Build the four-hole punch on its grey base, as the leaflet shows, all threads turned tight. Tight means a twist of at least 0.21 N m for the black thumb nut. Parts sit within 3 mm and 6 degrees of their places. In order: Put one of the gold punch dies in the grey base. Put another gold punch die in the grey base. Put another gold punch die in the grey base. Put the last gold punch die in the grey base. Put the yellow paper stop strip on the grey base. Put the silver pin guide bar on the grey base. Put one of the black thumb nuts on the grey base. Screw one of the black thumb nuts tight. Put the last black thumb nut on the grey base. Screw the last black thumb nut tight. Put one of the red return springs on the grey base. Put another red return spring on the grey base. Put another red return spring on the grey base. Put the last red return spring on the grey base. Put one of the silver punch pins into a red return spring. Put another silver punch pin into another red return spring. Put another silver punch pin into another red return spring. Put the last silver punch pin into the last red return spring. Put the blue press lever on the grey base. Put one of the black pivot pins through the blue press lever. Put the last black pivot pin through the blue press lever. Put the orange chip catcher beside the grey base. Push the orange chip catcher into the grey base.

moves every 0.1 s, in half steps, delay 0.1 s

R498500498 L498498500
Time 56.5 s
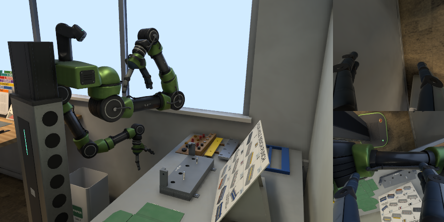C515 R471553546500600500568500574126t500425646i512574647m488574647e510575583 L468701667540588526442547433126t500575645i512426647m488426647e386657615

hold
hold
R498498500
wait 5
Rt500501500i500499500m500499500 L496500498502502500500t500499500i500501500m500501500
Rt500509500i500491500m500491500 L484508497506512498500t500491500i500509500m500509500
Rt500512500i500488500m500488500 L466516496514524497500t500488500i500512500m500512500
Rt500511500i500489500m500489500 L438528494524542495500t500489500i500511500m500511500
Rt500510499i500490499m500490499 L414538491530560500500t500489500i500511500m500511500
Rt500511500i500489500m500489500 L386546490533582510500t500489500i500511500m500511500
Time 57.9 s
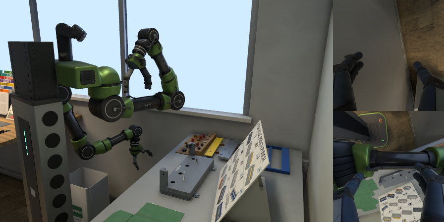C515 R471553546500600500568500574107t500437646i512561647m488561647e510575583 L463704667546585527434553447108t500563646i512438647m488438647e377660610

Rt500511500i500489500m500489500 L367548486531596524500t500489500i500511500m500511500
Rt500512500i500488500m500488500 L355548484524604539500t500489500i500511500m500511500
Rt500511500i500489500m500489500 L351546484517606553500t500489498i500511497m500511497
Rt500511500i500489500m500489500 L351544484510604563500t500489494i500511493m500511493
Rt500511500i500488500m500488500 L355542484508600567500t500488489i500512488m500512488
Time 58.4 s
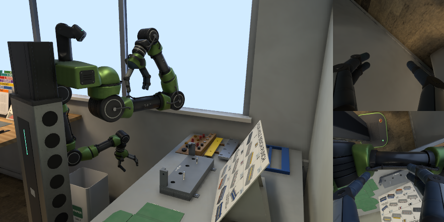C515 R471553546500600500568500574074t500454646i512545647m488545647e510575583 L436714664541590511409540511074t500547645i512455646m488455646e363663599

Rt500512500i500488500m500488500 L371536485504590562500t500487485i500513486m500513486
Rt500512500i500488500m500488500 L389530486503578556500t500489489i500511490m500511490
Rt500512500i500488500m500488500 L414522489504560544500t500489494i500511495m500511495
Rt500512500i500488500m500488500 L438516491502544532500t500490498i500510499m500510499
Rt500504499i500497499m500497499 L462508494501526520500t500488499i500512499m500512499
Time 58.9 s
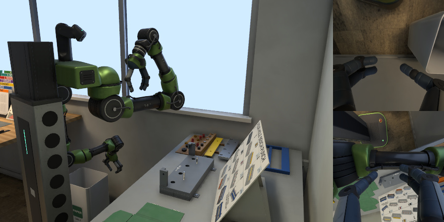C515 R471553546500600500568500574044t500469646i512530647m488530647e510575583 L413720661509600500419507559042t500530630i512471631m488471631e357663595

Rt500512496i500490497m500490497 L482504497501514510500t500497498i500502499m500502499
Rt500503499i500498499m500498499 Lt500491495i500506497m500506497
Rt500511497i500491498m500491498 Lt500499500i500501500m500501500
Rt500499502i500500502m500500502 Lt500492497i500506498m500506498
Rt500504500i500497500m500497500 Lt500490495i500509497m500509497
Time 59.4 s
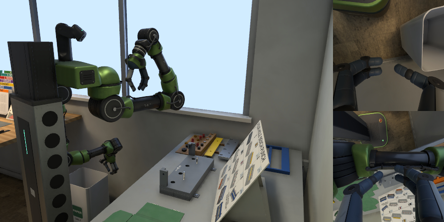C515 R471553546500600500568500574023t500480644i512520645m488520645e510575583 L409722660500600500427500568020t500519627i512481629m488481629e355663593

Rt500511497i500491498m500491498 Lt500500501i500500501m500500501
Rt500498501i500501500m500501500 Lt500497500i500503500m500503500
R496498498i500503501m500503501 Lt500505505i500497503m500497503
Rt500491503 Lt500503503
Ri500503501m500503501
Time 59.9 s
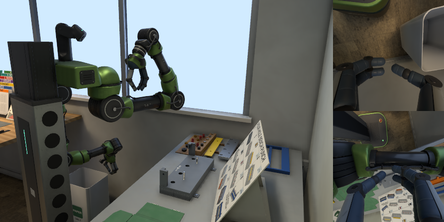C515 R471553546500600500568500574017t500483644i512517645m488517645e510575583 L409722660500600500427500568011t500514627i512486629m488486629e355663593

R496500498
hold
hold
R498496498 L498496500
R498490498e500492500 L498488500e502490502
R498478498e500480500 L498478500e502478502
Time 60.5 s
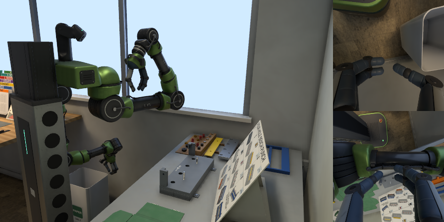C515 R470553546500600500568500574024t500479646i512520646m488520646e510575583 L409721660500600500427500568016t500517630i512484631m488484631e355663593

R498464498e500468500 L498464498e502464502
R498452498e500456500 L500452498e502454502
R498440498e500442500 L500440498e502448502
R498432498e500434500 L500432500e502446502
R498434498e500438500 L498434500e502446502
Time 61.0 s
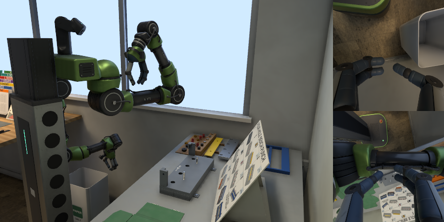C515 R470543546500600500568500574024t500479646i512520646m488520646e510564583 L409711660500600500427500568016t500517630i512484631m488484631e355654593

R498442498e500446500 L498442500e502446502
R498446500e500448500 L498446500e502446502
R498446500e498448502 L500446500e502446502
R498446500e498448502 L500446500e502446502
R498444498e500446500 L500444498e502446502
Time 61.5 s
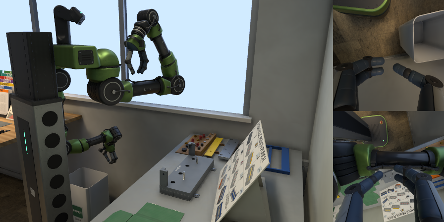C515 R470533546500600500568500574024t500479646i512520646m488520646e510555583 L409701660500600500427500568016t500517630i512484631m488484631e355645593

R498446498e500448500 L498446498e502446502
R498444498e500446500 L498444498e502446502
R498446498e500450500 L498446500e502446502
R498446498e500448500 L498444500e502446502
R498448498e500450500 L498448500e502446502
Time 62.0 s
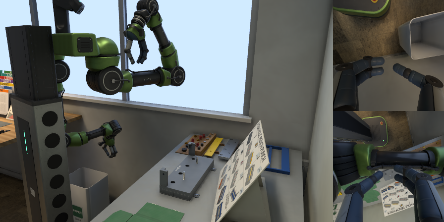C515 R471521546500600500568500574024t500479646i512520646m488520646e510542583 L409689660500600500427500568016t500517630i512484631m488484631e355632593

R498448498e498450500 L500448500e502446502
R498446498e498448502 L500446498e502446502
R496444498e498446502 L500444498e502446502
R496444500e498448502 L498444498e502446502
R498446500e498448502 L498446500e502446502
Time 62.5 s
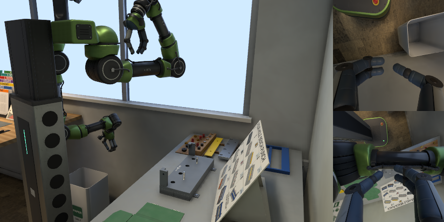C515 R470510546500600500568500574024t500479646i512520646m488520646e510531583 L409678660500600500427500568016t500517630i512484631m488484631e355621593

R498446498e500450500 L498446500e502446502
R498452498e500454500 L498452500e502446502
R498460498e500464500 L498460500e502448502
R498472498 L498472498e502462502
hold
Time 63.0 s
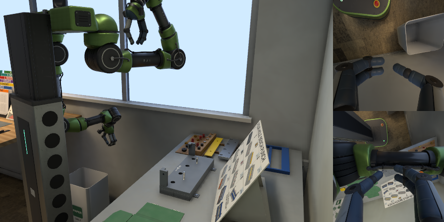C515 R470501546500600500568500574024t500479646i512520646m488520646e510522583 L409669660500600500427500568016t500517630i512484631m488484631e355611593

hold
hold
L500498500
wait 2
L498496500
R498492498e498494502 L498490500e502492502
R498480498e498484502 L498480500e502480502
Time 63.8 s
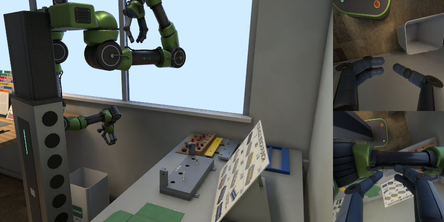C515 R471500546500600500568500574024t500479646i512520646m488520646e510521583 L409669660500600500427500568016t500517630i512484631m488484631e355610593

R498466498e498470502 L498466498e502466502
R496454498e498456502 L498454498e502454502
R496442498e500446502 L498442498e502448502
R496432498e500434502 L500430498e502446502
R498432498e500436500 L500432500e504446502
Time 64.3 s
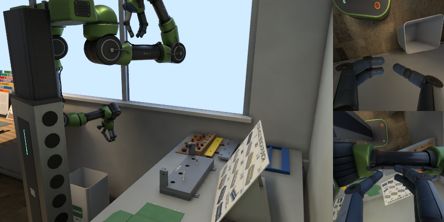C515 R470492546500600500568500574024t500479646i512520646m488520646e510512583 L409661660500600500427500568016t500517630i512484631m488484631e355601593

R498438500e500440500 L500438500e504446502
R498444500e500448500 L498446500e504446502
R498446498e500448500 L498446500e502446502
R498448498e500450500 L498446498e502446502
R498444498e500448500 L498444498e502446502
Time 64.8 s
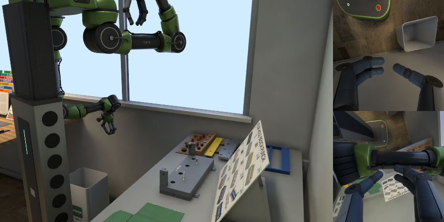C515 R471480546500600500568500574024t500479646i512520646m488520646e510500583 L409648661500600500427500568016t500517630i512484631m488484631e355590593

R498446498e500450502 L498446498e502446502
R496444498e500446502 L498444500e502446502
R496446498e498450502 L498446500e504446502
R496444498e500448500 L498444500e504446502
R498444498e500448500 L500444498e504446502
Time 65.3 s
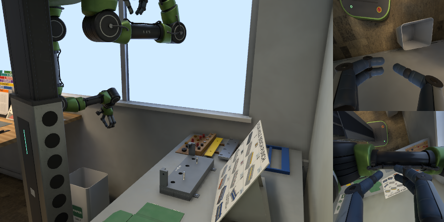C515 R470470546500600500568500574024t500479646i512520646m488520646e510491583 L409639660500600500427500568016t500517630i512484631m488484631e355582593

R498444498e500448500 L500444498e502446502
R498446498e500450500 L500446498e502446502
R498448498e498452500 L498448500e502446502
R498446498e498450500 L498446500e502446502
R498446498e498450502 L498446500e502446502
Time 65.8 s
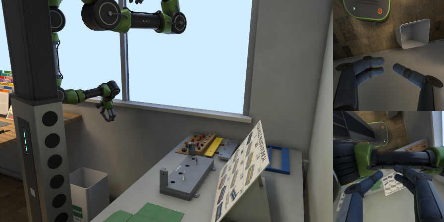C515 R471460546500600500568500574024t500479646i512520646m488520646e510481583 L409628660500600500427500568016t500517630i512484631m488484631e355571593

R496444498e498448502 L498444498e502446502
R496450498e498452502 L498450498e502446502
R496458498e498462500 L498458498e502446502
R498472498 L498472498e504458502
R498484498
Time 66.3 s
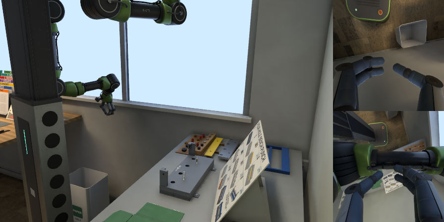C515 R470449546500600500568500574024t500479646i512520646m488520646e510469583 L409617660500600500427500568016t500517630i512484631m488484631e355558593

L498492500
hold
hold
hold
hold
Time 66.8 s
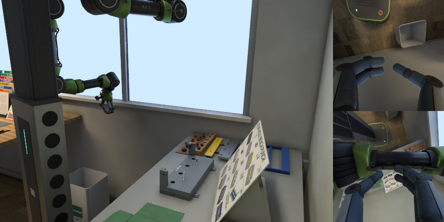C515 R471448546500600500568500574024t500479646i512520646m488520646e510469583 L409616661500600500427500568016t500517630i512484631m488484631e355557593

L498498498 B501500497
B502500491
B503501483
B505501475
B506501467
B508501460
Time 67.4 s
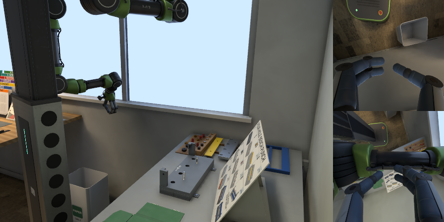C515 R471447543500600500571500570024t500479646i512520646m488520646e513469578 L415616660500600500430500571016t500517630i512484631m488484631e358557596

B509501453
B511501446
B512501440
B513501434
B514501429
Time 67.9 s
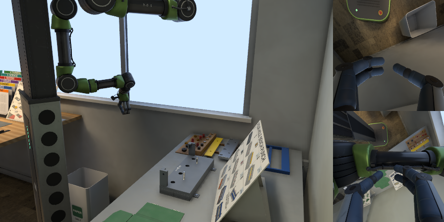C515 R473447531500600500583500556024t500479646i512520646m488520646e520469558 L439616657500600500444500583016t500517630i512484631m488484631e371557604

B515502425
B515502422
B515501419
B516501417
B517502416
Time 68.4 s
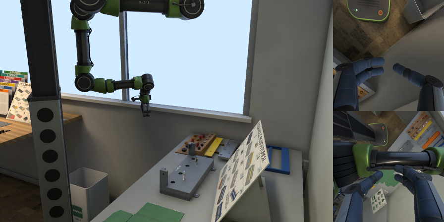C515 R470447512500600500596500528024t500479646i512520646m488520646e524469519 L477616642500600500473500596016t500517630i512484631m488484631e399557612

B517502415
B517501416
B516501417
B515502419
B515502422
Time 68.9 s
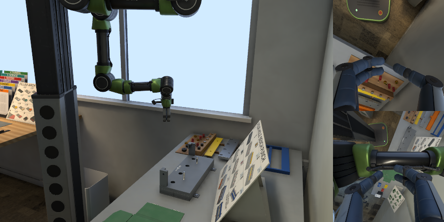C515 R464447495500600500600500500024t500479646i512520646m488520646e518469491 L506616618500600500501500600016t500517630i512484631m488484631e420557612

B515501426
B514501431
B512501436
B511502441
B510501447
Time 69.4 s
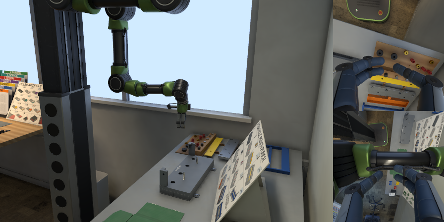C515 R453447481500600500596500473024t500479646i512520646m488520646e504468463 L527616589500600500527500596016t500517630i512484631m488484631e442557606

B509501454
B508501462
B506501469
B505501477
B503501485
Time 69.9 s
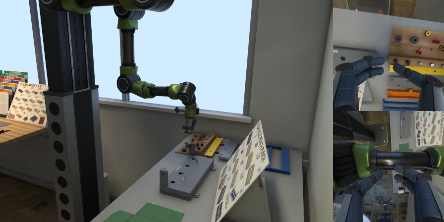C515 R444447475500600500590500457024t500479646i512520646m488520646e491468447 L535616568500600500543500590016t500517630i512484631m488484631e455557599

B501500493
hold
hold
hold
hold
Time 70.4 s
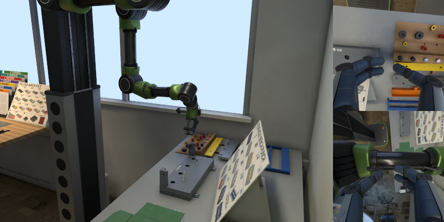C515 R442447474500600500589500455024t500479646i512520646m488520646e490468446 L536616566500600500545500589016t500517630i512484631m488484631e456557598

hold
R503506497509506505500 L501500522497498501500
R506512494521514512500 L501502547496498501500
R512520485538524520500 L500512578496498501500
R516530474553532525500 L497524605496498501500
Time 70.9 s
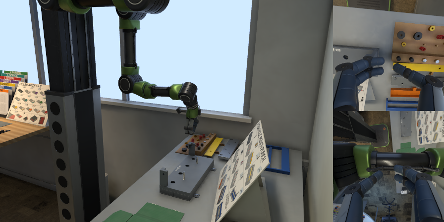C515 R444449474496600507587507452024t500479646i512520646m488520646e486475442 L536616570500600499544501590016t500517630i512484631m488484631e454557599

R525540460568544528500 L496544632499500502500
R533550448581554528500 L492558650
R543560439591560525500 L491564647504500501500
R547566434594564522500 L490558632506500500500
R549572432595566519500 L491546605505500498500
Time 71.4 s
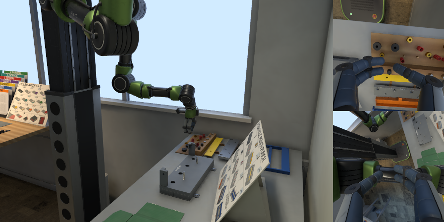C515 R450457466488581558564551442024t500479646i512520646m488520646e458510431 L536626596498600497544503590016t500517630i512484631m488484631e445556598

R552576431593568518500 L491534580506502496500
R554578432593568518500 L494520549504502495500
R554578432593568520500 L495510526
R555578433593568520500
R555578433593570520500
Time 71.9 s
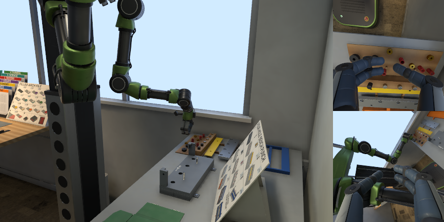C515 R460470454514533593534587464024t500479646i512520646m488520646e436535442 L534631608500600500545501589016t500517630i512484631m488484631e443555596

R555580433591570517500
R555580434591570517500
R557580435591570519500
R556580437593570520500
R558580438592572522500
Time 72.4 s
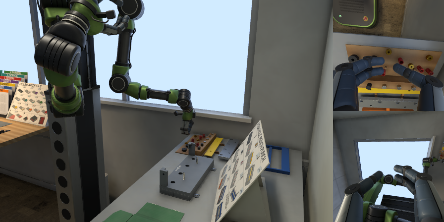C515 R473484440557479579515598515024t500479646i512520646m488520646e419553471 L534631608500600500545500589016t500517630i512484631m488484631e443555596

R559578436592572522500
R559578436591570525500
R559576434590568527500
R554574436586564532500
R550570441581558535500
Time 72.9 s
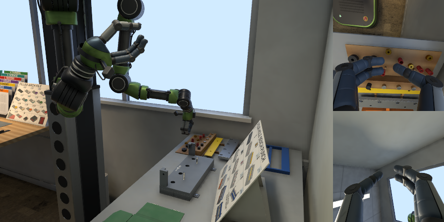C515 R487501423590458514523570567024t500479646i512520646m488520646e407556506 L534631609500600500545500589016t500517630i512484631m488484631e443555597

R545566446577550540500
R541558449573542540500
R538554452570536542500
R536548453568530543500
R535548455566524547500
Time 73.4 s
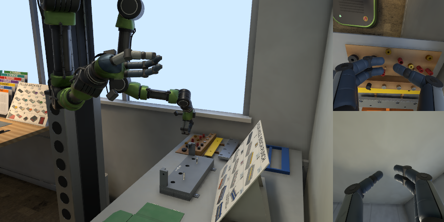C515 R496514411594485471533540585024t500479646i512520646m488520646e402556510 L534631609500600500545500589016t500517630i512484631m488484631e443555597

R534548459566520548500
R531548460567518551500
R530550457569516552500
R531554454574516556500
R533558448579516558500
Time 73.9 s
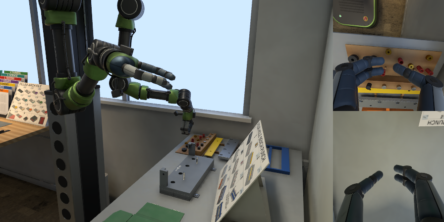C515 R503526400585536461539508592024t500479646i512520646m488520646e418556488 L534631609500600500545500589016t500517630i512484631m488484631e443555597

R532556450576514554500
R529550455569514550500
R518536466554510538500
R510522478541508529500
R504512489526506517500
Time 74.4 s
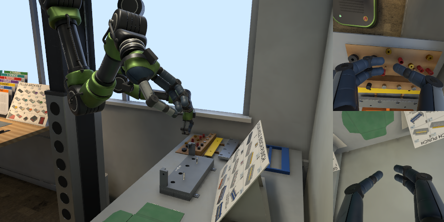C515 R509538391563576481549480585024t500479646i512520646m488520646e439547465 L535631608500600500545500589016t500517630i512484631m488484631e443555597

hold
hold
L499500502
R499498502
hold
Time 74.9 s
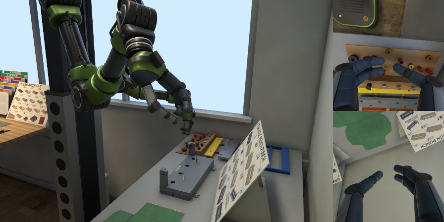C515 R509540390558580487552476582024t500479646i512520646m488520646e442545462 L534631609500600500545500589016t500517630i512484631m488484631e443555597

E507502
E528506
E560513
E594520
E622527
E640531
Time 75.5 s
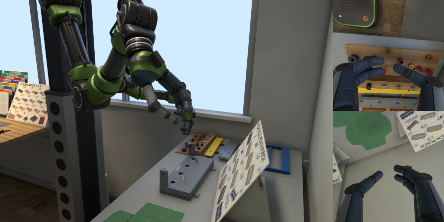C515 R509540390558580487552476582024t500479646i512520646m488520646e442545462 L534631609500600500545500589016t500517630i512484631m488484631e443555596

E646532
E639531
E619526
E588519
E552511
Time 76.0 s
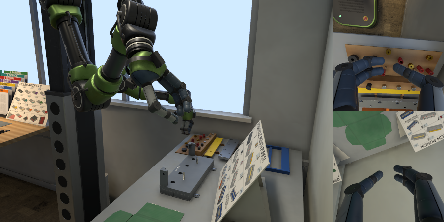C515 R509540390558580487552476582024t500479646i512520646m488520646e442545462 L534631609500600500545500589016t500517630i512484631m488484631e443555596

hold
hold
hold
hold
hold
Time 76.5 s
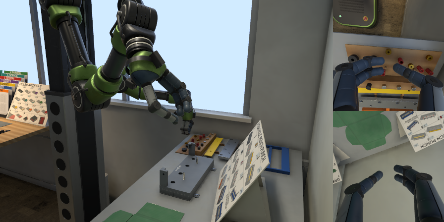C515 R509540390558580487552476582024t500479646i512520646m488520646e442545462 L534631609500600500545500589016t500517630i512484631m488484631e443555596

hold
L496522502500510500500
L493546505500518500500
L489562507500526500500
L489566507498524498500
L493558505498518498500
L496548502t500496500i500504500m500504500
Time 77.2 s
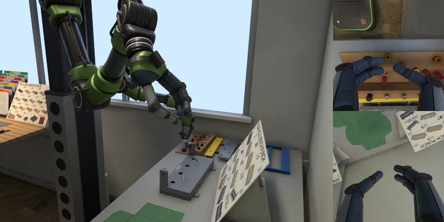C515 R509540390558580487552476582024t500479646i512520646m488520646e442545462 L533641609500600500556500583016t500517630i512484631m488484631e442555596

L498530502t500495500i500505500m500505500
L498516500500502500500t500495500i500505500m500505500
Lt500495500i500505500m500505500
L498502500t500500499i500501500m500505500
Lt500501500i500500499m500505500
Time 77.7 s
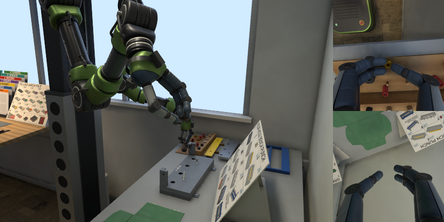C515 R509540390558580487552476582024t500479646i512520646m488520646e442545462 L533646609500600500558500581007t500513630i512487632m488490631e443555596

Lm500505500
Lt500497499i500503498m500501499
L500498500t500495498i500504498m500501498
L504480496502504500500
L512460484502512500500
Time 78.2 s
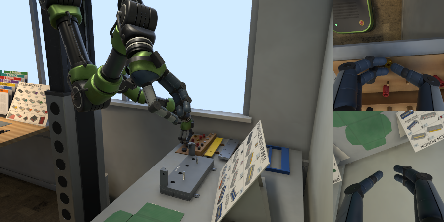C515 R509540390558580487552476582024t500479646i512520646m488520646e442545462 L533646609500600500558500581005t500513629i512487631m488493630e443556596

L530442460504528498500
L546434432506546497500t500497498i500505498m500501500
L553432401507562493500t500496498
L548434378507572491500i500506498
L536436363505576489500t500495497i500506497m500502499
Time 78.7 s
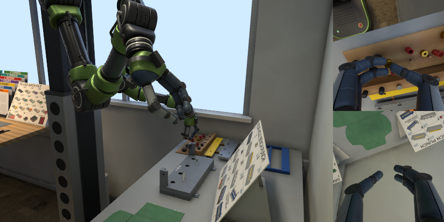C515 R509540390558580487552476582024t500479646i512520646m488520646e442545462 L541634598502600504578496563004t500511629i512488631m488493630e444556599

L528438356505578487500i500507497m500503499
L525440354501574488500t500494496i500507496m500503498
L527444354499570488500t500493496i500508496
L535456353490562487500m500504498
L537470351482554484500t500492495i500509495
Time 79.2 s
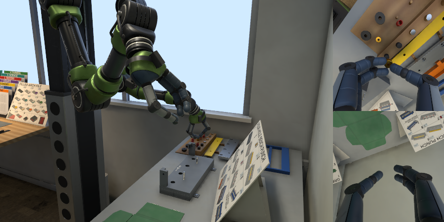C515 R509539390558580487552476582024t500479646i512520646m488520646e442545462 L547622569512599503598488517003t500511629i512488631m488494629e448556602

L529486350478550480500
L511496348479548476500
L477506352487550475500t500491494i500510494m500505497
L447516357495550478500
L432530361507544491500
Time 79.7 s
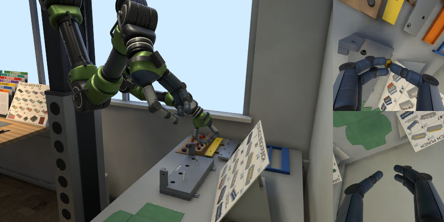C515 R509540390558580487552476582024t500479646i512520646m488520646e442545462 L551620541523597488596475487003t500511628i512488631m488494629e453557601

L428542363517536506500
L417542373524530517500
L400534385527528521500
L383524397526532519500
L374520406525536511500
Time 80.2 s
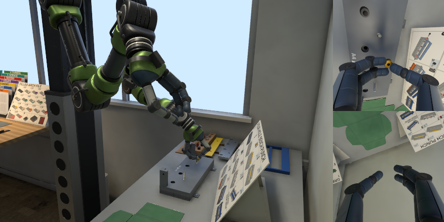C515 R509540390558581487552476582024t500479646i512520646m488520646e442545462 L534628512517598495589482458003t500511628i512488631m488494629e462557592

L382524405518542502500
L398528405514546496500
L424530414507542493500
L446526432503536494500
L469516457
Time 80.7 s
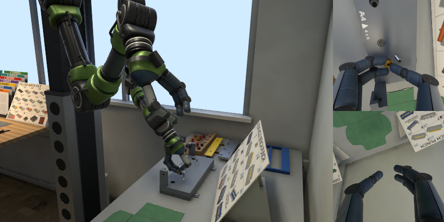C515 R509539390558580487552476582024t500479646i512520646m488520646e441545462 L515632495516599502575489435003t500511628i512488631m488494629e464556584

L486508480500512498500
L493502495
L496500502498502500500
L498498502
hold
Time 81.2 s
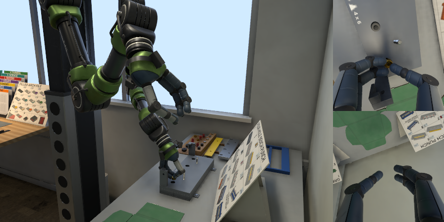C515 R509540390558580487552476582024t500479646i512520646m488520646e442545462 L511635489519598501568488428003t500511628i512488631m488494629e465556581

hold
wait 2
L498498504
hold
Lt500490494i500511493m500504498
hold
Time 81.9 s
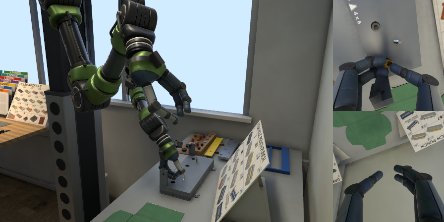C515 R509540390558580487552476582024t500479646i512520646m488520646e442545462 L511634489518598500568488428003t500511629i512488631m488494629e464556581

hold
L498508502506500499500
L496516502512498499500
L496520500
L498516500
L498512502
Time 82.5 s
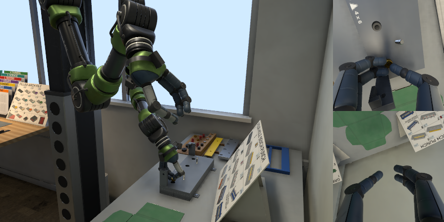C515 R509540390558580487552476582024t500479646i512520646m488520646e442545462 L511637489519598505569491428003t500511629i512488631m488494629e465555577

L498506502
L498502500
L496500500
L496502498
L496502498498500502500t500493496i500509495m500501500
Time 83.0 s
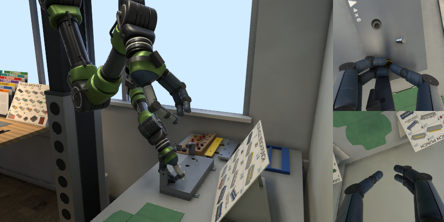C515 R509539390558580487552476582024t500479646i512520646m488520646e442545462 L510638489519598506569491428003t500511628i512488631m488494629e465555577

L498502500493500507500
L500502504489500511500
L503502506486500516500
L503502508486500516500
L503502506489500511500
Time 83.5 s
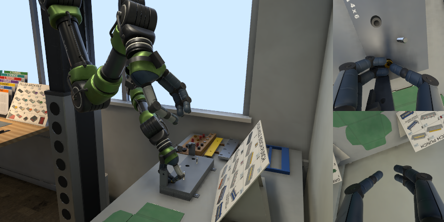C515 R509540390558580487552476582024t500479646i512520646m488520646e442545462 L510639489514599501569491428003t500511629i512488631m488494629e465555578

hold
Lm500502500
Li500510494
hold
hold
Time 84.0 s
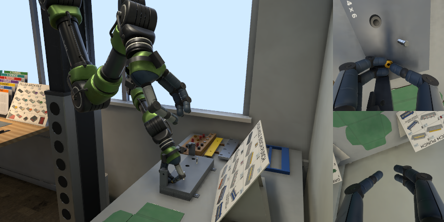C515 R509540390558580487552476582024t500479646i512520646m488520646e441545462 L510639489509600497570492429003t500511629i512488631m488494630e466556580

Lt500496498i500505497m500501500
Lt500500499i500500501m500500499
Lt500502500i500498500m500498500
Lt500503500i500497500m500497500
Lt500505500i500495499m500495500
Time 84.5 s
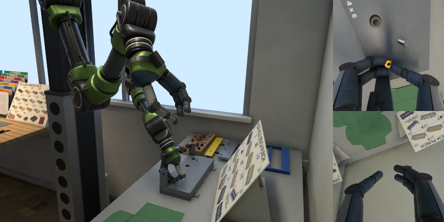C515 R509540390558580487552476582024t500479646i512520646m488520646e442545462 L510639489509600497570492429006t500513629i512487631m488493630e466556580

Lm500491501
Lt500503501i500498500
Lt500502501m500494501
L497488510498496498500
L495472527498486498500
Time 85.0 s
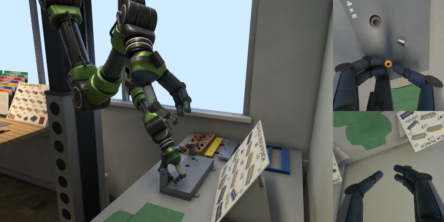C515 R509540390558580487552476582024t500479646i512520646m488520646e442545462 L510639489509600497570492429016t500517629i512483631m488485630e466556580

L493458561498468498500m500499500
L487456600496446496500
L488460636496428496500
L492468658494414497500
L501474667494406497500
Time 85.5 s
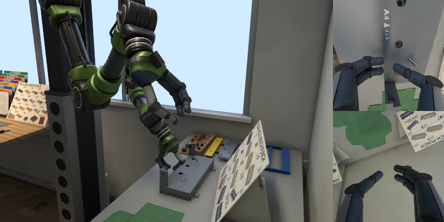C515 R509540390558580487552476582024t500479646i512520646m488520646e442545462 L508631509512599498590489458017t500517629i512483631m488484631e460557597

L507480668494400497500
L515488667494400499500
L521494667494400501500
L533502665494400503500
L545510664495400505500
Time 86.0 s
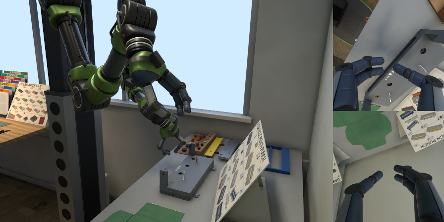C515 R509540390558580487552476582024t500479646i512520646m488520646e442545462 L511629538512599500598488519017t500517629i512483631m488484631e454556611

L561518660495400509500
L574528654495400511500
L587532641495402511500
L593536628495404511500
L591532608495414509500
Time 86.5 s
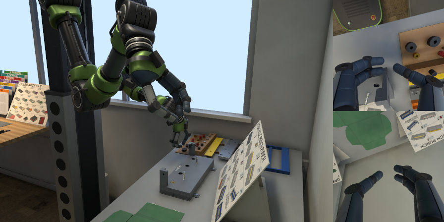C515 R509540390558580487552476582024t500479646i512520646m488520646e442545462 L526634571504600501559497581017t500517629i512483631m488484631e447556605

L580528585497428506500
L557520560498448504500
L532510535
L514504516
L503500506502494500500
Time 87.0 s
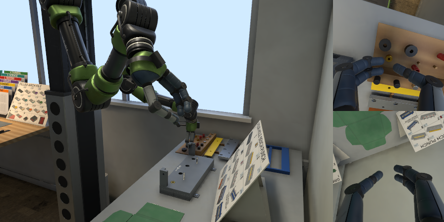C515 R509540390558580487552476582024t500479646i512520646m488520646e442545462 L538638583500600499528501596017t500517629i512483631m488484631e456557597

hold
hold
L500500500500500500500
hold
hold
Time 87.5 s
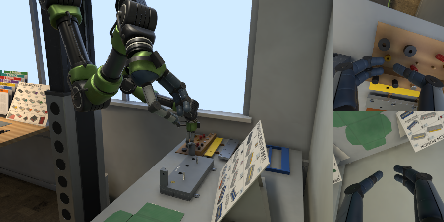C515 R509540390558580487552476582024t500479646i512520646m488520646e442545462 L538638583500600500527500596017t500517629i512483631m488484631e456557597

hold
L500500500
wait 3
L498514500
L496530502
L496542502
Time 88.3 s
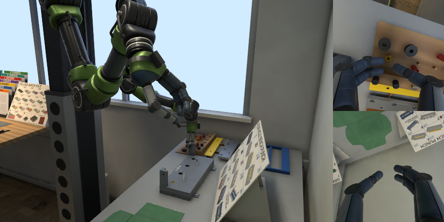C515 R509540390558580487552476582024t500479646i512520646m488520646e442545462 L538639582500600500527500596017t500517629i512483631m488484631e457557597

L498540502t500496500i500505499m500504500
L498528502t500495500m500505500
Lt500495500i500505500m500505500
Lt500495500i500505500m500505500
Lt500501500i500500501m500505500
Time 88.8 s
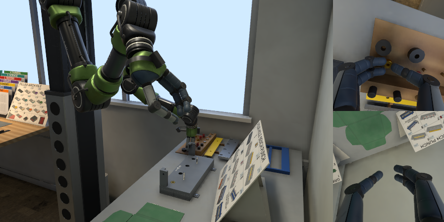C515 R509540390558580487552476582024t500479646i512520646m488520646e442545462 L538646583500600500527500596008t500513629i512487631m488488631e459557596

Lt500501500i500500499m500505500
Lm500505500
Lt500499500i500502499m500500499
Lt500496498i500504499m500502498
hold
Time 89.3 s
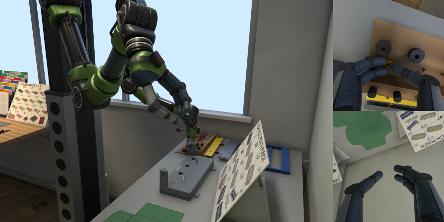C515 R509540390558580487552476582024t500479646i512520646m488520646e442545462 L538646583500600500527500596006t500513629i512487631m488492631e459557596

L498496500i500504498
L500478496500502500500t500497499
L505454489498506502500t500497499i500504498
L515424470496516504500t500496498m500502499
L524402449497526506500i500505498
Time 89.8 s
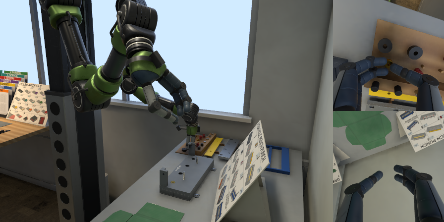C515 R509540390558580487552476582024t500479646i512520646m488520646e442545462 L538641582500600500529500596004t500511629i512488631m488493630e458557597

L533392424497538506500t500495497m500503499
L537392403499548506500t500494497
L530408380502558504500t500494496i500506497
L518430363506566501500t500493496i500507497m500504498
L495462352510572499500i500507496
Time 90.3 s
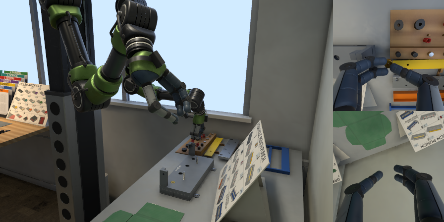C515 R509540390558580487552476582024t500479646i512520646m488520646e442545462 L544622564496600501556502583004t500511629i512488631m488493630e462557594

L471490350512576497500t500492495m500505497
L445516353511578495500i500508496
L429534359509578493500t500491494
L418548367507578493500i500509495m500506497
L413556373507576493500t500490494
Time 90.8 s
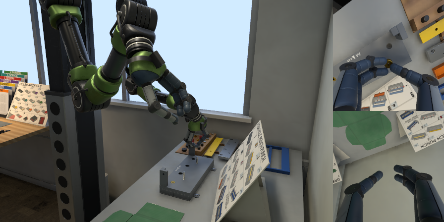C515 R509540390558580487552476582024t500479646i512520646m488520646e442545462 L537622534502599510590494543004t500511629i512488631m488493630e467556588

L416558381507572493500
L421556388505568493500
L433548409505556495500
L448538432504544498500
L467524460502526498500
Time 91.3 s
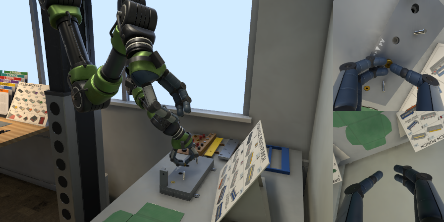C515 R509540390558580487552476582024t500479646i512520646m488520646e442545462 L522632511512598514599488497004t500511629i512488631m488493630e466556582

L482512482
L493504495498506500500t500491494m500505497
L498500500t500493495i500507496m500504498
hold
L498498502498500500500
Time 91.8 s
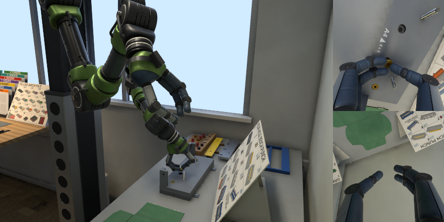C515 R509540390558580487552476582024t500479646i512520646m488520646e442545462 L519635507514598513599488488004t500511628i512488631m488493630e466555580

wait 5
L500498504
hold
hold
hold
L498508502
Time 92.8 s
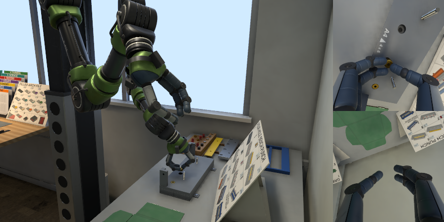C515 R509540390558580487552476582024t500479646i512520646m488520646e442545462 L519634507514598512599488488004t500511628i512488631m488493630e466556580

L496518502
L496522502
L498518502
L498510502
L500506502
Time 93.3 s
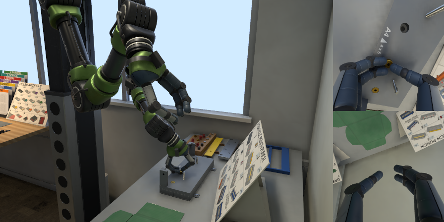C515 R509540390558580487552476582024t500479646i512520646m488520646e442545462 L519638507514598512599488488004t500511628i512488631m488493630e466555579

L498504500
hold
L498502498498500500500t500491495i500507497
L500502496496500500500t500490493i500508496m500504498
L500504500490500501500t500489493m500505498
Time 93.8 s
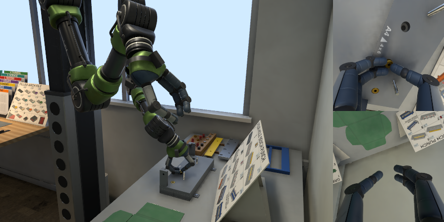C515 R509540390558580487552476582024t500479646i512520646m488520646e442545462 L519638507513598512599488488004t500512629i512489631m488494630e466555579

L500504504484500502500t500490494i500508496m500504498
L499502506480500502500t500492495i500507497
L499502508480500500500m500503499
L499500506484500500500
hold
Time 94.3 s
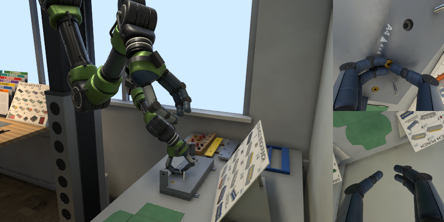C515 R509540390558580487552476582024t500479646i512520646m488520646e442545462 L519639507512599501599488490004t500511628i512488631m488493630e465556583

L498500502496500500500
hold
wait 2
Lt500494496i500506497
Lt500498499i500502499m500501499
Lt500501500i500499500m500499500
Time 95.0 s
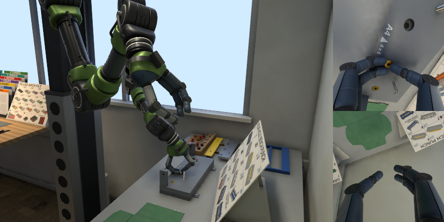C515 R509540390558580487552476582024t500479646i512520646m488520646e442545462 L519639507512599499599488490004t500511628i512488631m488493630e464556585

Lt500502500i500497500m500497500
Lt500504500i500496500m500496500
Lt500505500i500494500m500495500
Li500494500m500492500
Lt500502500
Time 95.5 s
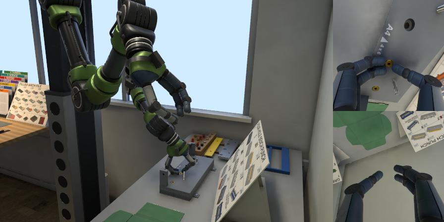C515 R509540390558580487552476582024t500479646i512520646m488520646e442545462 L519639507512599499599488490011t500516628i512485631m488489630e464556585

L501496506500498500500t500501501
L508478515498492500500
L520460532496482502500
L543446559493462505500i500501500
L563440591489442507500i500502500
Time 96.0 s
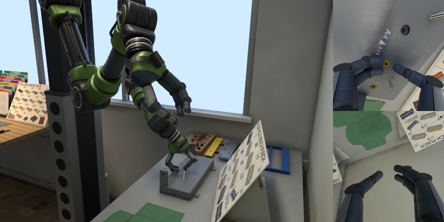C515 R509540390558580487552476582024t500479646i512520646m488520646e442545462 L521636510512599498599488496018t500517629i512481631m488483630e464556587

L578438614487426510500
L585438627485418510500
L586440633485414508500
L584444637485414508500
L577452644487412508500
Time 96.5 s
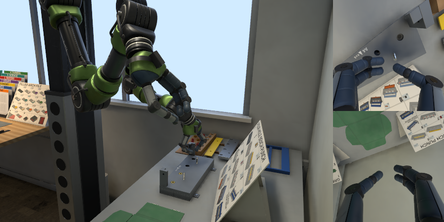C515 R509540390558580487552476582024t500479646i512520646m488520646e441545462 L536624532507599493589497546017t500517629i512483631m488483630e462557594

L570464651489412507500
L555484659491412509500
L539504665495414509500
L525522666497418510500
L513534668501420510500
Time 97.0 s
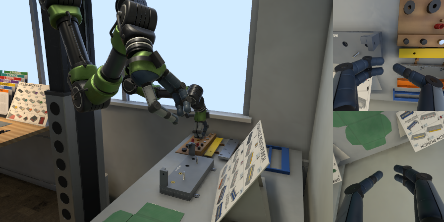C515 R509540390558580487552476582024t500479646i512520646m488520646e441545462 L549620566506599489542508591017t500517629i512483631m488483630e461557595

L507542666501422510500
L503546667503422510500
L503548665503422510500
L503550663503424510500
L504552657505428509500
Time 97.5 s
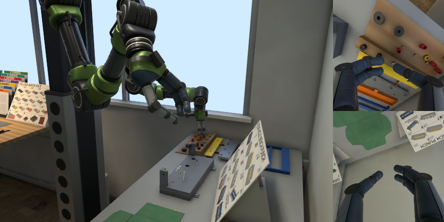C515 R509540390558580487552476582024t500479646i512520646m488520646e441545462 L550629599505600491488509599017t500517629i512483631m488483630e465557595

L505554646505432507500
L506548622505444505500
L505538594504456504500
L503524560
L499510530502486502500
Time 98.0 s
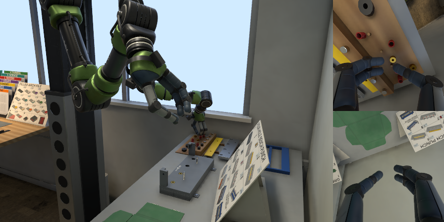C515 R509539390558580487552476582024t500479646i512520646m488520646e442545462 L552638622503600495453506588017t500517629i512483631m488483630e476556598

hold
hold
hold
hold
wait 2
L500500500
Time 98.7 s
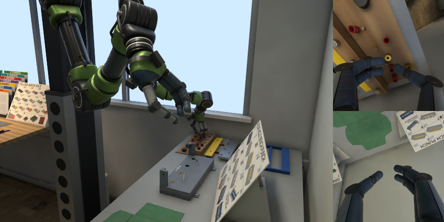C515 R509540390558580487552476582024t500479646i512520646m488520646e442545462 L551638623503600495451505587017t500517629i512483631m488483630e477555598

hold
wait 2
L498516498
L498534496
L498544496
L498542498t500496500i500504500m500504500
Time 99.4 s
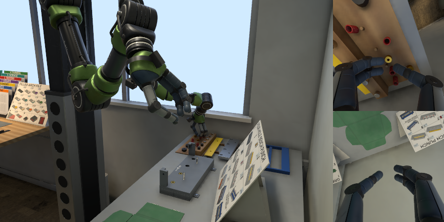C515 R509539390558580487552476582024t500479646i512520646m488520646e442545462 L552641623503600495451505587017t500517629i512483631m488483630e478555598

L498528500t500495500i500505500m500505500
Lt500495500i500505500
L498504500t500495500i500505500m500505500
Lt500501500i500501500m500505500
Lt500501500i500500499m500505500
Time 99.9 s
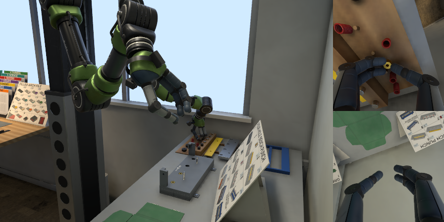C515 R509539390558580487552476582024t500479646i512520646m488520646e442545462 L552646623503600495451505587007t500512630i512487631m488488631e480555599

Lt500497498i500503498m500501499
Lt500492496i500505497m500503497
Lt500488493i500508496m500506495
Li500509495m500507495
L498498500t500492496m500507496
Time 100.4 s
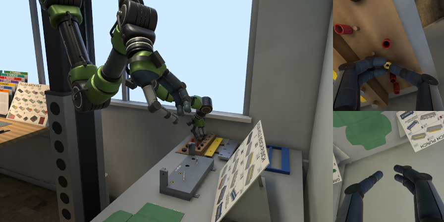C515 R509540390558580487552476582024t500479646i512520646m488520646e442545462 L551646622503600495451505587004t500510627i512487631m488489631e480555599

L499480492500502502500
L499458478503504506500
L500440444506510513500t500492495
L498432410506518519500
L498432377506528519500
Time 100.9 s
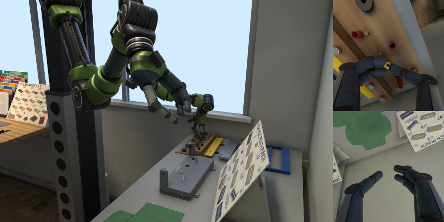C515 R509539390558580487552476582024t500479646i512520646m488520646e442545462 L551638615497600498455501589004t500510628i512488631m488489630e479555597

L502434361506536515500
L503442349503544510500
L504452341500548504500
L501464337498550498500
L499472335497550494500
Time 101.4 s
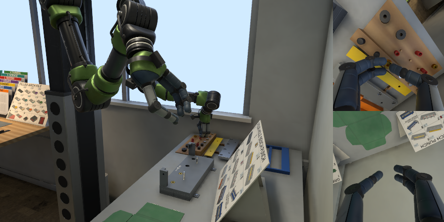C515 R509540390558580487552476582024t500479646i512520646m488520646e442545462 L552628589490599503479495598004t500510628i512488631m488489630e479555592

L495476335497548492500
L485480335499548492500
L467482339499548492500
L446488345501550494500
L419498358504552496500
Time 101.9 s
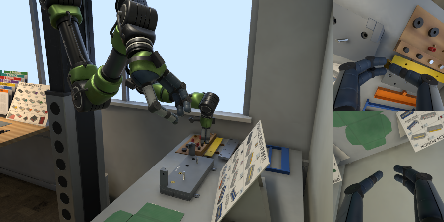C515 R509540390558580487552476582024t500479646i512520646m488520646e441545462 L550624556497600506513495599004t500510628i512488631m488489630e479554584

L403512372504550502500
L398536387509542507500
L410556402511530511500
L430560420512520513500
L451554439511512511500
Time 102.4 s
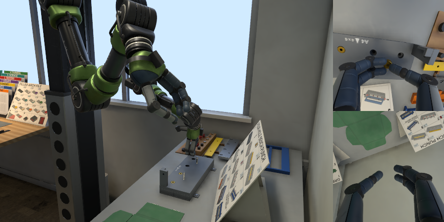C515 R509539390558580487552476582024t500479646i512520646m488520646e441545462 L532629532497599513541489591004t500510628i512488631m488489630e475554576

L472534463507506507500
hold
hold
hold
hold
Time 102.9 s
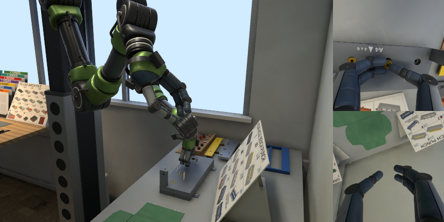C515 R509540390558580487552476582024t500479646i512520646m488520646e441545462 L527635525494598517545487589004t500510628i512488631m488489630e478551568

hold
Lt500491494i500508496
L500502502
L500508502
L500516504
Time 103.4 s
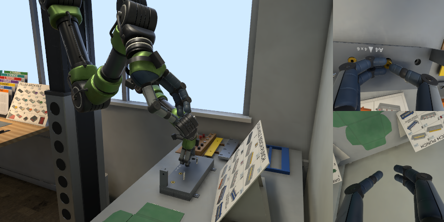C515 R509540390558580487552476582024t500479646i512520646m488520646e441545462 L527635525493598517545488589004t500510628i512488631m488489630e479551568

L500518504
L500516504
L500510502
L500506502
L502502502
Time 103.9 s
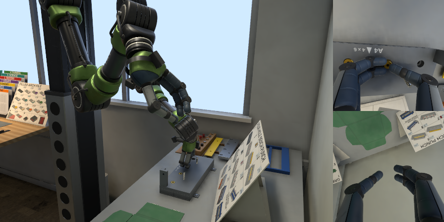C515 R509540390558580487552476582024t500479646i512520646m488520646e441545462 L528638525493598517545488589004t500510628i512488631m488489630e480550566

L502502502
L504500500
L504500500498500496500
L502500502495500491500
L498502502492500485500
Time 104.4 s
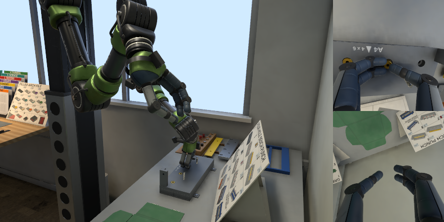C515 R509540390558580487552476582024t500479646i512520646m488520646e441545462 L528639525494598517545488589004t500510628i512488631m488489631e480550566

L496504502492500483500
L496504502490500483500
L496502502492500487500
hold
hold
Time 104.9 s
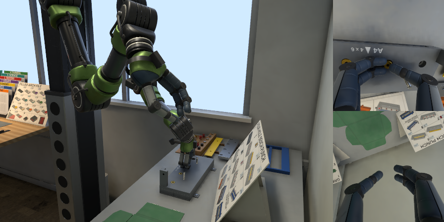C515 R509540390558580487552476582024t500479646i512520646m488520646e442545462 L528639525504599511543488589004t500510628i512488631m488489630e476552570

hold
hold
Lt500495497i500504498m500503498
Lt500499500i500501500m500501500
Lt500502500i500498500m500498500
Lt500503500i500497500m500497500
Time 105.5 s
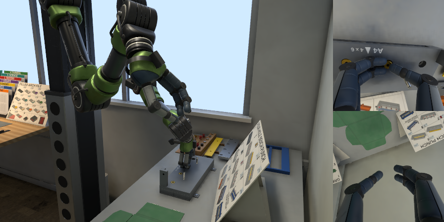C515 R509540390558580487552476582024t500479646i512520646m488520646e442545462 L528639525505599511543488589004t500510628i512488631m488489630e475552571

Lt500505500i500495500m500495500
Li500495500
Lm500497500
Li500497500
L503486508500498500500
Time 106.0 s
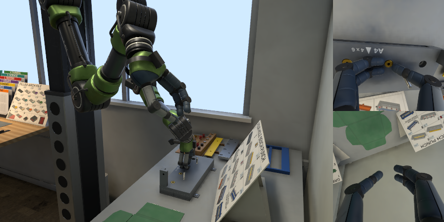C515 R509540390558580487552476582024t500479646i512520646m488520646e441545462 L528639525505599511543488589014t500515628i512484630m488485631e475552571

L510464515498496498500i500498501
L524440533495488495500t500501500i500500501
L543420557491480489500t500502501i500501500
L564418583486468487500
L582426603482458488500
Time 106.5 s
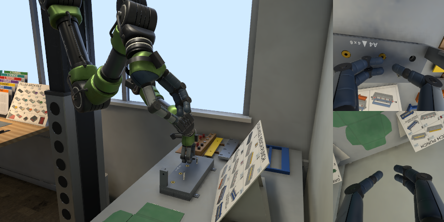C515 R509540390558580487552476582024t500479646i512520646m488520646e441545462 L533630530508599508536489593016t500516629i512482631m488484631e472555579

L587444621481448490500i500501500
L580464636479442490500
L564484650481436492500t500501500
L547502660483432494500
L529512664487430495500
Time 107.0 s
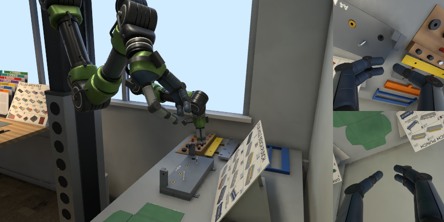C515 R509540390558580487552476582024t500479646i512520646m488520646e441545462 L548621555513599498499502600017t500517629i512483631m488484631e470556589

L513522666490428497500
L505526665494428497500
L499528665494428499500
L497528663496428498500
L497530663496428498500
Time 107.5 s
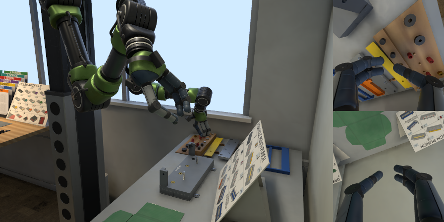C515 R509539390558580487552476582024t500479646i512520646m488520646e441545462 L551625585516599498456509589017t500518629i512483631m488484631e468557594

L495530664498428500500
L495530664498426500500
L494532660501424506500
L491538652501422512500
L493540632504428518500
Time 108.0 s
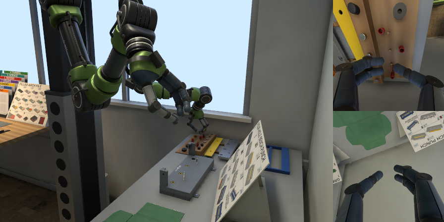C515 R509540390558580487552476582024t500479646i512520646m488520646e441545462 L551631618515599502418511556017t500518629i512483631m488484631e472556597

L492538604504438520500
L494528571504456516500
L494514539503474510500
L496504517
hold
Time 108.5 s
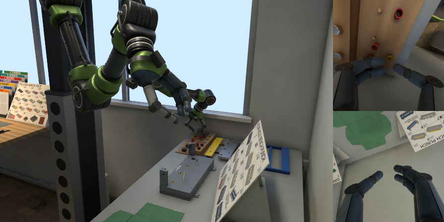C515 R510539390558580487552476582024t500479646i512520646m488520646e442545462 L549638638502600508402501520017t500518629i512483631m488484631e488552605

hold
hold
L498516498
L496532496
L496544496
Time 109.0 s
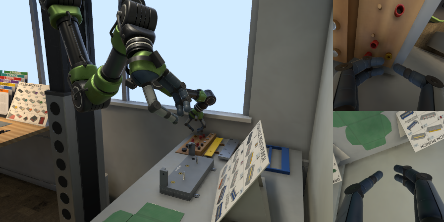C515 R509539390558580487552476582024t500479646i512520646m488520646e441545462 L549639638501600508402500519017t500518629i512483631m488484631e489552605

L498540496t500496500i500504500m500504500
L498528498t500495500i500505500m500505500
Li500505500m500505500
Lt500495500i500505500m500505500
Lt500498500i500505500m500505500
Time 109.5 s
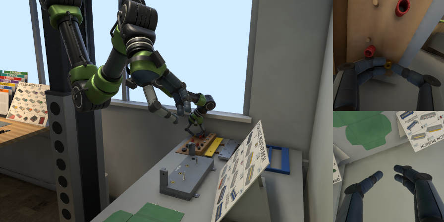C515 R509539390558580487552476582024t500479646i512520646m488520646e442545462 L549646638501600508402500519009t500514629i512487631m488488631e492551606

Lt500497498i500503498m500503498
Lt500493495i500506496m500505496
Lt500489492i500508494m500507494
L500496500t500491494m500507495
L507480495502504498500t500492496m500508496
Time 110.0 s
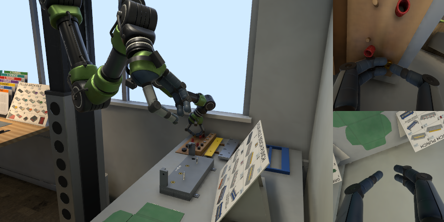C515 R509539390558580487552476582024t500479646i512520646m488520646e441545462 L549646638501600508402500519004t500511627i512489631m488490630e492551606

L518458486501510494500
L544438465502524486500
L568430444504540479500
L588422421505552473500
L592418407507558471500
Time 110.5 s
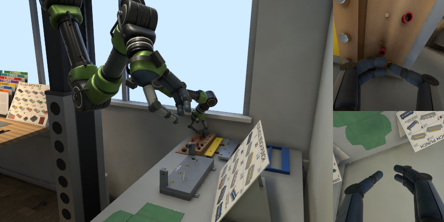C515 R509539390558580487552476582024t500479646i512520646m488520646e442545462 L557637632510599509406507533004t500511628i512489630m488490630e487553602

L588412393506562469500
L577412384505564471500
L564412374505566473500t500491494i500507496m500507496
L549416365505568477500
L532424357508570481500
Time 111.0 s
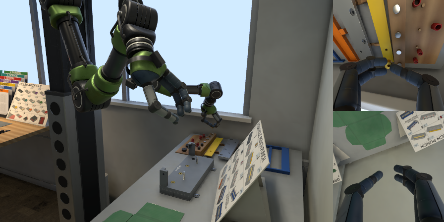C515 R509539390558580487552476582024t500479646i512520646m488520646e442545462 L574619609532595504431521570004t500511628i512489630m488490630e481555595

L515436349508574485500
L494452344511576491500
L476468342514580496500
L454492346517582504500
L439512352521582510500
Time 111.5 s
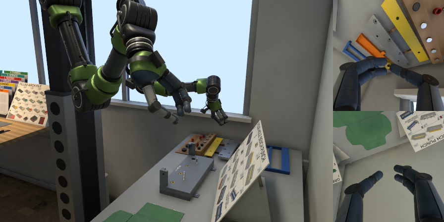C515 R509540390558580487552476582024t500479646i512520646m488520646e441545462 L575609578538592492477518596004t500511628i512489630m488490630e475556591

L420538364524582515500
L407556378529580521500
L393572398531580525500
L387582414535578528500
L382588435538574530500
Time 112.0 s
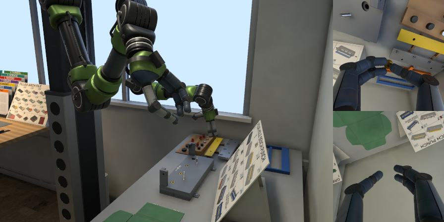C515 R509540390558580487552476582024t500479646i512520646m488520646e442545462 L558618552521598494532499595004t500511628i512489630m488490630e470556588

L386586453537570528500
L402574469533558522500
L423558481526546517500i500507497
L452534489516528512500
L475516497
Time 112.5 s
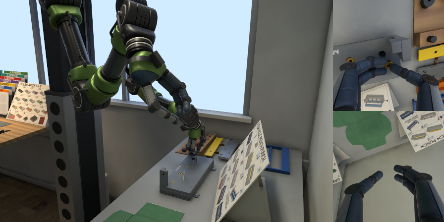C515 R509540390558580487552476582024t500479646i512520646m488520646e442545462 L539633544506599511567488573004t500511628i512489630m488490630e468556587

hold
hold
L498500502
hold
L498504502
L498512500
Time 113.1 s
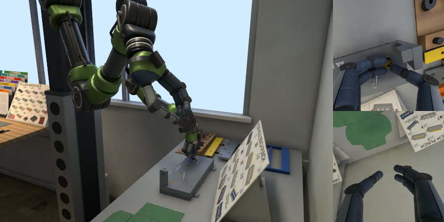C515 R509540390558580487552476582024t500479646i512520646m488520646e442545462 L536635543503599514572488568004t500511628i512489631m488490631e468556587

L500518500
L500518500
L500514502
L500508502
L500504502
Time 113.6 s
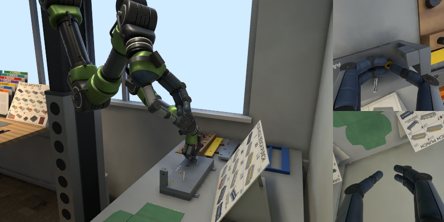C515 R509540390558580487552476582024t500479646i512520646m488520646e442545462 L536638543503599514572488568004t500511628i512489631m488490631e468556586

L502502500
L502502498500500498500
L502500498498500496500
L502500498495500495500
L498502500491500491500t500490493i500506497
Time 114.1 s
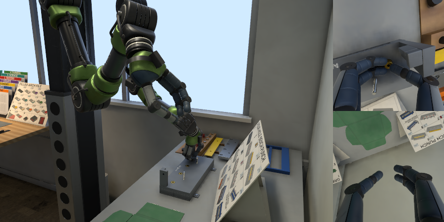C515 R509540390558580487552476582024t500479646i512520646m488520646e442545462 L537639543504599513572488569004t500511628i512489631m488490631e469556586

L498502502486500487500
L496502502484500486500
L496502502486500487500
hold
hold
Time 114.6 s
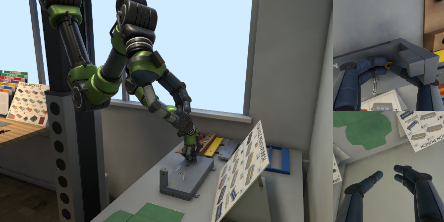C515 R509540390558580487552476582024t500479646i512520646m488520646e442545462 L537639543512599505571488570004t500511628i512489631m488490631e464557590

hold
hold
Lt500495497i500503499m500504498
Lt500499500i500501500m500501500
Lt500502500i500498500m500498500
Lt500503500i500497500m500497500
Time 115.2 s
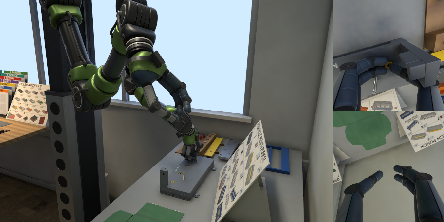C515 R509540390558580487552476582024t500479646i512520646m488520646e442545462 L537639543513599504571488570004t500511628i512489631m488490631e464557591

Lt500504500i500495500m500495500
Li500495500m500495500
hold
Li500497500
L498486504
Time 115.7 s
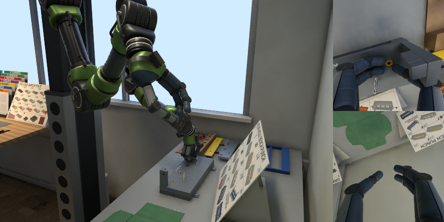C515 R509540390558580487552476582024t500479646i512520646m488520646e441545462 L536639543513599504571488570014t500515628i512484630m488485631e464557591

L498460504i500498501
L498438502t500501500i500499500m500499500
L498428502t500501501i500501500
L498438502t500502501i500501500
L498462502
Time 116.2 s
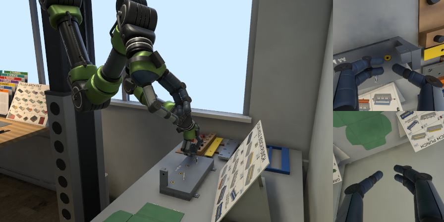C515 R509540390558580487552476582024t500479646i512520646m488520646e441545462 L536630543513599504571488570016t500516628i512483631m488484631e462557593

hold
hold
hold
hold
Lt500501501
Lt500507507i500494506m500493506
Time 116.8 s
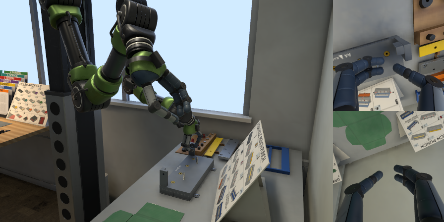C515 R509540390558580487552476582024t500479646i512520646m488520646e442545462 L536627543513599504571488570017t500517629i512483631m488483631e462557594

Lt500525517i500476516m500476516
Lt500545517i500456517m500456517
Lt500547510i500450509m500450509
Li500464501m500464501
Li500481498m500481498
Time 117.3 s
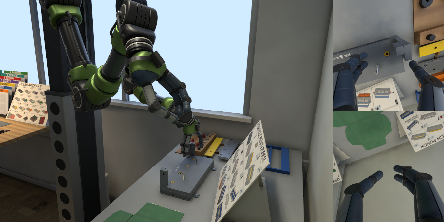C515 R509540390558580487552476582024t500479646i512520646m488520646e442545462 L536627543513599504571488570108t500563648i512438649m488438649e462557594

Lt500508498
hold
L500496502500504500500
L513482505498524504500
L525466507497546510500
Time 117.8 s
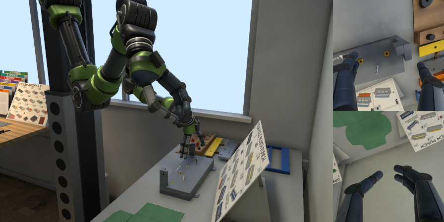C515 R509540390558580487552476582024t500479646i512520646m488520646e442545462 L537626543513599504573488567126t500574645i512426647m488426647e462557594

L535452510496568515500
L542444511498580514500
L546442513499586508500
L548442513498590502500
L548450515499590494500
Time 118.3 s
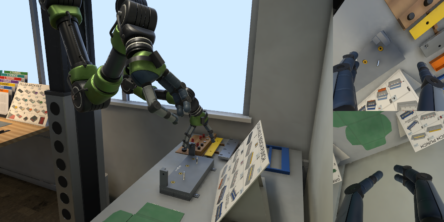C515 R509540390558580487552476582024t500479646i512520646m488520646e441545462 L544617544504600498596497527126t500575645i512426647m488426647e459557596

L546458517501588488500
L542468517502580482500
L536478516503568477500
L525486511502546482500
hold
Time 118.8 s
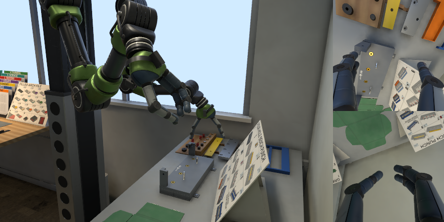C515 R509540390558580487552476582024t500479646i512520646m488520646e442545462 L553610547511599496595489472126t500575645i512426647m488426647e456557598

hold
hold
hold
hold
B500503499
B500512497
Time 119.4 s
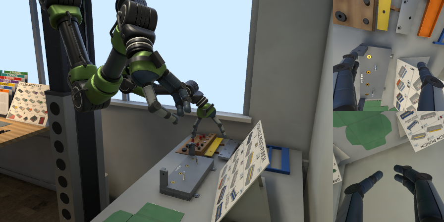C515 R509540390558580487552476582024t500479646i512520646m488520646e442545462 L554610547514599495593486465126t500575645i512426647m488426647e455557599

B500524495
B500536493
B499547491
B499556489
B500562487
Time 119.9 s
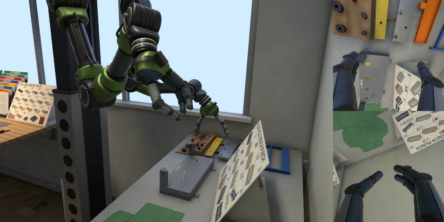C515 R512540400558580486554476581024t500479646i512520646m488520646e446545475 L560610557514599495592486463126t500575645i512426647m488426647e462557611

B500564487
B500563487
B500560488
B500555488
B500547490
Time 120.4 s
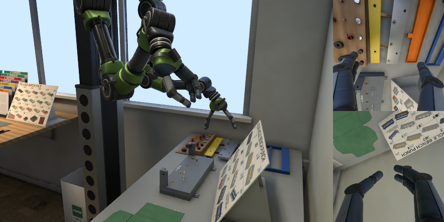C515 R521539429557580482558476578024t500479646i512520646m488520646e459545508 L577610583513599494590486459126t500575645i512426647m488426647e483557643

B500537492
B500525495
B500513498
hold
hold
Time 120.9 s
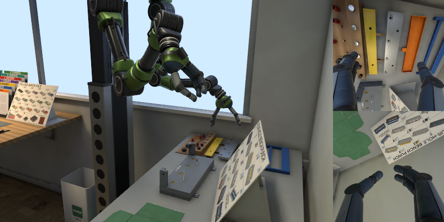C515 R525539441556581481560477577024t500479646i512520646m488520646e464545518 L584610593513599493589486457126t500575645i512426647m488426647e490557653

hold
hold
hold
L501524506500498500500
L499552504500496500500
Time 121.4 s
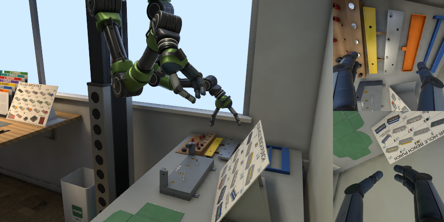C515 R524540439556580481559476577024t500479646i512520646m488520646e464545518 L583610592513599494589486457126t500575645i512426647m488426647e490557652

L497582503
L497598503
L496594503500502500500
L499580504498504500500
L499550504
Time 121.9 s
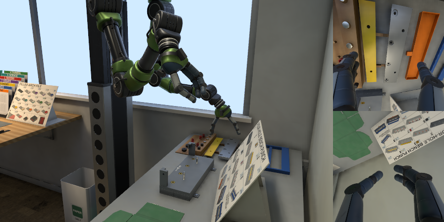C515 R525540439556580481559476577024t500479646i512520646m488520646e464545518 L584626592513599494590486458126t500575645i512426647m488426647e491557651

L499526504
hold
hold
hold
L498510498
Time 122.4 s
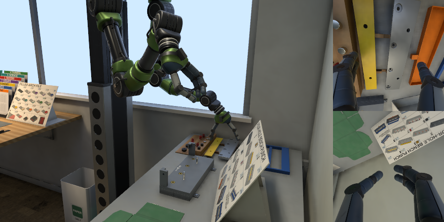C515 R525539440556580481559476577024t500479646i512520646m488520646e464545518 L583631593513599493589486457126t500575645i512426647m488426647e491557651

L498520498
L498528498
L498530498
L498528500
L498524500
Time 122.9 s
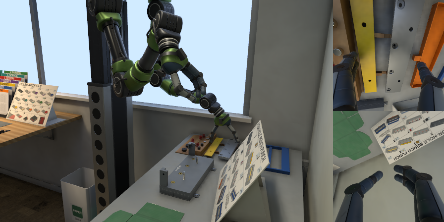C515 R525540440556580481559476577024t500479646i512520646m488520646e464545518 L583635592513599493589486457126t500575645i512426647m488426647e492557651

L504518499
L511508496
L517504492
L519498492i500501500m500501500
L513486495
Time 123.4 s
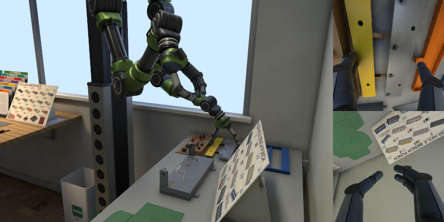C515 R525539440556580481559476577024t500479646i512520646m488520646e464545518 L585638591512599494589486457126t500575645i512425647m488425647e495557649

L500474502502500500500t500496500i500505500m500505500
L486472509503498505500t500488500i500512500m500512500
L471480516506498511500t500488500i500512500m500512500
L461490520507496515500t500489500i500511500m500511500
L459494521508496517500t500489500i500511500m500511500
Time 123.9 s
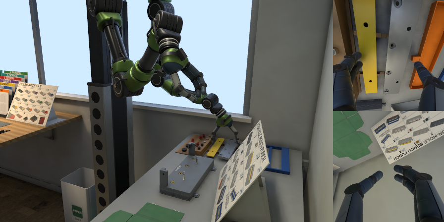C515 R525540440556580481559476577024t500479646i512520646m488520646e464545518 L584635592509600496590490457109t500564646i512438647m488438647e494557650

L461496518508496517500t500489500i500511500m500511500
L463498518508496517500t500489500i500511500m500511500
L474498514t500489500i500511500m500511500
Lt500489500i500511500m500511500
Lt500489500i500511500m500511500
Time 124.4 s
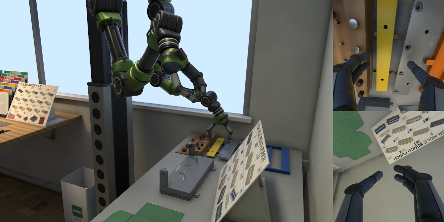C515 R525540440556580481559476577024t500479646i512520646m488520646e464545518 L577634595499600500591501460081t500550646i512451647m488451647e493557651

L497498503t500489500i500512500m500511500
Lt500488500i500512500m500512500
Lt500498500i500502500m500502500
Lt500492499i500506499m500507499
Lt500499500i500501500m500501500
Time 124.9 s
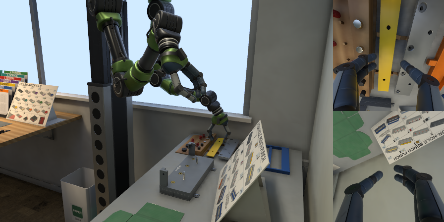C515 R525540440556580481559476577024t500479646i512520646m488520646e464545518 L576634595498600501592502460051t500534646i512467647m488466647e492557651

Lt500491499i500507499m500507499
Lt500499500i500502500m500502500
Lt500495499i500503499m500504499
Lt500501500i500501500m500501500
hold
hold
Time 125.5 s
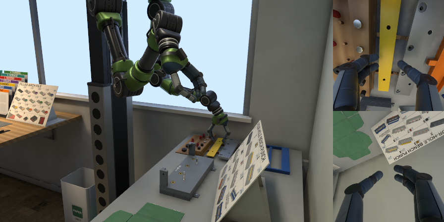C515 R525540440556580481559476577024t500479646i512520646m488520646e464545518 L576634595498600501592502460041t500530645i512471646m488471646e492557651

hold
L498500502
L498512502
L497526503
L497536503
L497538503
L497530503
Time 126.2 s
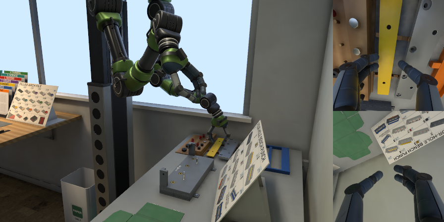C515 R525540440556580481559476577024t500479646i512520646m488520646e464545518 L576639596498600501591502460041t500530645i512471646m488471646e493557650

hold
hold
Lt500498500i500502500m500502500
Lt500496500i500504500m500504500
Lt500496500m500504500
Lt500496500i500504500m500504500
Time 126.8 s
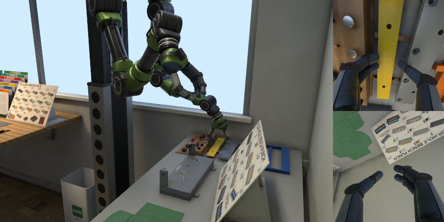C515 R525540440556580481559476577024t500479646i512520646m488520646e464545518 L576641596498600501591502460039t500528645i512473646m488473646e494557650

Lt500496500i500499500m500504500
Lt500496500m500504500
Lt500496500m500504500
Lt500496500m500504500
Lt500496500m500504500
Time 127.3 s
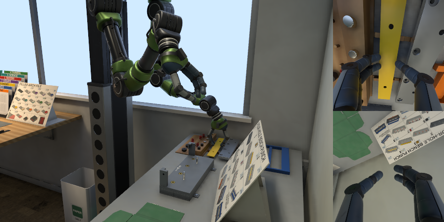C515 R525540440556580481559476577024t500479646i512520646m488520646e464545518 L576641596498600501591502460029t500522645i512475646m488477646e494557650

Lt500496500m500504500
Lt500496500m500499500
L498502502t500496500
Lt500496500
Lt500496500
Lt500499499i500501500m500502499
Lt500493497i500506499m500508498
Lt500488494i500511497m500513496
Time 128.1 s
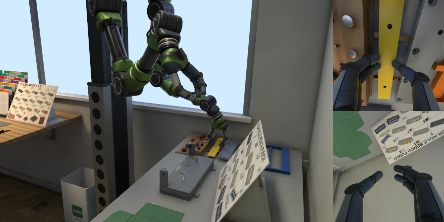C515 R525540440556580481559476577024t500479646i512520646m488520646e464545518 L576641595499600501592502460023t500516645i512475646m488476646e494557650

Lt500485493i500512497m500515496
L498500502
L498490502
L498474500
L495462487498500500500
L489456470497500503500
L480454443495500503500
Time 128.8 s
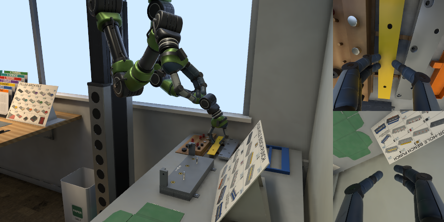C515 R525540440556580481559476577024t500479646i512520646m488520646e464545518 L575637594498600500592502460023t500516644i512475646m488476647e493557650

L470454418493500506500
L462454400491500506500
L456456389491500508500
L451458386
L447462384497502505500
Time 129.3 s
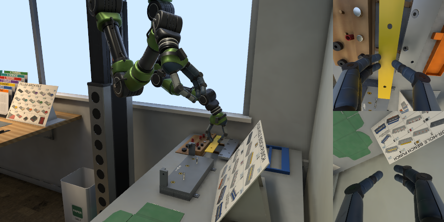C515 R525540440556580481559476577024t500479646i512520646m488520646e464545518 L569628577495600496591503460023t500516644i512475646m488476647e496557648

L445466385
L443470385500504502500
L439474386502504502500
L437478387506506499500
L435482387505504497500
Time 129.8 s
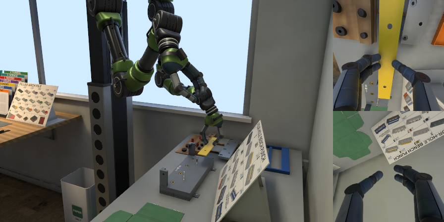C515 R525540440556580481559476577024t500479646i512520646m488520646e464545518 L557622551493600497590505457023t500516644i512475646m488476647e502556635

L431484388505504497500
L427490389505502497500
L426494391505502497500
L423504396503500495500
L424512400
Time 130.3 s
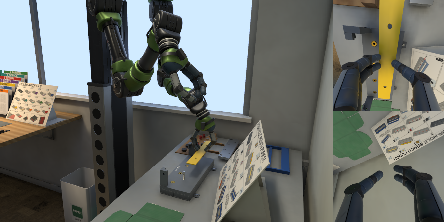C515 R525540439556580481559476577024t500479646i512520646m488520646e464545518 L544621530496600501590504456023t500516644i512475646m488476647e504552621

L431518414
L440518431497500497500
L460514455
hold
hold
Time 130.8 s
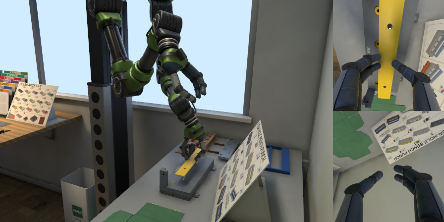C515 R525540439556580481559476577024t500479646i512520646m488520646e464545518 L532624514499600501590502456023t500516644i512475646m488476647e503545604

hold
hold
hold
L500506502
L503512503498502502500
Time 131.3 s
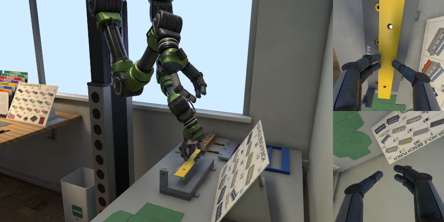C515 R525540440556580481559476577024t500479646i512520646m488520646e464545518 L532624514498600501590502456023t500516644i512475646m488476647e502545604

L503516503
L501516504
L500516502
L498520502
L498528502
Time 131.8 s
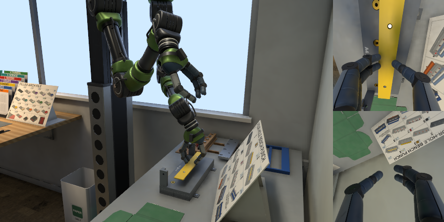C515 R525540439556580481559476577024t500479646i512520646m488520646e464545518 L532628514497600500590503456023t500516644i512475646m488476647e503545603

L498532502
L500532502
L501528504
L499518504
hold
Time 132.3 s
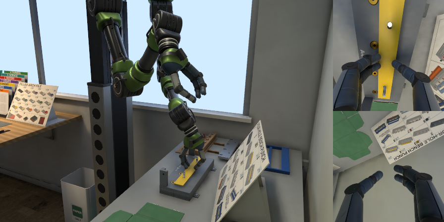C515 R525540439556580481559476577024t500479646i512520646m488520646e464545518 L532634514497600500590503455023t500516644i512475646m488476647e504543600

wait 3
Lt500487495i500510497m500513496
Lt500497498i500505499m500507498
Lt500508500i500499500m500500499
Lt500512501i500498500m500497500
Lt500513501i500496500m500496500
Lt500510501
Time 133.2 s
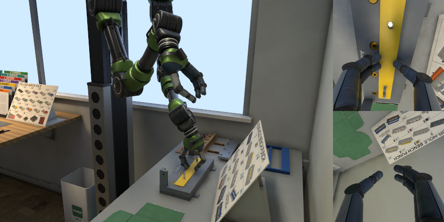C515 R525540439556580481559476577024t500479646i512520646m488520646e464545518 L532635514497600500590503456031t500523645i512475646m488475646e504542599

Lt500503500
hold
L505486503t500508500i500491500m500491500
L511462504502500500500t500510500i500489500m500489500
L537444513509498504500
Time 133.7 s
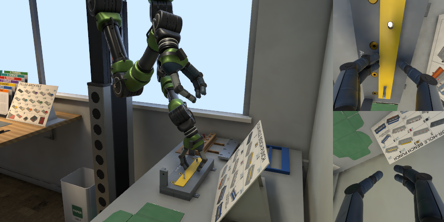C515 R525540439556580481559476577024t500479646i512520646m488520646e464545518 L532634514497600500589502455045t500532645i512469646m488470647e504543600

L573438525517498511500
L603446550521500514500
L613456578521504512500
L604472607516506507500
L593486630509508502500
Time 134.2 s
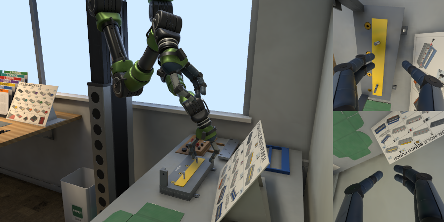C515 R525540439556580481559476577024t500479646i512520646m488520646e464545518 L546625520492599510589512456059t500539645i512462646m488462646e510543602

L581498642502506500500
L580508647495504497500
L580516645493500495500
L585524641491498494500
L588530637490494492500
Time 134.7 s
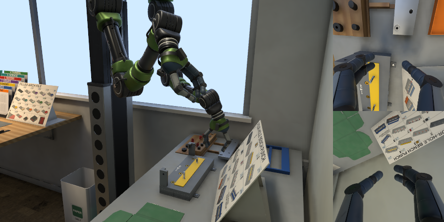C515 R524539440556580481559476577024t500479646i512520646m488520646e464545518 L566625550492599511588512453060t500539645i512462646m488462646e509553627

L590534636488492492500
L587534633488492492500
L584534627490492490500
L573530611490492490500
L560526591492494491500
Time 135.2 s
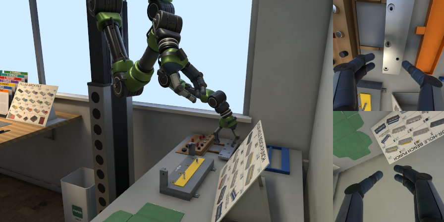C515 R525540440556580481559476577024t500479646i512520646m488520646e464545518 L584631576496600503590505457060t500539645i512462646m488462646e506556639

L540518565494496493500
hold
hold
L501500506
hold
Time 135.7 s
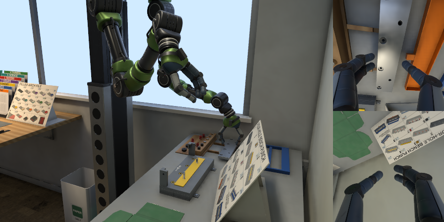C515 R525540440556580481559476577024t500479646i512520646m488520646e464545518 L590634586500600500591500459060t500539645i512462646m488462646e506556641

hold
L498516502
L498532500500502500500
L498542500
L500540500
L500526500
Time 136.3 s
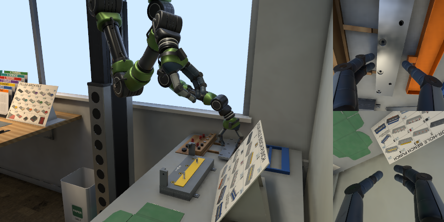C515 R525540440556580481559476577024t500479646i512520646m488520646e464545518 L590638586500600500591500459060t500539645i512462646m488462646e507556641

L498514502
L498504502
Lt500496500i500504500m500504500
Lt500495500i500505500m500505500
hold
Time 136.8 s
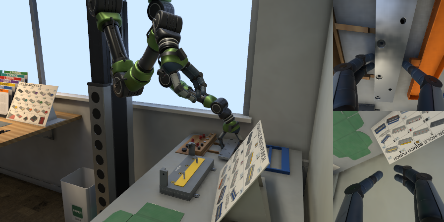C515 R525540440556580481559476577024t500479646i512520646m488520646e464545518 L590642586500600500591500458059t500538645i512462646m488463646e508556640

Lt500501500i500500501m500499500
Lt500490499i500507500m500507499
Lt500480495i500515497m500516497
L498496502t500471492i500522495m500523495
L498484502t500473492
L496470499t500472492i500522495m500523495
L491460488498502500500
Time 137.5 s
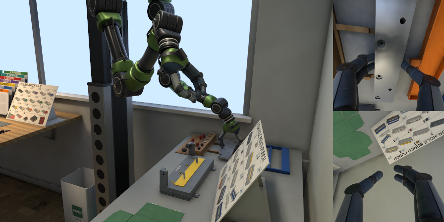C515 R525540440556580481559476577024t500479646i512520646m488520646e464545518 L590641586500600500591500458052t500534645i512466646m488465646e507556640

L480458472497502503500
L465458448495504507500
L452458426494506511500
L442460410495508513500
L437464403497508513500
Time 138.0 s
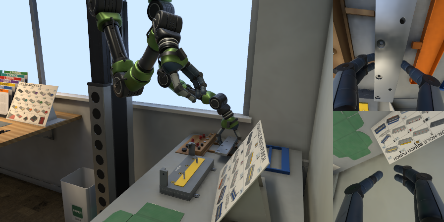C515 R525539440556580481559476577024t500479646i512520646m488520646e464545518 L585634578496600498590503456052t500534645i512465647m488465647e506556640

L434468400500506510500
L432470400502504510500
L431470398506504507500
L429472398505502505500
L427472399507502503500
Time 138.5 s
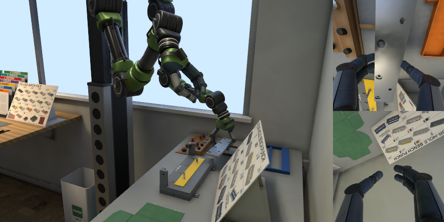C515 R525540440556580481559476577024t500479646i512520646m488520646e464545518 L571629557489599499588509453052t500534645i512465647m488465647e508555633

L426474401506500501500
L426474401
L424474402502502500500
L422474404502502498500
L417476407499504496500
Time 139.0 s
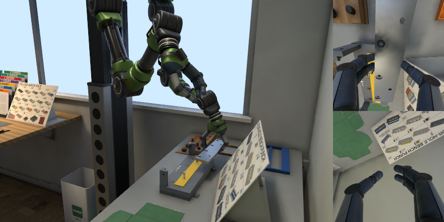C515 R525540439556580481559476577024t500479646i512520646m488520646e464545518 L555624534489599503587511452052t500534645i512465647m488465647e509551618

L414480412498504492500
L411486417496504489500
L405498426495498487500
L399508440495492487500
L407516458496488489500
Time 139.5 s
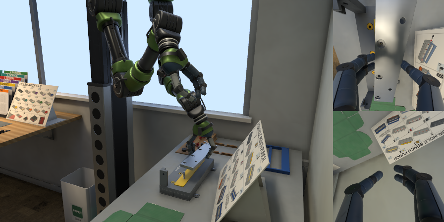C515 R525540439556580481559476577024t500479646i512520646m488520646e464545518 L539622519495600502587505452052t500534645i512465647m488465647e506548610

L425516473496486491500
L452510488
L474504495
hold
hold
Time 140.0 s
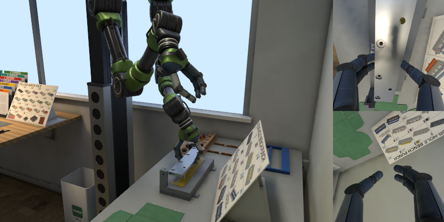C515 R525540439556580481559476577024t500479646i512520646m488520646e464545518 L527626514500600500591500458052t500534645i512465647m488465647e501545604

hold
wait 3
L499494504
hold
L499494504500498500500
hold
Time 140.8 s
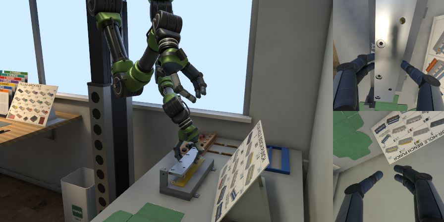C515 R525540439556580481559476577024t500479646i512520646m488520646e464545518 L527626514500600500591500458052t500534645i512465647m488465647e500545604

hold
L498496502500500500500
hold
L499500504
L501506504500500502500
L501510504
L500510502
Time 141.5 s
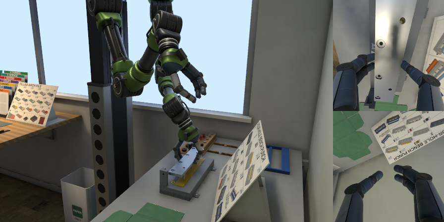C515 R525540439556580481559476577024t500479646i512520646m488520646e464545518 L527626514500600500591500458052t500534645i512465647m488465647e500545604

L498510502
L499514504
L499518504
L499524504
L500526502
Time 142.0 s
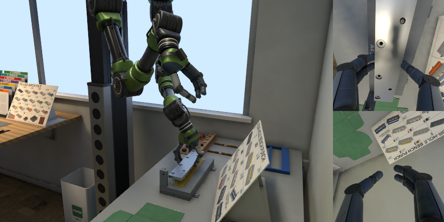C515 R525540439556580481559476577024t500479646i512520646m488520646e464545518 L527630514499600501591501458052t500534645i512465647m488465647e501544602

L498526502
L498518502
Lt500473492i500523494
hold
hold
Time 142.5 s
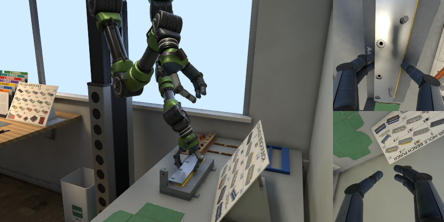C515 R525540439556580481559476577024t500479646i512520646m488520646e464545518 L527635514499600500591501458052t500534645i512465647m488465647e501543600

hold
L500500502t500486497i500512498m500512498
Lt500499500i500500501m500500501
Lt500502500i500499500m500499500
Lt500503500i500498500m500498500
Lt500504500i500497499m500497499
Lt500506500i500495499m500495499
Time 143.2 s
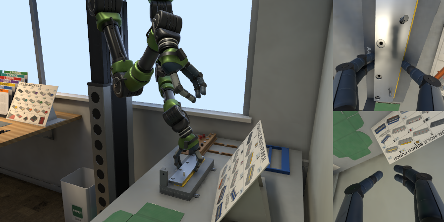C515 R525540439556580481559476577024t500479646i512520646m488520646e464545518 L527635514499600500591501458057t500537645i512463647m488462647e501542599

Lt500506501
Li500498500m500498500
Lt500501500
hold
L502486508500498500500t500491500i500508500m500508500
L507462513500494500500t500488500i500512500m500512500
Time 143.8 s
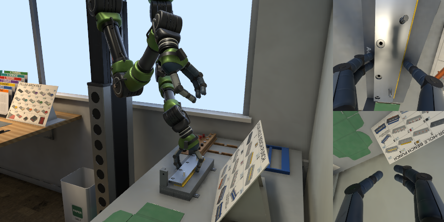C515 R525540439556580481559476577024t500479646i512520646m488520646e464545518 L527635514499600500591501458066t500542645i512459646m488459647e501543599

L525444533502482502500t500488500i500512500m500512500
L555436566505466505500t500499500i500501500m500501500
L580440596506450507500t500493499i500505499m500505499
L594448617506440509500t500492498i500506499m500506499
L599458628504436507500t500495500i500505500m500505500
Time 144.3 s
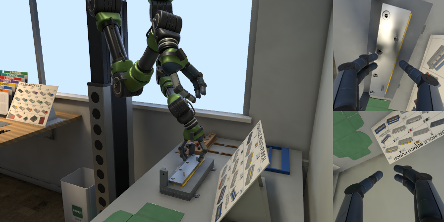C515 R525540439556580481559476577024t500479646i512520646m488520646e464545518 L534626522497600502596503473047t500532645i512468647m488468647e503547608

L596466637504436507500t500498501i500504501m500504501
L584478648503436505500t500495500i500504500m500504500
L568492655502436502500t500485495i500511497m500511497
L545504664504438499500t500501500i500501500m500501500
L528514670503440497500
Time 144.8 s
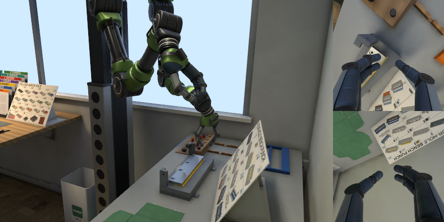C515 R525540439556580481559476577024t500479646i512520646m488520646e464545518 L553620552492600500597508521022t500518643i512479645m488479645e504554629

L514520673503442495500t500509503
L508524672503442495500
L503526671503442493500
L502526671503442493500
L499526668505444493500
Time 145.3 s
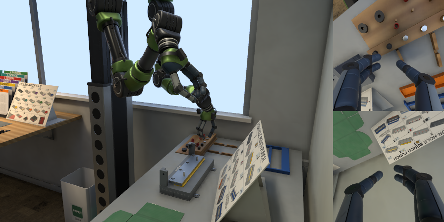C515 R525540440556580481559476577024t500479646i512520646m488520646e464545518 L556624583494600498583506555033t500526646i512476647m488475647e497557645

L498524662505446493500
L498520644505452493500
L498516617503460493500
L499512580503472495500
L497506546
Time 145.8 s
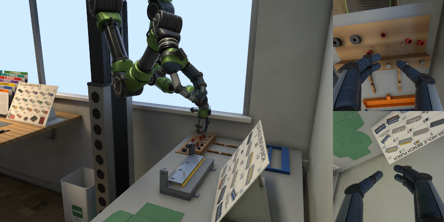C515 R525539440556580481559476577024t500479646i512520646m488520646e464545518 L556628613499600499559502581034t500526646i512476647m488475647e485556658

hold
hold
hold
hold
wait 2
L500500500
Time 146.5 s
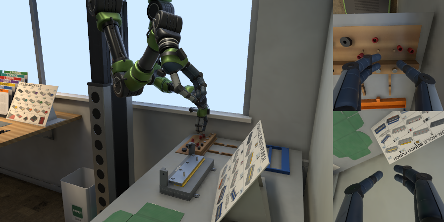C515 R525540440556580481559476577024t500479646i512520646m488520646e464545518 L556629619500600500553500585034t500526646i512476647m488475647e483556659

hold
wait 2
B500499500
B500494501
B500484504
B500472507
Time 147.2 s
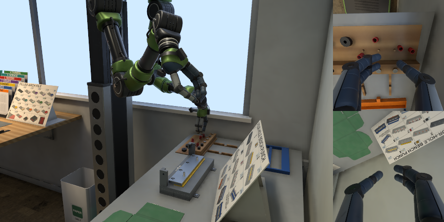C515 R525539439556580481559476577024t500479646i512520646m488520646e464545517 L556629619500600500553500585034t500526646i512476647m488475647e482556659

L495498495 B500461509
B500452511
B500445513
B501441514
B501439515
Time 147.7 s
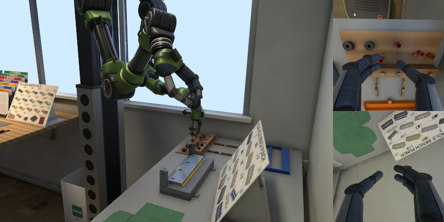C515 R518540421557580484556476579024t500479646i512520646m488520646e454545494 L543629601500600500550500587034t500526646i512476647m488475647e466556636

B501440515
B500443514
B500449512
B500456511
B500465509
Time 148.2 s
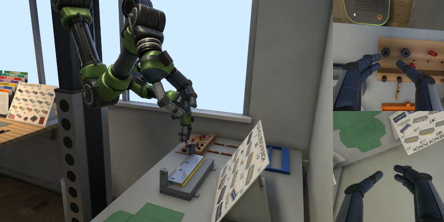C515 R513540398558580487552476582024t500479646i512520646m488520646e445545469 L528629580500600500545500589034t500526646i512476647m488475647e450556612

B500475506
B500487503
hold
hold
hold
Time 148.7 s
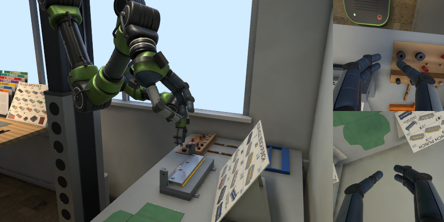C515 R511540392558580488551476583024t500479646i512520646m488520646e443545463 L523629574500600500544500590034t500526646i512476647m488475647e446556606

hold
hold
hold
hold
hold
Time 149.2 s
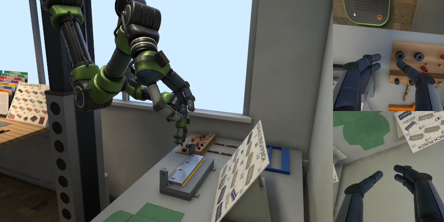C515 R512540392558580488551476583024t500479646i512520646m488520646e443545463 L524629574500600500544500590034t500526646i512476647m488475647e446556606

hold
hold
hold
hold
L500500504
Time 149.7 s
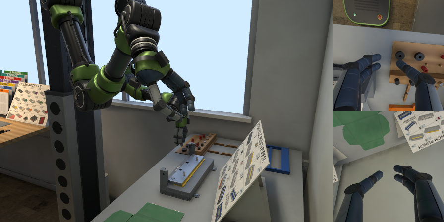C515 R512539393558580488551476583024t500479646i512520646m488520646e443545463 L524629574500600500544500590034t500526646i512476647m488475647e446556606

L508512519
L518524536
L523532548
L523532548
L516522535
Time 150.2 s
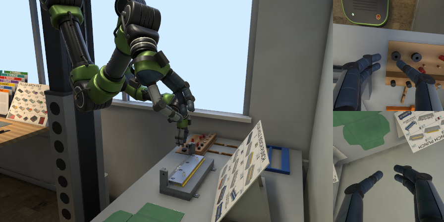C515 R512540392558580488551476583024t500479646i512520646m488520646e443545463 L526632578500600500544500590034t500526646i512476647m488475647e446556605

hold
hold
L500500504
hold
hold
L500516502
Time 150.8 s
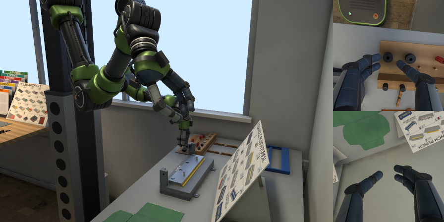C515 R512540392558580488551476583024t500479646i512520646m488520646e443545463 L528635583500600500544500590034t500526646i512476647m488475647e446556604

L500532502
L500544502
L500542502t500496500i500504500m500504500
L500530502t500495500i500505500m500505500
Lt500495500m500505500
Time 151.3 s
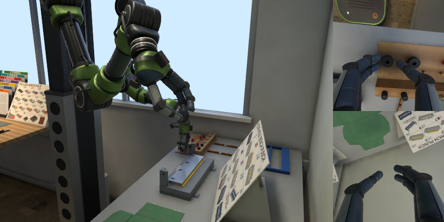C515 R512540392558580488551476583024t500479646i512520646m488520646e443545463 L528642583500600500544500590031t500525646i512477647m488476647e448556603

Lt500495500i500505500m500505500
L498500500t500495500i500505500m500505500
L498500500t500495500i500505500m500505500
Lt500499500i500501500m500501500
Lt500494498i500504499m500503499
Lt500489496i500507497m500507497
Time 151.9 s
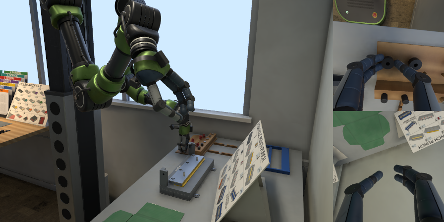C515 R512540392558580488551476583024t500479646i512520646m488520646e443545463 L528643583500600500544500590021t500520646i512482647m488482647e448556603

Lt500486494i500510496m500510496
L500496500i500510496
L504476498t500487495i500511496m500510496
L509452491500502498500
L526424477498510498500t500488496m500511496
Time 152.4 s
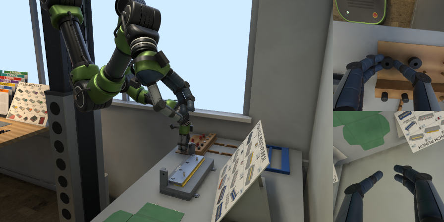C515 R512540392558580488551476583024t500479646i512520646m488520646e443545463 L529641582500600500544500590018t500518645i512482647m488482646e448556603

L542404460496516496500
L558390438493524495500
L562388419495530492500
L558398398497536492500
L548418379499544492500
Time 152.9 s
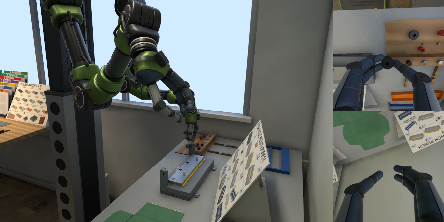C515 R512540392558580488551476583024t500479646i512520646m488520646e443545463 L538622571503600497556500583019t500518645i512482647m488482646e451557602

L530454360502550496500
L511492352504556500500
L494530358504556504500
L481552371505554506500
L476558398505544506500
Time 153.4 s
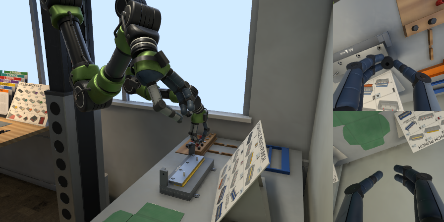C515 R512540392558580488551476583024t500479646i512520646m488520646e443545463 L543618541503600499583498555019t500518645i512482647m488482646e464557592

L476550424503534506500
L483532455502522504500
hold
Lt500490497i500511497m500507498
Lt500492497i500509497m500506498
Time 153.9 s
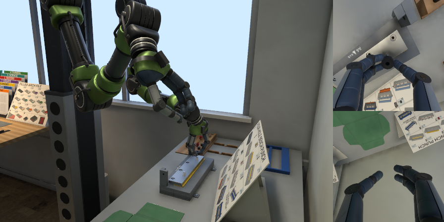C515 R512540392558580488551476583024t500479646i512520646m488520646e443545463 L540625531501600501591499541018t500518645i512482647m488484646e467556588

L498500502498500500500
hold
L498504502
L498510502502500502500
L498514502502500504500
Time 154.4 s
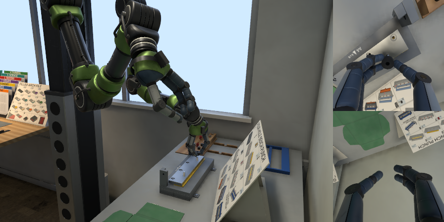C515 R512540392558580488551476583024t500479646i512520646m488520646e443545463 L540625531500600501591500541019t500518645i512482647m488483646e467556588

L500516500
L500516502
L500520502
L498516502500510500500
L498512500500528500500
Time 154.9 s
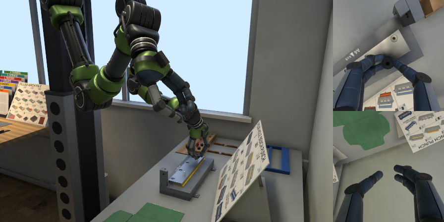C515 R512540392558580488551476583024t500479646i512520646m488520646e443545463 L540629531499600501591501541019t500518645i512482647m488483646e468556587

L498506500500548500500
L498502502500558498500
L498500502500564498500
L498500502498566498500
L498500502498564500500t500490497i500510497
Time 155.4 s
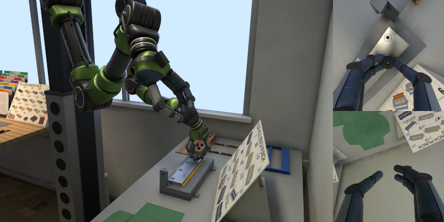C515 R512540392558580488551476583024t500479646i512520646m488520646e443545463 L540630531499600502600501508019t500519645i512482647m488484646e466556590

L500500502498560500500t500488496i500511496m500507498
L500500502500548498500t500487496i500512496m500508498
L500498502500530498500t500491497i500509497m500505499
Lt500490497i500510496m500506498
Lt500489496i500511496m500507498
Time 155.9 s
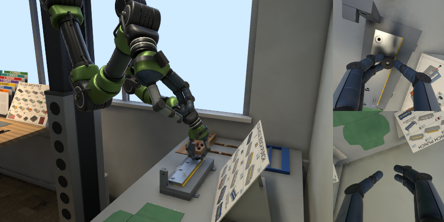C515 R511540392558580488551476583024t500479646i512520646m488520646e443545463 L540630530500600502597500474018t500518645i512482647m488484646e463557594

Lt500488496i500513496m500508498
Lt500492498i500510497m500505499
Lt500493498i500508498m500504499
Lt500498499i500503499m500502499
Lt500501500i500499500m500499500
Lt500502500i500498500m500498500
Lt500503500i500497500m500497500
Lt500504500i500496500m500496500
Lt500512500i500488500m500486500
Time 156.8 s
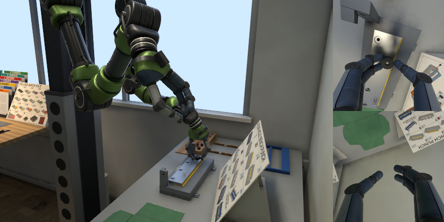C515 R512540392558580488551476583024t500479646i512520646m488520646e443545463 L540630531500600502596500473024t500521645i512479647m488481647e462557594

L498500502t500512500
hold
Lt500505500
hold
hold
L494498501
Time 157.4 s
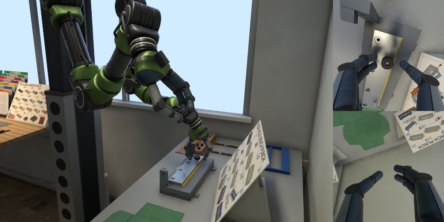C515 R512540392558580488551476583024t500479646i512520646m488520646e443545463 L540630531500600502596500473049t500534646i512468647m488467647e462557594

L471498491498498500500
L444496483496494500500
L428496487496490500500
L428496501498490500500
L442498524498490500500
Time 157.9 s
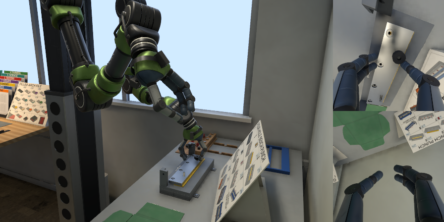C515 R512540392558580488551476583024t500479646i512520646m488520646e443545463 L531630528500600500597500477053t500537646i512468647m488467647e459557598

L460500546500490500500
L492502559500488500500t500495500
L522504562502486502500
L548502537500486502500t500501500
L559502508500486502500t500504500
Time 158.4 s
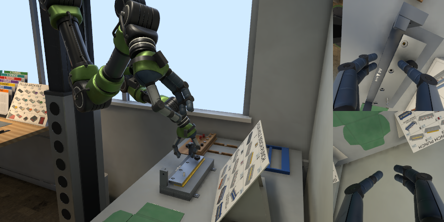C515 R511539393558580488551476583024t500479646i512520646m488520646e443545463 L528630537500600500599500484044t500528645i512468647m488467647e455557602

L554500473500488500500t500506500
L537500448500488500500t500508501
L508498437500490498500t500508501
L478498438500490498500t500505501
L452498465500490500500t500501500
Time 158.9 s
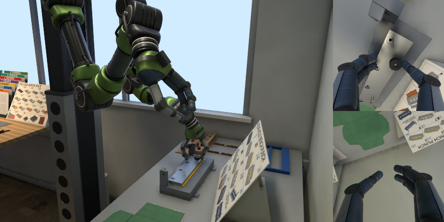C515 R512540393558581488551476583024t500479646i512520646m488520646e443545464 L535630530500600500600500492053t500538646i512468647m488467647e461557596

L441498492500490500500t500499500
L448498523500490500500t500497500
L466500546500490500500
L496502559500488500500t500495500
L524504562500486502500t500498500
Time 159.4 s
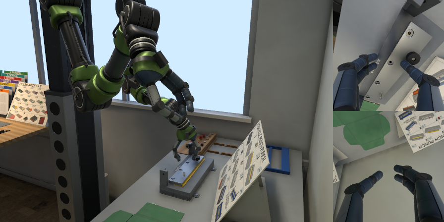C515 R511540392558580488551476583024t500479646i512520646m488520646e443545463 L526630530500600500600500498047t500531645i512468647m488467647e457557599

L550502535500486500500
L561502506500488500500t500505500
L554500473500488500500t500507500
L537498450500488500500t500508501
L510496437498490500500t500507501
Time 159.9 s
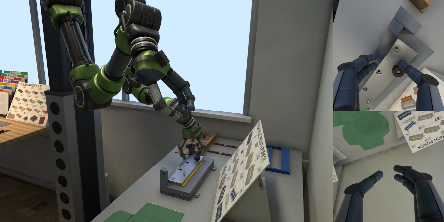C515 R512539393558580488551476583024t500479646i512520646m488520646e443545463 L535631533500600500600500508051t500536645i512468647m488467647e461557595

L480498442500490500500t500502500
L454498464500490500500
L443498492500490500500t500498500
L450498523500490500500
L465500548500490500500t500495500
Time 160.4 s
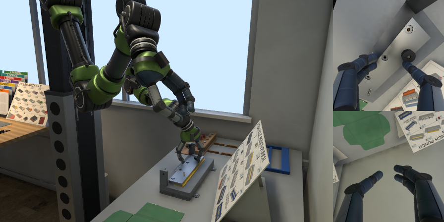C515 R511540392558580488551476583024t500479646i512520646m488520646e443545463 L529630525500600500599500514055t500540646i512468647m488467647e463557592

L494502563502488500500t500495500
L524504560500486500500t500499500
L550502535500486500500t500503500
L561502506500488502500
L554500473500488500500t500508501
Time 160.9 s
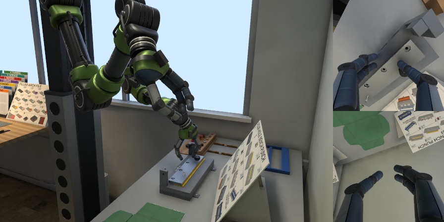C515 R511539393558580488551476583024t500479646i512520646m488520646e443545464 L531631534500600500598500522044t500529645i512468647m488467647e461557595

L539500450500488500500t500508501
L510498437498490498500t500506501
L480498444500490500500
L454498466500490500500t500498500
L443496492500490500500t500497500
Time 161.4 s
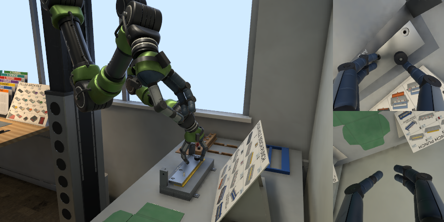C515 R512540392558581488551476583024t500479646i512520646m488520646e443545463 L534631525500600500596500529055t500540646i512468647m488467647e466556588

L448498525500490500500t500495500
L467500550500488500500t500494500
L496502563500488502500
L526502558500488502500t500501500
L552502535500488502500t500503500
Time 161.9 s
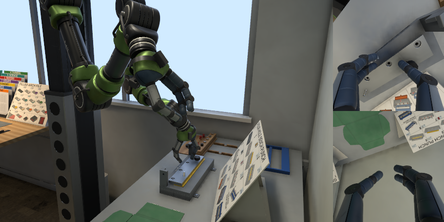C515 R511539393558580488551476583024t500479646i512520646m488520646e443545463 L527631530500600500593500536044t500529645i512468647m488467647e462557593

L566502514500488500500t500506500
L554500499t500507501
L534498495t500507501
hold
L502498502t500501500
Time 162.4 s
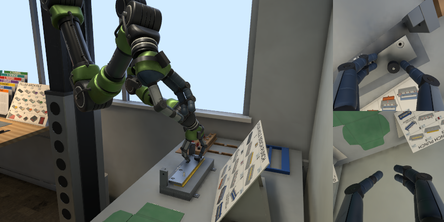C515 R512540392558581488551476583024t500479646i512520646m488520646e443545463 L536631532500600500591500541051t500535646i512468647m488467647e465556590

Lt500499500
Lt500498500
hold
hold
L502500502
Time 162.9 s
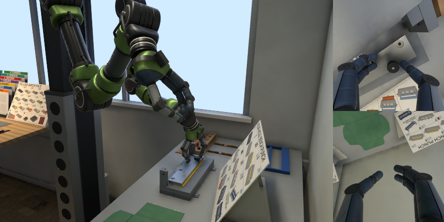C515 R512540392558580488551476583024t500479646i512520646m488520646e443545463 L536631532500600500591500541050t500535646i512468647m488467647e466556589

hold
hold
hold
L503498474t500495500i500505500m500504500
L511498453i500506500m500505500
L540498460t500494500m500505500
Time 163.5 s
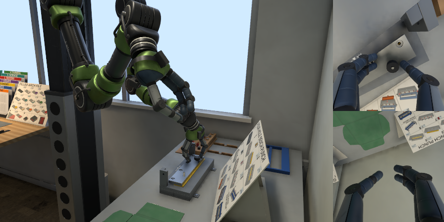C515 R511539393558580488551476583024t500479646i512520646m488520646e443545463 L536631530500600500591500541047t500533646i512469647m488468647e467556587

L561498492t500498499i500501499m500501499
L549498529t500493498i500505499m500505499
L519498552t500488497i500509498m500509498
L488500565t500498500i500502500m500501500
L471500567t500497499i500511498m500502500
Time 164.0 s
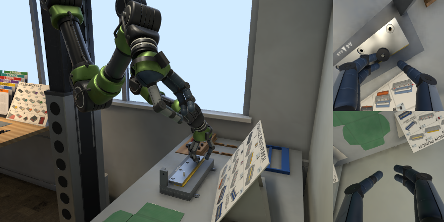C515 R512540392558580488551476583024t500479646i512520646m488520646e443545463 L544631530500600500591500541034t500523644i512467648m488476645e469556586

L449500537t500505502i500508499m500498501
L434502505i500505499
L453500469i500499500m500506499
L481500452500500500500m500502500
L507498445t500501500
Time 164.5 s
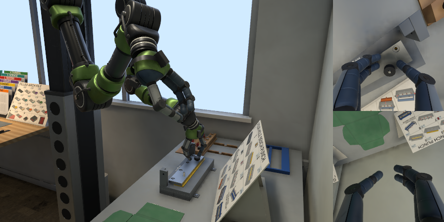C515 R512539393558580488551476583024t500479646i512520646m488520646e443545463 L535631533500600500591500541035t500527646i512475646m488474646e465556590

L523498445
L545500465t500494498
L562500498t500492498
L550498533t500496499
L520498554t500499500
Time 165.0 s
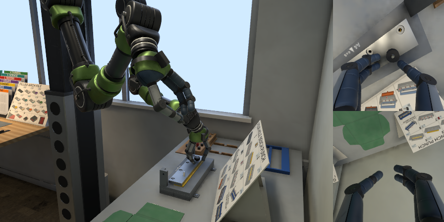C515 R512540392558580488551476583024t500479646i512520646m488520646e443545463 L542631526500600500591500541035t500527645i512474646m488474647e472555583

L488498565t500501501
L471500567i500507500
L449500535i500510499
L434502503
L453500469i500501500m500507499
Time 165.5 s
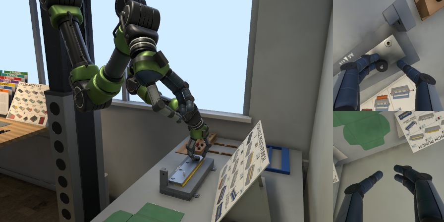C515 R511540392558580488551476583024t500479646i512520646m488520646e443545463 L540631536500600500591500541039t500527646i512473647m488469648e466556590

L481500452m500502500
L509498445
L523498445i500499500
L545498465t500494499
L562498498t500492499
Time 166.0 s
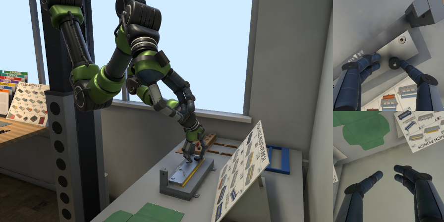C515 R512540393558580488551476583024t500479646i512520646m488520646e443545463 L537631527500600500591500541041t500532647i512474647m488474647e469556585

L550498533t500496499
L519498550t500499500
L484498542
L466498525t500501500i500507499
L469496507i500509499
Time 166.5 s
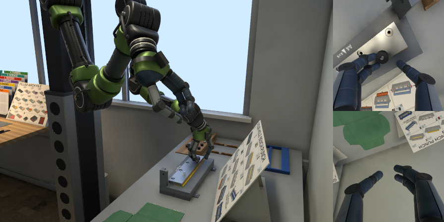C515 R511540392558580488551476583024t500479646i512520646m488520646e443545463 L543631531500600500591500541038t500526646i512468648m488474647e469556587

L480498500t500495500i500502499m500501500
Li500498500
Lt500495500i500496500
Lt500494500
Lt500495500
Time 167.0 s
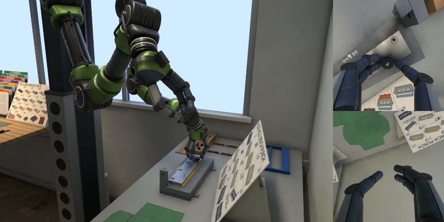C515 R512540392558580488551476583024t500479646i512520646m488520646e443545463 L540631532500600500591500541032t500522646i512472647m488475647e468556588

Lt500495500
Lt500499500i500501500m500501500
Lt500493497i500506499m500506498
Lt500484493i500513497m500513496
Lt500476488i500519494m500519493
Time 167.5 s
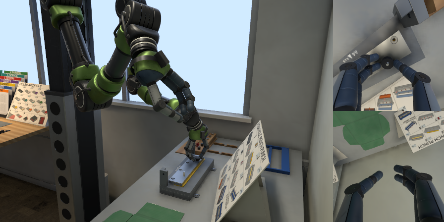C515 R512540392558580488551476583024t500479646i512520646m488520646e443545463 L540631532500600500591500541025t500518645i512473646m488478646e468556588

Lt500476487i500517494m500517493
Lt500476488i500512496m500519493
hold
hold
L496496500500504500500
L496496500500526500500
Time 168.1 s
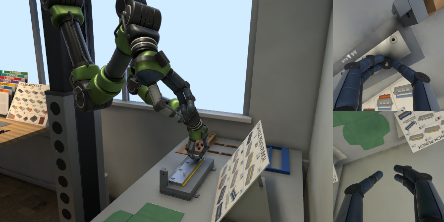C515 R512540392558580488551476583024t500479646i512520646m488520646e443545463 L540631532500600500591500541016t500515644i512483644m488480645e468556588

L496496500500550500500
L496496500500574500500
L496496500500588500500
L496496500498594498500
L496496500498596498500
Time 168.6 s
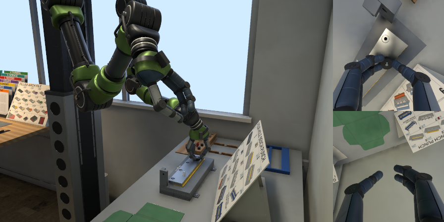C515 R512540392558580488551476583024t500479646i512520646m488520646e443545463 L540631531499600500600501495016t500515644i512483644m488481645e464557593

L496496502498588498500
L496496502500578498500
L496496502500552498500
L496496502500530498500
hold
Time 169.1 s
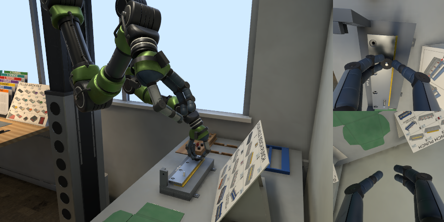C515 R512540392558580488551476583024t500479646i512520646m488520646e443545463 L540631531500600500588500452016t500515644i512483644m488481645e461557595

hold
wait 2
Lt500488495i500505498m500509497
Lt500501500i500501500m500501500
Lt500501500i500499500m500499500
Lt500502500i500497500m500497500
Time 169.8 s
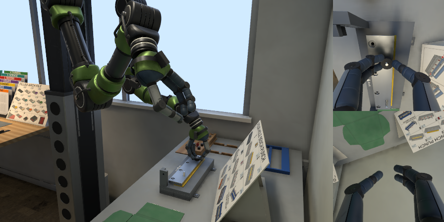C515 R512540392558580488551476583024t500479646i512520646m488520646e443545463 L540631531500600500586500449019t500517645i512482644m488480645e461557596

Lt500502499i500496500m500496500
L500498502t500506500i500494501m500494500
Lt500508500i500496502m500496501
Li500496502
Lt500504501
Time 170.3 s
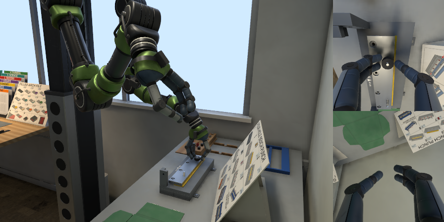C515 R512540392558580488551476583024t500479646i512520646m488520646e443545463 L540631531500600500586500449032t500525645i512477645m488475646e461557596

Li500498501
L498500502500486500500
L498500502500464500500
L496500502500438500500
L496498502500418500500
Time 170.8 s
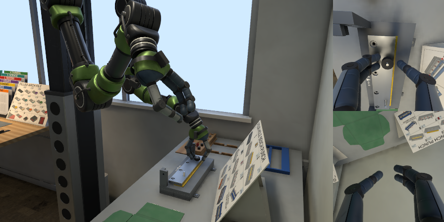C515 R512540392558580488551476583024t500479646i512520646m488520646e443545463 L540631531500600500589500455036t500527646i512475647m488474646e461557596

L498498502500406500500
L498500502500402498500
L500498502500406498500
L500498502500416498500
L500498502500436498500
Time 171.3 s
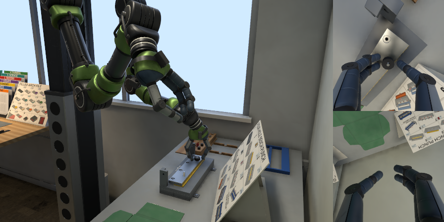C515 R512540392558580488551476583024t500479646i512520646m488520646e443545463 L539631531500600500599500514036t500527646i512475647m488474646e465557591

hold
Lt500495500i500505500m500504500
hold
Lt500495500i500505500m500504500
Lt500495500i500505500m500504500
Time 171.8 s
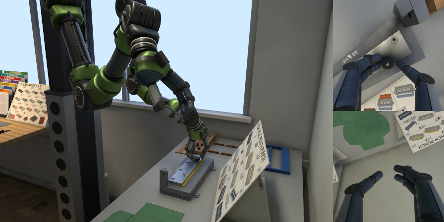C515 R512540392558580488551476583024t500479646i512520646m488520646e443545463 L540631531500600500591500541030t500524646i512477647m488476646e467556588

Lt500495500i500505500m500504500
Lt500495500i500505500m500504500
Lt500495500i500505500m500504500
Lt500499500i500501500m500501500
Lt500489496i500508497m500507498
Lt500480490i500515493m500515494
Lt500474486i500520491m500520492
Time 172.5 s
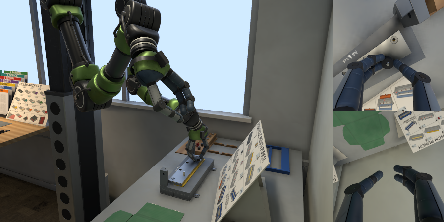C515 R512540392558580488551476583024t500479646i512520646m488520646e443545463 L539631531500600500591500541019t500518646i512483647m488481647e467556588

hold
Li500519492m500520492
Lt500476488
L498496500500512500500
L498496500500536500500
L498496500500562500500
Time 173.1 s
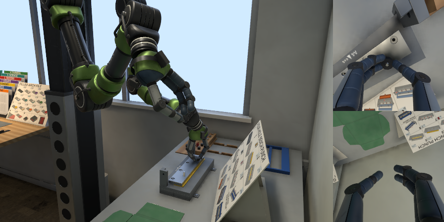C515 R512540392558580488551476583024t500479646i512520646m488520646e443545463 L540631532500600500592500540016t500516644i512485646m488482646e467556588

L498496500500582500500
L498496500500592498500
L498496500500596498500
L498496500500594498500
L500496502498586498500
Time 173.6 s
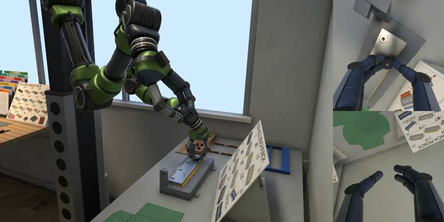C515 R512540392558580488551476583024t500479646i512520646m488520646e443545463 L540631531499600500599501490016t500516644i512485646m488483646e463557593

L500496502498568498500
hold
L500496504500522498500
Li500521491
hold
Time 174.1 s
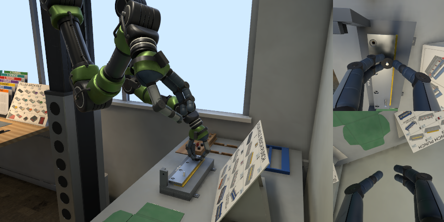C515 R511540392558580488551476583024t500479646i512520646m488520646e443545463 L540631531500600500587500451016t500516644i512483646m488483646e461557596

hold
Lt500482492i500517494m500514495
Lt500494498i500506499m500505499
Lt500501500i500499500m500499500
Lt500502500i500498500m500498500
Lt500503500i500497500m500497500
Lt500503499i500496499m500497499
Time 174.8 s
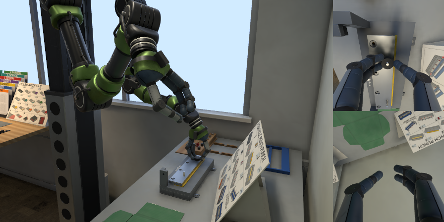C515 R512540392558580488551476583024t500479646i512520646m488520646e443545463 L540631531500600500586500450021t500519645i512482647m488480647e461557596

Lt500505500i500495500m500496500
Lm500496500
Lt500503501m500498500
Lm500499500
L498496502t500502500i500498500m500499500
L501474506498494502500
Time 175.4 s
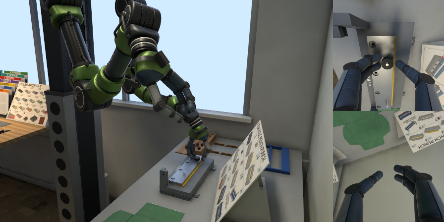C515 R512540392558580488551476583024t500479646i512520646m488520646e443545463 L540631531500600500586500449031t500525645i512477647m488476646e461557596

L503450514495486507500t500501500
L514432535489464513500
L520426560484444522500
L523428590484426524500
L521434614490418523500
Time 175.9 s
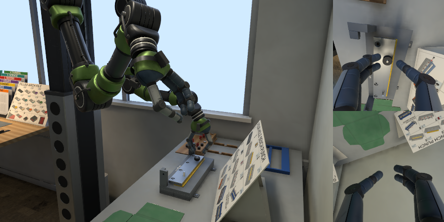C515 R512540392558580488551476583024t500479646i512520646m488520646e443545463 L542620537493600493595504468034t500526645i512475647m488475646e459557597

L514462635500418516500
L503494646507422507500
L488532646514422501500
L478560637518418498500
L469574630520412496500
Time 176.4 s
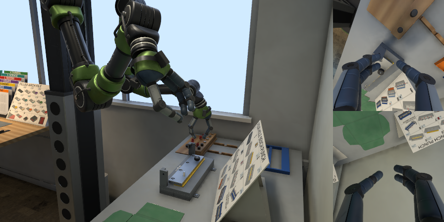C515 R512540392558580488551476583024t500479646i512520646m488520646e443545463 L544616560490599487598512517034t500526645i512475647m488475646e453557600

L464580626520410496500
L464574626520412494500
L464566624518416494500
L469552608516430494500
L474540585512446495500
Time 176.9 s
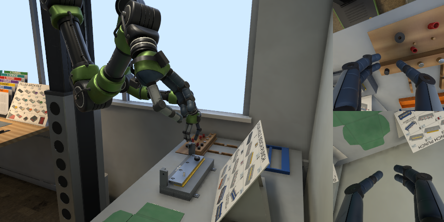C515 R512540392558580488551476583024t500479646i512520646m488520646e443545463 L538630586497600495570505571034t500526645i512475647m488475646e446556601

L481526552508468497500
hold
L495504511
L498500504502498500500
hold
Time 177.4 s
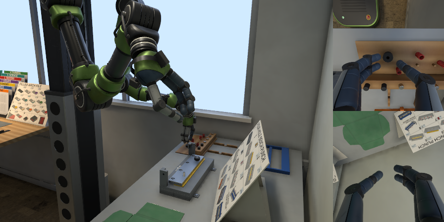C515 R512540393558580488551476583024t500479646i512520646m488520646e443545463 L535635597500600500552500586034t500526645i512475647m488475646e444556601

hold
hold
L498516500
L498532500
L498542500
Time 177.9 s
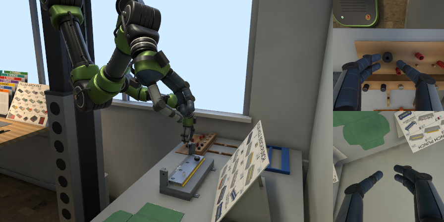C515 R512540392558580488551476583024t500479646i512520646m488520646e443545463 L535637597500600500551500586034t500526645i512475647m488475646e445556601

L500540500t500496500i500505500m500504500
L498528500m500505500
Lt500495500i500505500
Lt500495500i500505500m500505500
Lt500495500i500505500m500505500
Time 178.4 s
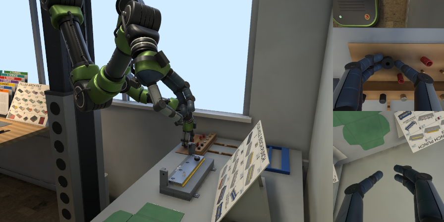C515 R512540392558580488551476583024t500479646i512520646m488520646e443545463 L535643596500600500551500586025t500522645i512480647m488480646e447556600

Lt500495500i500505500
Lt500501500i500500499m500502500
Lt500495498i500505498m500503499
Lt500490496i500508497m500507497
L500500502t500486495i500511497m500509497
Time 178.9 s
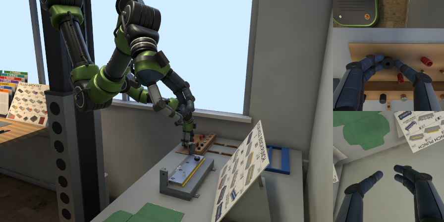C515 R512540392558580488551476583024t500479646i512520646m488520646e443545463 L535643596500600500551500586021t500520645i512482647m488482647e447556600

L500496500m500509497
L503478494500502502500t500492497i500508497m500505498
L508456483505506506500
L522436456509518513500
L535422428516530522500m500506498
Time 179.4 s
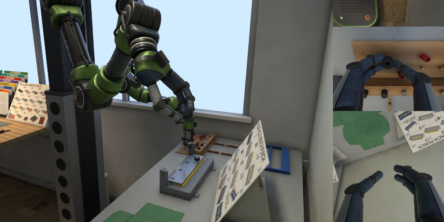C515 R512539393558580488551476583024t500479646i512520646m488520646e443545463 L535639595498600502553500585019t500518645i512482647m488483646e447556600

L548416401519548526500i500509497
L557414386519562528500t500490497i500510497m500507498
L566422377515570527500t500489496m500508497
L572434372509572525500i500511496m500509497
L569448366504566524500t500493498i500508498m500506499
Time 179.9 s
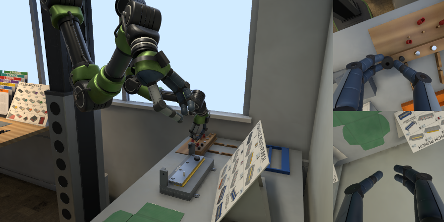C515 R512540392558580488551476583024t500479646i512520646m488520646e443545463 L546623575485597517580502560018t500518645i512482646m488483646e462557596

L558460360502560520500
L525472353497550514500t500492497i500509497m500506498
L489480350493542509500t500490497i500510497m500507497
L453488354488536501500t500489496i500511496m500508497
L430494358483534496500
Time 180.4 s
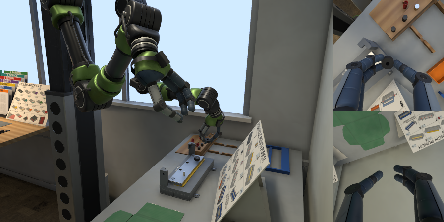C515 R512540392558580488551476583024t500479646i512520646m488520646e443545463 L552616543482595524596512524018t500518645i512482647m488483646e478553581

L418504363479530492500m500508497
L412516366477526488500
L410528368475524488500
L411536372475522488500
L413536378477522488500
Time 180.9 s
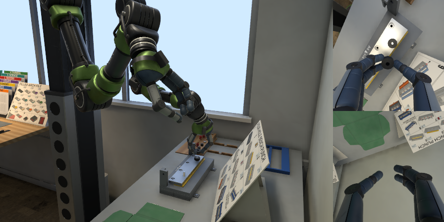C515 R511540392558580488551476583024t500479646i512520646m488520646e443545463 L537619517492599514600507505018t500518645i512482646m488484646e474554579

L420532385477520490500
L432524404481518492500
L446516427483514494500
L467508455
Lt500491497i500509497m500507498
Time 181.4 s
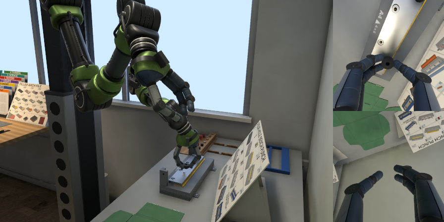C515 R511540392558580488551476583024t500479646i512520646m488520646e443545463 L523625496500600502600500491018t500518645i512482646m488484646e470553574

L495500494496502500500t500493498i500508498m500505499
hold
Lm500505498
L498498502m500506498
hold
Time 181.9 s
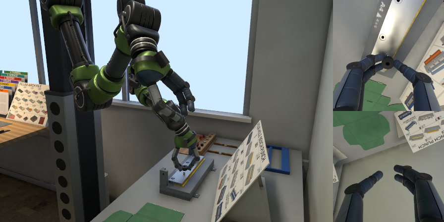C515 R512540392558580488551476583024t500479646i512520646m488520646e443545463 L522625495500600500599500490019t500518645i512482647m488483646e470553574

hold
L498496502
hold
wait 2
L498506504
L498514504
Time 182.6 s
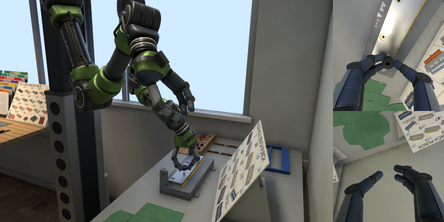C515 R512540392558580488551476583024t500479646i512520646m488520646e443545463 L522625495500600500599500490019t500519645i512482647m488483646e470553574

L498516504
L498516502
L498518502
L498520502500504500500
L498516502500520500500
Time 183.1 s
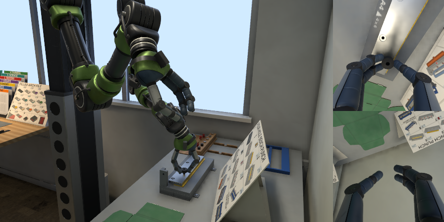C515 R512540392558580488551476583024t500479646i512520646m488520646e443545463 L522628495500600500599500490019t500519645i512482647m488483646e470553574

L498510504500538500500
L500504502500554500500
L498500502500562500500t500491497i500508497
L498500502500564500500t500492497m500505498
L498498502498564500500t500491497
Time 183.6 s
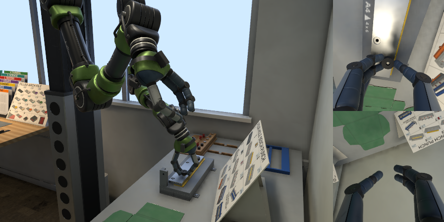C515 R512540392558580488551476583024t500479646i512520646m488520646e443545463 L522630495499600501592501461019t500519645i512482647m488484646e469554576

L498500502498562500500t500490497i500509497m500506498
L498500502498556498500t500491497i500508497m500505498
L500498502498540498500
L500498502t500492497
hold
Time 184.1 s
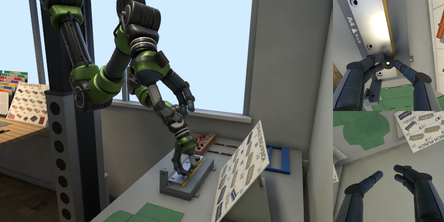C515 R511540392558580488551476583024t500479646i512520646m488520646e443545463 L522630495500600500571500429019t500519645i512482646m488484646e468555581

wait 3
L500498502500500500500t500496499i500504499m500502499
Lt500501500i500501500m500501500
Lt500502500i500499500m500499500
Lt500503500i500497500m500497500
Lt500504500i500496500m500496500
Lt500508500i500492500m500491500
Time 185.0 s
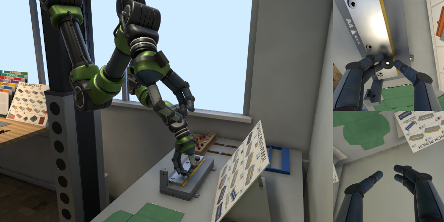C515 R511540392558580488551476583024t500479646i512520646m488520646e443545463 L522630494500600500570500428023t500521645i512480647m488482646e468555581

Lt500512500i500488500m500486500
Lm500488500
hold
hold
hold
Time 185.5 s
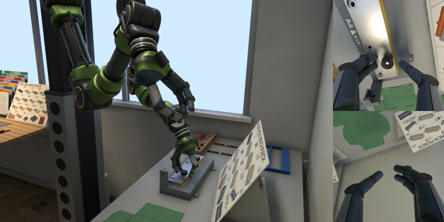C515 R512540392558580488551476583024t500479646i512520646m488520646e443545463 L522630494500600500570500428048t500533645i512468647m488468646e468555581

hold
L482498506
L453496511500498500500
L434496519500496500500
L431498531500494500500
L450498543498494500500
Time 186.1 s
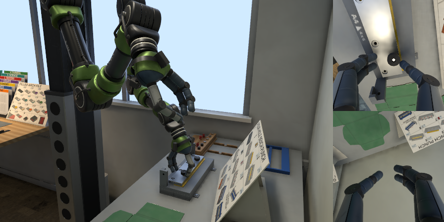C515 R512540392558580488551476583024t500479646i512520646m488520646e443545463 L517630495500600501570500429050t500534645i512467647m488467646e466556583

L476500559500492500500t500499500
L506500560500492500500t500497500
L537502551502492500500t500497500
L557502524500492500500t500500501
L559502492500492500500t500503501
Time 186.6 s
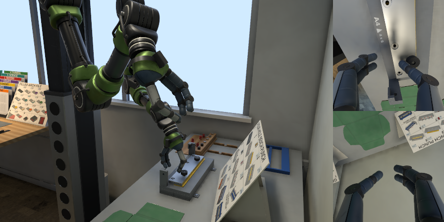C515 R511540392558580488551476583024t500479646i512520646m488520646e443545463 L512630504500600500573500432047t500531645i512467647m488467646e461557592

L545500463500492500500t500505501
L519500444500492500500t500508501
L490498441500492500500t500509501
L461496448t500508501
L444498477500494500500
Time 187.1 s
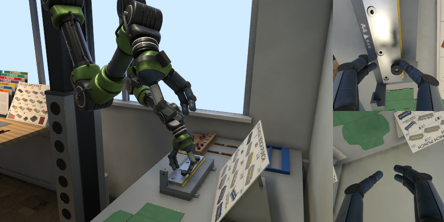C515 R512540393558581488551476583024t500479646i512520646m488520646e443545464 L520630499500600500577500436052t500536646i512467647m488467646e466556585

L440498508t500499500
L455500537500494500500t500497500
L479500554500494500500t500496499
L510502557500492500500t500494499
L539502550502492500500t500494499
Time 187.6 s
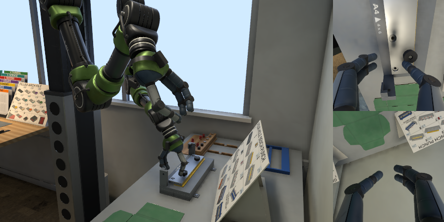C515 R511540392558580488551476583024t500479646i512520646m488520646e443545463 L509630500500600500579500439052t500536646i512467647m488467646e462557590

L557500524500490500500
L559500492500492500500t500503501
L545500463500492500500t500505501
L520500442500494500500t500507501
L490498441500494500500t500507501
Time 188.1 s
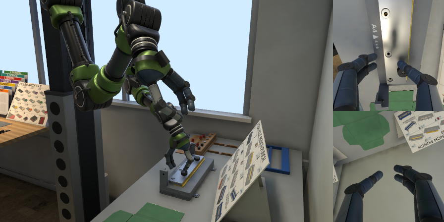C515 R512539393558580488551476583024t500479646i512520646m488520646e443545463 L518630503500600500582500443045t500529645i512467647m488467646e464556588

L461498448498494500500t500506501
L444498477500494500500t500501500
L440498508500494500500
L455498535500494500500t500497500
L479500554500494500500t500495499
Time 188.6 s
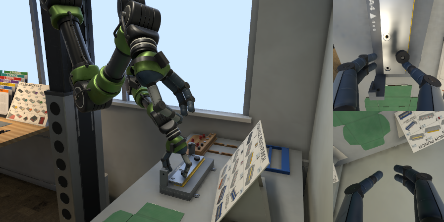C515 R511540392558580488551476583024t500479646i512520646m488520646e443545463 L512630495500600500585500447055t500539646i512467647m488467646e465556583

L510500557500494500500t500494499
L539502552502492500500t500494499
L557502524500490500500
L559502490500490500500t500503501
L545500463500492500500t500505501
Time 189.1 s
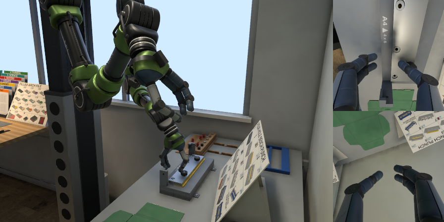C515 R512539393558580488551476583024t500479646i512520646m488520646e443545464 L514630504500600500587500451044t500529644i512467647m488467646e464556588

L521498444500494500500t500507502
L492498440500494500500t500508501
L462496445498494500500t500506501
L443498475
L440498506498494500500t500498500
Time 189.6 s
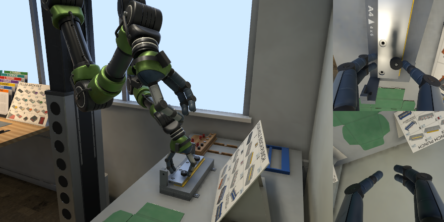C515 R512540392558581488551476583024t500479646i512520646m488520646e443545463 L517631496500600501589500455054t500538646i512467647m488467646e467555580

L455498537500494500500t500497500
L480500556500494500500t500495499
L510500559500492500500t500494499
L539502552t500496499
L556502520500490500500
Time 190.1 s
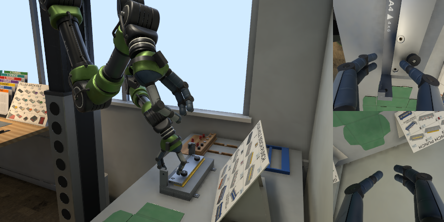C515 R511540392558580488551476583024t500479646i512520646m488520646e443545463 L509630501500600500591500458047t500531645i512467647m488467646e463556588

L559502488500492500500t500503501
L546500461500492500500t500505501
L524498439500494500500t500507502
L506496437t500508501
L495496452498498500500
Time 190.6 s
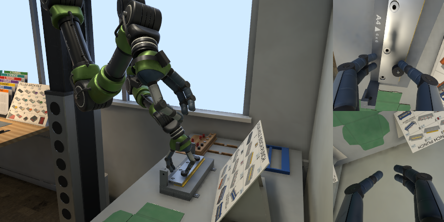C515 R512539393558580488551476583024t500479646i512520646m488520646e443545463 L519631498500600500593500464051t500535646i512467647m488467646e467555579

Lt500501500
Lt500499500
L500498502t500498500
L500498504500500500500
hold
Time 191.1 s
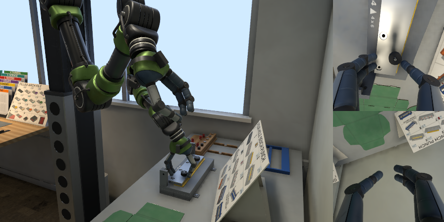C515 R511540392558580488551476583024t500479646i512520646m488520646e443545463 L518631493500600500593500464052t500536646i512467647m488467646e468554577

L500500500
hold
hold
L491498495500494500500t500495500i500505500m500504501
L491498487500490500500
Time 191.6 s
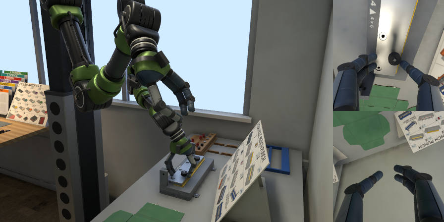C515 R512540392558580488551476583024t500479646i512520646m488520646e443545463 L518631493500600500593500464051t500535646i512467647m488467646e468554577

L518498474500486500500t500495500i500506500m500505500
L552500473500484500500t500499500i500501500m500501500
L562500498500484500500t500494499i500505499m500505499
L549498529500484500500t500497500i500502500m500503500
L530498557498484500500t500495499i500505499m500504499
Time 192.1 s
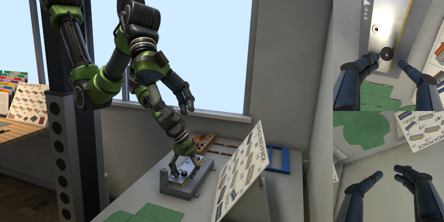C515 R511540392558580488551476583024t500479646i512520646m488520646e443545463 L523631489500600501596500473041t500530646i512472647m488471647e471552570

L513498573500484498500t500492498i500514498m500506499
L476498561500484498500t500490497i500517496m500507498
L446500540502484498500t500493498i500511498
L442500500500484500500t500506502i500497501m500505500
L459500468500482500500m500498501
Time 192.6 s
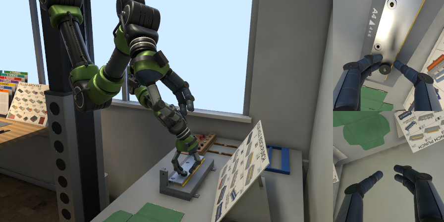C515 R511539393558580488551476583024t500479646i512520646m488520646e443545464 L523631499500600500599500484023t500518643i512480645m488477646e469554578

L477500448500484500500t500508502
L490500437500484500500t500502500
L523500447500484500500
L553498471500484500500t500495499m500499500
L557496510500484500500
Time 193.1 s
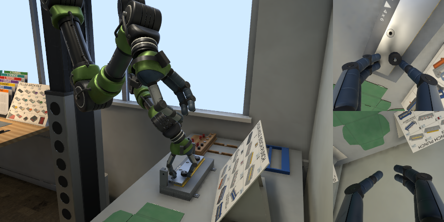C515 R512540392558580488551476583024t500479646i512520646m488520646e443545463 L520631490500600500600500497038t500529646i512475647m488475647e472551567

L541496544498484500500t500498500
L515498567498484500500
L495500573500484500500
L463500548500484500500i500510498
L436502521502484500500m500507499
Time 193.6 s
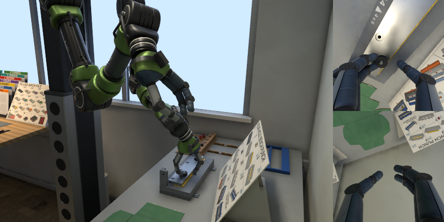C515 R511540392558580488551476583024t500479646i512520646m488520646e443545463 L525631498500600499600500509040t500527645i512472647m488467647e471553573

L442500484500484500500i500501499m500507499
L468498459500484500500i500499500m500502500
L494498444500484500500
L510498441500484500500
L538498456500484500500t500494499
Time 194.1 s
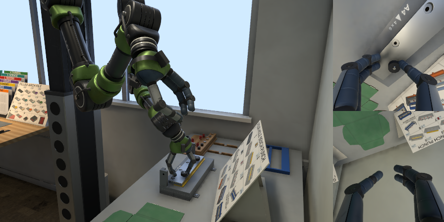C515 R512539393558580488551476583024t500479646i512520646m488520646e443545463 L518631495500600500598500520041t500532646i512474646m488474647e470552569

L561498488500484500500t500492499
L555496525500484500500t500496499
L527498550498488500500t500499500
L498496544498504500500t500501500
L481498532500524500500i500505499
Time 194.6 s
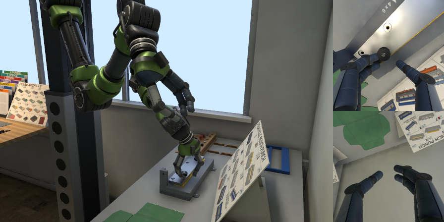C515 R511540392558580488551476583024t500479646i512520646m488520646e443545463 L526631493500600499595500530038t500526645i512467648m488474647e474550564

L477498514502538500500i500510499
L476498502502542500500i500508499
L482498500500532500500i500504499
Lt500496500i500504500m500505500
Lt500495500i500505500m500506500
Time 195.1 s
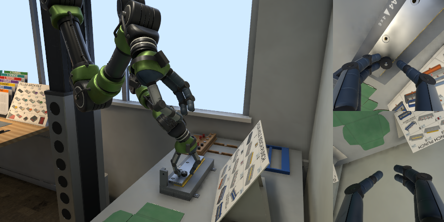C515 R512540392558580488551476583024t500479646i512520646m488520646e443545463 L523631495500600500600500509035t500527645i512476646m488474647e471552570

hold
Lt500495500i500505500m500506500
Lt500495500i500505500m500506500
Lt500495500m500506500
Lt500501500i500499500m500506500
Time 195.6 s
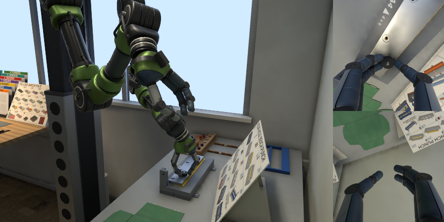C515 R512540392558580488551476583024t500479646i512520646m488520646e443545463 L522631495500600500600500507021t500520646i512482647m488482647e471552571

Lt500491497i500507498m500508497
Lt500481492i500514495m500514494
Lt500479491i500516494m500515493
Lt500482492i500513495m500513494
Lt500480491i500516494m500517493
L498498502500504498500t500478490i500518493m500519492
L500498502500524500500t500475488i500520492m500521491
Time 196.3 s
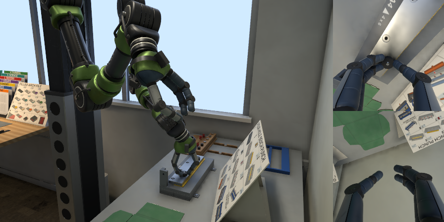C515 R512540392558580488551476583024t500479646i512520646m488520646e443545463 L522631495500600500600500507017t500518645i512483646m488484646e471552571

L500498502500550500500
L500498502500572500500
L500498502500586498500
L500498502498594498500
L500498502498596498500
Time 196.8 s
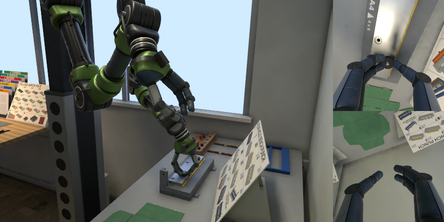C515 R512540392558580488551476583024t500479646i512520646m488520646e443545463 L522631495499600501595501468016t500517644i512484646m488484646e470554575

L500496502498588498500
L502496502498576498500
L502496502498554498500
hold
hold
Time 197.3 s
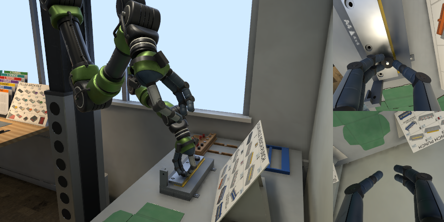C515 R511540392558580488551476583024t500479646i512520646m488520646e443545463 L522631494500600500566500425015t500517644i512483646m488485646e468555581

Lt500477489i500521491m500518492
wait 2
Lt500488495i500511496m500510496
Lt500499500i500501500m500501500
Lt500502500i500499500m500499500
Lt500503500i500498500m500497500
Lt500504500i500497500m500497500
Lt500505500i500496499m500493499
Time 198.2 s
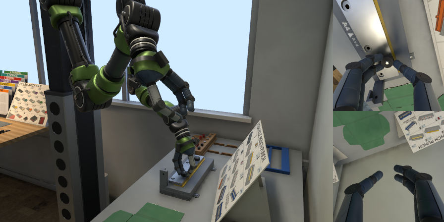C515 R511540392558580488551476583024t500479646i512520646m488520646e443545463 L522631494500600500564500423020t500519645i512480647m488483647e468555581

L503500506m500493499
Lt500503501m500493500
Li500499500m500496500
Lm500499500
L499486506500498500500t500496500i500504500m500504500
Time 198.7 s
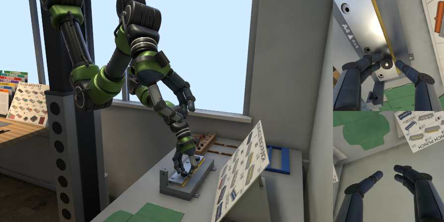C515 R512540392558580488551476583024t500479646i512520646m488520646e443545463 L523631495500600500563500423032t500524645i512476646m488474646e469555581

L504464516500492502500t500496500
L520448542501478506500i500504500m500504500
L544448580501458510500t500499500i500500501m500501500
L566460614501440512500t500496499i500502500m500503500
L578474635501430512500t500499500i500501500
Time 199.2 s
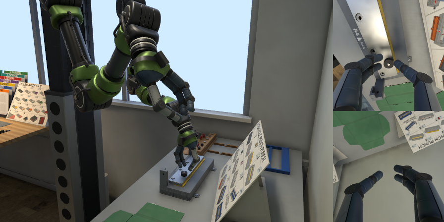C515 R511540392558580488551476583024t500479646i512520646m488520646e443545463 L525624500498600500571501429025t500521646i512480646m488478646e467556584

L585482644501426510500t500497499i500502499m500502500
L587484648501424508500t500502500i500501500
L588486652501424506500
L584490654501424506500
L576496657500424504500
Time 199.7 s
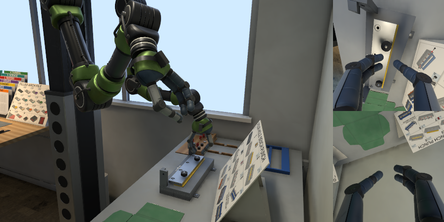C515 R512540392558580488551476583024t500479646i512520646m488520646e443545463 L542620527491600496596508472022t500520645i512481646m488480646e465557592

L564504660500422500500
L547514664499422494500
L527526668499424490500
L507532670499426488500
L493528672501430488500
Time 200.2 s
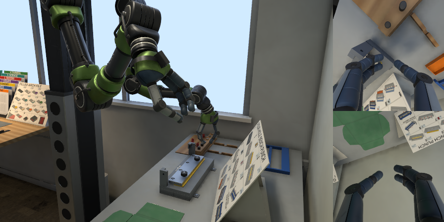C515 R512540392558580488551476583024t500479646i512520646m488520646e443545463 L554621559494599490597508524023t500521645i512481647m488480646e462557596

L482530665505432491500
L473540653512436499500
L469548630517442504500
L470550601519454506500
L477540567517468506500
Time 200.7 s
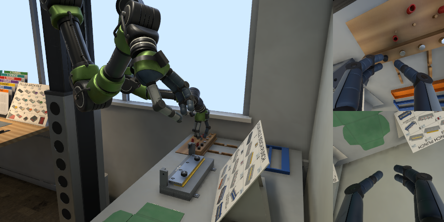C515 R511539393558580488551476583024t500479646i512520646m488520646e443545463 L551628591502600493576503565023t500521645i512481647m488480646e453557598

L486524538510482503500
hold
hold
hold
hold
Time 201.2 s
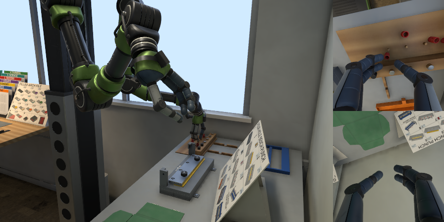C515 R512539393558580488551476583024t500479646i512520646m488520646e443545463 L549634599501600500565500576023t500521645i512481647m488480646e454557598

hold
hold
L500500500
L500502500
hold
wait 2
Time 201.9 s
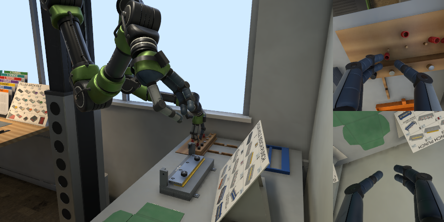C515 R512540393558580488551476583024t500479646i512520646m488520646e443545463 L549634599500600500565500576023t500521645i512481647m488480646e454557598

L498514500
L498530500
L498540500
L498540500t500497500i500504500m500504500
L498528502500500500500t500496500i500505500
Lm500504500
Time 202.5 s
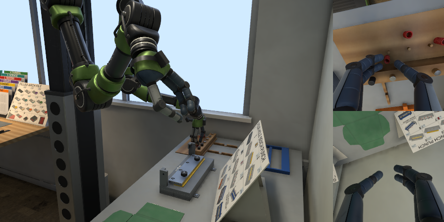C515 R512540393558580488551476583024t500479646i512520646m488520646e443545463 L549640599500600500565500576021t500520645i512482647m488482646e456557598

Lt500496500i500505500m500504500
Lt500496500i500505500m500504500
Lt500496500i500505500m500504500
Lt500496500i500505500m500505500
Lt500496500i500505500m500505500
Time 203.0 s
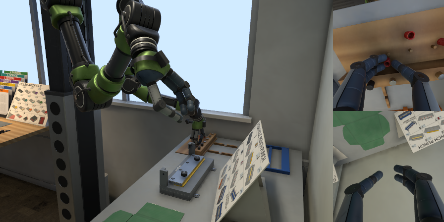C515 R512539393558580488551476583024t500479646i512520646m488520646e443545463 L548641599500600500565500576008t500514645i512489647m488487646e456557598

Lt500501500i500505500m500505500
Lt500498499i500502499m500502499
Lt500493497i500505498m500505498
Lt500487494i500507496m500507496
L500496500t500487494i500508496m500508496
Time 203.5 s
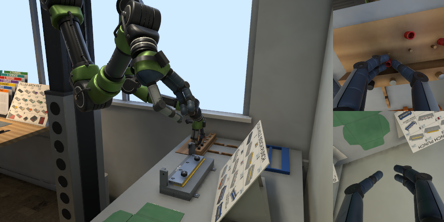C515 R512540392558580488551476583024t500479646i512520646m488520646e443545463 L548641599500600500565500576005t500513645i512492647m488490647e456557598

L504476496500502502500m500510495
L513452487503508506500t500491497m500512495
L533430465506524518500i500505498m500513495
L552420437509540525500
L564428401509554527500m500511495
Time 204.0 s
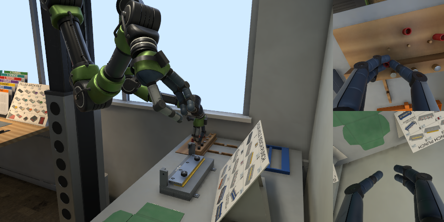C515 R511539393558580488551476583024t500479646i512520646m488520646e443545463 L551634596495600502570502571001t500510644i512495645m488489647e461557597

L564448375506562523500t500491496m500512495
L550482356503562512500
L533508348498560500500
L501516347495566494500
L475508352495574490500
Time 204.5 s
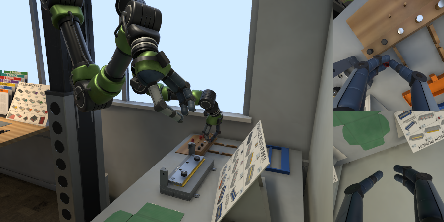C515 R512540392558581488551476583024t500479646i512520646m488520646e443545463 L562627573486599510591508541000t500510644i512495645m488489647e474556592

L457488354492572485500
L447470353488566479500
L441462351485558475500i500504498m500513494
L437462350487554475500
L427474351496552476500
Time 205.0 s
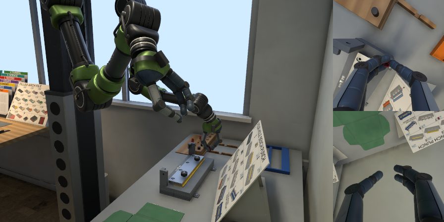C515 R511540392558580488551476583024t500479646i512520646m488520646e443545463 L555625543502600509600499495000t500510644i512495645m488489647e468556590

L417484352504552478500
L403492359510550483500
L394494366515548490500
L381490379516548498500
L374490390517548506500
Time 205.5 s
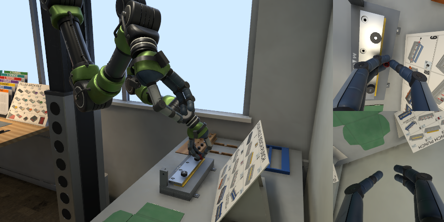C515 R512540392558580488551476583024t500479646i512520646m488520646e443545463 L537621511519598510589487457000t500510644i512495645m488489646e466556585

L376506402511552513500i500503499m500513494
L385524411506554520500
L406536427502548520500
L430534445500540518500
L457524468497526512500
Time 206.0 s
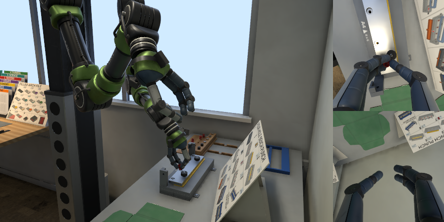C515 R511540392558580488551476583024t500479646i512520646m488520646e443545463 L516624493515598511571497430000t500510644i512495645m488489646e466555579

hold
L492504497498504504500
hold
hold
hold
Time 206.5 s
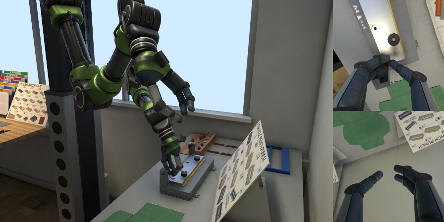C515 R512540392558580488551476583024t500479646i512520646m488520646e443545463 L511627488511599509563500423000t500510644i512495645m488489646e466555577

hold
hold
L498498504
hold
Li500503499m500514493
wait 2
L502508504505500510500t500493498i500501500m500513495
L504518504508498515500t500495498i500500501m500511495
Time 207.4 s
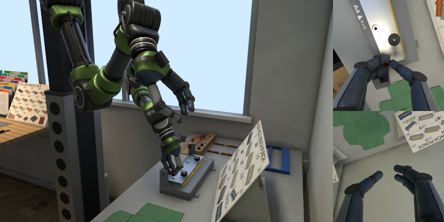C515 R512540392558580488551476583024t500479646i512520646m488520646e443545463 L511627488511599509563500423000t500510644i512495645m488489646e466555577

L504520504508498515500
L502518502505498510500
L498512502i500501499
hold
L496502500
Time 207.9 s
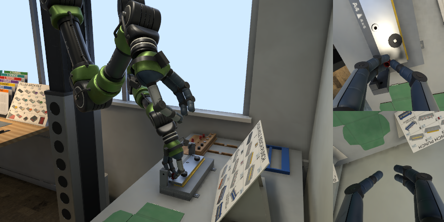C515 R512540392558580488551476583024t500479646i512520646m488520646e443545463 L511630489503599513564509424001t500511644i512494646m488490646e468553573

L496502500t500493497i500502499
L496502498498500502500t500492497i500503499m500512495
L496502500496500504500t500491496i500504498m500513494
L500500502493500509500t500492497i500503499m500512495
L502500504489500511500t500494498i500501500m500510496
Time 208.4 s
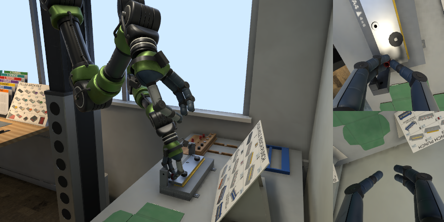C515 R512540392558580488551476583024t500479646i512520646m488520646e443545463 L510631488502599513564509423001t500510644i512495646m488490646e468553574

L505502506487500515500
L505502508487500515500
L503502506491500511500
L500500504
hold
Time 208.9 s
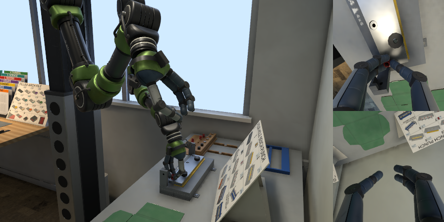C515 R512540392558580488551476583024t500479646i512520646m488520646e443545463 L511631489493600506563509423002t500511644i512494646m488490646e469554576

L500500502498500500500i500502499
hold
hold
Lt500492497i500503499m500512495
Lt500496499i500501500m500506498
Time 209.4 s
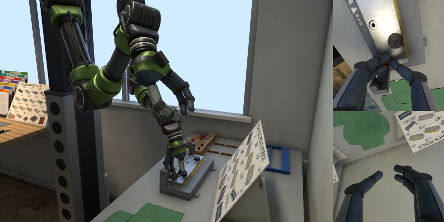C515 R511540392558580488551476583024t500479646i512520646m488520646e443545463 L511631489492600505563508423002t500511644i512494646m488490646e469554576

Lt500501500i500500501m500501500
Lt500502500i500498500m500498500
Lt500503500i500497500m500497500
Lt500504500i500495500m500496500
Lt500508500i500487500m500493500
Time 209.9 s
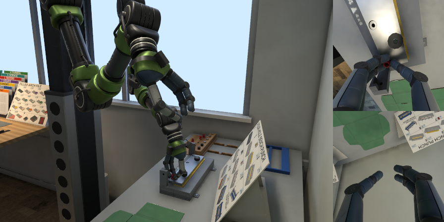C515 R512540392558580488551476583024t500479646i512520646m488520646e443545463 L511631489492600505563508423006t500513645i512493646m488487646e469554576

Lt500509501i500486500m500492500
Lt500509501i500489500m500494500
Lt500508501i500496500m500498500
Lt500507501m500501500
L505488508500498500500
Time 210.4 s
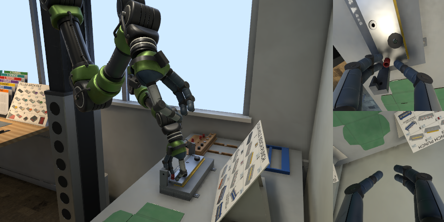C515 R511540392558580488551476583024t500479646i512520646m488520646e443545463 L511631489492600504563508423025t500522645i512480646m488479646e469554576

L514468515498492498500t500504501
L536452535496478496500t500500501
L566446560491460493500t500496500
L593454589491446493500t500495499
L608468612491436493500t500496499
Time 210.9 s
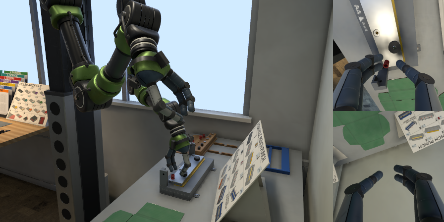C515 R512540392558580488551476583024t500479646i512520646m488520646e443545463 L518624494494600501573505432026t500524646i512480646m488481646e467555583

L609482628496434498500
L604494638500434502500t500499500
L597496645501436506500
L591496650503436510500
L584494654503436510500
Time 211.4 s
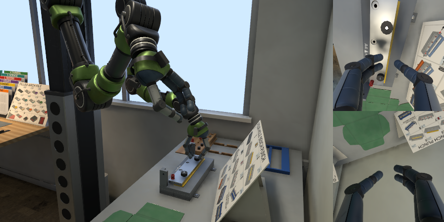C515 R512540392558580488551476583024t500479646i512520646m488520646e443545463 L539621520494600495595504470024t500521645i512480646m488481646e466556591

L578494657503436510500
L566500662501434508500
L553506668501434506500
L535514671498434502500
L519520675500434500500
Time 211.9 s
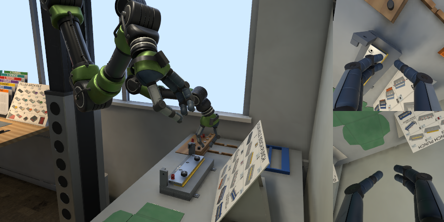C515 R512540392558580488551476583024t500479646i512520646m488520646e443545463 L554621551491599491598511515023t500521645i512480646m488481646e465557595

L505524674500432498500
L495524673502432496500
L483528673506434495500
L473532670510434497500
L462534663514436499500
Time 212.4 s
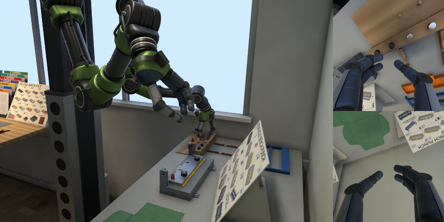C515 R512539393558580488551476583024t500479646i512520646m488520646e443545463 L554626586497599488581509558023t500521645i512480646m488481646e456557598

L449538652518440500500
L445536630518450500500
L448532604516462500500
L461522572512474501500
hold
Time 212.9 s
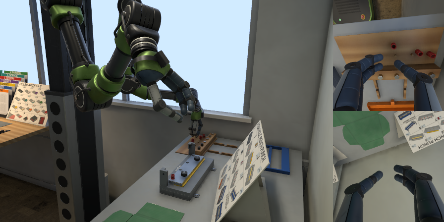C515 R512540393558580488551476583024t500479646i512520646m488520646e443545463 L546632611500600496557503582023t500521645i512480646m488481646e452557597

L488506519
L495502507502498500500
hold
hold
L498516500
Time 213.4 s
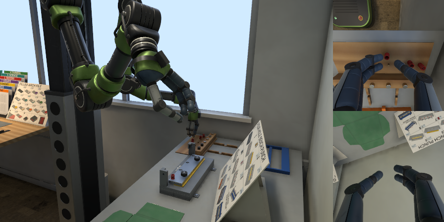C515 R512540392558580488551476583024t500479646i512520646m488520646e443545463 L543634616500600500551500586023t500521645i512480646m488481646e450557597

L498532500
L500542500
L500540500t500497500i500503500m500504500
L500528500t500496500i500504500
Lt500496500m500505500
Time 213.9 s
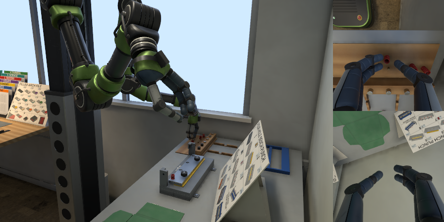C515 R512540393558580488551476583024t500479646i512520646m488520646e443545463 L543640616500600500551500586021t500520645i512481646m488482646e452557597

Lt500496500i500504500m500505500
Lt500496500i500504500m500505500
L498500502t500496500i500504500m500505500
Lt500496500i500504500m500505500
Lt500496500i500504500m500505500
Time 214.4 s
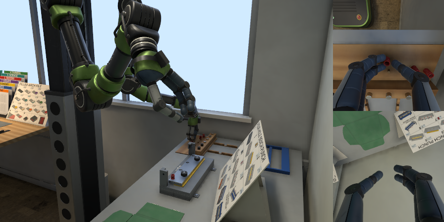C515 R512539393558580488551476583024t500479646i512520646m488520646e443545463 L543641616500600500552500586010t500514645i512486646m488488646e453557597

Lt500496500i500504500m500505500
Lt500498499i500501499m500501499
Lt500494497i500504498m500504498
Lt500489495i500508497m500508496
L500496500t500489495i500509497m500509496
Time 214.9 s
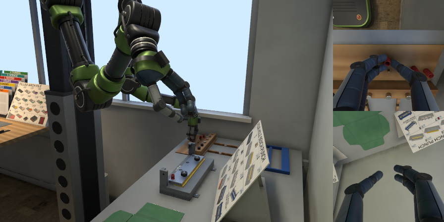C515 R512540393558580488551476583024t500479646i512520646m488520646e443545463 L543641616500600500552500586004t500511645i512488646m488491646e453557597

L501478492502502500500i500510496m500509496
L508456479504508502500t500491496i500512495
L521440448511524505500i500513495m500503499
L534434414515540507500t500493497i500509497
L543432383519556506500t500495498i500507497m500500501
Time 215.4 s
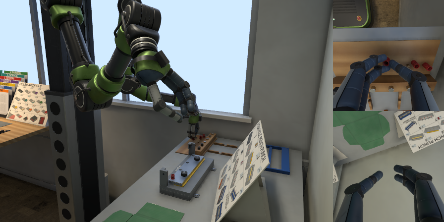C515 R512539393558580488551476583024t500479646i512520646m488520646e443545463 L544636613499600502555499583000t500509644i512488647m488498644e452557597

L545430363519566506500t500494498i500508497m500501500
L539436351519574506500t500493497i500509496m500502499
L530446342517576508500t500491496i500510496m500503498
L524460337515576509500i500511496m500504498
L515474332511576509500t500491496
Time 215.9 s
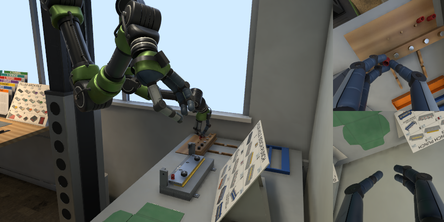C515 R512540392558580488551476583024t500479646i512520646m488520646e443545463 L553623587499599517586492551000t500508644i512487647m488498644e458557598

L507488330511576505500
L497494329508574503500
L475496334508574499500
L454492338506574495500
L427492349502566496500
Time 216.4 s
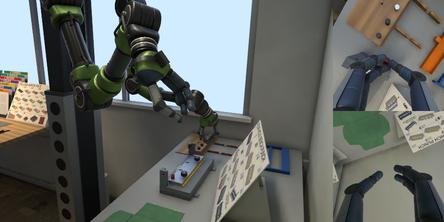C515 R512540392558580488551476583024t500479646i512520646m488520646e443545463 L555620553506597525600493501000t500508644i512487647m488498644e466557592

L407492359494558497500
L395504370490546505500
L391518376489538513500
L390532386492530519500
L395540396492526519500
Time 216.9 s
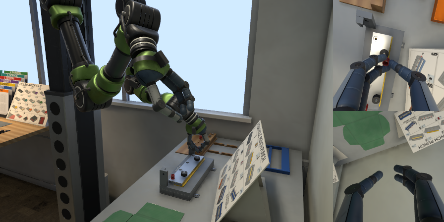C515 R511539392558580488551476583024t500479646i512520646m488520646e443545463 L536620522515597518592493461000t500508644i512487647m488498644e464557589

L409538417492522517500
L428532439491518513500
L454518464
hold
hold
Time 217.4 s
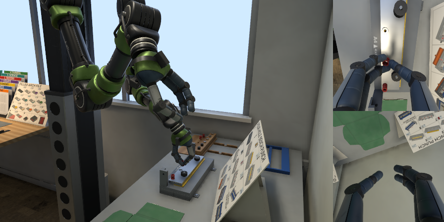C515 R512540392558580488551476583024t500479646i512520646m488520646e443545463 L521626507508599513586499449000t500508643i512487647m488498644e464556586

L496502500498500502500
hold
hold
L500510500513498507500
L502520498523498510500
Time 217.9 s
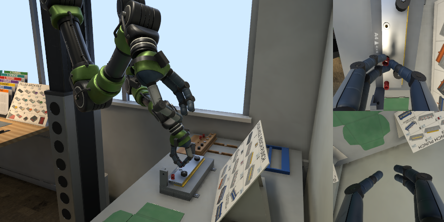C515 R512540392558580488551476583024t500479646i512520646m488520646e443545463 L520627506507599512586500449000t500508643i512487647m488498644e464556586

L502522498521498510500
L502518498
L500512500
L498506500502500500500
Lt500494497i500510496m500501499
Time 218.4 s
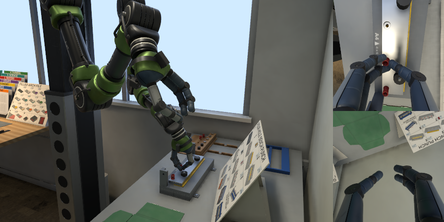C515 R512540392558580488551476583024t500479646i512520646m488520646e443545463 L520631506502597523586510450000t500507643i512487647m488499643e468555579

L496502500t500493497i500511496m500502499
L498502498498500500500t500492497m500503499
L498500498496500502500t500494497i500510496m500501500
L498500502490500505500t500496499i500508497m500500501
L500500504485500508500t500495498i500509497m500501500
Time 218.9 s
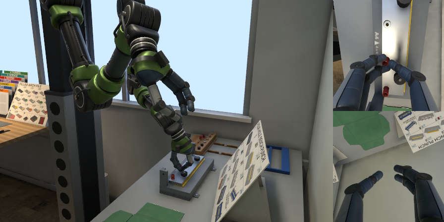C515 R512540392558580488551476583024t500479646i512520646m488520646e443545463 L520631506502598522586510450000t500507643i512487647m488498644e468555579

L501500506481500510500t500493497i500511496m500502499
L503500508481500510500t500492496m500503498
L503500506487500507500
L500500504t500493497m500502499
Lt500495499i500509497m500500501
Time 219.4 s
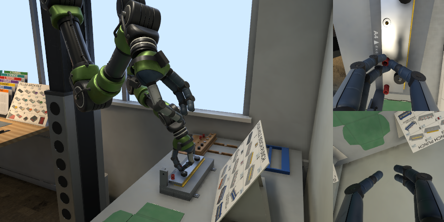C515 R512540392558580488551476583024t500479646i512520646m488520646e443545463 L520631506496599512586509449000t500507643i512487647m488499643e467556583

hold
Lt500495498
Lt500494497i500510496m500502499
Lt500495497i500508496m500500499
Lt500503500i500502498m500492501
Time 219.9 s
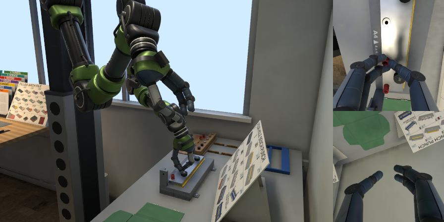C515 R512540392558580488551476583024t500479646i512520646m488520646e443545463 L520631506496599511586509449000t500507644i512487647m488499644e467556583

Lt500511501i500495499m500484502
Lt500514502i500493500m500482503
Lt500512502i500493500m500481503
Lt500510502i500495500m500485502
Lt500509502i500498500m500495501
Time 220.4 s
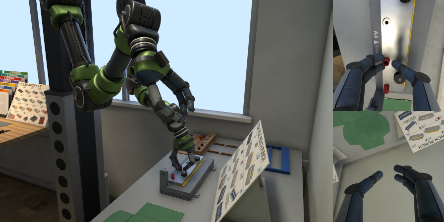C515 R511539392558580488551476583024t500479646i512520646m488520646e443545463 L520631506496599511586509449020t500517645i512480647m488481646e467556583

Lt500509501m500500501
L498496502i500501500m500503500
L496484504t500508502
L504468520500490502500t500500501m500502499
L522452544500474504500t500492498i500504499m500504498
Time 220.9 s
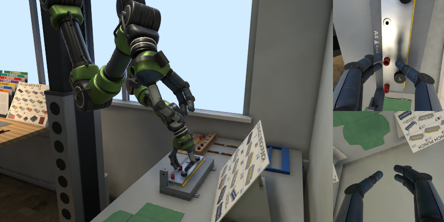C515 R512540392558580488551476583024t500479646i512520646m488520646e443545463 L520630506496599511586509449030t500526646i512479647m488479647e466556584

L546444576501454506500t500486496i500507498m500508498
L570444601501436506500t500498499i500501500m500501500
L586452620500424504500t500497500i500503500m500503500
L599462629500418502500t500505502i500497501m500496501
L602470635502414500500m500497501
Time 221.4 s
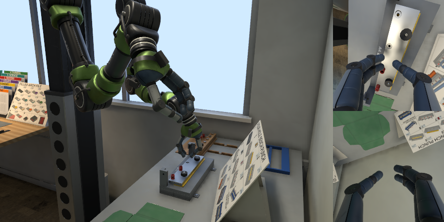C515 R511539392558580488551476583024t500479646i512520646m488520646e443545463 L529621520489599508597512478018t500518644i512483646m488483646e466556588

L600478639502414500500t500503501
L591486646502412498500
L574496655504412498500
L555506663504414496500
L535516667506416497500
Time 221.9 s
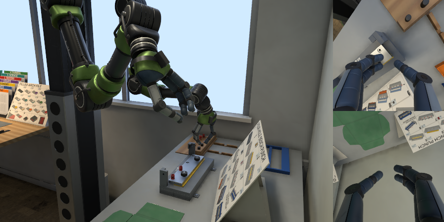C515 R512540392558580488551476583024t500479646i512520646m488520646e443545463 L549617551486599500590513542023t500521645i512481646m488481647e469556592

L521524671508418497500
L511528670508420497500
L505532670510422495500
L501532671510422495500
L501532671510422495500
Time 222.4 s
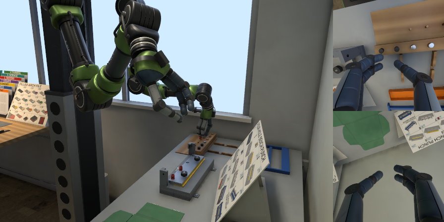C515 R512540393558580488551476583024t500479646i512520646m488520646e443545463 L553621581489599496558510581023t500521645i512481646m488481647e467557595

L501534671509422493500
L502538665509424491500
L506542656511428491500
L508542638509436491500
L509538612509448491500
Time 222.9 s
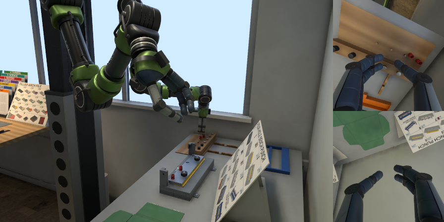C515 R512539393558580488551476583024t500479646i512520646m488520646e443545463 L554628614495600497509504600023t500521645i512481646m488481647e470556598

L506528578507464493500
L504516544
hold
hold
hold
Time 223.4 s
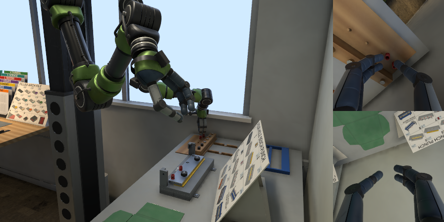C515 R512539393558580488551476583024t500479646i512520646m488520646e443545463 L556634629500600500484500599023t500521645i512481646m488481647e476555600

hold
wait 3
L498498498
hold
hold
hold
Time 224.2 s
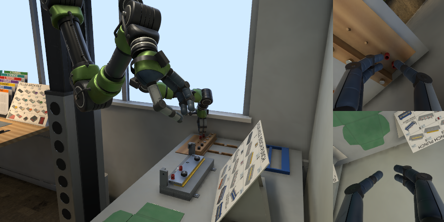C515 R512539393558580488551476583024t500479646i512520646m488520646e443545463 L556634629500600500484500599023t500521645i512481646m488481647e476555600

hold
L498516502
L498534502
L500544502
L500542502t500496500i500504500m500504500
L498528500t500495500m500505500
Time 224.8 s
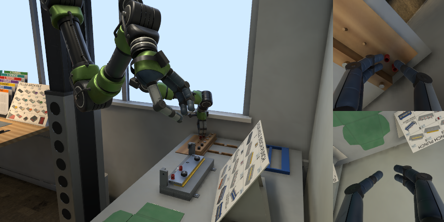C515 R512539393558580488551476583024t500479646i512520646m488520646e443545463 L556638629500600500484500599023t500521645i512481646m488481647e477555600

Lt500495500i500504500m500505500
L498504500t500495500i500505500m500505500
Lt500495500m500505500
Lt500495500i500505500m500505500
Lt500495500i500505500m500505500
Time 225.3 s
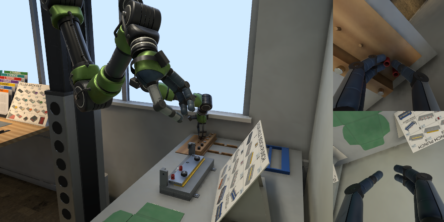C515 R512539393558580488551476583024t500479646i512520646m488520646e443545463 L556642629500600500484500599009t500513645i512487646m488488647e479555600

Lt500499500i500505500m500506500
Lt500497499i500502499m500503499
Lt500492496i500505497m500505497
Lt500486494i500508496m500508496
Lt500487494i500509496m500508496
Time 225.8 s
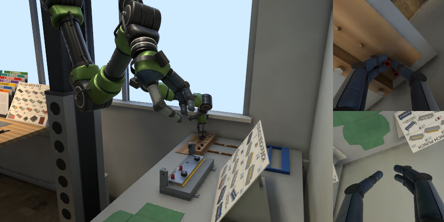C515 R512540393558580488551476583024t500479646i512520646m488520646e443545463 L556642629500600500484500599003t500511645i512489646m488491646e479555600

L498496498i500511496
L497476492m500508497
L494456479498504500500
L486440445498510502500
L481436409498518502500
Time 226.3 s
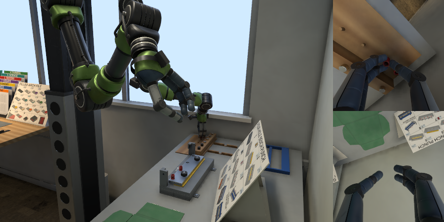C515 R512539393558580488551476583024t500479646i512520646m488520646e443545463 L556637627500600500485500599001t500509644i512489647m488492646e476555599

L479436373496524502500
L479440353496528504500
L480446341494530505500
L482450337494532505500
L483454335494532503500
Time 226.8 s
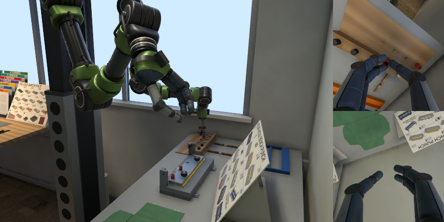C515 R512540392558580488551476583024t500479646i512520646m488520646e443545463 L552625601498600499502501600001t500509644i512489647m488492646e468557596

L485456335494532503500
L483458335494532503500i500512495m500507497
L481460333494532505500
L473468332496534504500
L463478333499536506500
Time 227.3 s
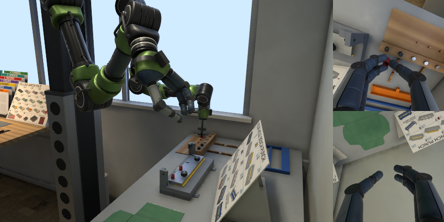C515 R512540393558580488551476583024t500479646i512520646m488520646e443545463 L550618571496600497522503597001t500509644i512489647m488492646e470556592

L442498341503536508500
L425516351507538509500
L416538366509536509500
L418554382509536507500
L430558404507530505500
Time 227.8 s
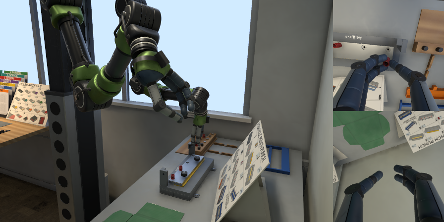C515 R512540392558580488551476583024t500479646i512520646m488520646e443545463 L539618540491600503546502589001t500509644i512489647m488492646e474555583

L445550429506522503500
L466532457502514504500
hold
L493506495
hold
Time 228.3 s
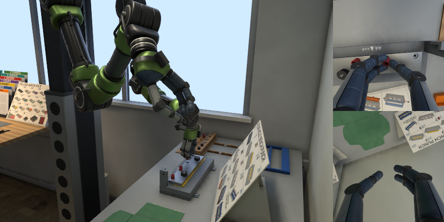C515 R512540392558580488551476583024t500479646i512520646m488520646e443545463 L528627526489599508559500581001t500509644i512489647m488492646e475553576

Lt500491496i500513494m500506497
hold
L500504504496498502500
L503514506489498511500
L503520508485496514500
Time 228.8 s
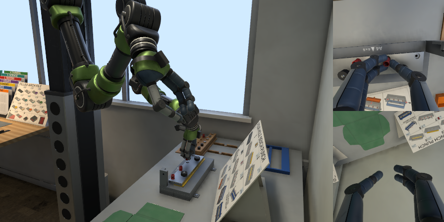C515 R512540392558580488551476583024t500479646i512520646m488520646e443545463 L528627526488599508559501581001t500509644i512489646m488492646e475553576

L503520506
L502514504
L500508502496500502500
L502504502
L502502500
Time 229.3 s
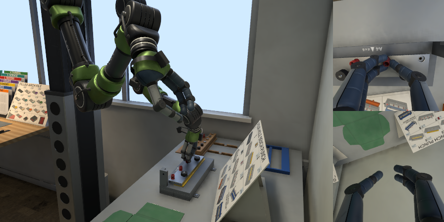C515 R512540392558580488551476583024t500479646i512520646m488520646e443545463 L529631526482598501557510582001t500509644i512489646m488492646e476553577

hold
L502500500500500498500
L500500502495500494500
L498500504493500489500
L495502507488500485500
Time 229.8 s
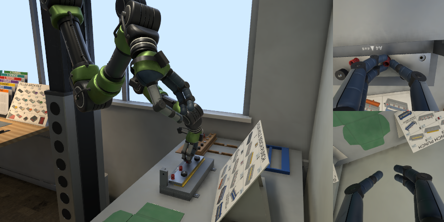C515 R512540392558580488551476583024t500479646i512520646m488520646e443545463 L529631526482598500557510581001t500509644i512489646m488492646e476553576

L495500507488500483500
L495500507488500485500
L494500505
L496500502
hold
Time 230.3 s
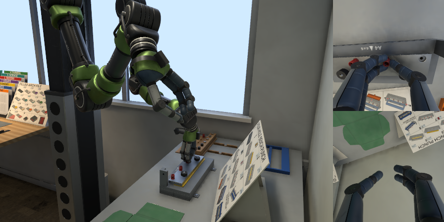C515 R511540392558580488551476583024t500479646i512520646m488520646e443545463 L529631526492599493558510581001t500509644i512489646m488492646e471555583

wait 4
L498498504
hold
hold
hold
L498500502t500493497i500509496m500504498
Lt500498499i500503499m500502500
Lt500501500i500499500m500499500
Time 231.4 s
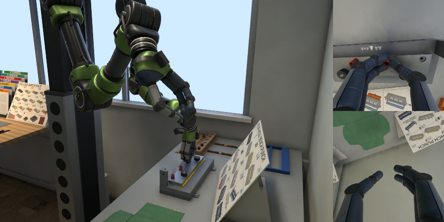C515 R512540392558580488551476583024t500479646i512520646m488520646e443545463 L529631526493599493558510581002t500509645i512489646m488492646e470555583

Lt500502500i500498500m500498500
Lt500503500i500497500m500497500
Lt500504500i500496500m500495500
Lt500509500i500492500m500489500
Lt500511501i500492500m500488500
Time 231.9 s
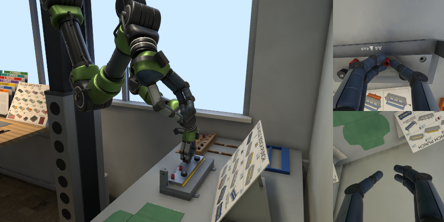C515 R512540392558580488551476583024t500479646i512520646m488520646e443545463 L528631526493599493558510581008t500512645i512486646m488489646e470555583

Lt500511501i500496500m500493500
Lt500509501m500498501
L498498504i500501500
L498486504t500505501
L503470508500496500500t500503501
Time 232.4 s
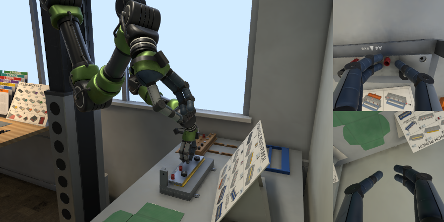C515 R511540392558580488551476583024t500479646i512520646m488520646e443545463 L528631526493599493558510581027t500524645i512480646m488480647e470555583

L525454528498488498500t500498501
L550446553498476496500t500496500
L577452583497464494500t500495500
L591464603497456492500
L595480621497454490500
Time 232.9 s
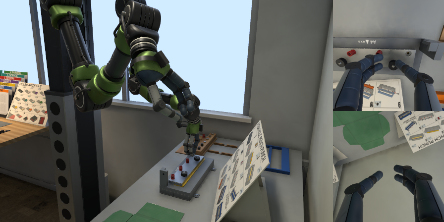C515 R512540392558580488551476583024t500479646i512520646m488520646e443545463 L535623533495599491549510586025t500523646i512480646m488480647e470556585

L586494634499452488500
L569504644501454490500
L551510652505456491500
L536514657507458493500
L522516661508460495500
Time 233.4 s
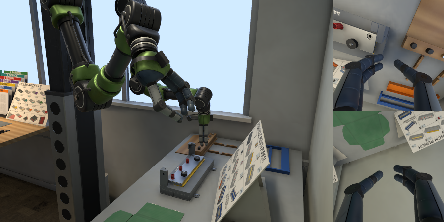C515 R512540392558580488551476583024t500479646i512520646m488520646e443545463 L551622559504599490520509598024t500521646i512480646m488480647e471556591

L514518663508460495500
L508518664508460495500
L506516662510460495500
L504518662510460495500
L506518662509460493500
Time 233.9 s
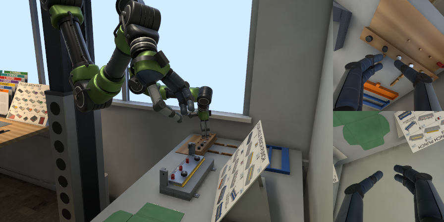C515 R512540393558580488551476583024t500479646i512520646m488520646e443545463 L555625595509600497490504599024t500521646i512480646m488480647e468557596

L506522660509462493500
L509528654509464491500
L510532642507468491500
L512532615505474491500
L511528587505482493500
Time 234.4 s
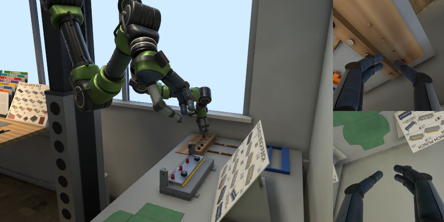C515 R512539393558580488551476583024t500479646i512520646m488520646e443545463 L557630623513599504467501594024t500521646i512480646m488480647e471556598

L505518554504488496500
L503508528
hold
hold
hold
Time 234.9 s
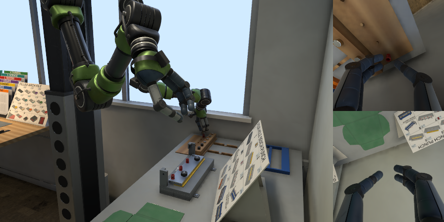C515 R512539393558580488551476583024t500479646i512520646m488520646e443545463 L559634634516599507459500591024t500521646i512480646m488480647e475556600

hold
hold
L500500500
L500500498
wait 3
L500508504505500489500
L503518508510500479500
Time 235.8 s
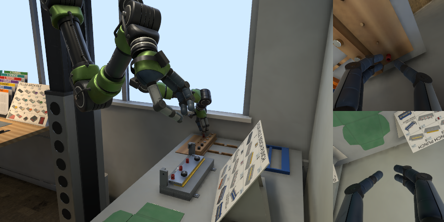C515 R512539393558580488551476583024t500479646i512520646m488520646e443545463 L559634634516599507459500591024t500521646i512480646m488480647e475556600

L503528510512500475500
L503530510512500475500
L503532506
L500530504505500489500t500495500i500504500m500505500
L500522500t500494500m500506500
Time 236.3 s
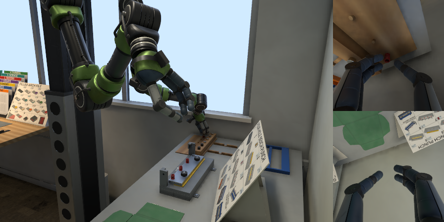C515 R512539393558580488551476583024t500479646i512520646m488520646e443545463 L560639636530595514459500591023t500521646i512480646m488480647e471556599

Li500505500
L498504500t500494500i500505500m500506500
Lt500494500i500505500m500506500
Lt500494500i500505500m500506500
Lt500494500i500505500m500506500
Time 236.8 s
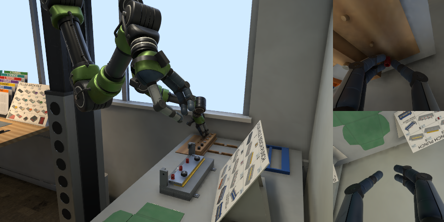C515 R512539393558580488551476583024t500479646i512520646m488520646e443545463 L560642636531594514459500591009t500513646i512486647m488488647e471556599

Lt500497498i500502499m500503498
Lt500492496i500505498m500506497
Lt500488493i500509496m500509495
L498496500t500487494i500510496m500510496
L498478496500502500500i500511496m500510496
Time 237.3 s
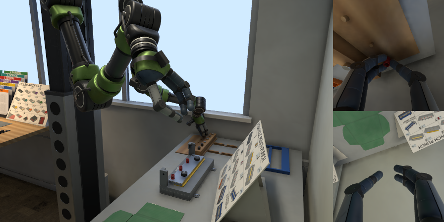C515 R512540393558580488551476583024t500479646i512520646m488520646e443545463 L560642636531594514459500591003t500509645i512488646m488491646e471556599

L494458484502506502500i500510496
L487446455506514503500t500490496
L478442422513522507500
L473444390515532509500
L475446370515538511500
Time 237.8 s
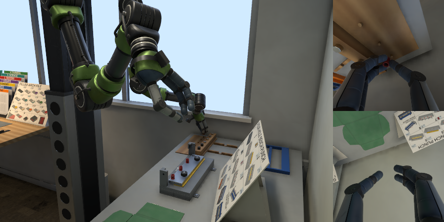C515 R512539393558580487551476583024t500479646i512520646m488520646e443545463 L558633628530594516467495594002t500509645i512489646m488491646e463557597

L482452359511542513500
L487462353508544515500
L495470348504546518500
L499478345500546520500
L501482345498546522500
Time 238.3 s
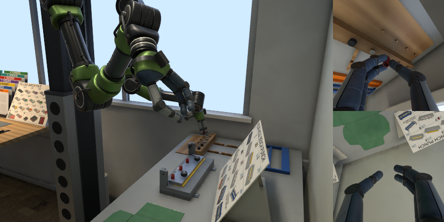C515 R512540392558580488551476583024t500479646i512520646m488520646e443545463 L555625602526595516493486599002t500509645i512489646m488491646e460557597

L500486343496546522500
L498490343496548524500
L492492344497550528500
L479498347497554530500
L461502353497558532500
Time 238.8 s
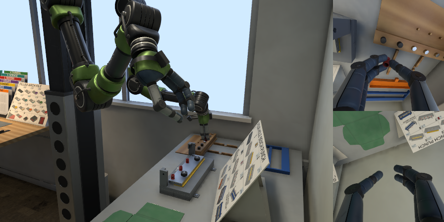C515 R512540392558580488551476583024t500479646i512520646m488520646e443545463 L555623567513599508530489595002t500509645i512489646m488491646e470556590

L436512378501560534500
L416518404503560534500
L415520436505552528500
L427518457502540522500
L454512479501526514500
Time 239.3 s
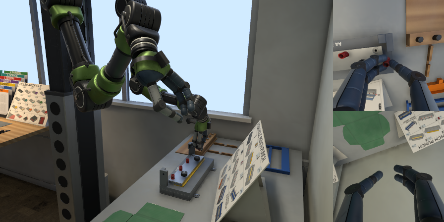C515 R512540392558580488551476583024t500479646i512520646m488520646e443545463 L543625547495600508563496577002t500509645i512489646m488491646e471555586

hold
hold
hold
L498500502
hold
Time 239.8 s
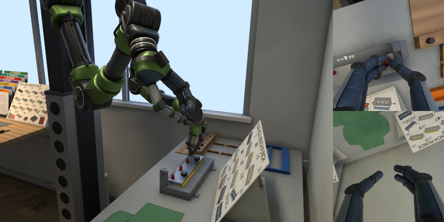C515 R512540392558580488551476583024t500479646i512520646m488520646e443545463 L537627544490599510572500569002t500509645i512489646m488491646e470556586

hold
hold
hold
L498498502t500490496i500510495m500510496
hold
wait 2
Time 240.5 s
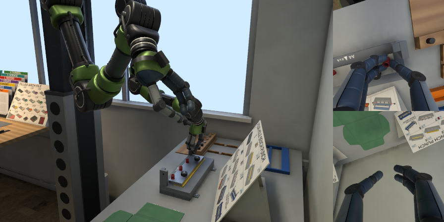C515 R512540392558580488551476583024t500479646i512520646m488520646e443545463 L537627544490599510572500570002t500509645i512489646m488491646e470556586

L498504504489498495500
L497510506479498492500
L497514510473498489500
L497514508473498489500
L499512508479498492500
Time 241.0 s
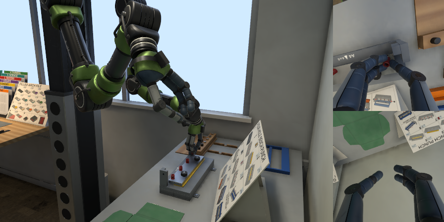C515 R512540392558580488551476583024t500479646i512520646m488520646e443545463 L537628544494600500571504570002t500509645i512489646m488491646e467556590

L498512504
L500510502
hold
L502504500
L502500498
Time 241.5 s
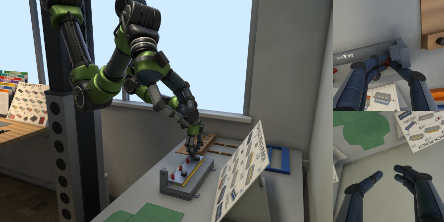C515 R512540392558580488551476583024t500479646i512520646m488520646e443545463 L537631544497600493571507570002t500509645i512489646m488491646e463557593

L502500498498500498500
L502500500498500496500
L500502502493500493500
L496502504489500489500
L493502507486500485500
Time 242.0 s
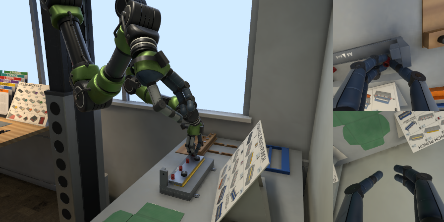C515 R512540392558580488551476583024t500479646i512520646m488520646e443545463 L538631544500599490571507570002t500509645i512489646m488491646e462557594

L493502507484500485500
L495500507489500489500
hold
hold
hold
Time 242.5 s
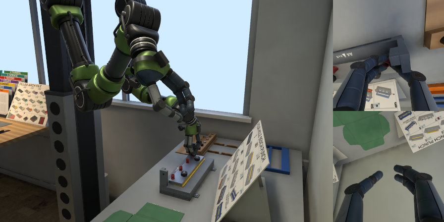C515 R511540392558580488551476583024t500479646i512520646m488520646e443545463 L537631545506598483572507569002t500509645i512490646m488491646e458557598

hold
L498500502
Lt500495498i500505498m500505498
Lt500499500i500501500m500501500
Lt500502500i500498500m500498500
Lt500503500i500497500m500497500
Lt500504500i500496500m500497500
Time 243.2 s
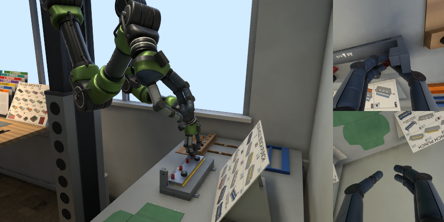C515 R512540392558580488551476583024t500479646i512520646m488520646e443545463 L537631545507598483572507569005t500510645i512488646m488489647e458557599

Lt500510500i500492500m500491500
Lt500511500i500491500m500491499
Lt500512501i500494501m500493500
Lt500504501i500499501m500497500
Lt500500501
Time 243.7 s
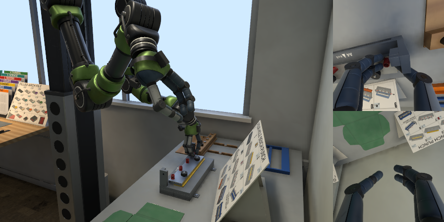C515 R512540392558580488551476583024t500479646i512520646m488520646e443545463 L537631545507598483572507569026t500522645i512479646m488480646e458557599

L502488502t500499500i500501500m500501500
L508466503t500494498i500504499m500505499
L529450509498494504500t500497499i500503499m500502499
L560440520497488508500t500494498i500505498m500504499
L585446544499484512500t500500501i500500501m500499501
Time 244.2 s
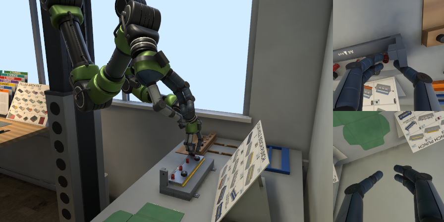C515 R512540392558580488551476583024t500479646i512520646m488520646e443545463 L538628545506598483571507570019t500519645i512482646m488483646e458557598

L596456573503484512500t500499500i500501500m500501500
L583476604507488509500t500502501i500498501m500499501
L559496627513492505500
L534512641514498503500
L517522649518500500500
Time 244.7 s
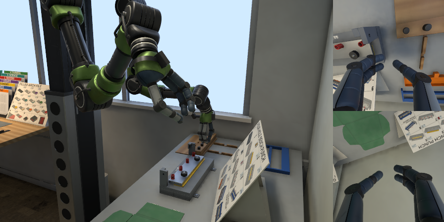C515 R512540392558580488551476583024t500479646i512520646m488520646e443545463 L556621562500599486563510577019t500518645i512482646m488482647e466557594

L509528646518502500500
L506530638518504500500
L504526620516504498500
L504520596512504499500
L501514568
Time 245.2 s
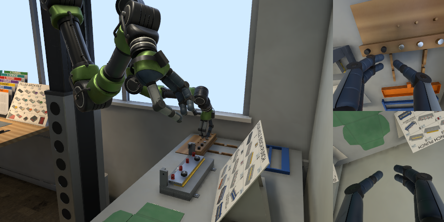C515 R511539393558580488551476583024t500479646i512520646m488520646e443545463 L558625588500600496565503576019t500519645i512482647m488482647e463557596

L498508538506502499500
hold
hold
hold
hold
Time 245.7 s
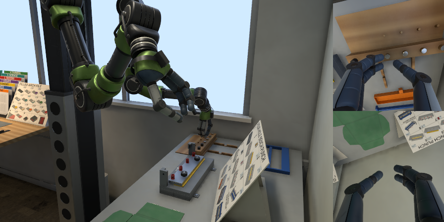C515 R512539393558580488551476583024t500479646i512520646m488520646e443545463 L558627596500600500566500575019t500519645i512482647m488482647e462557597

L500514500
L500530500
L500540500
L500540500
L498528500
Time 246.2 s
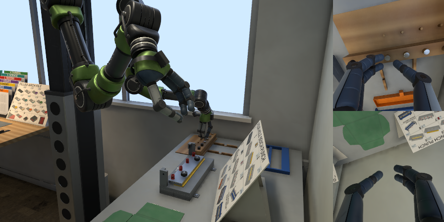C515 R512540393558580488551476583024t500479646i512520646m488520646e443545463 L558631596500600500566500575019t500519645i512482647m488482647e463557597

hold
hold
Lt500497500i500504500m500505500
Lt500496500i500505500
Lm500505500
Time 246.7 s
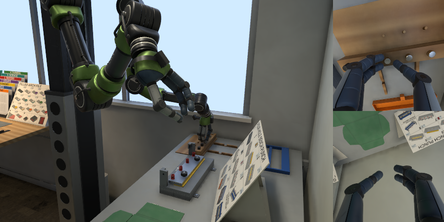C515 R512540393558580488551476583024t500479646i512520646m488520646e443545463 L558634596500600500566500575019t500518645i512482647m488483647e464557597

Lt500496501i500505500m500506500
Lt500496501i500505500m500505500
Lt500496500i500505500m500506500
Lt500494500i500505500m500506500
Lt500494500i500505500m500505500
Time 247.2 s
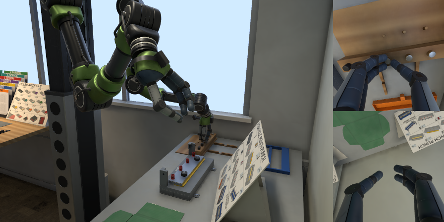C515 R512540393558580488551476583024t500479646i512520646m488520646e443545463 L558635596500600500566500575005t500512646i512490647m488491647e464557597

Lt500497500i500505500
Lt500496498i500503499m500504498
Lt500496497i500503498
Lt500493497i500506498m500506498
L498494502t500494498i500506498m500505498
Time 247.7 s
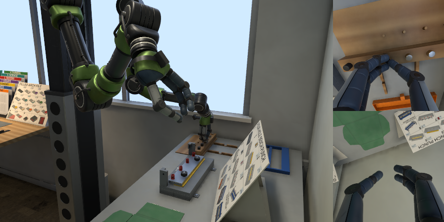C515 R512540392558580488551476583024t500479646i512520646m488520646e443545463 L558634596500600500566500575000t500507645i512493647m488496646e464557597

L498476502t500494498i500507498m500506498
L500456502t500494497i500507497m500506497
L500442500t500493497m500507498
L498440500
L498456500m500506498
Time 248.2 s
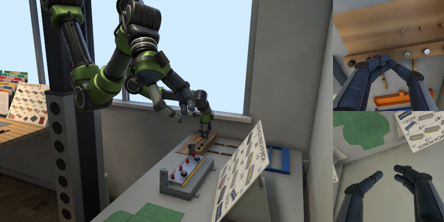C515 R512539393558580488551476583024t500479646i512520646m488520646e443545463 L558628596500600500566500576000t500505644i512496646m488498646e462557597

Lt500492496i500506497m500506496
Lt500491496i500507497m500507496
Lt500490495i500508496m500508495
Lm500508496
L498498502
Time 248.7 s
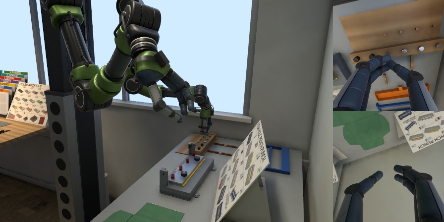C515 R512540393558580488551476583024t500479646i512520646m488520646e443545463 L558624596500600500566500575000t500504644i512497645m488498646e462557597

Lt500493496i500505497m500506497
Lt500502499i500497499m500497499
Lt500513501i500488501m500487501
Lt500516502i500485501m500484501
Li500487502
Lt500506502i500493501m500493501
hold
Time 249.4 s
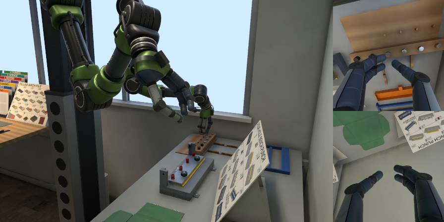C515 R512540393558580488551476583024t500479646i512520646m488520646e443545463 L558624596500600500566500575018t500518645i512483646m488483647e462557597

hold
L498506502
L498520502
L498524502
L498518500t500500499
L500508500
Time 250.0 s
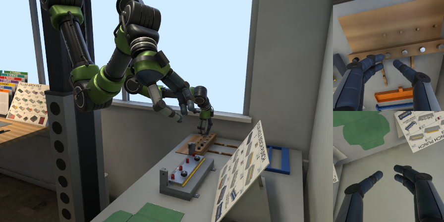C515 R512540393558580488551476583024t500479646i512520646m488520646e443545463 L558626596500600500566500575020t500519646i512482647m488482647e462557597

hold
hold
hold
L498516502
L498532500
L498544500
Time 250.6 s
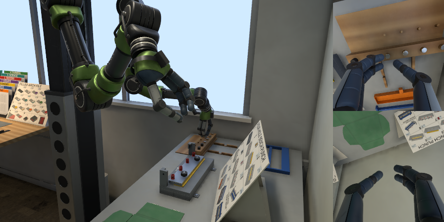C515 R512540393558580488551476583024t500479646i512520646m488520646e443545463 L558627596500600500566500575019t500519645i512482647m488482647e462557597

L498542500
L498530502
hold
hold
Lt500497500i500504500m500505500
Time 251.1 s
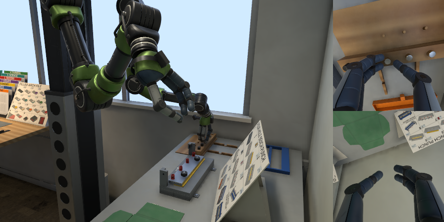C515 R512540393558580488551476583024t500479646i512520646m488520646e443545463 L558635596500600500566500575019t500519645i512482647m488482647e464557597

Lt500496500i500505500m500506500
Li500505500
Lt500496501i500505500m500506500
Lt500496501i500505500m500506500
Lt500495500i500505500m500506500
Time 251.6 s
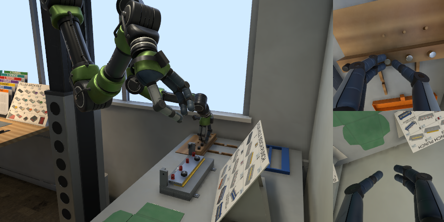C515 R512540393558580488551476583024t500479646i512520646m488520646e443545463 L558635596500600500566500575010t500515645i512487647m488488647e464557597

Lt500494500i500505500m500506500
Lt500499499i500506499m500501499
Lt500496498i500502499m500504498
Lt500493497i500503498m500506497
Li500503498
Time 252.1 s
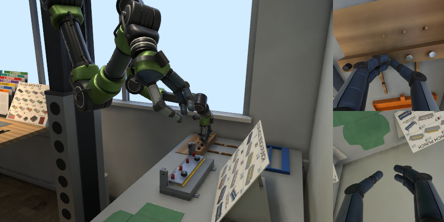C515 R512540393558580488551476583024t500479646i512520646m488520646e443545463 L558635596500600500566500575000t500510645i512493646m488493646e464557597

L500498500
L498494500i500503499
L498476500t500496499i500504499m500503499
L498456502t500496498i500505498m500504498
L500440502t500495498
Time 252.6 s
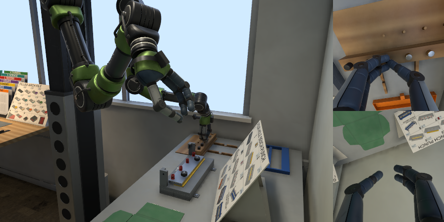C515 R512540393558580488551476583024t500479646i512520646m488520646e443545463 L558633596500600500566500575000t500506644i512494646m488496646e464557597

L498440502i500505498m500505498
L498456500t500495497
hold
hold
hold
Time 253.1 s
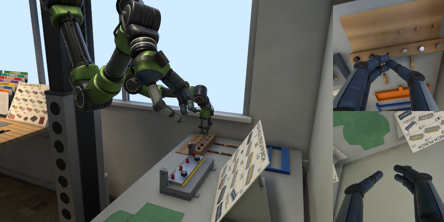C515 R512539393558580488551476583024t500479646i512520646m488520646e443545463 L558624596500600500566500575000t500506644i512494646m488497645e462557597

hold
L500486476498510498500
L499474446498522496500
L493460408495540494500
L486452379495554494500
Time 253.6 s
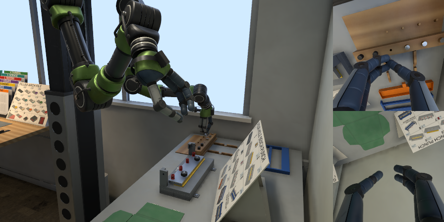C515 R512539393558580488551476583024t500479646i512520646m488520646e443545463 L558621589501600499573500569000t500506643i512494646m488497645e461557597

L470454358496564496500t500494498
L457460348496570498500t500493497i500506497m500505498
L444466345496572500500t500492496i500507496m500506497
L438470345496574500500t500491496m500507497
L432476346496576502500
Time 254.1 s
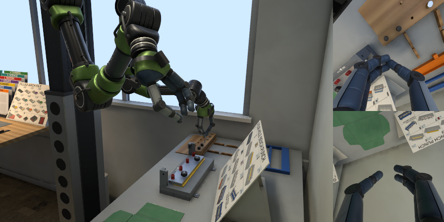C515 R512540392558580488551476583024t500479646i512520646m488520646e443545463 L552613562502600497594499533000t500506644i512494646m488497645e457557598

L428482344496576500500i500508497
L426488345498576500500
L426492345498574500500
L424496345498574500500
L422500345498572498500
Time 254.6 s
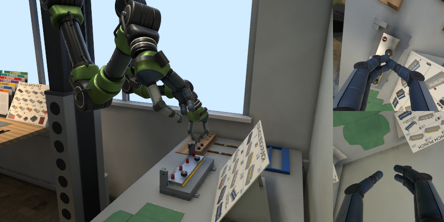C515 R512540392558580488551476583024t500479646i512520646m488520646e443545463 L538610531500600496598499482000t500505644i512494646m488498645e459557598

L417506350500570498500
L413512352500568498500
L408520362502566498500
L407526377504562500500
L418528402504552500500
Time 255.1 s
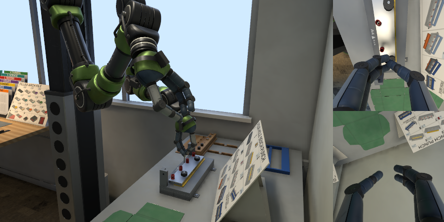C515 R512540392558580488551476583024t500479646i512520646m488520646e443545463 L521613501500600498579499438000t500505644i512494646m488498645e464557589

L435524428502540500500
L458516458
hold
hold
hold
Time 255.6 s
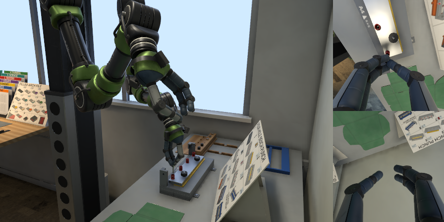C515 R512540392558580488551476583024t500479646i512520646m488520646e443545463 L511617489500600500564500423000t500505644i512494646m488498645e465556582

hold
hold
L500506502
L500512504500502500500
L500516504
L500514504
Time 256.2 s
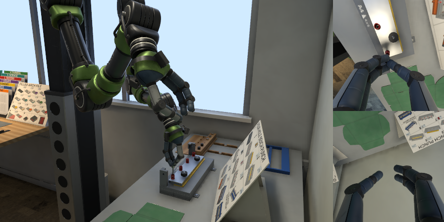C515 R512540392558580488551476583024t500479646i512520646m488520646e443545463 L511617489500600500563500423000t500505644i512494646m488498645e466556582

L500510504500500500500
hold
hold
hold
L498510502
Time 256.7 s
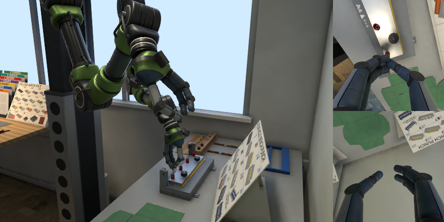C515 R512540392558580488551476583024t500479646i512520646m488520646e443545463 L511620489500600500563500422000t500505644i512494646m488498645e466555582

L498520502
L498524502
L498522502
L498518502
L498514502
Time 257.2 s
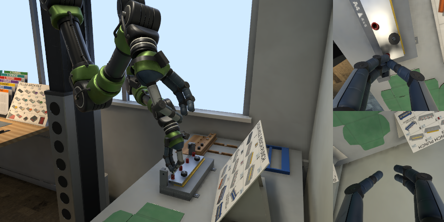C515 R512540392558580488551476583024t500479646i512520646m488520646e443545463 L511623489500600500563500422000t500505644i512494646m488498645e466555582

hold
hold
L498506504
hold
hold
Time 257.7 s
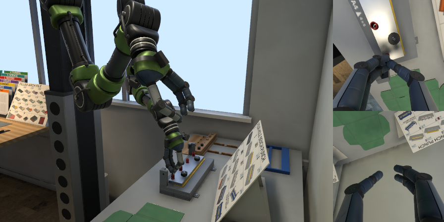C515 R511540392558580488551476583024t500479646i512520646m488520646e443545463 L511624489500600500563499422000t500505644i512494646m488498645e466555581

L498500504
L497496506
L497494506
L497494506t500494497i500507497m500505498
L496496504
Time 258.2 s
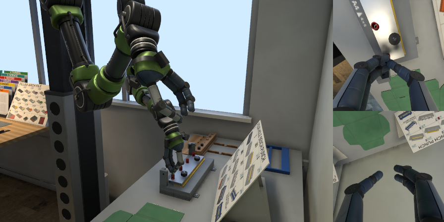C515 R512540392558580488551476583024t500479646i512520646m488520646e443545463 L511624489500600500563500422000t500505644i512494646m488498645e466555582

L498502504
L498506504t500493497
L500508502
L498506502i500507496
Lt500491496i500508496m500506497
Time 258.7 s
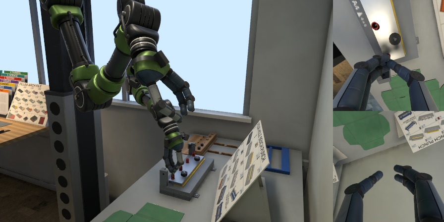C515 R511539392558580488551476583024t500479646i512520646m488520646e443545463 L511624489500600500563500422000t500506644i512494646m488498645e466555582

hold
hold
L499500506
L498494504
L500494502
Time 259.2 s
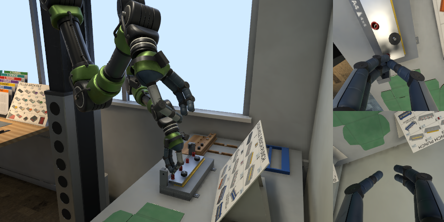C515 R512540392558580488551476583024t500479646i512520646m488520646e443545463 L511624489500600500563500422000t500506644i512494646m488498645e466555582

L504494500
L504496500
L502502500
L500506502
L500508502
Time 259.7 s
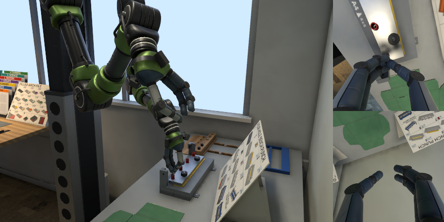C515 R512540392558580488551476583024t500479646i512520646m488520646e443545463 L511624489500600500563500422000t500506644i512494646m488498645e466555581

hold
hold
hold
hold
hold
Lt500493497i500507497m500504498
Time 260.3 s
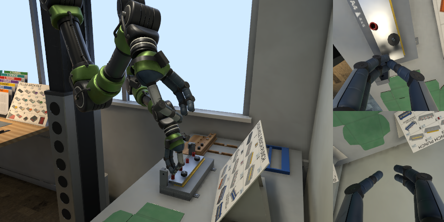C515 R512540392558580488551476583024t500479646i512520646m488520646e443545463 L511625489500600500563500422000t500506644i512494646m488498645e466555581

Lt500501499i500499499m500496500
Lt500510501i500491500m500487501
Lt500514502i500489501m500484502
Li500489501m500483502
Li500493500
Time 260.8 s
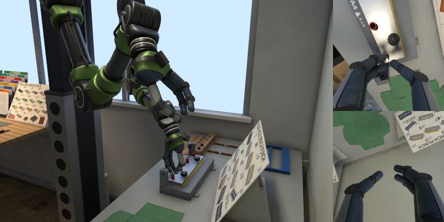C515 R512540392558580488551476583024t500479646i512520646m488520646e443545463 L511625489500600500563500422015t500517645i512484647m488485647e466555581

Li500497500m500496500
Lm500501500
L505490510500496500500i500501500m500502500
L516476522500492500500
L539470548500480502500
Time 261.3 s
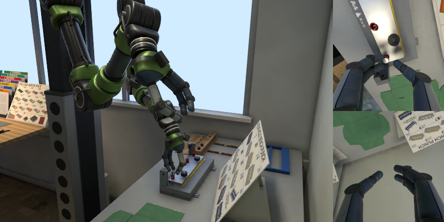C515 R512540392558580488551476583024t500479646i512520646m488520646e443545463 L512624489500600500564500423021t500519646i512481647m488482647e466555581

L568474578500468502500
L591484605502456502500
L603490624502448502500
L604494634502444502500
L602496641502442500500
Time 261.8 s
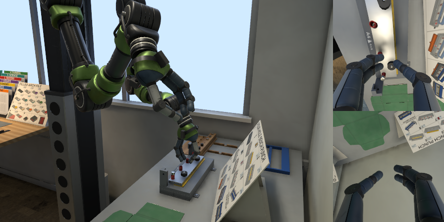C515 R512540392558580488551476583024t500479646i512520646m488520646e443545463 L527620507498600500581502442020t500519646i512482647m488482647e465556587

L601496643502442500500
L597496645500442498500
L593496647500442498500
L584500654502440498500
L574506657502440498500
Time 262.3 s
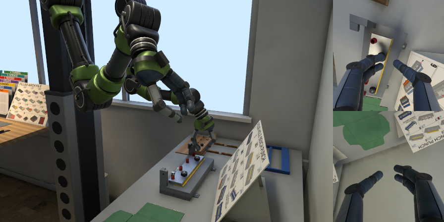C515 R512540392558580488551476583024t500479646i512520646m488520646e443545463 L548620538498600499598502482020t500519646i512482647m488482647e463557594

L562510663502440500500
L551516666502440500500
L541520669504440500500
L531522670504440500500
L525522672504440500500
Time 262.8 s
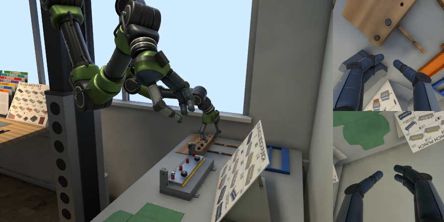C515 R512540392558580488551476583024t500479646i512520646m488520646e443545463 L559622567498600499598502520020t500519646i512482647m488482647e462557596

L521520671504442498500
L518518665504444498500
L515514645504450498500
L512510619504458498500
L506508584504472498500
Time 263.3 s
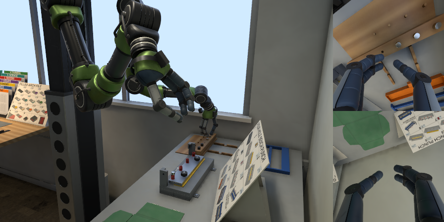C515 R512539393558580488551476583024t500479646i512520646m488520646e443545463 L563626599499600499583502555020t500519646i512482647m488482647e463557597

L503504548502484498500
hold
hold
hold
hold
L500516500
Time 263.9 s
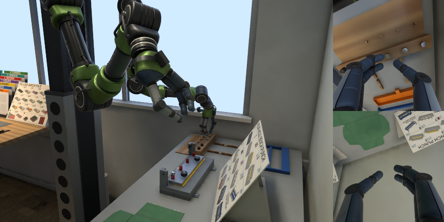C515 R512539393558580488551476583024t500479646i512520646m488520646e443545463 L563627607500600500577500563020t500519646i512482647m488482647e464557597

L500532500
L498542500
L498540500
L498528500
hold
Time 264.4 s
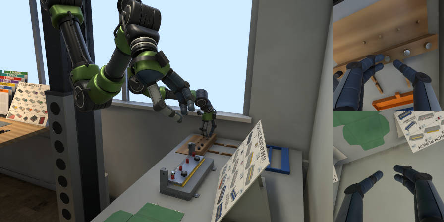C515 R512540393558580488551476583024t500479646i512520646m488520646e443545463 L564633607500600500577500563020t500519646i512482647m488482647e466557597

hold
Lt500495500i500504500m500504500
Li500505500m500505500
Lt500495500i500505500m500505500
Lt500495500i500505500m500505500
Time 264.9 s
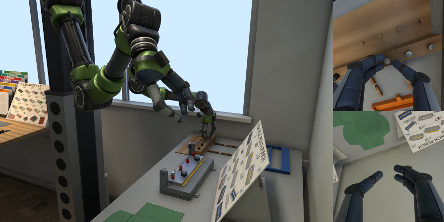C515 R512539393558580488551476583024t500479646i512520646m488520646e443545463 L564635607500600500578500563013t500515646i512485647m488485647e466557597

Lt500495500i500505500m500505500
Lt500495500i500505500m500505500
Lt500495500i500505500m500505500
Lt500499500i500503500m500506500
Lt500497499i500502499m500502499
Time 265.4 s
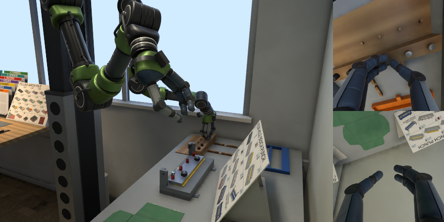C515 R512540393558580488551476583024t500479646i512520646m488520646e443545463 L564635607500600500578500563002t500510646i512490647m488491647e466557597

Lt500494497i500504498m500503498
hold
Lt500494498i500505499m500503499
L498494502t500495498i500505498m500504499
L498476502i500506498
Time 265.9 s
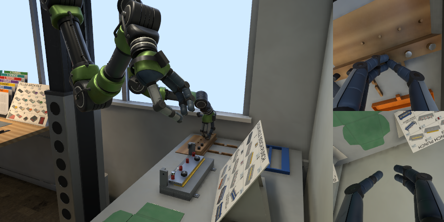C515 R512540393558580488551476583024t500479646i512520646m488520646e443545463 L564634607500600500577500563000t500505644i512492647m488494646e466557597

L498456502t500495498m500505498
L498442500t500494497i500506497
L498440500t500493497i500507497m500506497
L498456500
L500474500
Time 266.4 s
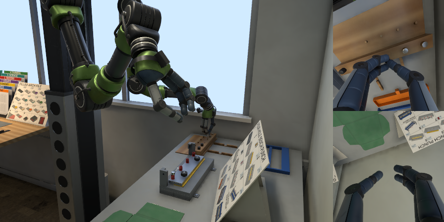C515 R512539393558580488551476583024t500479646i512520646m488520646e443545463 L563626607500600500577500563000t500505644i512493646m488495646e464557597

Lt500494497m500505498
hold
hold
hold
L504490476500510498500
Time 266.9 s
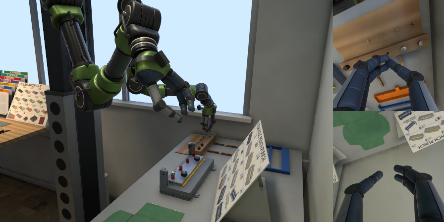C515 R512540393558580488551476583024t500479646i512520646m488520646e443545463 L564624607500600500578500563000t500505644i512493646m488495646e464557597

L509482445500520496500
L513472406499532494500
L514464376499542494500
L508460355497550492500
L500460343497554492500t500492496m500506497
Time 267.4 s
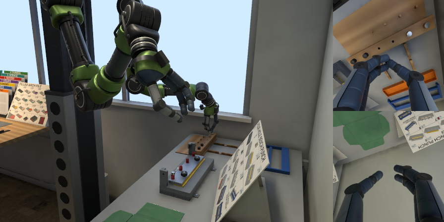C515 R512539393558580488551476583024t500479646i512520646m488520646e443545463 L566620595502600500586498551000t500505644i512493646m488495646e464557597

L486464339497556492500t500491496i500508496m500507497
L476466338497556494500t500490495i500509496m500508496
L462472339498556496500
L450476340498556498500
L436484346498558500500
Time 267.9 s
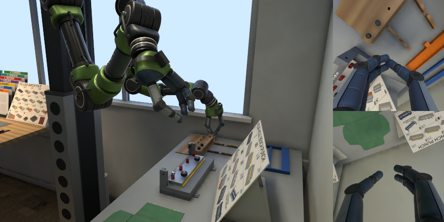C515 R512540392558580488551476583024t500479646i512520646m488520646e443545463 L564613563506600498599494516000t500505644i512493646m488495646e463557596

L423492349498558500500
L411498356500558502500
L400506363500558504500
L391512372502558504500
L382516381505558506500
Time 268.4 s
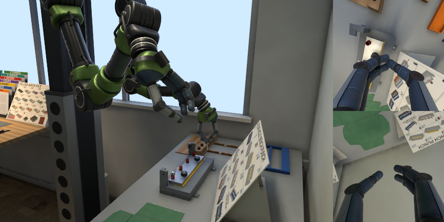C515 R512540392558580488551476583024t500479646i512520646m488520646e443545463 L549611532505600496597494476000t500505644i512493646m488495646e463557594

L379520394505556506500
L380522407505552506500
L394520428505544506500
L416516448502534504500
L447510469502522504500
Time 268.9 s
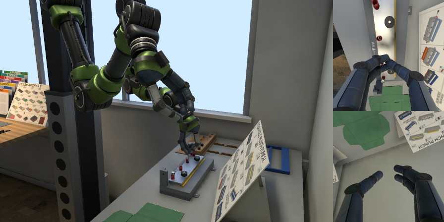C515 R512540392558580488551476583024t500479646i512520646m488520646e443545463 L526615511501600499582499442000t500505644i512493646m488495646e462557593

hold
Lt500494497i500506497m500505498
hold
L498500502498500500500
hold
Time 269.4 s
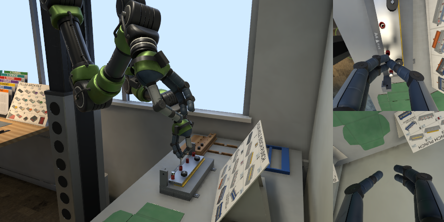C515 R512540392558580488551476583024t500479646i512520646m488520646e443545463 L519617507500600501576501435000t500505644i512493646m488495646e462557592

hold
hold
L500504502
L500510504
L500514504
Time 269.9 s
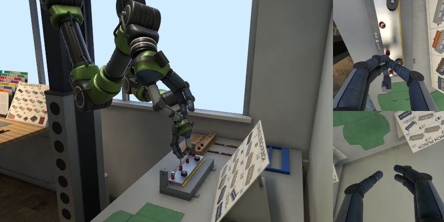C515 R512540392558580488551476583024t500479646i512520646m488520646e443545463 L519617507500600500576500435000t500505644i512493646m488495646e462557593

L500514504
hold
hold
hold
hold
L498510502
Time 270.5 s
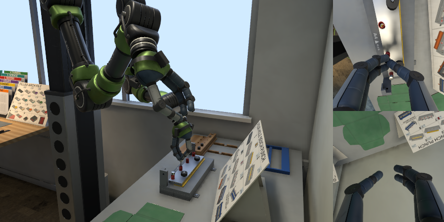C515 R512540392558580488551476583024t500479646i512520646m488520646e443545463 L520619507500600500576500435000t500505644i512493646m488495646e462557593

L498520502
L498526502
L498522502
L500518502
L500512502
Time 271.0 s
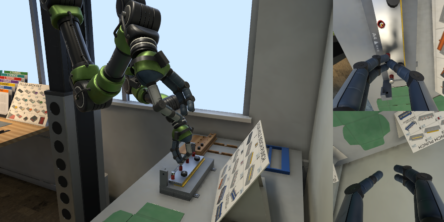C515 R512540392558580488551476583024t500479646i512520646m488520646e443545463 L520624507500600500576500435000t500505644i512493646m488495646e462557592

L500508502
L498504502
hold
hold
Lm500504498
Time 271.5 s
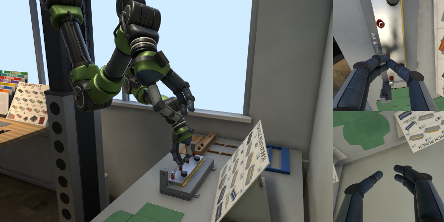C515 R512540392558580488551476583024t500479646i512520646m488520646e443545463 L520625507500600500576500435000t500505644i512493646m488495646e462557592

Lt500499499i500502498m500500499
Lt500507500i500495499m500493500
Lt500513501i500490500m500488501
Lt500514502i500489501m500488501
Lt500509501
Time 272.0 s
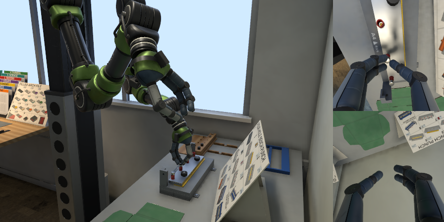C515 R512540392558580488551476583024t500479646i512520646m488520646e443545463 L520625507500600500576500435008t500513644i512488646m488488646e462557592

hold
Lt500501500
L500496504
L509480511500496500500
L525464526500488500500
L551456551498476500500
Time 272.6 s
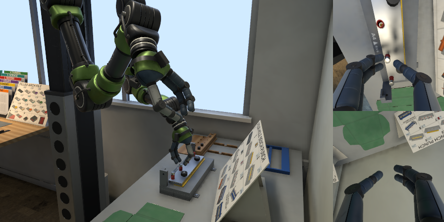C515 R512540392558580488551476583024t500479646i512520646m488520646e443545463 L520623508500600500576500435020t500519645i512482646m488482646e462557593

L576458579498464498500
L593472605498454500500
L599486621500450500500
L598496631500448500500
L596500635502446498500
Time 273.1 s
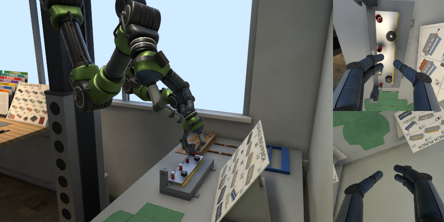C515 R512540392558580488551476583024t500479646i512520646m488520646e443545463 L534617522500600498589500455020t500519645i512482646m488482646e461557595

L590504640502446500500
L583508642502446500500
L573514647502446500500
L563518652502446500500
L554522655504446502500
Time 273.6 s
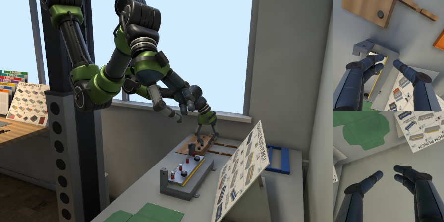C515 R512540392558580488551476583024t500479646i512520646m488520646e443545463 L552618550500600499600500490020t500519645i512482646m488482646e461557596

L546524658504446502500
L540524661504446502500
L538522661504448502500
L534522661504448500500
L532518662502450500500
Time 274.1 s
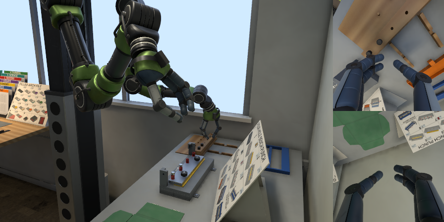C515 R512540392558580488551476583024t500479646i512520646m488520646e443545463 L562623581498600499596502527020t500519645i512482646m488482646e462557597

L528516658502452498500
L525512648502454498500
L518510623502462498500
L512506595502470498500
L506504560502482498500
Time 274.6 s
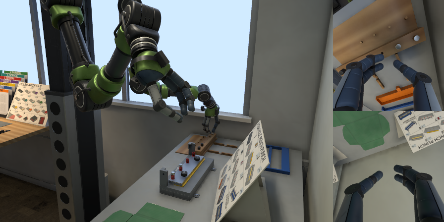C515 R512539393558580488551476583024t500479646i512520646m488520646e443545463 L568626613499600499581501559020t500519645i512482646m488482646e470556598

hold
hold
hold
hold
L500516500
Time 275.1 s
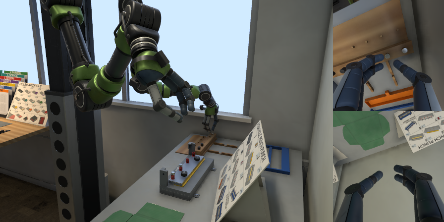C515 R512539393558580488551476583024t500479646i512520646m488520646e443545463 L569627619500600500578500563020t500519645i512482646m488482646e471556599

L498534498
L498544498
L498542500
L498528500
hold
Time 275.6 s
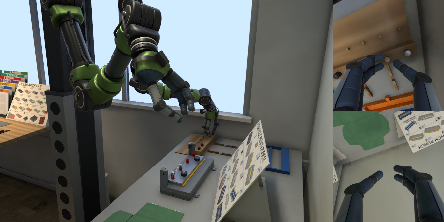C515 R512540393558580488551476583024t500479646i512520646m488520646e443545463 L569633618500600500578500563020t500519645i512482646m488482646e472556599

hold
Lt500496500i500504500m500504500
Li500505500
L498500502t500496500m500504500
Lt500496500i500505500m500504500
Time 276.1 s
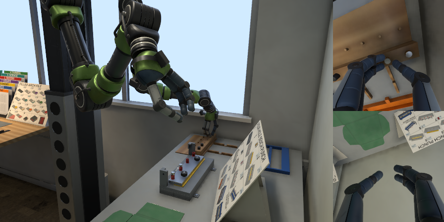C515 R512539393558580488551476583024t500479646i512520646m488520646e443545463 L569635618500600500578500563013t500516645i512486647m488485646e472556599

Lt500496500i500505500m500504500
Lt500496500i500505500m500504500
Lt500496500i500505500m500505500
Lt500496500i500505500m500505500
Lt500501500i500501500m500505500
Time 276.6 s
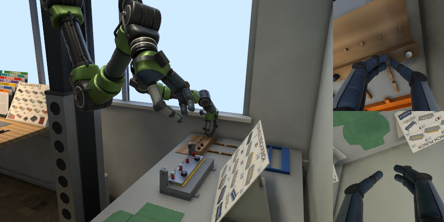C515 R512539393558580488551476583024t500479646i512520646m488520646e443545463 L569635619500600500578500563003t500511646i512491647m488491647e472556599

Lt500501500m500505500
Lt500495498i500504498m500503499
Lt500493498i500505498m500503498
hold
L498498500i500504499
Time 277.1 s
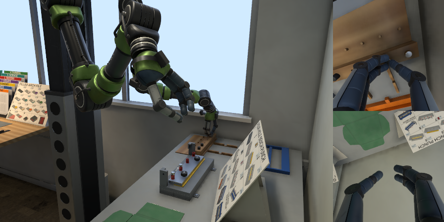C515 R512540393558580488551476583024t500479646i512520646m488520646e443545463 L569634618500600500578500563000t500508644i512493646m488494646e472556599

L498494500t500496498i500505498m500502499
L498476500t500496498i500505498m500503499
L498456500t500496498i500505498
L498442500t500495498i500506498m500504499
L498440500t500494498m500504498
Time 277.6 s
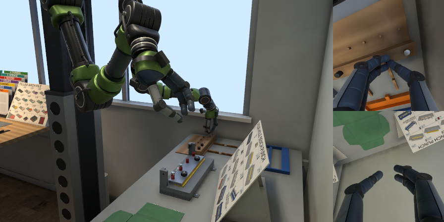C515 R512540393558580488551476583024t500479646i512520646m488520646e443545463 L569630618500600500578500563000t500506644i512494646m488495646e471556599

L498456502t500493497i500507497m500505497
Lm500506497
Lt500492496i500508496
L500496500m500507497
hold
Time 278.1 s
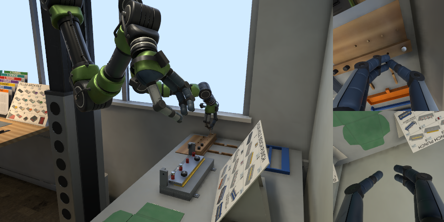C515 R512540393558580488551476583024t500479646i512520646m488520646e443545463 L569624618500600500578500563000t500506644i512494646m488495645e470556599

hold
L495492474500508498500
L492484444500518498500
L486474405500530498500
L480468377502540498500
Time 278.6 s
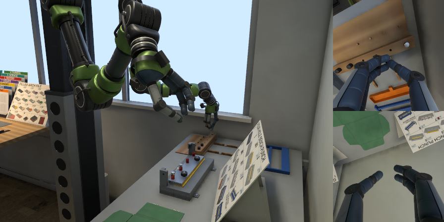C515 R512539393558580488551476583024t500479646i512520646m488520646e443545463 L569622613501600500581500559000t500506644i512495646m488495646e469556598

L468468357500546498500
L457472348500550498500
L448478344498552500500
L440480345498554500500
L436482346498556500500
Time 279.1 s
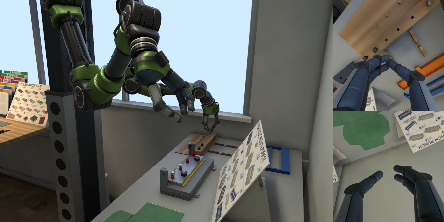C515 R512540392558580488551476583024t500479646i512520646m488520646e443545463 L562617584502600501595498530000t500506644i512494646m488495646e460557597

L433484348498558500500
L429484348496558500500
L425484351496558500500
L421486351496558500500
L415490356498560500500
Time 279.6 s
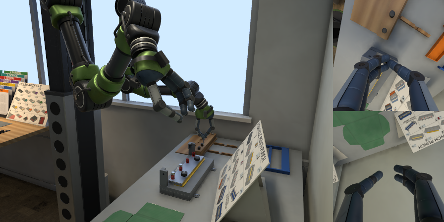C515 R512540392558580488551476583024t500479646i512520646m488520646e443545463 L549614554502600500600498491000t500506644i512494646m488495646e455557599

L410502366498558502500
L410514380500554502500
L420522403500546504500
L437522428500536504500
L460514458500522504500
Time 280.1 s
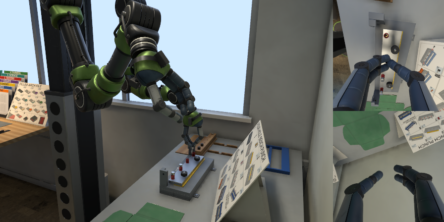C515 R512540392558580488551476583024t500479646i512520646m488520646e443545463 L531616527501600500588499453000t500506644i512494646m488495646e457557600

L480508480
hold
hold
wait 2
L498504504
L498510504
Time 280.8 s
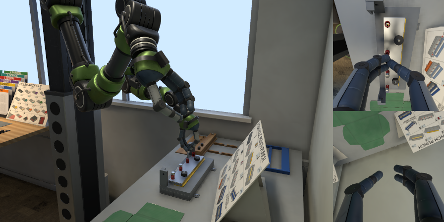C515 R512540392558580488551476583024t500479646i512520646m488520646e443545463 L528617525500600500586500449000t500506644i512494646m488495646e457557599

L498514504
L498514502
hold
L498504502
hold
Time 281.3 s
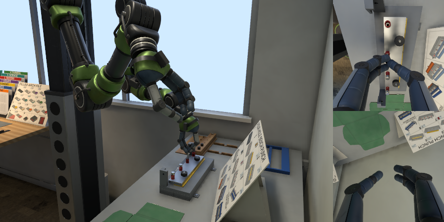C515 R512540392558580488551476583024t500479646i512520646m488520646e443545463 L528619525500600500586501449000t500506644i512494646m488495646e457557600

hold
L498510502
L498520502
L500526502
L500524502
L500518502
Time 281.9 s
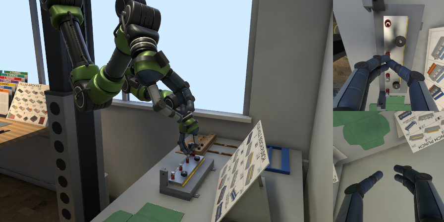C515 R512540392558580488551476583024t500479646i512520646m488520646e443545463 L528622525500600500586501449000t500506644i512494646m488495646e457557599

L498514502
hold
hold
hold
hold
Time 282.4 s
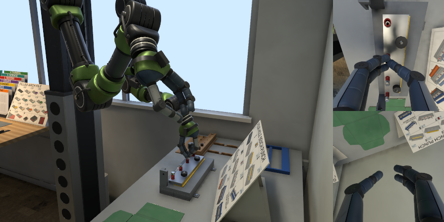C515 R512540392558580488551476583024t500479646i512520646m488520646e443545463 L528625525500600500586500449000t500506644i512495646m488495646e458557599

Lt500493496i500506496m500505497
Lt500501499i500499499m500498499
Lt500510501i500491500m500490501
Lt500513502i500488501m500487501
Lt500512502i500488501
Li500493501m500494501
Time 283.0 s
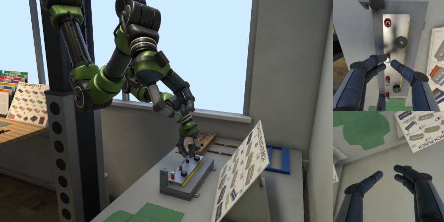C515 R512540392558580488551476583024t500479646i512520646m488520646e443545463 L528625525500600500586500449012t500515645i512486646m488486646e457557599

hold
hold
L505488508498496500500
L514470517498486502500
L532456535497466506500
L552452555497444510500
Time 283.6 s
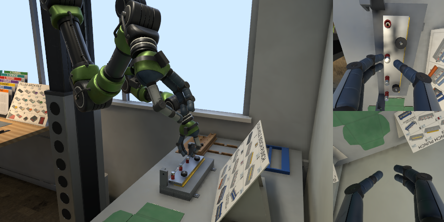C515 R512540392558580488551476583024t500479646i512520646m488520646e443545463 L529623526499600500587500451020t500520645i512482647m488482647e457557599

L570458573495424515500
L579468585496414517500
L579480591495410515500
L576488595497408514500
L568498600499408514500
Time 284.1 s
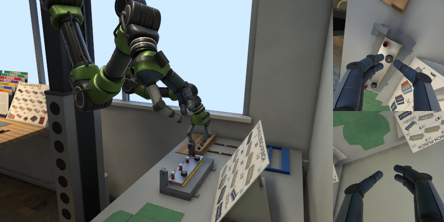C515 R512540392558580488551476583024t500479646i512520646m488520646e443545463 L543616541491599493599510503020t500520645i512482647m488482647e462557595

L561504604499408514500
L553510609501408512500
L547514612503406512500
L542518614505406512500
L538520615507408509500
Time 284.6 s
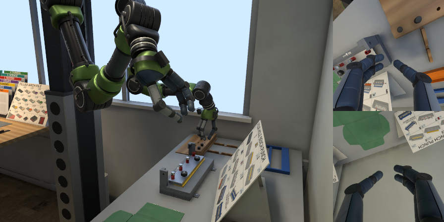C515 R512540392558580488551476583024t500479646i512520646m488520646e443545463 L555617562488598485576519562020t500520645i512482647m488482647e469556593

L536522617507408509500
L534522617509408507500
L534520617509408507500
L532520617511408507500
L532518617513408507500
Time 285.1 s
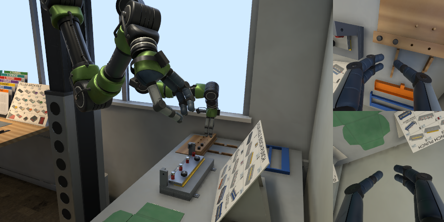C515 R512540392558580488551476583024t500479646i512520646m488520646e443545463 L562621585493598482522519596020t500520645i512482647m488482647e479555594

L532518619515408505500
L530516622517408504500
L530514622517408504500
L528512622518410502500
L526510622518412502500
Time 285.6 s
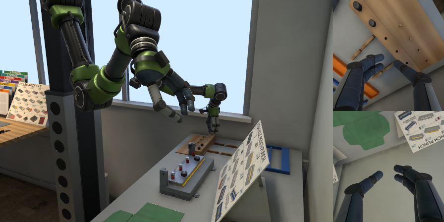C515 R512540393558580488551476583024t500479646i512520646m488520646e443545463 L569625609499599489459509591020t500520645i512482647m488482647e494550599

L521508612518420500500
L518504595516432500500
L511502569514450501500
hold
hold
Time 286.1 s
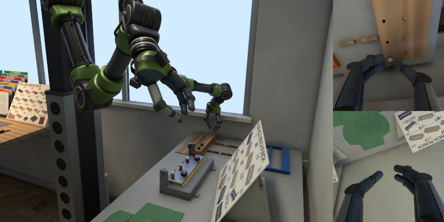C515 R512539393558580488551476583024t500479646i512520646m488520646e443545463 L574627629501600500421501561020t500520645i512482647m488482647e506544605

hold
hold
hold
hold
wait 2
L500498498
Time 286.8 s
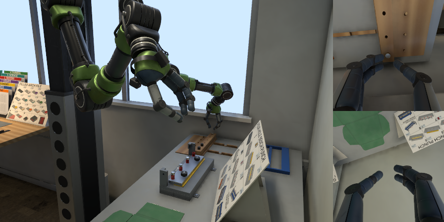C515 R512539393558580488551476583024t500479646i512520646m488520646e443545463 L574627630501600502419500559020t500520645i512482647m488482647e506544605

hold
hold
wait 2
L496516502
L494532503
L494542503
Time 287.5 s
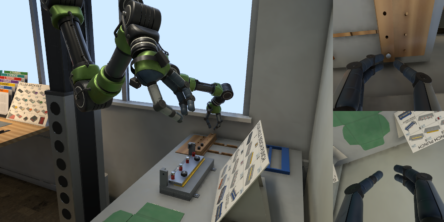C515 R512539393558580488551476583024t500479646i512520646m488520646e443545463 L574627629501600502419500559020t500520645i512482647m488482647e507544605

L496540500
L498526500
L498514500
hold
Lt500496500i500505500m500505500
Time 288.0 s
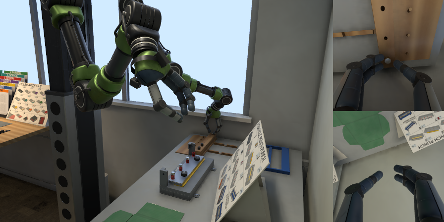C515 R512539393558580488551476583024t500479646i512520646m488520646e443545463 L574635630501600502419500559020t500520645i512482647m488482647e510541606

Lt500495500
Lt500495500i500505500m500506500
Lt500495500i500506500m500506500
Lt500495500i500505500m500506500
Lt500495500i500506500m500506500
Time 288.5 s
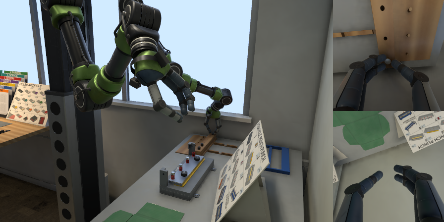C515 R512539393558580488551476583024t500479646i512520646m488520646e443545463 L573635630501600502419500559010t500514645i512487647m488488647e510541606

Lt500495500i500506500m500506500
Lt500498499i500502499m500502499
Lt500495497i500504497m500504497
hold
Lt500493498i500505498m500505498
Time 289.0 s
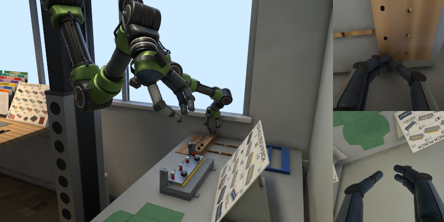C515 R512539393558580488551476583024t500479646i512520646m488520646e443545463 L573635630501600502419500559000t500509644i512493646m488494645e510541606

L498498500
L498492500t500495499i500505499m500504499
L496476500t500496499m500504499
L496454500t500496498i500506498m500505498
L496440500t500495497m500505498
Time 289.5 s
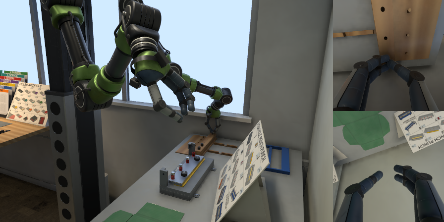C515 R512540393558580488551476583024t500479646i512520646m488520646e443545463 L573633630501600502419500559000t500506644i512494646m488496645e509542606

L498438500t500494497i500507497m500505498
L496456500t500493497m500506498
L498474500t500492496i500508496m500506497
Lt500491496m500507497
Lt500493497i500507497m500506498
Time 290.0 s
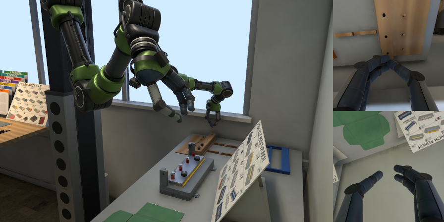C515 R512539393558580488551476583024t500479646i512520646m488520646e443545463 L573624630501600502419500559000t500506644i512494646m488497646e505545605

Lt500495497i500506497m500504498
hold
L497494488500508498500t500494498
L494488464500522496500t500494498i500506498
L491480433499542492500
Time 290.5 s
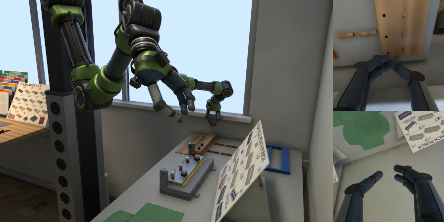C515 R512539393558580487551476583024t500479646i512520646m488520646e443545463 L573623628501600501421500562000t500506644i512494646m488497645e503546604

L486472401499560490500
L478470378499572492500
L466470363500576496500t500494497i500506497
L456474358502578498500
L449478356502578500500t500493496i500507496m500506497
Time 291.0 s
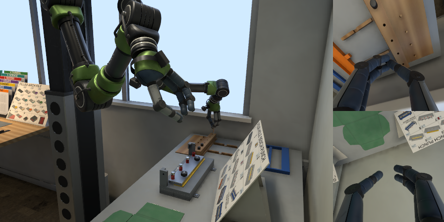C515 R512540393558580488551476583024t500479646i512520646m488520646e443545463 L569618604506600500458503591000t500506644i512494646m488497645e487553595

L445482357502578500500t500491496i500508496
L442484359500578502500i500509496m500507497
L440486359500578502500t500491496
L436486360500578502500
L432490362502580502500
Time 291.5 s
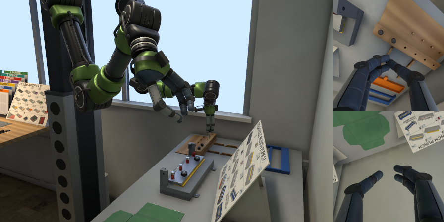C515 R512540393558580488551476583024t500479646i512520646m488520646e443545463 L559615578505600499506501600000t500506644i512494646m488497645e476555592

L424494365502580502500
L421502373502578504500
L416510386502574504500
L422514403503564506500
L434516426500550504500
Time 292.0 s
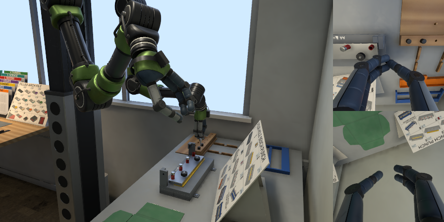C515 R512540392558580488551476583024t500479646i512520646m488520646e443545463 L542615550502600500560499580000t500506644i512494646m488497645e465557592

L455512450500534504500
L473506475498520502500
Lt500495497i500506497m500504498
L496500498
hold
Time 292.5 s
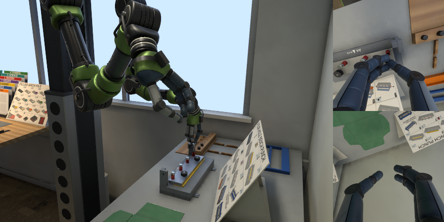C515 R512540392558580488551476583024t500479646i512520646m488520646e443545463 L537617544500600500572500570000t500506644i512494646m488497645e463557593

hold
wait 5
L498506504
L499512506
L499516506
L498514504
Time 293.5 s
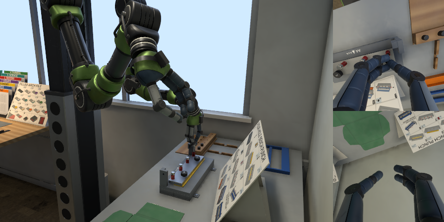C515 R512540392558580488551476583024t500479646i512520646m488520646e443545463 L537618544500600500572500570000t500506644i512494646m488497645e463557593

L498510502
hold
hold
hold
L498510502
L498520502
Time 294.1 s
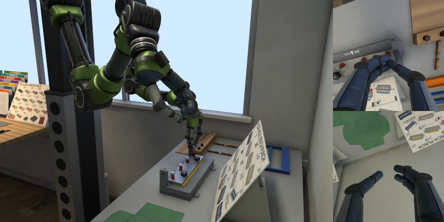C515 R512540392558580488551476583024t500479646i512520646m488520646e443545463 L537620544500600500572500570000t500506644i512494646m488497645e463557593

L498524502
L498522502
L500518502
L498514502
hold
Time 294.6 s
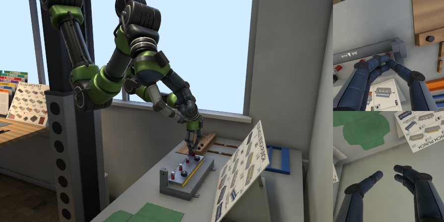C515 R512540392558580488551476583024t500479646i512520646m488520646e443545463 L537624544500600500572500570000t500506644i512494646m488497645e464557593

L498506502t500494497
Lt500492497i500507497m500505498
Lt500491496i500508496m500506497
Li500509496
hold
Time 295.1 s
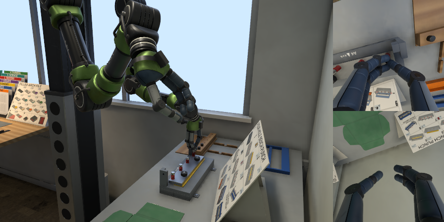C515 R511540392558580488551476583024t500479646i512520646m488520646e443545463 L537624544500600500572500570000t500506643i512494646m488497645e464557593

L496502504
L496498502
L496494502
L496494500
Lt500494498i500506498m500503499
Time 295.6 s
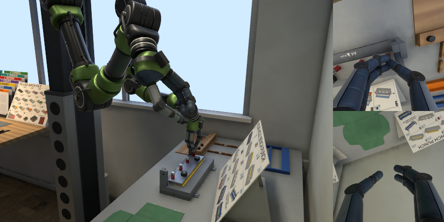C515 R512540392558580488551476583024t500479646i512520646m488520646e443545463 L537624544500600500572500570000t500506643i512494646m488497645e463557593

L496500500
L498504502
L498508502
L500508502
hold
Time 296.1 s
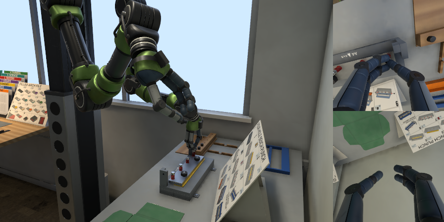C515 R512539392558580488551476583024t500479646i512520646m488520646e443545463 L536624544500600500572500570000t500506644i512494647m488497645e463557593

hold
hold
hold
Lt500497498i500505497m500502498
Lt500503500i500498499m500495500
Lt500511501i500491500m500488501
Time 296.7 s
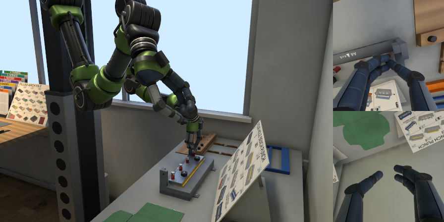C515 R512540392558580488551476583024t500479646i512520646m488520646e443545463 L537625544500600500572500570000t500506644i512494646m488497645e464557593

Lt500513502i500488500m500485502
Lt500511502i500488501m500486502
Li500493500m500492501
Li500498500m500497500
hold
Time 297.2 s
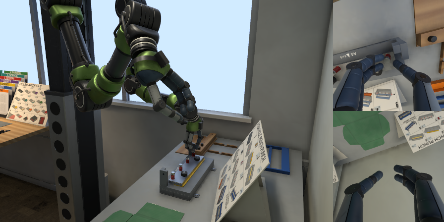C515 R512540392558580488551476583024t500479646i512520646m488520646e443545463 L537625544500600500572500570020t500519646i512481646m488481647e464557593

L504488502t500509500i500493500m500493500
L514470501500504500500t500512500i500489500m500489500
L540450500500512502500i500489500
L574440499500520502500
L606434497500528504500
L626432497500534502500
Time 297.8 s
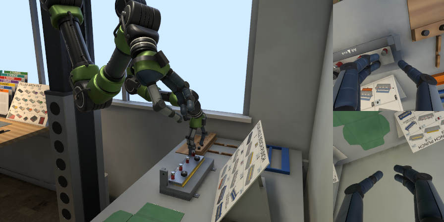C515 R511539392558580488551476583024t500479646i512520646m488520646e443545463 L542619544499600500575501566042t500530646i512471647m488471647e466557591

L637430498502538502500
L639428500502538502500
L639426500500538502500
L639426500500538500500
L639426500498538500500
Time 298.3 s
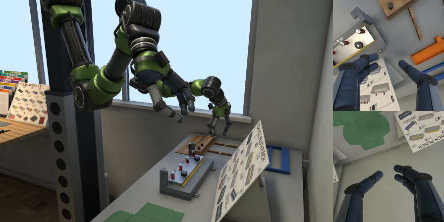C515 R512540392558580488551476583024t500479646i512520646m488520646e443545463 L568605543496600501589503545043t500531646i512470647m488470647e482553582

L639426500498540500500
L639426498498540498500
L639426498498538498500
L637426500498538496500
L637426502498538496500
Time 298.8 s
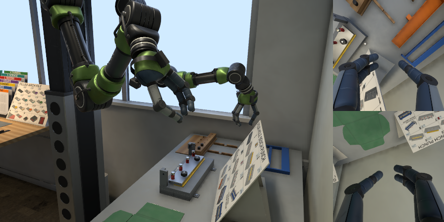C515 R512540392558580488551476583024t500479646i512520646m488520646e443545463 L597591542496600501598504519044t500531646i512470647m488470647e504543576

L633428501497538494500
L627430501497536494500
L611438501497530494500
L587448501497524494500
L559464502498518496500
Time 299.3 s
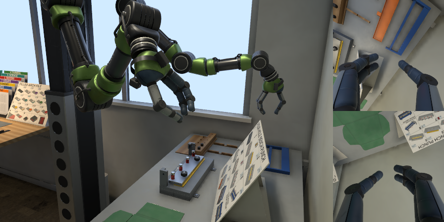C515 R512540392558580488551476583024t500479646i512520646m488520646e443545464 L624577542498600501600502494044t500531646i512470647m488470647e525525573

L530478501
hold
hold
hold
hold
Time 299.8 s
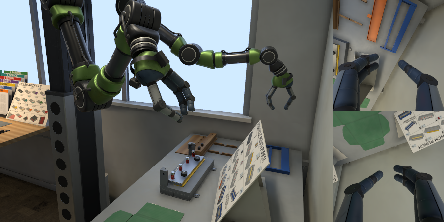C515 R512539393558580488551476583024t500479646i512520646m488520646e443545464 L631573542500600500599500486044t500531646i512470647m488470647e532517572

hold
hold
L496498502
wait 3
B500507497
B499518492
B499531487
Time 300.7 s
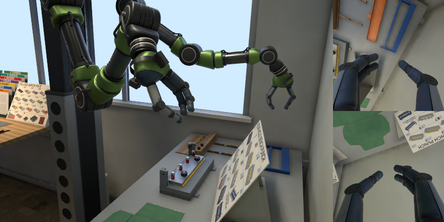C515 R511540393558580487552476582024t500479646i512520646m488520646e443545466 L632573541500600501599500485044t500531646i512470647m488470647e533517574

B499542482
B499552478
B499559476
B499562474
L496498499 B499561474
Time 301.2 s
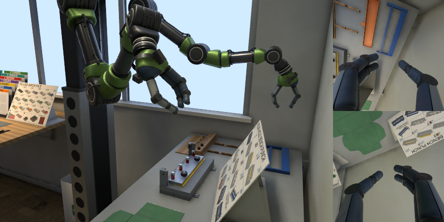C515 R510539411557580483557476579024t500479646i512520646m488520646e446545484 L642573550500600500598500478044t500531646i512470647m488470647e543517587

B499558475
B499553477
B499544480
B499534485
B499522491
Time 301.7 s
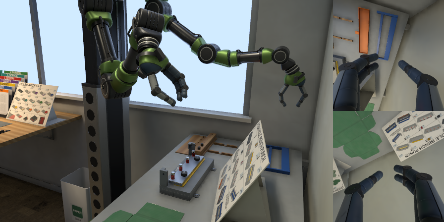C515 R510539429555580478564477573024t500479646i512520646m488520646e453545508 L652573556499600500595500470044t500531646i512470647m488470647e558518601

hold
hold
hold
hold
hold
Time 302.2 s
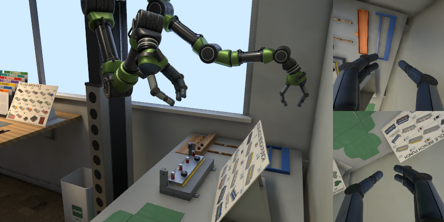C515 R509540430555580478565476572024t500479646i512520646m488520646e454545513 L653573555500600500595500469044t500531646i512470647m488470647e561518604

hold
hold
hold
hold
hold
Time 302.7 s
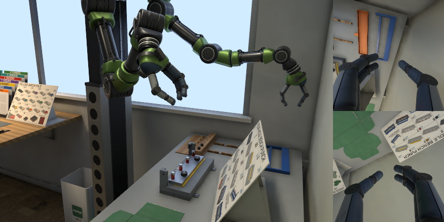C515 R510539431555580477564476573024t500479646i512520646m488520646e454545513 L654573557500600500595500469044t500531646i512470647m488470647e561518604

hold
R499504502 L497502503
R499512504e501512498 L499512504e503506497
R499524504e503524497 L499524504e503520497
R499536502e503538497 L499538502e505534496
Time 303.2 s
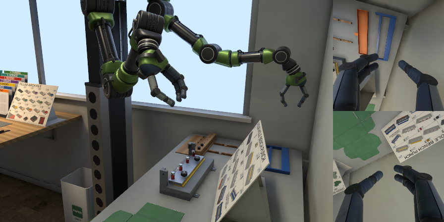C515 R509541431555580478565476573024t500479646i512520646m488520646e454545513 L653574557500600500595500469044t500531646i512470647m488470647e561518604

R498546501e503548497 L498548501e503542497
R498558501e500554500 L496558501e503548497
R498566501e499558504 L496566501e503550497
R499564502e499558502 L497562503e503550497
R499558502e500556500 L497558503e503550497
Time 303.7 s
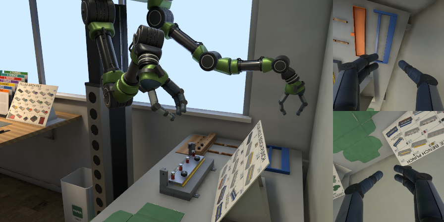C515 R510552431555580478565476573024t500479646i512520646m488520646e454555513 L653585556500600500595500469044t500531646i512470647m488470647e561527604

R499554502e502554499 L499554502e503548497
R499554502e502554499 L499554502e503548497
R499552502e503554497 L499552502e505548496
R499554502e501554498 L499552502e503550497
R499556502e502556499 L497554503e503550497
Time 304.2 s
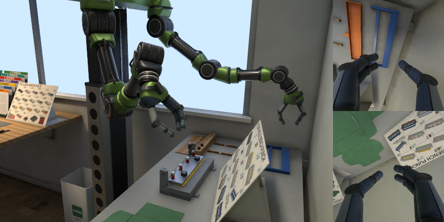C515 R510563431555580478565476573024t500479646i512520646m488520646e453566514 L653597557500600500595500469044t500531646i512470647m488470647e561539604

R498554501e501554498 L497554503e503550497
R498552501e503554497 L497552503e503550497
R498552501e503554497 L499552502e503550497
R499554502e501556498 L499554502e503550497
R499556502e502556499 L498556501e503550497
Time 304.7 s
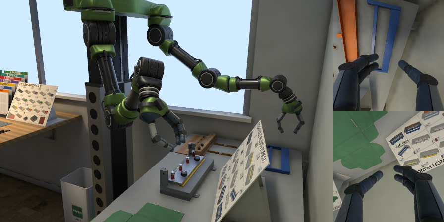C515 R510575431555580478564476573024t500479646i512520646m488520646e454577513 L653608557500600500595500469044t500531646i512470647m488470647e561550604

R499556502e502556499 L496556501e503550497
R499554502e502554499 L496554501e503550497
R499552502e501554498 L497552503e503548497
R499552502e501554498 L499552502e503548497
R499552502e501554498 L499552502e504550499
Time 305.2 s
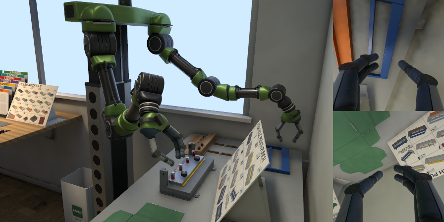C515 R510586431555580478565476573024t500479646i512520646m488520646e454589514 L653619557500600500595500469044t500531646i512470647m488470647e561561604

R498554501e501554498 L499554502e503550497
R498552501e501554498 L499552502e503550497
R498550501e503554497 L499550502e503550497
R499542502e506552492 L499542502e503550497
R499532502e504540493 L498530501e503540497
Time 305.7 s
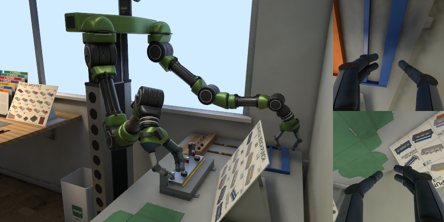C515 R510597431555580478564476573024t500479646i512520646m488520646e454600513 L653630557500600500595500469044t500531646i512470647m488470647e561572604

R499518502 L496518501e503524497
hold
hold
hold
L499500502
hold
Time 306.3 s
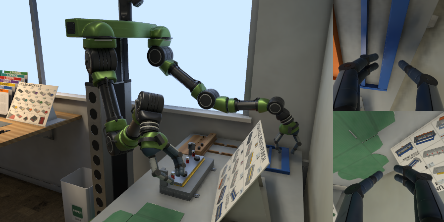C515 R509600431555580477564476573024t500479646i512520646m488520646e454605513 L653634557500600500595500469044t500531646i512470647m488470647e561578604

hold
L501516502
L502532501500498500500
L503544503
L502544501499498498500
L501540502
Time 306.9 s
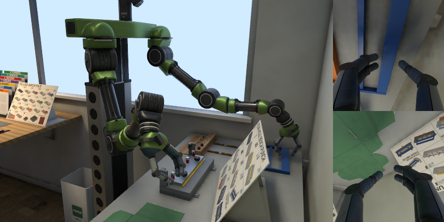C515 R509600431555580478565476573024t500479646i512520646m488520646e454605513 L654638557500600500595501469044t500531646i512470647m488470647e561577604

L499534502
L497522503
hold
hold
Lt500496500i500504500m500504500
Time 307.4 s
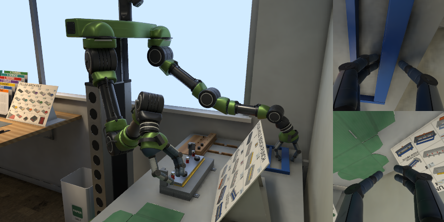C515 R510600431555580478565476573024t500479646i512520646m488520646e454605513 L654644557500600500595500470044t500531646i512470647m488470647e562577604

Lt500495500i500505500m500505500
Lt500495500
Lt500495500i500505500m500505500
Lt500495500i500505500m500501500
Lt500499500i500505500
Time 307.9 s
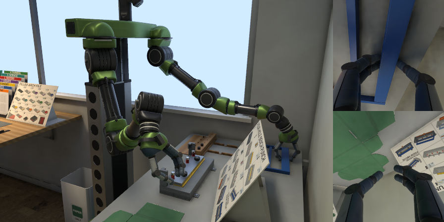C515 R509600431555580478565476573024t500479646i512520646m488520646e454605513 L654644557500600500595500470035t500526646i512475646m488473647e562577604

Lt500495498i500503499m500505499
Lt500485495i500511497m500513497
Lt500476490i500518494m500520494
Lt500473489i500520493m500522493
L498498501t500474489i500520493
L498488501
L498478501
L498470501
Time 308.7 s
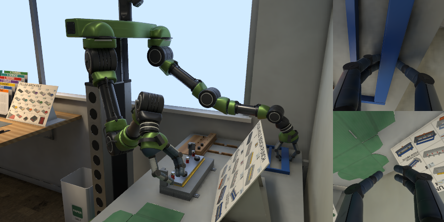C515 R510600431555580478565476573024t500479646i512520646m488520646e454605513 L654644557500600500595500470030t500523645i512477646m488475646e562576604

L499466502
L499472502t500476490i500522492m500523492
L499478502
hold
L498492501501498502500
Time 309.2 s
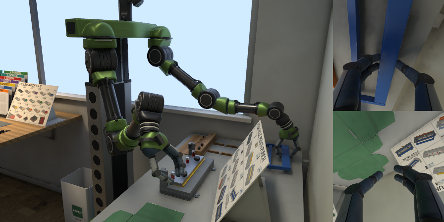C515 R510600431555580478565476573024t500479646i512520646m488520646e454605513 L654640557501600500595499470030t500522644i512476647m488474647e561578604

hold
L496494501
hold
R496494501 L497490503
R498482501e502482499 L497478503e504476499
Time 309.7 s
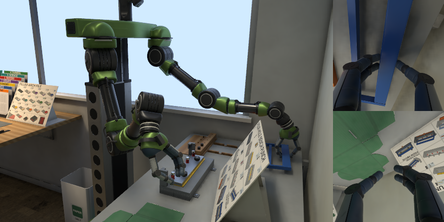C515 R510600431555580478565476573024t500479646i512520646m488520646e454605513 L654639557500600500596500471030t500522644i512476647m488474647e561577604

R498462501e501464498 L497458503e504458499
R499444502e503448497 L499440502e504444499
R497436503e505442495 L497432503e506440498
R497436503e505442495 L497434503e506438498
R498444501e503444497 L496440501e505438496
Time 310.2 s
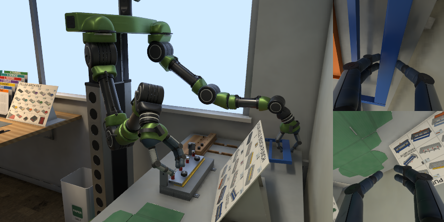C515 R509592431555580478565476573024t500479646i512520646m488520646e454599512 L654631557500600500596500470030t500522644i512476647m488474647e561571604

R498458501e499448504 L498454501e505436496
L498472501e507450496
hold
hold
hold
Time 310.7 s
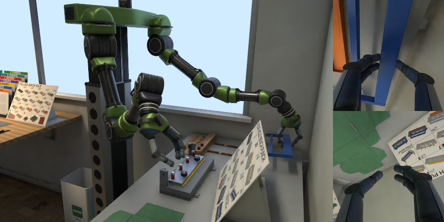C515 R509585431555580478565476573024t500479646i512520646m488520646e454591513 L654625557500600500596500470030t500522644i512476647m488474647e561562604

L471488506493498506500
L441480511486496510500
L407474516477494515500
L387466520473496514500t500477491i500523491
L374462523469502515500
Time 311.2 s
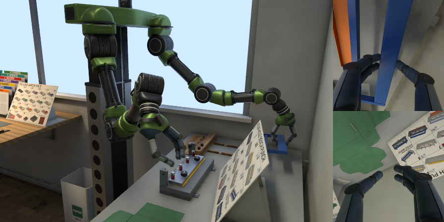C515 R510585431555580478564476573024t500479646i512520646m488520646e454591513 L643622558495599490596502473030t500522644i512476647m488474647e553575610

L370462524466506514500
L368462525464510512500
L369464523463510510500
L367466515465512510500
L366468505471514506500
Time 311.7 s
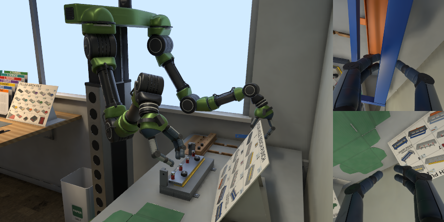C515 R509585431555580478564476573024t500479646i512520646m488520646e454590513 L620615562488594469595501468030t500522644i512476647m488474647e538589620

L369472485482516503500
L372478466494514500500
L378484443505510496500
L384490427513506494500
L389494417521502492500
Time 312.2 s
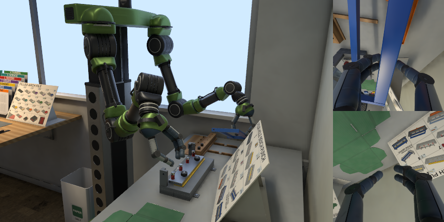C515 R509585431555580478565476573024t500479646i512520646m488520646e454590513 L592611554486592464592498460030t500522644i512476647m488474647e519598625

L392494414523498492500
L396498411524496489500
L397500409521494488500
L402504405521494486500
L407506400521494486500
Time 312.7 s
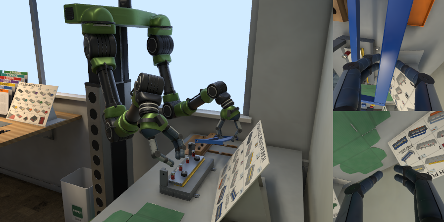C515 R509585431555580478565476573024t500479646i512520646m488520646e454590513 L572612536495598479592497462030t500522644i512476647m488474647e512597616

L414510395520494484500
L419514392518492484500
L423516391516492483500
L426516394514490484500
L435514408512492484500t500478492i500523490
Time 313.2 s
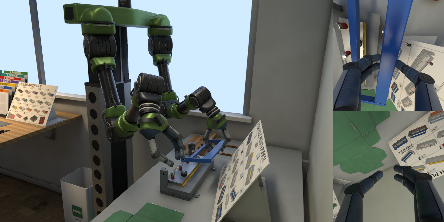C515 R509585430555580478565476573024t500479646i512520646m488520646e454590513 L557615516506599491594491466030t500522644i512476647m488474647e509594604

L446510428509492487500
L467506455
hold
L495498495
hold
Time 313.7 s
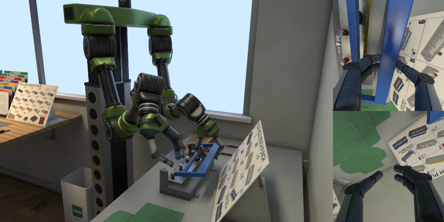C515 R509585430555580478565476573024t500479646i512520646m488520646e454590513 L549618504513599497594486469030t500523645i512477646m488475647e505589593

hold
hold
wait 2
L501494504
L501494504502500499500
hold
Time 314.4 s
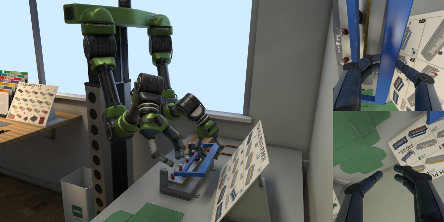C515 R509585430555580478565476573024t500479646i512520646m488520646e454590513 L549618504513599497594486469030t500523645i512477646m488475647e505588593

hold
hold
L491504507496500501500
L486510508494500500500
L479512512
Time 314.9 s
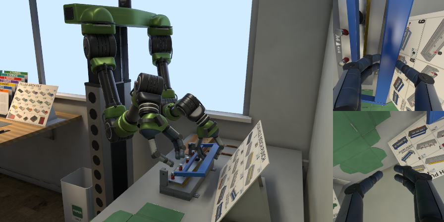C515 R509585430555580478565476573024t500479646i512520646m488520646e454590513 L549618505514599496594486469030t500523645i512477646m488475647e505588593

L477506515
L480500516
L483498515
L488496516
L489496513500504500500
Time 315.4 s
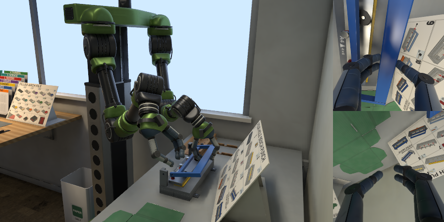C515 R509585430555580478564476573024t500479646i512520646m488520646e454590513 L545620507514599494594485469030t500523645i512477646m488475647e503591597

L486496510500506500500
L481496507501510502500
L479496506
L477496507
L481500507502502506500
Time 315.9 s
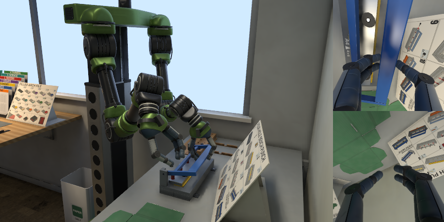C515 R509585430555580478565476573024t500479646i512520646m488520646e454590513 L542620508514599494593485465030t500523645i512477646m488475647e502592599

L487504506505502511500
L495510504507500517500
L500514500510500522500
L502518501511500526500
L502516501511500526500
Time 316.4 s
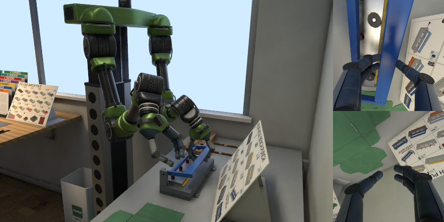C515 R509585430555580478565476573024t500479646i512520646m488520646e454590513 L540623508503600499593497464030t500523645i512477646m488475647e504591597

L502510501509500518500
hold
hold
hold
hold
L499498502t500488497i500512496m500512496
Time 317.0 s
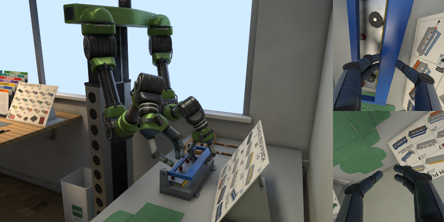C515 R509585431555580478564476573024t500479646i512520646m488520646e454590513 L540625508495600503593505464030t500523645i512477646m488475647e506589594

Lt500501500i500501500m500501500
Lt500501500i500498500m500498500
Lt500502500i500497500m500497500
Lt500502500i500496500m500496500
Lt500505500i500494500m500495500
Lt500506500m500497500
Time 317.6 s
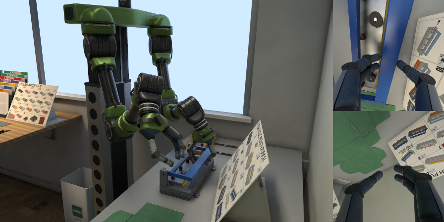C515 R509585431555580478564476573024t500479646i512520646m488520646e454590513 L540625508495600503593506464037t500527645i512473647m488472647e506589594

hold
Lt500502500
hold
L502486506t500491500i500509500m500509500
L501464512498500499500t500497500i500502500m500503500
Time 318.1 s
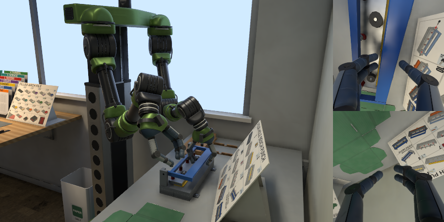C515 R509585431555580478565476573024t500479646i512520646m488520646e454590513 L540625508495600503593506464045t500532645i512469647m488469647e506589594

L508448535t500489497i500509498m500510498
L519446574495502497500t500495500i500505500m500506500
L529456610493504498500m500505500
L535470638494506500500t500498502i500503501
L538482649494506500500t500494499i500505499m500506499
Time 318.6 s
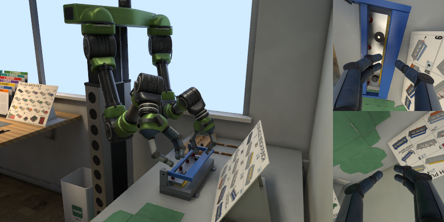C515 R509585430555580478564476573024t500479646i512520646m488520646e454590513 L543616520497600500593503463027t500522645i512478646m488479647e506592600

L538492656t500485494i500512496m500513496
L536500656498504499500t500501500i500501500m500501500
L530510658499506498500t500504502m500496501
L524522657m500493502
L517534655501506498500i500497501
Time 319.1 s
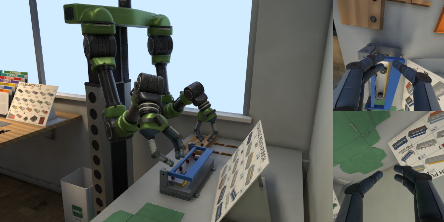C515 R509585431555580478564476573024t500479646i512520646m488520646e454590513 L551616550497600497591502460020t500519645i512482646m488482646e502601624

L511544649503504497500
L504552638505504495500t500501500
L501552620
L500544596503502495500
L500530565503502497500
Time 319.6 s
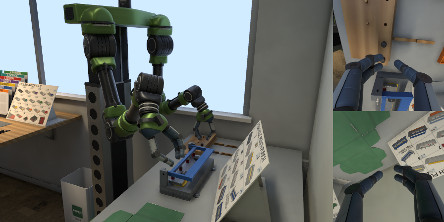C515 R509585431555580478564476573024t500479646i512520646m488520646e454590512 L553626580499600499590500457024t500521646i512480646m488480646e487602650

L498518536
L499508517
hold
hold
hold
L500516500
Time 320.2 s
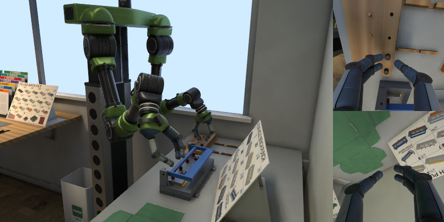C515 R509585431555580478565476573024t500479646i512520646m488520646e454590512 L553628584500600500590500456024t500521646i512480646m488480646e483601653

L500532500
L500542500
L500540500t500495500i500504500m500504500
L498528501t500494500i500505500m500505500
L499516502
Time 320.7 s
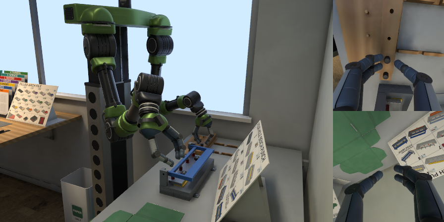C515 R509585431555580478565476573024t500479646i512520646m488520646e454590512 L553634584500600500590500456023t500521646i512481647m488481647e482601654

Lt500494500i500505500m500505500
Lt500494500i500505500m500505500
Lt500494500i500505500m500505500
Lt500499499i500505500m500505500
Lt500497499i500501500m500501500
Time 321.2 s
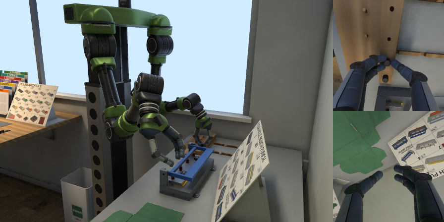C515 R509585431555580478565476573024t500479646i512520646m488520646e454590512 L553635584500600500590500456009t500513646i512488647m488488647e482601655

Lt500493497i500504498m500504498
Lt500490497i500504498m500505498
L498496501t500489496i500505498m500505498
L499478502t500488496i500505498m500505498
L498456501t500489495i500506497m500507497
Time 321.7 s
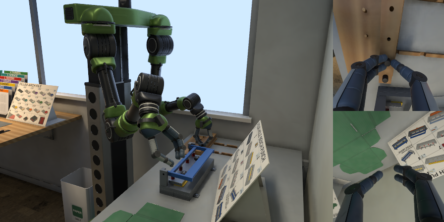C515 R509585431555580478565476573024t500479646i512520646m488520646e454590512 L553635584500600500590500456006t500512646i512489646m488489647e482601655

L500438500496498501500t500490495i500508497m500509496
L498432499491496507500t500490496m500511496
L495440491475488522500t500489496i500509497
L491454484459480539500t500488495i500509496m500512495
L490472478448474550500
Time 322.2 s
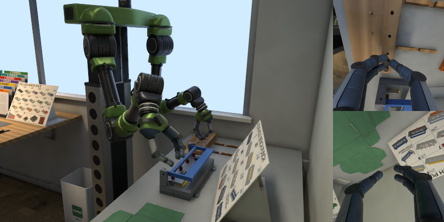C515 R509585431555580478564476573024t500479646i512520646m488520646e454590512 L552624583494600492592502460004t500510645i512490646m488488647e484602651

L490484478441472556500
L488494479442470558500
L488504480442470560500
L487512483445470561500
L487516485445470563500
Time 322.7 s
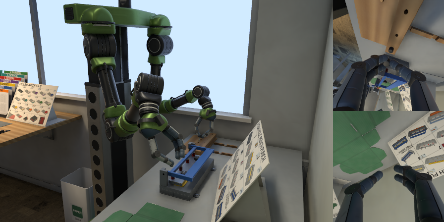C515 R509585431555580478564476573024t500479646i512520646m488520646e454590513 L550622578466583456593523472004t500510645i512490646m488488647e482602648

L487520485445468563500
L487522485448468565500
L485522485447466563500
L484522486449464562500
L484520488454464557500
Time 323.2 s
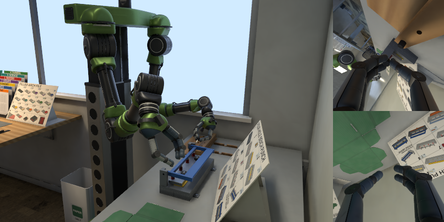C515 R509585431555580478565476573024t500479646i512520646m488520646e454590512 L546625573452535420580556477004t500510645i512490646m488489647e476601647

L485518490462468548500
L490512494474478532500
hold
L498502501
hold
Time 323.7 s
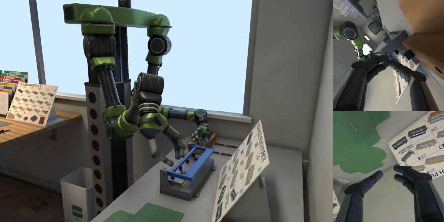C515 R509585431555580478565476573024t500479646i512520646m488520646e454590512 L545627571461505408567570476003t500510645i512490646m488489647e471600647

hold
hold
hold
L496500501
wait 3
L493498490
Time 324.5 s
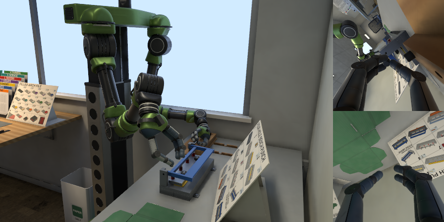C515 R509585431555580478565476573024t500479646i512520646m488520646e454590512 L544628571461505408567570476003t500510645i512490646m488489647e471600647

L485496477
L481494468
L481494468t500489495i500508497m500513494
L485496475
L489498482
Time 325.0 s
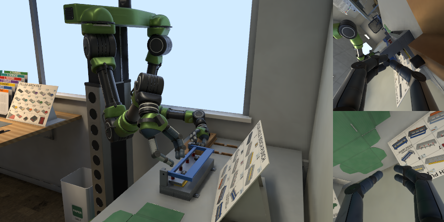C515 R509585431555580478565476573024t500479646i512520646m488520646e454590512 L541627566461505408567570476003t500510645i512490646m488489646e471600649

hold
L495498495
hold
L496496499
L496496501498502501500
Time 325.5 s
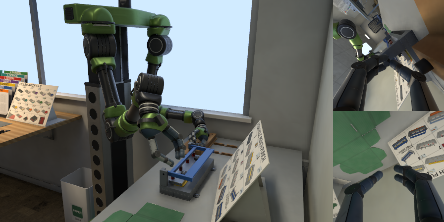C515 R509585431555580478565476573024t500479646i512520646m488520646e454590512 L540627563461505408567570476003t500510645i512490646m488489646e471599651

L496496501496504501500
L498500499495506504500
L499502496491510505500
L500504494489512505500
L502504493489512505500
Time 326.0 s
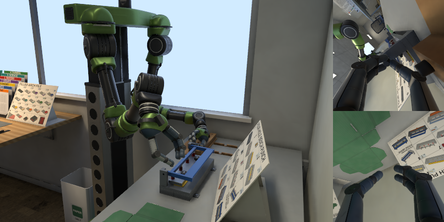C515 R509585431555580478565476573024t500479646i512520646m488520646e454590512 L540627563458501409564571471003t500510645i512490646m488489646e472600650

L501504496490510503500
hold
hold
hold
hold
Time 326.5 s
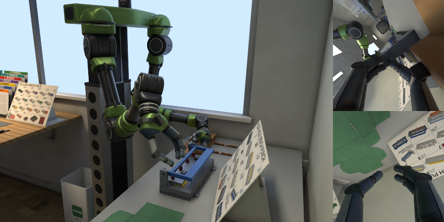C515 R509585431555580478565476573024t500479646i512520646m488520646e454590513 L540627562453496412562570464003t500510645i512490646m488489646e476601648

L497498497
L493500491
L492500488
L492500488
L493500490
L493500490t500492497i500506498m500510496
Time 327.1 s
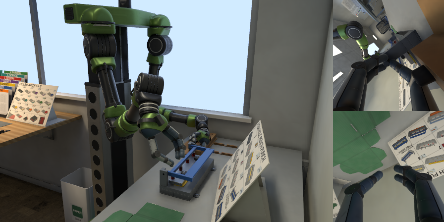C515 R509585431555580478565476573024t500479646i512520646m488520646e454590513 L539628560453496412562570464003t500510645i512490646m488489646e476601649

Lt500497499i500502499m500503499
Lt500501500i500499500m500499500
Lt500502500i500498500m500498500
Lt500504500i500497500m500497500
L498498501t500505500i500496500m500496500
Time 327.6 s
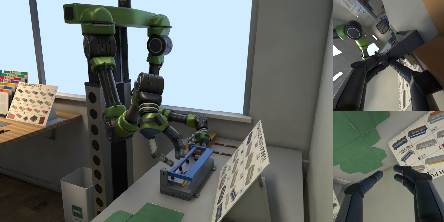C515 R509585431555580478565476573024t500479646i512520646m488520646e454590512 L539628559453496412562570464007t500511645i512489646m488487647e477601649

Lt500507500i500494500m500495500
Lt500507500
Lt500507501i500497500m500499500
hold
L499500502t500504501
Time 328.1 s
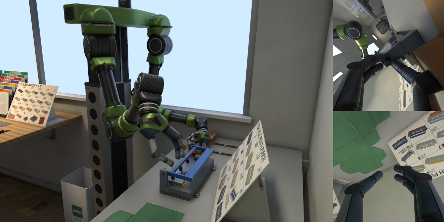C515 R509585431555580478565476573024t500479646i512520646m488520646e454590512 L539628559453496412562570464019t500519645i512483646m488482647e477601649

L504498515
L509496531
L502484535t500499500
L487474529t500497500
L479474512
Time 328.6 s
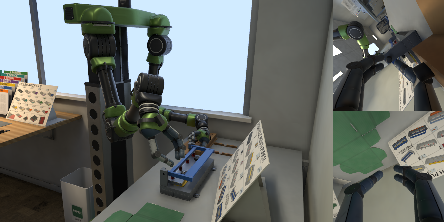C515 R509585431555580478565476573024t500479646i512520646m488520646e454590512 L539626563453496412562570464022t500521646i512483646m488483647e476601648

L479484498
hold
L492496494
hold
hold
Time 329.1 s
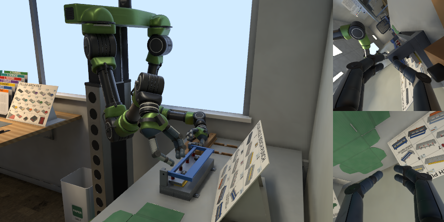C515 R510585431555580478564476573024t500479646i512520646m488520646e454590513 L537624564454497412562570465019t500519645i512483646m488483647e472600650

hold
R505504526499490502500 L508498512503502497500t500509500i500492500m500492500
R515510554496478507500 L526498526512504490500t500510500
R528518590495462512500 L554498528528508473500t500509500
R538524618492452517500 L579500523544512456500t500503500i500497500m500497500
R546526639491444519500 L599502520554516443500t500499500
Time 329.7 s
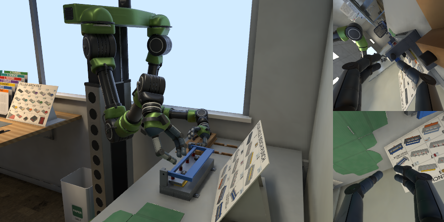C515 R512587440554582483555480581024t500479646i512520646m488520646e454592516 L542624566451508413567568469035t500528645i512475646m488475647e474600648

R548528648491440519500 L611504518559518437500
R550528652491436519500 L619506522561522435500
R548530653491436519500 L623508523562524434500
R548530653491434519500 L627510524562524434500
R548530653490434517500 L628512526562524434500
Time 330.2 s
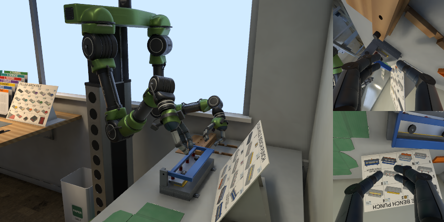C515 R523594473545589500515493599024t500479646i512520646m488520646e451598533 L567628572457566438590541482034t500526645i512475646m488475647e497603640

R548530655490434517500 L628514526563526436500
R548530655490434517500 L628518526564526438500
R548530655490434517500 L626522525564526440500
R548530655490434517500 L619526522561526445500
R548530655490434515500 L601526519553522454500
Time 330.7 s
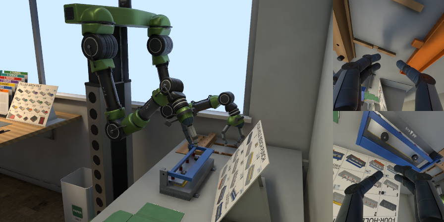C515 R532600501532594509474499597024t500479646i512520646m488520646e449600542 L592632577482595476596513477034t500526645i512475646m488475647e510601634

R546532655490434515500 L577524516542518463500
R546532655490434515500 L546516510527510478500
R547532657489434513500 L521508507513506488500
R544534656487432514500 L507502502
R542540656487432514500
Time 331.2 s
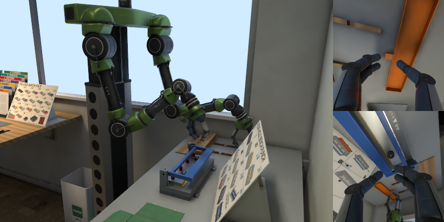C515 R541606532515598512434501575024t500479646i512520646m488520646e450600548 L605636580499600500595501469034t500526645i512475646m488475647e516599629

R537548654487430512500
R532558651486430510500
R520570638486430508500
R510580622485432506500
R500576596487442504500
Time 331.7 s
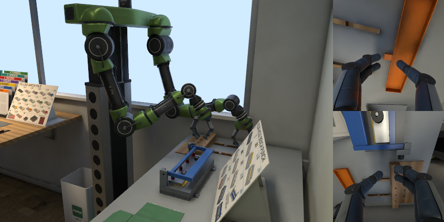C515 R548618562502600505406500535024t500479646i512520646m488520646e453600555 L605636580500600500595500468034t500526645i512475646m488475647e516599629

R495564570490456501500
R496540543496472499500
hold
R498506507
hold
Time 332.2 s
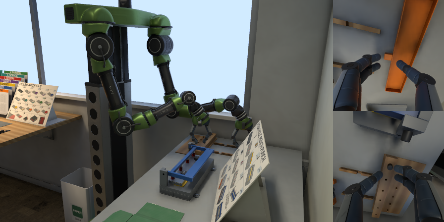C515 R548628573500600500401500510024t500479646i512520646m488520646e451600557 L605636580500600500595500468034t500526645i512475646m488475647e516599629

R498500499500500500500
hold
R498508499
R495524497
R495538497
R495544497
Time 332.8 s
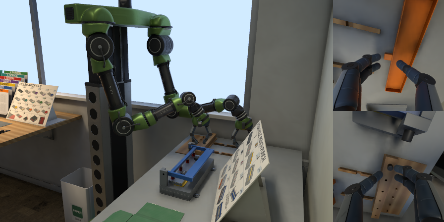C515 R548629573500600500401500510024t500479646i512520646m488520646e450600557 L605636580500600500595500468034t500526645i512475646m488475647e516599629

R498536499t500505500i500496500m500496500
R498522499
Rt500505500i500495500m500495500
Rt500505500i500495500m500495500
Rt500505500i500496500m500496500
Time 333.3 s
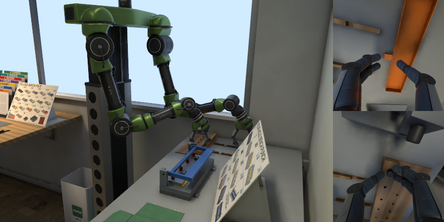C515 R547636573500600500401500510016t500483646i512517646m488517646e448601556 L605636580500600500595500468034t500526645i512475646m488475647e516599629

Rt500505500i500495500m500495500
Rt500505500i500495500m500495500
Rt500501500i500495500m500501500
Rt500503498i500499499m500498499
Rt500508496i500496497m500494497
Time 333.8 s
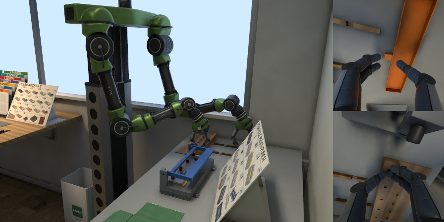C515 R547636573500600500401500510007t500488646i512511647m488513647e448601556 L605636580500600500595500468034t500526645i512475646m488475647e516599629

Rt500512494i500493496m500490496
Rt500509496i500494497m500492497
R498486501t500508497i500494498
R498464501
R498442499502500499500i500493498
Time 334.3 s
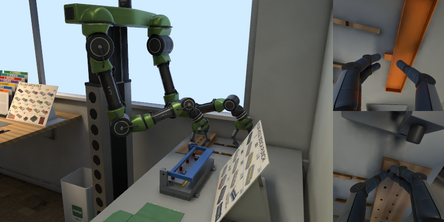C515 R547635573500600500401500510004t500490644i512511646m488512646e448601556 L605636580500600500595500468034t500526645i512475646m488475647e516599629

R498430494504502501500
R499424473513506502500
R500424442528514504500m500492497
R498424405546522508500t500509496i500492497
R492428376559528510500t500510496m500491497
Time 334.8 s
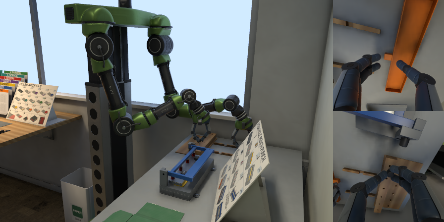C515 R548623570499600506401499513004t500490645i512511646m488512646e452600556 L605636580500600500595500468034t500526645i512475646m488475647e516599629

R478438357563532511500t500511495i500491496
R463452348562534514500
R450468346558534515500
R438482347555532518500m500491496 L496498501
R430494349552532516500
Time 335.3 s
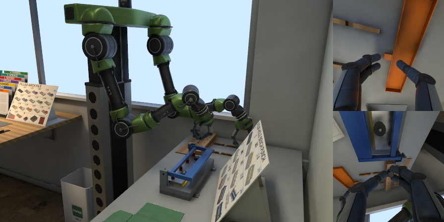C515 R544611543497588547407481530004t500490644i512511646m488511646e455599544 L605636580500600500595500468034t500526645i512475646m488475647e516599629

R426500350551532517500
R423506352548532515500
R421508354548532514500
R419510355549534511500
R420510356548536507500
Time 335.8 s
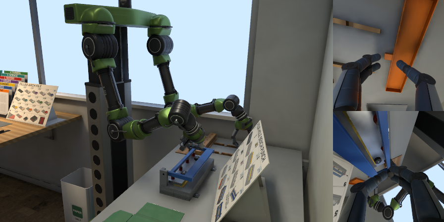C515 R530611514503566575418458540004t500490644i512511646m488511646e453597532 L605636580500600500595500468034t500526645i512475646m488475647e515599629

R418512357549538505500
R415516360551540502500
R411522363552542500500
R410528365552542502500
R407542383551540502500
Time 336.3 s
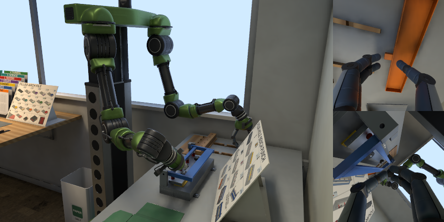C515 R512614482526533591432439542004t500490644i512511646m488511646e446593514 L605636580500600500595500468034t500526645i512475646m488475647e515599629

R405560408547536505500
R412570440540530507500
R429566468529522508500
R451550487519514507500
R472528497
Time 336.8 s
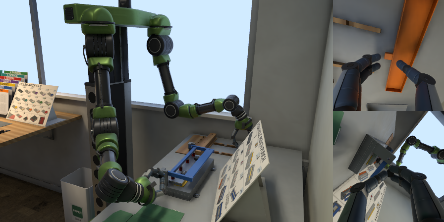C515 R496625466546507589443425535004t500490644i512511646m488511646e440590505 L605636580500600500595500468034t500526645i512475646m488475647e515599629

hold
hold
Rt500510496i500490496
hold
hold
hold
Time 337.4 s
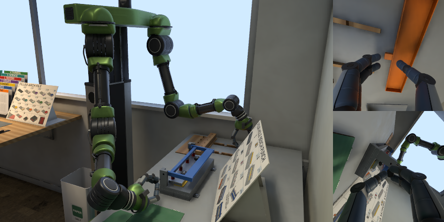C515 R493627466547506588445424534004t500490645i512511646m488511646e439590505 L605636580500600500595500468034t500526645i512475646m488475647e515599629

R501498502
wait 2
R506496515
R512496528
R517496539
R517496539
R513496532
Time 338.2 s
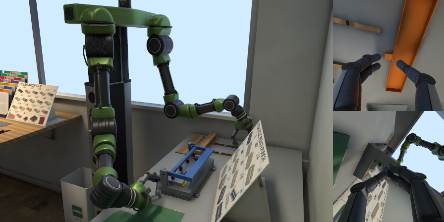C515 R496627470547506588445424534004t500490645i512511646m488511646e440592510 L605636580500600500595500468034t500526645i512475646m488475647e515599629

R508496523
R504498515
hold
R500496506
R498494507502500499500
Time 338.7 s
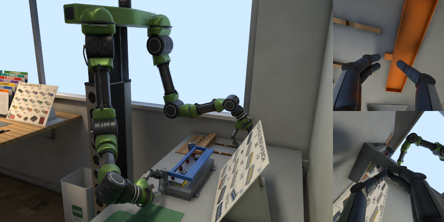C515 R497627473547506588445424535004t500490645i512511646m488511646e439593512 L605636580500600500595500468034t500526645i512475646m488475647e515599629

hold
R497496505504498499500
R501500504505494496500
R504502505509490495500
R507504504511488495500
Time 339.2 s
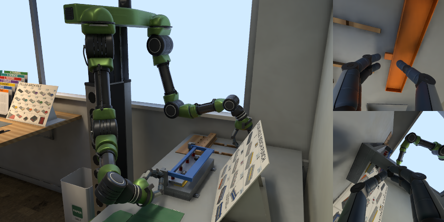C515 R497626474547504588445423533004t500490645i512511646m488511646e440593512 L605636580500600500595500468034t500526645i512475646m488475647e515599629

R508504506513488494500
hold
hold
hold
hold
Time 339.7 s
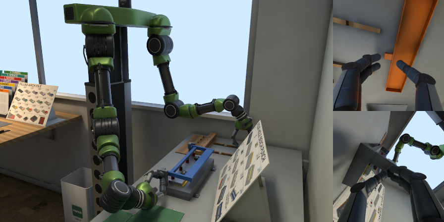C515 R498627474541496591440423523004t500490645i512511646m488511646e442590507 L605636580500600500595500468034t500526645i512475646m488475647e515599629

hold
R504498507
R505498511
R508498514
R506498515
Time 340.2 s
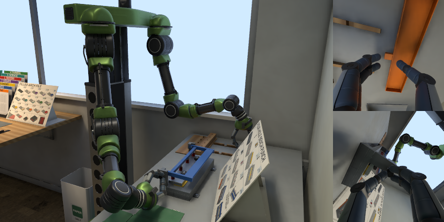C515 R498627475540496591440423523004t500490645i512511646m488511646e442591507 L605636580500600500595500468034t500526645i512475646m488475647e515599629

R507498517
R507498517t500507497i500492497m500493497
Rt500502499i500497499m500498499
Rt500499500i500501500m500501500
Rt500498500i500502500m500502500
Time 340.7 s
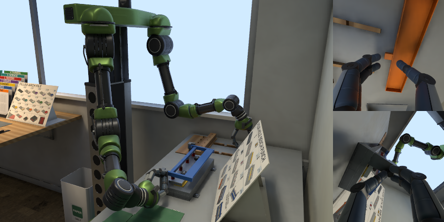C515 R500627477540496591440423523005t500489645i512511646m488511646e442592510 L605636580500600500595500468034t500526645i512475646m488475647e515599629

Rt500497500i500504500m500504500
Rt500496500i500505500m500505500
hold
Ri500503500m500502500
R498498501t500498500i500501500
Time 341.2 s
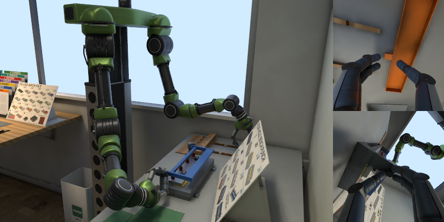C515 R500627478540496591440423523014t500485645i512516646m488516646e442592510 L605636580500600500595500468034t500526645i512475646m488475647e515599629

R490498486
R480494474t500498500
R473484479m500501500
R469474494
R479476512
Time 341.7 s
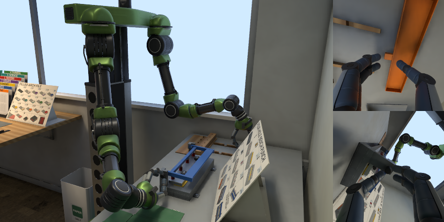C515 R498627475541496591440423523017t500483645i512517646m488517646e442591508 L605636580500600500595500468034t500526645i512475646m488475647e515599629

R490482522t500499500
hold
Ri500501500
Rt500499501i500501501
hold
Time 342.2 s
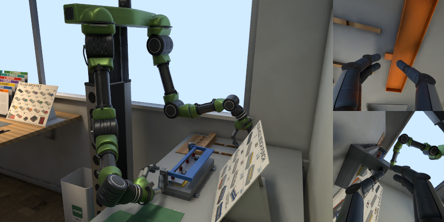C515 R495624476541496591440423524018t500482645i512517646m488517646e440593511 L605636580500600500595500468034t500526645i512475646m488475647e515599629

hold
R493496490t500488501i500509500m500510500 L501516504500496500500
R483490469t500479501i500515500m500516501 L501534504
R475476449t500481500m500514500 L501546504500496500500
R467462436t500491500m500509500 L499544502t500496500i500504500m500504500
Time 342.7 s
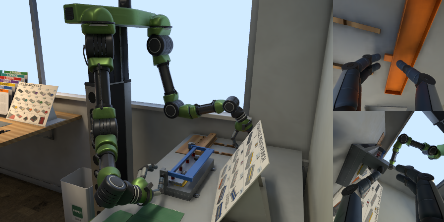C515 R494623474541496591440423523041t500469646i512527647m488527647e440592509 L605639580500600500595500470034t500526645i512475646m488475647e515599629

R466448431t500500499 L498530501m500505500
R463444429 Lt500495500i500505500m500505500
R468446438t500502500 Lt500496500i500505500m500505500
R474456451 Lt500496500i500505500m500505500
R484470471 Lt500496500i500505500m500505500
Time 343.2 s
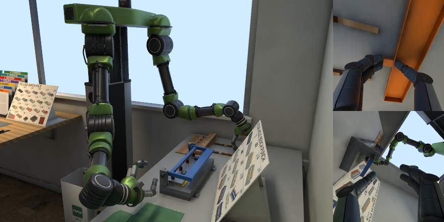C515 R487613459541496591440423523050t500465645i512533647m488533647e439583496 L605644580500600500596500470022t500521645i512481646m488481647e514600629

R492484486 Lt500496500i500505500m500505500
Lt500497499i500502499m500503499
Lt500492496i500506497m500507497
Lt500486494i500511496m500511495
L501498502t500485494i500512496m500512496
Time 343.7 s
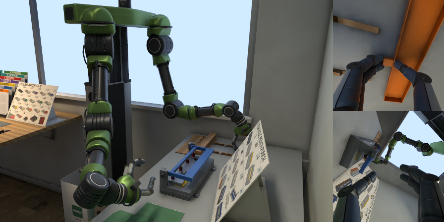C515 R486611457541496591440423523050t500466646i512533647m488533647e439582494 L605644580500600500596500470018t500519645i512483646m488484646e514600629

L501484502m500509497
L496470501t500487495i500514495m500505499
L485458498499498502500t500487495i500516494
L469454492497498505500
L446448484497498511500
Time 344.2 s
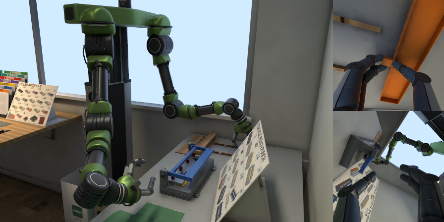C515 R486611457541496591440423523050t500466646i512533647m488533647e439582494 L604640580499600500596500471013t500516644i512482646m488489645e514600629

L424442476496500516500
L409436472495500520500
R499498502 L402434470494502523500
L397434467492504523500
L395438467492506523500
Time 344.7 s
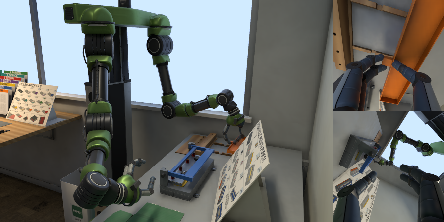C515 R486611457541496591440423523050t500466646i512533647m488533647e439582494 L586627574487599496595511470013t500516644i512482646m488489645e511600629

L391442467494506523500
L389446467498508521500
L387452468501506518500
L384456466504504515500
L382462467503500510500
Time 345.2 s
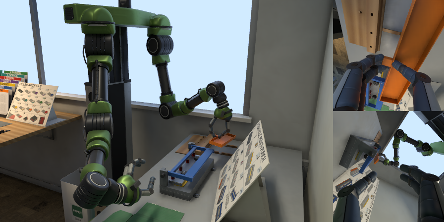C515 R486611457541496591440423523050t500466646i512533647m488533647e439582494 L566617567475597495592522467013t500516644i512482646m488489645e509601628

L379468468500496506500
L377474470496492501500
L376476473491490496500
L374478475488490493500
L374480475487490491500i500517493m500503499
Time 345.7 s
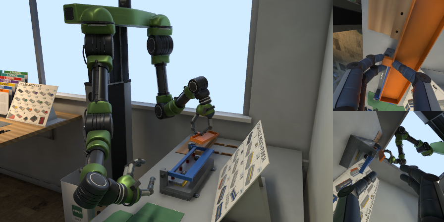C515 R486611457540496591440423523050t500466646i512533647m488533647e439582494 L539611560475596491593521470013t500516644i512482646m488489645e500602631

L374484475487488489500
L374490475488488489500
L377502470491490490500
L381516463496492493500
L393536453501496498500
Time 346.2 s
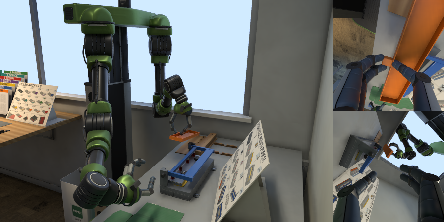C515 R486611457540496591440423523050t500466646i512533647m488533647e439582493 L516609554483597483596512476013t500516644i512482646m488489645e495603637

L407554443509502502500
L424572436516506506500
L439582430524508510500
L450588427527510513500
L458586427529510515500
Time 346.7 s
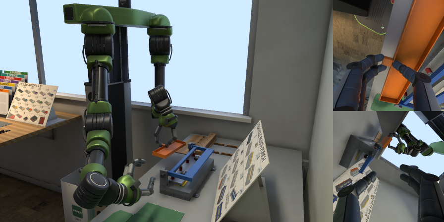C515 R486611457541496591440423523050t500466646i512533647m488533647e439582493 L499622542481598493595517475013t500516644i512482646m488489645e494602629

L467576436527510513500
L475560449522508512500
L483538469515506508500
hold
hold
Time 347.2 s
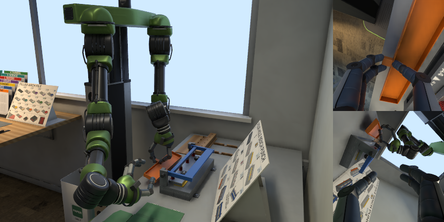C515 R486611457541496591440423523050t500466646i512533647m488533647e439582494 L494635531473596511592529474013t500516644i512482646m488489645e493599614

Lt500488496i500518493m500502500
L501498502
hold
hold
hold
L502498501
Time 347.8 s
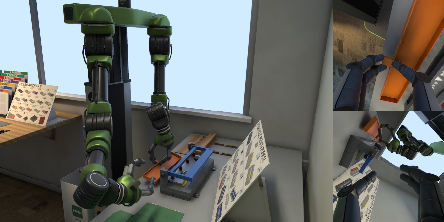C515 R486611457541496591440423523050t500466646i512533647m488533647e439582494 L493636530473596511592529474013t500516644i512482646m488489646e493598613

hold
hold
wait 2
L508504500499498496500
L519508495499494496500
L527512492498492494500
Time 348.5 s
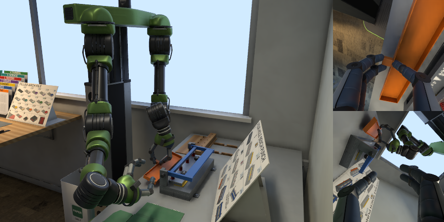C515 R486611457541496591440423523050t500466646i512533647m488533647e439582494 L495636530474596511592528474013t500516644i512482646m488489646e494598612

L528510490498492494500
L525508493
L519504493
L511500495
L505498495500502500500
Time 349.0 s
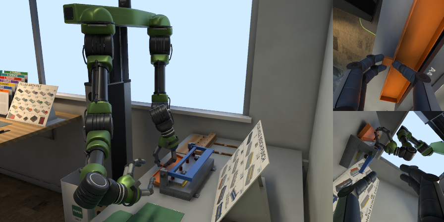C515 R486611457541496591440423523050t500466646i512533647m488533647e439582494 L499638528476596510594526477013t500516644i512482646m488489646e494598611

L505498496500504500500
L506498498500506500500
L507494502
L503490503
L501492504499500498500
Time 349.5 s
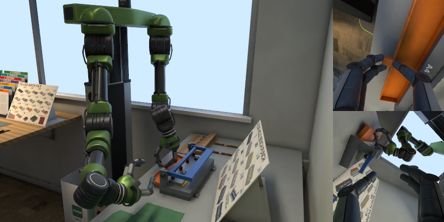C515 R486611457541496591440423523050t500466646i512533647m488533647e439582494 L501638527476596510593526475014t500517645i512483646m488490646e495597610

L499496502496500495500
L499506502491500484500t500487495i500518492m500501500
L499514502486500473500
L499520502484500465500
L499520504484500465500
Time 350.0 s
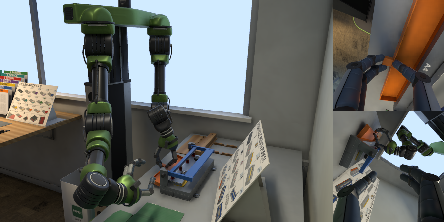C515 R486611457541496591440423523050t500466646i512533647m488533647e439582494 L501639527484599506595517474013t500517645i512483646m488490646e494598612

L501516502486500473500
L502512501490500480500
hold
hold
hold
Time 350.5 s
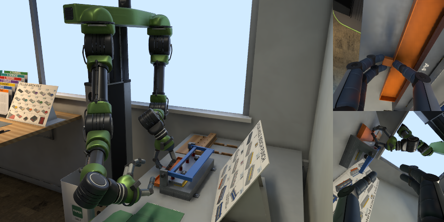C515 R486611457541496591440423523050t500466646i512533647m488533647e439582494 L501642527500600499596499474013t500517645i512483646m488490646e492599617

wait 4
L499500504
hold
hold
hold
L508500498498500499500t500486494m500499500
L515502494497500497500t500489496i500513495
L515502496t500496499i500505499m500499500
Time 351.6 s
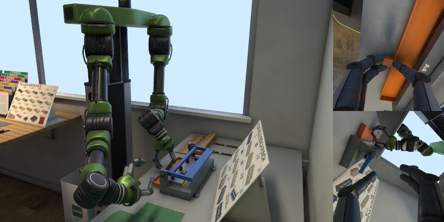C515 R486611457541496591440423523050t500466646i512533647m488533647e439582494 L502642526501600498596499474013t500517645i512483646m488489646e492600617

L510500497t500501500i500499500
Lt500503500i500498500m500498500
Lt500504500i500497500m500497500
Lt500504500i500497500m500495500
Lt500504500i500496500m500490501
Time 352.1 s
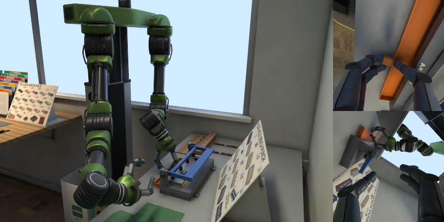C515 R486611457541496591440423523050t500466646i512533647m488533647e439582494 L504643526502600498596497474020t500520645i512480646m488487646e492600617

Lm500491501
Li500499500
hold
L499496502t500505500i500496500m500494500
L495478504t500513500i500488500m500486500
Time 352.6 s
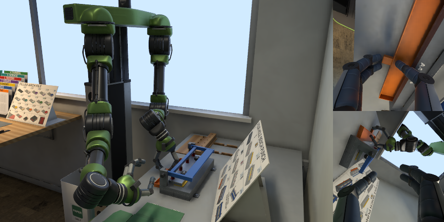C515 R486611457541496591440423523050t500466646i512533647m488533647e439582494 L504643526502600498596497474029t500524645i512477646m488478646e492600617

L488462508t500521500i500479500m500479500
L470464513t500524500i500476500m500476500
L455478519502500501500
L444492522t500510500
L438500524503500503500
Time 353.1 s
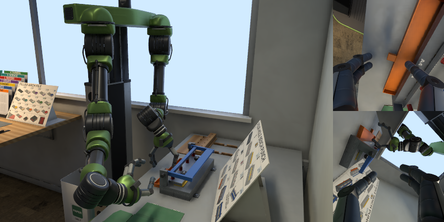C515 R486611457541496591440423523050t500466646i512533647m488533647e439582494 L500638527502600498596497474077t500548645i512454647m488454647e491600617

L436504524503500503500
L440506523m500499500
L454510519
L468516513
L482522509
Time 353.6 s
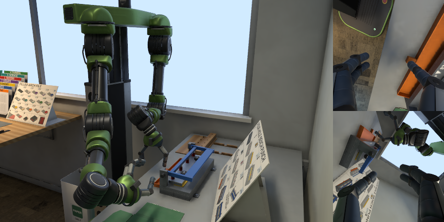C515 R486611457541496591440423523050t500466646i512533647m488533647e439582494 L487639531501600499596499474085t500552645i512450646m488450647e489600619

L493526504
L501524502
L506518498
L510508497
L513502496
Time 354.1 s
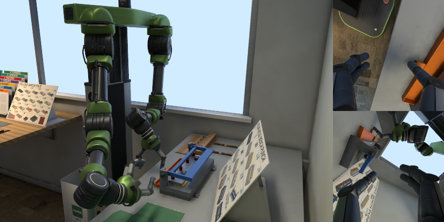C515 R486611457541496591440423523050t500466646i512533647m488533647e439582494 L486643532500600500596499474085t500552645i512450646m488450647e489600620

L515496496
L519496495
L521496492t500503500
L523496492
L524496489t500502500
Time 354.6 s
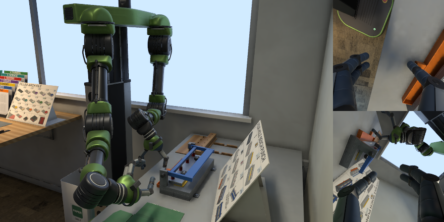C515 R486611457541496591440423523050t500466646i512533647m488533647e439582494 L489643530500600500596500474084t500551645i512450646m488450647e489600619

L528496488500500500500t500501500
L526496489t500499500
L523498492t500499500
hold
hold
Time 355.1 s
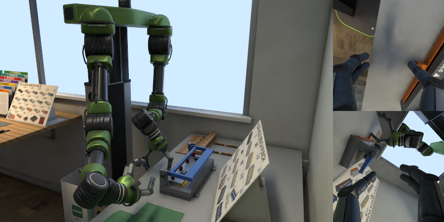C515 R486611457541496591440423523050t500466646i512533647m488533647e439582494 L495643528500600500596500474084t500551645i512450646m488450647e490599617

L502498501
hold
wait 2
L491486505
L481468507498502501500
L478442502496504499500
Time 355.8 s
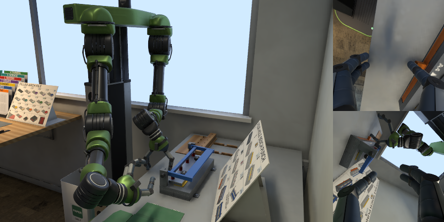C515 R486611457541496591440423523050t500466646i512533647m488533647e439582494 L495642527500600500596500474084t500551645i512450646m488450647e490599617

L478422496493506498500
L483410490491508498500
L484408488489508499500
L487418489491506498500
L490436493493504498500
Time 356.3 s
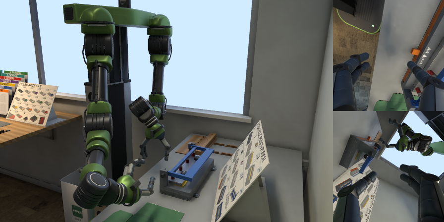C515 R486611457541496591440423523050t500466646i512533647m488533647e439582494 L491626526501600494595497469084t500551645i512450646m488450647e489599615

L495460497
L498480499498502499500
L498490501
L499496502
hold
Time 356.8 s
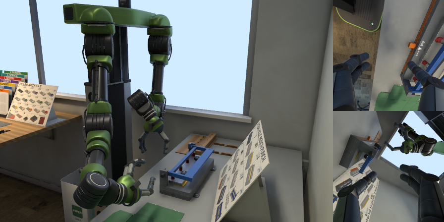C515 R486611457541496591440423523050t500466646i512533647m488533647e439582494 L490620525502600492595495468084t500551645i512450646m488450647e488598613

hold
hold
hold
hold
hold
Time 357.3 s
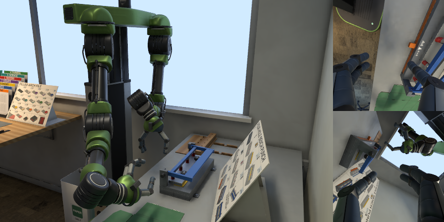C515 R486611457541496591440423523050t500466646i512533647m488533647e439582494 L490620525502600492595495468084t500551645i512450646m488450647e488598613

hold
hold
hold
hold
hold
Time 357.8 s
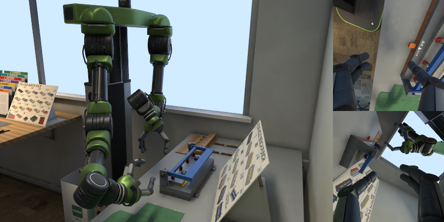C515 R486611457541496591440423523050t500466646i512533647m488533647e439582494 L490620525502600492595495468084t500551645i512450646m488450647e488598613

done
